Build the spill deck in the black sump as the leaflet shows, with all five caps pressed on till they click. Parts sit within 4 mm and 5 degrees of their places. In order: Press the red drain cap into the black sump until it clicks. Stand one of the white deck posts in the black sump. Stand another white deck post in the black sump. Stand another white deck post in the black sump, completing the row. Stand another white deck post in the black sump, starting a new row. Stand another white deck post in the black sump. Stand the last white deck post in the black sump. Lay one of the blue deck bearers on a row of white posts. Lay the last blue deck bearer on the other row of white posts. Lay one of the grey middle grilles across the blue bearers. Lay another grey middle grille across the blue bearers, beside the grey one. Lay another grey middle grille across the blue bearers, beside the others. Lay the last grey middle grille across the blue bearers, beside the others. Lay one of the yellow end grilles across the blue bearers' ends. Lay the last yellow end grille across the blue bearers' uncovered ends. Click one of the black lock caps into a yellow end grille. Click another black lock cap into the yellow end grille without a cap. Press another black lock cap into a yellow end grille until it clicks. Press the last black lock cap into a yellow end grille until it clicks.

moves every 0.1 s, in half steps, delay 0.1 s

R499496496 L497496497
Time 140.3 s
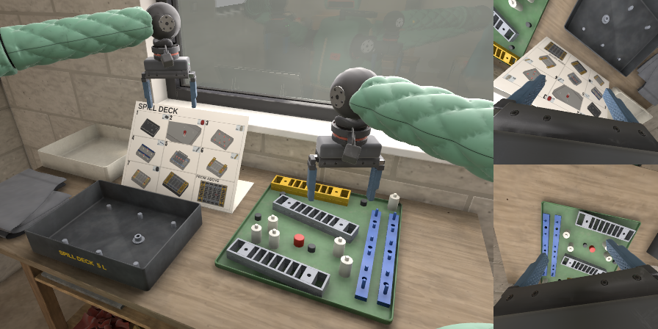C529 R546604394500600500400500500110e595549277 L446583476500600500400500499110e338544410

R497484497 L494488485
R497466499 L489478466
R492478512 L482462445
R482516532500498500500 L475450426e470474483
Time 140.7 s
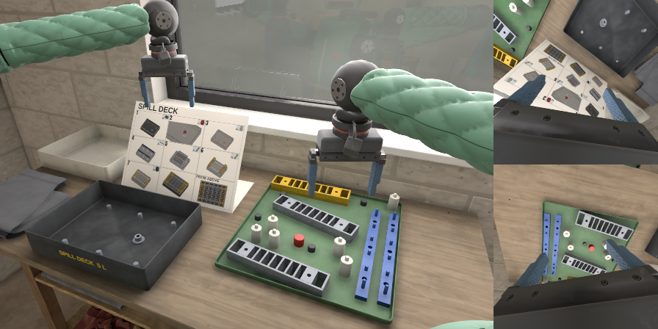C529 R546600395500600500400500500110e594548277 L445580471500600500400500499110e336543409

R478550549500496500500 L475444415e466468478
R477566553500494500500 L474442414e468470478
R478572551502496499460e489480574 L476442413e468472478
R477574551502496499460e483470575 L475440409e470470477
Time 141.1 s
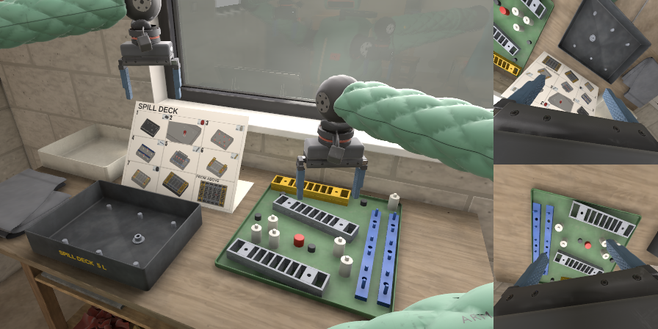C529 R541611406500600499400500496110e595549289 L440568453500600500400500499110e326535404

R475572552502496499460e484478583 L469438407e469470475
R475576552502496499463e485490587 L469440407e474472476
R477574551503496501500e484490587 L474440407e476472475
R480574548503496501500 L474440407e478472474
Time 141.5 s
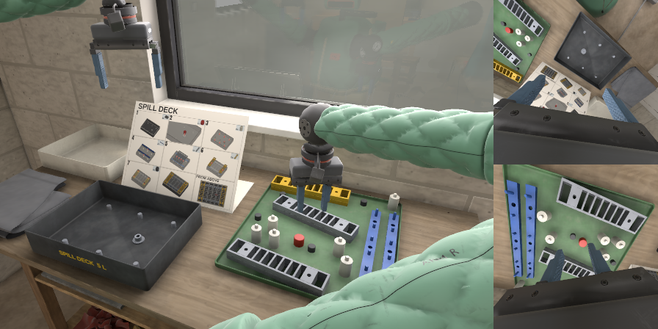C529 R536629417500600499400500494046e591543305 L434556433500600501400500499110e317527396

R482568539502496499500 L474440407e479472472
R486556526 L475440409e481472471
R491538516503498501500 L476444417e484476474
R494520507 L479456433e491482482
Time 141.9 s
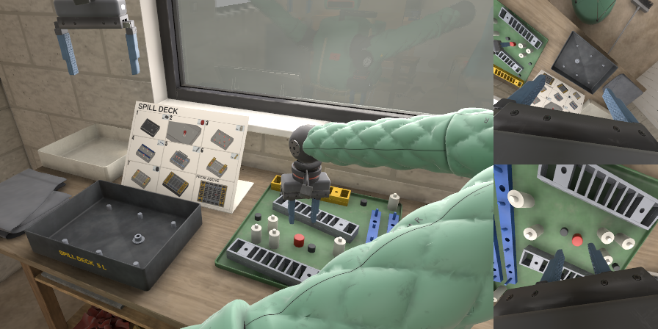C529 R533643426500600499400500491046e588542319 L429543414500600500400500499110e309519388

R498508501 L486470456
L491482476
L496492489
R497498499
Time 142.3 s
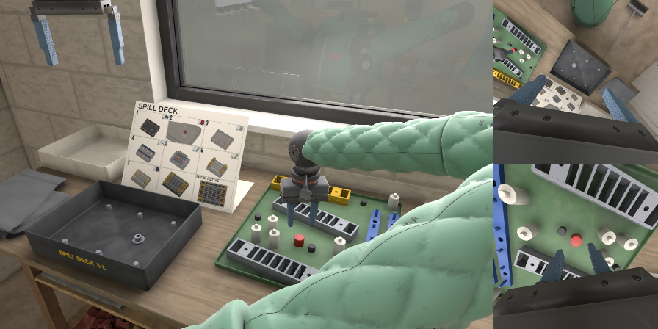C529 R533646426500600500400500491046e588543322 L426538406500600500400500499110e306515384

hold
hold
L496496495
hold
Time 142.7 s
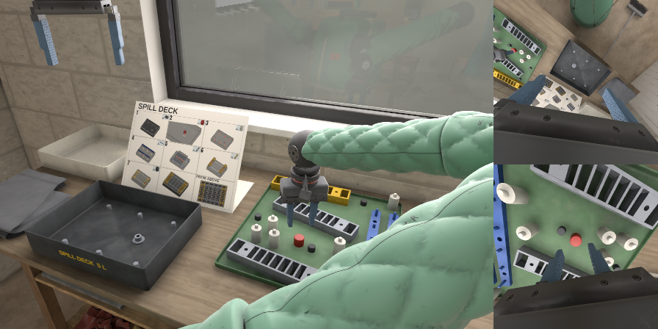C529 R533646426500600500400500491046e588543322 L426538406500600500400500499110e306515384

hold
R499494496 L496496495
R498492494 L495496493
hold
L497496497
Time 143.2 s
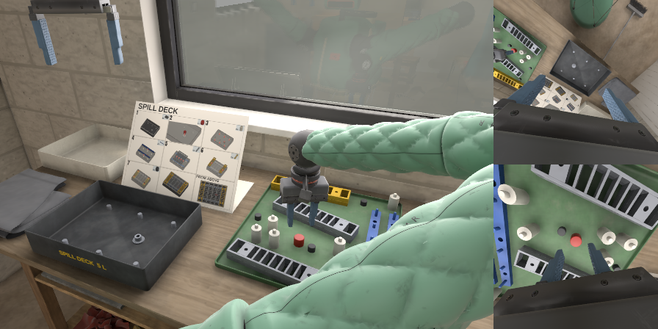C529 R533645426500600500400500491046e588543321 L426538405500600500400500499110e306515384

hold
hold
R497516499
R497536499499500498500
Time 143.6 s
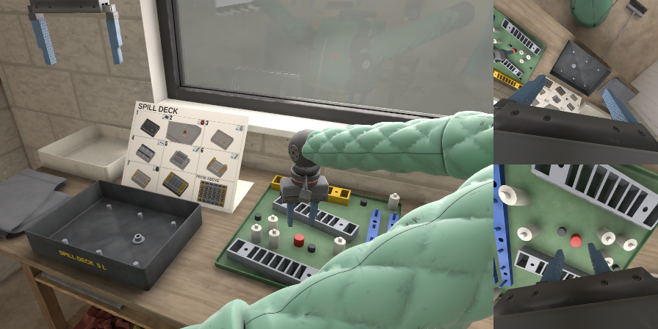C529 R533645426500600500400500491046e588543321 L426537405500600500400500499110e306515384

R497548499
R497550499
R499544498
R499532498
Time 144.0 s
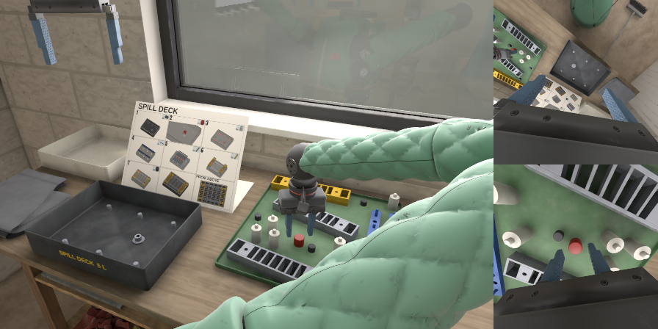C529 R533657426501600500400501491046e587546327 L426537405500600500400500499110e306515384

R499514496
hold
hold
R497496499500500500460
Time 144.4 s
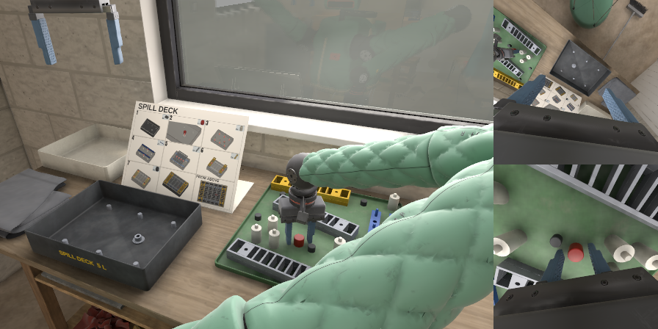C529 R533660426501600500400500491046e587546328 L426537405500600500400500499110e306515384

R499496498500500500460
R499496498500500500460
hold
R499496498500500500473
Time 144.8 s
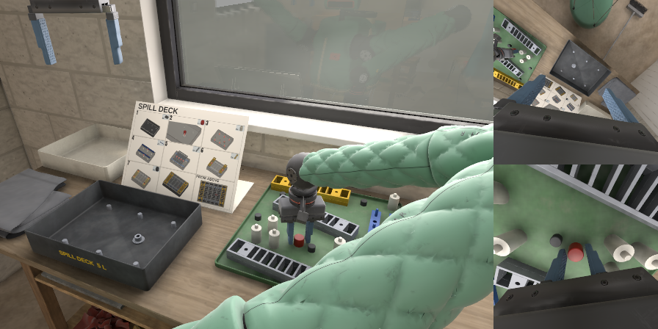C529 R533660426500600500400500491027e587547328 L426537405500600500400500499110e306515384

hold
hold
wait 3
R497474497
R497448497
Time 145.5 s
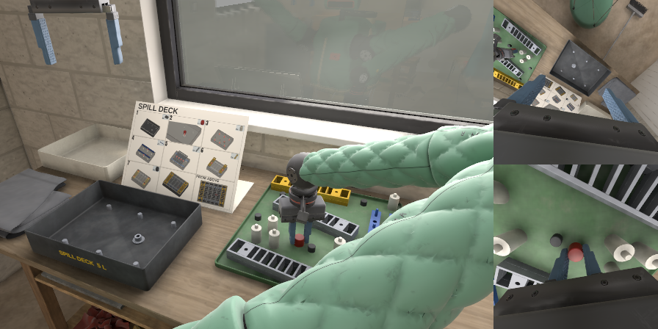C529 R533660426500600500400500491027e587547328 L426537405500600500400500499110e306515384

R490422497
R480406499
R451414499
R421436500
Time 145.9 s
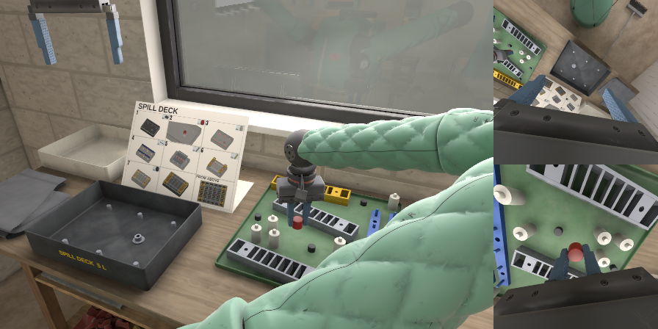C529 R527641426500600500400500491027e585540324 L426537405500600500400500499110e306515383

R398464502
R390488503
R390498503
R389498501
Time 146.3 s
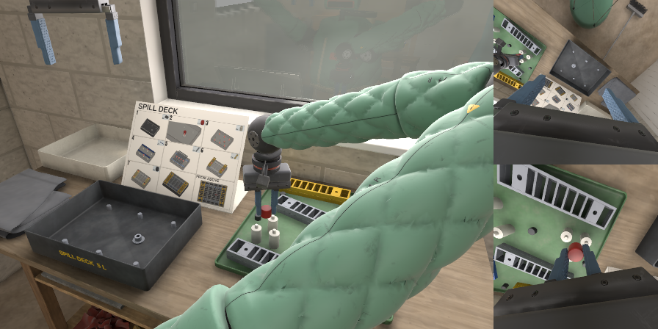C529 R507637427501600499400501491027e577531333 L426537406500600500400500499110e306515384

R387498500
R385498500e442486579
R387498500e468524580
R391498500e475538582
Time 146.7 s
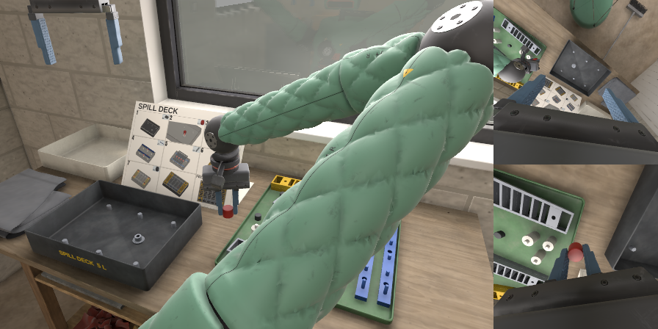C529 R479637428501600499400501491027e562525351 L426537405500600500400500499110e306515384

R392500502e468538585
R390498503e452526584
R386498502e446528584
R384498503e435518582
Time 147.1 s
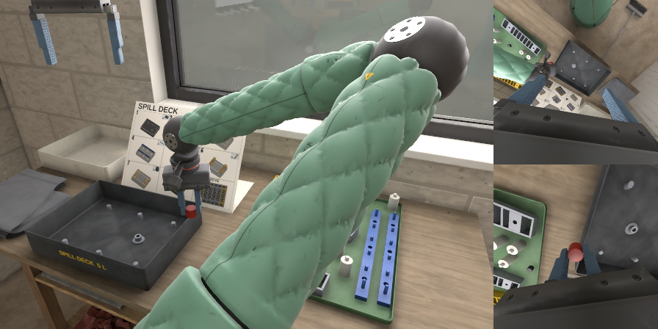C529 R455637429501600499400501491027e552529368 L426537405500600500400500499110e306515384

R387500501e434522580
R394500501e436530575
R407506503e445538570
R422510502e466564568
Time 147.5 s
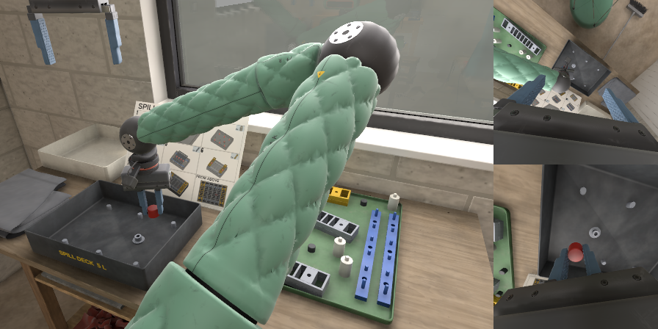C529 R434638429501600499400501491027e541531380 L426537405500600500400500499110e306515384

R449512500e489574555
R470514499e496564540
R487510499e498542524
R495506498e499526515
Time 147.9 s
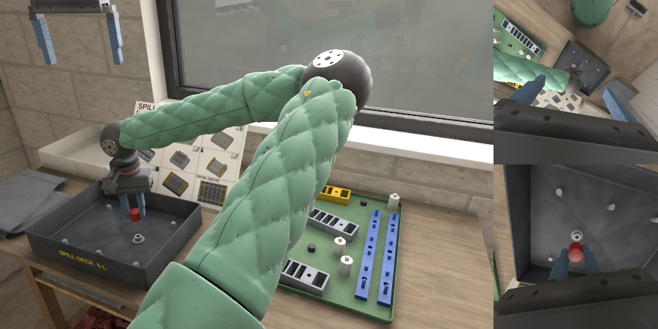C529 R424642430500600500400500491027e537543391 L426538405500600500400500499110e307515384

hold
hold
hold
hold
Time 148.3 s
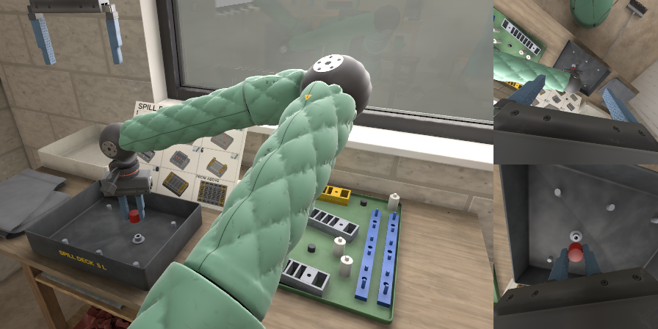C529 R424642429500600500400500491027e537546392 L426537405500600500400500499110e307515383

hold
hold
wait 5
R496516495
R495534493502500499500e494532519
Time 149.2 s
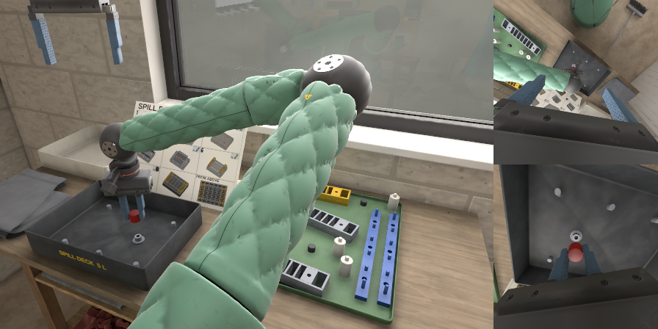C529 R424644429500600500400500491027e537546392 L426537405500600500400500499110e307515384

R498542494e498544522
R499544496e498544522
R497534497e494534519
R497526497e497532516
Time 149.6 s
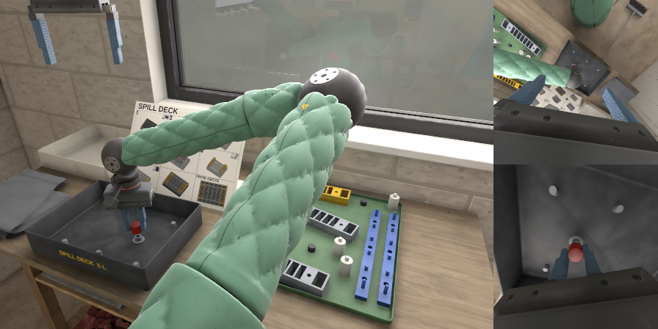C529 R424652429501600500400501491027e537552395 L426537405500600500400500499110e307515384

R499516496
R499510496
hold
R497498499
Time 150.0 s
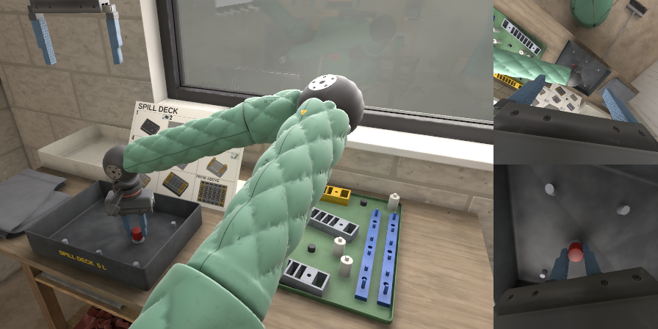C529 R424656429500600500400500491027e537555396 L426537405500600500400500499110e307515383

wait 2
R499504498
R501512497
hold
R499500498
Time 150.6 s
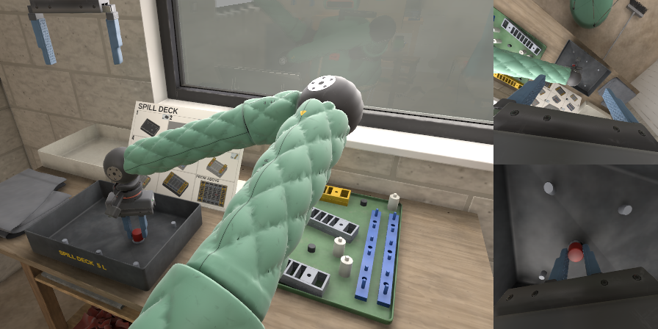C529 R424658429500600500400500491027e536556397 L426537405500600500400500499110e307515383

hold
hold
R499488498
R499476498500500500500
R497472497
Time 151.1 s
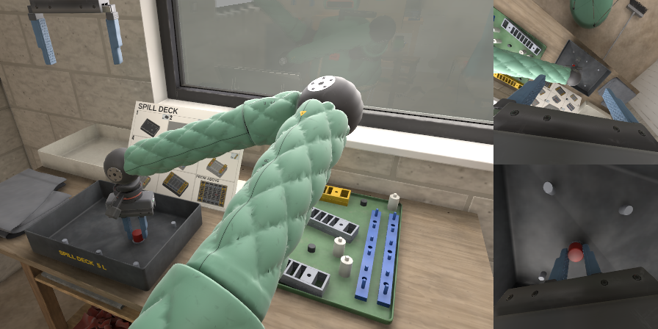C529 R424657429500600500400500491027e537555396 L426537405500600500400500499110e307515384

R497478497
R497486497
hold
hold
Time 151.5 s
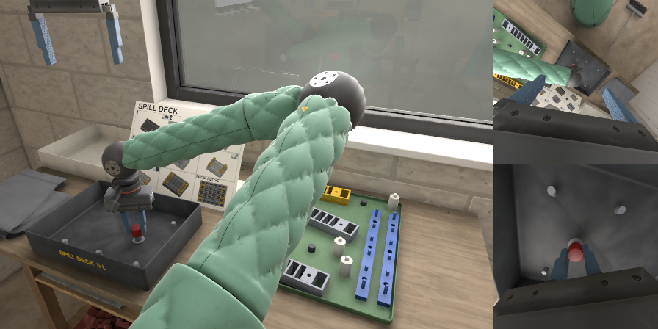C529 R424653428500600500400500491027e537553395 L426537405500600500400500499110e307515383

R497498499
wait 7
R497498499
hold
hold
R499504498e501520508
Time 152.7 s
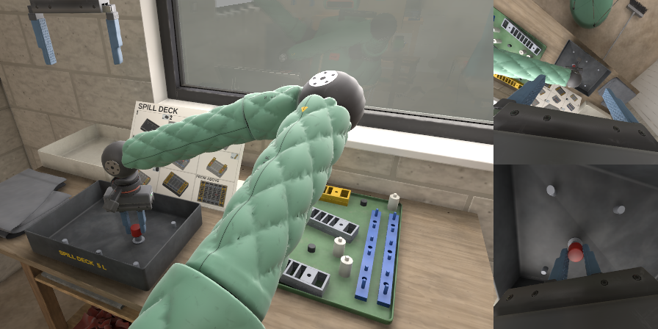C529 R424653429500600500400500491027e537553395 L426537405500600500400500499110e307515383

R501512497
R501512497
R497506499
hold
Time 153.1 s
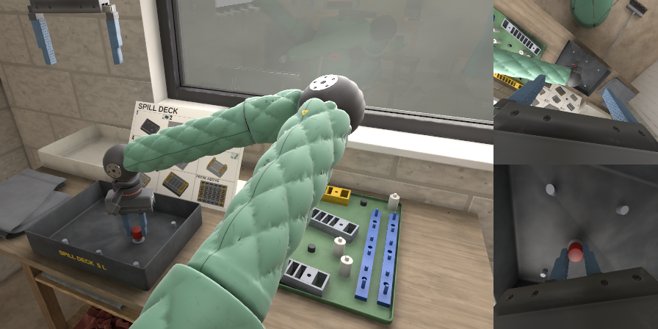C529 R424656429500600500400500491027e537555396 L426537405500600500400500499110e307515383

hold
hold
R499504498
R499510498
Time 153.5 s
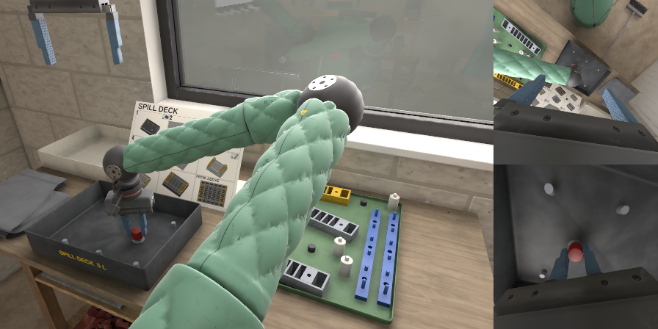C529 R424656429500600500400500491027e537555396 L426537405500600500400500499110e307515383

R501512497
R501510497501500502500
R501508497
hold
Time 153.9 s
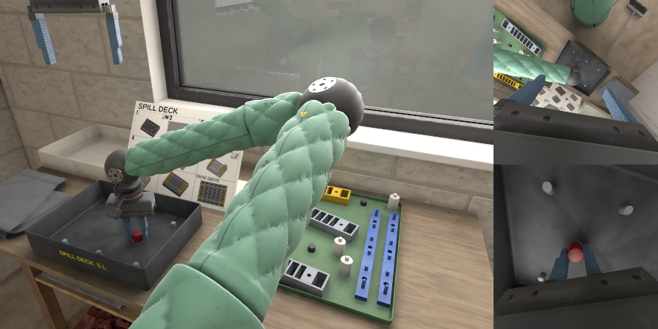C529 R424658429499600501400499491027e537556397 L426537405500600500400500499110e307515383

hold
hold
R501504497
R501504497499500498514
hold
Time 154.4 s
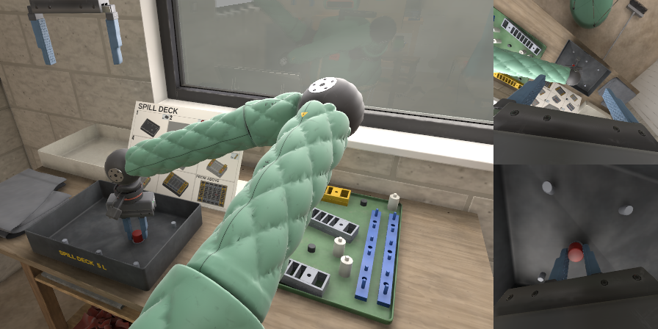C529 R424658429499600500400499491027e537556397 L426537405500600500400500499110e307515384

hold
hold
R499494496
R499484496
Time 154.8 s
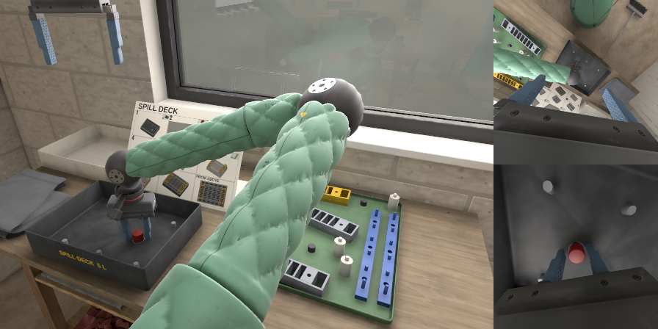C529 R424659429500600500400500491041e537557397 L426537405500600500400500499110e307515384

R497474499
R497472499
R497476499
R499486498
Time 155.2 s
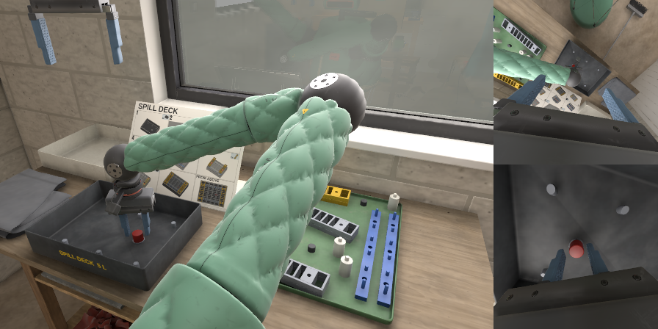C529 R424655429500600500400500491041e537554396 L426537405500600500400500499110e307515383

R499494498
hold
R497498499500500500460
hold
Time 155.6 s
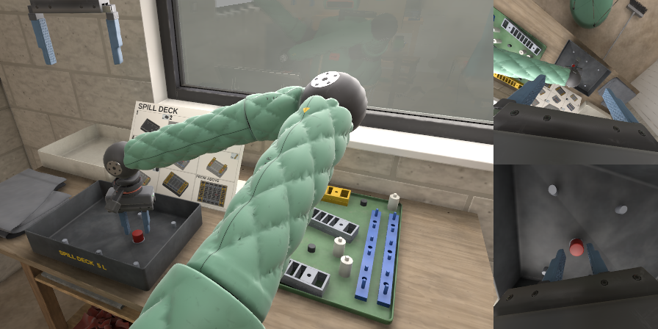C529 R424654429500600500400500491041e537553395 L426537405500600500400500499110e307515383

hold
hold
hold
R499502496
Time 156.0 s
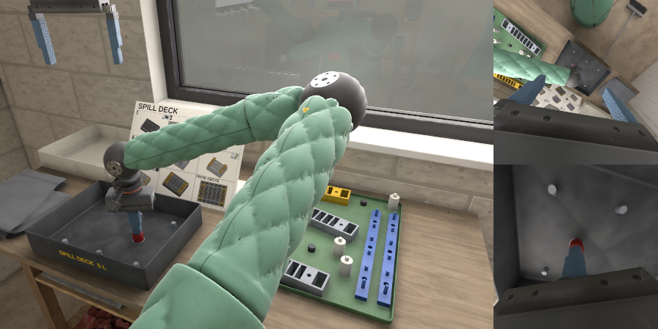C529 R424654429500600500400500491000e537553395 L426537405500600500400500499110e307515383

R499508496
R497512499
R497518499
R497524499
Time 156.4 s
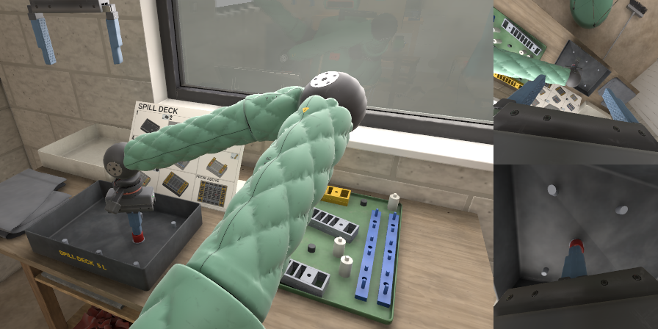C529 R424654429500600500400500491000e537553395 L426537405500600500400500499110e307515384

R499528498
hold
hold
R499518498
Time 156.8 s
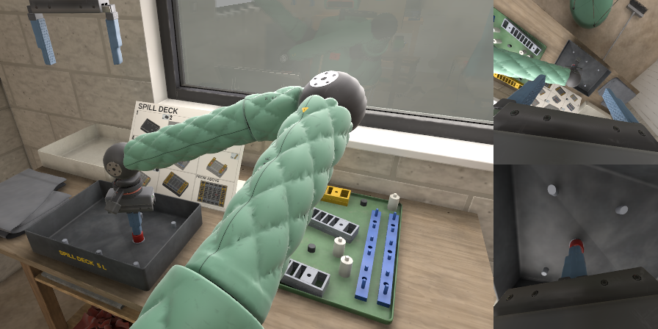C529 R424654429500600500400500491000e537553395 L426537405500600500400500499110e307515384

R499508498
R497502499e502514506
R497494499501500502540
R497494499501500502540
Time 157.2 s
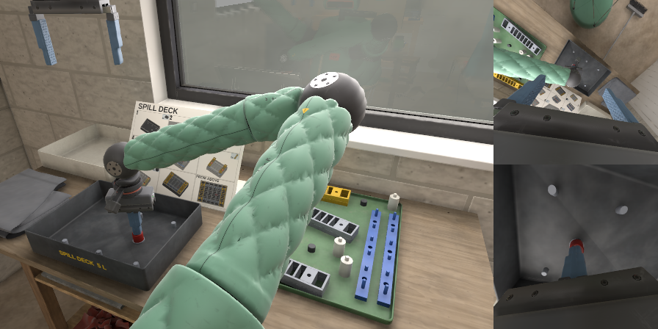C529 R424654429500600500400500491000e537554395 L426538406500600500400500499110e307515384

R499494496500500500540
R498496494502500499531
hold
R499496498500500500500
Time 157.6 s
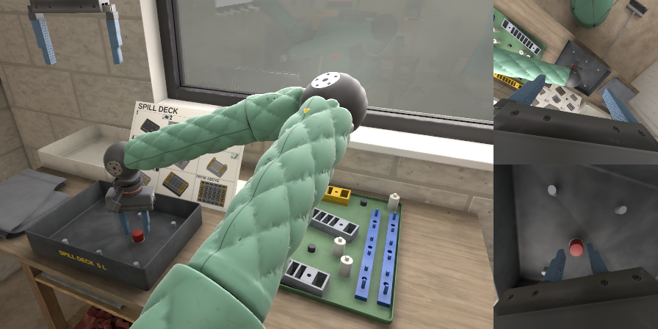C529 R424654428499600500400499491041e538554395 L426537405500600500400500499110e307515383

hold
R497498499
hold
hold
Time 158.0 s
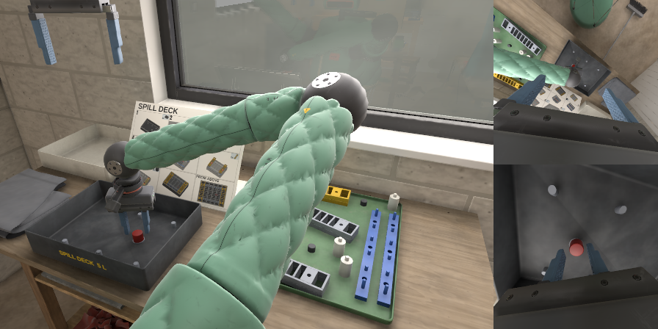C529 R424654429499600500400499491041e538554395 L426537405500600500400500499110e307515383

hold
R499510498
R499522498
R499524498
R499520498
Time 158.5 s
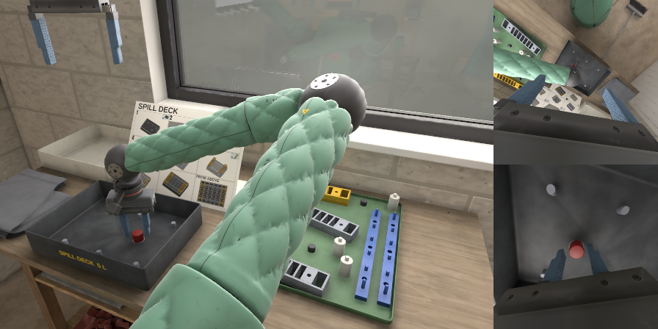C529 R424656429499600500400499491041e537555396 L426537405500600500400500499110e307515383

R497510497
R497502497
hold
R499496498500500500460
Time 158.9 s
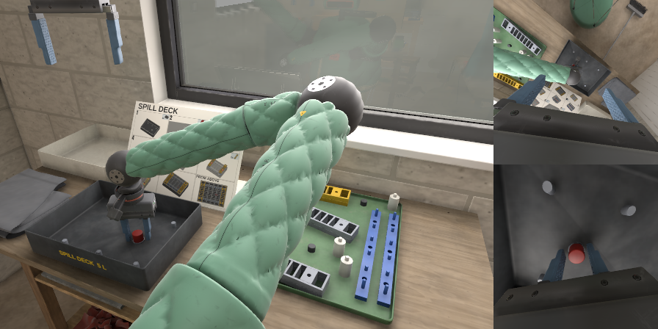C529 R424660428499600500400499491041e537556397 L426537405500600500400500499110e307515383

hold
hold
hold
hold
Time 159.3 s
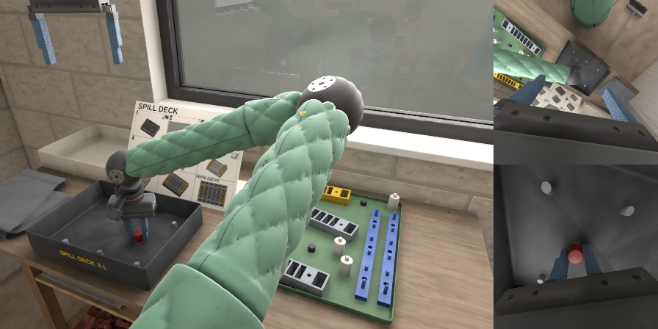C529 R424659429499600500400499491027e537556396 L426537405500600500400500499110e307515383

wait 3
R499500498
hold
hold
R499502498
R499504498500500500514
hold
hold
R499502498
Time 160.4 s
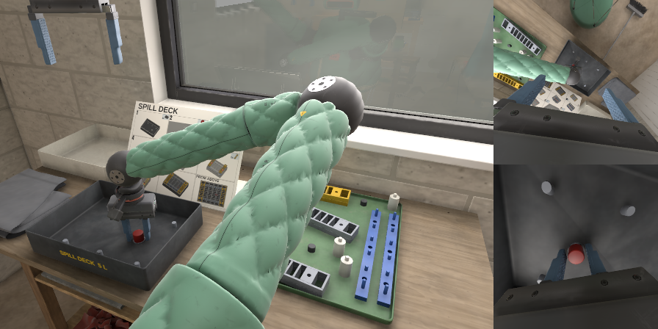C529 R424660429499600500400499491041e537556397 L426537405500600500400500499110e307515384

R499494498
R497476497
R497452497e500490496
R507428495e513478482
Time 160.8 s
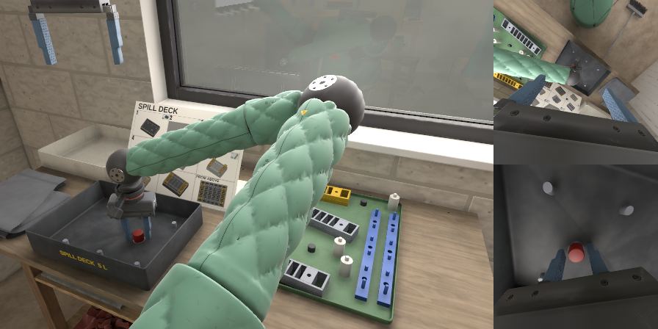C529 R424655429499600500400499491041e537554395 L426537405500600500400500499110e307515383

R523418493e526476471
R551428487e550486458
R578450479e562478443
R594474478499498498500e563478436
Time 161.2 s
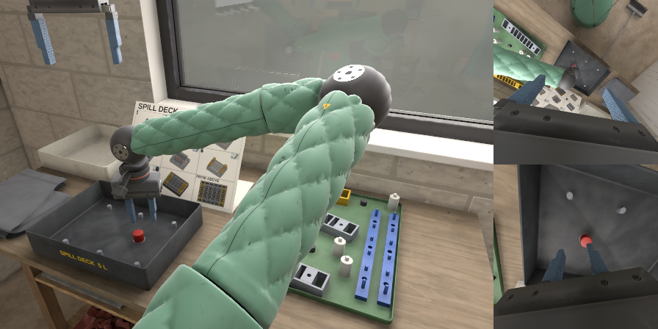C529 R436641426499600500400499491041e549547384 L426537405500600500400500499110e307515384

R598490476e570500435
R598498476e574518436
R600500476499498498500e565500429
R600500476e562500426
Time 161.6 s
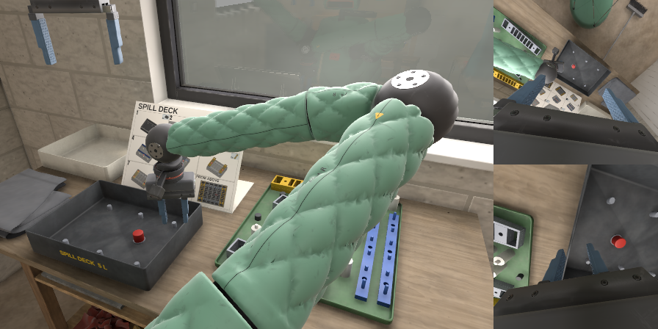C529 R455640422499600500401499489041e562547371 L426537405500600500400500499110e307515384

R600498476499498498500e570524425
R600498476e572542424
R600498476499498498503e569552423
R602500477499498498500
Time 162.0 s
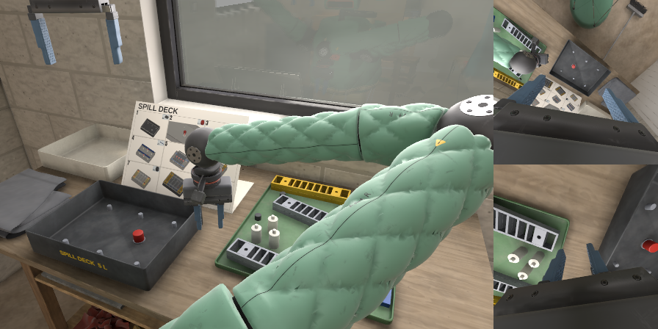C529 R478640417499600500401499488041e578551352 L426537405500600500400500499110e306515384

R602498477
R600498476499498498500
R602498475e551572415
R600498476501498497500e544578417
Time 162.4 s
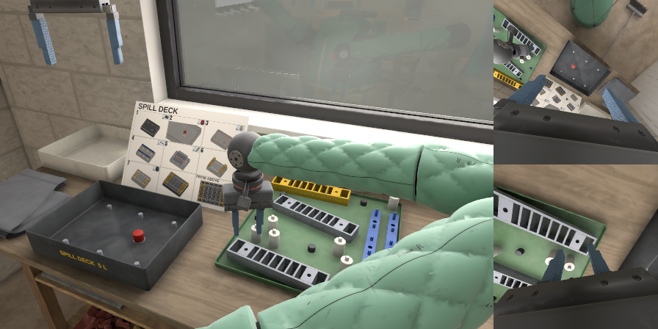C529 R501641412499600499401499486044e593564331 L426537405500600500400500499110e306515384

R602500475e539580415
R600498477499498498500e532582420
R602498477499498498500
R602498477499498498500
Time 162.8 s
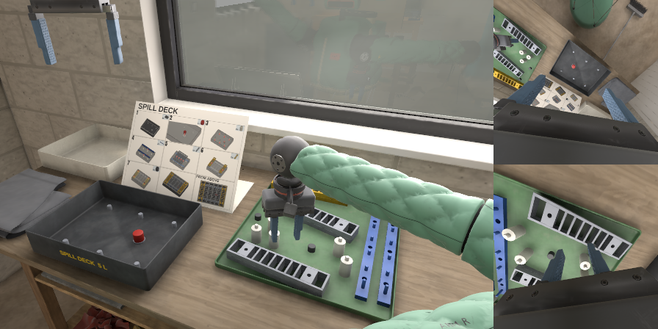C529 R524641407499600500401499484044e602584310 L426537405500600500400500499110e306515384

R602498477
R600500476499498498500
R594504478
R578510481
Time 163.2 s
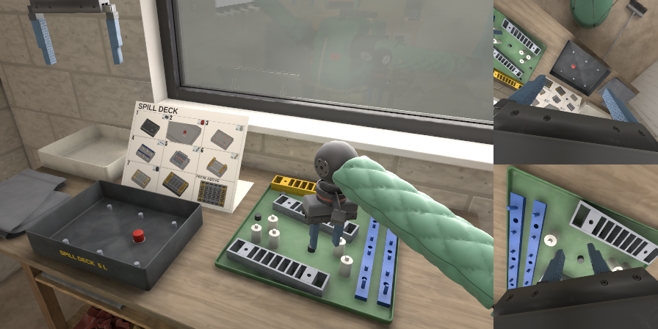C529 R546642401499600499401499483044e605604294 L426537405500600500400500499110e306515384

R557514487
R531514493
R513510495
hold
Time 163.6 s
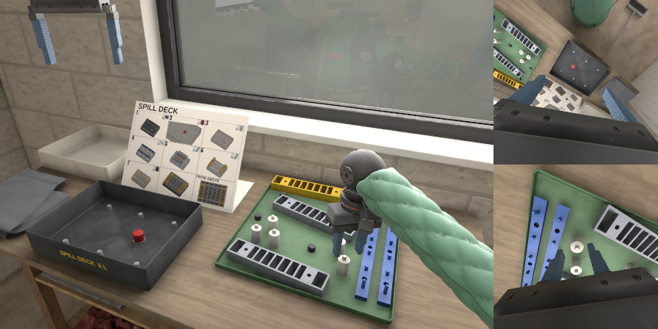C529 R557646399499600499401499483044e604616286 L426537405500600500400500499110e306515384

R499498498
hold
hold
R497476499
R492458501
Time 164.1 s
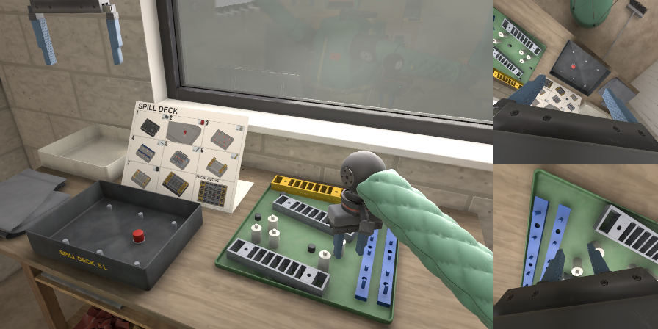C529 R557646399500600499401500483044e604616285 L426537405500600500400500499110e306515384

R467466510502498499500
R443486519
R444508521
R461522515
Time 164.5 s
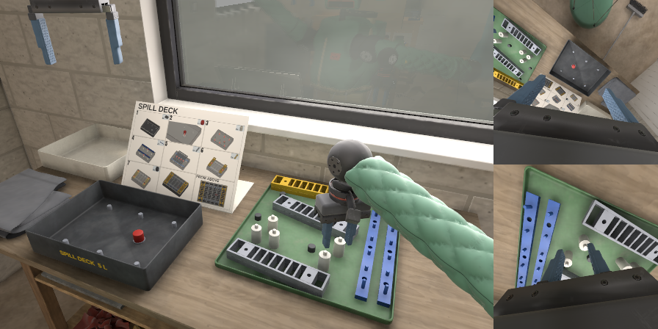C529 R549641403500600500402500482044e605609291 L426537405500600500400500499110e306515384

R479522506502500499500
R492512501
R497504497
hold
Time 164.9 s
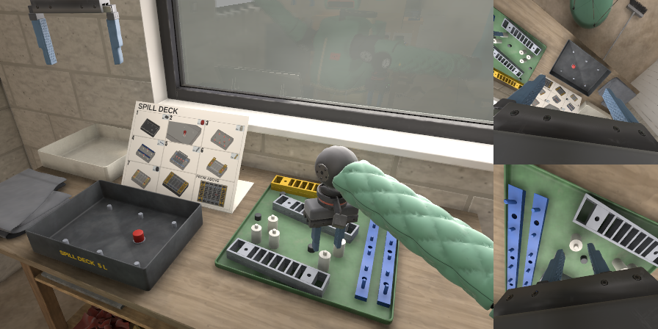C529 R545645404501600500402501482044e605604294 L426537405500600500400500499110e306515384

hold
hold
R498512501
R498526501
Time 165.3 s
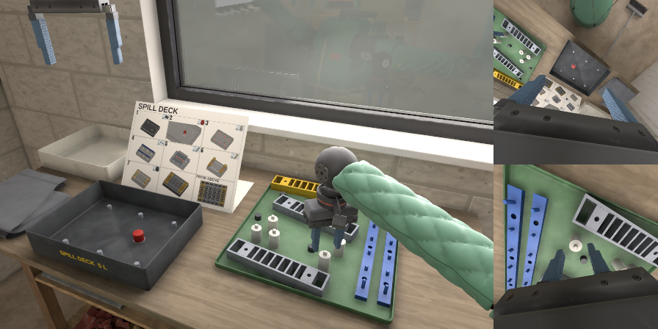C529 R545646404501600501402501482044e605604294 L426537405500600500400500499110e306515384

R499532498500502500500
R499532498
R497528497
R497520499
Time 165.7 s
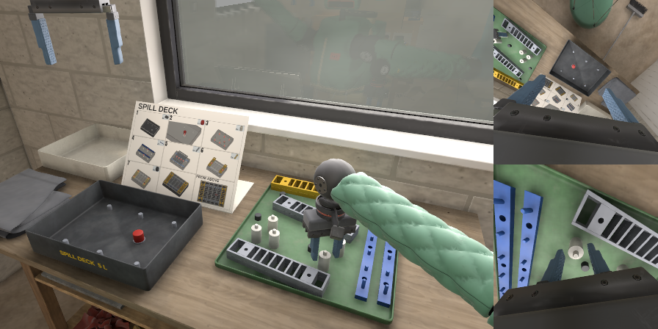C529 R545655405501600500401501483044e605605294 L426537405500600500400500499110e306515384

hold
R499500496
R499498496500500500460
R497498499500500500460
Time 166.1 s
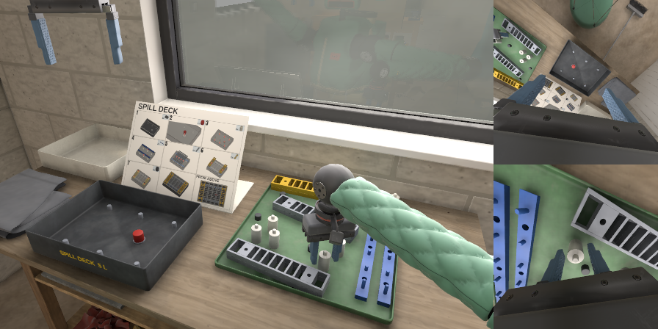C529 R545656404501600500401501483038e605606293 L426537405500600500400500499110e306515384

R497496499500500500461
hold
hold
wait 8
Re498498507
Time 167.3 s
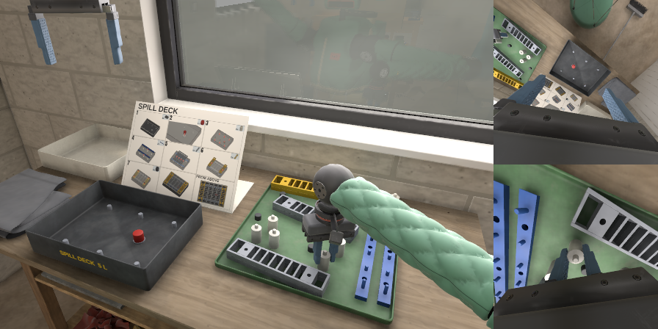C529 R545656405501600500401501483026e605605294 L426537405500600500400500499110e306515384

hold
Re498502507 Le511504507
hold
hold
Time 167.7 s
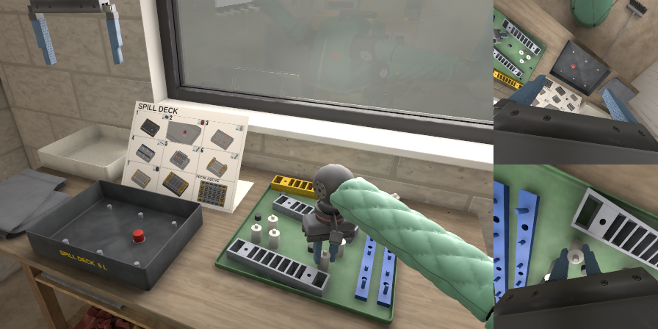C529 R545656405501600500401501483026e605608294 L426537405500600500400500499110e306515383

Re498500507
hold
Re498506507
hold
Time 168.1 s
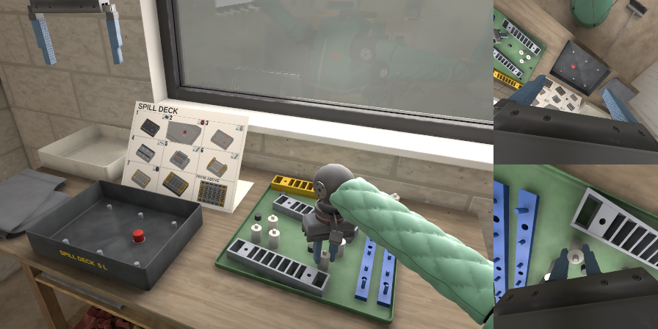C529 R545656405501600500401501483026e605610294 L426537405500600500400500499110e306515384

Re500506506
Re498516507
Re498518507
Re498520505
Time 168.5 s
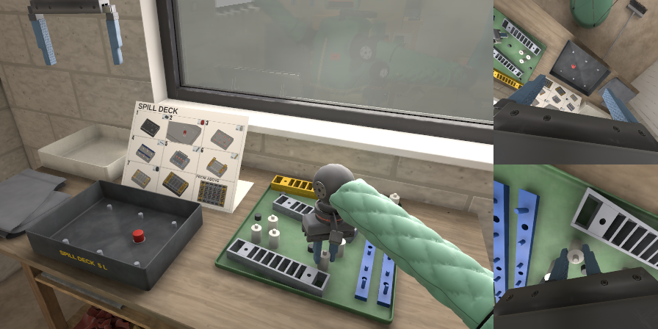C529 R545656405500600500401501483026e604616294 L426537405500600500400500499110e306515384

Re496532506
R499492496e495530508
R499476496e495524515
R497452497e500498517
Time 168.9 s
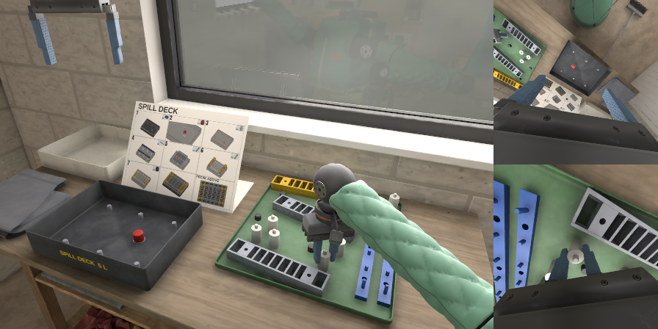C529 R545655405500600500401500483026e603625295 L426537405500600500400500499110e306515384

R492424496
R486410497
R480432499e508434521
R478462499e501474521
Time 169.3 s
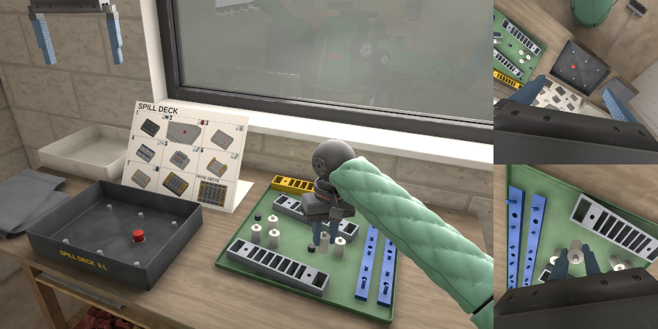C529 R543640405501600500401501483026e603617299 L426537405500600500400500499110e306515383

R478482499e496512525
R477484500e494534530
R474484499e488550541
R474482499
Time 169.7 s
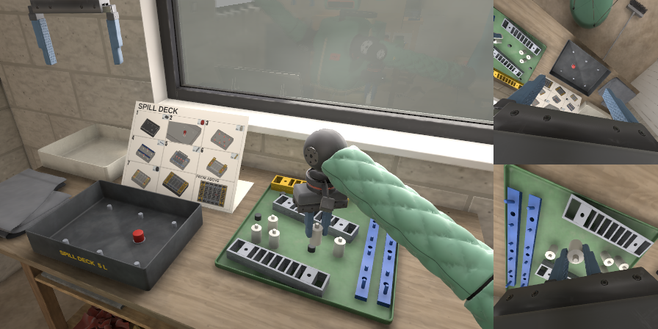C529 R538636405501600500401501483026e603615303 L426537405500600500400500499110e306515384

R474482499
R468484501
R446490503
R424494507e469556584
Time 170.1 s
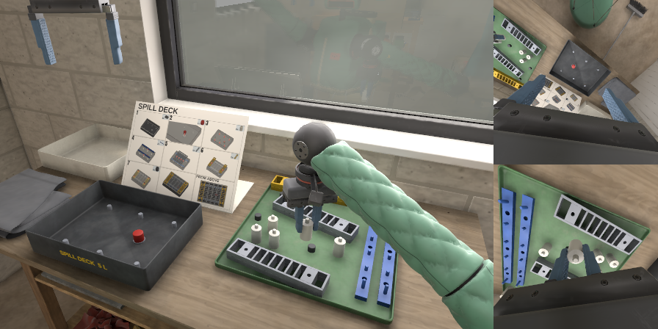C529 R529633406501600500401501483026e599627315 L426537405500600500400500499110e306515384

R414496509e473528583
R409496508e476510577
R407496507e472506579
R399496510e468502587
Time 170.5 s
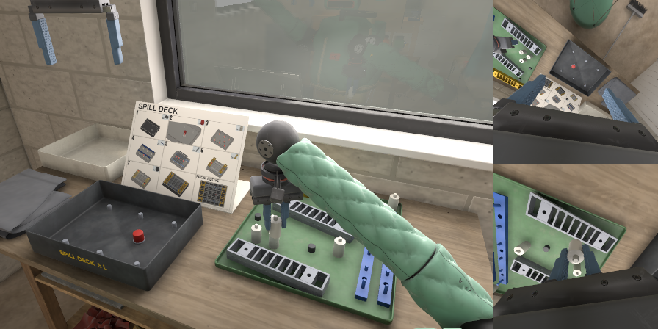C529 R512633409501600500401501483026e595630328 L426537405500600500400500499110e306515384

R391498511e459504596
R388498510e452506599
R386496510e444504602
R386496510e441504599
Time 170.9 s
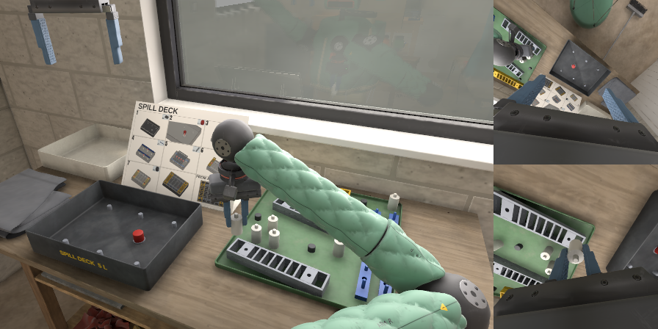C529 R489633411501600500401501483026e586630349 L426537405500600500400500499110e306515383

R389496512e434504597
R391496511e434498591
R386498510e433480589
R389496512e429484584
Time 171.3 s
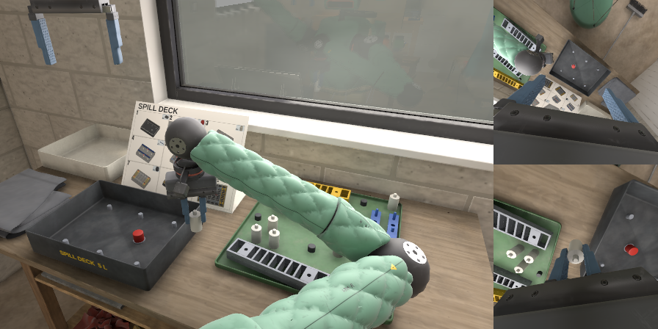C529 R464633414501600500401501483026e572629371 L426537405500600500400500499110e306515383

R388496510e416502585
R389498512
R389498512
R386496510
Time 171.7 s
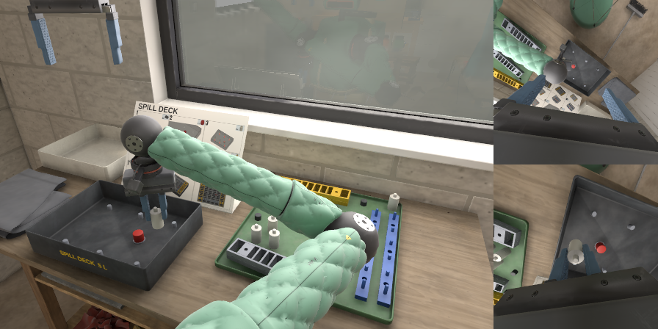C529 R440633417501600500401501483026e554627390 L426537405500600500400500499110e306515383

R388496510501500502500
R390498509e405496555
R388498510e417454552
R389496512e428412548
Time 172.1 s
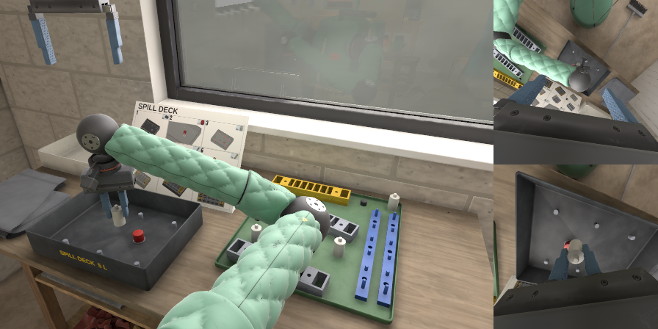C529 R415633420501600500401501483026e531627405 L426537405500600500400500499110e307515383

R389496512e429394544
R389496512e429388537
R393498512e420418532
R405502510e420466526
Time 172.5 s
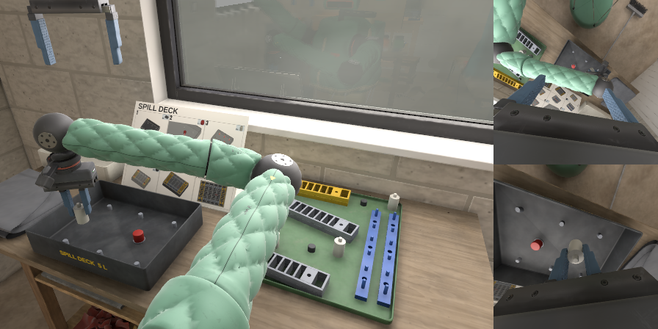C529 R387633423501600500401501483026e510600417 L426537405500600500400500499110e307515383

R427510506e434502518
R453512505
R474512503
R489510500
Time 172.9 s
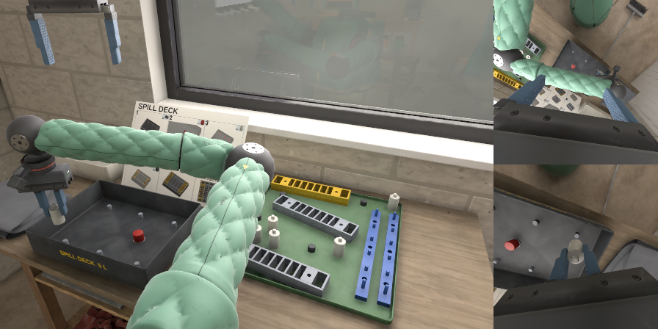C529 R376636425501600500401501483026e500600420 L425537405500600500400500499110e307515383

R497504499
R501500497
R501498497
hold
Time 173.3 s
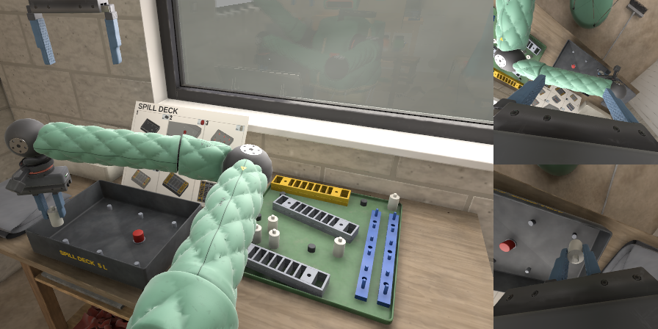C529 R375638425500600500401500483026e499601420 L425537405500600500400500499110e307515383

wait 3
R503496497
hold
hold
R501500497
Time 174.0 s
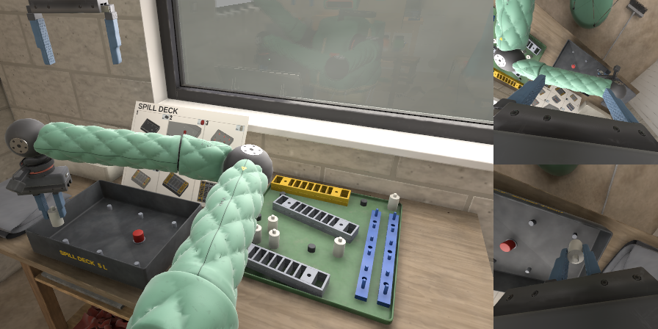C529 R375637425500600500401500483026e499601420 L426537405500600500400500499110e307515383

R502518499
R502536499
R501546497
R503548497
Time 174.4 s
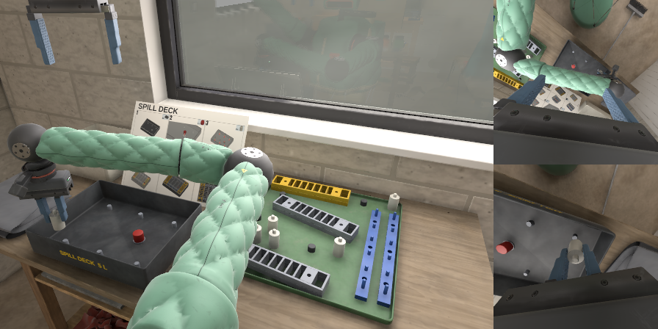C529 R375642425500600500401500483026e499603420 L425537405500600500400500499110e307515383

R503538497
R501528497
R499520498
R499518498
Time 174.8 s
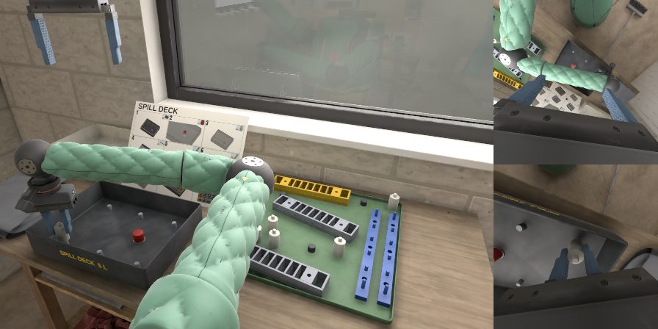C529 R376651425500600500401500483026e500609419 L426537405500600500400500499110e307515383

R499518498
R499514498
R499506498
hold
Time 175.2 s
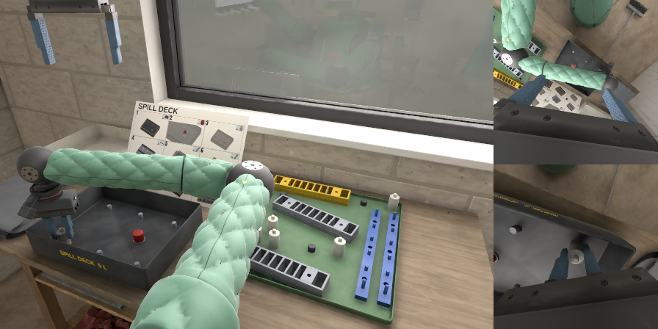C529 R376655425500600500401500483026e500611419 L426537405500600500400500499110e307515383

hold
R499500498500500500514
hold
hold
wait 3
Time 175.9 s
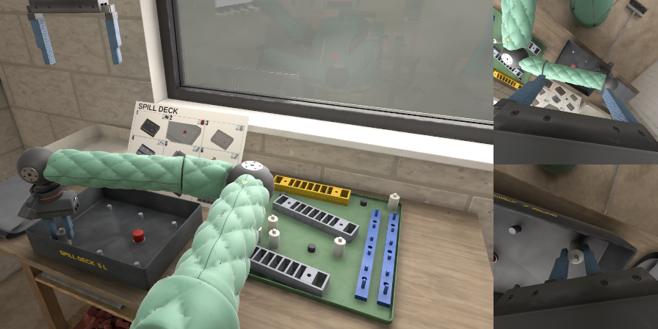C529 R376656425501600500401501483040e500612419 L426537405500600500400500499110e307515383

R501496497
hold
R501484497
R501464497
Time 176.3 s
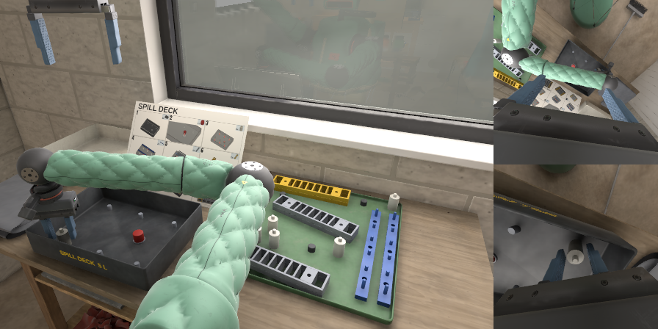C529 R376655425500600500401500483040e500611419 L426537405500600500400500499110e307515383

R516446498e516474498
R540434498500498500500e536466493
R568442498e560478484
R593468497500498500500e586494474 Le504512509
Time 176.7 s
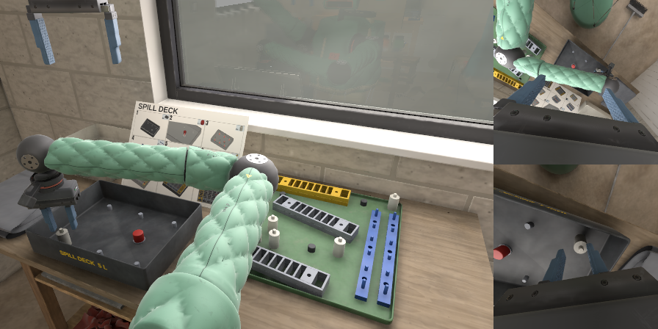C529 R380646425500600500402500483040e504605419 L425537405500600500400500499110e307514383

R606486499e598502465
R608492498500498500500e602510460
R606488499e597504455
R607494496e599506450
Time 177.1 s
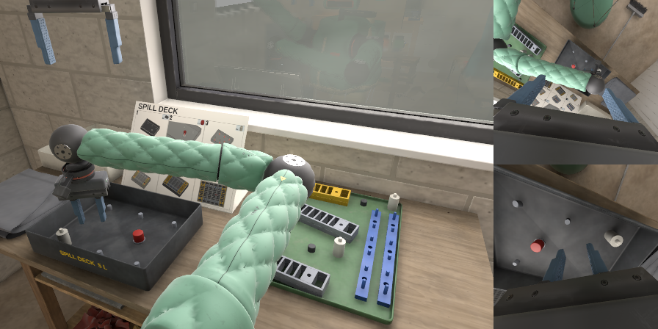C529 R402641425500600501402500481040e525604411 L426537405500600500400500499110e307515383

R606490499500498500500e595502445 Le502508510
R606494499e589508441
R606488499499498498500e588500437 Le500502511
R606496497499498498500e584508434
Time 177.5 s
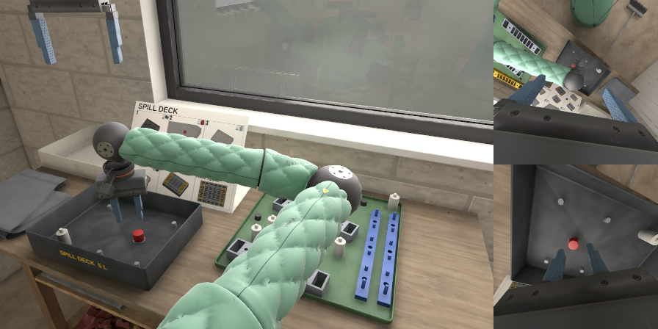C529 R426639425499600501402500480040e547604399 L426537405500600500400500499110e306514384

R604492499499498498503e583504431
R606488499500498500500 Le503508507
R603492496
R604492498499498498500
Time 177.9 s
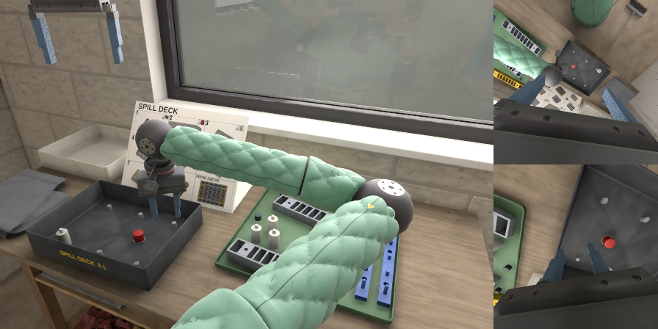C529 R450638425499600500402500478043e566603382 L426537405500600500400500499110e306514384

R604488499499498498500e563496423
R606492499499498498500e560496420
R604490499e555494420
R606490499500498500500
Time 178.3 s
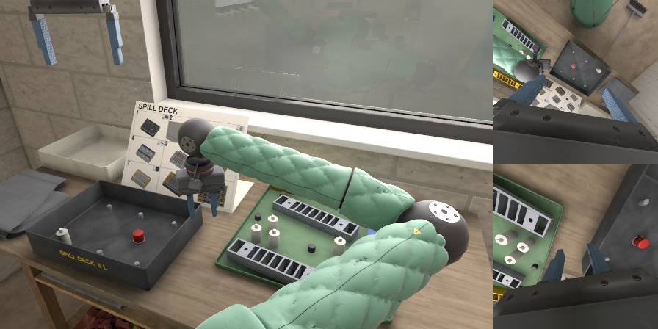C529 R473637424500600500403500477043e581603364 L426538405500600500400500499110e306515383

R604492498
R604494498499498498500
R600498499
R598510500
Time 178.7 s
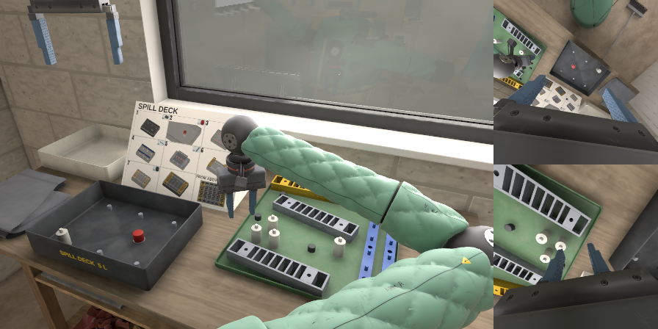C529 R497636424500600500403499475043e592602345 L426537405500600500400500499110e306515383

R580524498502498499500
R554538497
R525536497
R508524499
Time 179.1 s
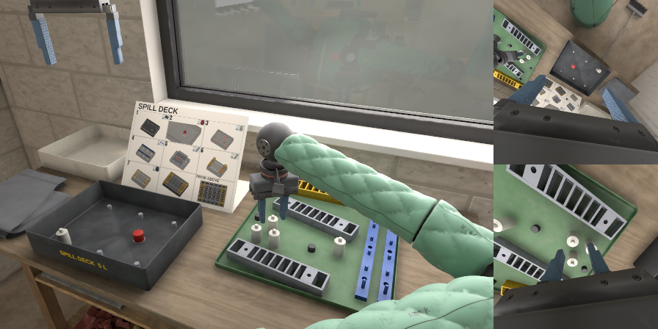C529 R516643424500600500403500474043e598604330 L426537405500600500400500499110e306515384

R500510500
hold
hold
hold
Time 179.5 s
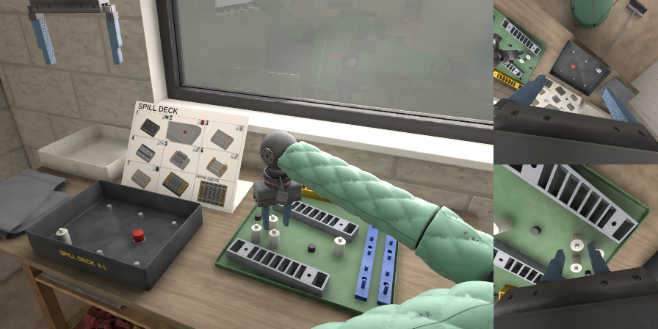C529 R517646425500600500403500474043e598604329 L426537405500600500400500499110e306515384

hold
hold
R493496498
hold
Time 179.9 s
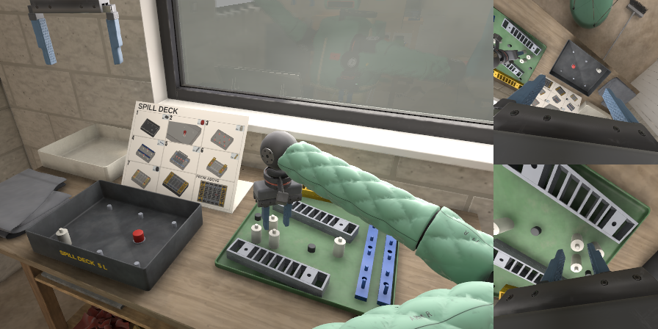C529 R516646425500600500403500474043e598604330 L426537405500600500400500499110e306515384

hold
hold
R496510500
R491524499e497502510
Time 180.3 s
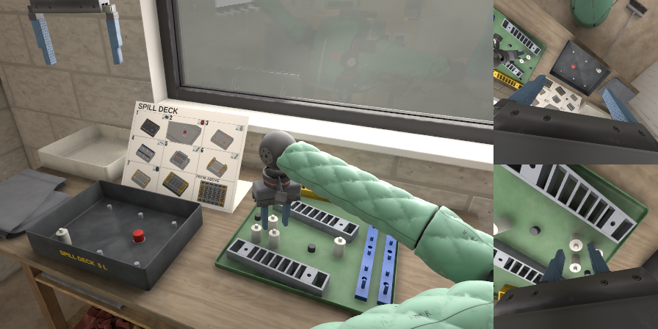C529 R516646425500600500403500474043e598604330 L426537405500600500400500499110e306515384

R493532498
R497534499
R499530498
R497522499
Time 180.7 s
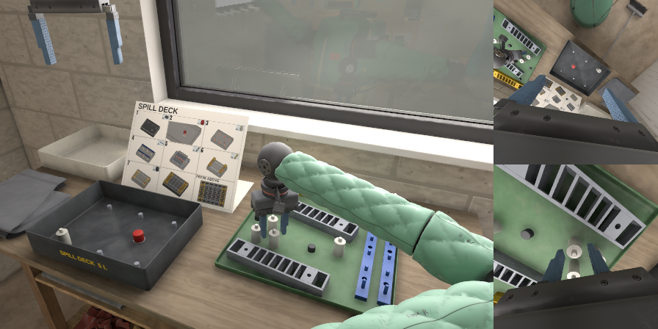C529 R515654425500600500403500474043e598605330 L426537405500600500400500499110e306515384

R497508497
hold
R499496498
R499496498500500500460
R497496499500500500460
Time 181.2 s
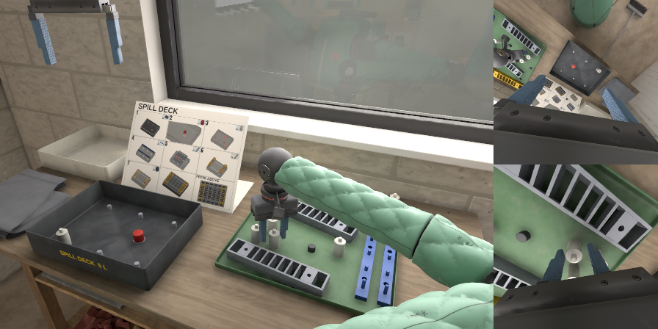C529 R515656425500600500403500474043e598606330 L426537405500600500400500499110e306515383

R497496499500500500460
R499496498500500500473
hold
hold
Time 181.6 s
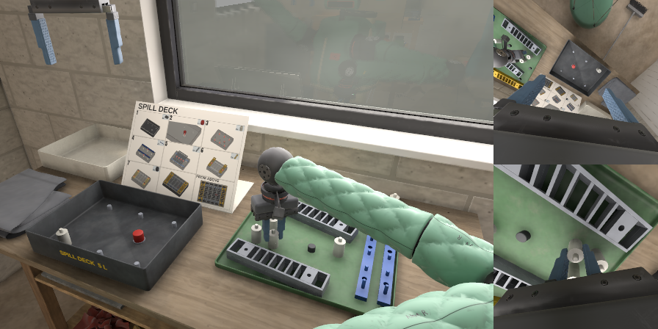C529 R515656425500600500403500474026e598606330 L426537405500600500400500499110e306515384

hold
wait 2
R497476499
R497450499
R495422498
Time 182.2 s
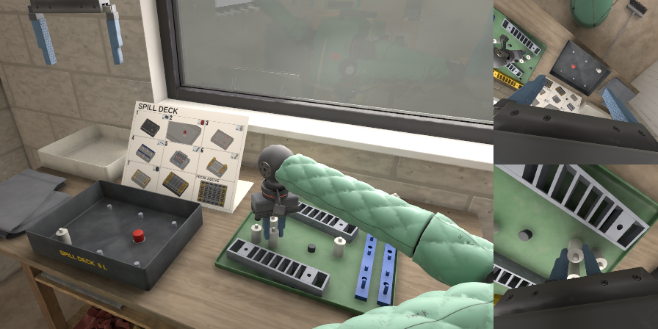C529 R515651425500600500403500474026e598605330 L426537405500600500400500499110e306515384

R490406497
R468406495
R444416493e479482557
R418448492e471486571
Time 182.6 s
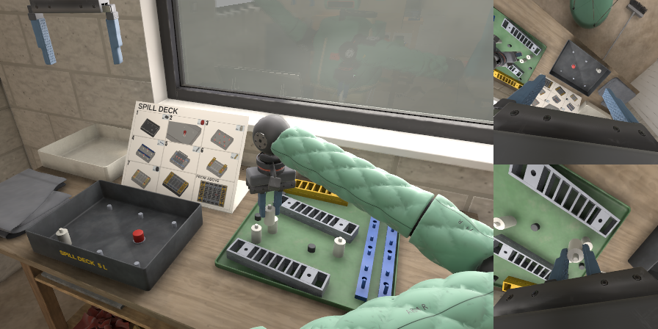C529 R510634424500600500403500474026e597602334 L426537405500600500400500499110e306515383

R398476489e465496579
R393494487e461502583
R391498487500500500500e457504584
R389500488e453504586
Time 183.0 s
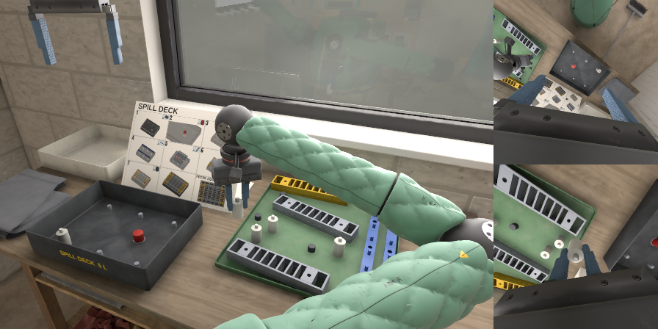C529 R489629422500600500403500474026e590600349 L426537405500600500400500499110e306515384

R391502487e447504586
R390502486e442506586
R391500487e436506586
R393500489e432504585
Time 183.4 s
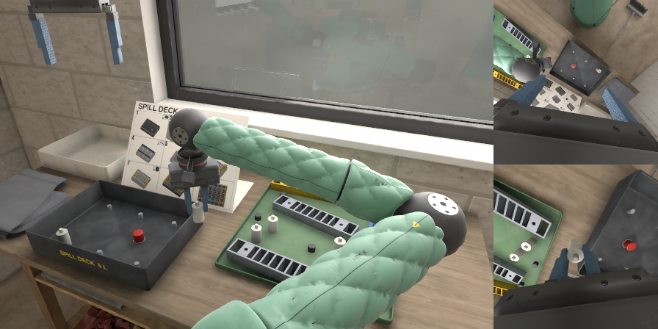C529 R462630420501600500403501474026e575600373 L426537405500600500400500499110e306515383

R391500487e426504583
R391502487e421504581
R391500487e416504578
R391500487e412502573
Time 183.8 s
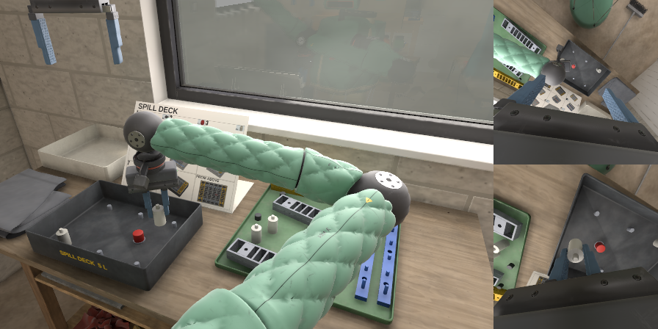C529 R441631418501600500403501474026e562599386 L426537405500600500400500499110e306515383

R389500488e405500572
R393502489
R395504488
R408508487
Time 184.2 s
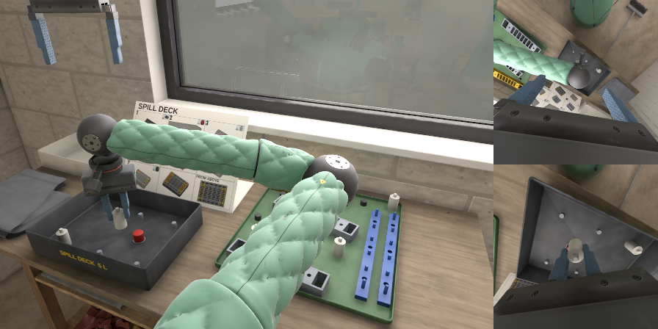C529 R417632416500600500403500474026e542598402 L426537405500600500400500499110e306515383

R428512491
R452514492
R474512495
R489510498
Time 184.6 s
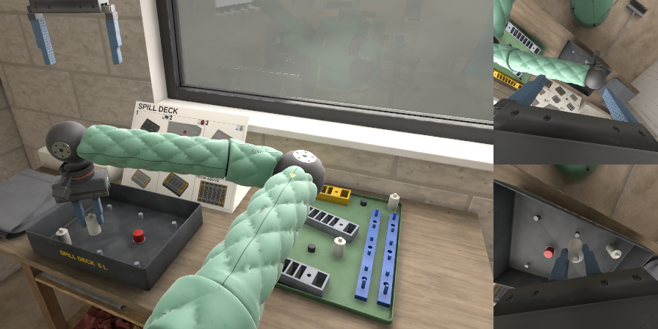C529 R403635414500600500403500474026e527600410 L426537405500600500400500499110e307515384

R495506498
hold
hold
R499498498
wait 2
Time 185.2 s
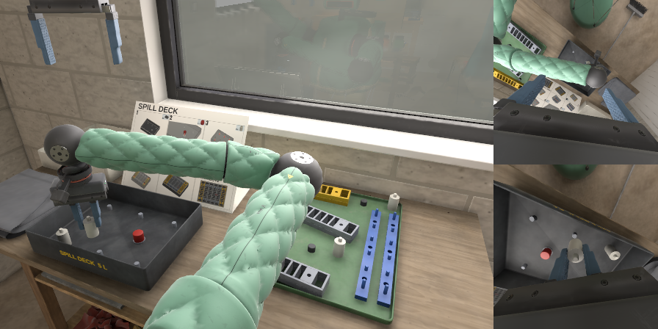C529 R402637414500600500403500474026e526601411 L426537405500600500400500499110e307515383

hold
hold
R501498497
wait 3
R497518499
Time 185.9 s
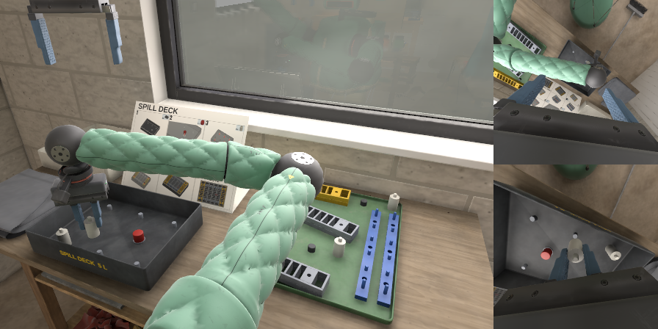C529 R403637414500600500403500474026e526601411 L426537405500600500400500499110e307515383

R497538499
R499548498e501528497
R499544498
R499538498
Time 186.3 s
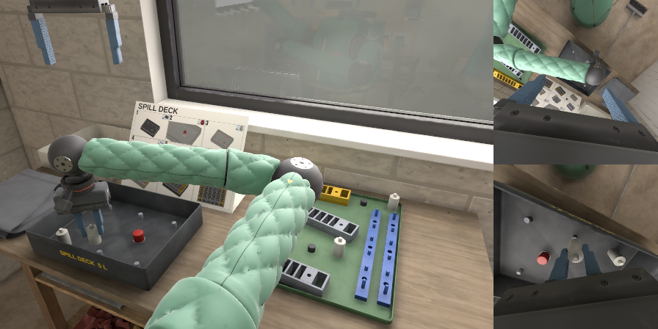C529 R403644414500600500403500474026e526605411 L426537405500600500400500499110e307514384

R499530498
R499522498
R499516498
R497516497
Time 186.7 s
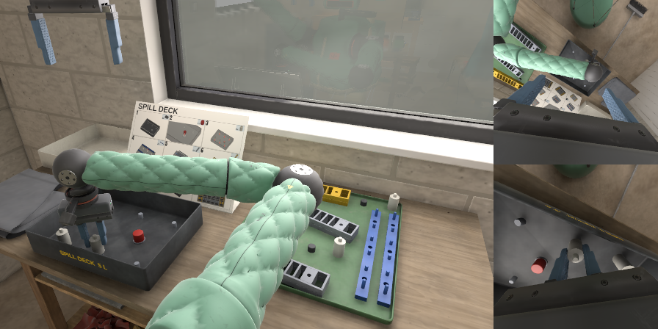C529 R403653414500600500403500474026e527610410 L426537405500600500400500499110e307514384

R497514497
R497508497
hold
hold
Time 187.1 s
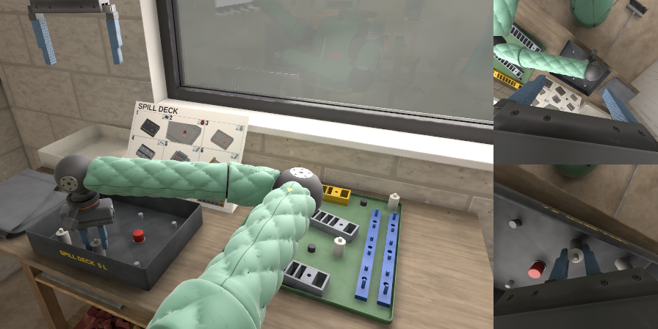C529 R403655414500600500403500474026e527611410 L426537405500600500400500499110e307514384

R497500499500500500514
hold
hold
hold
R499484498
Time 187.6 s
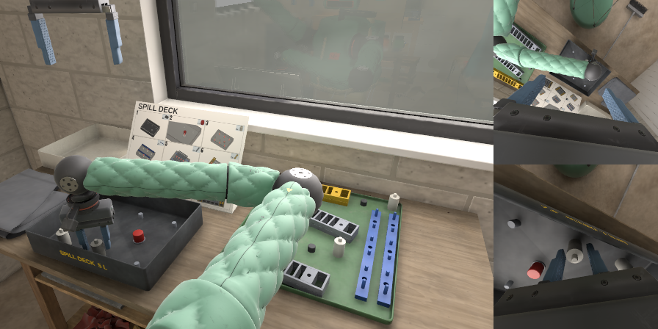C529 R403656414500600500403500474040e527611410 L426537405500600500400500499110e307514384

R501464497
R513446500
R537436503
R565444508500502500500
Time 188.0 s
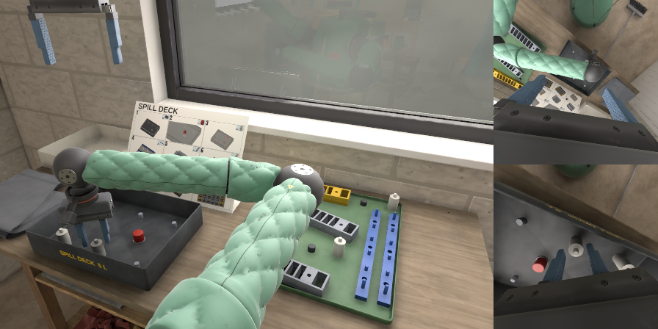C529 R405647415500600500403500474040e530606408 L426537405500600500400500499110e307514384

R587468510e582486457
R601484513500502500500e592494444 Le503512507
R604488515500504500500
R604488515
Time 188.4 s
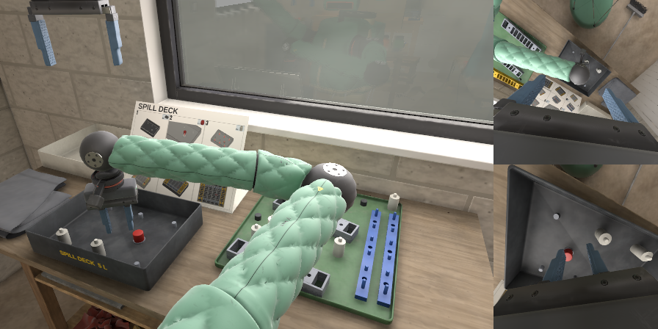C529 R425640418500600500403500476040e550603397 L426537405500600500400500499110e307514383

R603494513499502498500
R604488515499502498503
R604488515e575496427
R603490513500504500500 Le503510509
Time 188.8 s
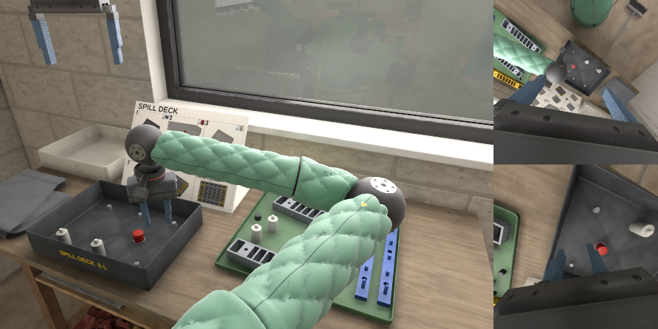C529 R448639421500600500403500478040e568603381 L426537405500600500400500499110e306514384

R603490513
R601490513499502498500e557502430
R602486515e553492429
R602490515500504500500e548498429
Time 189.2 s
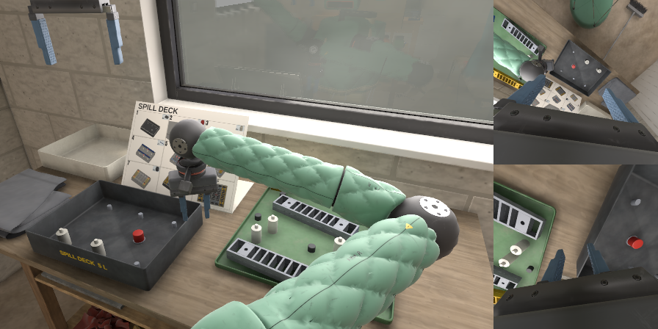C529 R469638424500600500402500479043e579602368 L426537405500600500400500499110e306515383

R604488515e546500427
R599496512501502497500e534500438
R597510513501502497500
R576524510
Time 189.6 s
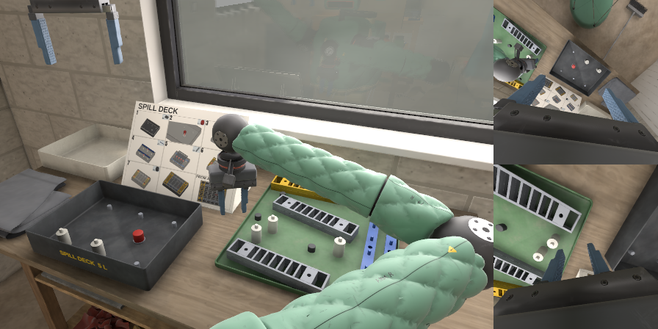C529 R495637428500600500402500482043e591602347 L426537405500600500400500499110e306515384

R549538505500502500500
R525536504
R506524500
R499510498
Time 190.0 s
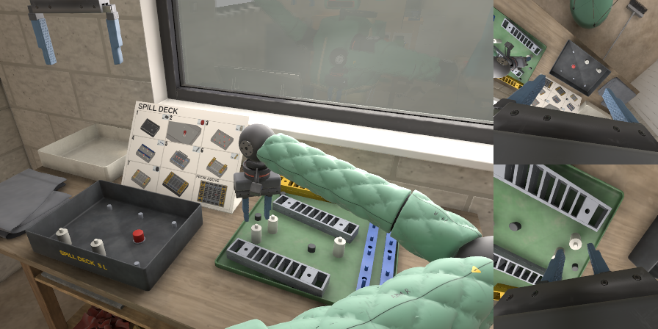C529 R505645430499600500402499483043e594604342 L426537405500600500400500499110e306515384

hold
hold
hold
hold
hold
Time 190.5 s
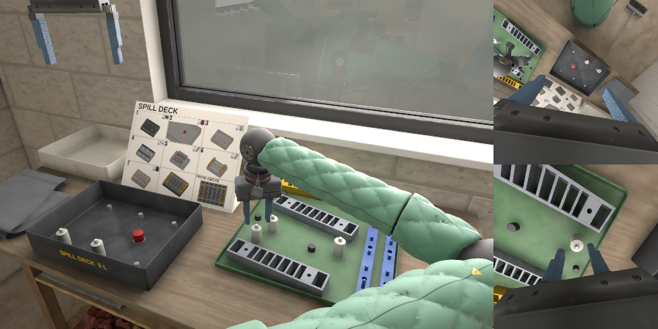C529 R505646430500600500402500483043e594604341 L426537405500600500400500499110e306515384

hold
R495496498
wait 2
R497496499
hold
R497498499
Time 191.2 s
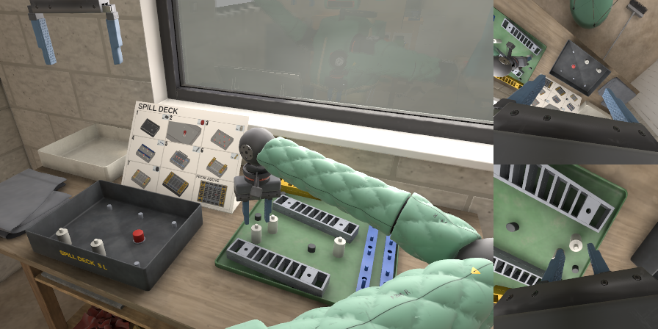C529 R504646430500600500402500483043e594604342 L426537405500600500400500499110e306515384

R497510499
R496524500
R496532500
R497532499
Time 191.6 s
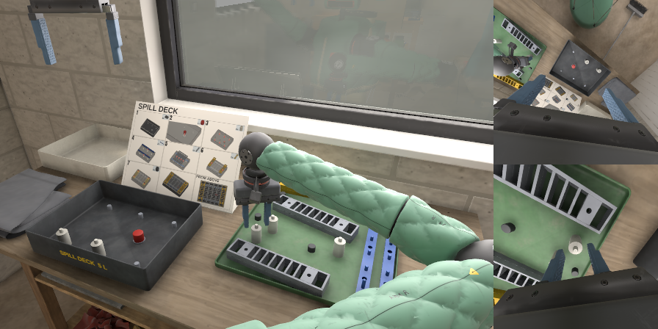C529 R504651430500600500402500483043e593606342 L426537405500600500400500499110e306515384

R499528496
R499522496
R497510499
hold
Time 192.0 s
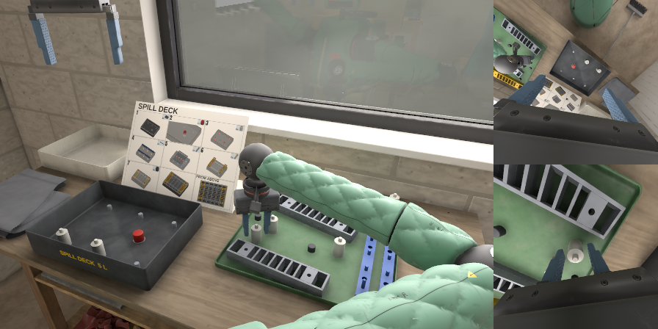C529 R504656430500600500402500483043e594607342 L426537405500600500400500499110e306515384

hold
R499496498500500500460
R499496498500500500460
R499496496499500498460
R497496497499500498469
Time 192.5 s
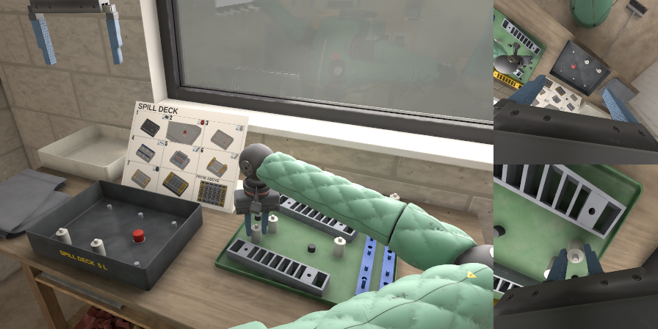C529 R504656430500600500402500483027e594607342 L426537405500600500400500499110e306515384

hold
hold
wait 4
R497476499
R495452498e497486510
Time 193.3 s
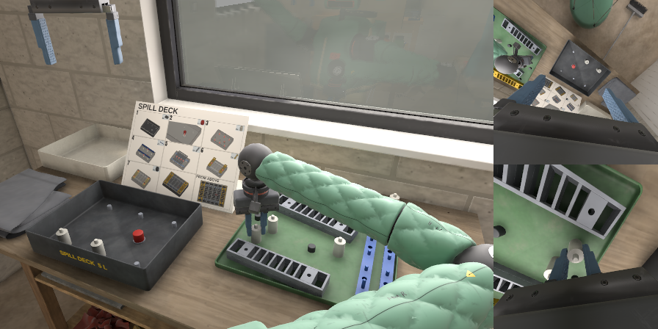C529 R504656430500600499402500483026e593607342 L426537405500600500400500499110e306515384

R482432492e494482517
R465424485e489482528
R438436478500500500500e483486540
R417454471
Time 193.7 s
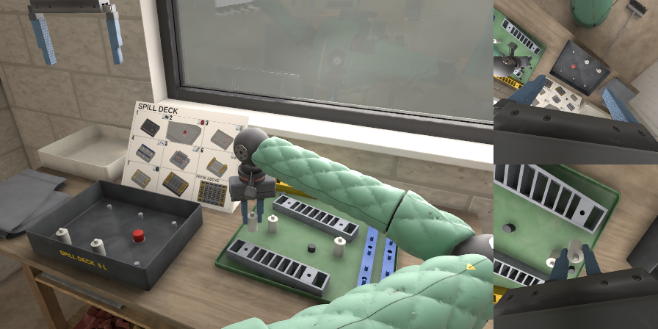C529 R500644428500600500402500482026e592603345 L426537405500600500400500499110e306515384

R406472467
R403480464
R401482462
R403482464
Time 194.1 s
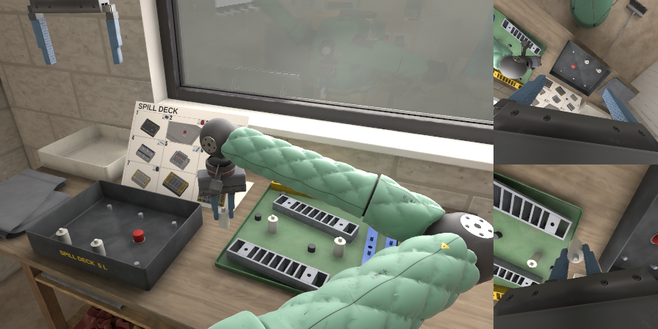C529 R478636421501600500401501483026e584602361 L426537405500600500400500499110e306515383

R401482462e452490571
R401482462
R401482464
R401484464
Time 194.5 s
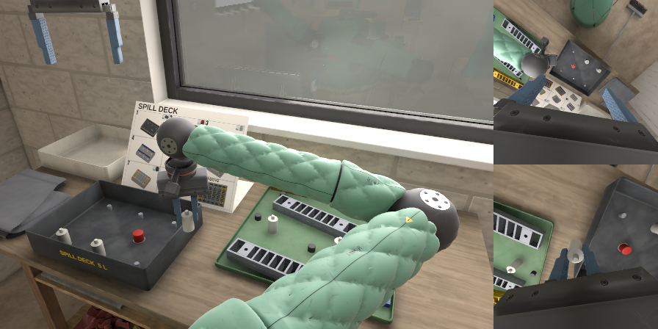C529 R459633414500600500401500483026e575599373 L426537405500600500400500499110e306515383

R404486465
R406494465
R423508471
R442518477e458510537
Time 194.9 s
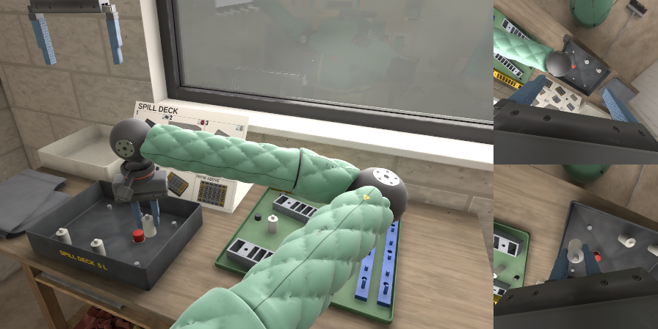C529 R436632406501600500402500483026e556598392 L426537405500600500400500499110e306515384

R467522487
R485518493
R494512496
R497506499
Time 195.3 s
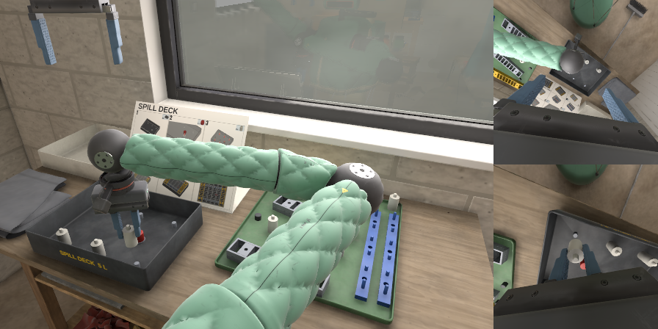C529 R430636404500600500402500483026e553600395 L426537405500600500400500499110e307515384

hold
hold
hold
hold
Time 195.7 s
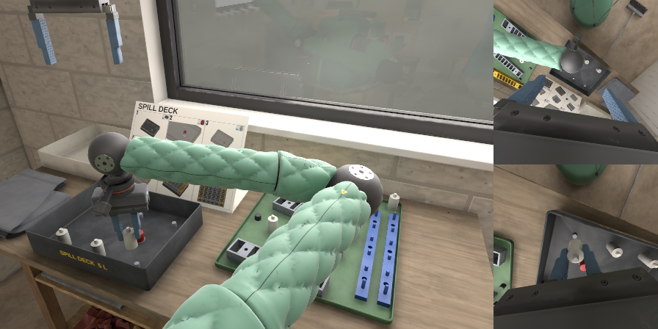C529 R429637404500600500402500483026e552600395 L426537405500600500400500499110e306515383

hold
hold
R499498496
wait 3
R499518498
R499538498
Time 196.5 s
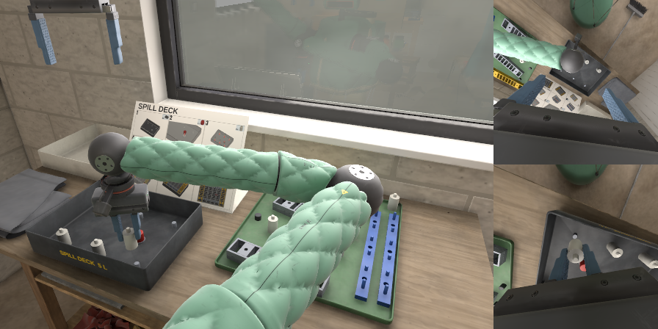C529 R430638404500600500402500483026e553600395 L426537405500600500400500499110e307515383

R497548499
R497546499
R497540497
R497528497
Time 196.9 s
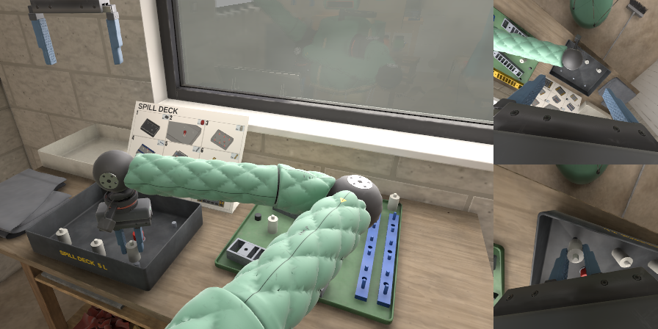C529 R430649404500600499402500483026e553606394 L426537405500600500400500499110e307515384

R499520498
R499518498
R499522498
R499530498500500500500
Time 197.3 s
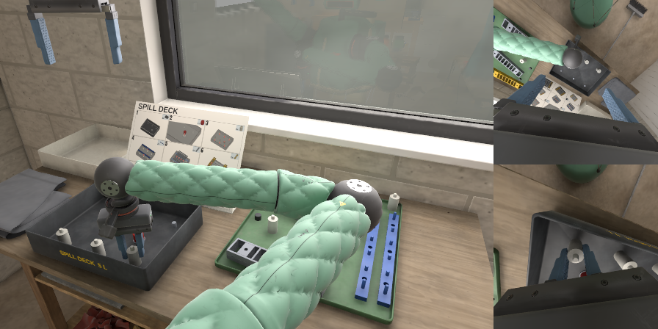C529 R430651404500600500402500483026e553609394 L426537405500600500400500499110e306515384

hold
hold
hold
hold
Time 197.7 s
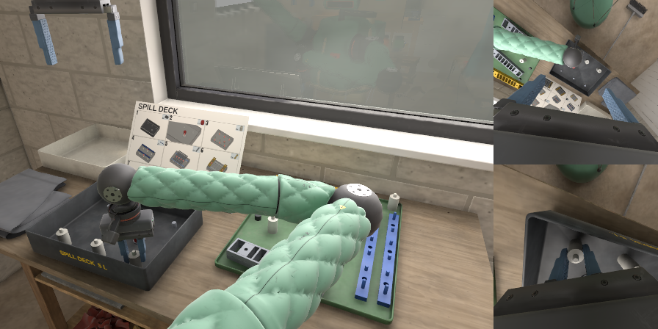C529 R430655404500600500402500483026e554611393 L426537405500600500400500499110e306515384

R497498497500500500514
hold
hold
hold
hold
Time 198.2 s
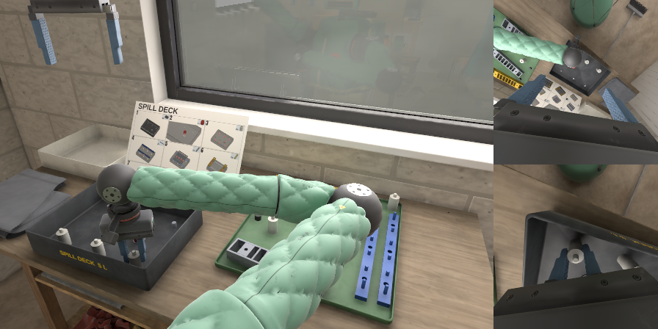C529 R430655404500600500401500483029e554611393 L426537405500600500400500499110e306515383

hold
R497494497
R499474496e496484501
R501452497
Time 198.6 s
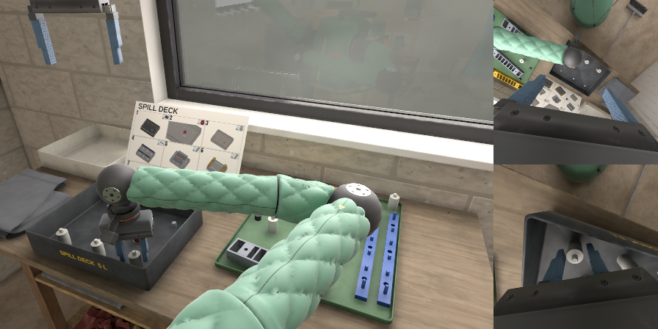C529 R430654404500600500402500483040e554610393 L426537405500600500400500499110e306514384

R511428500
R525418499
R555428503
R586454506
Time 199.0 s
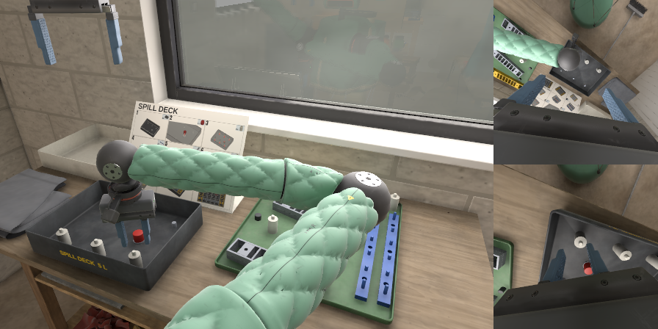C529 R434640404500600500402500483040e556603392 L426537405500600500400500499110e306514384

R603478508
R605496508
R602502509e573504411 Le503510509
R604502510e571500405
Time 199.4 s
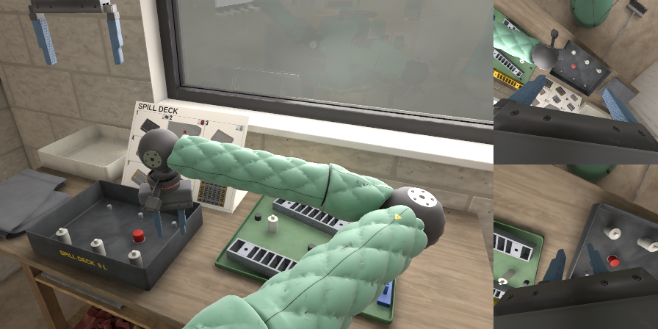C529 R457636406499600500402499483040e573601375 L426537405500600500400500499110e306514384

R603502508
R603502508
R606504510
R603502508499500498503
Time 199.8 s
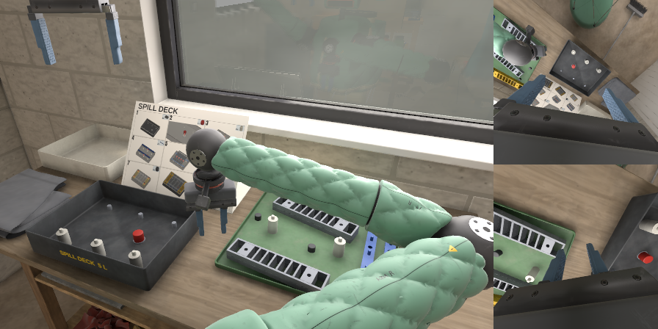C529 R483638409499600500402499483040e591601347 L426537405500600500400500499110e306514384

R606502510
R602502509
R603502508
R606500510
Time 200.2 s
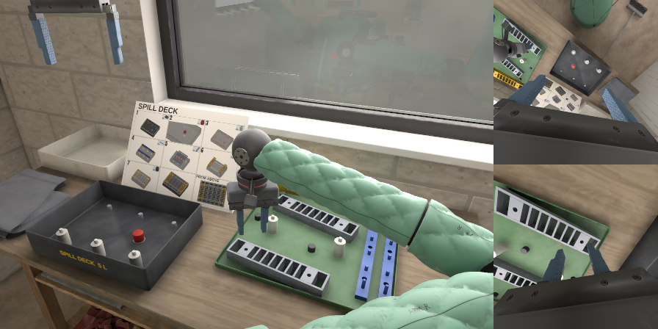C529 R504639411500600499402500483043e597601332 L426537405500600500400500499110e306515384

R607502507502500499500
R603502508
R604500510
R604502510
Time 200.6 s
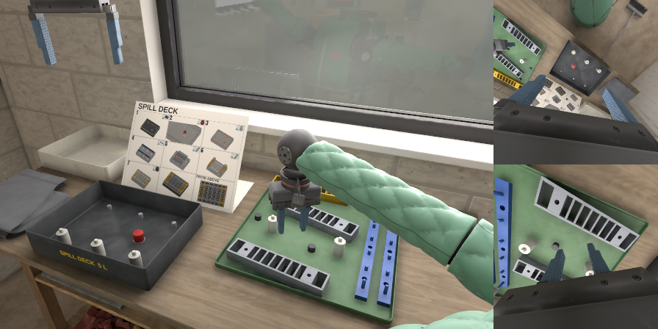C529 R528640413500600500402500482043e602600314 L426537405500600500400500499110e306515384

R601506507
R596506507
R577512505
R557516504
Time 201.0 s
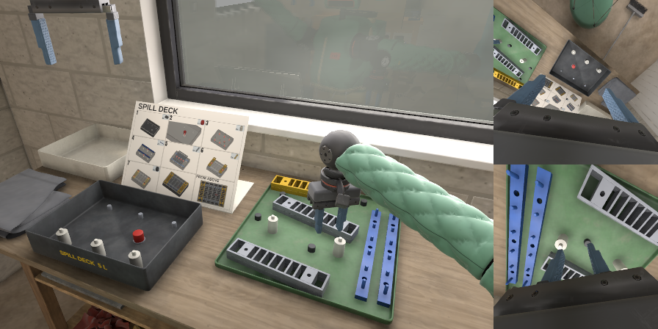C529 R551642415499600500402499483043e604599303 L426537405500600500400500499110e306515384

R530514501
R511512500
hold
hold
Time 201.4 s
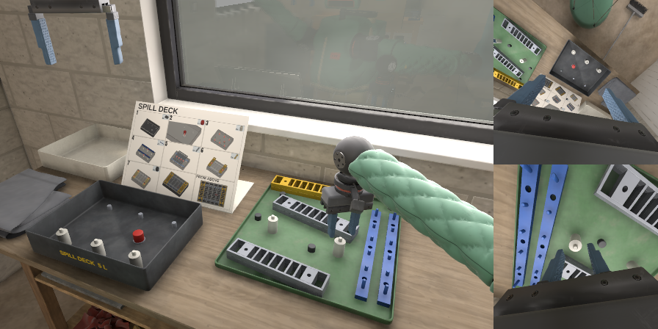C529 R557646416500600500402500483043e604599299 L426537405500600500400500499110e305515384

hold
hold
R499510498
R500526500
R500534500
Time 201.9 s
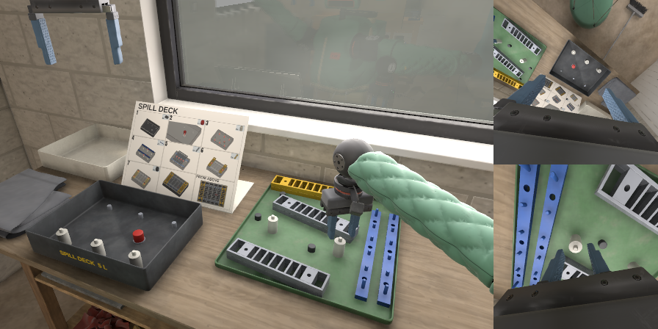C529 R557648416500600500402500483043e604599299 L426537405500600500400500499110e306515384

R498532501
R497526499
R497520497
R499510496
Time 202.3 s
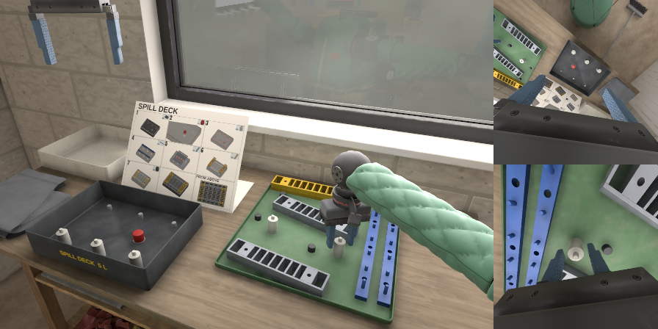C529 R557655417500600500402500483043e604600299 L426537405500600500400500499110e306515384

R499500498
hold
R497496499500500500460
R497496499500500500460
R499496498500500500460
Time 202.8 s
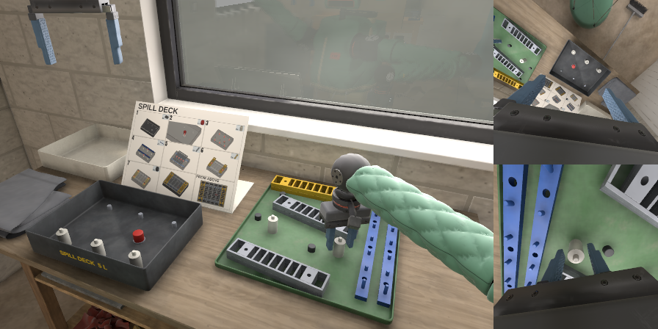C529 R557656417500600500402500483043e605600299 L426537405500600500400500499110e305515384

R499496498500500500471
hold
hold
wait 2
R497474497
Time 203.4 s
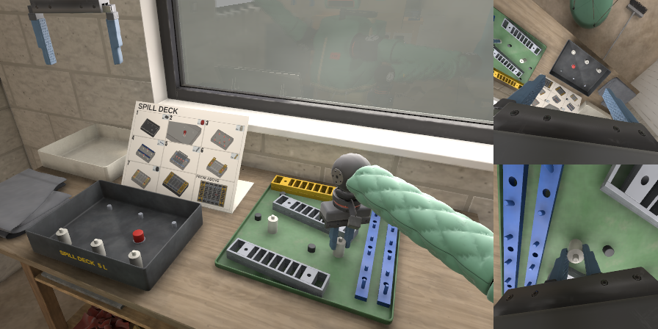C529 R557656417500600500402500483026e605600299 L426537405500600500400500499110e305515384

R497450497
R494426500
R484410504
R459414509
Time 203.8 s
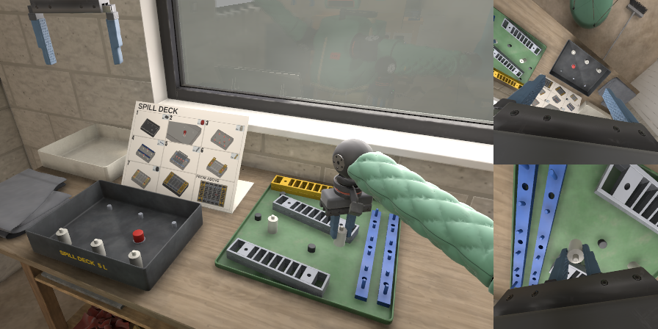C529 R556644417500600500402500483026e604599300 L426537405500600500400500499110e305515384

R430432518
R411460525
R401484526e485510587
R396494526e480510589
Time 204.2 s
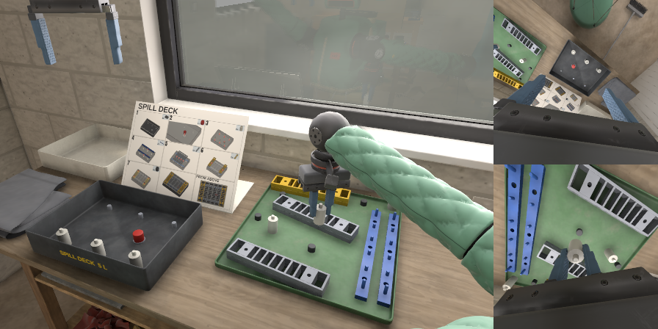C529 R538633422500600500402500483026e602601316 L426537405500600500400500499110e306515384

R395494527e474512595
R398498525e472514591
R397498526e465514596
R395496528e462514598
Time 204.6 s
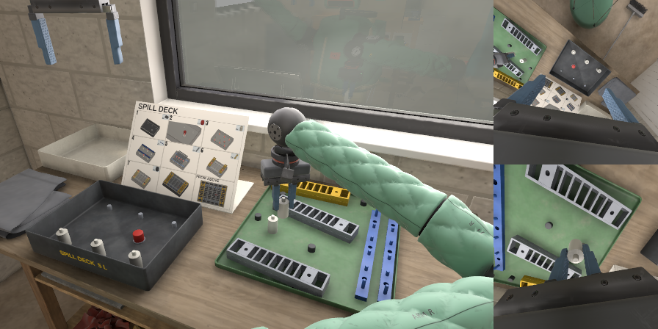C529 R518633428500600500401500483026e598602331 L426537405500600500400500499110e306514384

R395496528e454510600
R395498527
R396496526
R397496528
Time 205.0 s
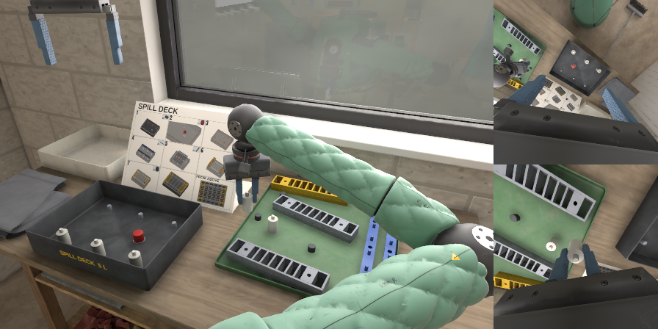C529 R495633434500600500402500483026e589604351 L426537405500600500400500499110e306514384

R397496528
R395496528e434506591
R397496528e432502585
R397498526e428504582
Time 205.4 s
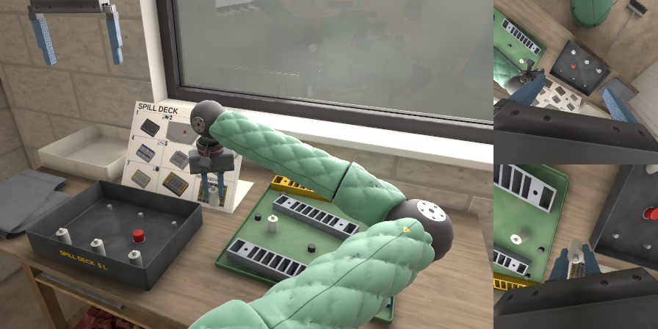C529 R473633441500600500402500483026e576606371 L426537405500600500400500499110e306514384

R395496527
R396498526e422488576
R399496527e423468569
R398494525e421480564
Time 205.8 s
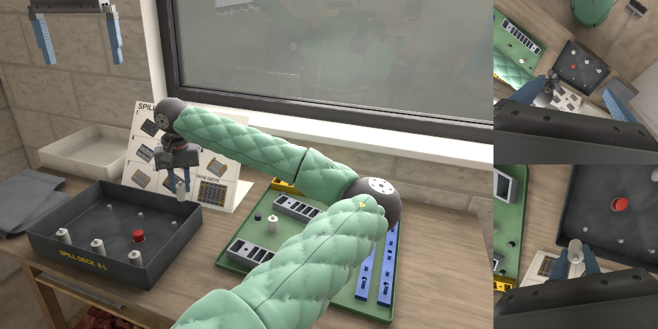C529 R450633448500600500402500483026e560604388 L426538405500600500400500499110e306515384

R397494526e413494564 Le502502512
R397500528e412502561
R397500528
R395494528
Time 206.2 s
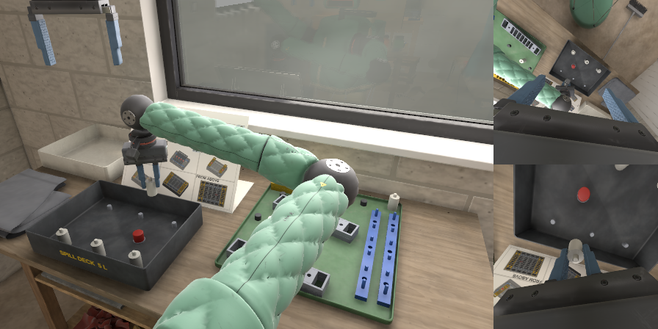C529 R427633454500600500402500483026e542601402 L426537405500600500400500499110e306514384

R396498526
R396498526
R403500526e406496539
R416506521
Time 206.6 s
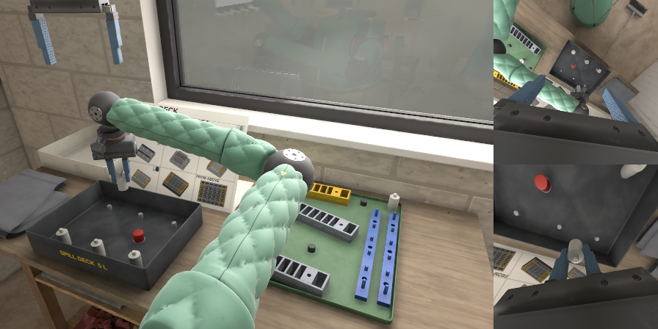C529 R405633461500600499402500483026e521600413 L426537405500600500400500499110e306514384

R434508516
R457510510
R476512505
R492510501
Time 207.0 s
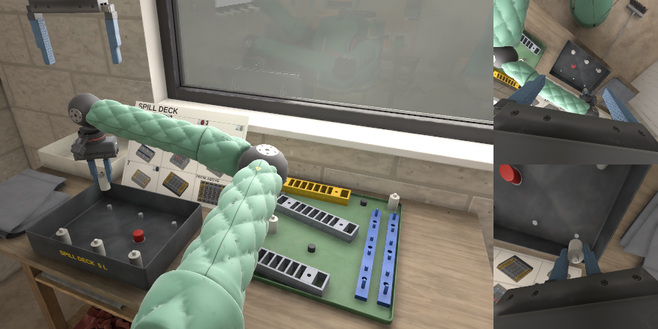C529 R392636464500600500402500483026e508600418 L425537405500600500400500499110e307514384

R497506499
hold
hold
hold
R501518497
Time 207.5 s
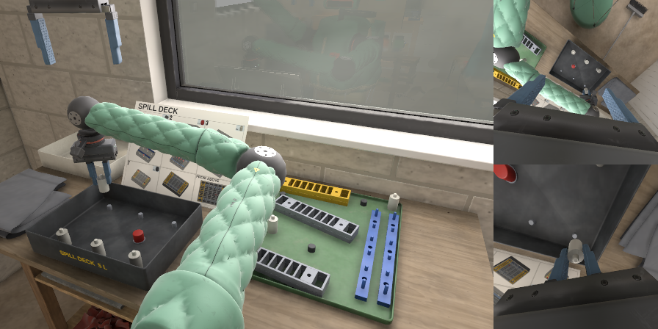C529 R391637464500600500402500483026e506601418 L426537405500600500400500499110e306514384

R501538497
R501548497
R500544500
R499538498
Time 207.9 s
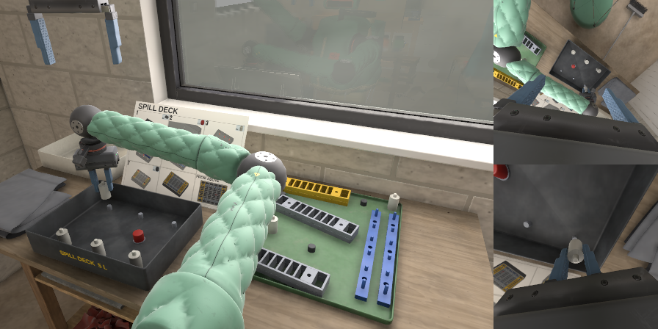C529 R391645464500600500402500483026e507605418 L426537405500600500400500499110e306514384

R500528496e496518500
R501520497e496512500
R501516497e494514500
R499520498e494520500
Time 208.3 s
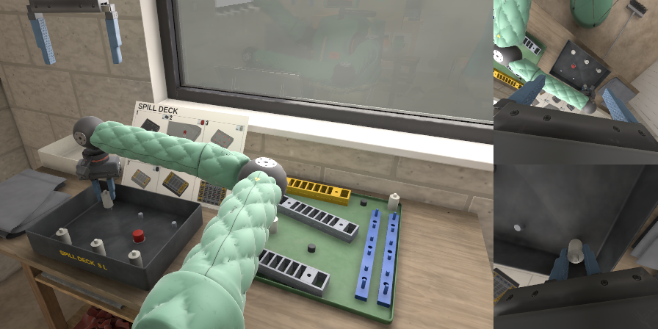C529 R391652464500600500402500483026e507608417 L426537405500600500400500499110e306513384

R497516499e494512502
Re493508503
hold
hold
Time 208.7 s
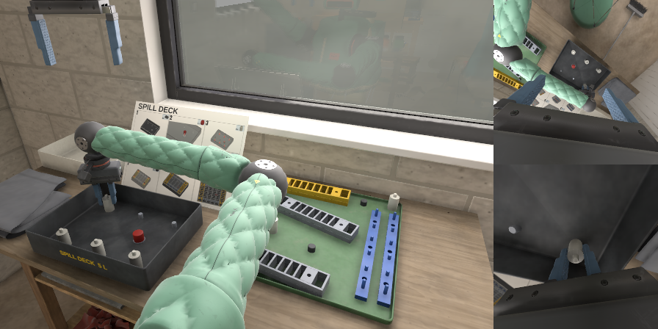C529 R391655464500600500402500483026e507610417 L426537405500600500400500499110e307514384

hold
R499500498500500500514
hold
hold
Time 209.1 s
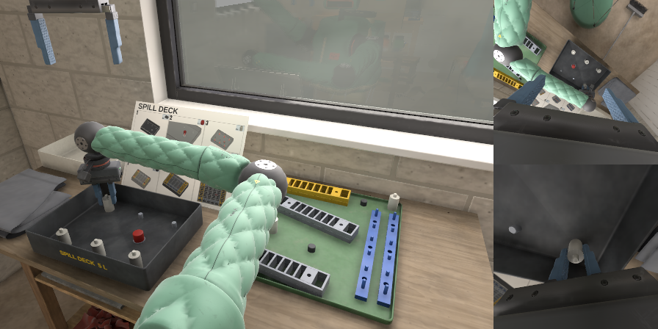C529 R391655464500600500402500483032e507610417 L426537405500600500400500499110e307515384

hold
R499492498
R499474498
R503452497
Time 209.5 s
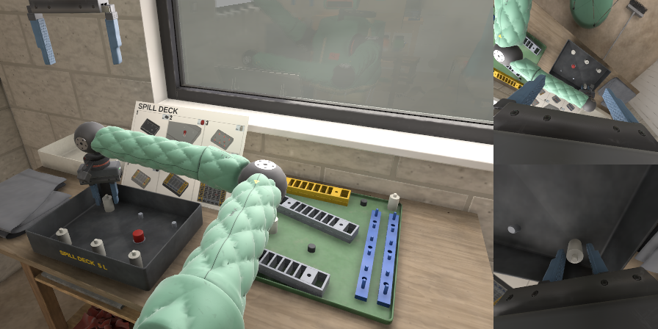C529 R391655464500600500402500483040e507610417 L426537405500600500400500499110e307514384

R519432495
R541424489
R568444483
R593466480e577492471
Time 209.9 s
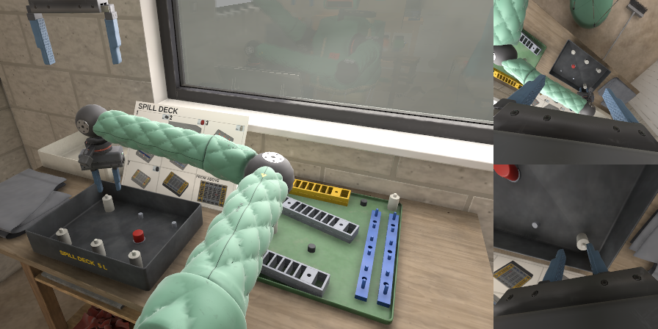C529 R397641463500600500402500483040e511604416 L425537405500600500400500499110e307514384

R603486479e585498466 Le502506510
R603496479e584502462
R604502476
R603492479
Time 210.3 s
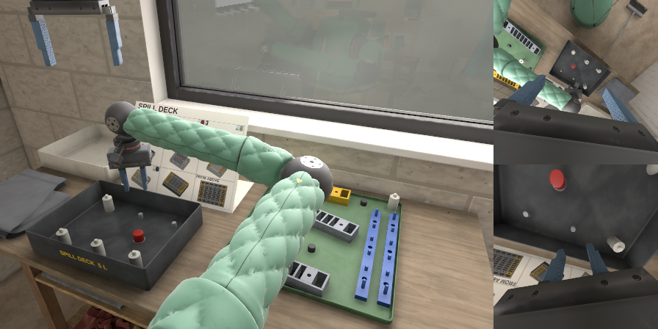C529 R420639459500600500402500483040e531602408 L426538405500600500400500499110e306515384

R604496476
R604498476500500500503
R599496478e573500445
R600496477
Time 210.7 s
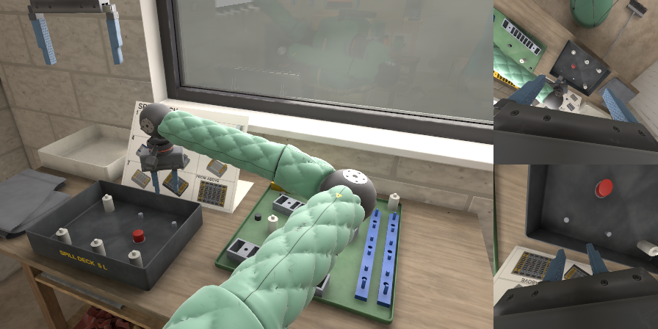C529 R443639454499600501402500483042e550604396 L426537405500600500400500499110e307515383

R600496477
R600498477
R605498478
R604498476e561500430
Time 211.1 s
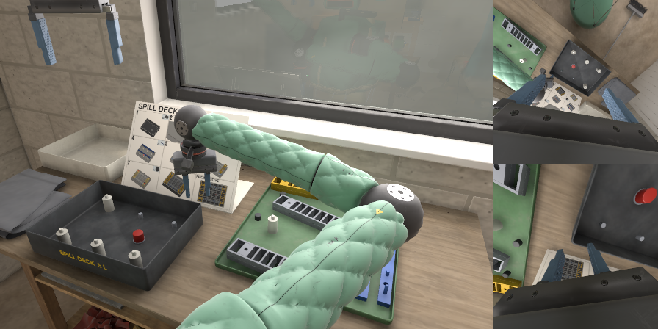C529 R467639449500600500402500483043e567604381 L426537405500600500400500499110e306514384

R600496477e552496434
R600494477e553500429
R602496477e548498429
R600500477e546504427
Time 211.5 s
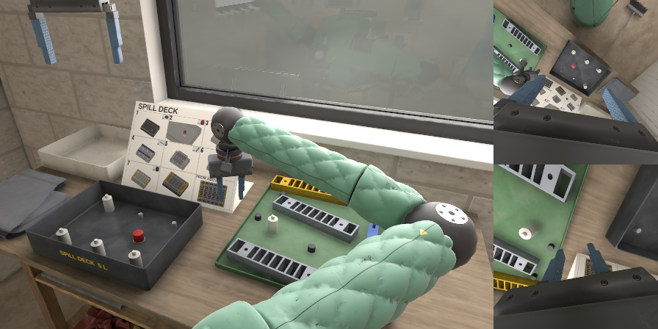C529 R490639444500600500402500483043e581602364 L426538405500600500400500499110e306514384

R599500480e539498432
R592510478
R573518483
R549524488
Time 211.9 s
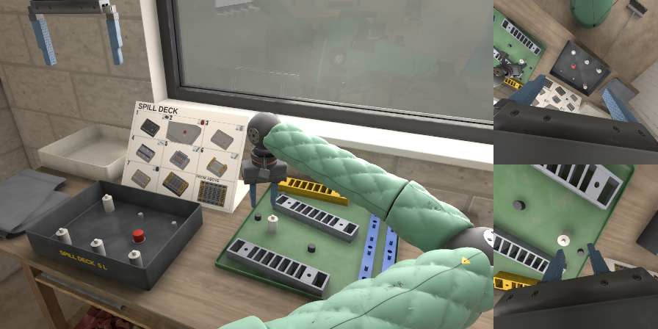C529 R511641440499600500402500483043e591603347 L426537405500600500400500499110e306515384

R523524493
R506516498
R499504498
hold
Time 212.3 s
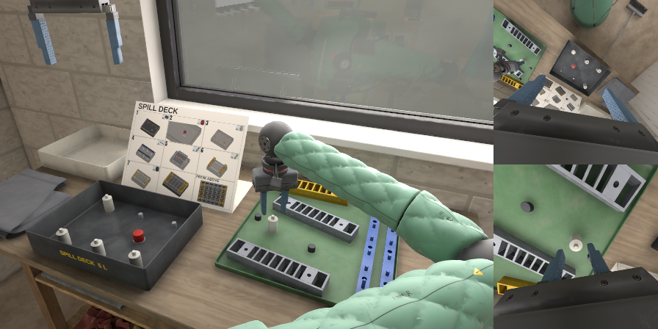C529 R516646439500600500402500483043e594604341 L426537405500600500400500499110e306515384

hold
hold
R497510499
R498526501
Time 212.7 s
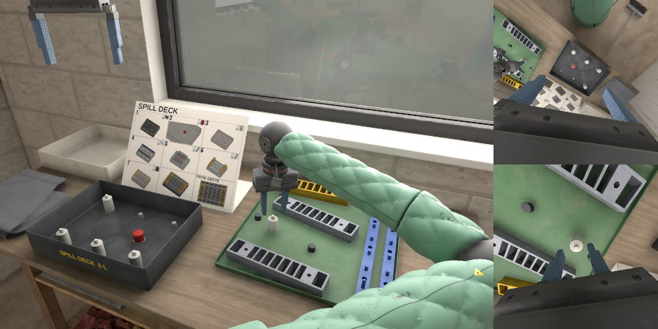C529 R516647439500600500402500483043e594604341 L426537405500600500400500499110e306515384

R497534499
R499534498
R499528498
R497520499
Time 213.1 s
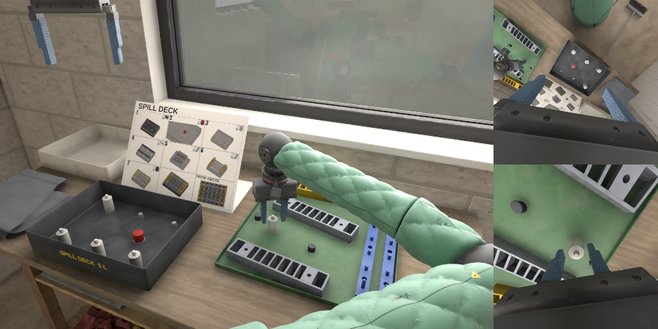C529 R516654440500600500402500483043e594606340 L426537405500600500400500499110e306515384

R497508497
hold
R499496498
R499496498500500500460
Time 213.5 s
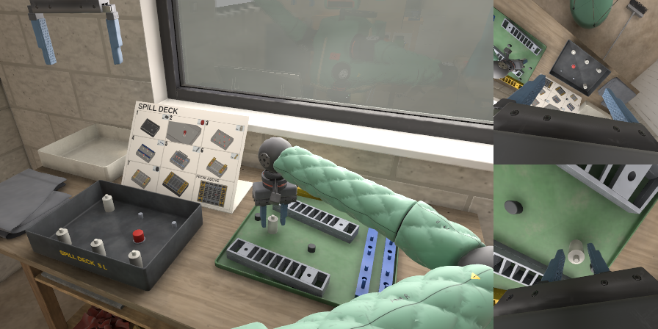C529 R516656439500600500402500483043e594607340 L426537405500600500400500499110e306515384

R497496499499500498460
R497496499499500498460
R497496499500500500490
R499496498500500500490
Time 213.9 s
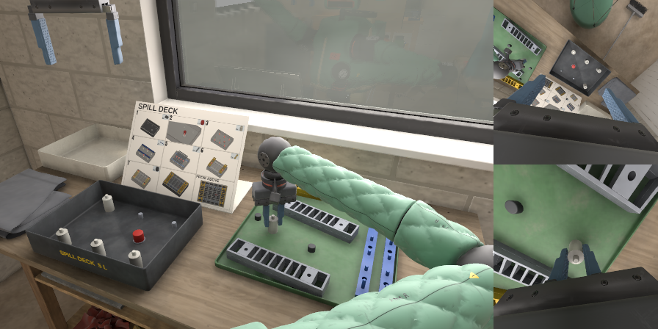C529 R516656439500600500402500483026e594607341 L426537405500600500400500499110e306515384

R499496498500500500490
hold
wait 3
R497476497
R497452497
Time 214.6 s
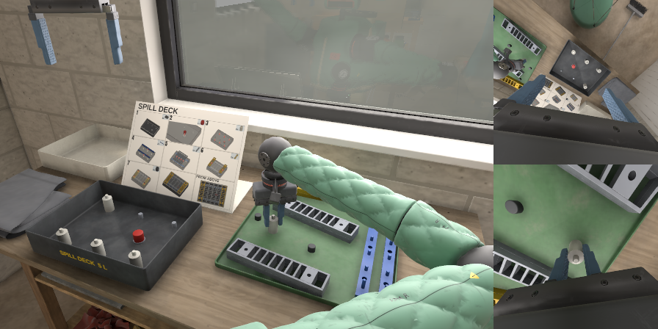C529 R516654439500600500402500483026e594607341 L426537405500600500400500499110e306515384

R493428498e495478515
R485414499
R461416504
R433432508
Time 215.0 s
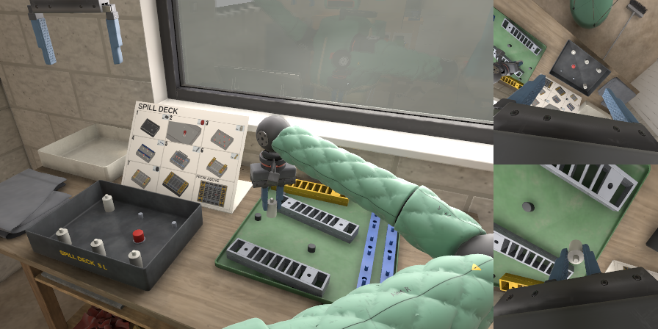C529 R512638440500600500402500483026e592602345 L426537405500600500400500499110e306515384

R411456512
R400482514
R398494512
R398496512e451500576
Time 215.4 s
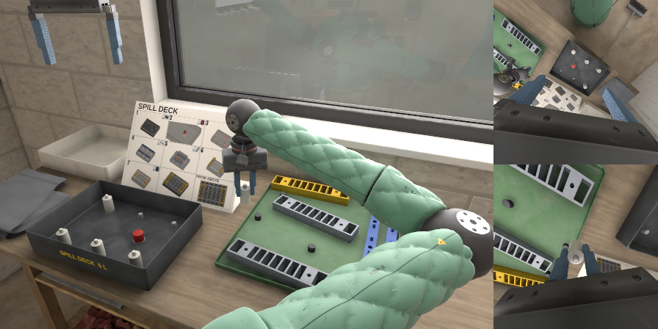C529 R494633443501600499402500483026e586601357 L426537405500600500400500499110e306515384

R395496511
R395496511
R393498512
R396498513
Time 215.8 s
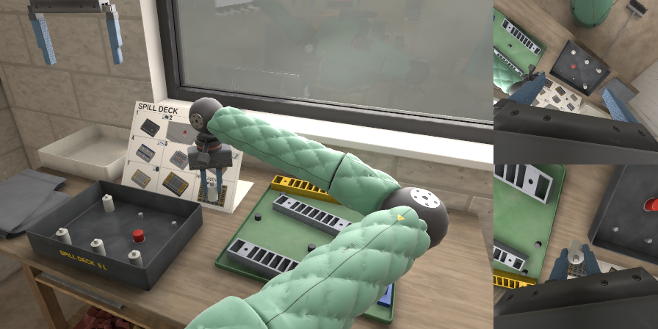C529 R471633446500600499402500483026e574601374 L426537405500600500400500499110e306515384

R396496513e432498570
R396496513
R396496513
R397498511
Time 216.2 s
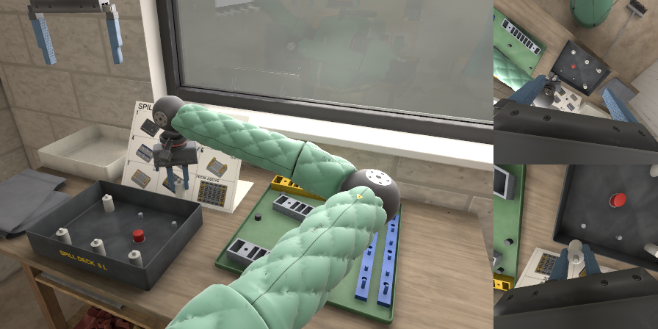C529 R449633449500600499402500483026e559600389 L426537405500600500400500499110e306514384

R396498513
R400500512e417500557
R414506509
R434508507
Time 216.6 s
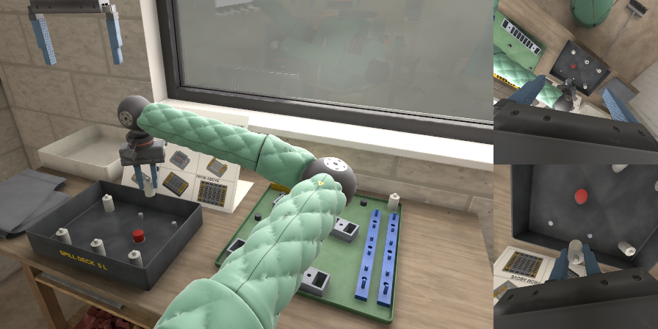C529 R425634453501600499402501483026e538600404 L426538405500600500400500499110e307515383

R456510503
R477512500
R489508500
R497504499
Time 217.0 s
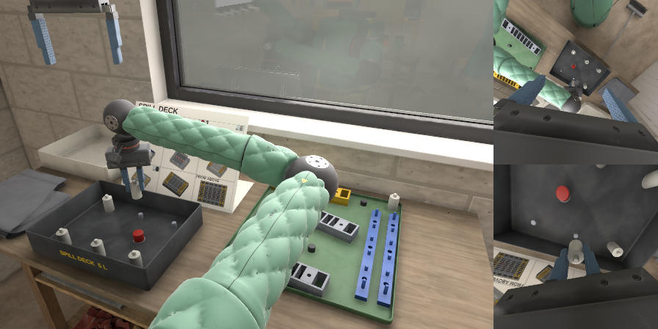C529 R418637454500600500402500483026e533602407 L426537405500600500400500499110e307515383

R499502498
hold
hold
hold
R499518496
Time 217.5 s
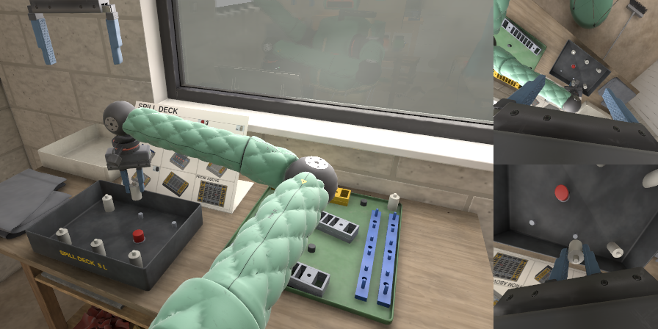C529 R418637454500600500402500483026e533602407 L426537405500600500400500499110e307515383

R499538496
R499548496
R499544496
R499540496
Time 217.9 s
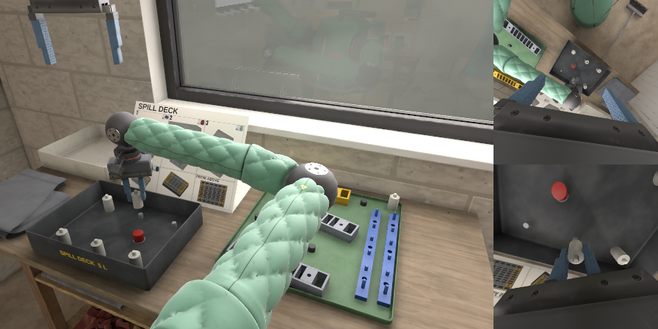C529 R418647454500600500402500483026e534608407 L426537405500600500400500499110e307515383

R497528499
R497520499
R499516498
R497516499
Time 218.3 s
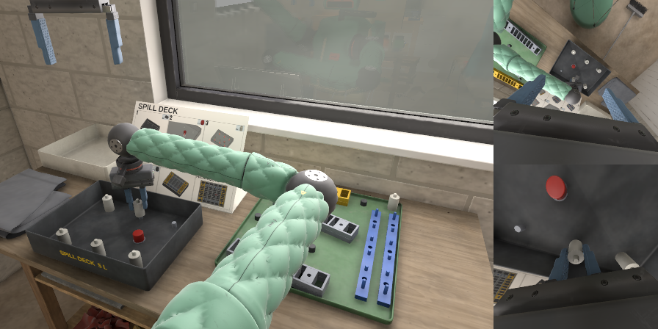C529 R418653454500600500402500483026e534610406 L426537405500600500400500499110e307515383

R497514497
R497508497
hold
hold
R499500498500500500514
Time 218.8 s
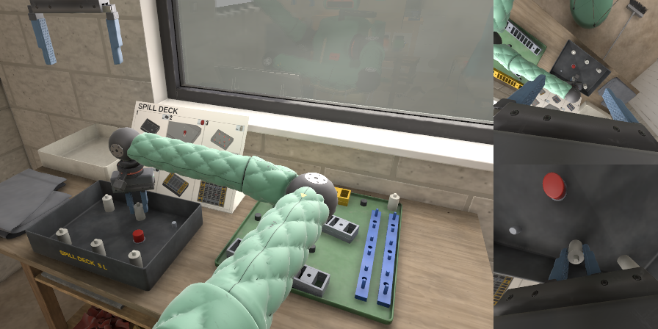C529 R418655454500600500402500483026e534612406 L426537405500600500400500499110e307515383

hold
hold
hold
R497484499e493490505
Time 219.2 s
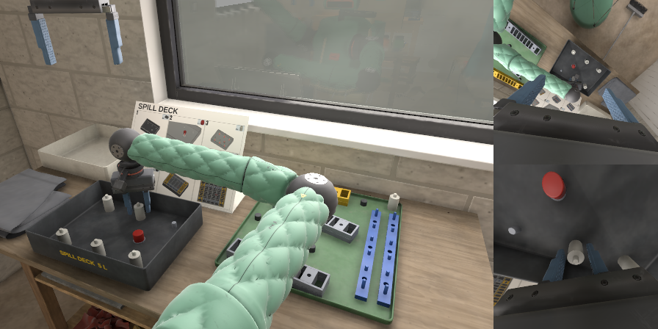C529 R418656454500600500402500483040e534612406 L426537405500600500400500499110e307515383

R497462497
R506436498502500499500
R519416499
R543418501
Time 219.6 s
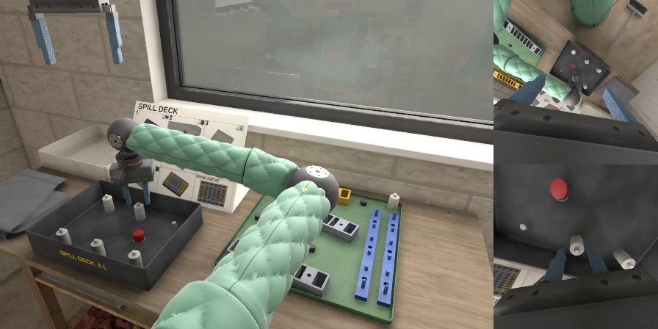C529 R420643454500600501402500483040e535605406 L426537405500600500400500499110e307515383

R575442502503500501500
R598468504e569488457
R608488504 Le502508510
R607498505502500499500
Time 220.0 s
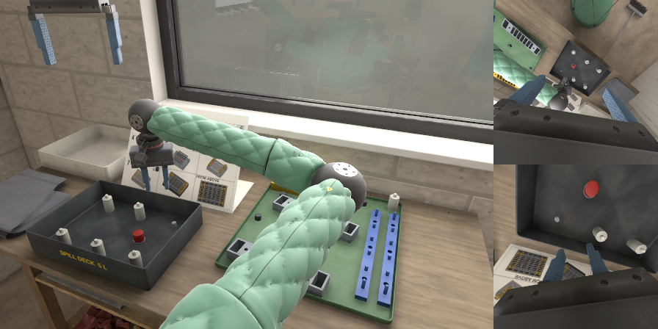C529 R440636455500600502402500483040e550601396 L426537405500600500400500499110e307515383

R609498506504500500500
R606504503
R605500506502500499500
R607500507504500499500
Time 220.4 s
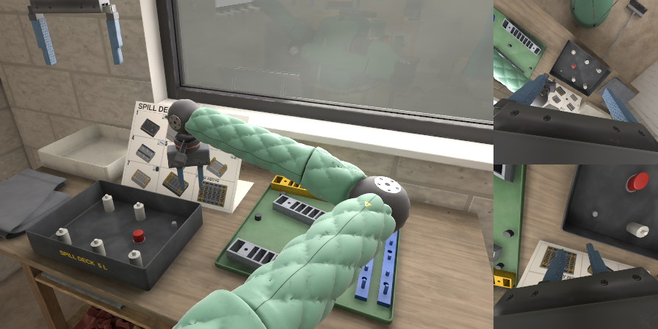C529 R461636456499600504402500482040e563602386 L426537405500600500400500499110e306515383

R606500505
R606500503502500499500
R608500504504502500500e548498439
R605500506
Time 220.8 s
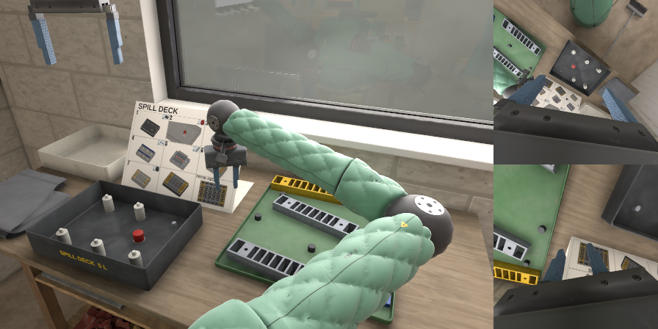C529 R489637458499600507401500483040e579603368 L426537405500600500400500499110e306515383

R607498505502500499500
R606500505502500499503
R606500505504500499500
R608500504504500500500e527502452
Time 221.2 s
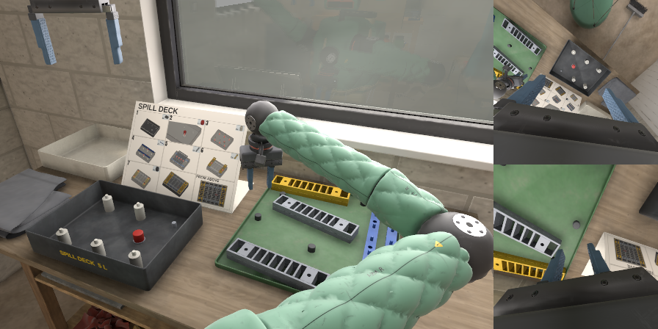C529 R513638460499600508401500483043e587604354 L426537405500600500400500499110e306515383

R608500504e527496452
R607500505504500499500
R608500504504500499500
R607496505
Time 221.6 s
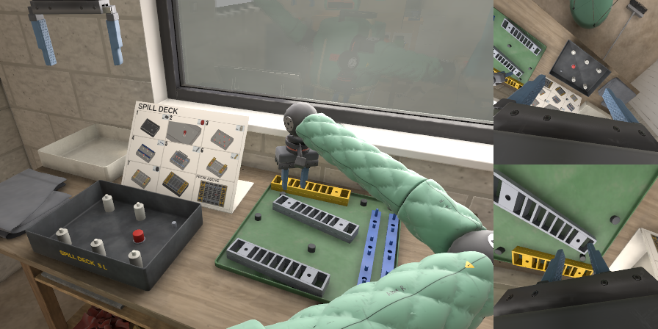C529 R535639461498599511402500483043e592603345 L426537405500600500400500499110e306516383

R607500505504500500500
R609500506e511498472
R608500504
R607498505504500499500
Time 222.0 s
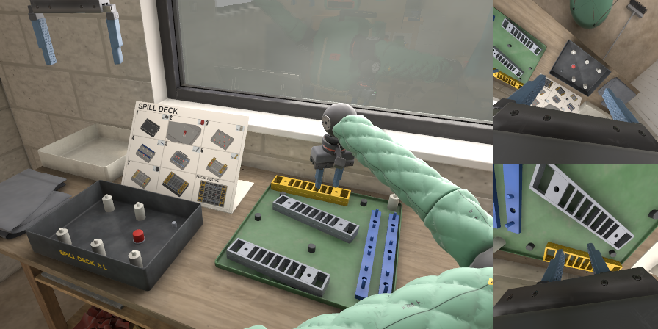C529 R559639463497599512402499482043e596603336 L426537405500600500400500499110e306515383

R605500506
R608498504504502499500
R607498505
R604500504504500500500e500500504
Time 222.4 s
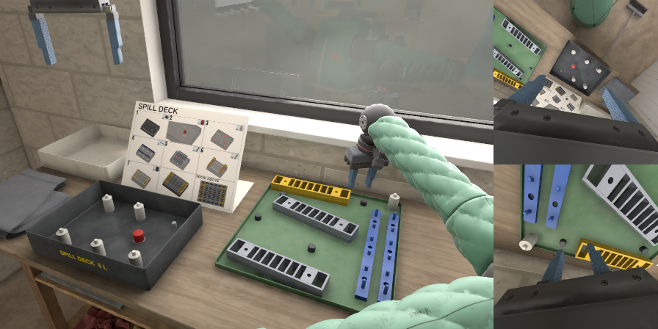C529 R584640464497599514401500483043e598603331 L426537405500600500400500499110e306515383

R602502505e497498510
R591506504504500499500e496500517
R568512505
R546516502
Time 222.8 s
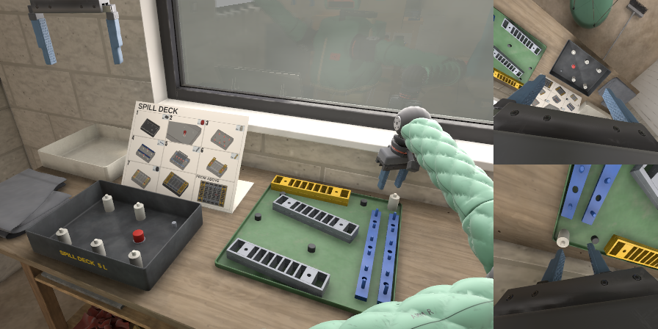C529 R605642465497599517402500483043e598602330 L426537405500600500400500499110e306515383

R519514499
R504506499
R499500498
hold
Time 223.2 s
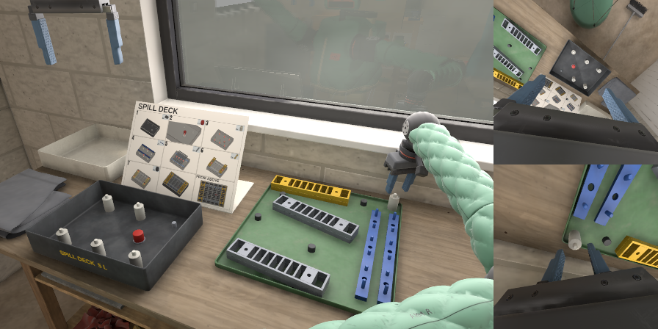C529 R610645466497599517402500483043e598603330 L426537405500600500400500499110e305515383

hold
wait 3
R496494500
hold
hold
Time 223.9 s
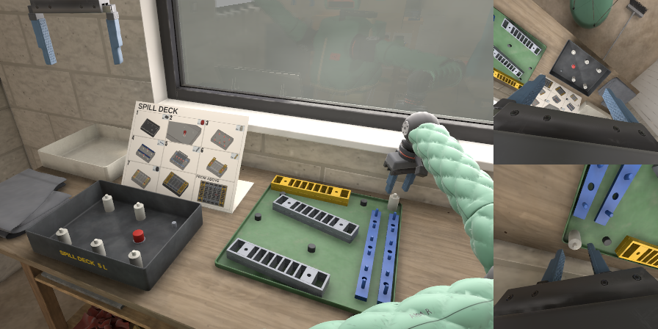C529 R610645466497599517401500483043e598603330 L426537405500600500400500499110e305515383

hold
R497508499
R498522501
R498530501
R498532501
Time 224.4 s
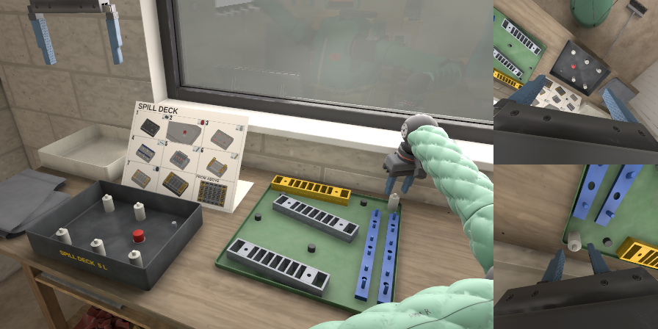C529 R610648466497599517401500483043e598604331 L426537405500600500400500499110e305515383

R497526499
R497520497
R499508496
hold
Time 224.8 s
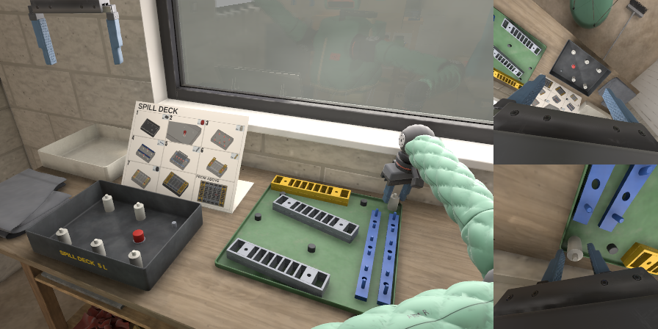C529 R610655466497599517401500483043e598605330 L426537405500600500400500499110e305515383

hold
R497494499500500500460
R497494499500500500460
R497496499502500499460
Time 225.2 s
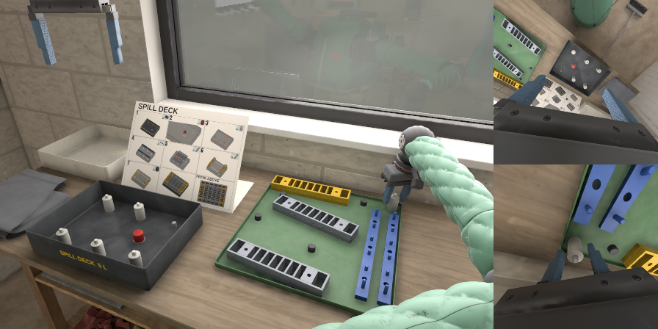C529 R610655466497599517401500483027e598605331 L426537405500600500400500499110e305515383

R497496499502500499473
R499496498500500500500
hold
hold
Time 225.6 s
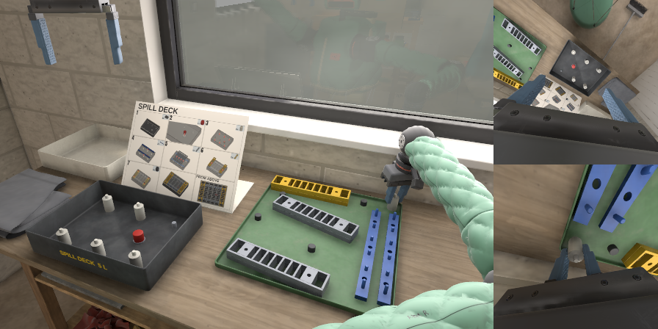C529 R610655466497598517401500483026e598605330 L426537405500600500400500499110e305515383

hold
hold
R497496497
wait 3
R497474499
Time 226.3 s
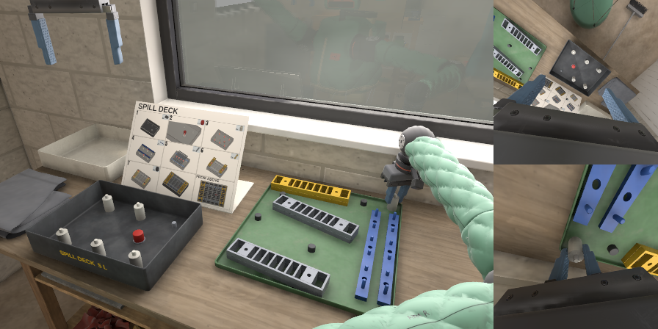C529 R610655466497598517401500483026e598605330 L426537405500600500400500499110e305515383

R497450497
R485426495
R470412494
R441426490
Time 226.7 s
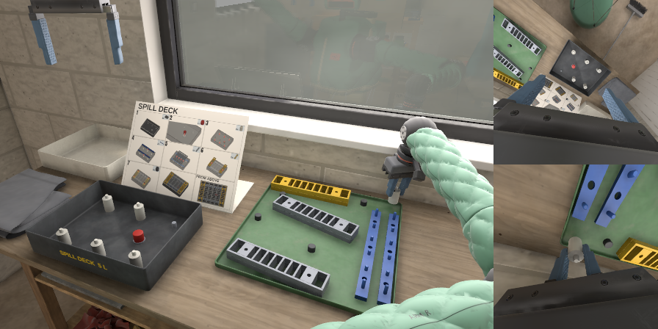C529 R608644466497598517401500483026e598603330 L426537405500600500400500499110e305515383

R414450487e498490507
R398472485e498494507
R394486484e498498507
R393496482
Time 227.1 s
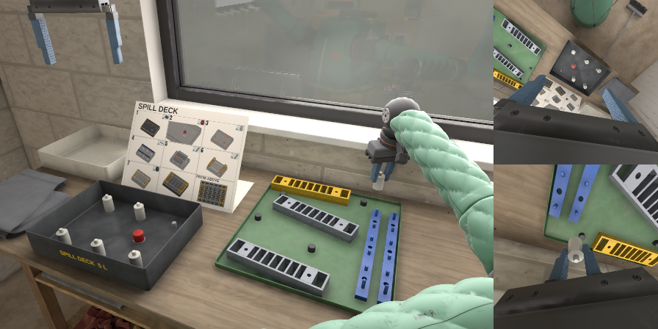C529 R589635464498598517401501483026e599601329 L426537405500600500400500499110e305515383

R393494482
R393494482
R394494484
R389496484
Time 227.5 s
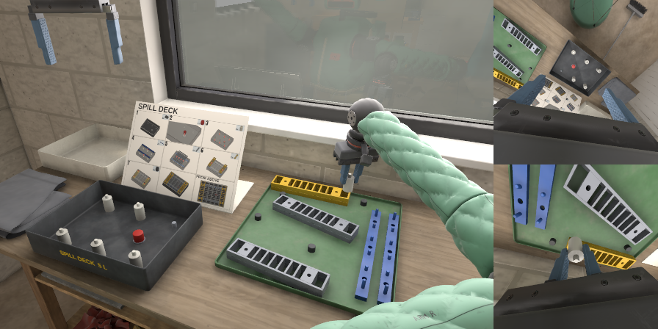C529 R569634461498598518401501483026e598601329 L426537405500600500400500499110e306515383

R391496483e489498534
R394494484
R393492482
R391494483
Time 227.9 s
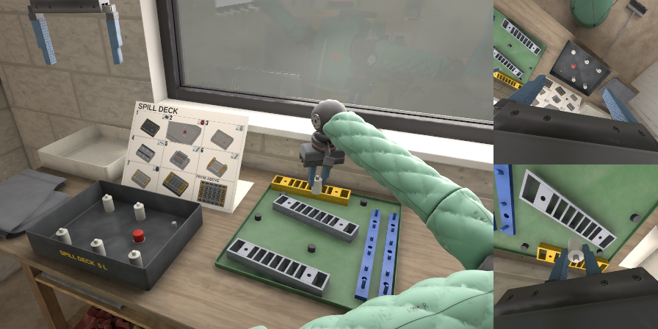C529 R545634457498598517401501483026e597601334 L426537405500600500400500499110e306515383

R392494485
R394494484
R395494482e475500554
R393494482e473500555
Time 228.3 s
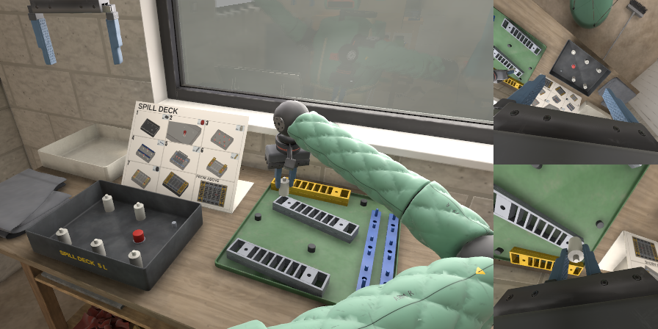C529 R518634454498598517401501483026e592602345 L426537405500600500400500499110e306515383

R394492484e469502561
R391496483e467502561
R391496483
R394494484
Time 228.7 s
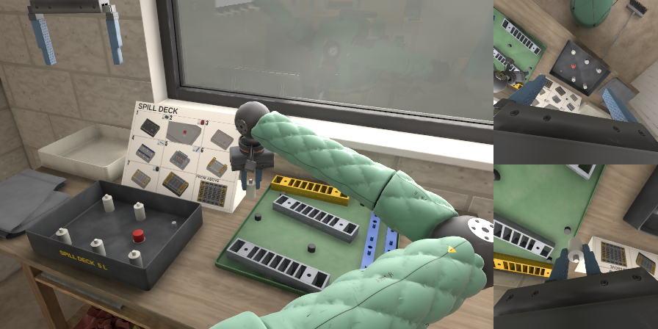C529 R497633451498598517401501483026e587602355 L426537405500600500400500499110e306515383

R393494482
R393494482e451502569
R393494482e444500572
R391494483e440500574
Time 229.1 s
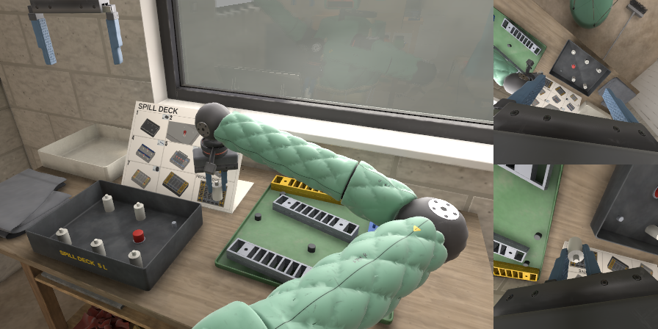C529 R474633447497598517401500483026e578602369 L426537405500600500400500499110e306515383

R396496485
R409502485
R429506488
R453512490
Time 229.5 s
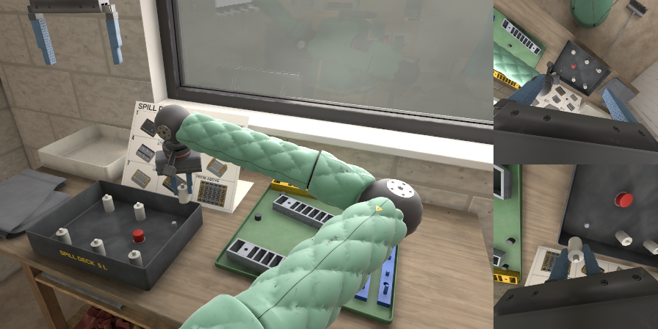C529 R450633444498598517401501483026e563602385 L426537405500600500400500499110e307515383

R472512493
R486510497
R495506498
hold
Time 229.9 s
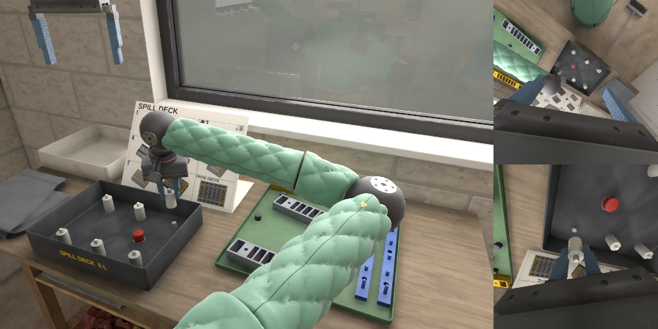C529 R445636443497598517401500483026e561603387 L426537405500600500400500499110e307515383

hold
hold
R497516499
R497538499
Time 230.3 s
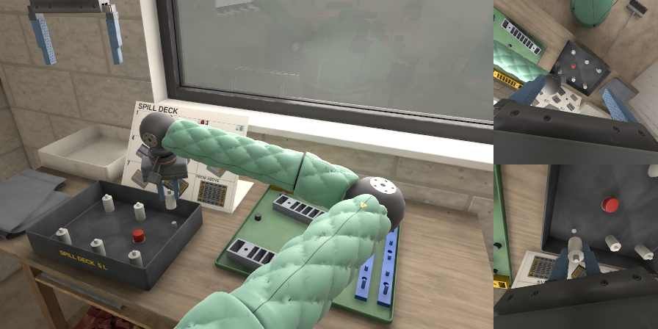C529 R445638443497598517401500483026e561604387 L426537405500600500400500499110e307515383

R497548499
R497546499
R497538499500500500500
R499528496
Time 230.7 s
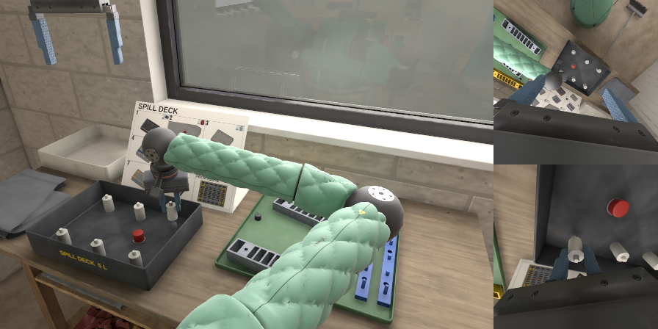C529 R445648444497598517401500483026e561608387 L426537405500600500400500499110e307516383

R499520496
R499516498500500500500
R497516499
R497514499
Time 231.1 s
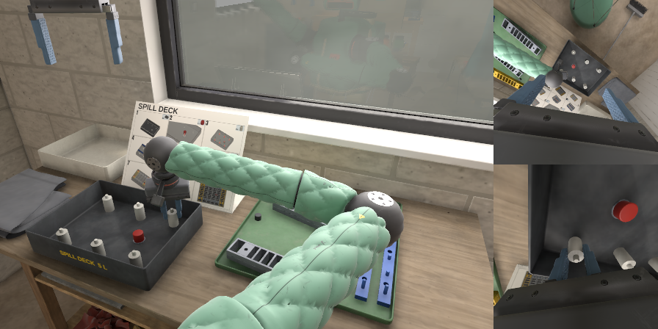C529 R445653444497599517401500483026e562611386 L426537405500600500400500499110e307515383

R497508499
hold
hold
R497498499500500500514
hold
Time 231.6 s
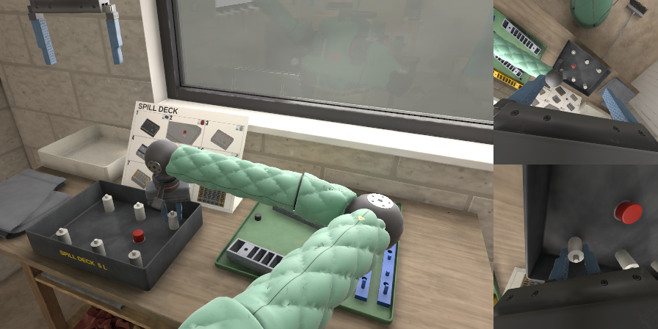C529 R445654444497599517401500483026e562613386 L426537405500600500400500499110e307516383

hold
hold
hold
hold
R497484497e499494503
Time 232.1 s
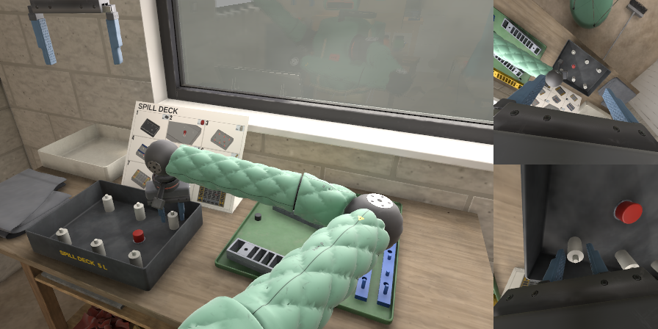C529 R445655444497599516401500483040e562613386 L426537405500600500400500499110e307516383

R497464497e496484506
R505442496500498500500e499476503
R517422494500496500500e507472495
R541422489500492500500e523472476
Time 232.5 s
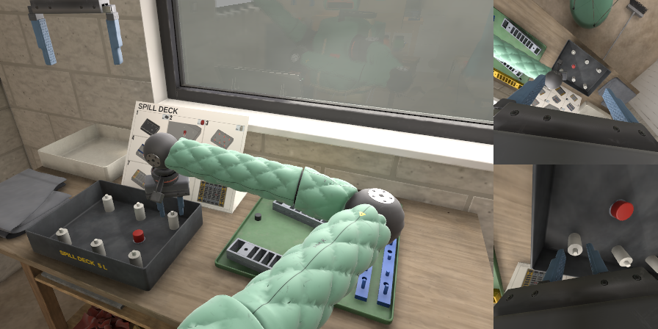C529 R446648443497599517402500482040e562609386 L426538405500600500400500499110e307516383

R571442484497486499500e546480453 Le503506509
R591468481496482500500
R599492478496482500500
R599498480497480497500
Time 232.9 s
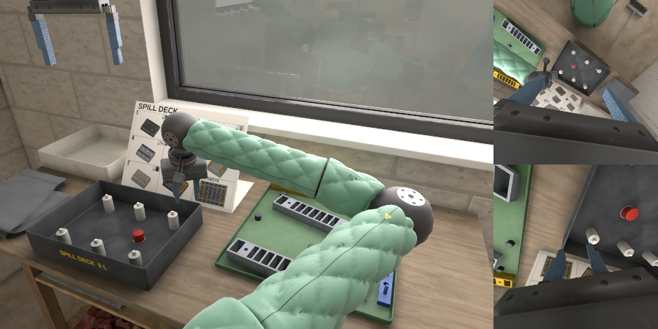C529 R463636440495599514404499471040e576604371 L426537405500600500400500499110e307515383

R599504478497480497500
R600502477497480497500e555502418
R602502477497480497500e550496417
R600502477497480497500e543496420
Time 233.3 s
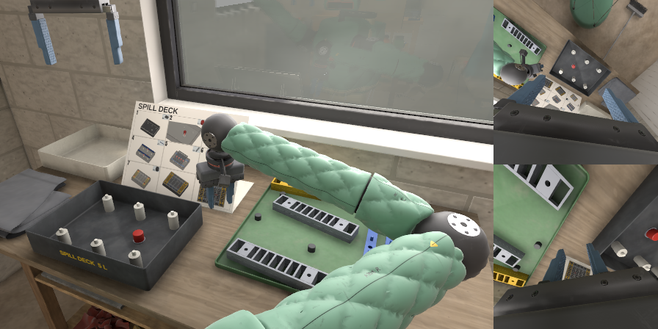C529 R486637436495599511410500456040e589604352 L426537405500600500400500499110e306516383

R601502479497480499500
R603502479497480499500
R600506477497480497500
R601500479497480497540
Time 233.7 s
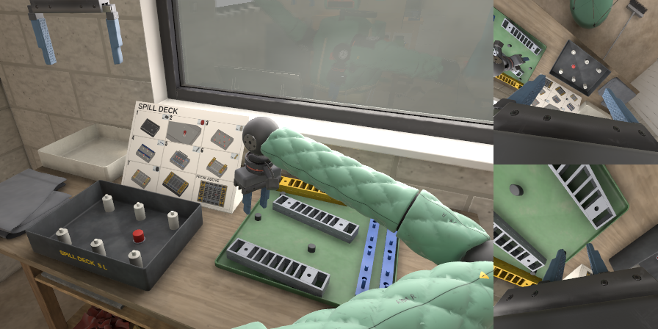C529 R506638432494599509417500444040e596603337 L426537405500600500400500499110e306515383

R600500477497480497540
R602502477497480497540
R600502477499482496521
R603502479499480496500
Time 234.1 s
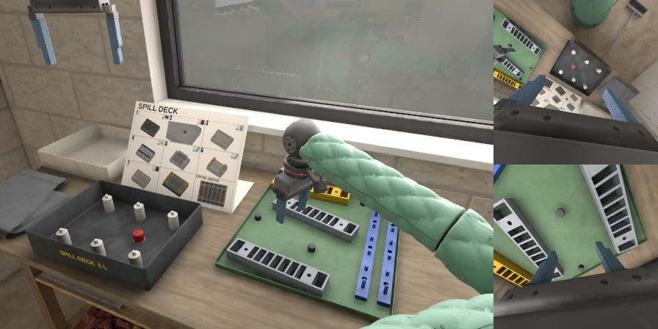C529 R529639427494600505427499432081e601602320 L426537405500600500400500499110e306515383

R601502479496480495500
R603502479498480494500
R603500479499480496500
R602500477499480496500
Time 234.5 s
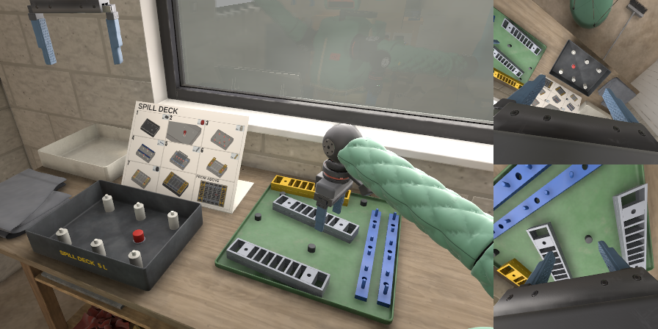C529 R552640423496600503438500421082e604601306 L426537405500600500400500499110e306515383

R600502477499480496500
R599506480499482496500e501504470
R597512481499482496500e501504474
R583522482499484496500e503502480
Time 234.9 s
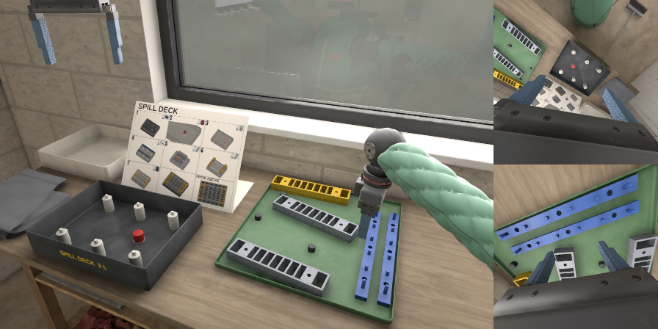C529 R575642418498600501451500413082e605599295 L426537405500600500400500499110e306516383

R557530487499488496500e502500489
R529528491e502504499
R511520496501498497500e501504504
R501508497e499502509
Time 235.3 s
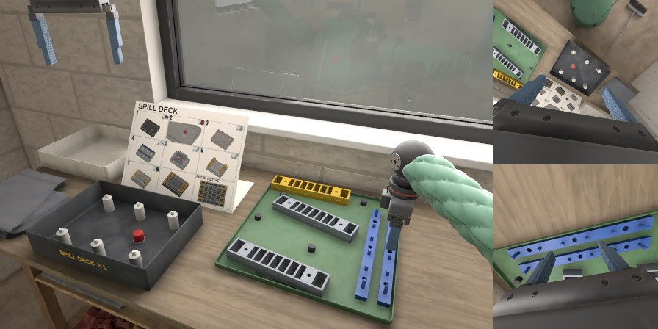C529 R589648416499600500459500409082e605599290 L426537405500600500400500499110e306516383

Re502502510
R497498499
hold
hold
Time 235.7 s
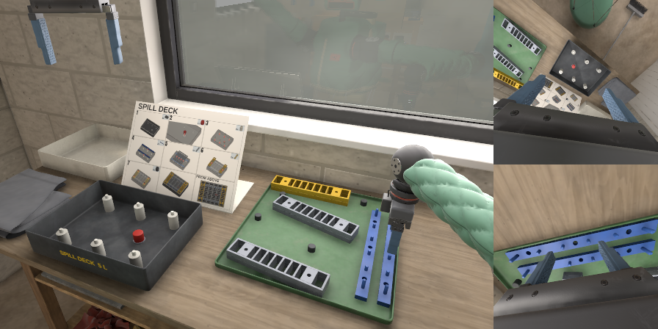C529 R590650415500600500459500409082e605599289 L426537405500600500400500499110e306516383

R497514499
R497532499
R497536499
R497528499
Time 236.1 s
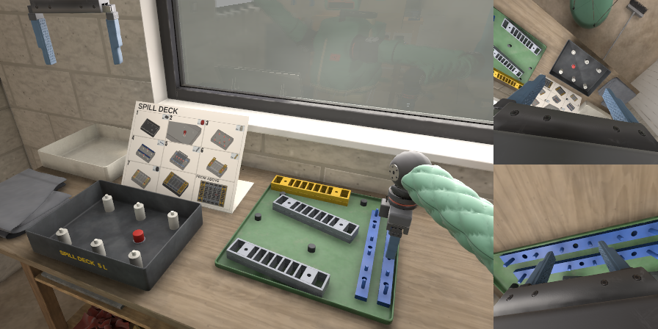C529 R590656416500600500459500409082e605600290 L426537405500600500400500499110e306516383

R497516499
hold
hold
R499494496500500500460
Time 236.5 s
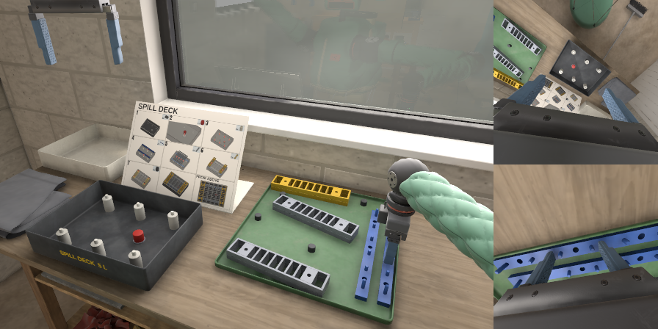C529 R590659416500600500459500409082e605600290 L426537405500600500400500499110e306516383

R499496496500500500460
R497496499500500500460
R497496499500500500460
R499496498500500500490
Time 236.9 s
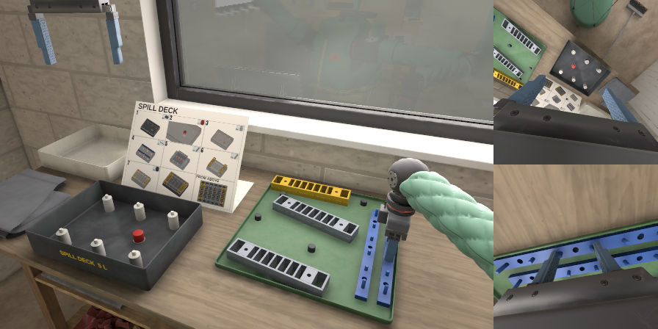C529 R590659416500600500459500409065e605600290 L426537405500600500400500499110e306516383

R499496498500500500490
R497496499500500500490
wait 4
R499474496
R497450497
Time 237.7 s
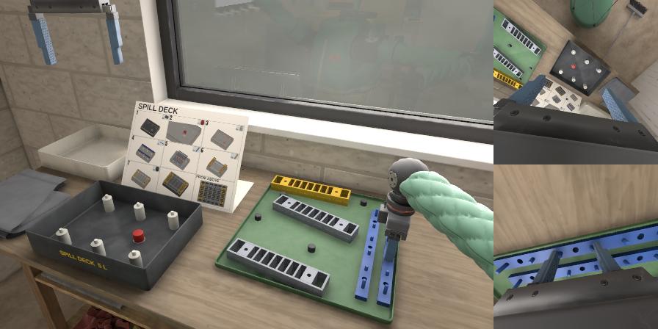C529 R590658416500600500459500409065e605600290 L426537405500600500400500499110e306516383

R487426499500496500500
R468414501500492500500
R441424501500486500500
R413446502500478500500
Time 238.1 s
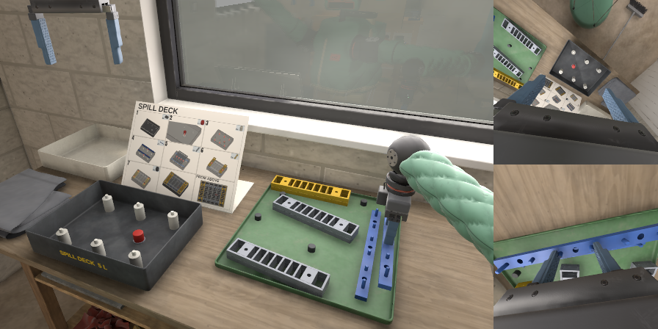C529 R585643416500600501463500407065e605599291 L426537405500600500400500499110e306516383

R399470504500474500500
R394486503500474500500
R392490502500472500500
R390492503500472500500
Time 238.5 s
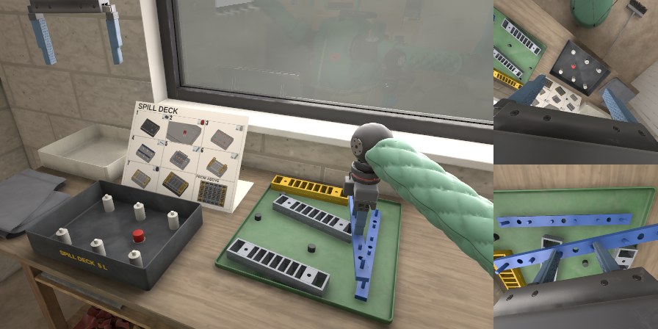C529 R560637417501600501485501401065e604600300 L426537405500600500400500499110e306516383

R392492502498472501500e493504560 Le512504508
R393492504498472501500
R384490505501470502500
R389492505500472500500
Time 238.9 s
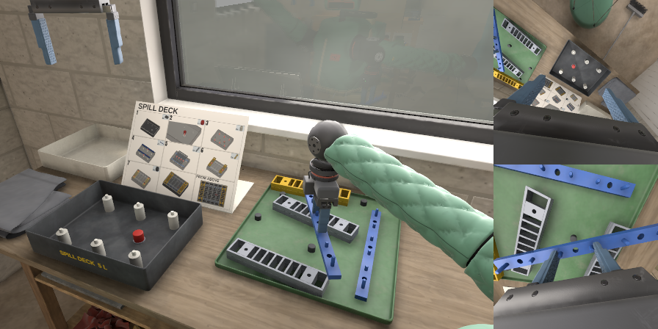C529 R539637418501600500504500400065e603601309 L426537405500600500400500499110e306516383

R391492506500472500500
R393492510500472500500
R397492515501472502500e473502589
R396492518501472502500
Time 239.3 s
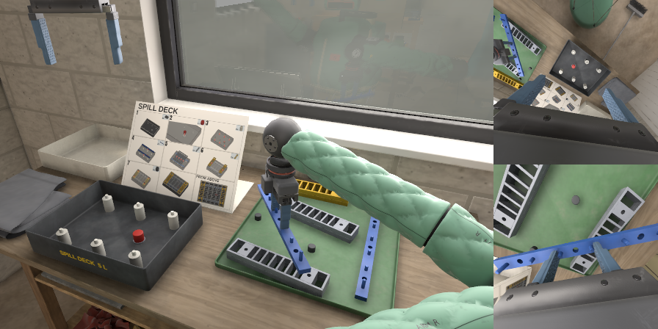C529 R516636420501600500525500403065e599603326 L426537405500600500400500499110e306516383

R395490522500472500500
R394492525500472500500
R397492528500474500500
R397492532500472500500e442504603
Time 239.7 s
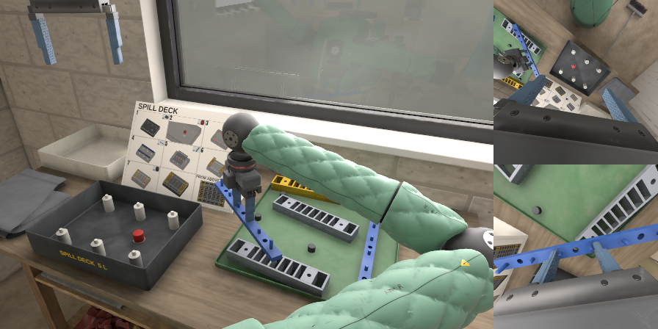C529 R493635426500600500546500411065e591603347 L426537405500600500400500499110e306516383

R399492533500472500500e440502597
R397492534501472502500e433502595
R400492535501474502500
R398490536502472499500
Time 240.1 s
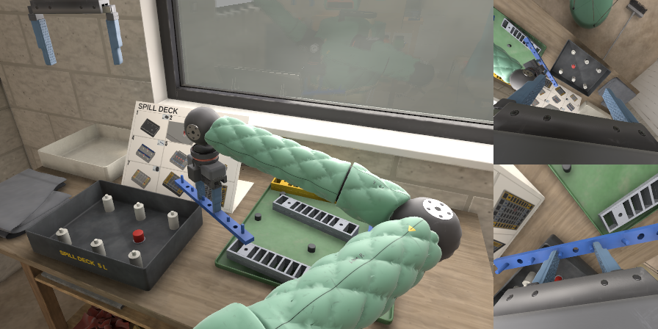C529 R468634435500600500566500424065e574603374 L426537405500600500400500499110e306515383

R398494536502472499500
R400492535500472500500
R397492534501472502500e417498576 Le506510511
R399492533503474501500
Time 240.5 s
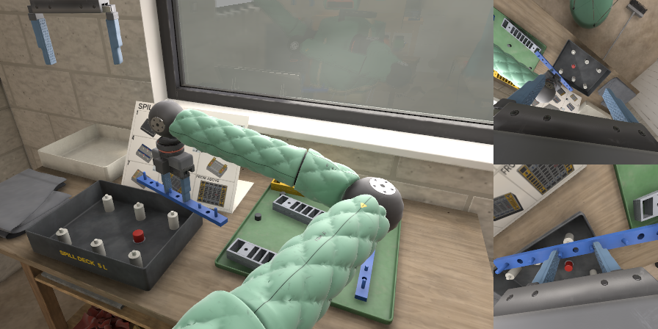C529 R448633443500600499579499439065e561604388 L426537405500600500400500499110e306515383

R402492535502474499500
R404494534500474500500
R417500529501476502500
R431506521503480501500e437502538
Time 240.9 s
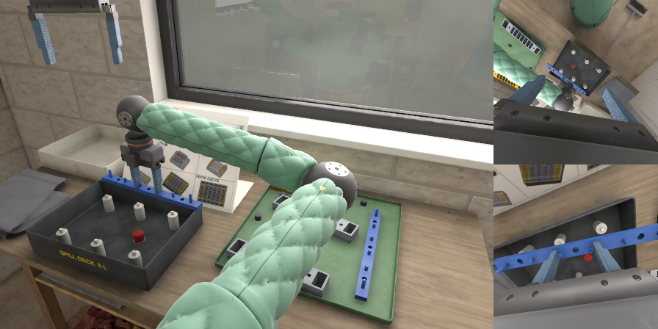C529 R425633451500600499591500458065e538603404 L426537405500600500400500499110e307515383

R456510512502488499500 Le503512507
R477508507500494500500
R488504502
R495508498
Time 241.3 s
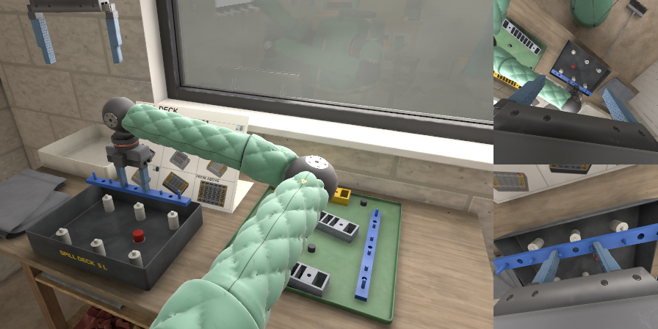C529 R418635454500600500593500464065e533602407 L426537405500600500400500499110e307515383

hold
hold
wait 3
R499498498
hold
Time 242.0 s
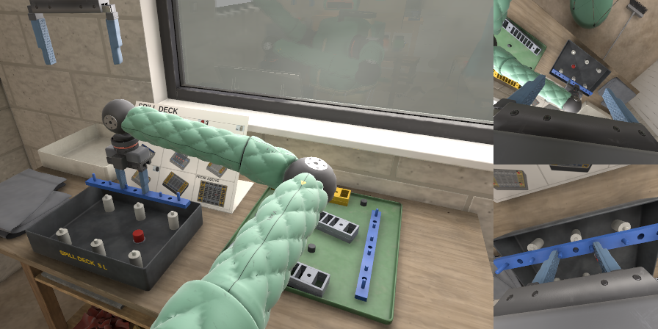C529 R418636454500600500593500464065e533603408 L426537405500600500400500499110e307515383

hold
hold
R499516498
R501536497
R501538497501500502500
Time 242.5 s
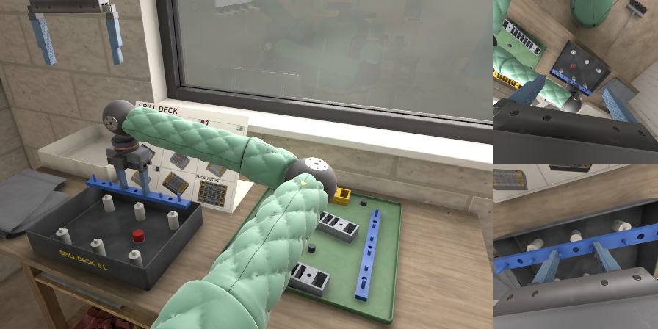C529 R418638454500600500593500463065e533604407 L426537405500600500400500499110e307515383

R499528498
R497520499
R497514497
R499508496
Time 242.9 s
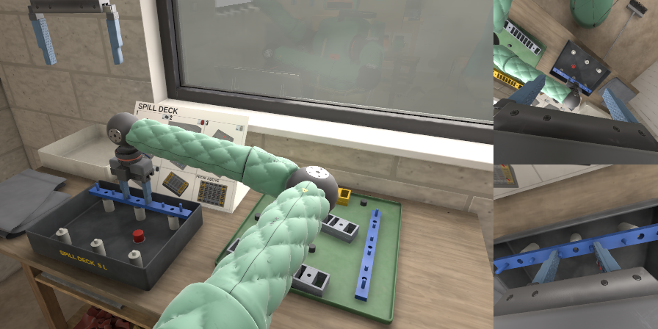C529 R418646454499600500593501463065e534609407 L426537405500600500400500499110e307515383

R499500498
hold
hold
R497498499502500499514
hold
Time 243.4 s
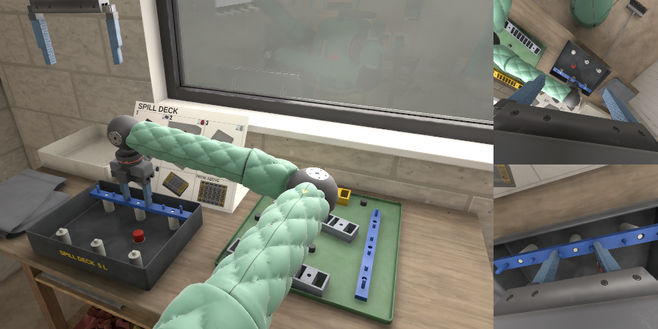C529 R419647454499600500593501463065e534609407 L426537405500600500400500499110e307515383

R499498496500500500500
hold
R497494499
R497474499
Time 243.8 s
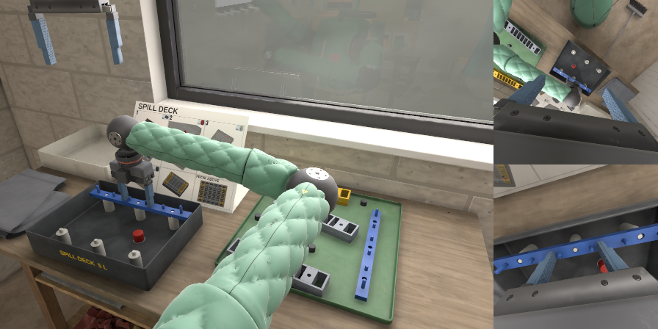C529 R418647454500600500593501463079e534609407 L426537405500600500400500499110e307515383

R503452497500502500500
R521436492500506500500
R544430488500512500500
R572452482500522500500
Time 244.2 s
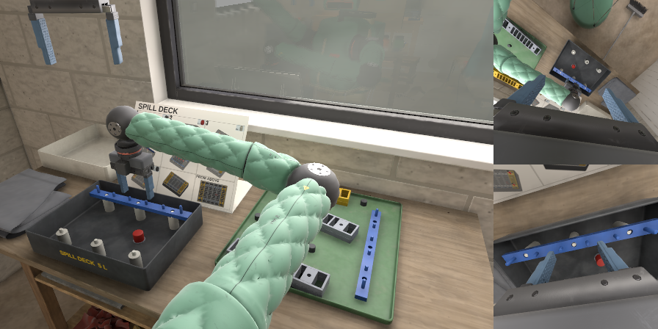C529 R422636453500600500592501460079e538603405 L426537405500600500400500499110e307515383

R592482478500528500500
R604500476500530500500e578504445
R604504476499530498500
R600504477499530498500
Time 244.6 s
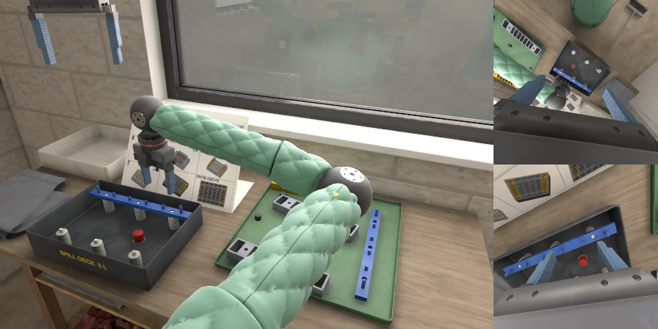C529 R440633449499600501583501444079e551603396 L426537405500600500400500499110e307515383

R602506477500530500500
R604504476500530500500
R604504474499530498500e567502428
R600504476499530498500
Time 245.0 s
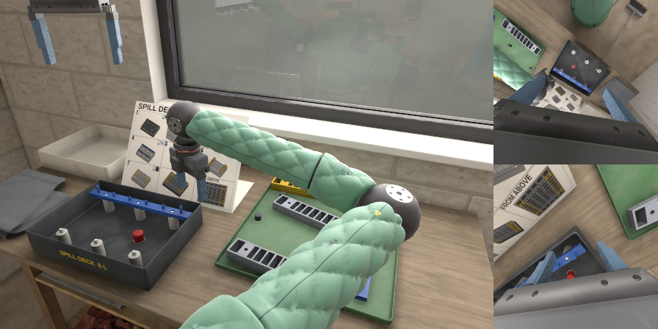C529 R463634444500600501568501427079e569605380 L426537405500600500400500499110e306515383

R604504476500530500500
R604504476498530501500
R600502477500530500503
R602504477499530498500
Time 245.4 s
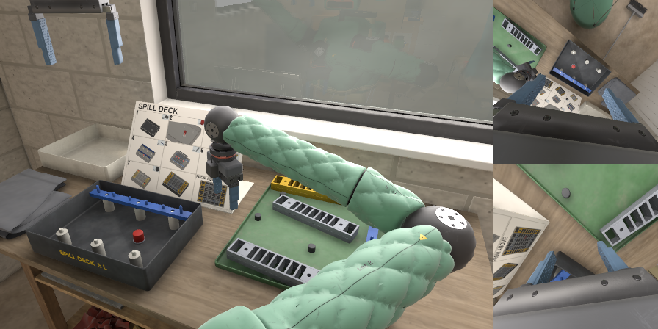C529 R486636439500600501549501413079e583605362 L426537405500600500400500499110e306515383

R600504476499530498500e543498422
R600504476500530500500e539492421
R602502477500530500500
R602502477500528500500
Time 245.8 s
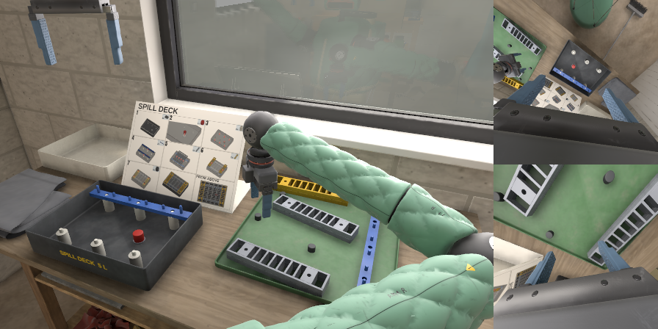C529 R513638434500600500525501403082e595603338 L426537405500600500400500499110e306516383

R602504477499530498500
R602504477499530498500
R604504476500530500500
R600504476500530500500
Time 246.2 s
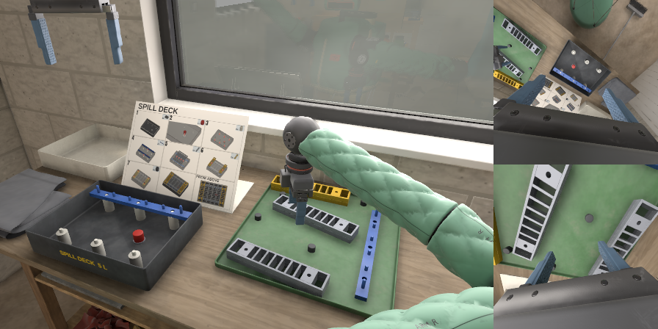C529 R533639430500600500505500400082e600603324 L426537405500600500400500499110e306516383

R602504475499530498500
R602502477499530498500
R602504477500530500500
R600512476502530499500
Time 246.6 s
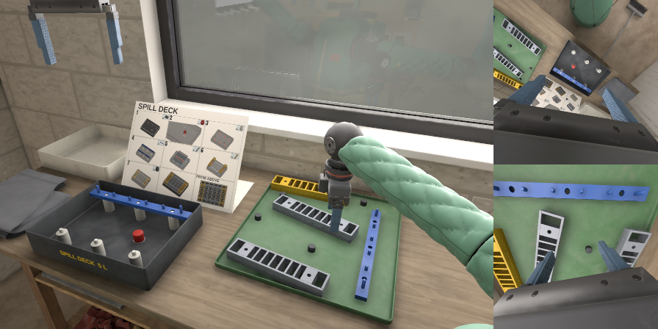C529 R556641425500600500482500402082e603602309 L426537405500600500400500499110e306516383

R594518478501528497500
R568526483499520498500
R544534488500512500500
R519526495500506500500
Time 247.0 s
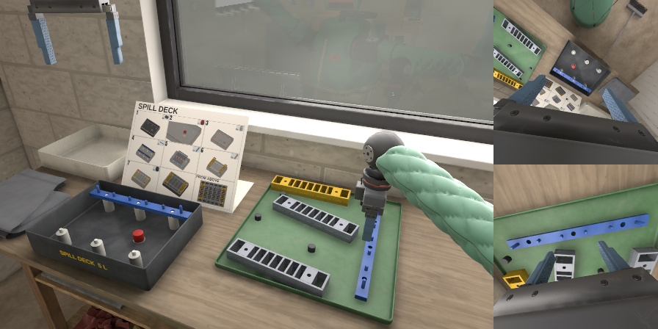C529 R576646420500600500462500407082e605601297 L426537405500600500400500499110e306516383

R506514498
R499504498
hold
hold
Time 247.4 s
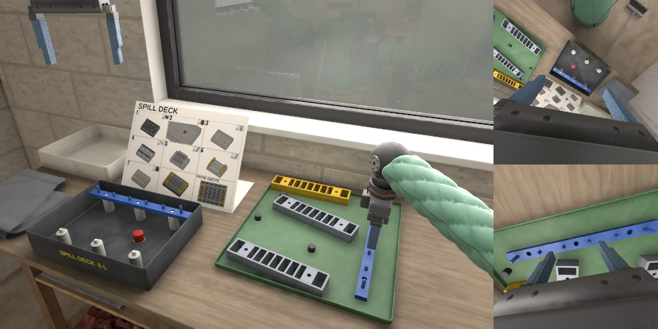C529 R579650420500600500460500408082e605601296 L426537405500600500400500499110e306516383

hold
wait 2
R497496499
R496496500
hold
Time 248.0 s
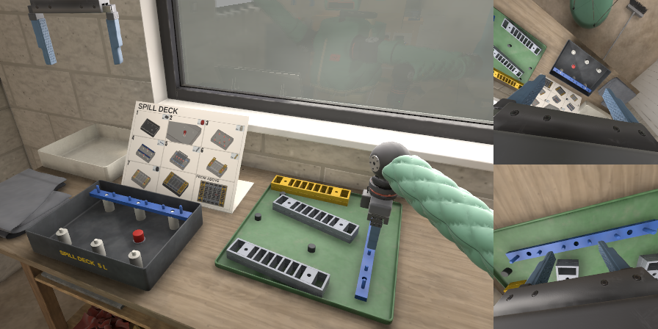C529 R579650420500600500460500408082e605601296 L426537405500600500400500499110e306516383

hold
hold
R495514498
R493532498
R496536500
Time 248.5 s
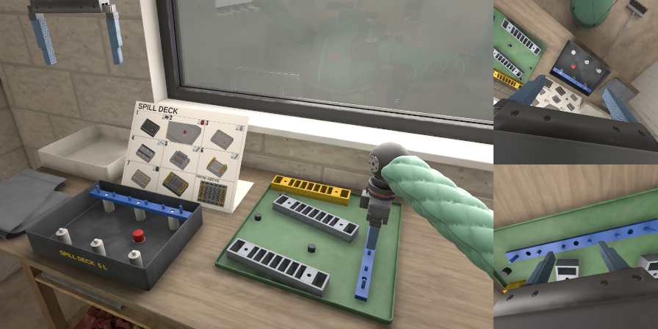C529 R578653420500600500460500408082e605601296 L426537405500600500400500499110e306516383

R497530499
R497514499
R497500499
hold
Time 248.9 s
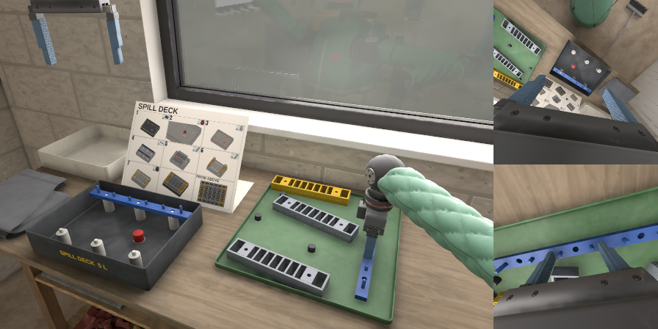C529 R578659420500600500460500408082e605601296 L426537405500600500400500499110e306516383

R497496497502500499460
R497496499502500499460
R499496498500500500460
R499496498500500500490
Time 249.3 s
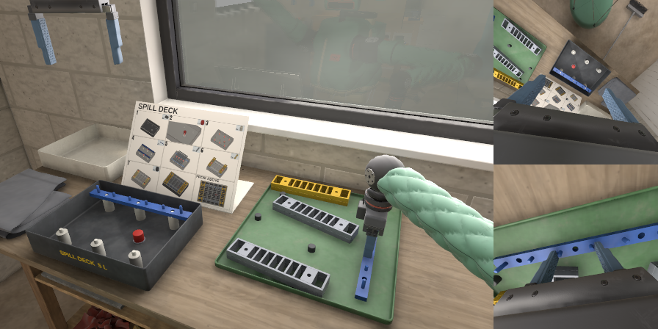C529 R578659420500600500460500408065e605601296 L426537405500600500400500499110e306516383

R499496498500500500490
R497496499500500500490
hold
hold
R499496496
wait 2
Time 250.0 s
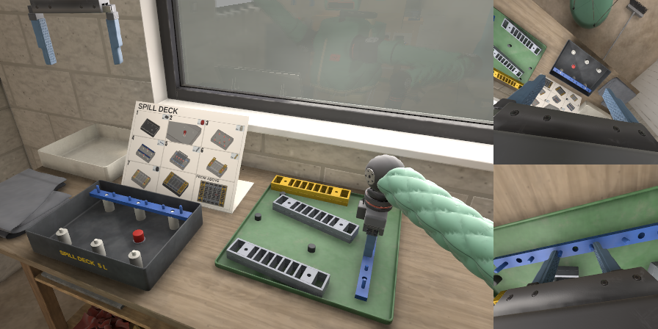C529 R578659420500600501460501408065e605601296 L426537405500600500400500499110e306516383

hold
R497474499
R496448500
R484426497500496500500
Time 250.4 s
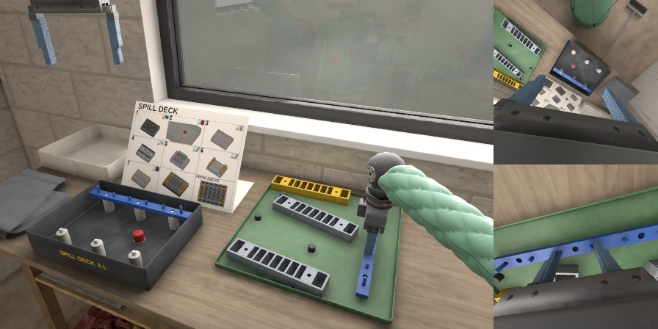C529 R578656420500600500460500408065e605601296 L426537405500600500400500499110e306516383

R469412497500492500500
R441426496499486498500
R413446496500478500500
R396466496498472501500e496502546
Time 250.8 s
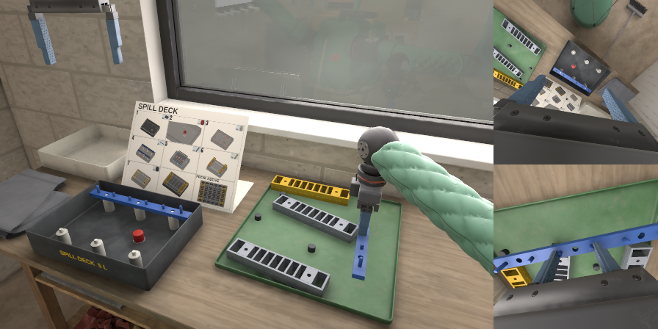C529 R568640420501600501468501405065e605601299 L426537405500600500400500499110e306516383

R391480494498472501500e495500549 Le511502511
R389488494500472500500
R391488494500472500500
R393488495500472500500
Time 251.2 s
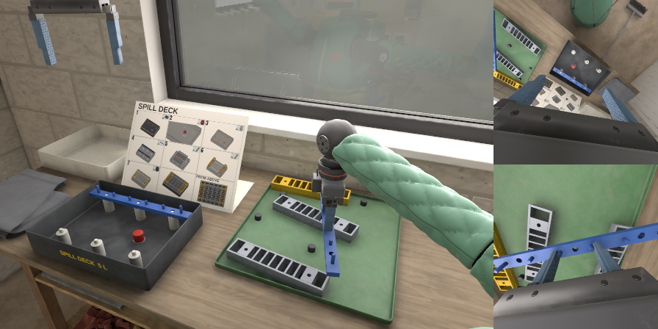C529 R545636419501600500489500401065e604601308 L426537405500600500400500499110e306516384

R393486495501472502500
R389488494501472502500e484502572
R389488494500472500500e481498580
R389486494500470500500
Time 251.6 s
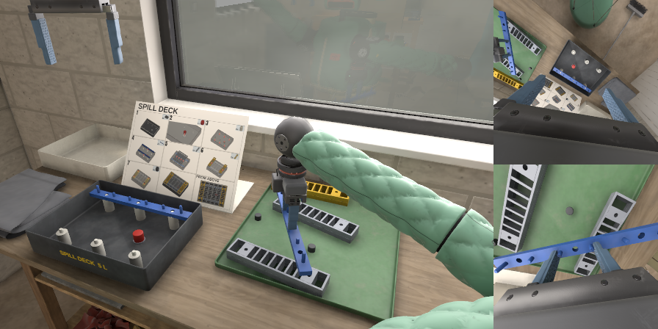C529 R518634418501600501514501401065e600601325 L426537405500600500400500499110e306516383

R391488494498472501500
R391488494500472500500
R391488494500472500500
R392486496500472500500e458500593
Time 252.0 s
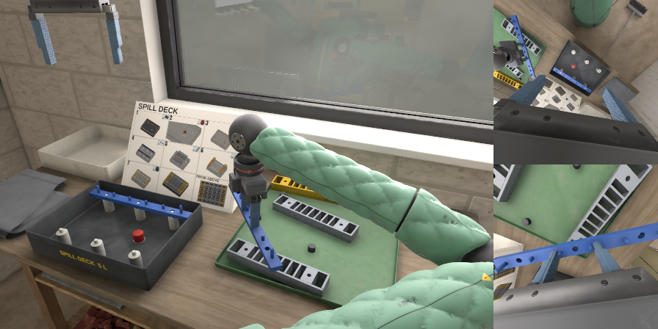C529 R497633417501600500533500406065e595602339 L426537405500600500400500499110e306516383

R392486496501472502500e454496590
R393488493501472502500
R393488493500472500500
R392488496500472500500
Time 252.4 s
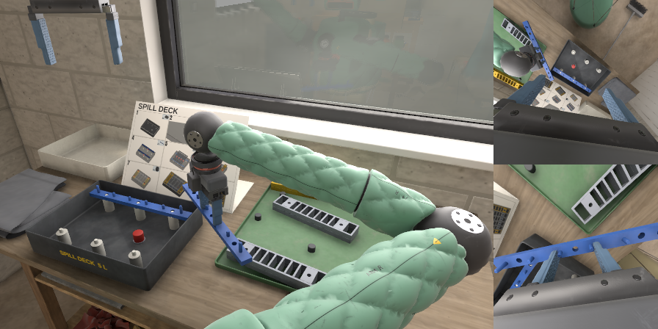C529 R473631417500600500552500415065e584602359 L426537405500600500400500499110e306516383

R389488494500472500500e429498595
R391488494500472500500e424496588
R391486494500472500500e420502588
R389488494501472502500e413494582
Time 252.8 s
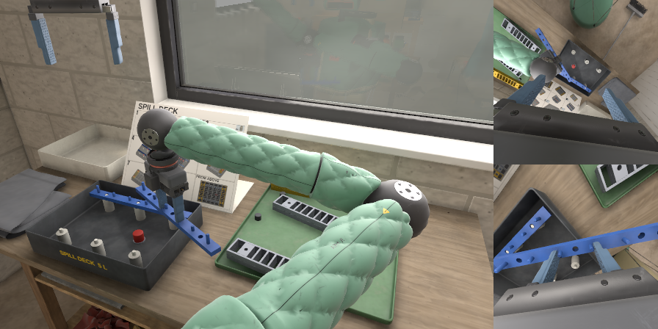C529 R449629416501600500570500428065e569601380 L426537405500600500400500499110e306516383

R391488494501472502500e419462569
R391488494500470500500e414460566 Le505504507
R393488495500472500500e409484566
R391494494501472502500e406500563
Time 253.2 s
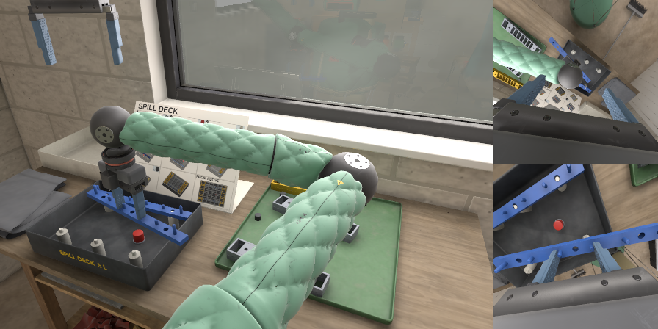C529 R422626415501600500585500448065e544593401 L426537405500600500400500499110e307515383

R400508495500474500500e411510554
R419522496500480500500e424516541
R441536496500484500500
R469534497
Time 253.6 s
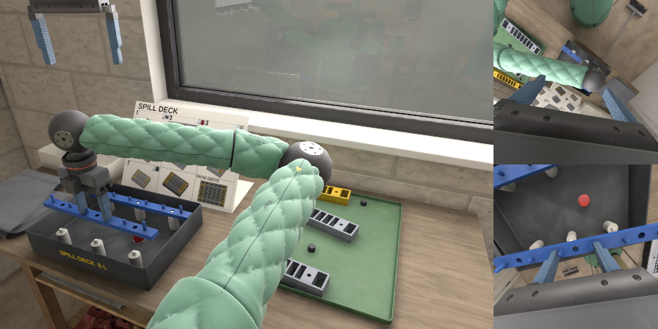C529 R404632414501600500593499462065e527595410 L426538405500600500400500499110e307516383

R489524498501498502500
R497516497
R499508498
hold
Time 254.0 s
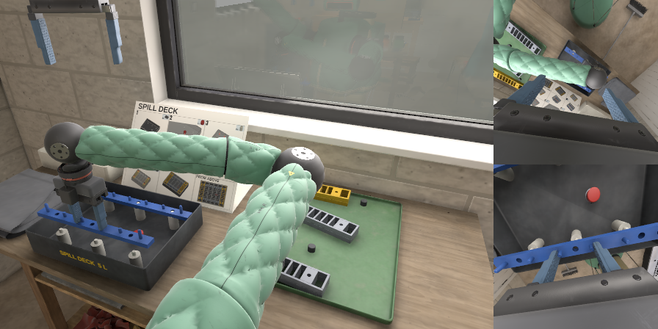C529 R403636414500600500593500463065e526598411 L426537405500600500400500499110e307516383

hold
hold
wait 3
R500498496
hold
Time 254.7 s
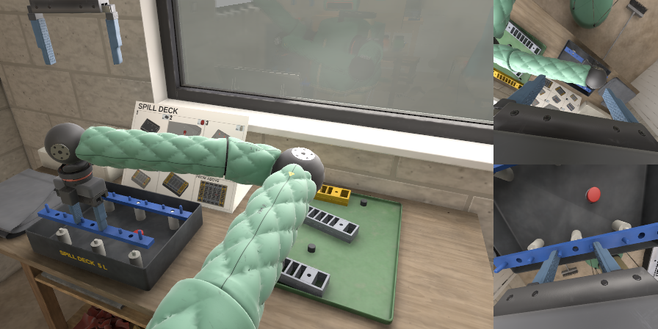C529 R403636414500600500593500463065e526598411 L426537405500600500400500499110e307516383

hold
hold
R499512496
R498526494
R500530494
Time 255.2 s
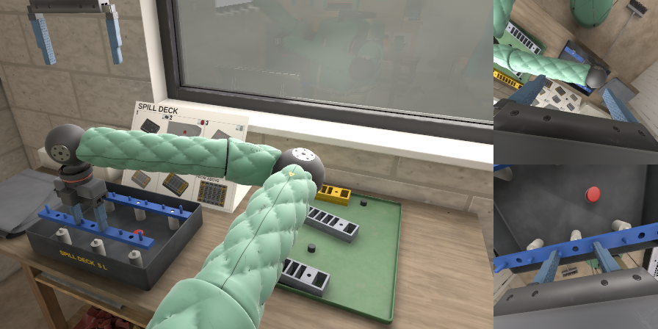C529 R403638414500600500593500463065e527599410 L426537405500600500400500499110e307516383

R499528496
R499522498
R499516498
R499512498
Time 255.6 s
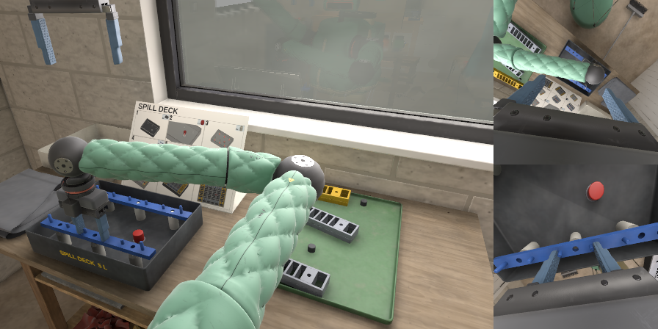C529 R403644414500600500593500463065e527603410 L426537405500600500400500499110e307516383

R499510498
hold
hold
R499498498500500500500
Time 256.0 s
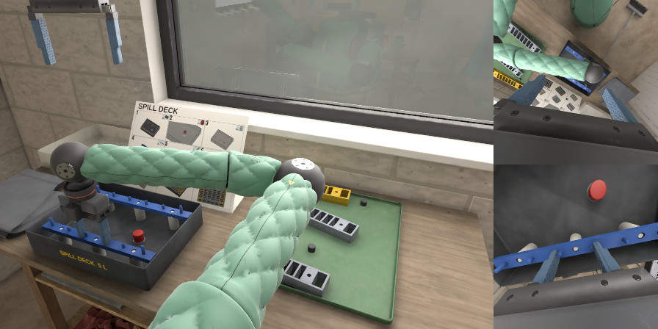C529 R403647414500600500593500463065e527605410 L426537405500600500400500499110e307516383

hold
R499500496500500500514
hold
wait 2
R499492498
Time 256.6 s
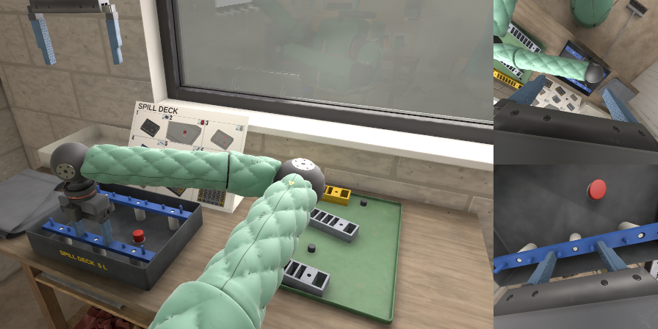C529 R403647414500600500593500463079e527605410 L426537405500600500400500499110e307516383

R499474498
R502454499e500474500
R516432496
R536422493
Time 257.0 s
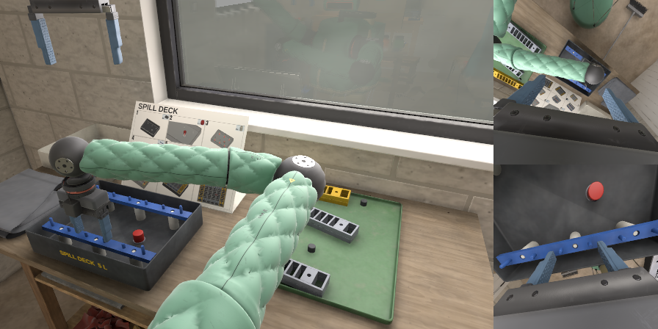C529 R403642414500600500593500463079e527602410 L426537405500600500400500499110e307515383

R567444490500502500500
R590472490500504500500
R603494489500506500500
R607506490e598510431
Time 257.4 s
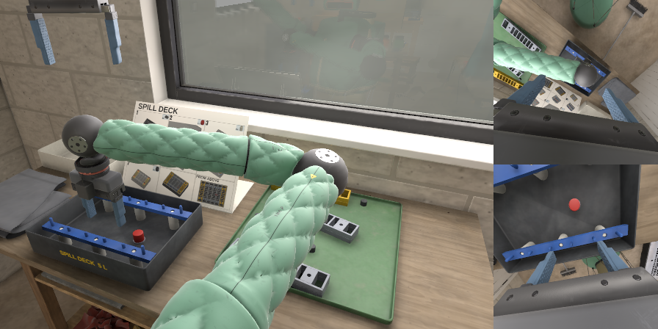C529 R420630412499600500592501461079e546597399 L426537405500600500400500499110e307515383

R604512487499504498500
R604510487499504498500
R600508488500504500500
R602512488500504500500e586512410
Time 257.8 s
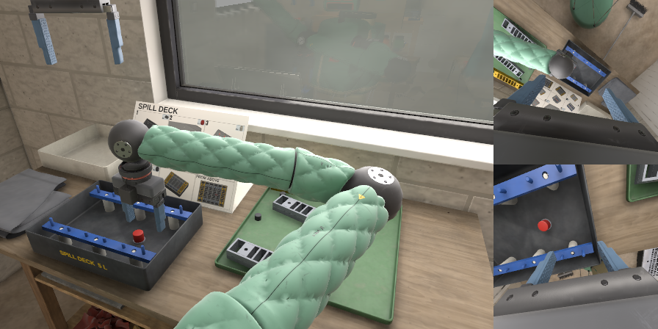C529 R441633410499600500591501459079e562599387 L426537405500600500400500499110e307516383

R605512489499504498500
R605510489499506498500
R602512488
R604510487501504497500
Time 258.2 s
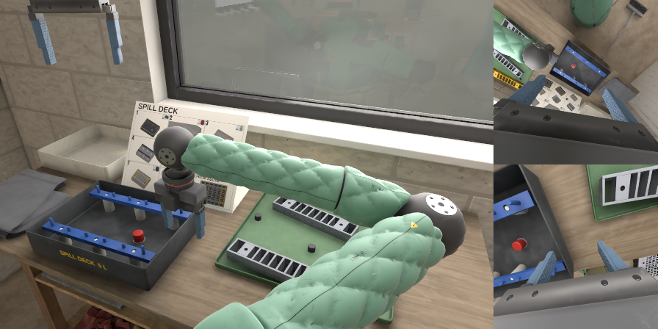C529 R467636407499600500589501455079e584602359 L426538405500600500400500499110e306516383

R604510487499504498500
R603508489500504500500e554500392
R603510489500506500500
R605512489
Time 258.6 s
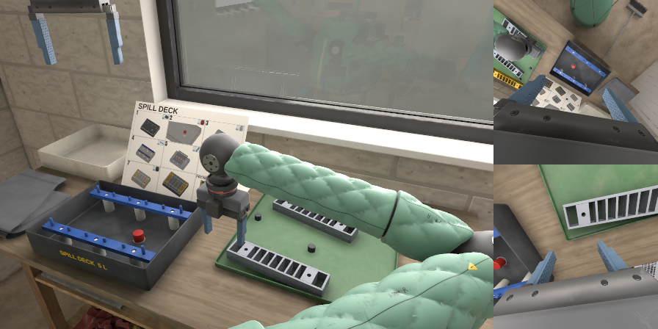C529 R488639405499600500588501453079e594602341 L426537405500600500400500499110e306516383

R598518489501504497500
R590526490501504497500
R567536492
R538538494500502500500
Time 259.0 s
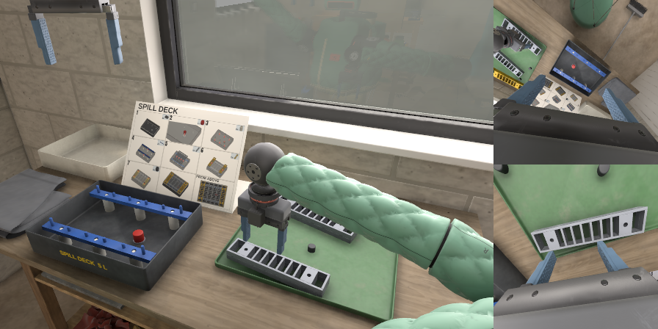C529 R510644403500600500587500450079e602602318 L426537405500600500400500499110e306516383

R518528496
R506516498
hold
hold
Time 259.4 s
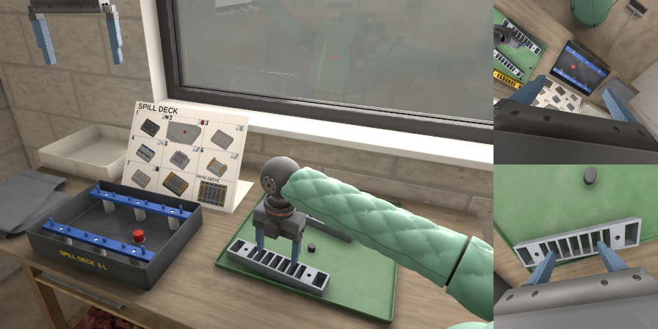C529 R516651403500600500586500449079e603603312 L426537405500600500400500499110e306516383

hold
hold
R497498499
hold
R496496500
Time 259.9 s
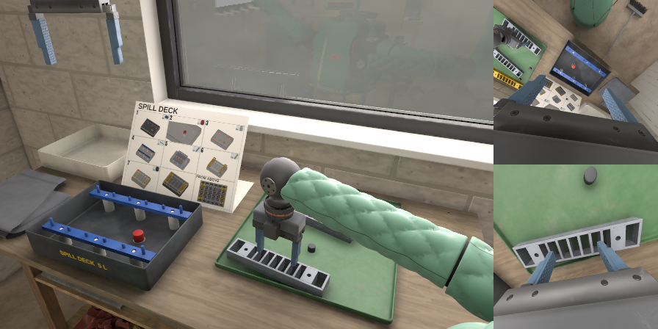C529 R516651403500600500586500449079e603603312 L426537405500600500400500499110e306516383

hold
hold
hold
R497512497
R495526498
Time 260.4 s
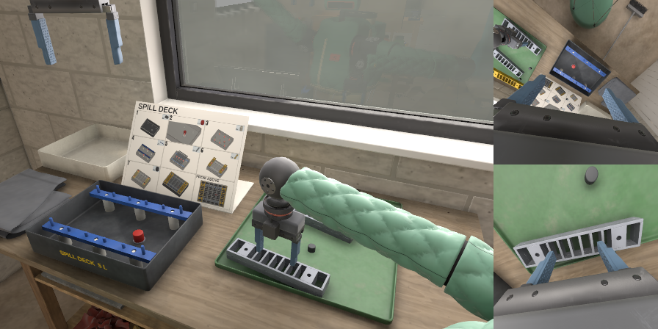C529 R516651403500600500586500449079e603603312 L426537405500600500400500499110e306516383

R496528500
R497520499
R499510498
hold
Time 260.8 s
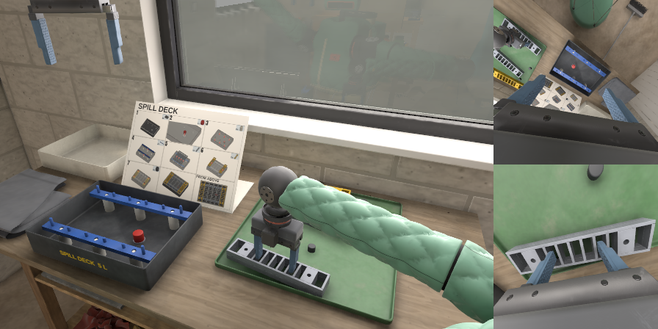C529 R515657403500600500586500449079e603604312 L426537405500600500400500499110e306516383

hold
R497496499500500500460
R497496499500500500460
R497496499499500498460
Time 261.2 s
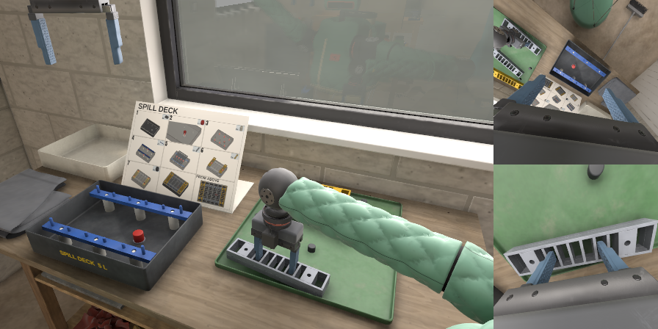C529 R515658403500600500586500449078e603604312 L426537405500600500400500499110e306516383

R499496498499500498460
R499498498500500500490
R499498496500500500490
R499496496500500500490
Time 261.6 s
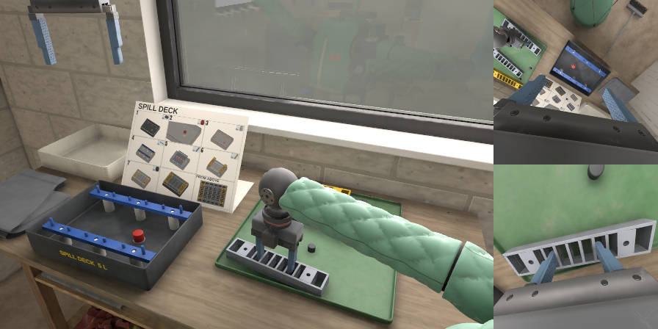C529 R515658403500600500586500449070e603604312 L426537405500600500400500499110e306516383

hold
hold
R497496499
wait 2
R497474499
R497448499
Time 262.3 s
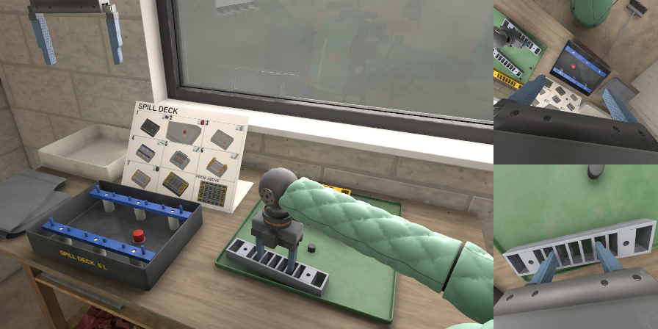C529 R515658403500600500586500449070e603604312 L426537405500600500400500499110e306516383

R493424498501502497500
R485410501499506498500e495484527 Le507504508
R464412507500516500500
R442430515500526500500
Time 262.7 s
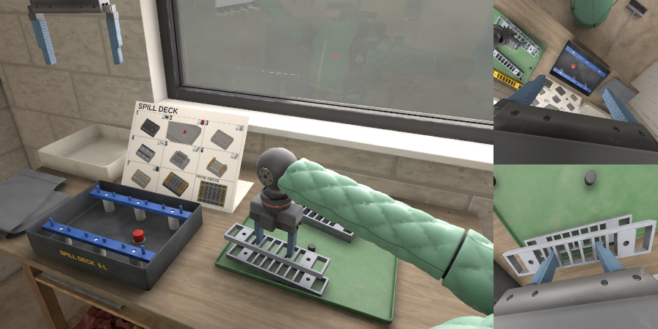C529 R514643403500600500585500448070e602602315 L426537405500600500400500499110e306516383

R428458518500532500500
R422482520500536500500
R420492519500538500500
R421494517500536500500e464500586
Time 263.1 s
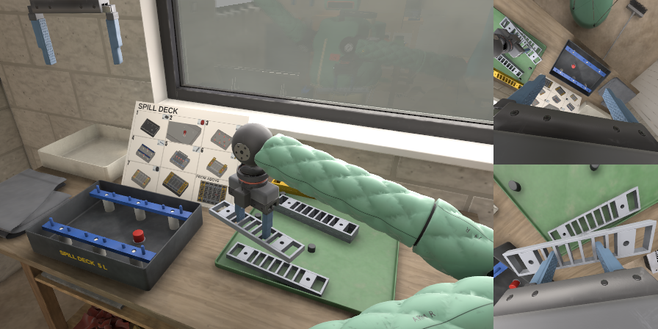C529 R497633408500600500567500426070e596601337 L426537405500600500400500499110e306516383

R423494516500536500500e464496582 Le508504510
R423494518501536502500e461498579
R420494519501536502500
R422494521500536500500
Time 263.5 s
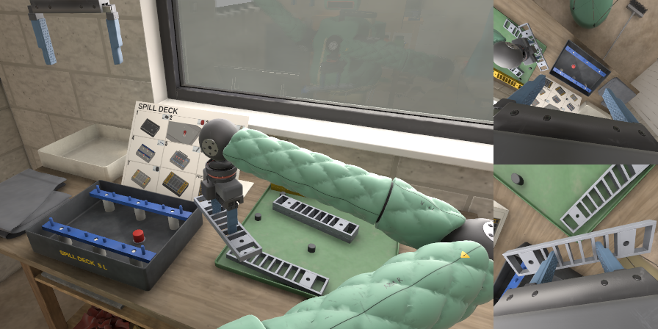C529 R482633412500600500547500412070e589600351 L426537405500600500400500499110e306516383

R420494519500538500500
R423494518500536500500
R423494518502536499500e447492571
R420494519502538499500
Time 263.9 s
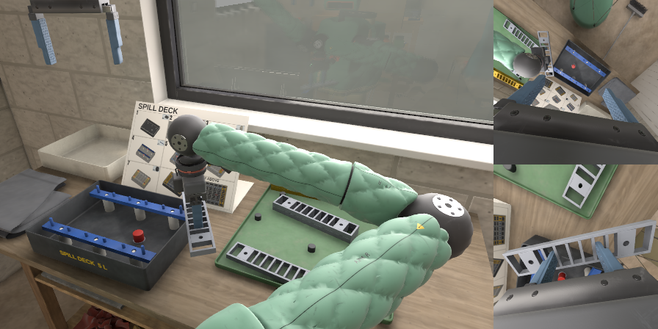C529 R465632417500600500521500402070e579599368 L426537405500600500400500499110e306516383

R422494519500536500500
R422494519501536502500
R422494519501536502500
R423496518500536500500
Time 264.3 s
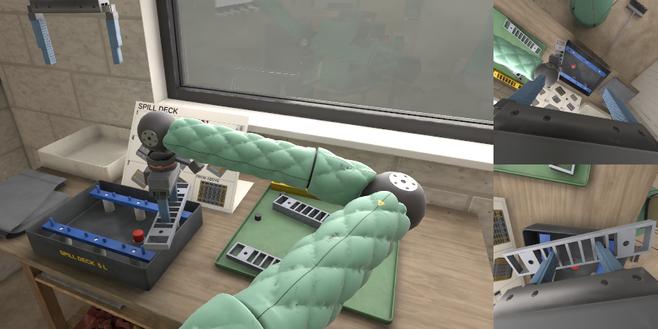C529 R448632421500600500492500400070e566597383 L426537405500600500400500499110e307516383

R431502515500532500500
R445506512503526501500e454498536
R462510508501518502500e469506525
R478512504500510500500e480510516
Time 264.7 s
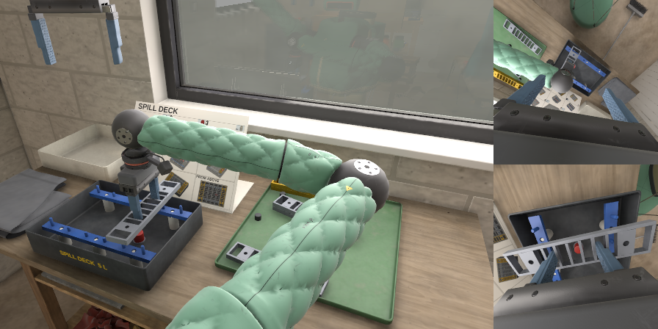C529 R433633426500600500467500406070e552596395 L426538405500600500400500499110e307516383

R489510500e488508509
R495506498e496512506
hold
hold
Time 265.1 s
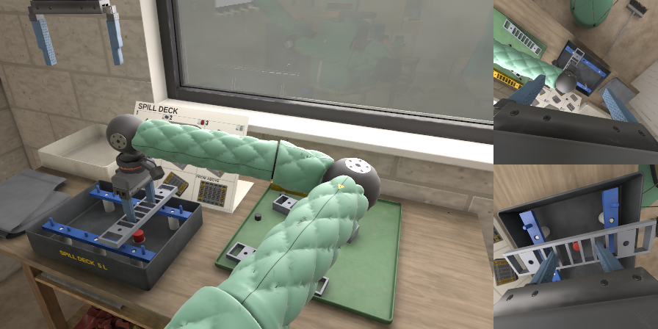C529 R431636426500600500464500407070e551597396 L426537405500600500400500499110e307515383

hold
hold
R499512498
R499528498
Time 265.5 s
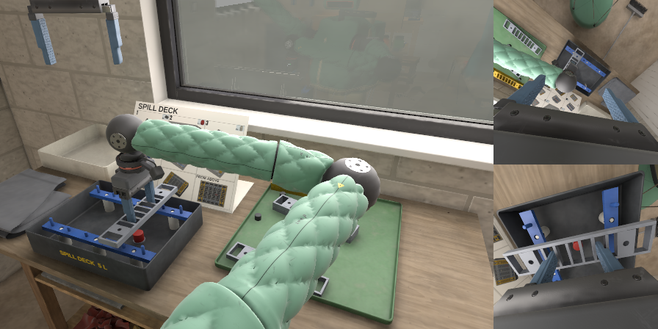C529 R431636426500600500464500407070e551597396 L426537405500600500400500499110e306515383

R497530497
R497526497
R497520497502500499500
R499514498
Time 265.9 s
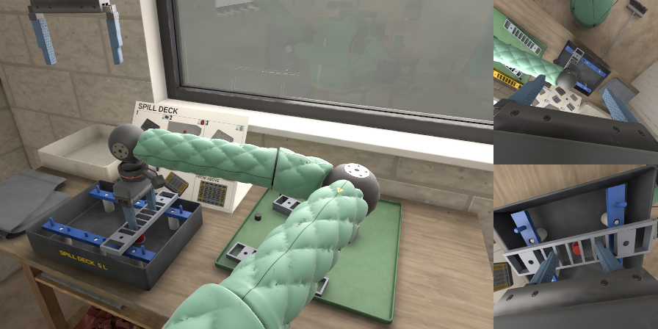C529 R431643426500600500464500407070e551601396 L426537405500600500400500499110e307515383

R499512498
R499510498
R497506497
hold
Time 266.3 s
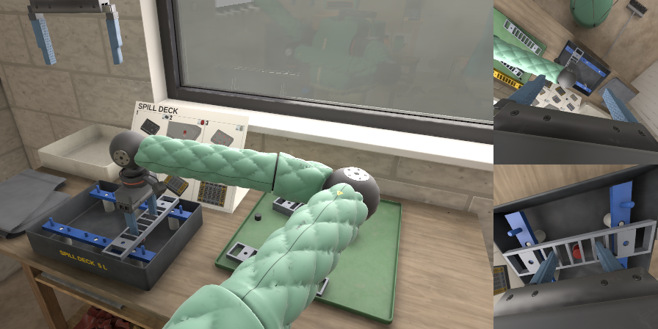C529 R431646426500600500464501407070e552603395 L426537405500600500400500499110e307515383

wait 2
R499498498500500500510
R499498498500500500508
hold
R497498499
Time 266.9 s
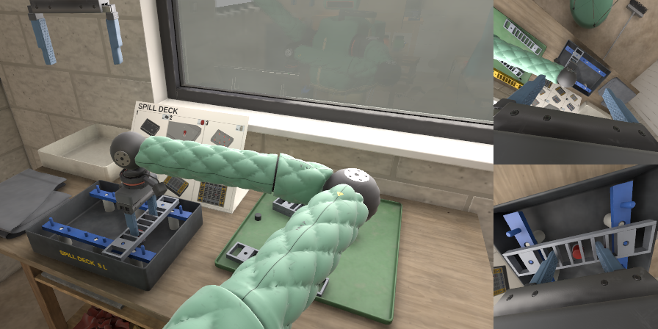C529 R431646426500600500464500407075e552603395 L426537405500600500400500499110e306515383

R497484499
R499462496
R509442495502496499500
R528432490502486499500e522470483 Le505508509
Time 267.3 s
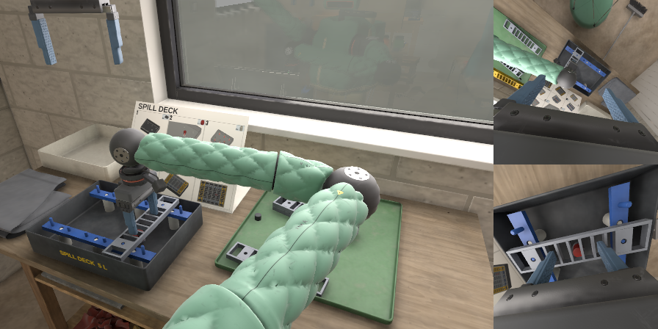C529 R431643426500600500464500407078e552601395 L426537405500600500400500499110e307515383

R549442484500476500500e537478469
R567474479500468500500e555498454 Le504510509
R577500478500464500500e562508443
R576510476497464499500
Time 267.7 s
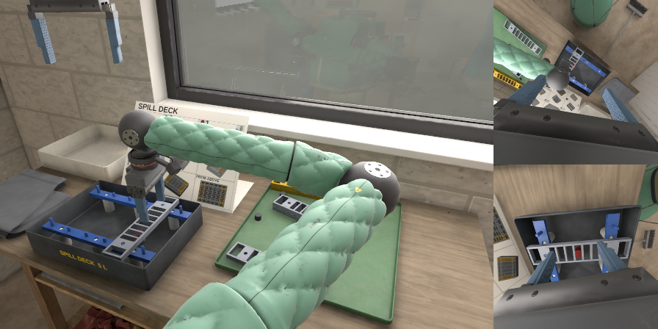C529 R441632423500600501480501402078e561596388 L426537405500600500400500499110e307514383

R573504479499464498500
R573508477499462498500
R574508476500462500500
R574506476500464500500
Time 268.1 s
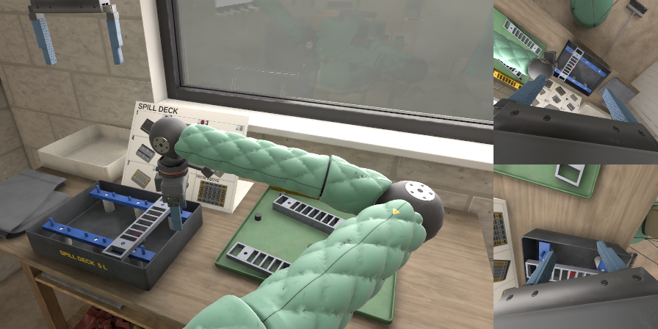C529 R459635419500600500509500400078e574599374 L426537405500600500400500499110e306515383

R574506476499464498500
R574508476499464498500e549502426
R577508478500464500500
R574506476500464500500
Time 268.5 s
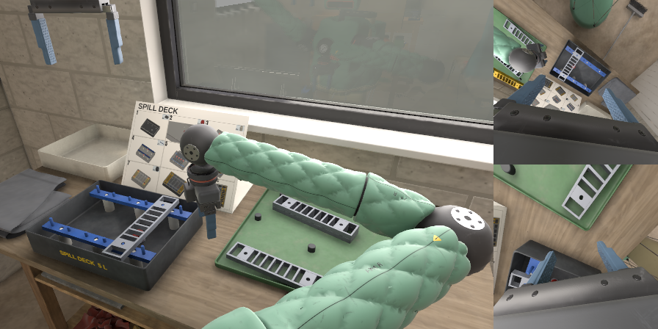C529 R476637414500600500537500407078e586600356 L426537405500600500400500499110e306515383

R574508476499462498500
R577508478499462498500
R574506476500464500500
R576506476500464500500
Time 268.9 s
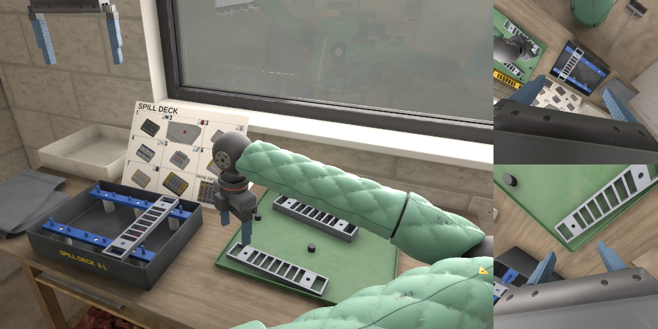C529 R493640409500600500562500421078e595601338 L426537405500600500400500499110e306515383

R573516477500464500500
R571532480501464497500
R559544482501470497500
R536550489500482500500
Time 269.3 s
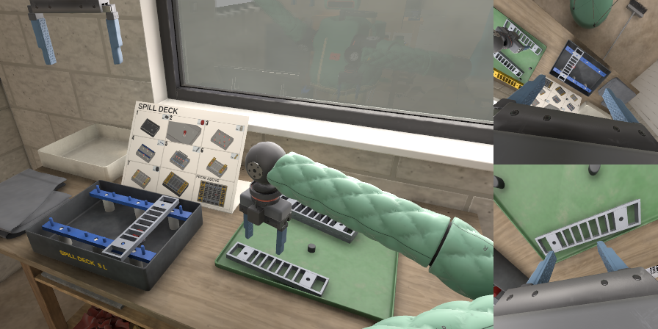C529 R510644404500600500581500442078e601602319 L426537405500600500400500499110e306515383

R517544494500492500500
R505528496
R499512498
R497502499
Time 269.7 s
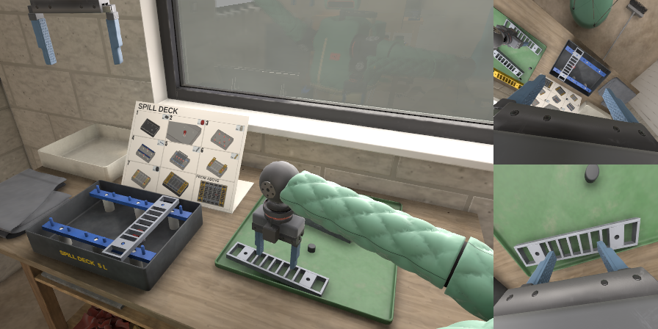C529 R516654403500600500586500449078e603603312 L426537405500600500400500499110e306515383

hold
hold
hold
R496512500
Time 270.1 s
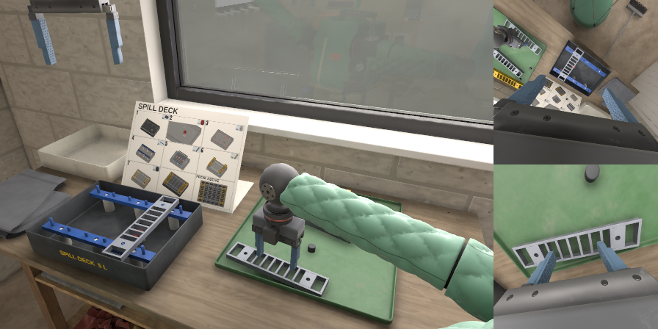C529 R516655403500600500586500449078e603603312 L426537405500600500400500499110e306515383

R494526500
R496528500
R497520499
R499510496
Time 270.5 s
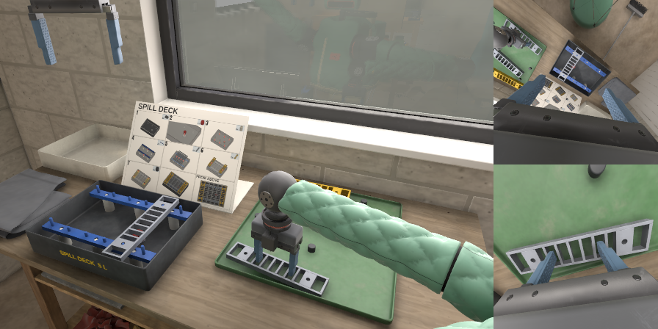C529 R515661403500600500586500449078e603604313 L426537405500600500400500499110e306515383

hold
hold
R497496499500500500460
R497496499500500500460
R499496498500500500460
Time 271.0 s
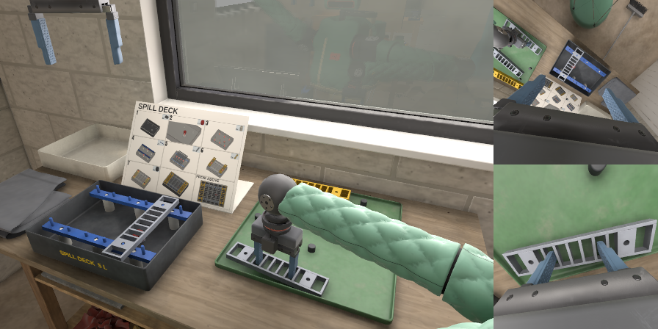C529 R515661403500600500586500449078e603604312 L426537405500600500400500499110e306515383

R499496498500500500490
R497496499500500500490
R497496499500500500490
hold
hold
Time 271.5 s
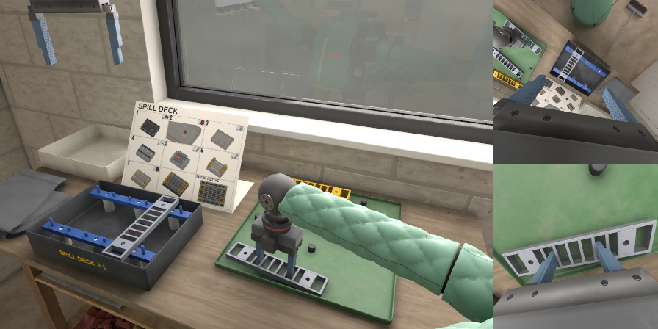C529 R515661403500600500586500449070e603604312 L426537405500600500400500499110e306515383

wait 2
R499474498
R497446499
R495420498
R491404499499502498500e498484522
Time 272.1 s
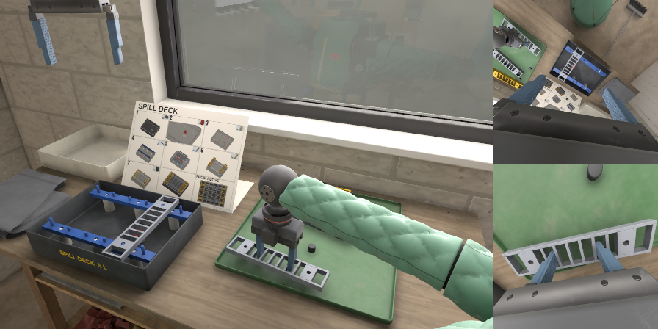C529 R515654403500600500586500449070e603603312 L426537405500600500400500499110e306515383

R469402507499512498500e490484548 Le508504510
R444416515500522500500e484492577 L497498497
R425446522500530500500e475498595
R411474525500536500500e468498604
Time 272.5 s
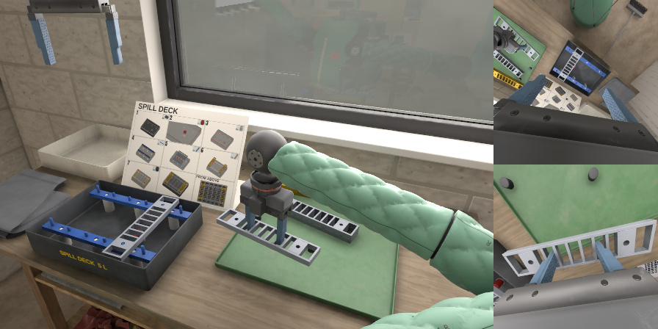C529 R507635405500600500579500439070e601600321 L426537405500600500400500499110e306515384

R407490524500536500500e464500605
R406492522500538500500e458504605
R408492522500538500500e455504602
R407494524500538500500e449500598 Le507506508
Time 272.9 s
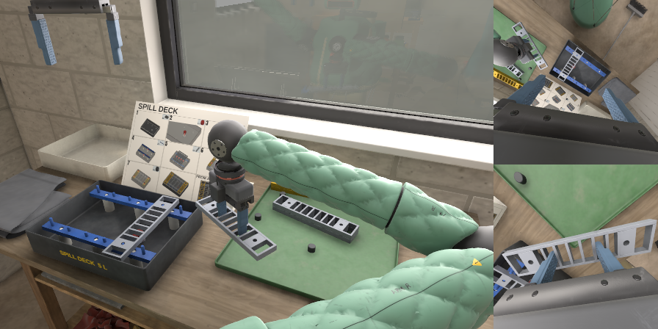C529 R487633411500600500558500419070e593600344 L426538405500600500400500499110e306515384

R407494524501536502500e445496593
R408494524503536501500
R408492524502538499500
R408494524500538500500
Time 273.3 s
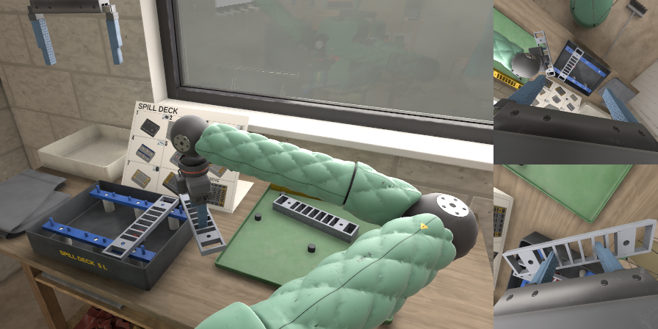C529 R466633417500600500533500406070e581598365 L426537405500600500400500499110e306515383

R405496525500538500500
R407494524500536500500e431494577
R408494524501538502500
R408492524503538501500
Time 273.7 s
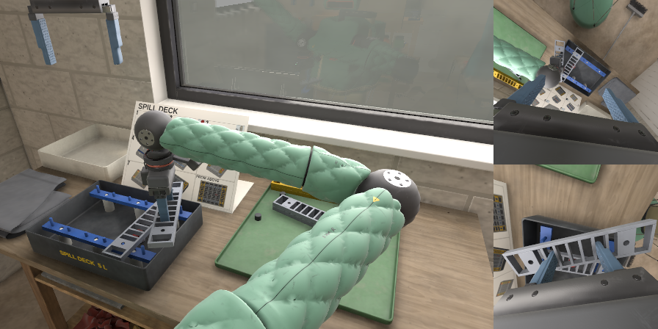C529 R446632423501600500504500400070e565597383 L426538405500600500400500499110e306515383

R407494524502538499500
R410496523500536500500
R420502521501532502500
R433506516501526502500e444504538
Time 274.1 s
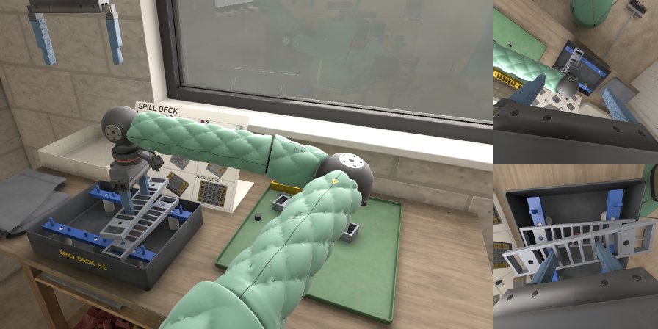C529 R424632430500600500473500404070e544596400 L426537405500600500400500499110e307515383

R455510510501518502500e462506525
R472512506502512499500e472506517
R487512500
R495504498
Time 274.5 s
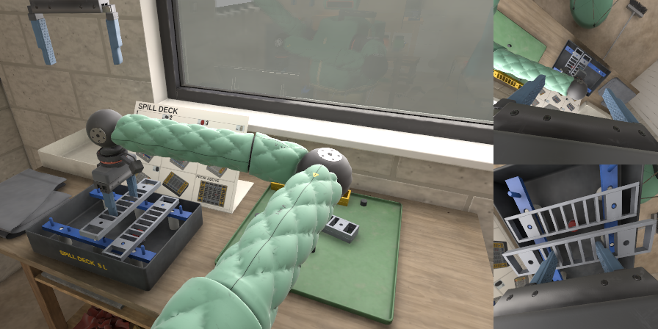C529 R418635431501600500464500407070e539595404 L426538405500600500400500499110e307515383

R497498499
hold
hold
hold
R497514497
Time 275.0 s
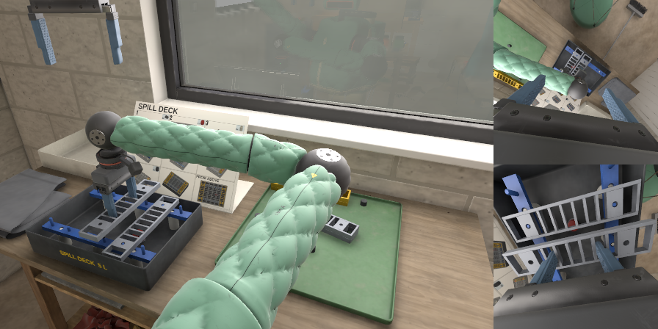C529 R417636432500600500464500407070e538596404 L426537405500600500400500499110e307515383

R497528497
R499530498
R499524498
R499520496
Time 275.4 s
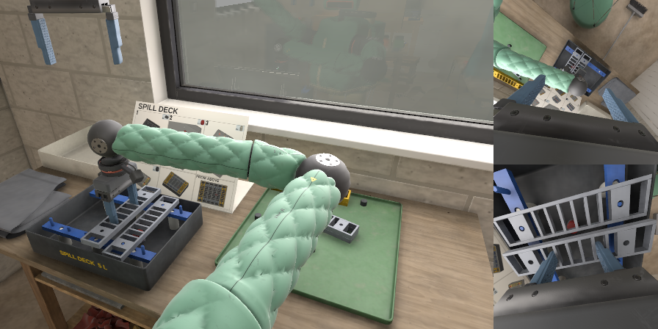C529 R417642432500600500464500407070e539599404 L426537405500600500400500499110e307515383

R497516497
R497512499
R499510498
hold
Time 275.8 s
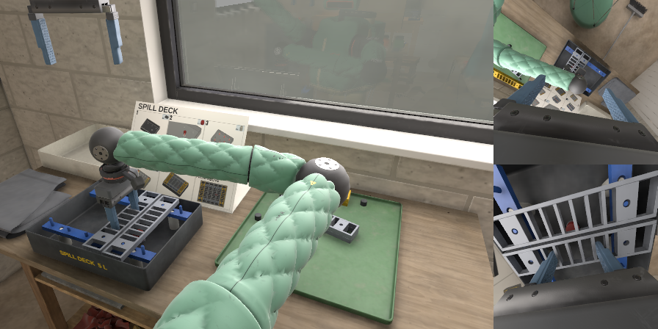C529 R417646432500600500464500407070e539601404 L426537405500600500400500499110e307515383

hold
R497498499
hold
R497498497500500500510
R497498497500500500508
hold
R499498498
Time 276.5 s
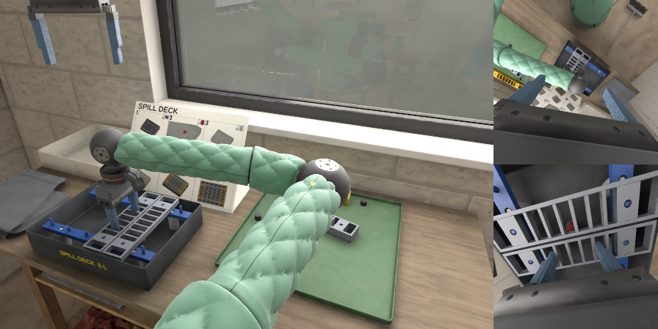C529 R417646431500600500464500407073e539602404 L426537405500600500400500499110e307515383

R499494498
R499474498
R502452499
R522438500500494500500
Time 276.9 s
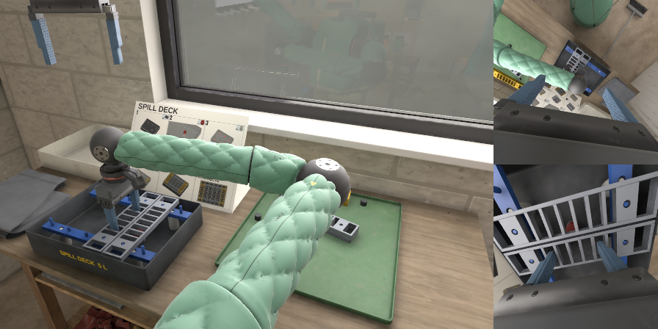C529 R417644432500600500464500407078e539601404 L426537405500600500400500499110e307515383

R549434505500486500500e534468477
R578456509500478500500 Le502506510
R599486512500472500500
R606502514500470500500
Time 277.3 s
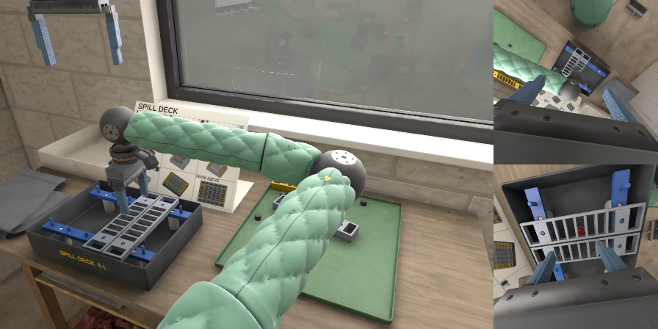C529 R428633433500600500473500404078e547594398 L426537405500600500400500499110e307515383

R606510514499470498500
R604506515501470497500
R601504514502470499500
R606504514500470500500
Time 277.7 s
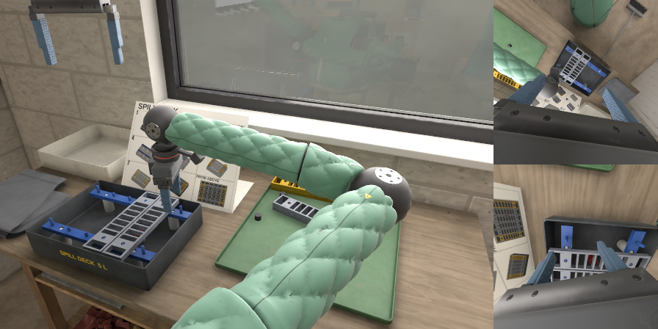C529 R455635437500600501500501400078e568598380 L426537405500600500400500499110e306515383

R606506514499470498500
R606508516499468498500e550510441
R604506515500470500500e546504440
R606506514502470499500e543504439
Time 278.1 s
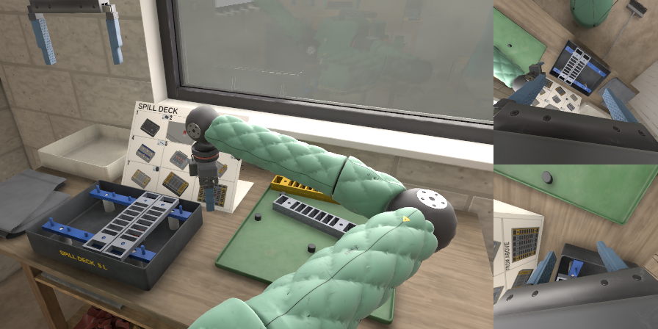C529 R475636440500600500520500402078e578600369 L426537405500600500400500499110e306515383

R606506514502470499500e538504443
R606506514499470498500
R608504515499470498500
R604506515502470499500
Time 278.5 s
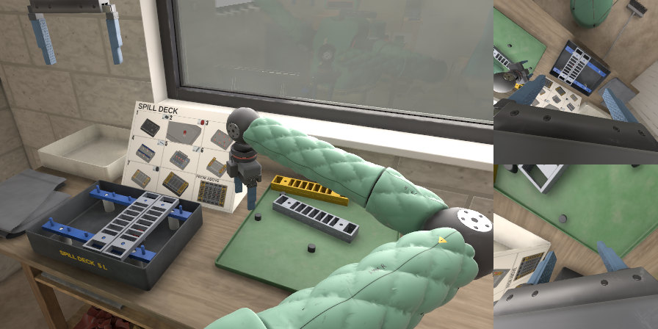C529 R503639444500600500545500411078e589601352 L426537405500600500400500499110e306515383

R604506515502470499500
R606506514499470498500
R601506513499470498500e517498466
R601512513502470499500
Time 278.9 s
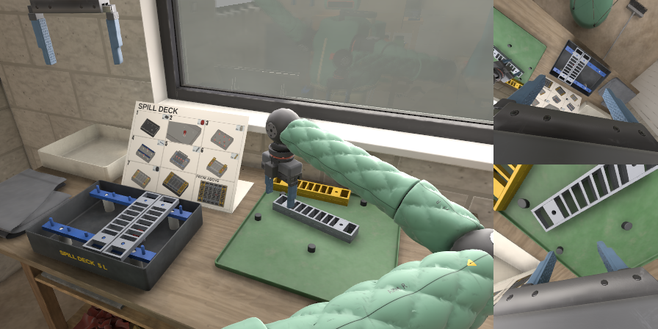C529 R523641447500600500562500422078e593602343 L426537405500600500400500499110e306515383

R592520513502474499500
R569532508499480498500
R544538505499486498500
R520528501502494499500
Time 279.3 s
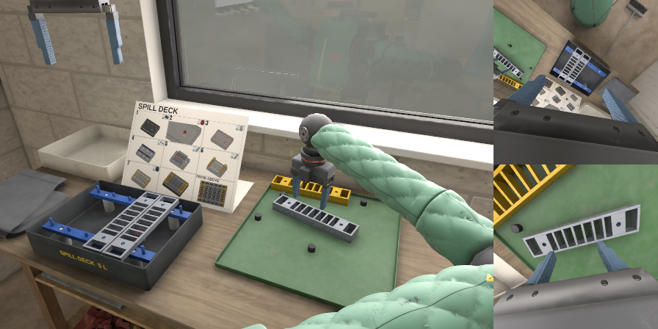C529 R545647450500600499577500437078e596603335 L426537405500600500400500499110e306515383

R506514500
R499504498
hold
hold
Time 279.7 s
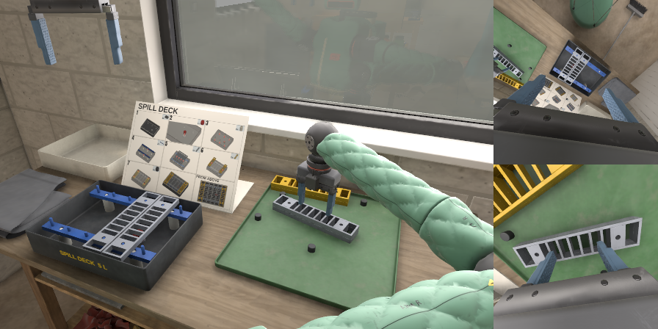C529 R547651451500600500578500438078e597603335 L426537405500600500400500499110e306515383

hold
R497512499
R496526500500498500500
R497528499
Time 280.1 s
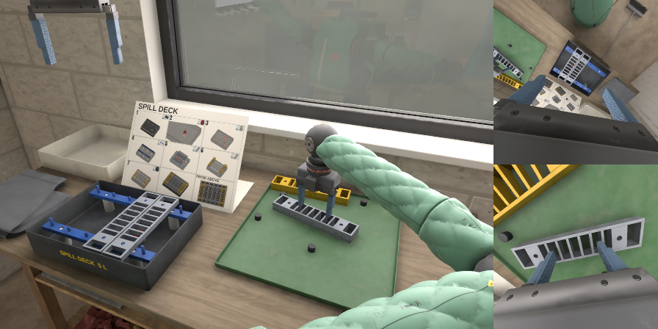C529 R546653451500600500578500438078e597604334 L426537405500600500400500499110e306515383

R499520498
R499512498
hold
R497496497
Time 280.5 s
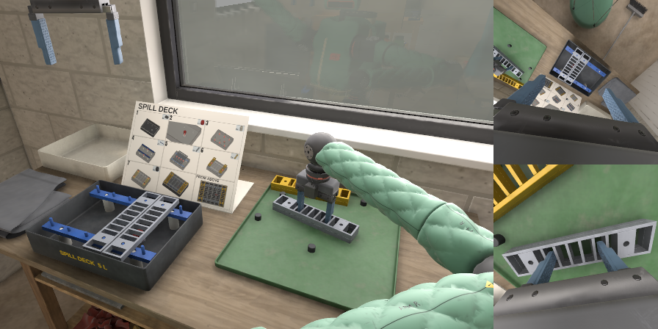C529 R547658451500600500579500439078e597605335 L426537405500600500400500499110e306515383

R497494497500500500460
R497496499500500500460
R497496499500500500460
R499496498500500500460
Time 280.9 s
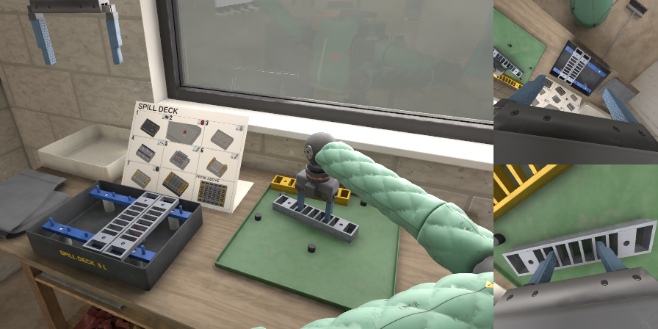C529 R546658451500600500579500439070e596605335 L426537405500600500400500499110e306515383

R499496498500500500490
R497496499500500500490
R497496499500500500490
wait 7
R499474496
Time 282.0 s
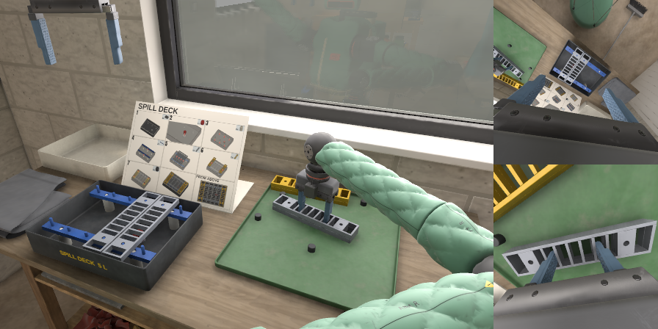C529 R546658451500600500579500439070e596605335 L426537405500600500400500499110e306515383

R496448495
R488422490e496482512
R476412481e496480512
R452424462e498484507
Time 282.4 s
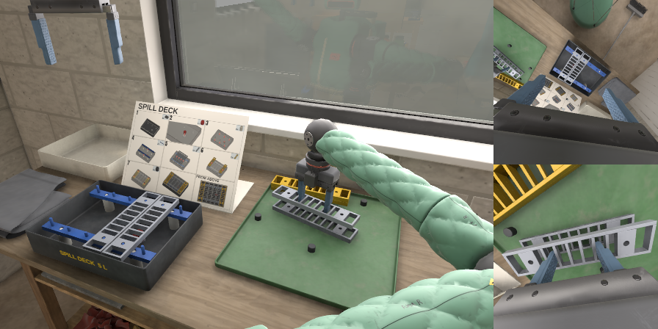C529 R545646450500600500579500438070e597603335 L426537405500600500400500499110e306515383

R428452446500502500500
R412472447500506500500
R402488455500512500500
R392492468498520501500
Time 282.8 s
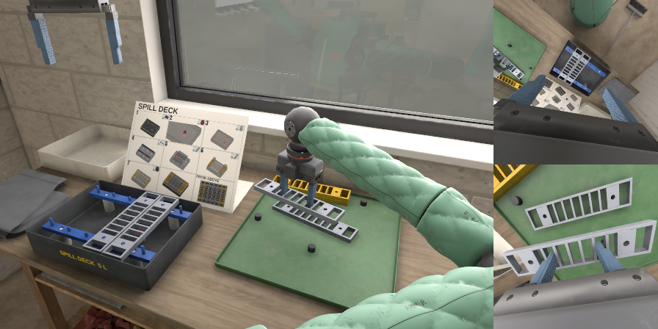C529 R526637438500600501576500435070e596600335 L426537405500600500400500499110e306515383

R392492480498524501500e477498560
R389492488500528500500e470498569
R386492491500530500500e465500577
R385492496500532500500e458502577
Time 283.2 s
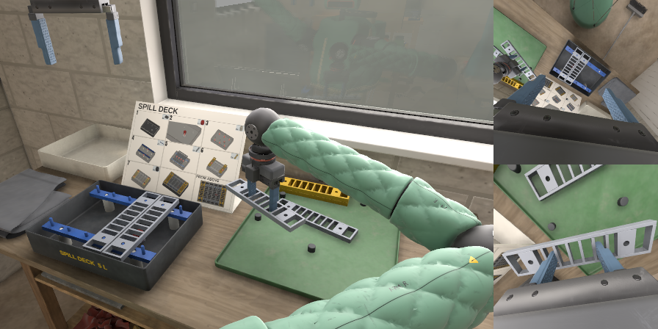C529 R505636436501600500562500422070e592600345 L426538405500600500400500499110e306515383

R389490499501532502500e454498581
R387492500501532502500e450500583
R387492500500532500500e444498585
R390492498500532500500
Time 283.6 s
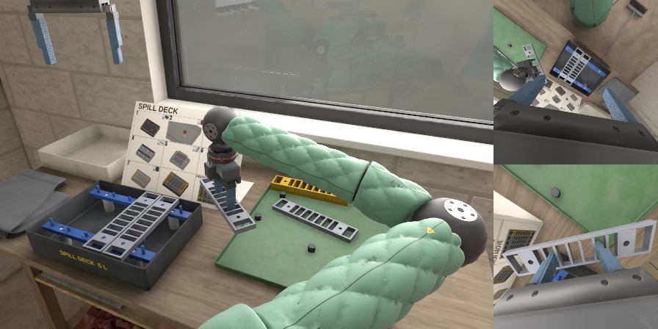C529 R480635436500600500541500409070e583599362 L426537405500600500400500499110e306515383

R390490498500532500500
R390490498501532502500
R389492499501532502500e425498579
R390492498500532500500e422494576
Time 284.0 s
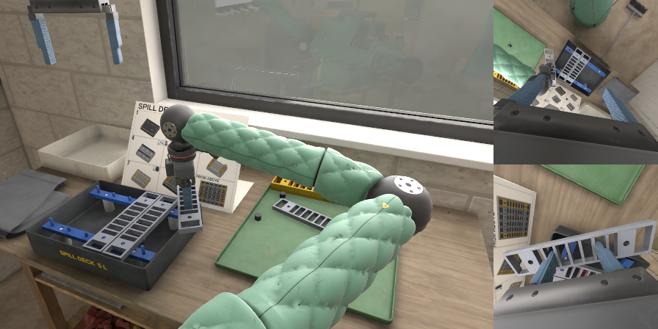C529 R453633436500600500514500401070e565597384 L426537405500600500400500499110e306514383

R389492499500532500500e420492572
R387492500500532500500e417494569
R389488501501532502500
R390492498501532502500
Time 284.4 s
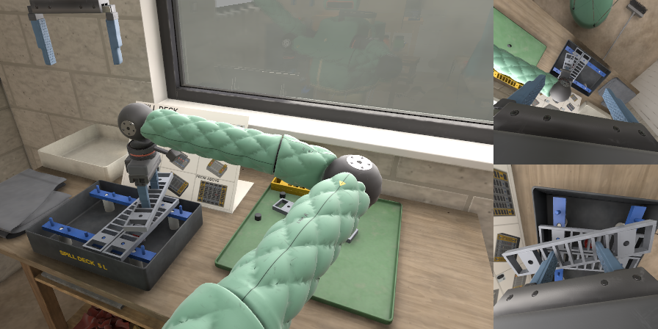C529 R428632437500600500489500401070e546595399 L426537405500600500400500499110e307515383

R395494499500532500500
R406500499500528500500
R422506497502522499500
R447510496503514501500e455506523
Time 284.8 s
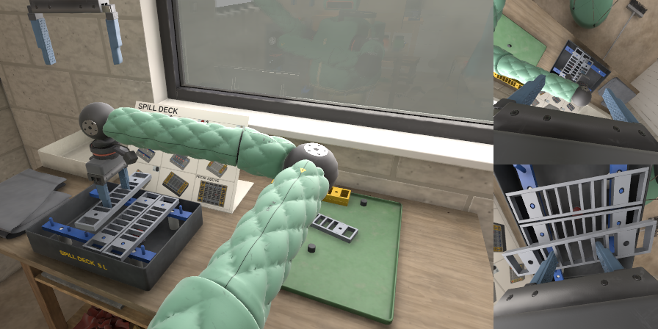C529 R410633437500600500470500405070e532594407 L426537405500600500400500499110e307515383

R471510498501508502500e473504512
R487508499
R495506498500502500500
R499500498
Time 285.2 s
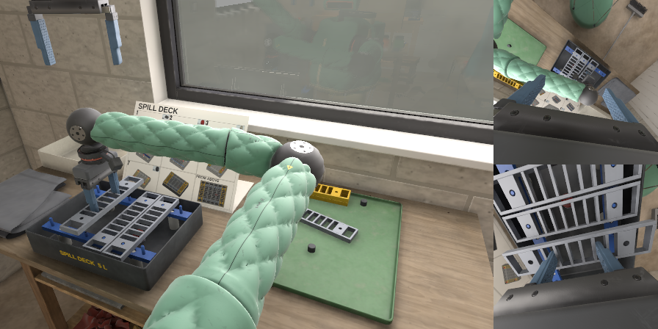C529 R404636437500600500464500407070e526594411 L426537405500600500400500499110e307515383

hold
hold
R499496498
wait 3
R501496497
hold
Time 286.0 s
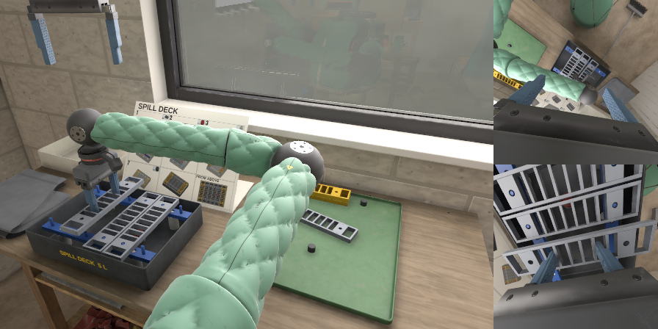C529 R404636437500600500464500407070e526594411 L426537405500600500400500499110e307515383

hold
hold
R497514499
R497530499
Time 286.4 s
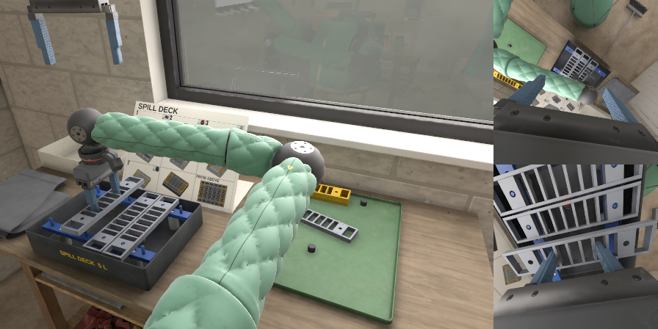C529 R404636437500600500464500407070e526594411 L426537405500600500400500499110e307515383

R497532497
R499526496
R499518498
R499512498
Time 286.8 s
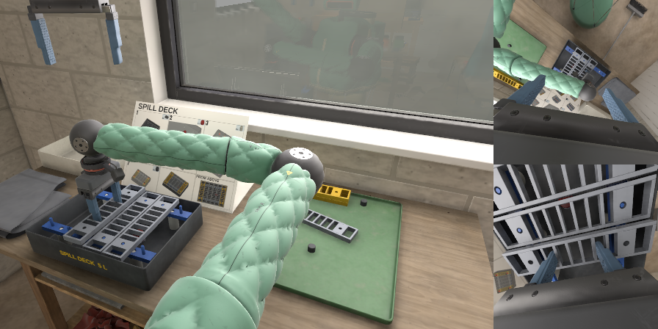C529 R404644437500600500464500407070e526599411 L426537405500600500400500499110e307515383

R499512496
R499512498
R499506498
hold
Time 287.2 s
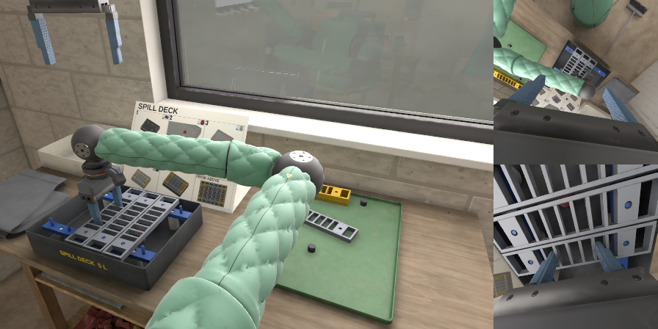C529 R404646437500600500464500407070e526601411 L426537405500600500400500499110e307515383

hold
R499500498500500500510
R499500498500500500508
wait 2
R499484498
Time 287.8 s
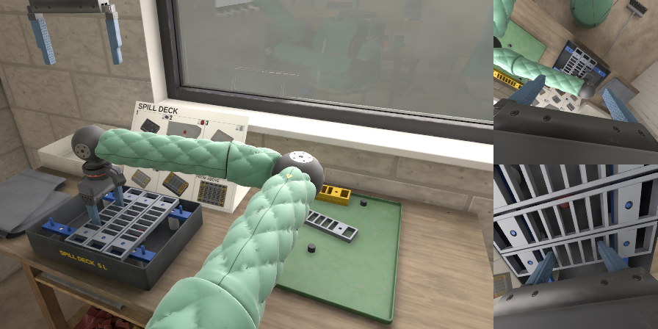C529 R404647437500600500464500407078e526601411 L426537405500600500400500499110e307515383

R499462498
R513442500500496500500
R537430501500490500500e525466486
R568442505502482499500
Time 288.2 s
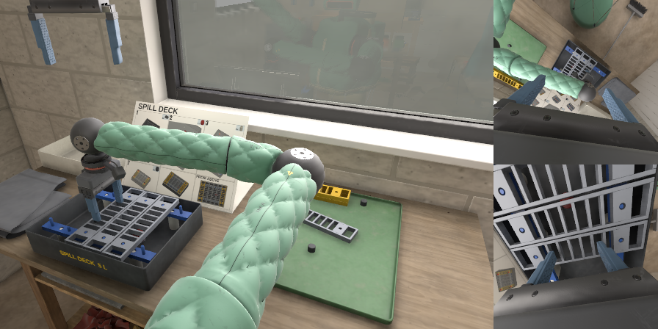C529 R405640437500600500465500406078e527598410 L426537405500600500400500499110e307515383

R592474506500476500500
R608496509500474500500
R610504510500472500500
R608506509499472498500e580514445
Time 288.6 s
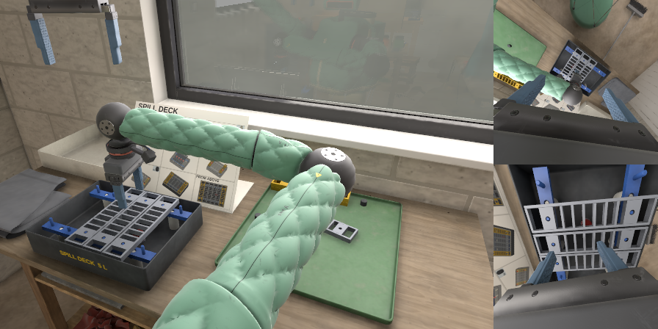C529 R424633439500600501481501402078e543595401 L426537405500600500400500499110e307515383

R608506509499472498500e576512442
R608506509500472500500e571510439
R608506509500472500500
R608504509501472497500
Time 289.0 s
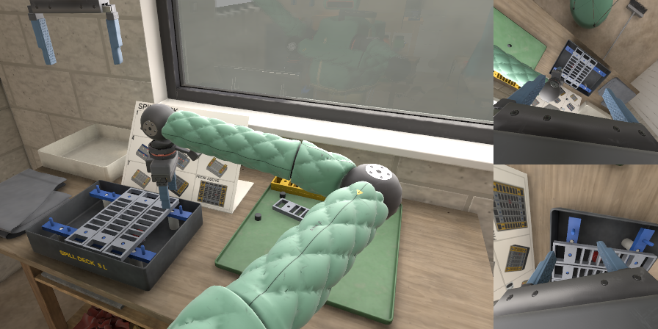C529 R452635441499600500506500400078e565598383 L426537405500600500400500499110e306515383

R606506510499472498500
R606506510500474500500
R605506508500474500500e550508439
R608504509501472497500e545502438
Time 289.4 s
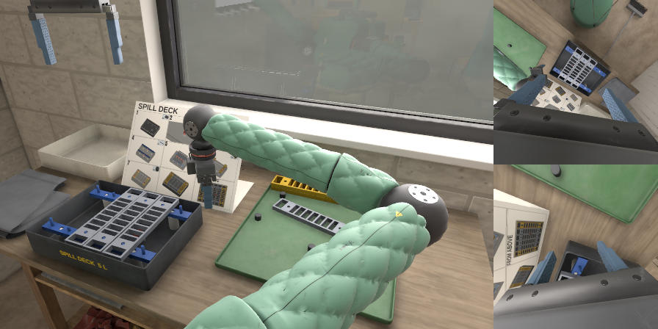C529 R473637444499600500525500403078e575600372 L426537405500600500400500499110e306515383

R604504510501472497500e540504442
R606504510500472500500e537508444
R608504509500472500500e532508443
R608504509502472499500e530504448
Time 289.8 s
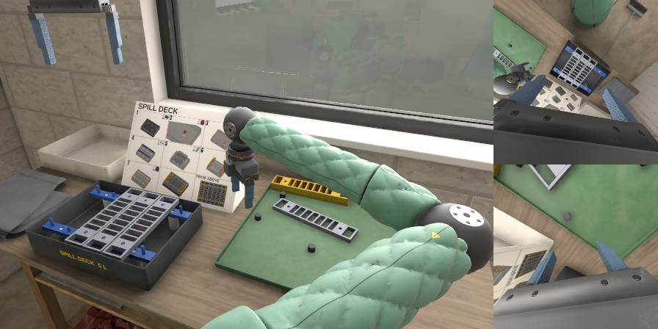C529 R497639446500600500545500411078e586600357 L426537405500600500400500499110e306515383

R608504509501472497500
R608506509499472498500
R606506510500472500500
R606514510500474500500
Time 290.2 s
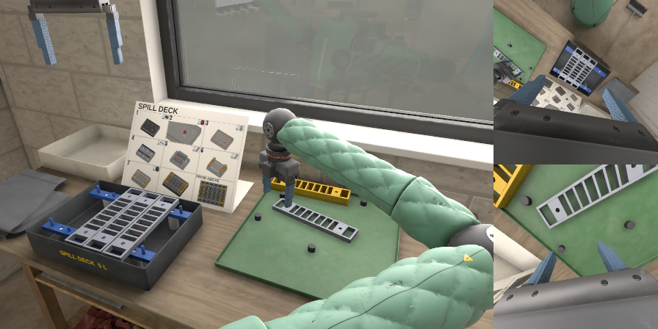C529 R522641448500600500563500423078e592601345 L426537405500600500400500499110e306515383

R599526508501474497500
R579540507501478497500
R546548502500488500500e504506492
R523544500500494500500
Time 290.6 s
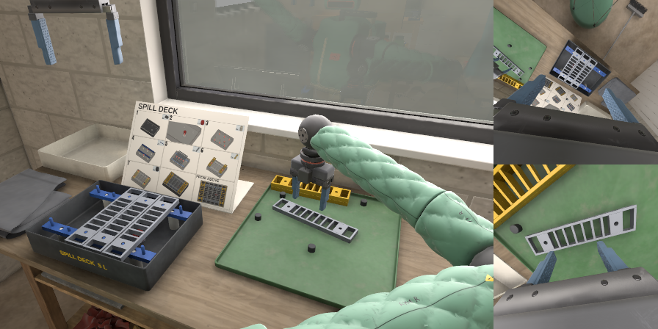C529 R543647451500600500577500436078e596603336 L426537405500600500400500499110e306515383

R506526500
R499512498
hold
hold
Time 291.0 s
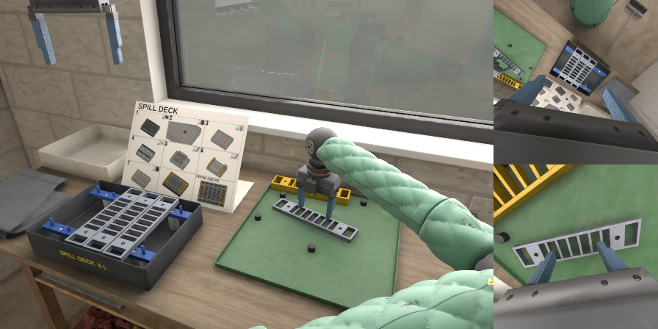C529 R547655451500600500579500438078e597603334 L426537405500600500400500499110e306515383

hold
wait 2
R496496500
hold
hold
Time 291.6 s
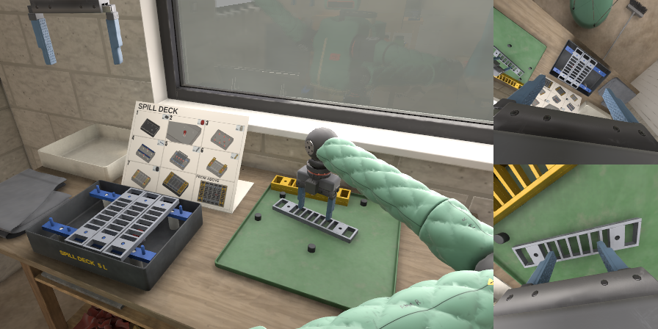C529 R547655451500600500579500438078e597603335 L426537405500600500400500499110e306515383

hold
R496512500
R494526502
R496528501
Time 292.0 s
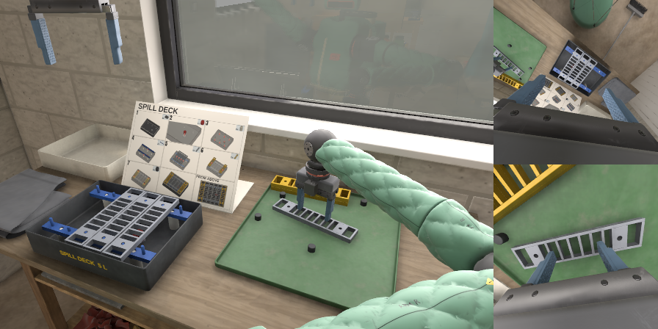C529 R546657451500600500579500438078e596604335 L426537405500600500400500499110e306515383

R497522499
R497510497
hold
hold
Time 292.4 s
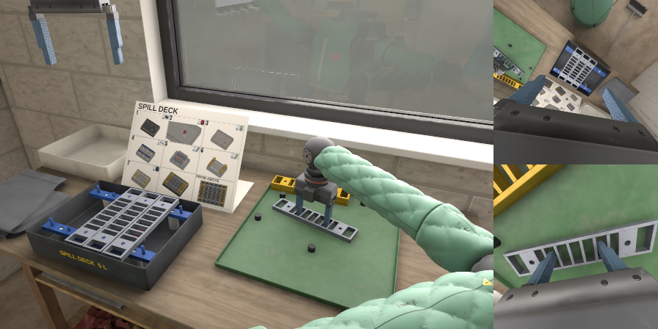C529 R546661451500600500579500438078e596605335 L426537405500600500400500499110e306515383

R499496498502500499460
R499496498502500499460
R497496499500500500460
R497496499500500500460
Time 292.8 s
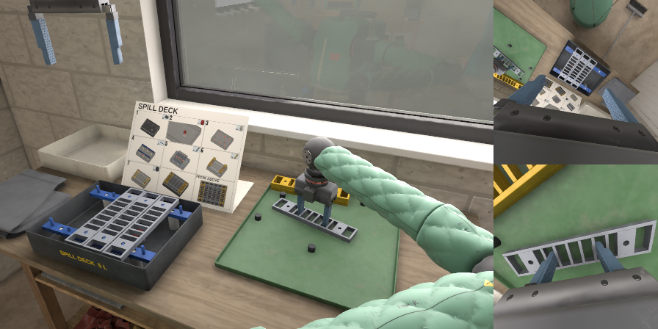C529 R546661451500600500579500438070e596605335 L426537405500600500400500499110e306515383

R497496499500500500490
R499496498500500500490
R499496498500500500490
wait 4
R497472497
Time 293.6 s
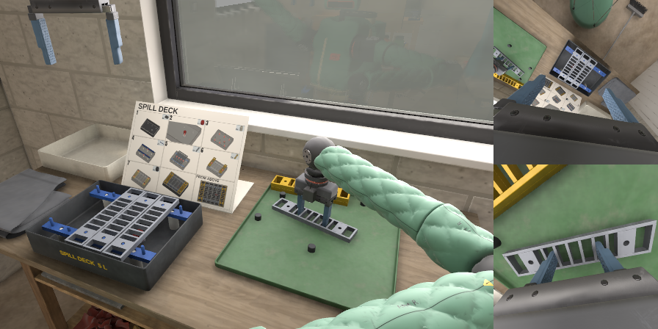C529 R546661451500600500579500438070e596605335 L426537405500600500400500499110e306515383

R497446497
R492420495
R480406492
R453412483e492480524
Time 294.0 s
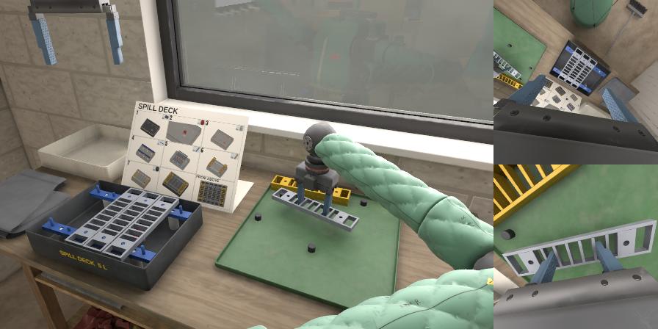C529 R544646451500600500579500438070e596602336 L426537405500600500400500499110e306515383

R426432472e490484525
R408460466e487492528
R399480463
R392490463498502501500
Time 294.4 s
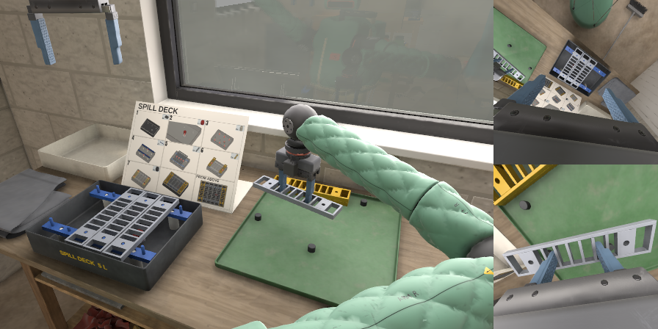C529 R528637445500600501579500438070e595600338 L426537405500600500400500499110e306515383

R389492467500506500500
R389492471500510500500e475502554
R388490475500512500500e469496559
R386490481498518501500e464496569
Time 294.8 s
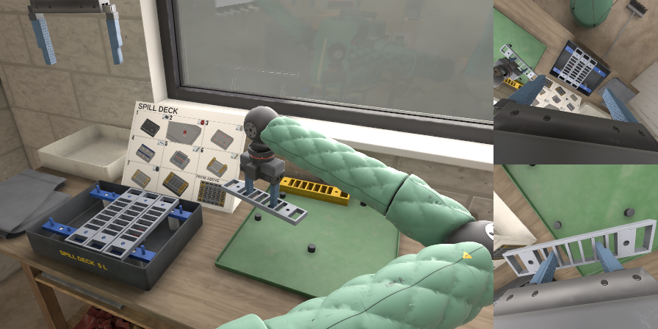C529 R501636438501600501574500433070e590599350 L426537405500600500400500499110e306515383

R388492486499522503500e459504573
R386492493501526502500e452502578
R388492497500530500500e445500582
R389492501500534500500e436500586
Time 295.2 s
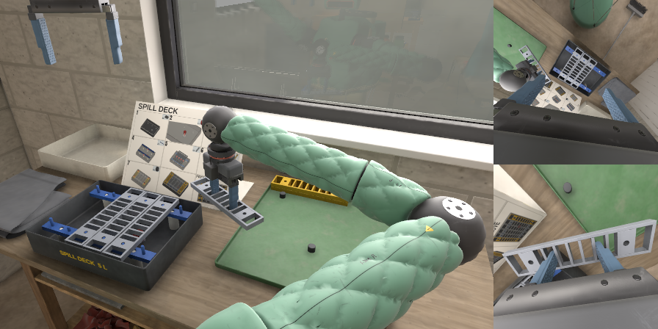C529 R480635437500600500561500421070e583598362 L426537405500600500400500499110e306515383

R388490503500536500500e432498585
R386490504500536500500e430492582
R389490505501536502500
R389492505501536502500
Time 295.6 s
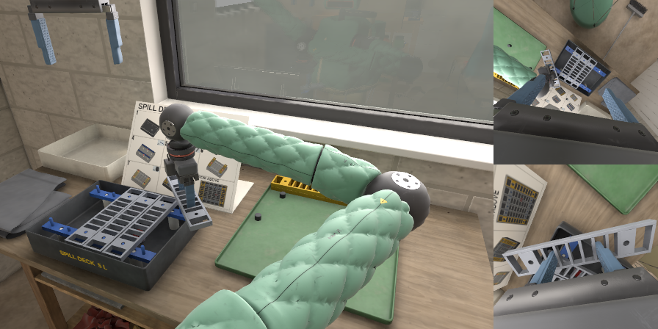C529 R452633438500600500534500406070e564596385 L426538405500600500400500499110e306515383

R389490505500536500500
R386492504500538500500e410494572
R391492505500538500500e411494565
R391492505502536499500e407494560 Le503508509
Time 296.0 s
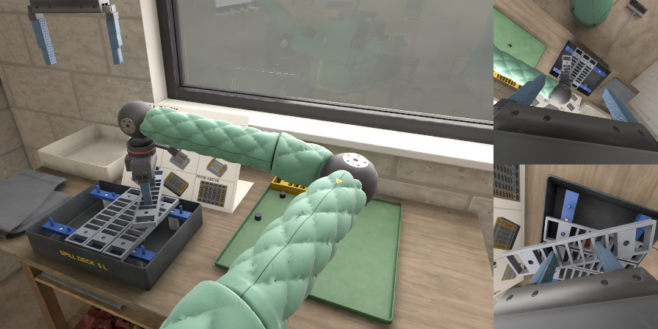C529 R430632439500600500509500400070e550595397 L426537405500600500400500499110e306515383

R389492505503536501500e406494557
R388494503501536502500e400496552
R389490505501536502500
R405502503500530500500
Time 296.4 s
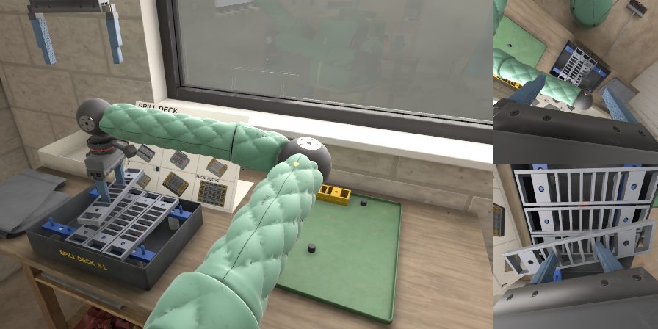C529 R406631441500600500481500402070e529591409 L426538405500600500400500499110e307514383

R420506502500526500500
R447514501501518502500
R472516500503510501500
R489512500
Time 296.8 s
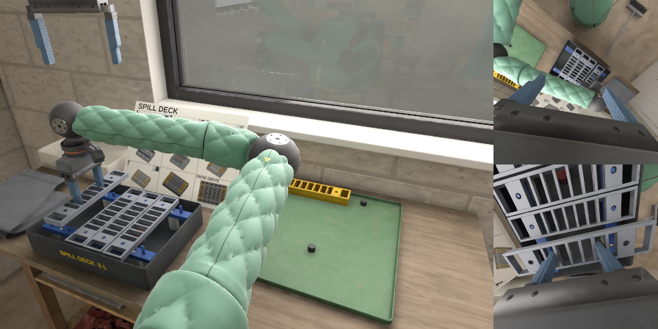C529 R390635442500600500464500407070e513592416 L425537405500600500400500499110e307515383

R499504498500500500500
R501500497
hold
hold
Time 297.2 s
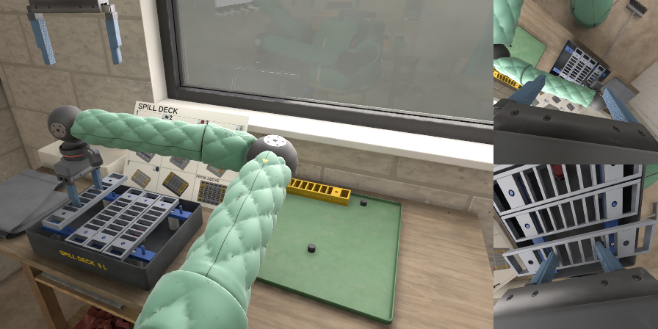C529 R390636442500600500464500407070e512593416 L426537405500600500400500499110e307515383

hold
hold
hold
R503496497
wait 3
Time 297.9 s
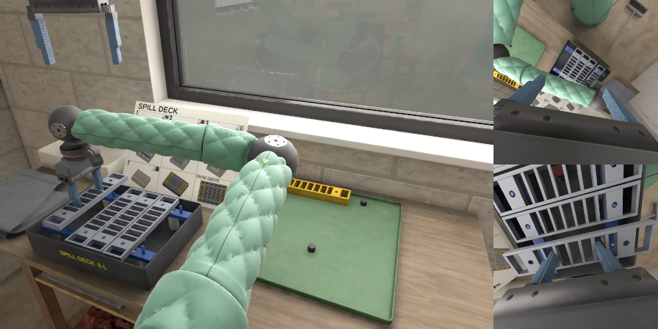C529 R391636442500600500464500407070e513593416 L426537405500600500400500499110e307515383

R499514498
R499530498
R499530498e494516502
R499526498
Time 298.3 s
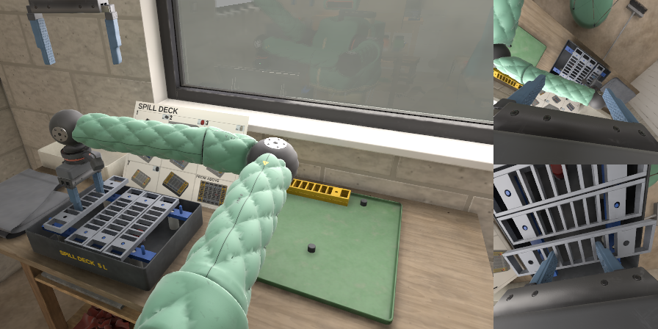C529 R390640442500600500464500407070e513595416 L426537405500600500400500499110e307515383

R501518497
R501514497
R499512498
R499512498
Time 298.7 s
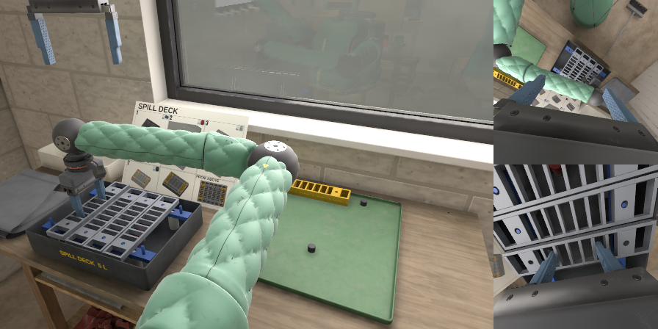C529 R391645442500600500464500407070e513597416 L426537405500600500400500499110e307515383

hold
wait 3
R499500498500500500510
R499500498500500500508
hold
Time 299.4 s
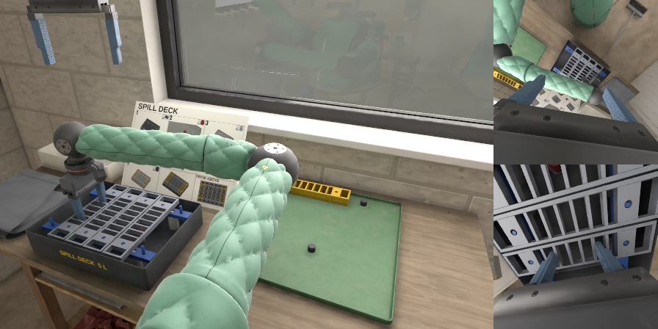C529 R391646442500600500464500407070e513598416 L426537405500600500400500499110e307515383

hold
R501484497
R500462496
R510440498502504499500
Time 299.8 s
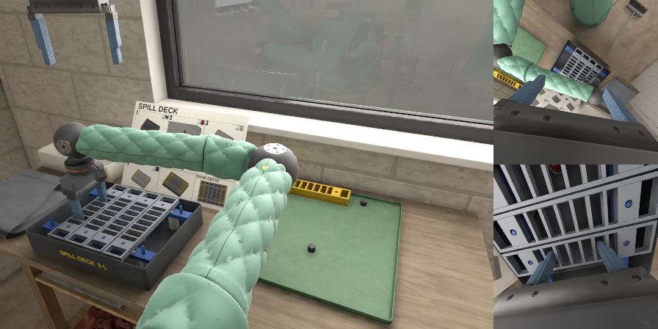C529 R391646442500600500464500407078e513598416 L426537405500600500400500499110e307515383

R529422502502508499500
R558432506500516500500e541470483
R586458508500524500500
R605484512500528500500
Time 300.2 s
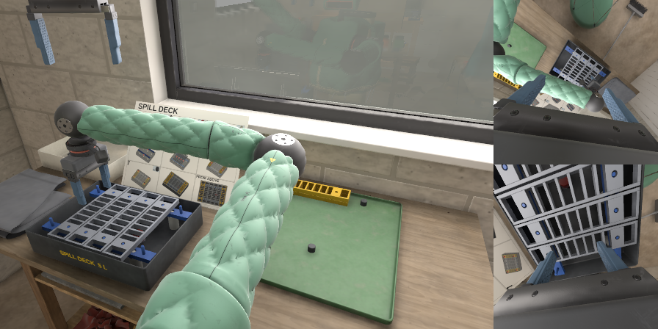C529 R400631443501600501455501411078e524590411 L425537405500600500400500499110e307515383

R607500513498530501500
R609506513498530501500e584510456
R609508513499530498500
R605506512501530497500
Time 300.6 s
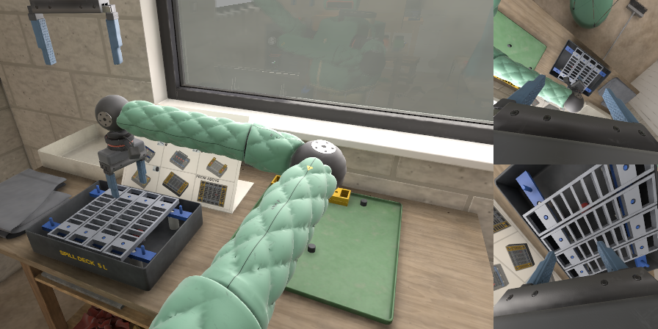C529 R421631446500600500438500421078e539591404 L426537405500600500400500499110e307515383

R607508513500530500500
R606506514500530500500
R607506513499532498500e562510449
R604506515499530498500e560506448
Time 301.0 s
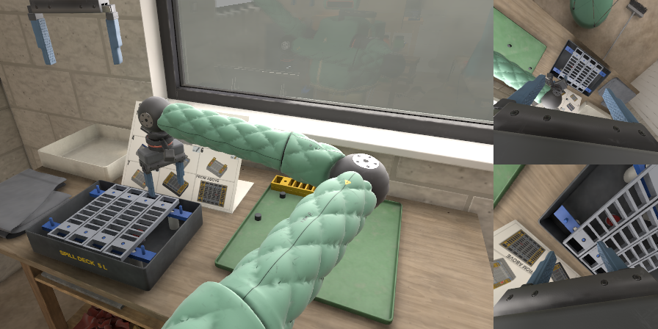C529 R445633449500600500422500438078e556594392 L426537405500600500400500499110e306515383

R606506516500530500500e555510447
R604506515500530500500e549510450
R604504517502530499500e544508452
R602504522502530499500e539512456
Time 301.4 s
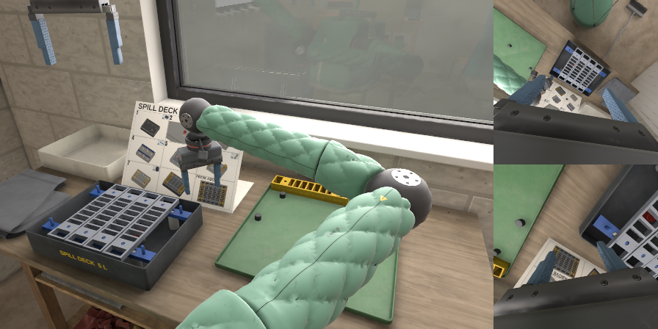C529 R469635453500600499409500458078e570595379 L426537405500600500400500499110e306515383

R606506527499530498500e534514460
R603506530499530498500e526510467
R598508534500530500500e520510473
R598504540502530499500e517506477
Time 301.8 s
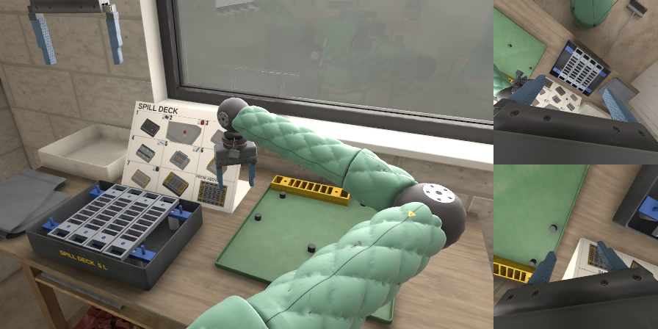C529 R496638460500600499401500483078e580596366 L426538405500600500400500499110e306515383

R596504541502530499500e508506488
R595506543500530500500e504510494
R597506547500530500500e500506500
R595506548501528497500e496504506
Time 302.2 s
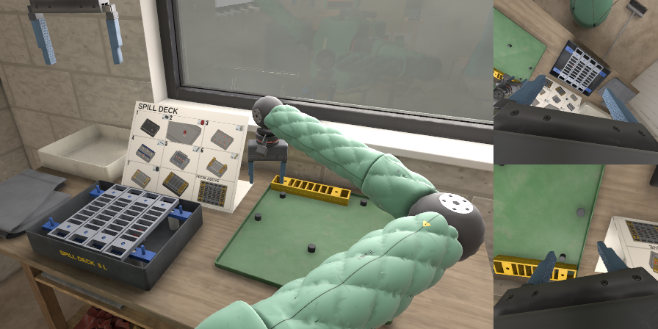C529 R515639469499600499400499504078e582597362 L426537405500600500400500499110e306515383

R593504549501530497500e493508511
R593508549502530499500e489508517
R590516546502528499500e487506518
R573526537502522499500
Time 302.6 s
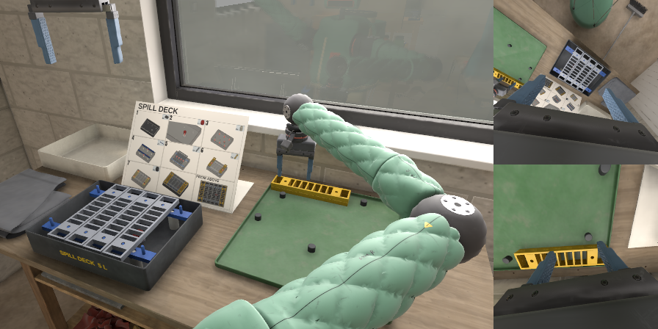C529 R537642480499600499404500526078e583597362 L426537405500600500400500499110e306514383

R548532527501516497500
R527532515501510497500
R510524505
R500510500
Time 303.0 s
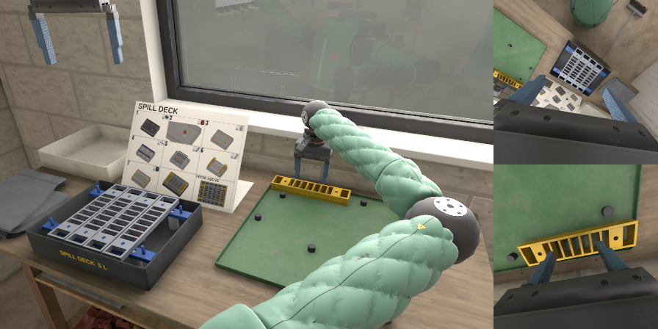C529 R550649487500600499408500539078e581600364 L426537405500600500400500499110e306515383

hold
hold
hold
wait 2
R495496498
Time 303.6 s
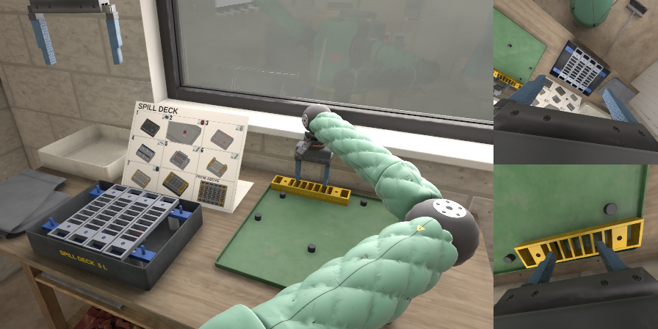C529 R550651487500600500408500539078e582601364 L426537405500600500400500499110e306516383

hold
hold
hold
R498510501
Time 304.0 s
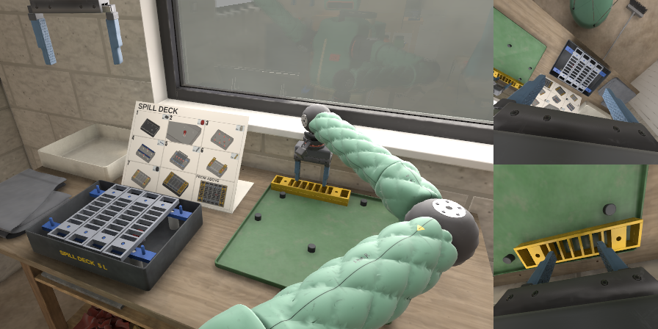C529 R549651487500600500408500539078e581601364 L426537405500600500400500499110e306516383

R496526501
R496528501
R497520499
R497508497
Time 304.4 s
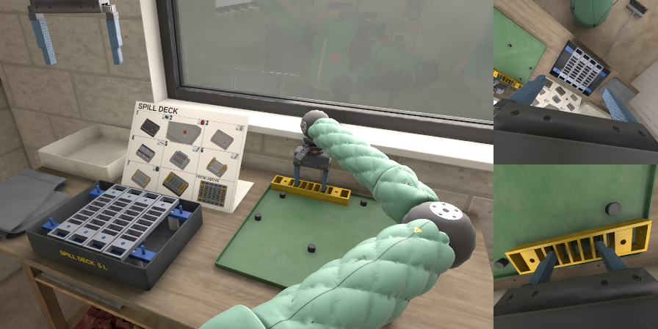C529 R549657488500600500408500539078e581602364 L426537405500600500400500499110e306516383

R497500497
hold
R497496499500500500460
R499496498500500500460
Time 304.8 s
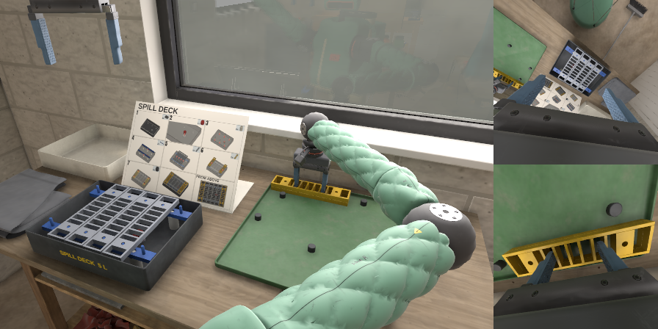C529 R549658488500600500408500539073e581603364 L426537405500600500400500499110e306516383

R499496498500500500460
R499496498500500500490
R497496499500500500490
R497496497500500500490
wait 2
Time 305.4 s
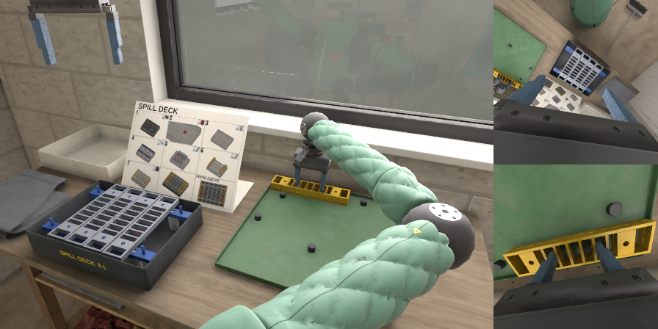C529 R549658488500600500408500539070e581603364 L426537405500600500400500499110e306516383

hold
hold
R499474498
R498450494500498500500
R490426480500492500500
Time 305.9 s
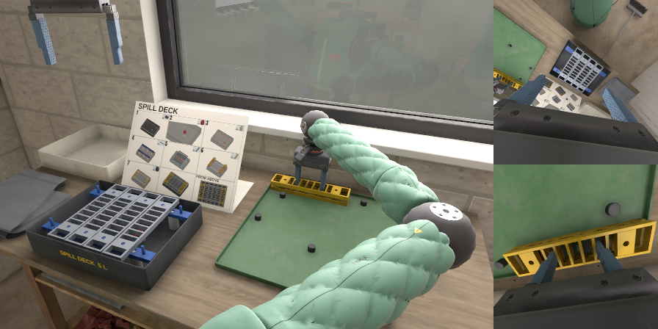C529 R549653487500600500408500538070e581602364 L426537405500600500400500499110e306516383

R483418461500486500500e507476489
R472434436500476500500e519478470
R458462417500468500500
R446478418500464500500
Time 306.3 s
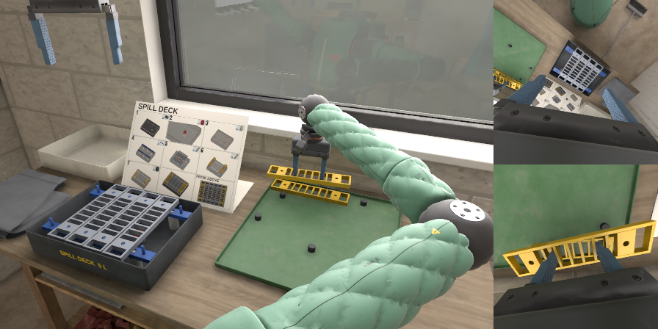C529 R543640474501600501402500522070e587598355 L426537405500600500400500499110e306516383

R435484428498462501500
R421486438498462501500
R414486442498462501500
R410486448498464501500e492496514
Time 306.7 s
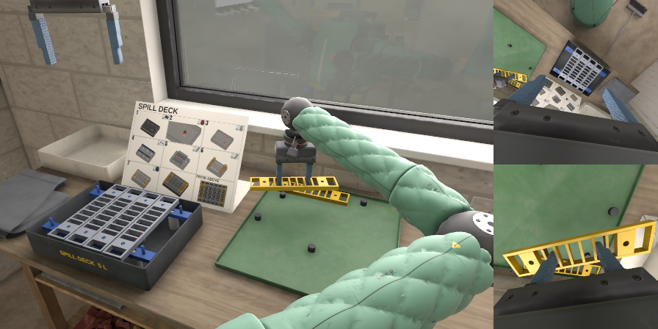C529 R530638462501600501400501497070e589598351 L426537405500600500400500499110e306516383

R405484450500462500500e490494519
R403484453500462500500e488498524
R404486455498464501500e482498532
R402486454498464501500e479496536
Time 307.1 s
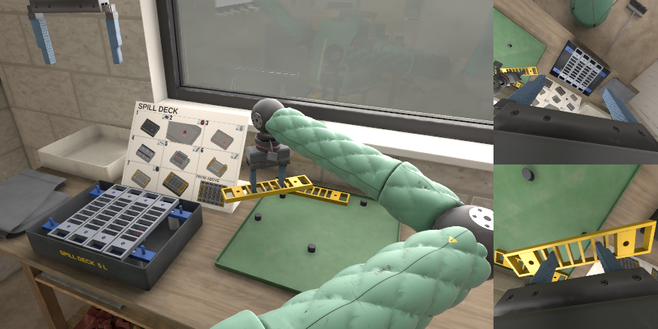C529 R509635451501600501405501469070e588596353 L426537405500600500400500499110e306515383

R404484455500464500500
R404484455500464500500
R402484454499462503500
R404486455498462501500
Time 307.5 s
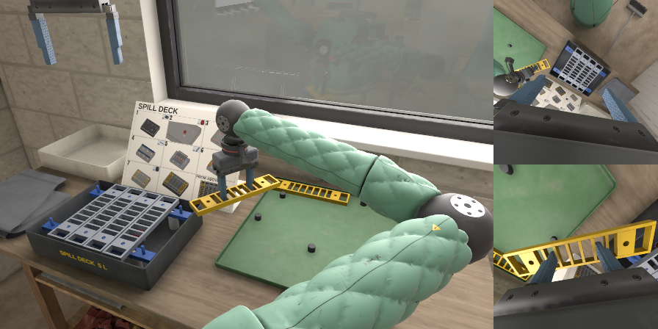C529 R488633441501600501417501444070e584595360 L426537405500600500400500499110e306516383

R404486455500462500500e462494553
R404484455500464500500e463488550
R404484455500464500500
R403486453498464501500
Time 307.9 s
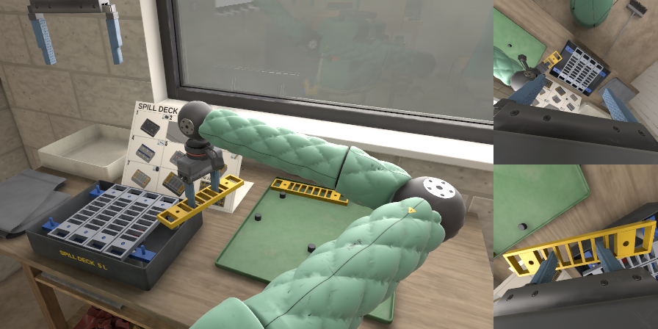C529 R468630432501600501437501422070e577593370 L426538405500600500400500499110e306516383

R404490455498464501500
R420502462500470500500
R435512469500476500500e465504539
R460516479501484502500
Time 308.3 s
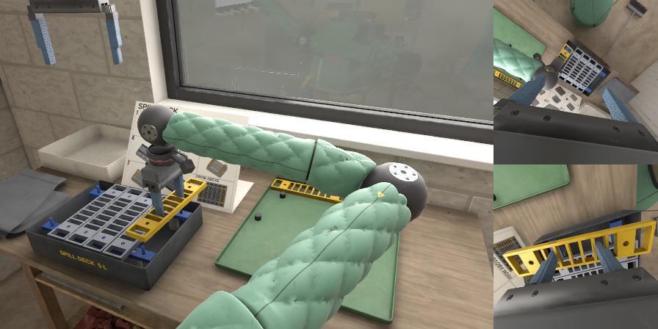C529 R449630423501600500458501409070e567592382 L426537405500600500400500499110e307516383

R479516489501492502500
R492512495
R497506497
hold
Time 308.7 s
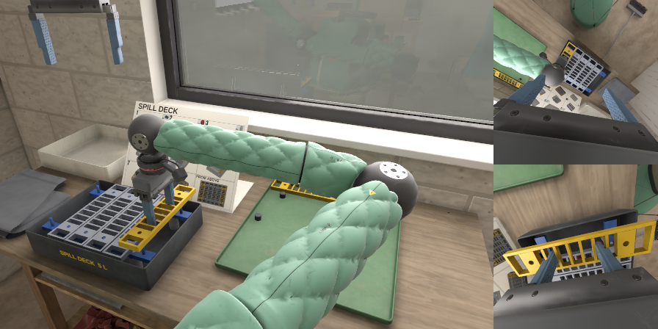C529 R445634421500600500463500407070e564593385 L426537405500600500400500499110e307516383

R497498499
hold
hold
R499512496
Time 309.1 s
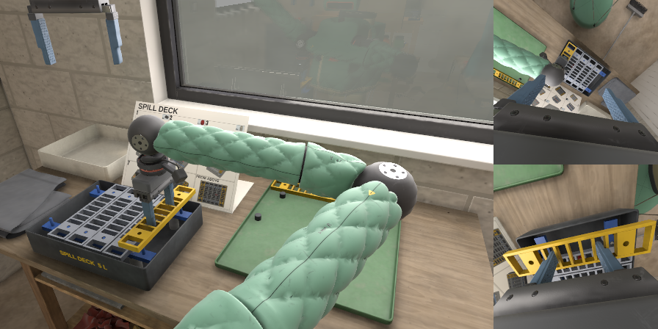C529 R444634421500600500463500407070e564594385 L426537405500600500400500499110e307516383

R499528496
R499528496
R497520497
R497516499
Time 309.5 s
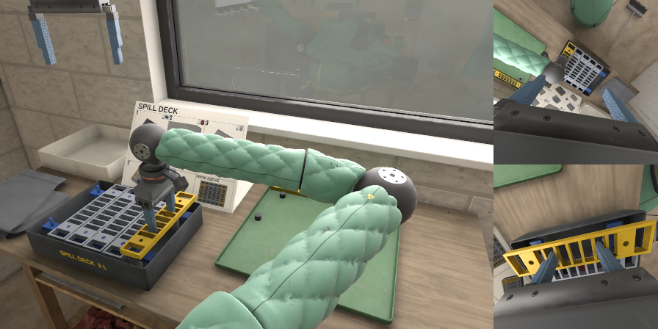C529 R445640421500600500463500407070e564596385 L426537405500600500400500499110e307516383

R497514499
R499514496
R499514496
R497512499
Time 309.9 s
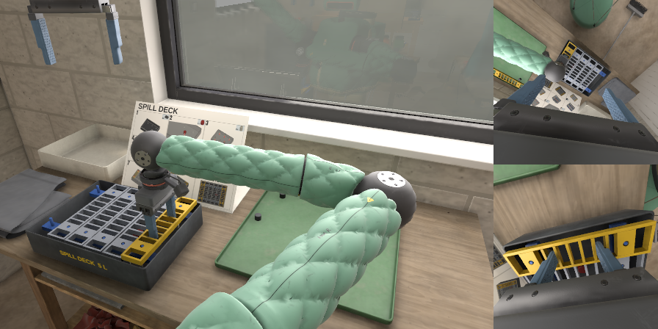C529 R445644421500600500463500407070e564599384 L426537405500600500400500499110e307516383

R497510499
R499506498
hold
hold
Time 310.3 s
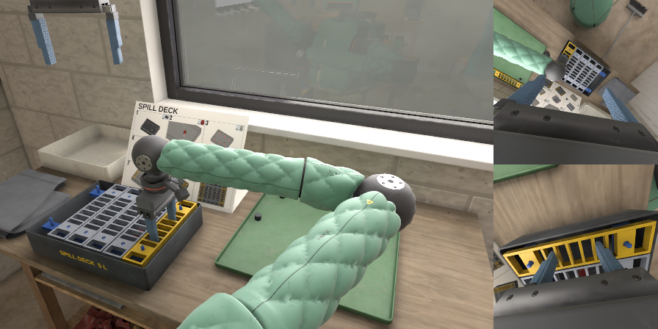C529 R445646421500600500463500407070e564600384 L426537405500600500400500499110e307516383

R497500499500500500510
R497500499500500500508
hold
hold
R499492496
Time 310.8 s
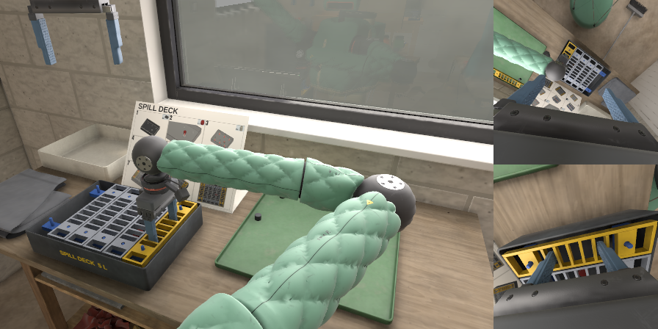C529 R445647421500600500463500407078e564600384 L426537405500600500400500499110e307516383

R499474496
R500454500
R514436510502508499500e504470494
R536434521500516500500
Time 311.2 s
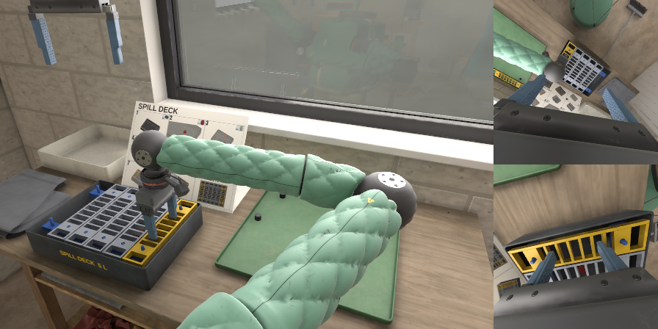C529 R445642421500600500463500407078e564598384 L426537405500600500400500499110e307516383

R558454534500526500500
R574486545500532500500
R580500549500536500500
R581504551499536498500e532508465
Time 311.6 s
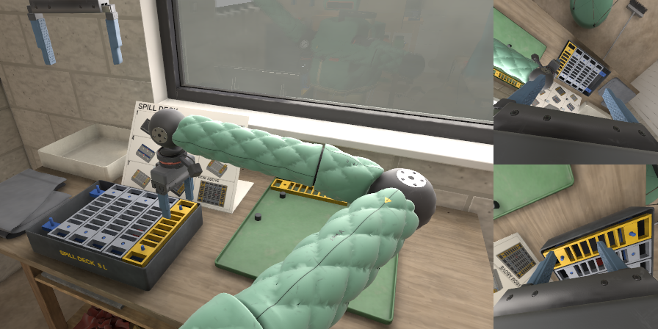C529 R457633428500600501447500415078e571594377 L426537405500600500400500499110e307516383

R579506552499536498500e525502469
R576506549502536499500
R578504548502536499500
R580504549502536499500
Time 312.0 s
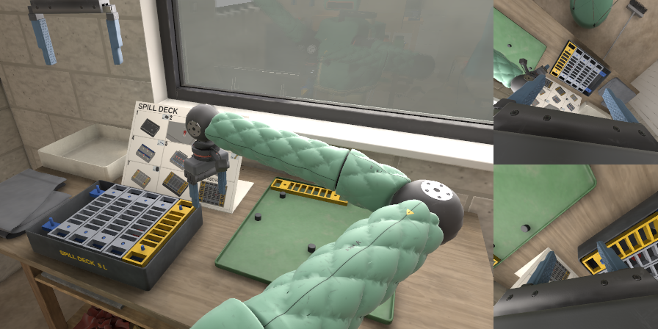C529 R475635440500600500426500433078e578595369 L426538405500600500400500499110e306516383

R580506549500534500500
R581506551500536500500
R578504550501536497500e508502488
R578504550501536497500e505498492
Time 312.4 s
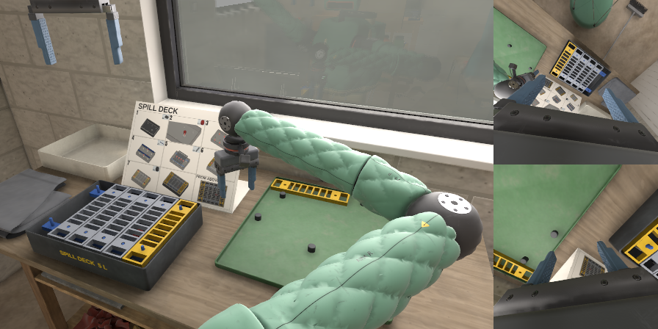C529 R496637453500600500409499459078e583597362 L426537405500600500400500499110e306516383

R578502548502534499500
R578504548502534499500
R578504550500536500500
R580506549500536500500
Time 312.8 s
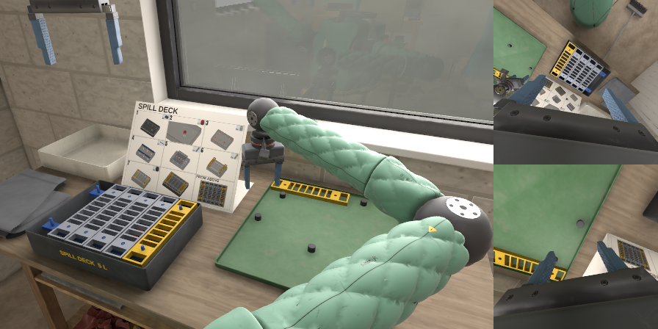C529 R514638464500600500401500485078e584598360 L426537405500600500400500499110e306516383

R578506548501534497500e495502508
R578504548501536497500e489500517
R580504549502536499500e488502519
R578510548502534499500
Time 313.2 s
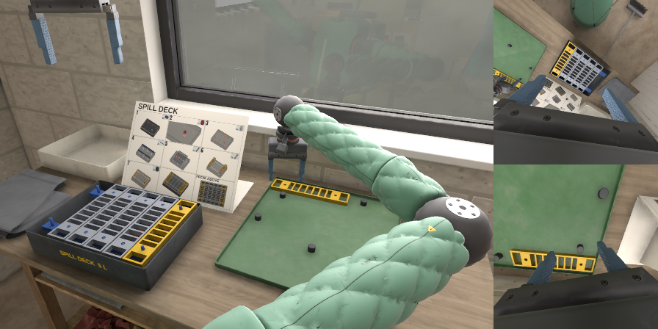C529 R530640474500600500400500510078e584597361 L426537405500600500400500499110e306516383

R573522546502534499500
R564538540502530499500
R545546528501520497500
R523546515501510497500
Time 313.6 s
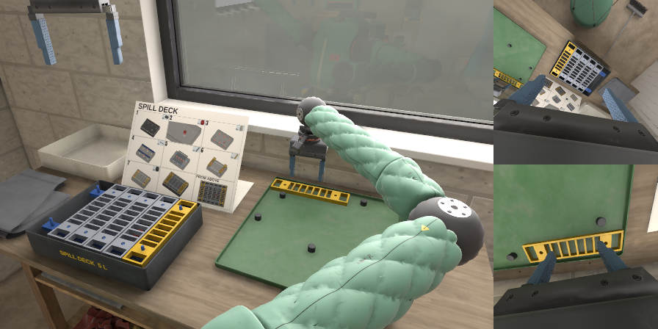C529 R548648486500600500407500537078e582601364 L426537405500600500400500499110e306516383

R506532504502504499500
R499518498
hold
hold
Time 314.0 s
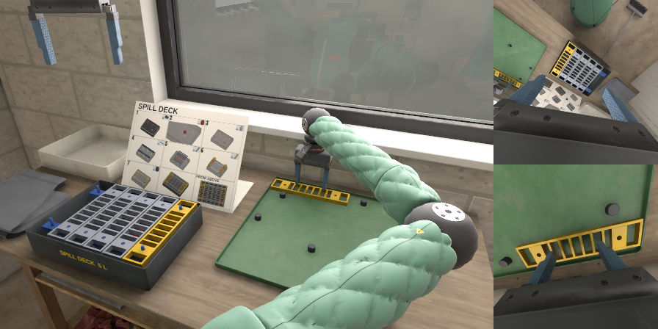C529 R550654487500600500408500539078e582603364 L426537405500600500400500499110e306516383

R497496499
hold
R497500499
R498512501
R496524501e488506519
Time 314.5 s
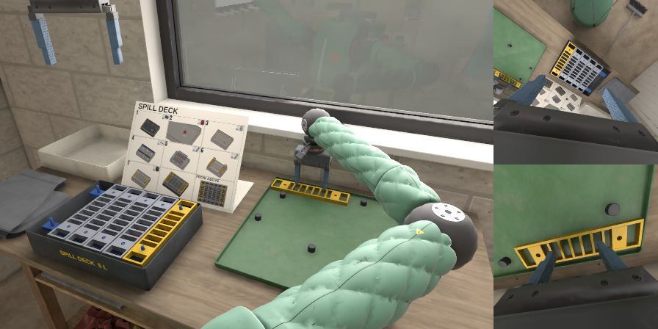C529 R550655487500600500408500539078e581603364 L426537405500600500400500499110e306516383

R496526501
R497518499
R497510497
hold
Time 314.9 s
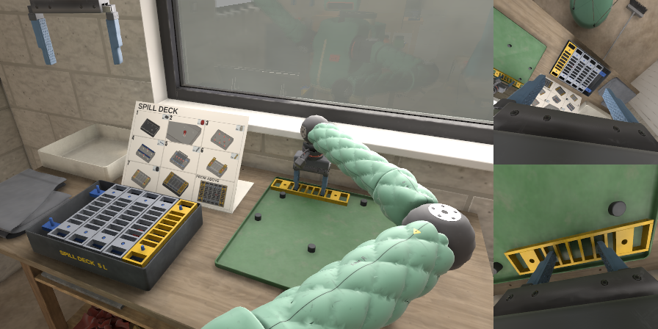C529 R549661488500600500408500539078e581604364 L426537405500600500400500499110e306516383

R499496498
R499496498500498500460
R497496499500498500460
R497496499500500500460
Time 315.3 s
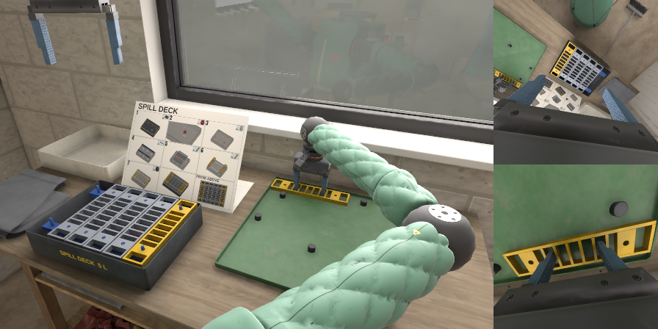C529 R549661488500600500408500538078e581604364 L426537405500600500400500499110e306516383

R499496498500500500460
R499496496500500500490
R499496496500500500490
R499496498500500500490
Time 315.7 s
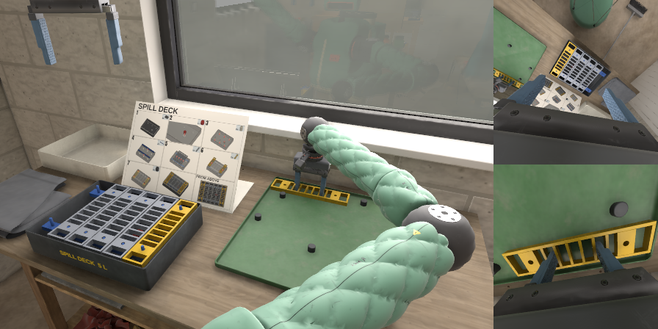C529 R549661488500600500408500538070e581604364 L426537405500600500400500499110e306516383

hold
hold
R497496497
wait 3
R497474499
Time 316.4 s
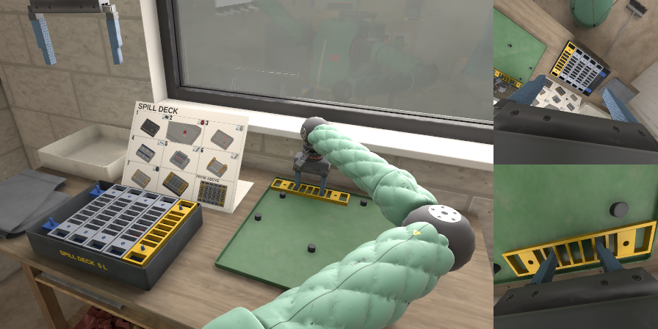C529 R549661488500600500408500538070e581604364 L426537405500600500400500499110e306516383

R497448499
R495422493
R492408484500498500500
R483410459500490500500e508474486
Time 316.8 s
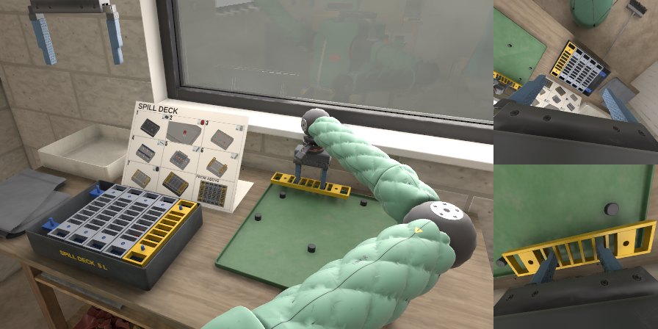C529 R549652487500600500408500538070e581602364 L426537405500600500400500499110e306516383

R474430435499484498500e519478470
R465456417500480500500e525490459
R458480405498476501500
R451492403498474501500
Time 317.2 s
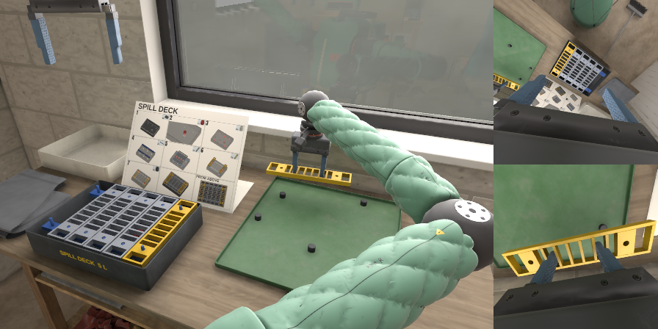C529 R543637472500600501403500526070e589597352 L426537405500600500400500499110e306516383

R441492411498474501500
R429492418498472501500
R418492428498470501500
R406492443498470501500e494500513
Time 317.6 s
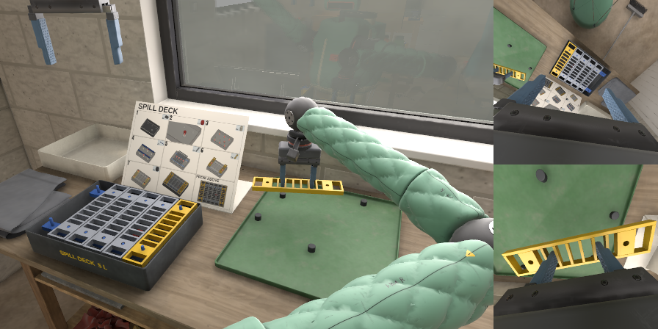C529 R532636455501600501400501508070e592597345 L426537405500600500400500499110e306516383

R399492459498472501500e487494528
R395492475498472501500e477496547
R391492487498474501500e466500564
R389492494500474500500e460498570
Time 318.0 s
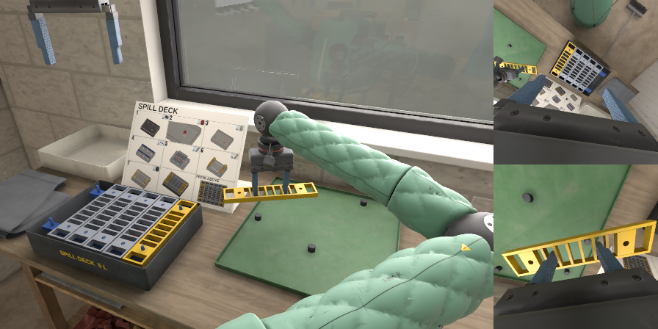C529 R511635446501600500401501486070e590596349 L426537405500600500400500499110e306515383

R390490498500474500500e456494572
R394490497501476502500
R390488498501476502500
R391490500500476500500
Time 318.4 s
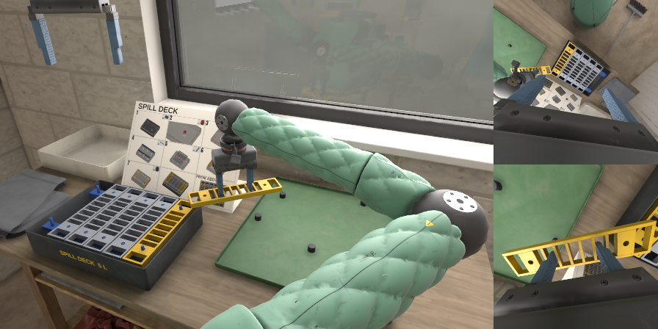C529 R487634446500600500405500467070e581595364 L426537405500600500400500499110e306516383

R393490499500476500500e437496577
R393490499500476500500e436492573
R390490498500476500500e433496572
R392492498501476502500e430502569
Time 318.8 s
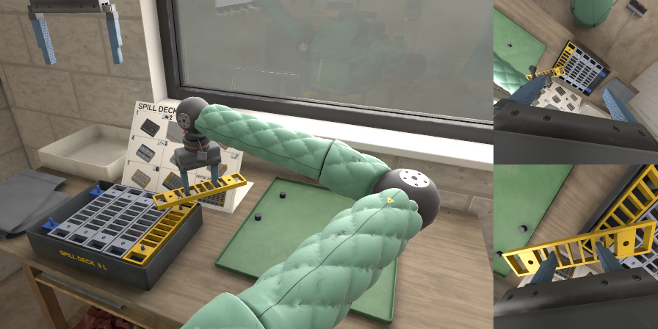C529 R463632446501600500413500450070e569593380 L426537405500600500400500499110e306515383

R395490499501476502500e426498566
R393490499500476500500e422496565
R391490500500476500500
R391490500500476500500
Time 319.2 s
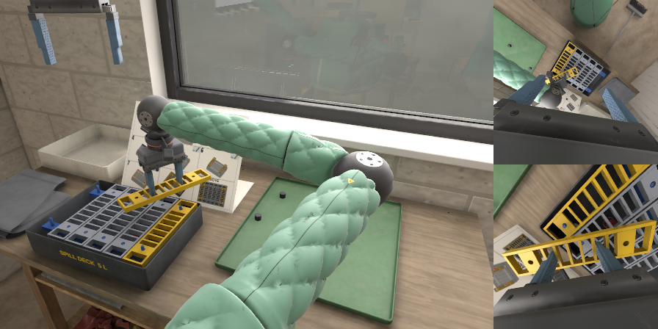C529 R437631446500600500425500433070e548591397 L426537405500600500400500499110e307516383

R391490500500476500500
R390490498503476501500e409498553
R395492499503476501500e411494546
R395490499500476500500
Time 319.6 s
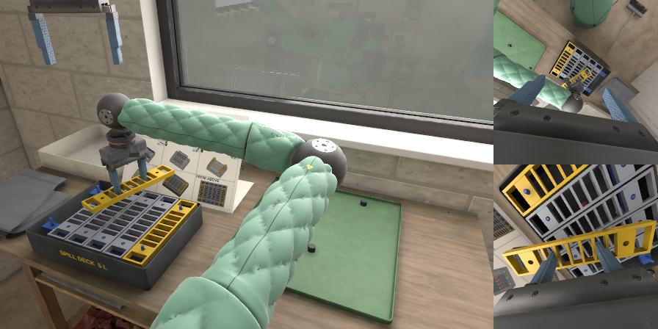C529 R413629447500600500439500421070e529589409 L426537405500600500400500499110e307516383

R395490499500476500500
R393492499501476502500
R397500500501478502500e407504532
R414508498500480500500
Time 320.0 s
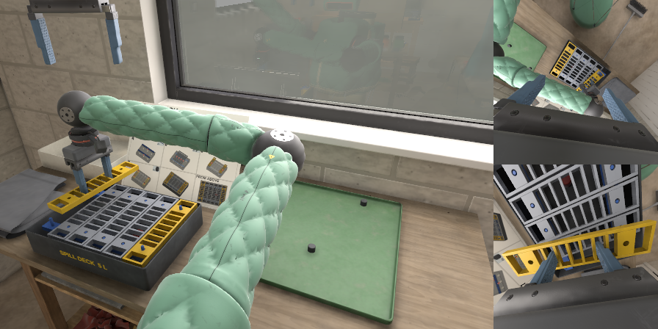C529 R390629447500600500455500411070e508588417 L426537405500600500400500499110e307515383

R435516499502486499500
R461520498503492501500
R482516496501494502500
R497510499
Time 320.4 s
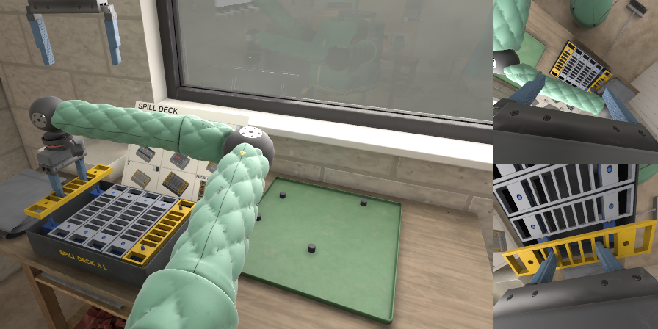C529 R377632447501600500463500407070e499590419 L425537405500600500400500499110e307515383

R502506499
hold
hold
hold
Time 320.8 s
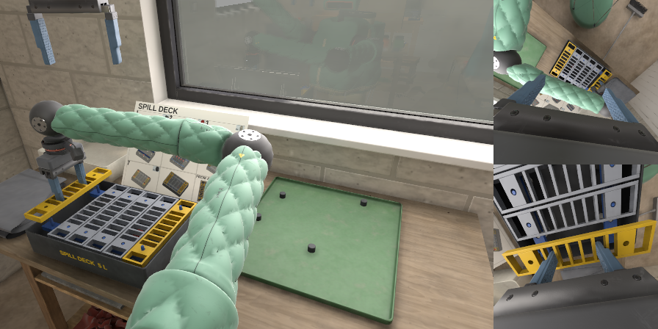C529 R377634447500600500464500407070e499591420 L425537405500600500400500499110e307515383

hold
hold
R503498497
hold
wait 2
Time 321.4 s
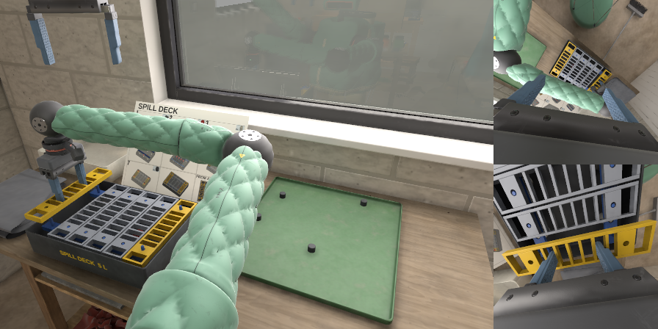C529 R377635447500600500464500407070e499591420 L426537405500600500400500499110e307515383

R501512497
R501528497
R501528497
R502520499
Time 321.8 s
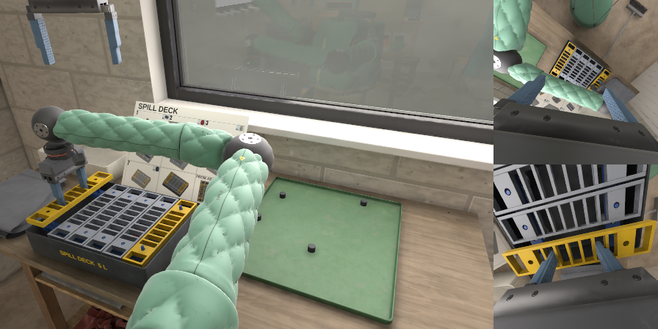C529 R377639447500600500464500407070e499594420 L425537405500600500400500499110e307515383

R501514497
R501514497
R499514498e496514501
R499514498e498510501
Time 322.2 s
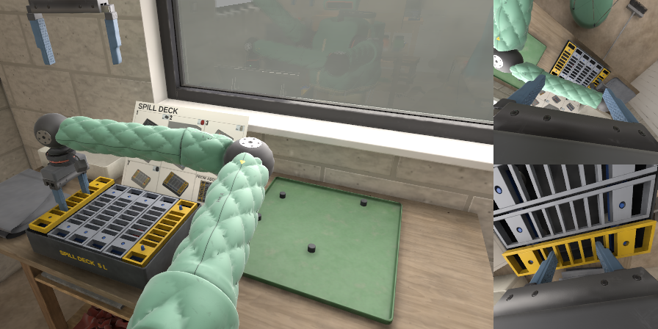C529 R377643447500600500464500407070e499596420 L426537405500600500400500499110e307515383

R501514497
R501512497
hold
R501500497
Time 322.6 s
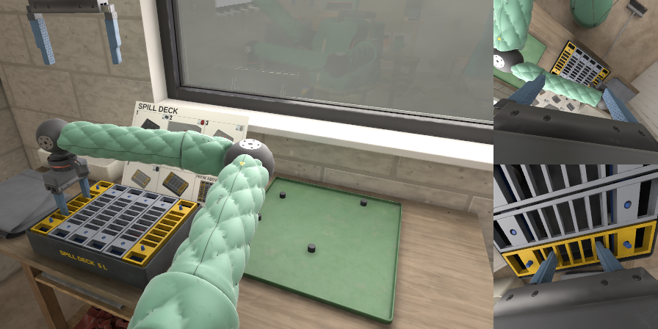C529 R377646447500600500464500407070e500597420 L426537405500600500400500499110e307515383

hold
hold
R501500497500500500510
R501500497500500500508
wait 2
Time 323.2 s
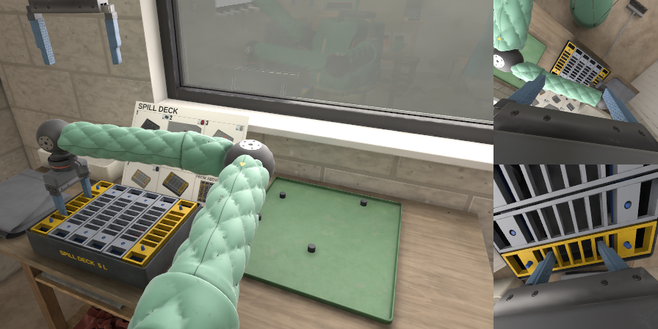C529 R377647447500600500464500407080e500598420 L426537405500600500400500499110e307515383

R501484497
R501462497
R511438496
R530422493
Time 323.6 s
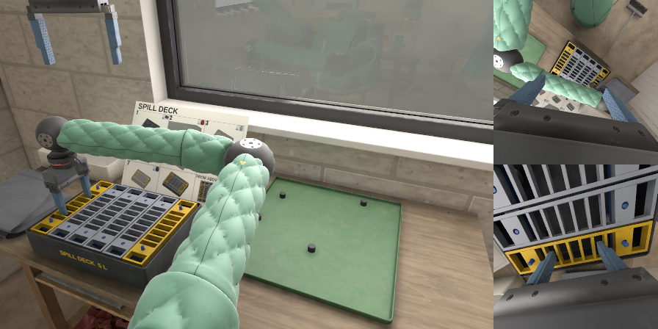C529 R377642447500600500464500407078e500594419 L426537405500600500400500499110e307515383

R558430489e552472485
R588458484e581486476
R606486482e593504469
R610500480
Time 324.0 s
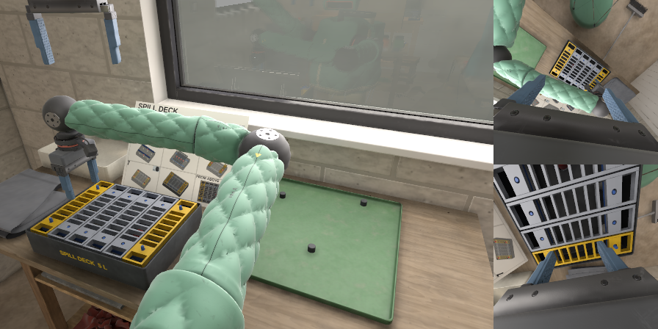C529 R389630445499600500464500407078e511590416 L425537405500600500400500499110e307515383

R610506480
R608506481
R606508480e593512451
R606506480
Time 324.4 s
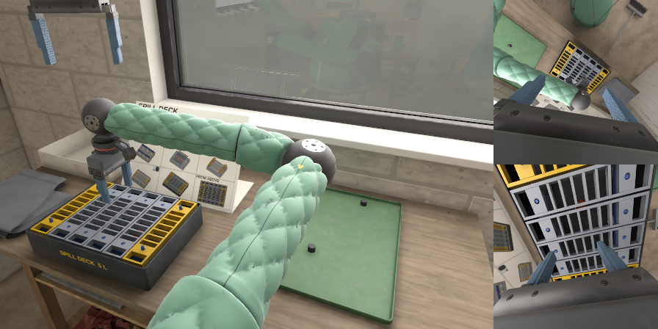C529 R414632441499600500464500407078e534592406 L426537405500600500400500499110e307515383

R607506479
R609508478
R606506480
R604506482e579508430
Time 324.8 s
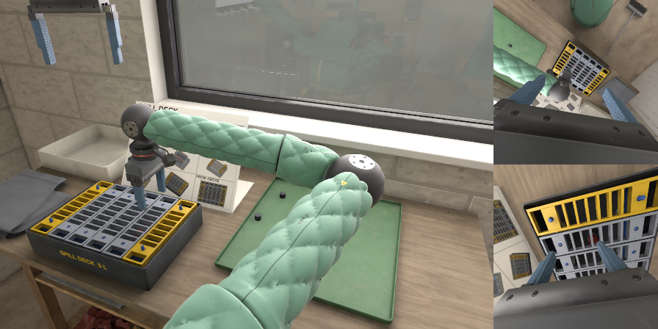C529 R438634437499600500464500407078e555595392 L426537405500600500400500499110e307515383

R604506482499500498460
R606504480501500497460
R607506479500500500460
R604506480500500500461
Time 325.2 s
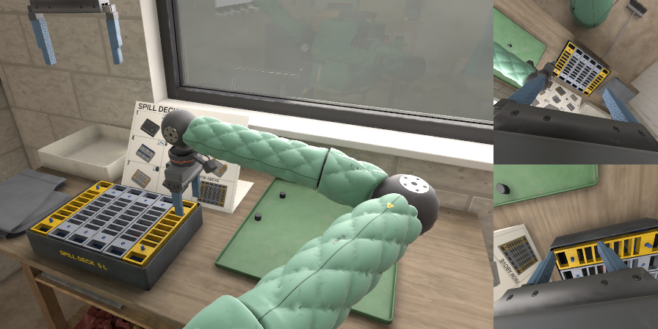C529 R463636433500600501464500407075e573597375 L426537405500600500400500499110e307516383

R608506481e557506417
R606506480e552506417
R606506480e549506413
R607508479
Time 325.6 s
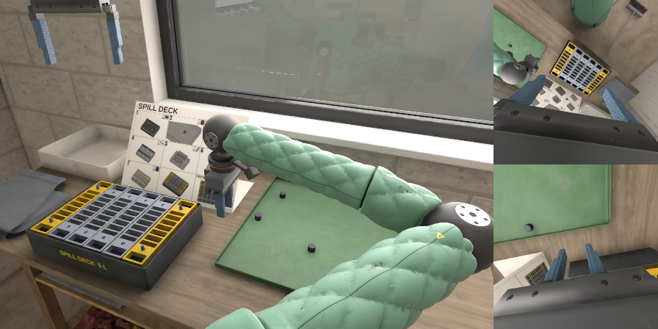C529 R486638429499600501464500407036e587598355 L426537405500600500400500499110e306515383

R607506479
R606506480499500498500
R606506482
R606506482
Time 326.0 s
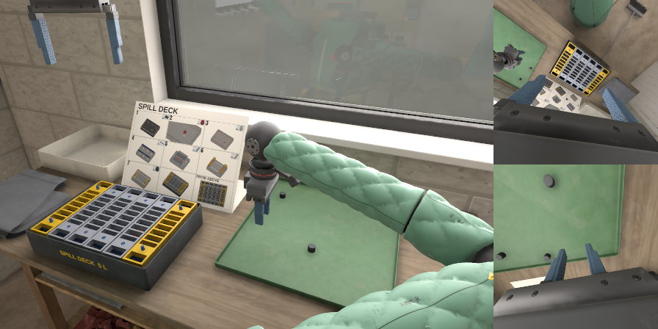C529 R511640425500600500465500407036e597600334 L426537405500600500400500499110e306516383

R604516480e521502424
R597530481e517500432
R577542484
R546548491
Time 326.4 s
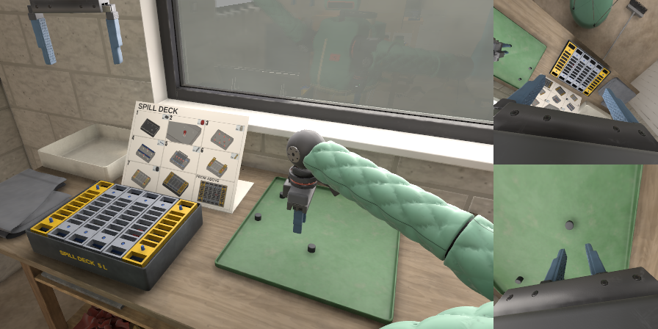C529 R534645421500600500465500407036e602601315 L426537405500600500400500499110e306516383

R522544496
R506526498
R499510498
hold
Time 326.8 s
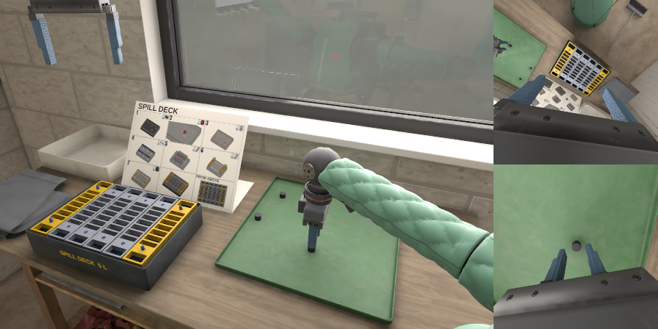C529 R541654420500600500464500407036e603602310 L426537405500600500400500499110e306516383

hold
R497496497
hold
hold
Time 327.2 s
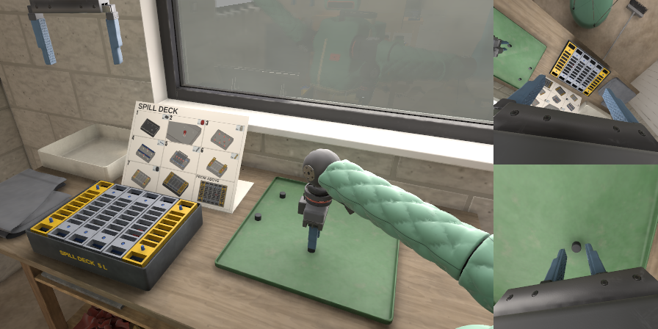C529 R541655420500600500464500407036e603602310 L426537405500600500400500499110e306516383

hold
R496496500
hold
hold
hold
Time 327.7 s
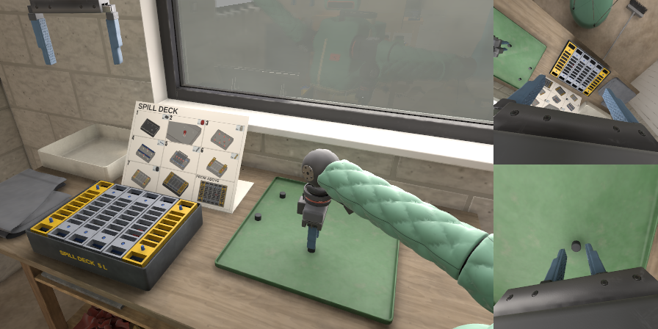C529 R541655420500600500464500407036e603602310 L426537405500600500400500499110e306516383

R496510500
R492524501
R494528500
R497522499
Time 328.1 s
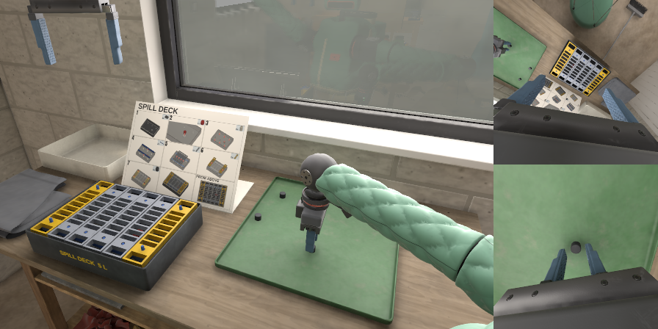C529 R540660420500600500464500407036e603603311 L426537405500600500400500499110e306516383

R499510498
R499500496
hold
R497496499500500500464
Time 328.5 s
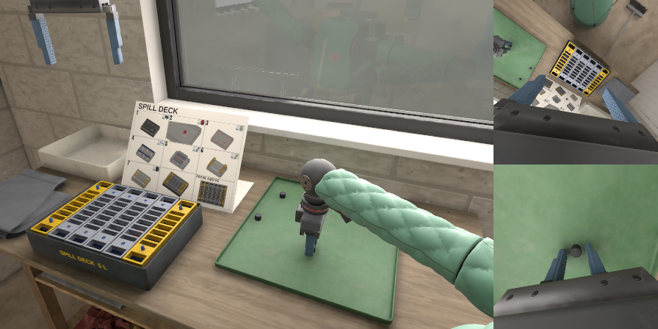C529 R540661420500600500464500407036e603603311 L426537405500600500400500499110e306516383

hold
hold
hold
hold
hold
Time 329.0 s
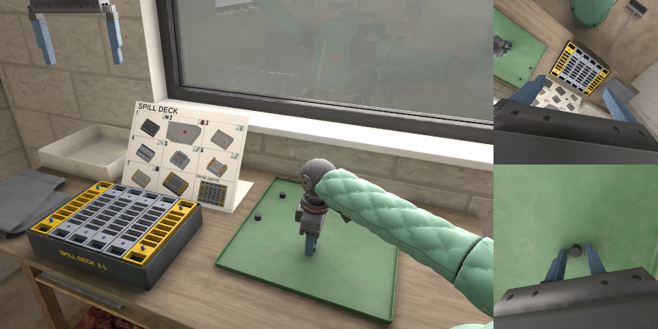C529 R540661421500600500464500407028e603603311 L426537405500600500400500499110e306516383

hold
hold
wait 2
R499474496
R495448498
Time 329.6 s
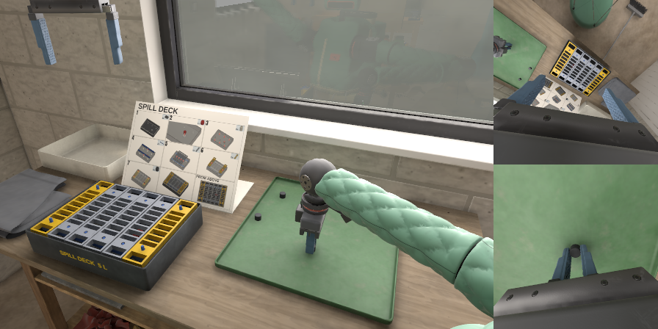C529 R540661420500600500464500407019e603603311 L426537405500600500400500499110e306516383

R483426500
R466414500
R438424500
R411446501e485490568 Le510506509
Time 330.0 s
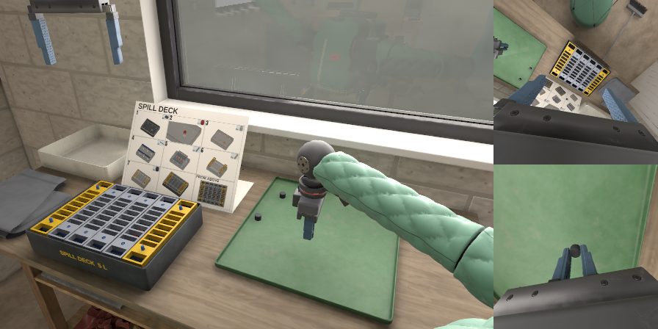C529 R536647421500600500464500407019e603601313 L426537405500600500400500499110e306516383

R397470504e480490578
R391480504
R388488503
R389488501
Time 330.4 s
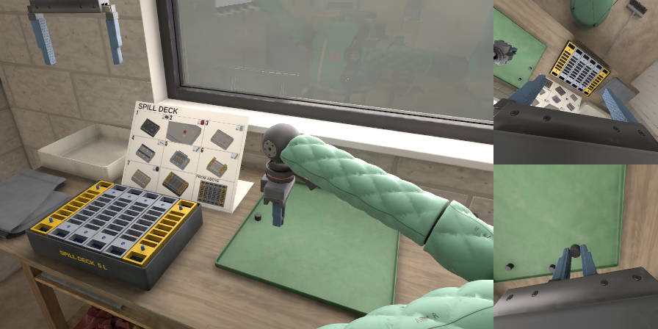C529 R515639422500600500464500407019e599599329 L426537405500600500400500499110e306516383

R387488502e463496591
R387488502e455494596
R390488503e453492592
R388488503
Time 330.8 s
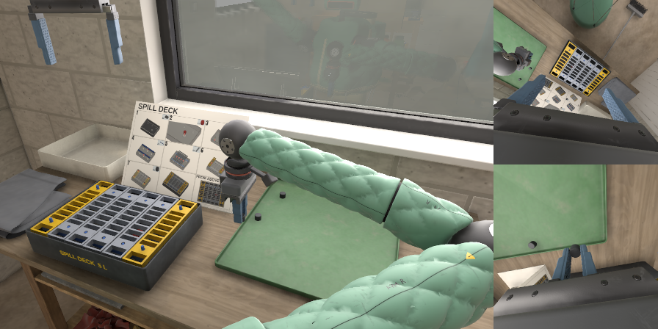C529 R488637423500600500464500407019e588598353 L426537405500600500400500499110e306516383

R390488503
R390488503
R387488501e430496592
R392488502e429490584
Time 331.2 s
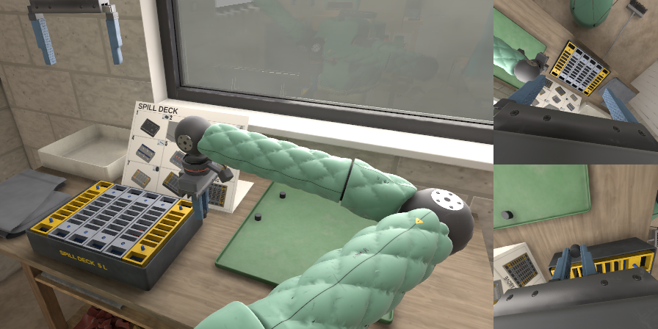C529 R466635424500600500464500407019e578597369 L426537405500600500400500499110e306516383

R389488501 Le507508508
R387486501
R390486503
R390492503
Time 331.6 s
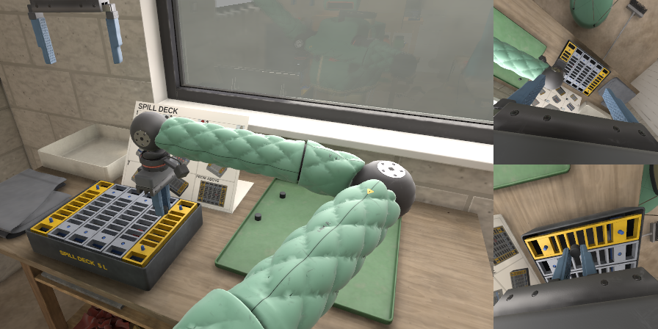C529 R439633425500600500464500407019e556592392 L426537405500600500400500499110e307516383

R390488503
R390486503
R392488502
R387488501e401492554
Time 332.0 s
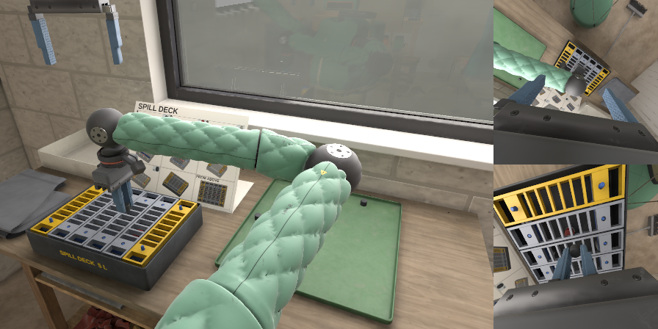C529 R418632426500600500464500407019e540591403 L426537405500600500400500499110e307515383

R389488501e399492549
R387488501e393490544
R390490503
R394492503
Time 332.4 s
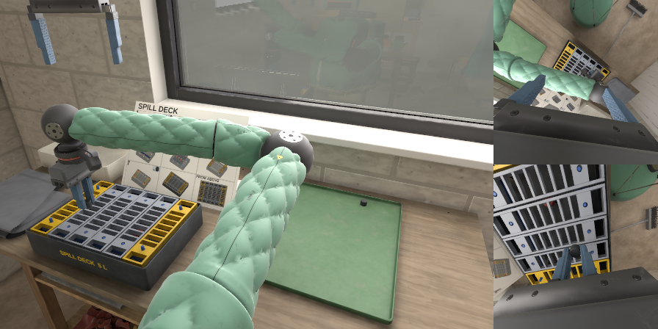C529 R390629427501600500464500407019e511587416 L426537405500600500400500499110e307515383

R404498502
R423504501
R451510499
R476514498
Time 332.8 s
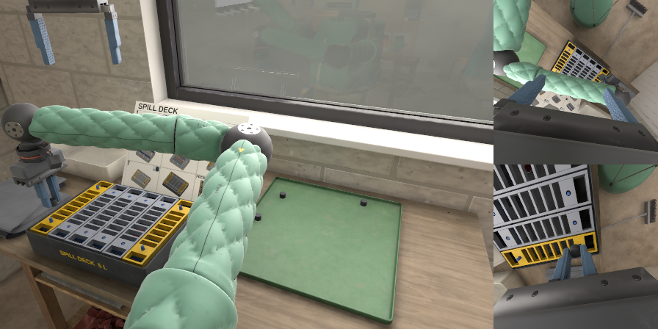C529 R372630428501600500464500407019e497587420 L425537405500600500400500499110e307515383

R493510498
R499504498
R499500498
hold
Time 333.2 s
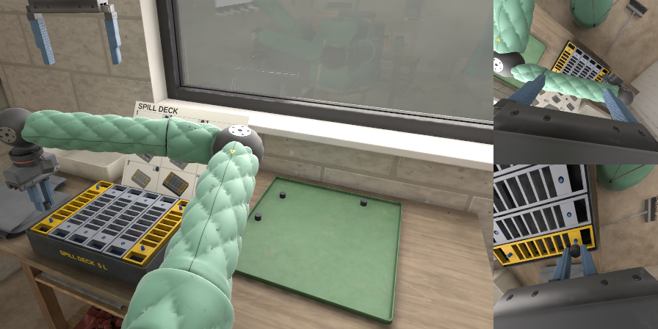C529 R369632428500600500464500407019e493589420 L425537405500600500400500499110e307515383

hold
hold
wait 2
R503498497
R505498496
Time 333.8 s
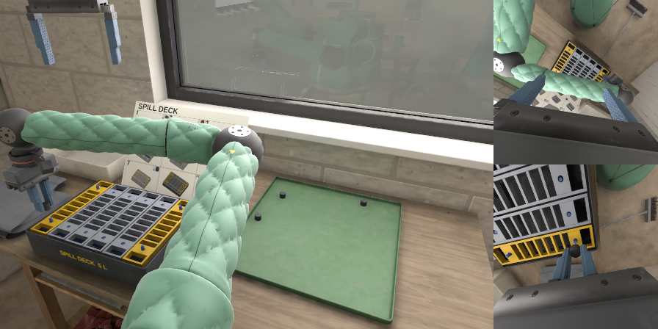C529 R369633428500600500464500407019e493589420 L425537405500600500400500499110e307515383

hold
hold
hold
R500516500
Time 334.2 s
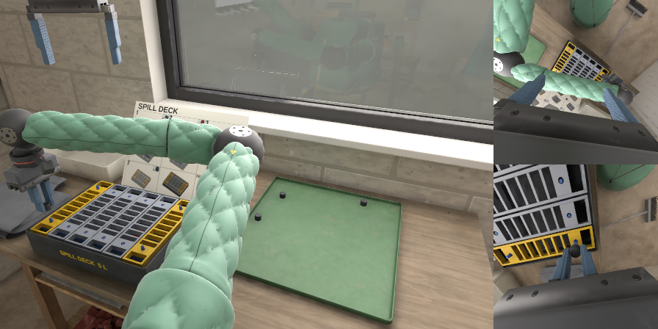C529 R369633427500600500464500407019e494589420 L425537405500600500400500499110e307515383

R500534500e501524502
R500536500e503520501
R501526497e503522501
R501522497e503522501
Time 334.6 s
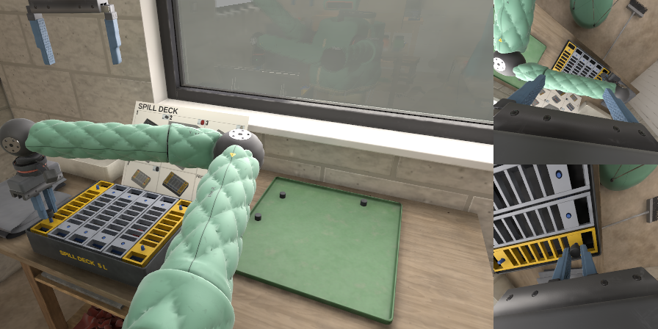C529 R369639428500600500464500407019e494591421 L425537405500600500400500499110e307515383

R501516497
R501516497
R501514497
R501512497
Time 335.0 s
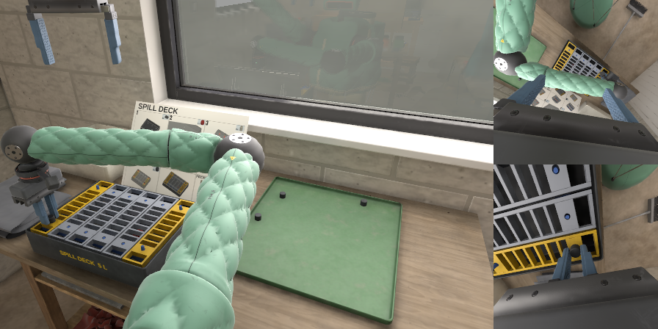C529 R369643428500600500464500407019e494594421 L425537405500600500400500499110e307515383

hold
R502506499
R502500499
R501496497
R501492497
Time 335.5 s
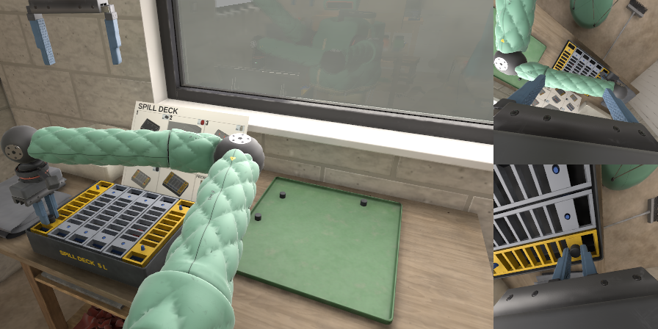C529 R369643428500600500464500407019e494594421 L425538405500600500400500499110e307515383

hold
hold
hold
hold
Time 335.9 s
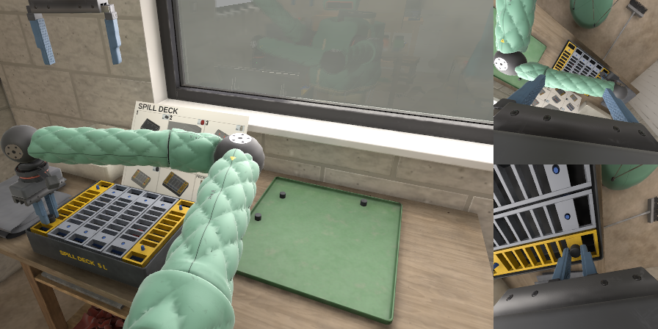C529 R369643428500600500464500407019e494594421 L425537405500600500400500499110e307515383

R501498497
R501502497500500500514
hold
hold
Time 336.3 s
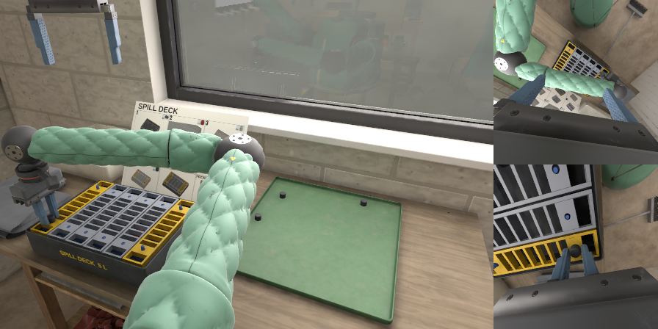C529 R369643428500600500464500407032e494594421 L425537405500600500400500499110e307515383

hold
R502494499
R502474499
R508454499
R535446502
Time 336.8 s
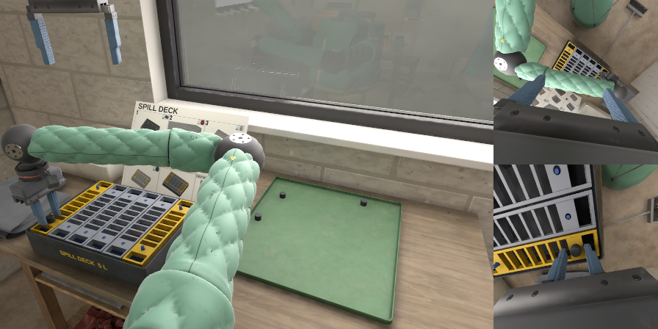C529 R369640428500600500464500407033e495592420 L425537405500600500400500499110e307515383

R567452509
R594470516e580494479
R608488520e598504472
R610500519e597510468
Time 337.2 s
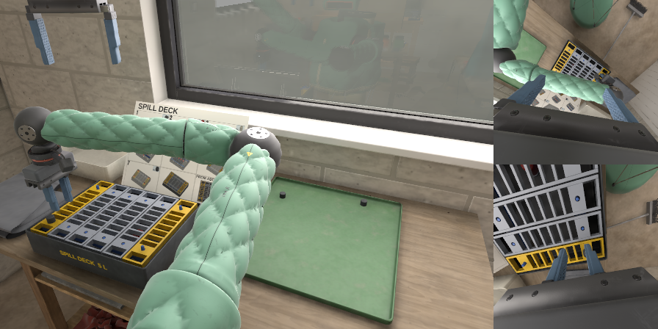C529 R382632430500600500464500407033e506589417 L425537405500600500400500499110e307515383

R609502517
R607500518
R605498518
R610500519
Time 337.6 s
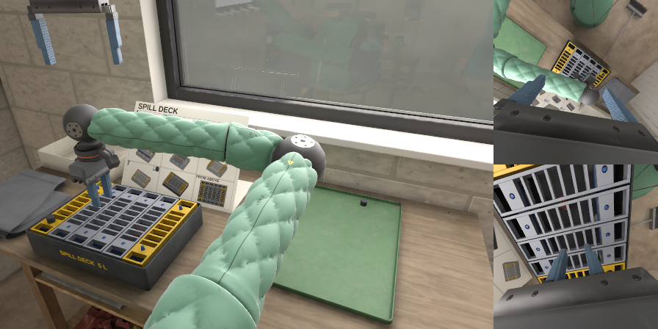C529 R406632435499600500464500407033e528591409 L426537405500600500400500499110e307515383

R611502518499500498503e584510450
R610502519e579508449 Le502508510
R605498518e573512449
R608498520e571512446
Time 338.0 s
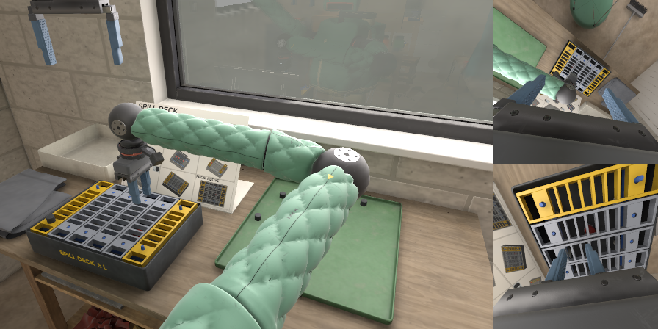C529 R431633439500600500465500406036e548593397 L426537405500600500400500499110e307516383

R605504518e565516446
R606500520e561514445
R605498518e556508445
R607500518
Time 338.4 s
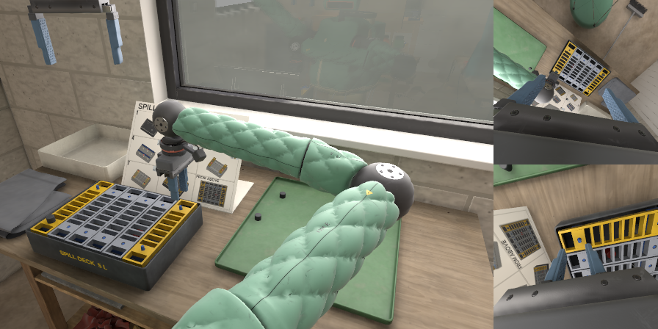C529 R458634445500600500465500407036e568595380 L426537405500600500400500499110e307516383

R604498517
R607500518
R603500519e538510452
R603506519e534504453
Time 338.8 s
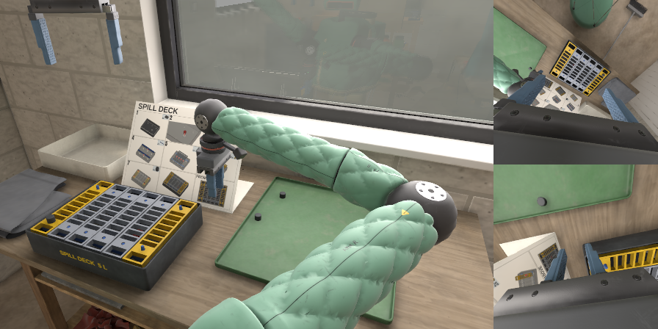C529 R483634449500600500464500407036e579597367 L426537405500600500400500499110e306516383

R601516518
R585542515
R564566510
R536572506
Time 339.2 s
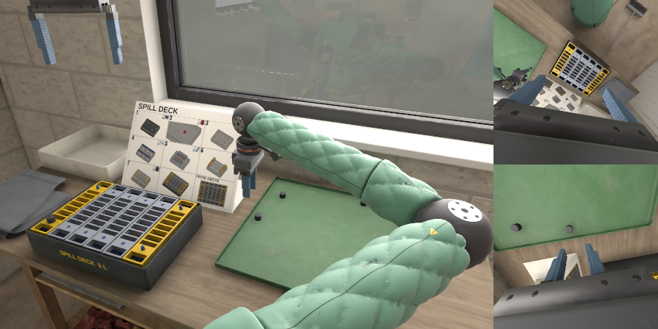C529 R501640453500600500465500407036e585599359 L426537405500600500400500499110e306516383

R513562501
R502542499
R499520496e499504503
R499506496
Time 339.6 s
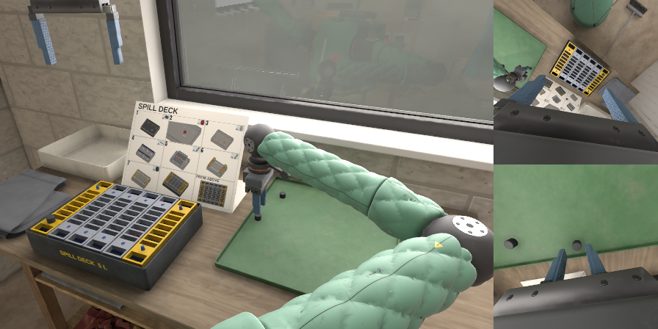C529 R507654454500600500464500407036e586604356 L426537405500600500400500499110e306516383

hold
hold
hold
hold
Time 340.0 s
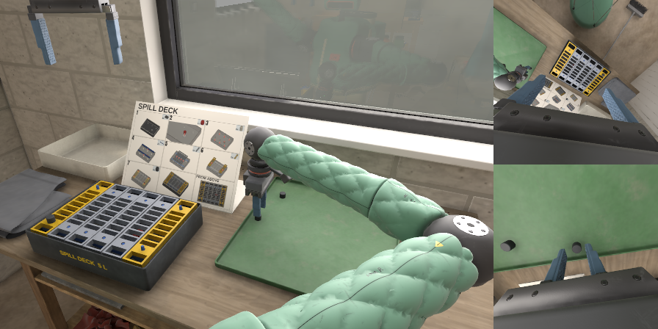C529 R507655453500600500464500407036e587603356 L426537405500600500400500499110e306515383

hold
R495494498
R493494498
hold
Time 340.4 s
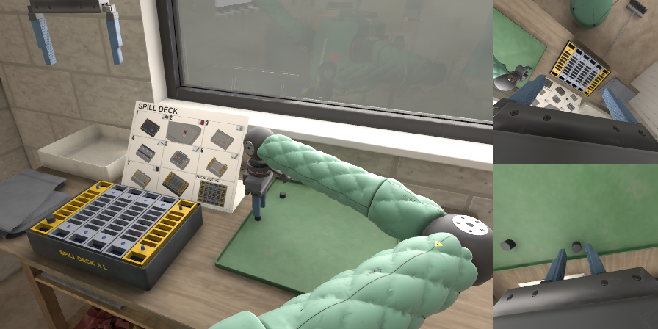C529 R506655454500600500464500407036e587603356 L426537405500600500400500499110e306515383

hold
hold
R495510498
R491524499
R493528498
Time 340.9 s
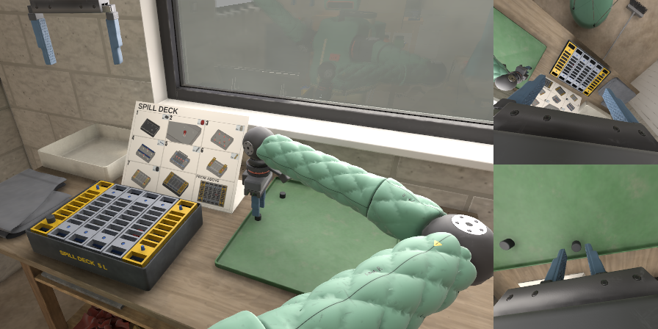C529 R506657454500600500464500407036e586604357 L426537405500600500400500499110e306515383

R497522499
R499510498
hold
R497496497
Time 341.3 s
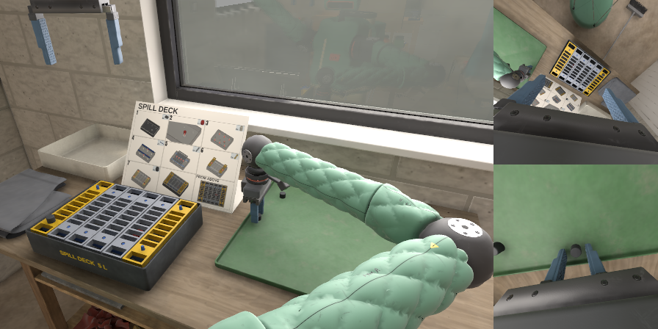C529 R505661454500600500464500407036e586606357 L426537405500600500400500499110e306515383

R497496497500500500464
hold
hold
hold
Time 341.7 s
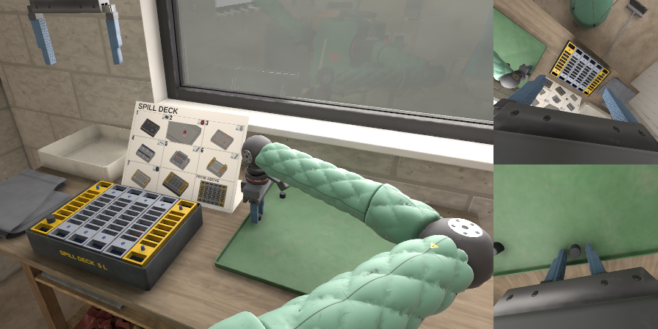C529 R505661454500600500464500407033e586606357 L426537405500600500400500499110e306515383

hold
hold
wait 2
R497474499
R494448496
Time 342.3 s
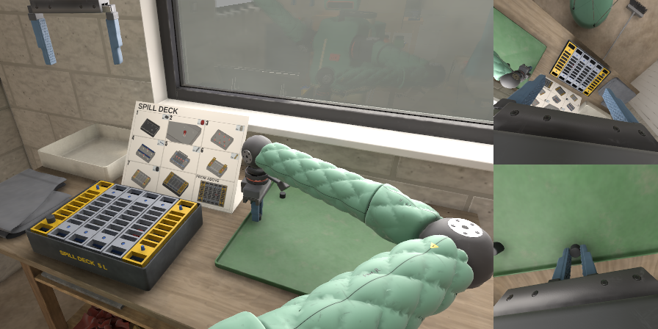C529 R505660454500600500464500407018e586605357 L426537405500600500400500499110e306515383

R482428485
R467420474e494478513
R445434456e489480517
R425452443e488484519
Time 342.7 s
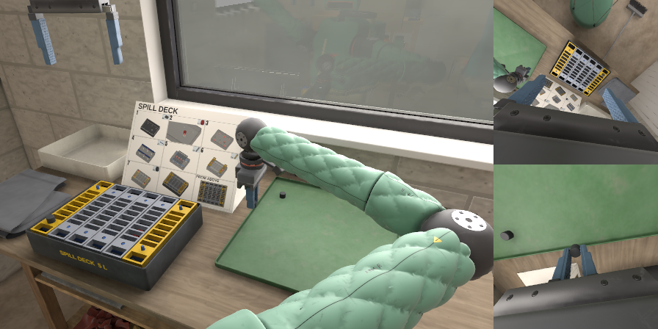C529 R500646450500600500464500407018e586601357 L426537405500600500400500499110e306515383

R414466436500500500500
R416474435
R413476432
R413476432
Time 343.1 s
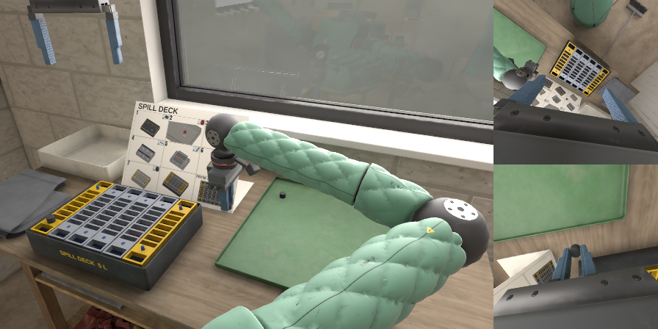C529 R482639436500600501464501407018e583598361 L426537405500600500400500499110e306516383

R413476432
R413476434e466486545
R413476434e462486548
R413476434e461486549
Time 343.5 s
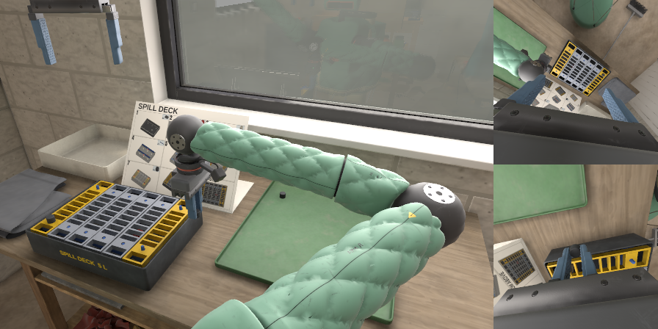C529 R463634421501600501464501407018e577596369 L426537405500600500400500499110e306516383

R415478433
R416480435
R425484443
R437494451
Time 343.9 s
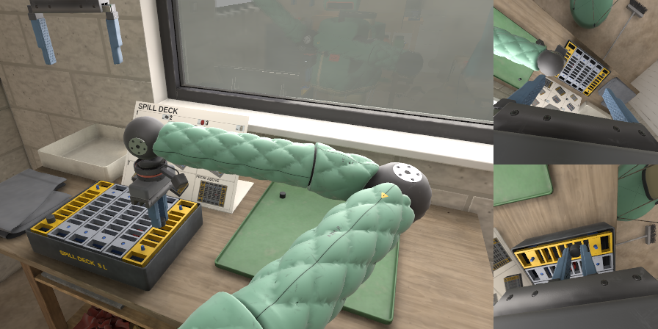C529 R443630406500600500464501407018e565591383 L426537405500600500400500499110e307516383

R458502467
R473508480
R488508490
R496506495
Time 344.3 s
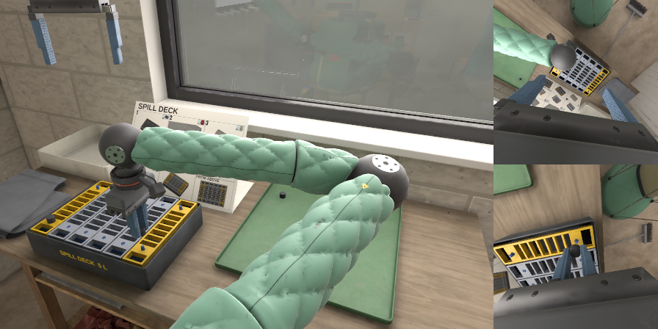C529 R437632401500600500464500407018e560591388 L426537405500600500400500499110e307516383

hold
hold
hold
R495516498
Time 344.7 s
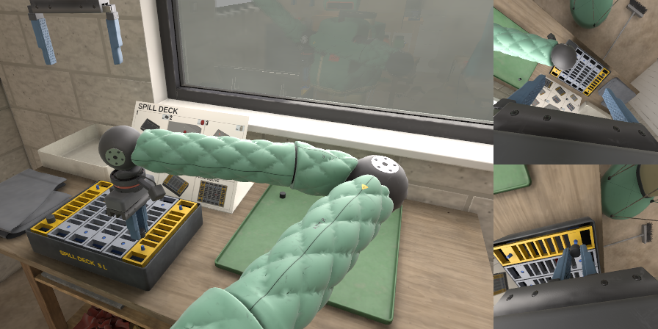C529 R437632401500600500464500407018e560591388 L426537405500600500400500499110e307516383

R495534498
R497534499e500518500
R497528499
R497520499
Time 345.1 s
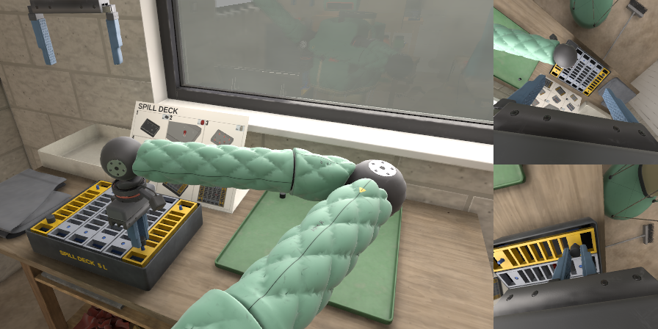C529 R437639401500600500464500407018e560594388 L426538405500600500400500499110e307516383

R497516497
R499516496
R499514498
R497510499
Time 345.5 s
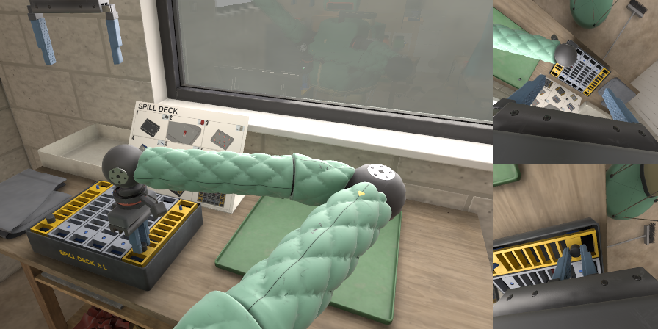C529 R436643401500600500464500407018e560597388 L426537405500600500400500499110e307516383

hold
R499504498
R499500498
R499496498
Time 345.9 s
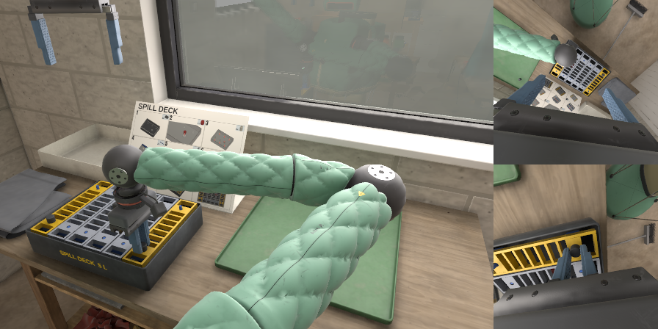C529 R436643401500600500464500407018e560597388 L426538405500600500400500499110e307516383

R497492497
R497490497
hold
hold
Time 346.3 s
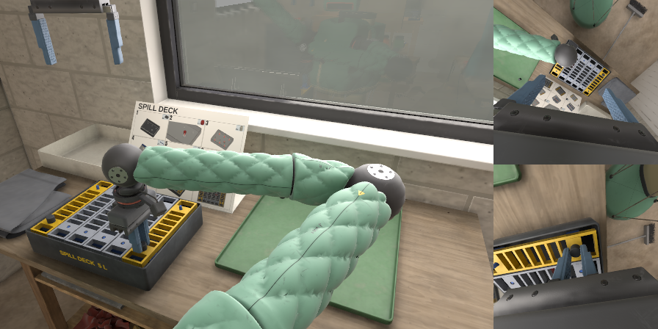C529 R436642401500600500464500407018e560596388 L426537405500600500400500499110e307516383

hold
R499500498
R499502498500500500514
hold
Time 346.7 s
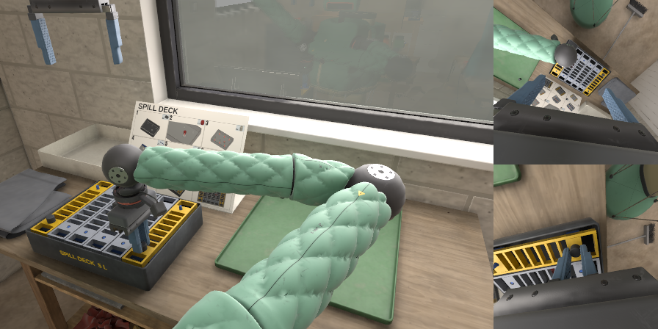C529 R436643401500600500464500407018e560597388 L426537405500600500400500499110e307516383

hold
hold
R497494499
R497478499
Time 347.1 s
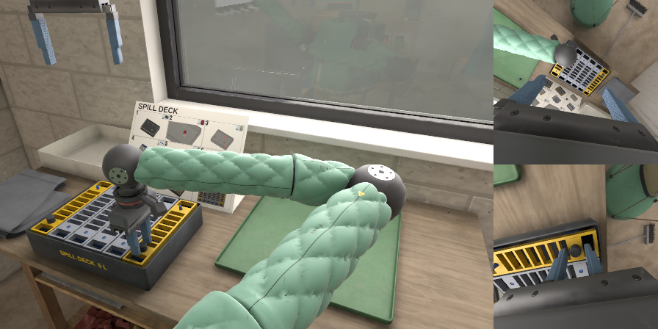C529 R437643401500600500464500407032e560597388 L426537405500600500400500499110e307516383

R503458501
R519448516
R540452534
R559474550
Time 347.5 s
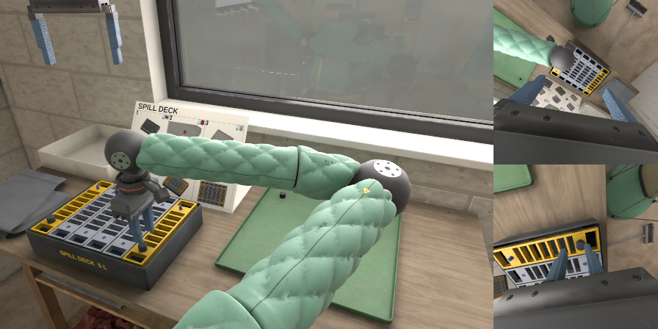C529 R440634404500600500464500407032e562593386 L426537405500600500400500499110e307516383

R571498563
R574508566e541514457
R575508568
R574506566
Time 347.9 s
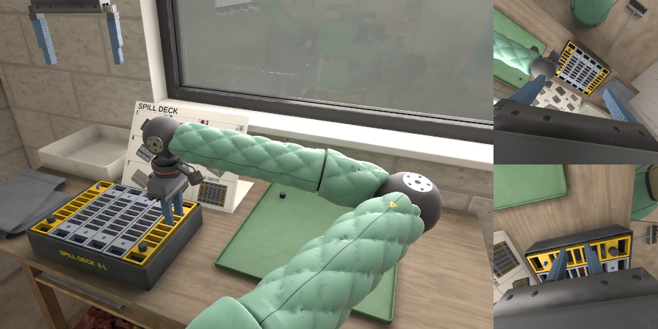C529 R456634418500600499464499407032e571594377 L426537405500600500400500499110e307516383

R575506568
R574506566
R573506564502500499503
R574506566e513508482
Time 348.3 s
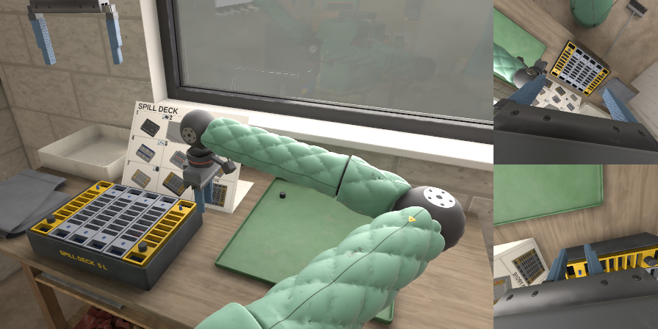C529 R475636436500600499464499407032e579598367 L426537405500600500400500499110e307516383

R574506566e510500486
R574504566
R571504565
R572506567
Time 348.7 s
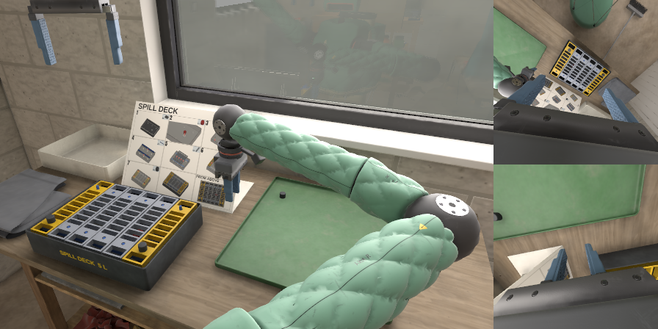C529 R490638449500600500464499407035e581598364 L426537405500600500400500499110e307517383

R575506568
R574506566
R574506566e490502514
R574508566
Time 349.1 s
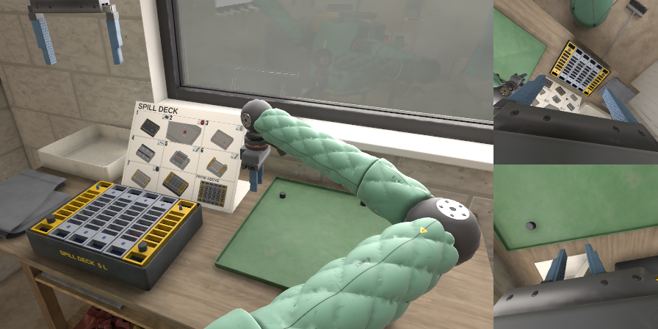C529 R507640464499600499464499407035e582600363 L426537405500600500400500499110e307517382

R571510565
R567526560
R558540553
R536546534
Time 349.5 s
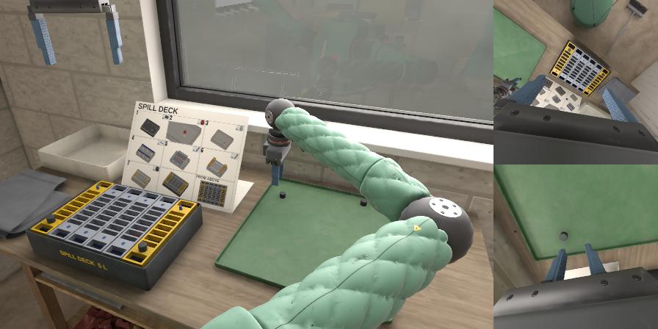C529 R523645478499600499464499407035e580601366 L426537405500600500400500499110e306517383

R514544516e490514514
R504530505
R500514500
R497504499
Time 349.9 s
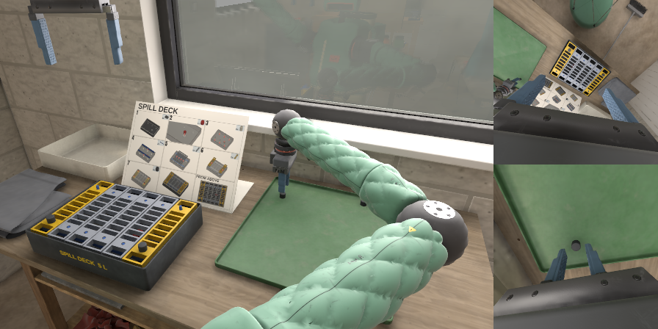C529 R527654482500600500464500407035e580603367 L426537405500600500400500499110e306517382

hold
hold
hold
R496510500
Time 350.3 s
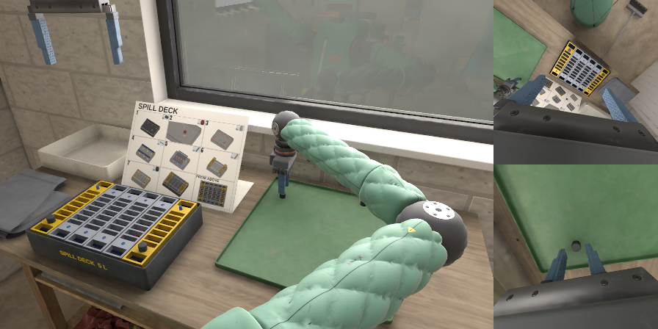C529 R527655482500600500464500407035e579604367 L426537405500600500400500499110e307517382

R494524500
R496528500
R497522499
R497510497
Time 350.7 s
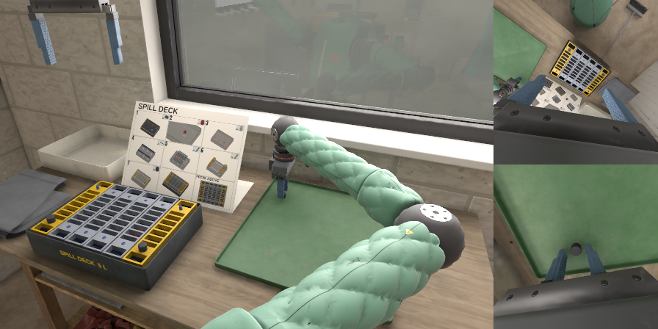C529 R526660483500600500464500407035e579606367 L426537405500600500400500499110e307517382

R497500497
hold
R499496498500500500464
hold
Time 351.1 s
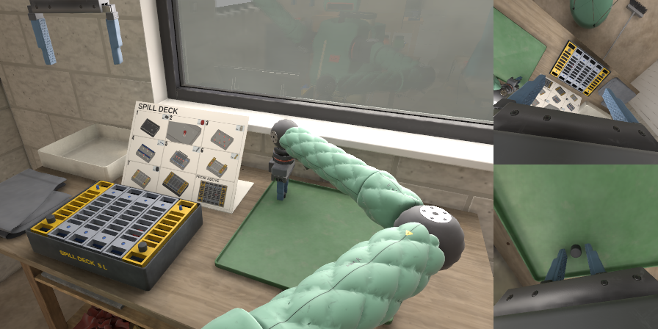C529 R526661483500600500464500407035e579606367 L426537405500600500400500499110e307517382

hold
hold
hold
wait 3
R497474499
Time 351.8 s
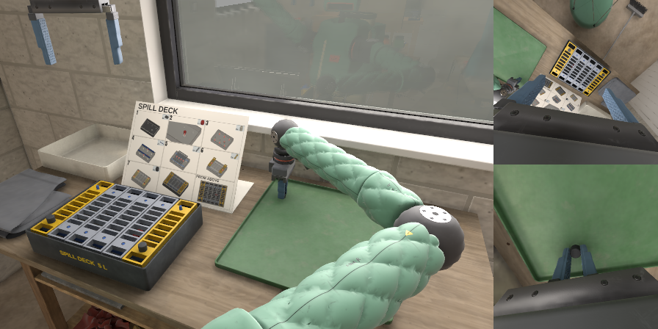C529 R526661483500600500464500407019e579606367 L426537405500600500400500499110e307517382

R497448497
R493422494
R487410488e492472512
R466414472e493470509
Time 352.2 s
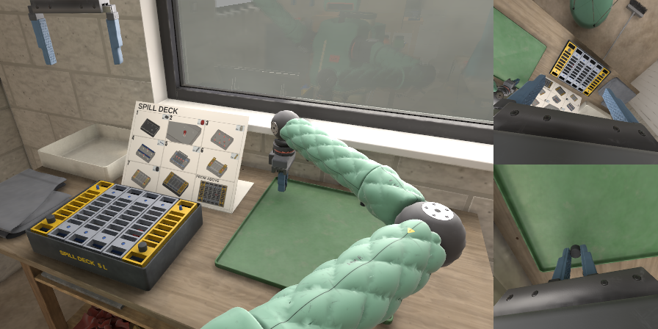C529 R526652482500600500464500407019e579604367 L426537405500600500400500499110e306517382

R445428455e497478503
R427454442
R418474435
R415490433
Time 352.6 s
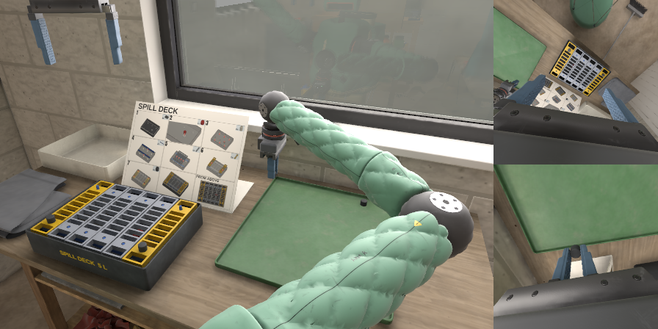C529 R513637472500600501464501407019e580598366 L426537405500600500400500499110e306516383

R410492435
R404492444e483498523
R399490452e473492536
R396490462
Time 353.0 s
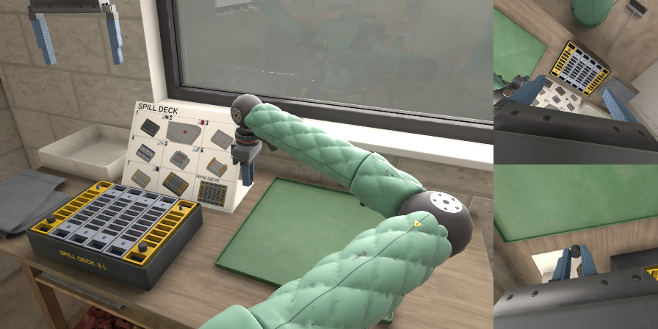C529 R496635460500600501464501407019e579598367 L426537405500600500400500499110e307516383

R391490472
R394490486
R391490494e438494568
R392490502e430494571
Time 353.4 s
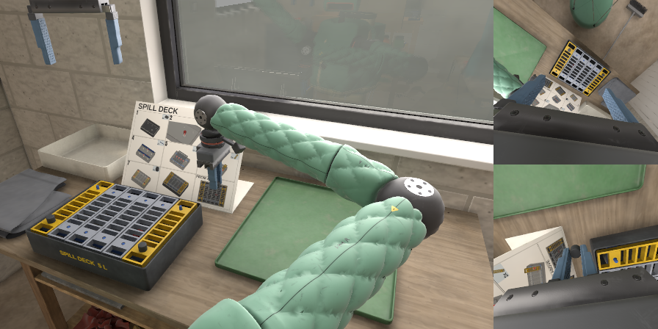C529 R473634455500600500464500407019e571597377 L426537405500600500400500499110e307517383

R391490511e426494570
R390490513
R392488515
R394488514
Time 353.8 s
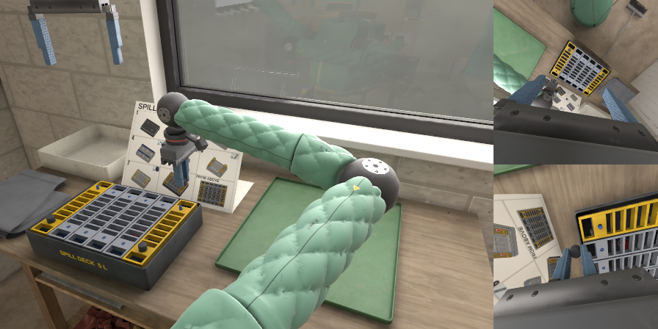C529 R449632457500600500464500407019e555594392 L426537405500600500400500499110e307516383

R392490515e410496561
R390490515e407494558
R394490514e408494551
R392490515e401498550
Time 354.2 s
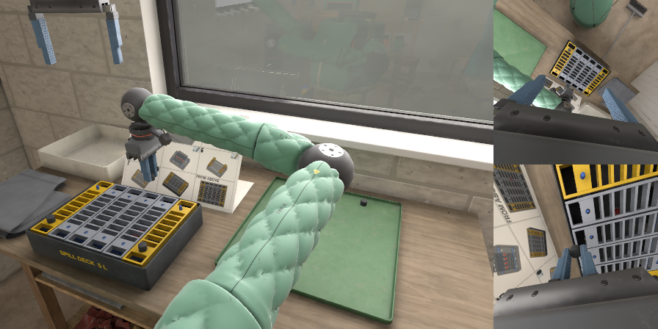C529 R423630461500600500464500407019e532591407 L426537405500600500400500499110e307516383

R392490515e398500547
R396490513e400500542
R396492513e402496535
R411498512
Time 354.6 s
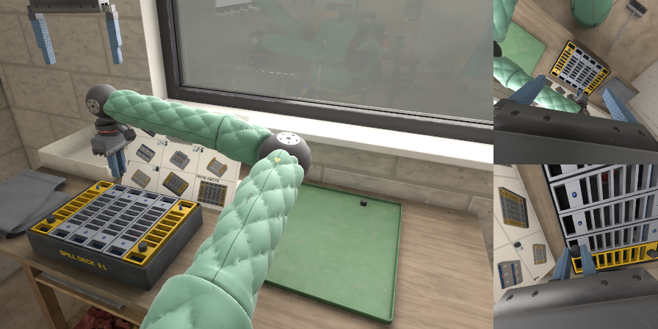C529 R399629465500600499464500407019e511589416 L426537405500600500400500499110e307516383

R426504508
R453506505
R477512502
R489510500
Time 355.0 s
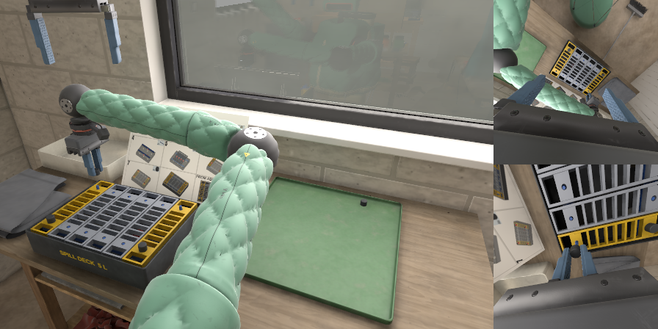C529 R385631467500600500464500407019e501590419 L425537405500600500400500499110e307517382

R497506499
hold
hold
hold
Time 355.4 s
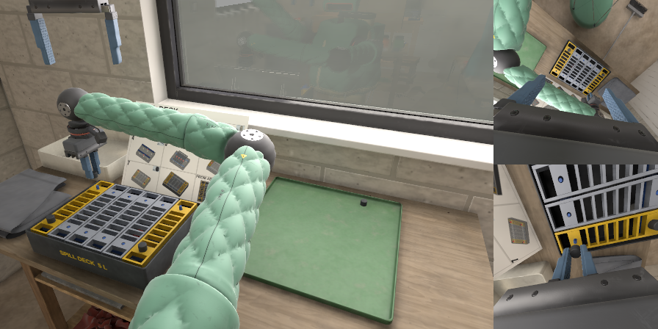C529 R384632467500600500464500407019e500591419 L426537405500600500400500499110e307517382

hold
hold
R506498498
hold
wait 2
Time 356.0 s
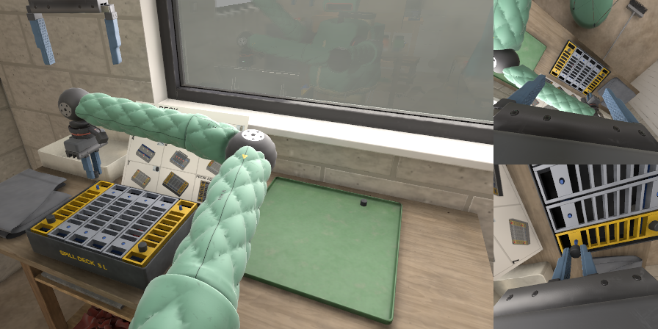C529 R385632467500600500464500407019e501591419 L426537405500600500400500499110e307517382

R499516498
R499534498
R499536498
R499528498
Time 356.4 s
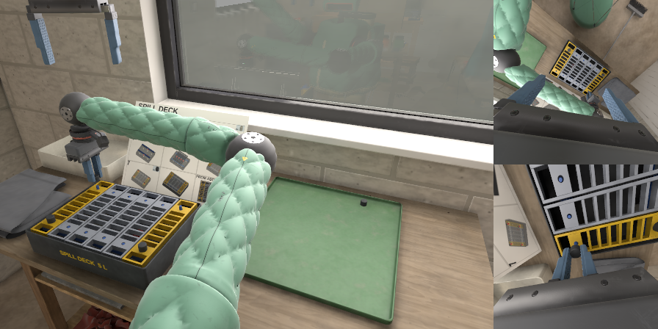C529 R385636467500600500464500407019e501593419 L426537405500600500400500499110e307517382

R499520498
R501516497e494510502
R501514497
R501512497
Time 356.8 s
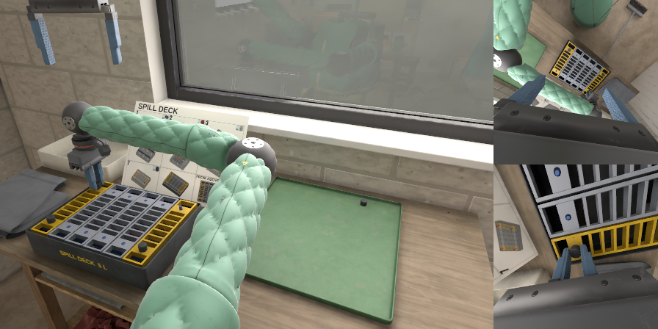C529 R385643467500600500464500407019e501596419 L426537405500600500400500499110e307517382

R501512497
hold
R501506497
R501500497
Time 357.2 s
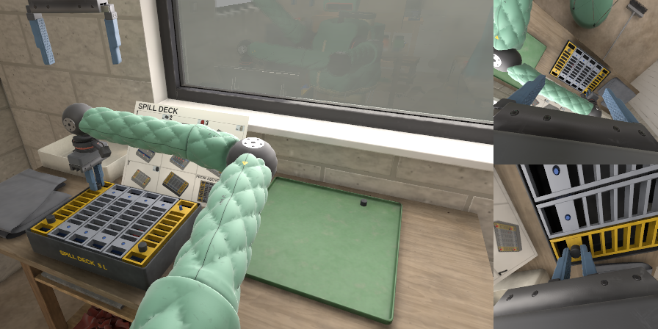C529 R385643467500600500464500407019e501596419 L426537405500600500400500499110e307517382

R501496497
R501492497
hold
hold
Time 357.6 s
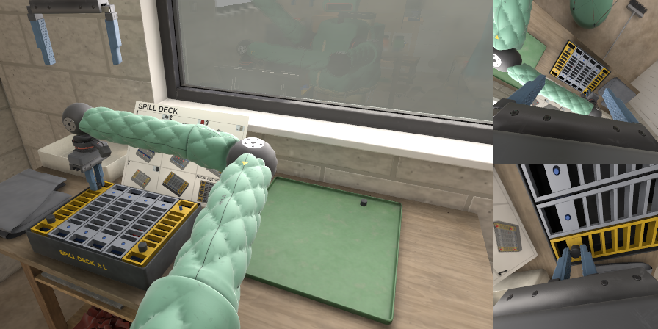C529 R385643467500600500464500407019e501596419 L426538405500600500400500499110e307517382

hold
hold
R501498497
R499500498500500500514
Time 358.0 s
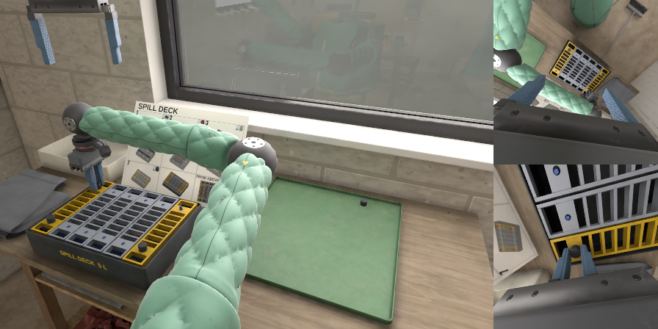C529 R385642467500600500464500407019e501596419 L426537405500600500400500499110e307517382

R499500498
R501498497
hold
R501494497
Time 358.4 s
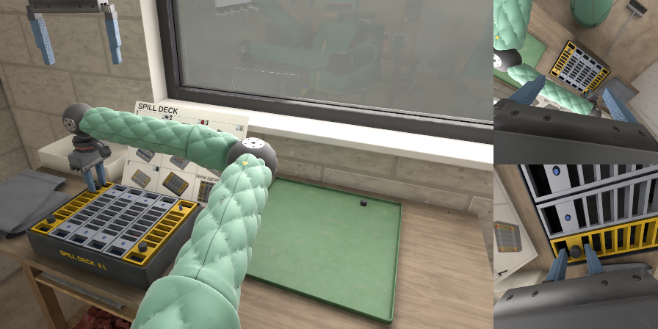C529 R385643467500600500464500407033e501596419 L426537405500600500400500499110e307517382

R501474497
R506452498500502500500
R528436496500508500500
R555436492500516500500e540472487
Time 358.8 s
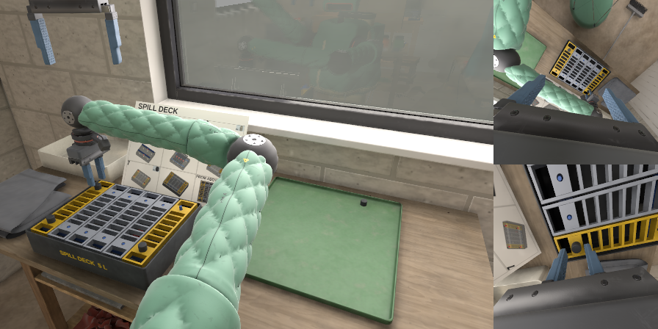C529 R386636467500600500463500407033e501594419 L426537405500600500400500499110e307517382

R585458492500526500500
R604488493500530500500
R612506492500532500500
R612506492500534500500e585514466
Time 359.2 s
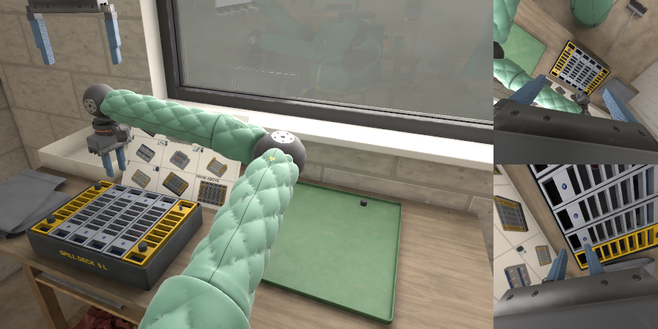C529 R405630466500600501446500416033e516590414 L426537405500600500400500499110e307516382

R610504491499532498500e582510463
R609502489499532498503e581512459
R609504489500534500500e578512456
R610504491500534500500e576510452
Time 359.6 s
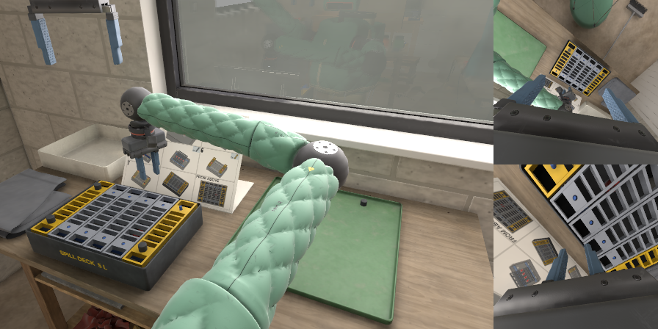C529 R430632464500600501426501433036e537591405 L426538405500600500400500499110e307516383

R606504492500532500500e570514453
R610506493498532501500e570514448
R606506492497530499500
R605502495499528498500
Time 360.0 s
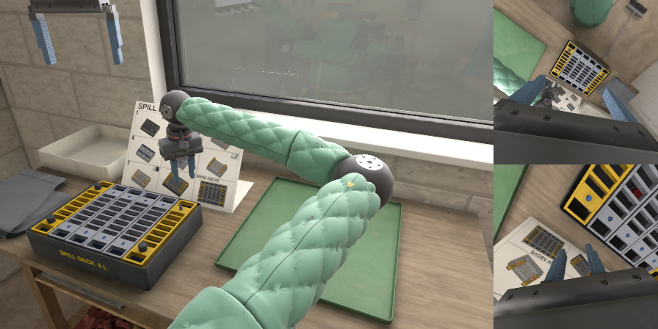C529 R455633463499600500412500453036e555593392 L426537405500600500400500499110e307516383

R607504496500524500500
R607504496500520500500e554512446
R608504498499516498500e547504448
R608504503501512497500e543506450
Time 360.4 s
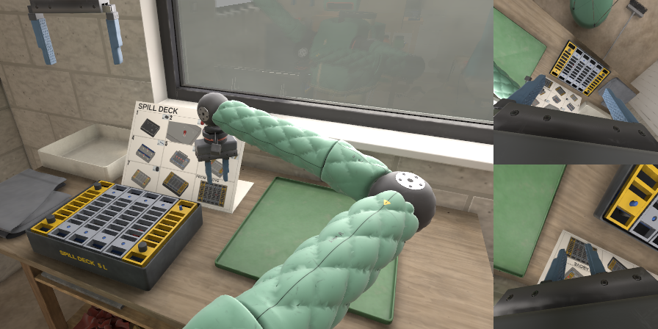C529 R480635462500600500405500470036e570595379 L426537405500600500400500499110e307516383

R606504503502508499500e538514454
R606502505500506500500e534512455
R607504505e530508459
R607506507e528510460
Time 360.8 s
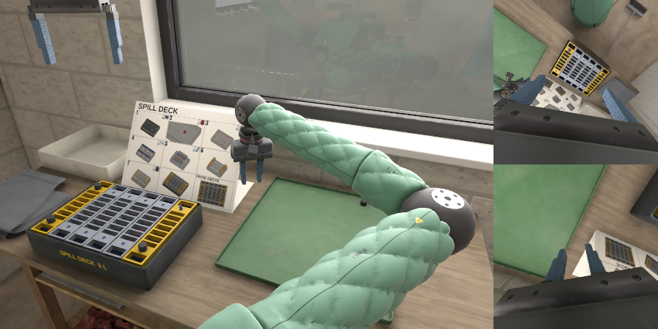C529 R504637464500600500403500475036e580596366 L426538405500600500400500499110e307516383

R605502508
R609506506
R610504508
R605502508
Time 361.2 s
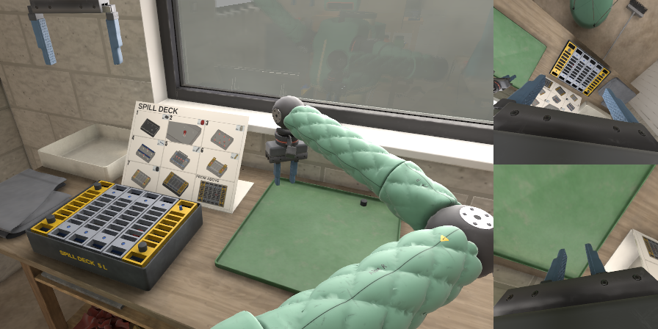C529 R529638466500600500403500475036e587598355 L426537405500600500400500499110e306516383

R607502507e511500479
R607504507
R608502509
R610504508
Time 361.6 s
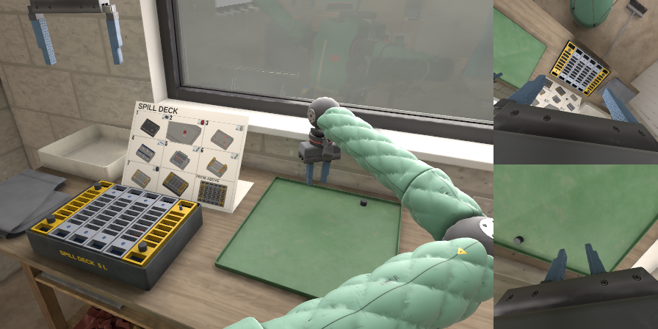C529 R553640468499600500403499475036e591599348 L426537405500600500400500499110e306517383

R607504507
R605506508e499500503
R603518506
R594532506
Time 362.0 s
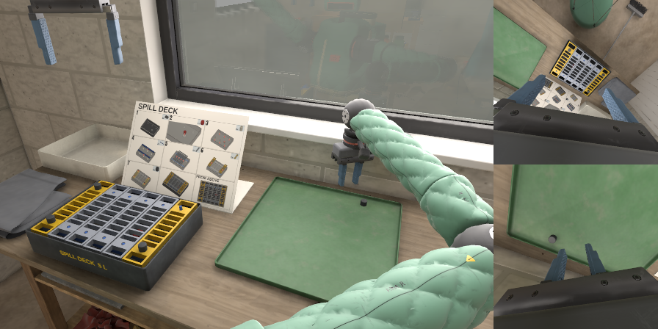C529 R577642470499600500403499475036e592599345 L426537405500600500400500499110e306516383

R563546504
R533548503
R513534500
R501518497
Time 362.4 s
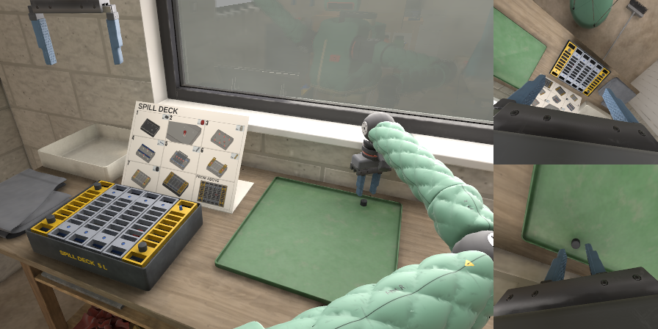C529 R590653471500600500403500475036e593602344 L426537405500600500400500499110e306516383

hold
hold
R497496499
hold
hold
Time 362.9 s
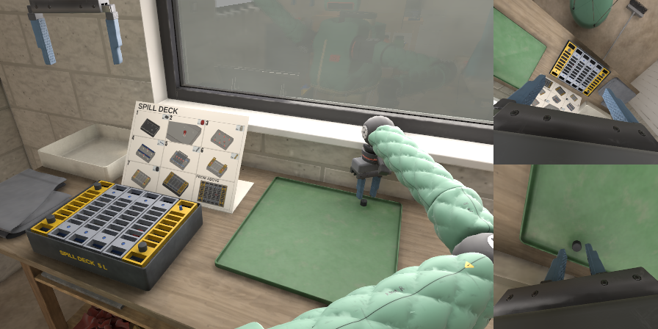C529 R590655471500600500403500475036e593603344 L426537405500600500400500499110e306516383

hold
R497494497
R495494498
hold
hold
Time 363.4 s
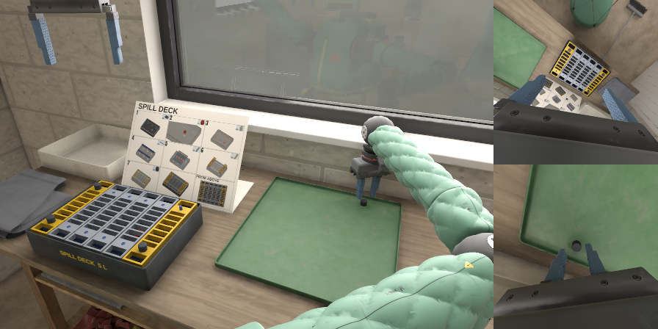C529 R590655471500600500403500475036e593603344 L426537405500600500400500499110e306516383

hold
R496510500
R494526500
R496528500e493506515
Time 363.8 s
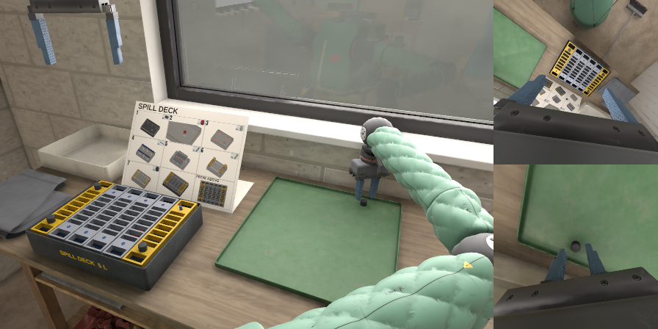C529 R589657471500600500403500475036e593603344 L426537405500600500400500499110e306516383

R497520499
R499508498
hold
hold
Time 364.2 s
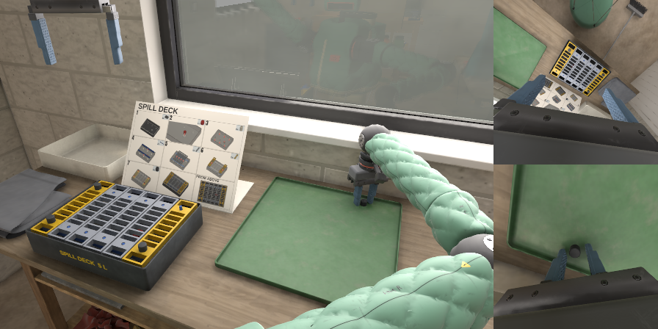C529 R589661472500600500403500475036e593604344 L426537405500600500400500499110e306516383

R497496499500500500464
R497496499
hold
hold
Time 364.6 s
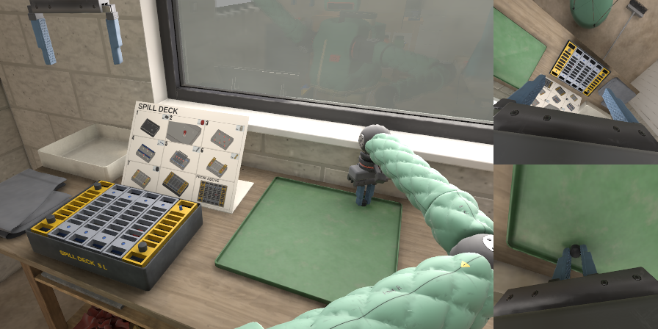C529 R589661472500600500403500475019e593604344 L426537405500600500400500499110e306516383

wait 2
R499474496
R494450496
R481430494
R462422491
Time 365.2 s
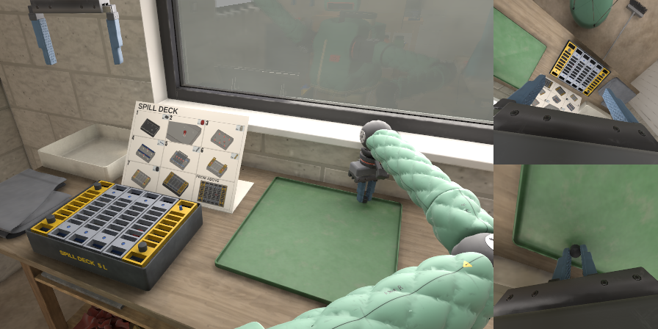C529 R589656471500600500403500475019e593603344 L426537405500600500400500499110e306516383

R434434484
R411458478e495492510
R402474477e495494510
R395480477e493496515
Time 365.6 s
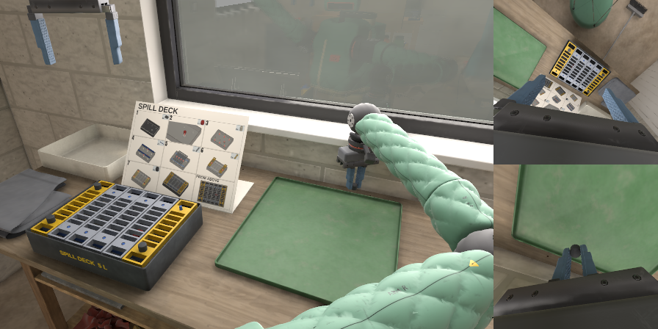C529 R576644468500600500403500475019e593600343 L426537405500600500400500499110e306517383

R395484475e492496518
R395484475
R395484475
R395486475
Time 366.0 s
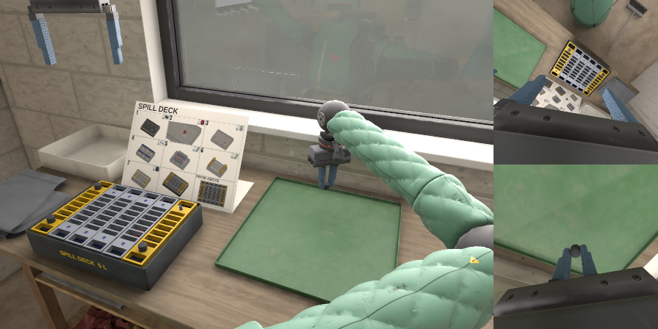C529 R553640464500600501403501475019e593599344 L426537405500600500400500499110e306517383

R395484475
R397484476e483494534
R395484475
R397484475
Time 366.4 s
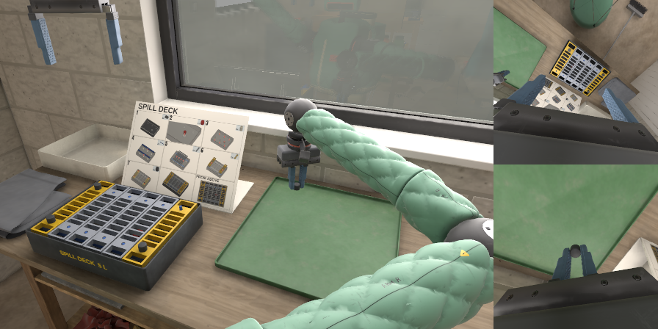C529 R531638459500600500403500475019e591598348 L426537405500600500400500499110e306517383

R397486475
R397484476e471494549
R399484476e469492550
R395482475e466496553
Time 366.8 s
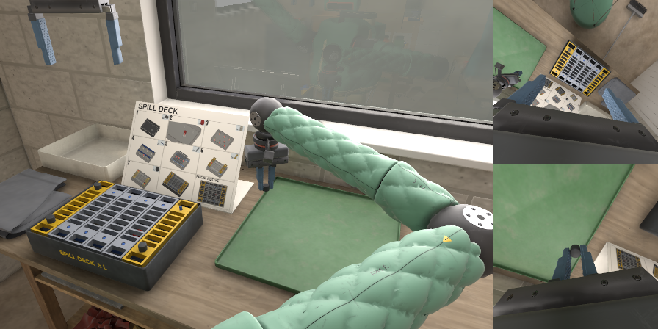C529 R508635454500600500403500475019e586597356 L426537405500600500400500499110e306516383

R397484476e465496554
R399482476e461490555
R398482474
R397484475
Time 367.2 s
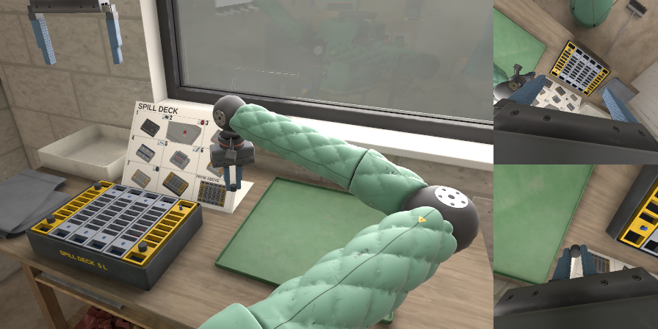C529 R486632449500600500403500475019e579594366 L426537405500600500400500499110e307516383

R397486476
R399488476e446494561
R413494479e454490549
R432500483e462498540
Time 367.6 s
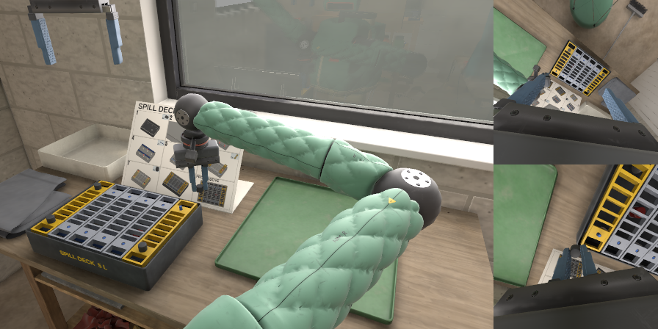C529 R463630444500600500403500475019e569592379 L426537405500600500400500499110e307516383

R455506487
R473510491
R487508494
R495504498
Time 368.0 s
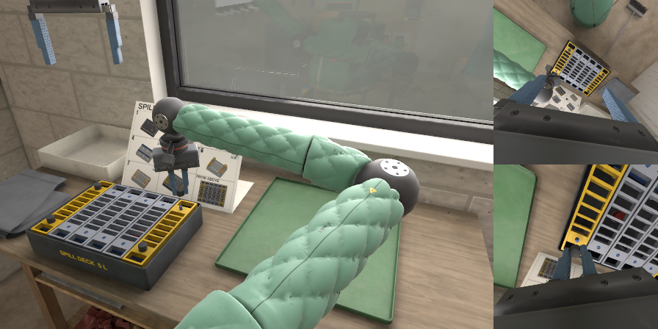C529 R453631441500600500403500475019e564592384 L426537405500600500400500499110e307516383

R497502499
hold
hold
hold
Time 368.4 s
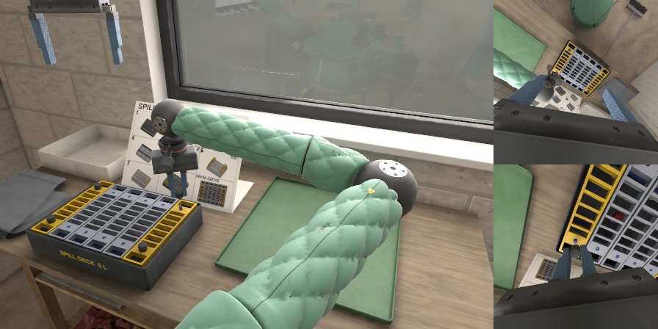C529 R452632441500600500403500475019e564592385 L426537405500600500400500499110e307516383

hold
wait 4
R499516496
R499534496
R499536498
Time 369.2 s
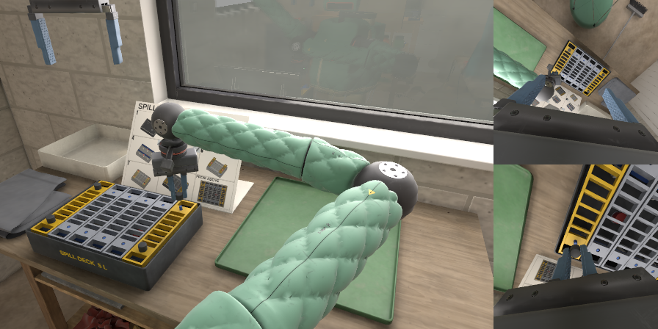C529 R452637441500600500403500475019e564594384 L426537405500600500400500499110e307516383

R498526501
R497520499
R497518497
R499516498
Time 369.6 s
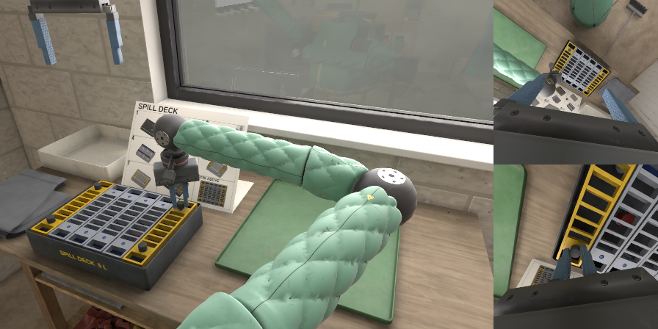C529 R452642441500600500403500475019e564597384 L426537405500600500400500499110e307516383

R499512498
R499512498
R499510498
R499506498
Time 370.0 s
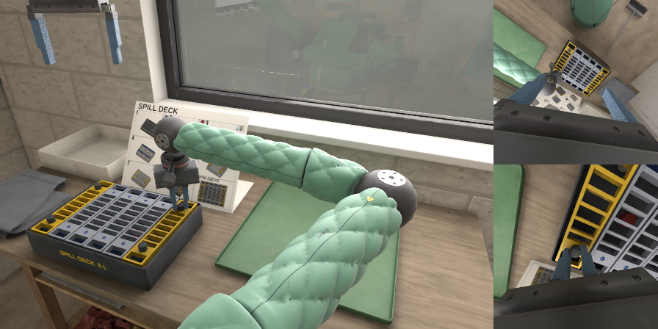C529 R452643441500600500403500475019e564598384 L426537405500600500400500499110e307516383

R499502498
R499496498
R499492498
hold
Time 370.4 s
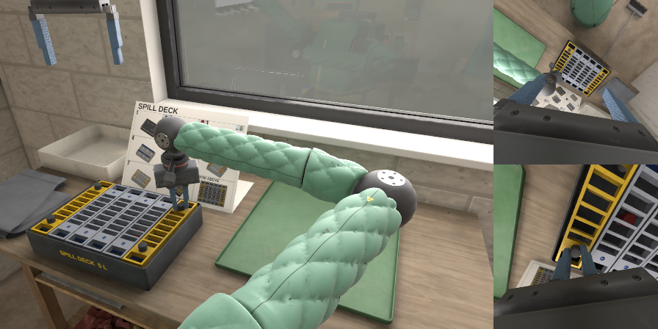C529 R452643441500600500403500475019e564598384 L426538405500600500400500499110e307516383

R497492497
hold
hold
R497498497
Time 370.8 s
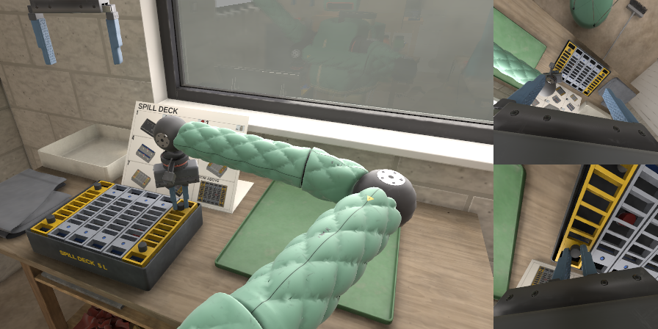C529 R452642441500600500403500475019e564597384 L426537405500600500400500499110e307516383

R499502498500500500514
R499500498
hold
hold
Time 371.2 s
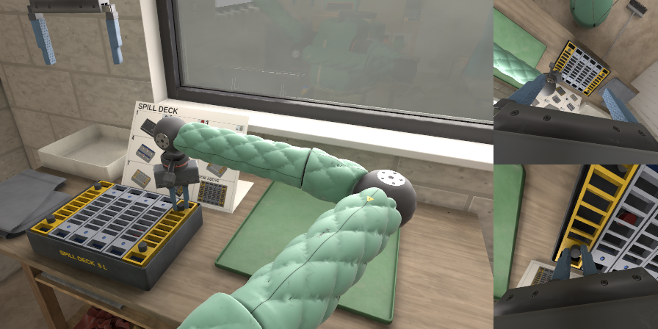C529 R452643441500600500403500475033e564598384 L426537405500600500400500499110e307516383

R497494499
R497478497e497490503
R497458497e495480504
R501434497
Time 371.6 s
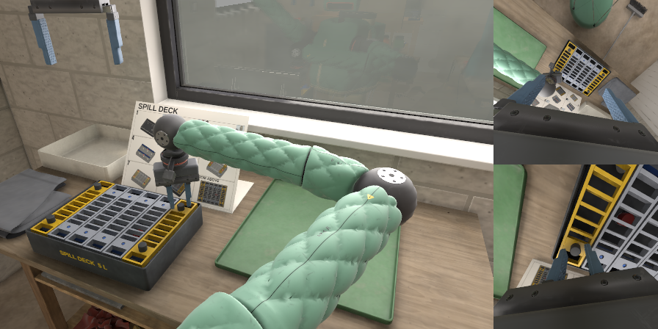C529 R452639441500600500403500475033e564595384 L426537405500600500400500499110e307516383

R506418498
R523412498
R541416495500500500540
R564432495500500500540e530480465
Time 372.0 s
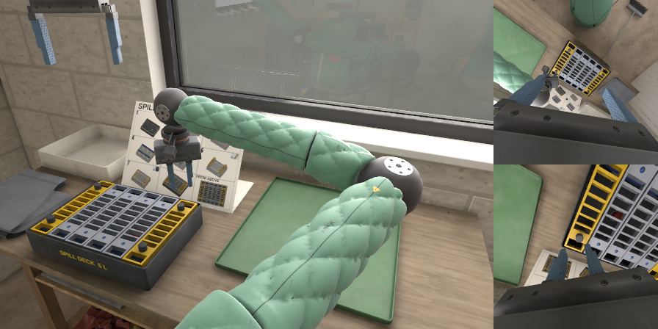C529 R456623441500600500403500475033e565590383 L426537405500600500400500499110e307516383

R580450496500500500540e539490456
R583462494500500500540e540498453
R575472495499500498540e534504460
R559478497499500498536e525504469
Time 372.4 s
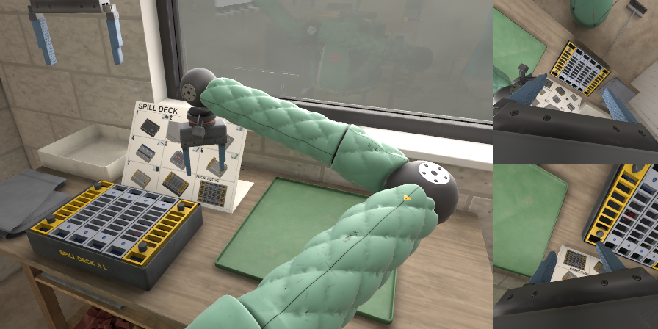C529 R476613440500600500403500475095e576586370 L426537405500600500400500499110e307516383

R540484498e518504478
R522490496
R511492496
hold
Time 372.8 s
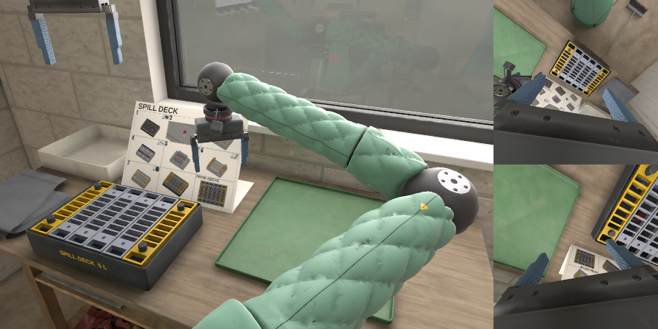C529 R482610440500600500403500475110e579586366 L426537405500600500400500499110e306516383

hold
hold
hold
hold
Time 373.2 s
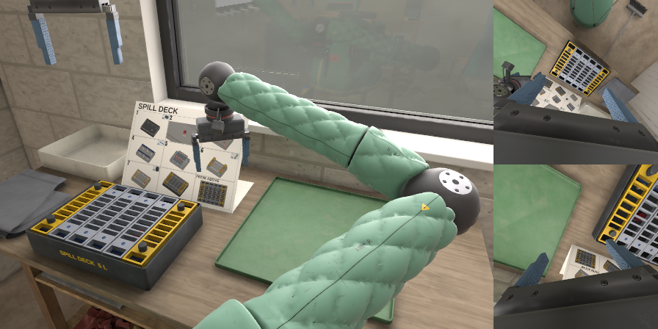C529 R482610440500600500403500475110e579586366 L426537405500600500400500499110e307516383

hold
hold
hold
hold
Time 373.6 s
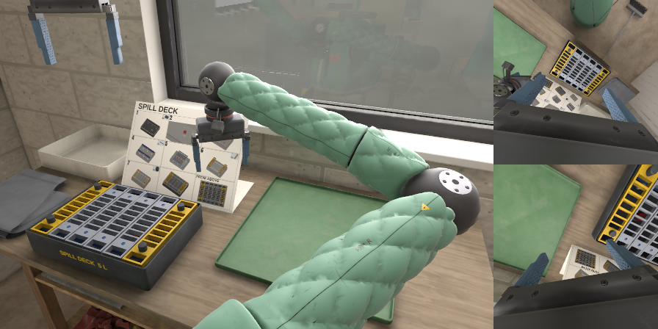C529 R482610440500600500403500475110e579586366 L426537405500600500400500499110e307516383

done
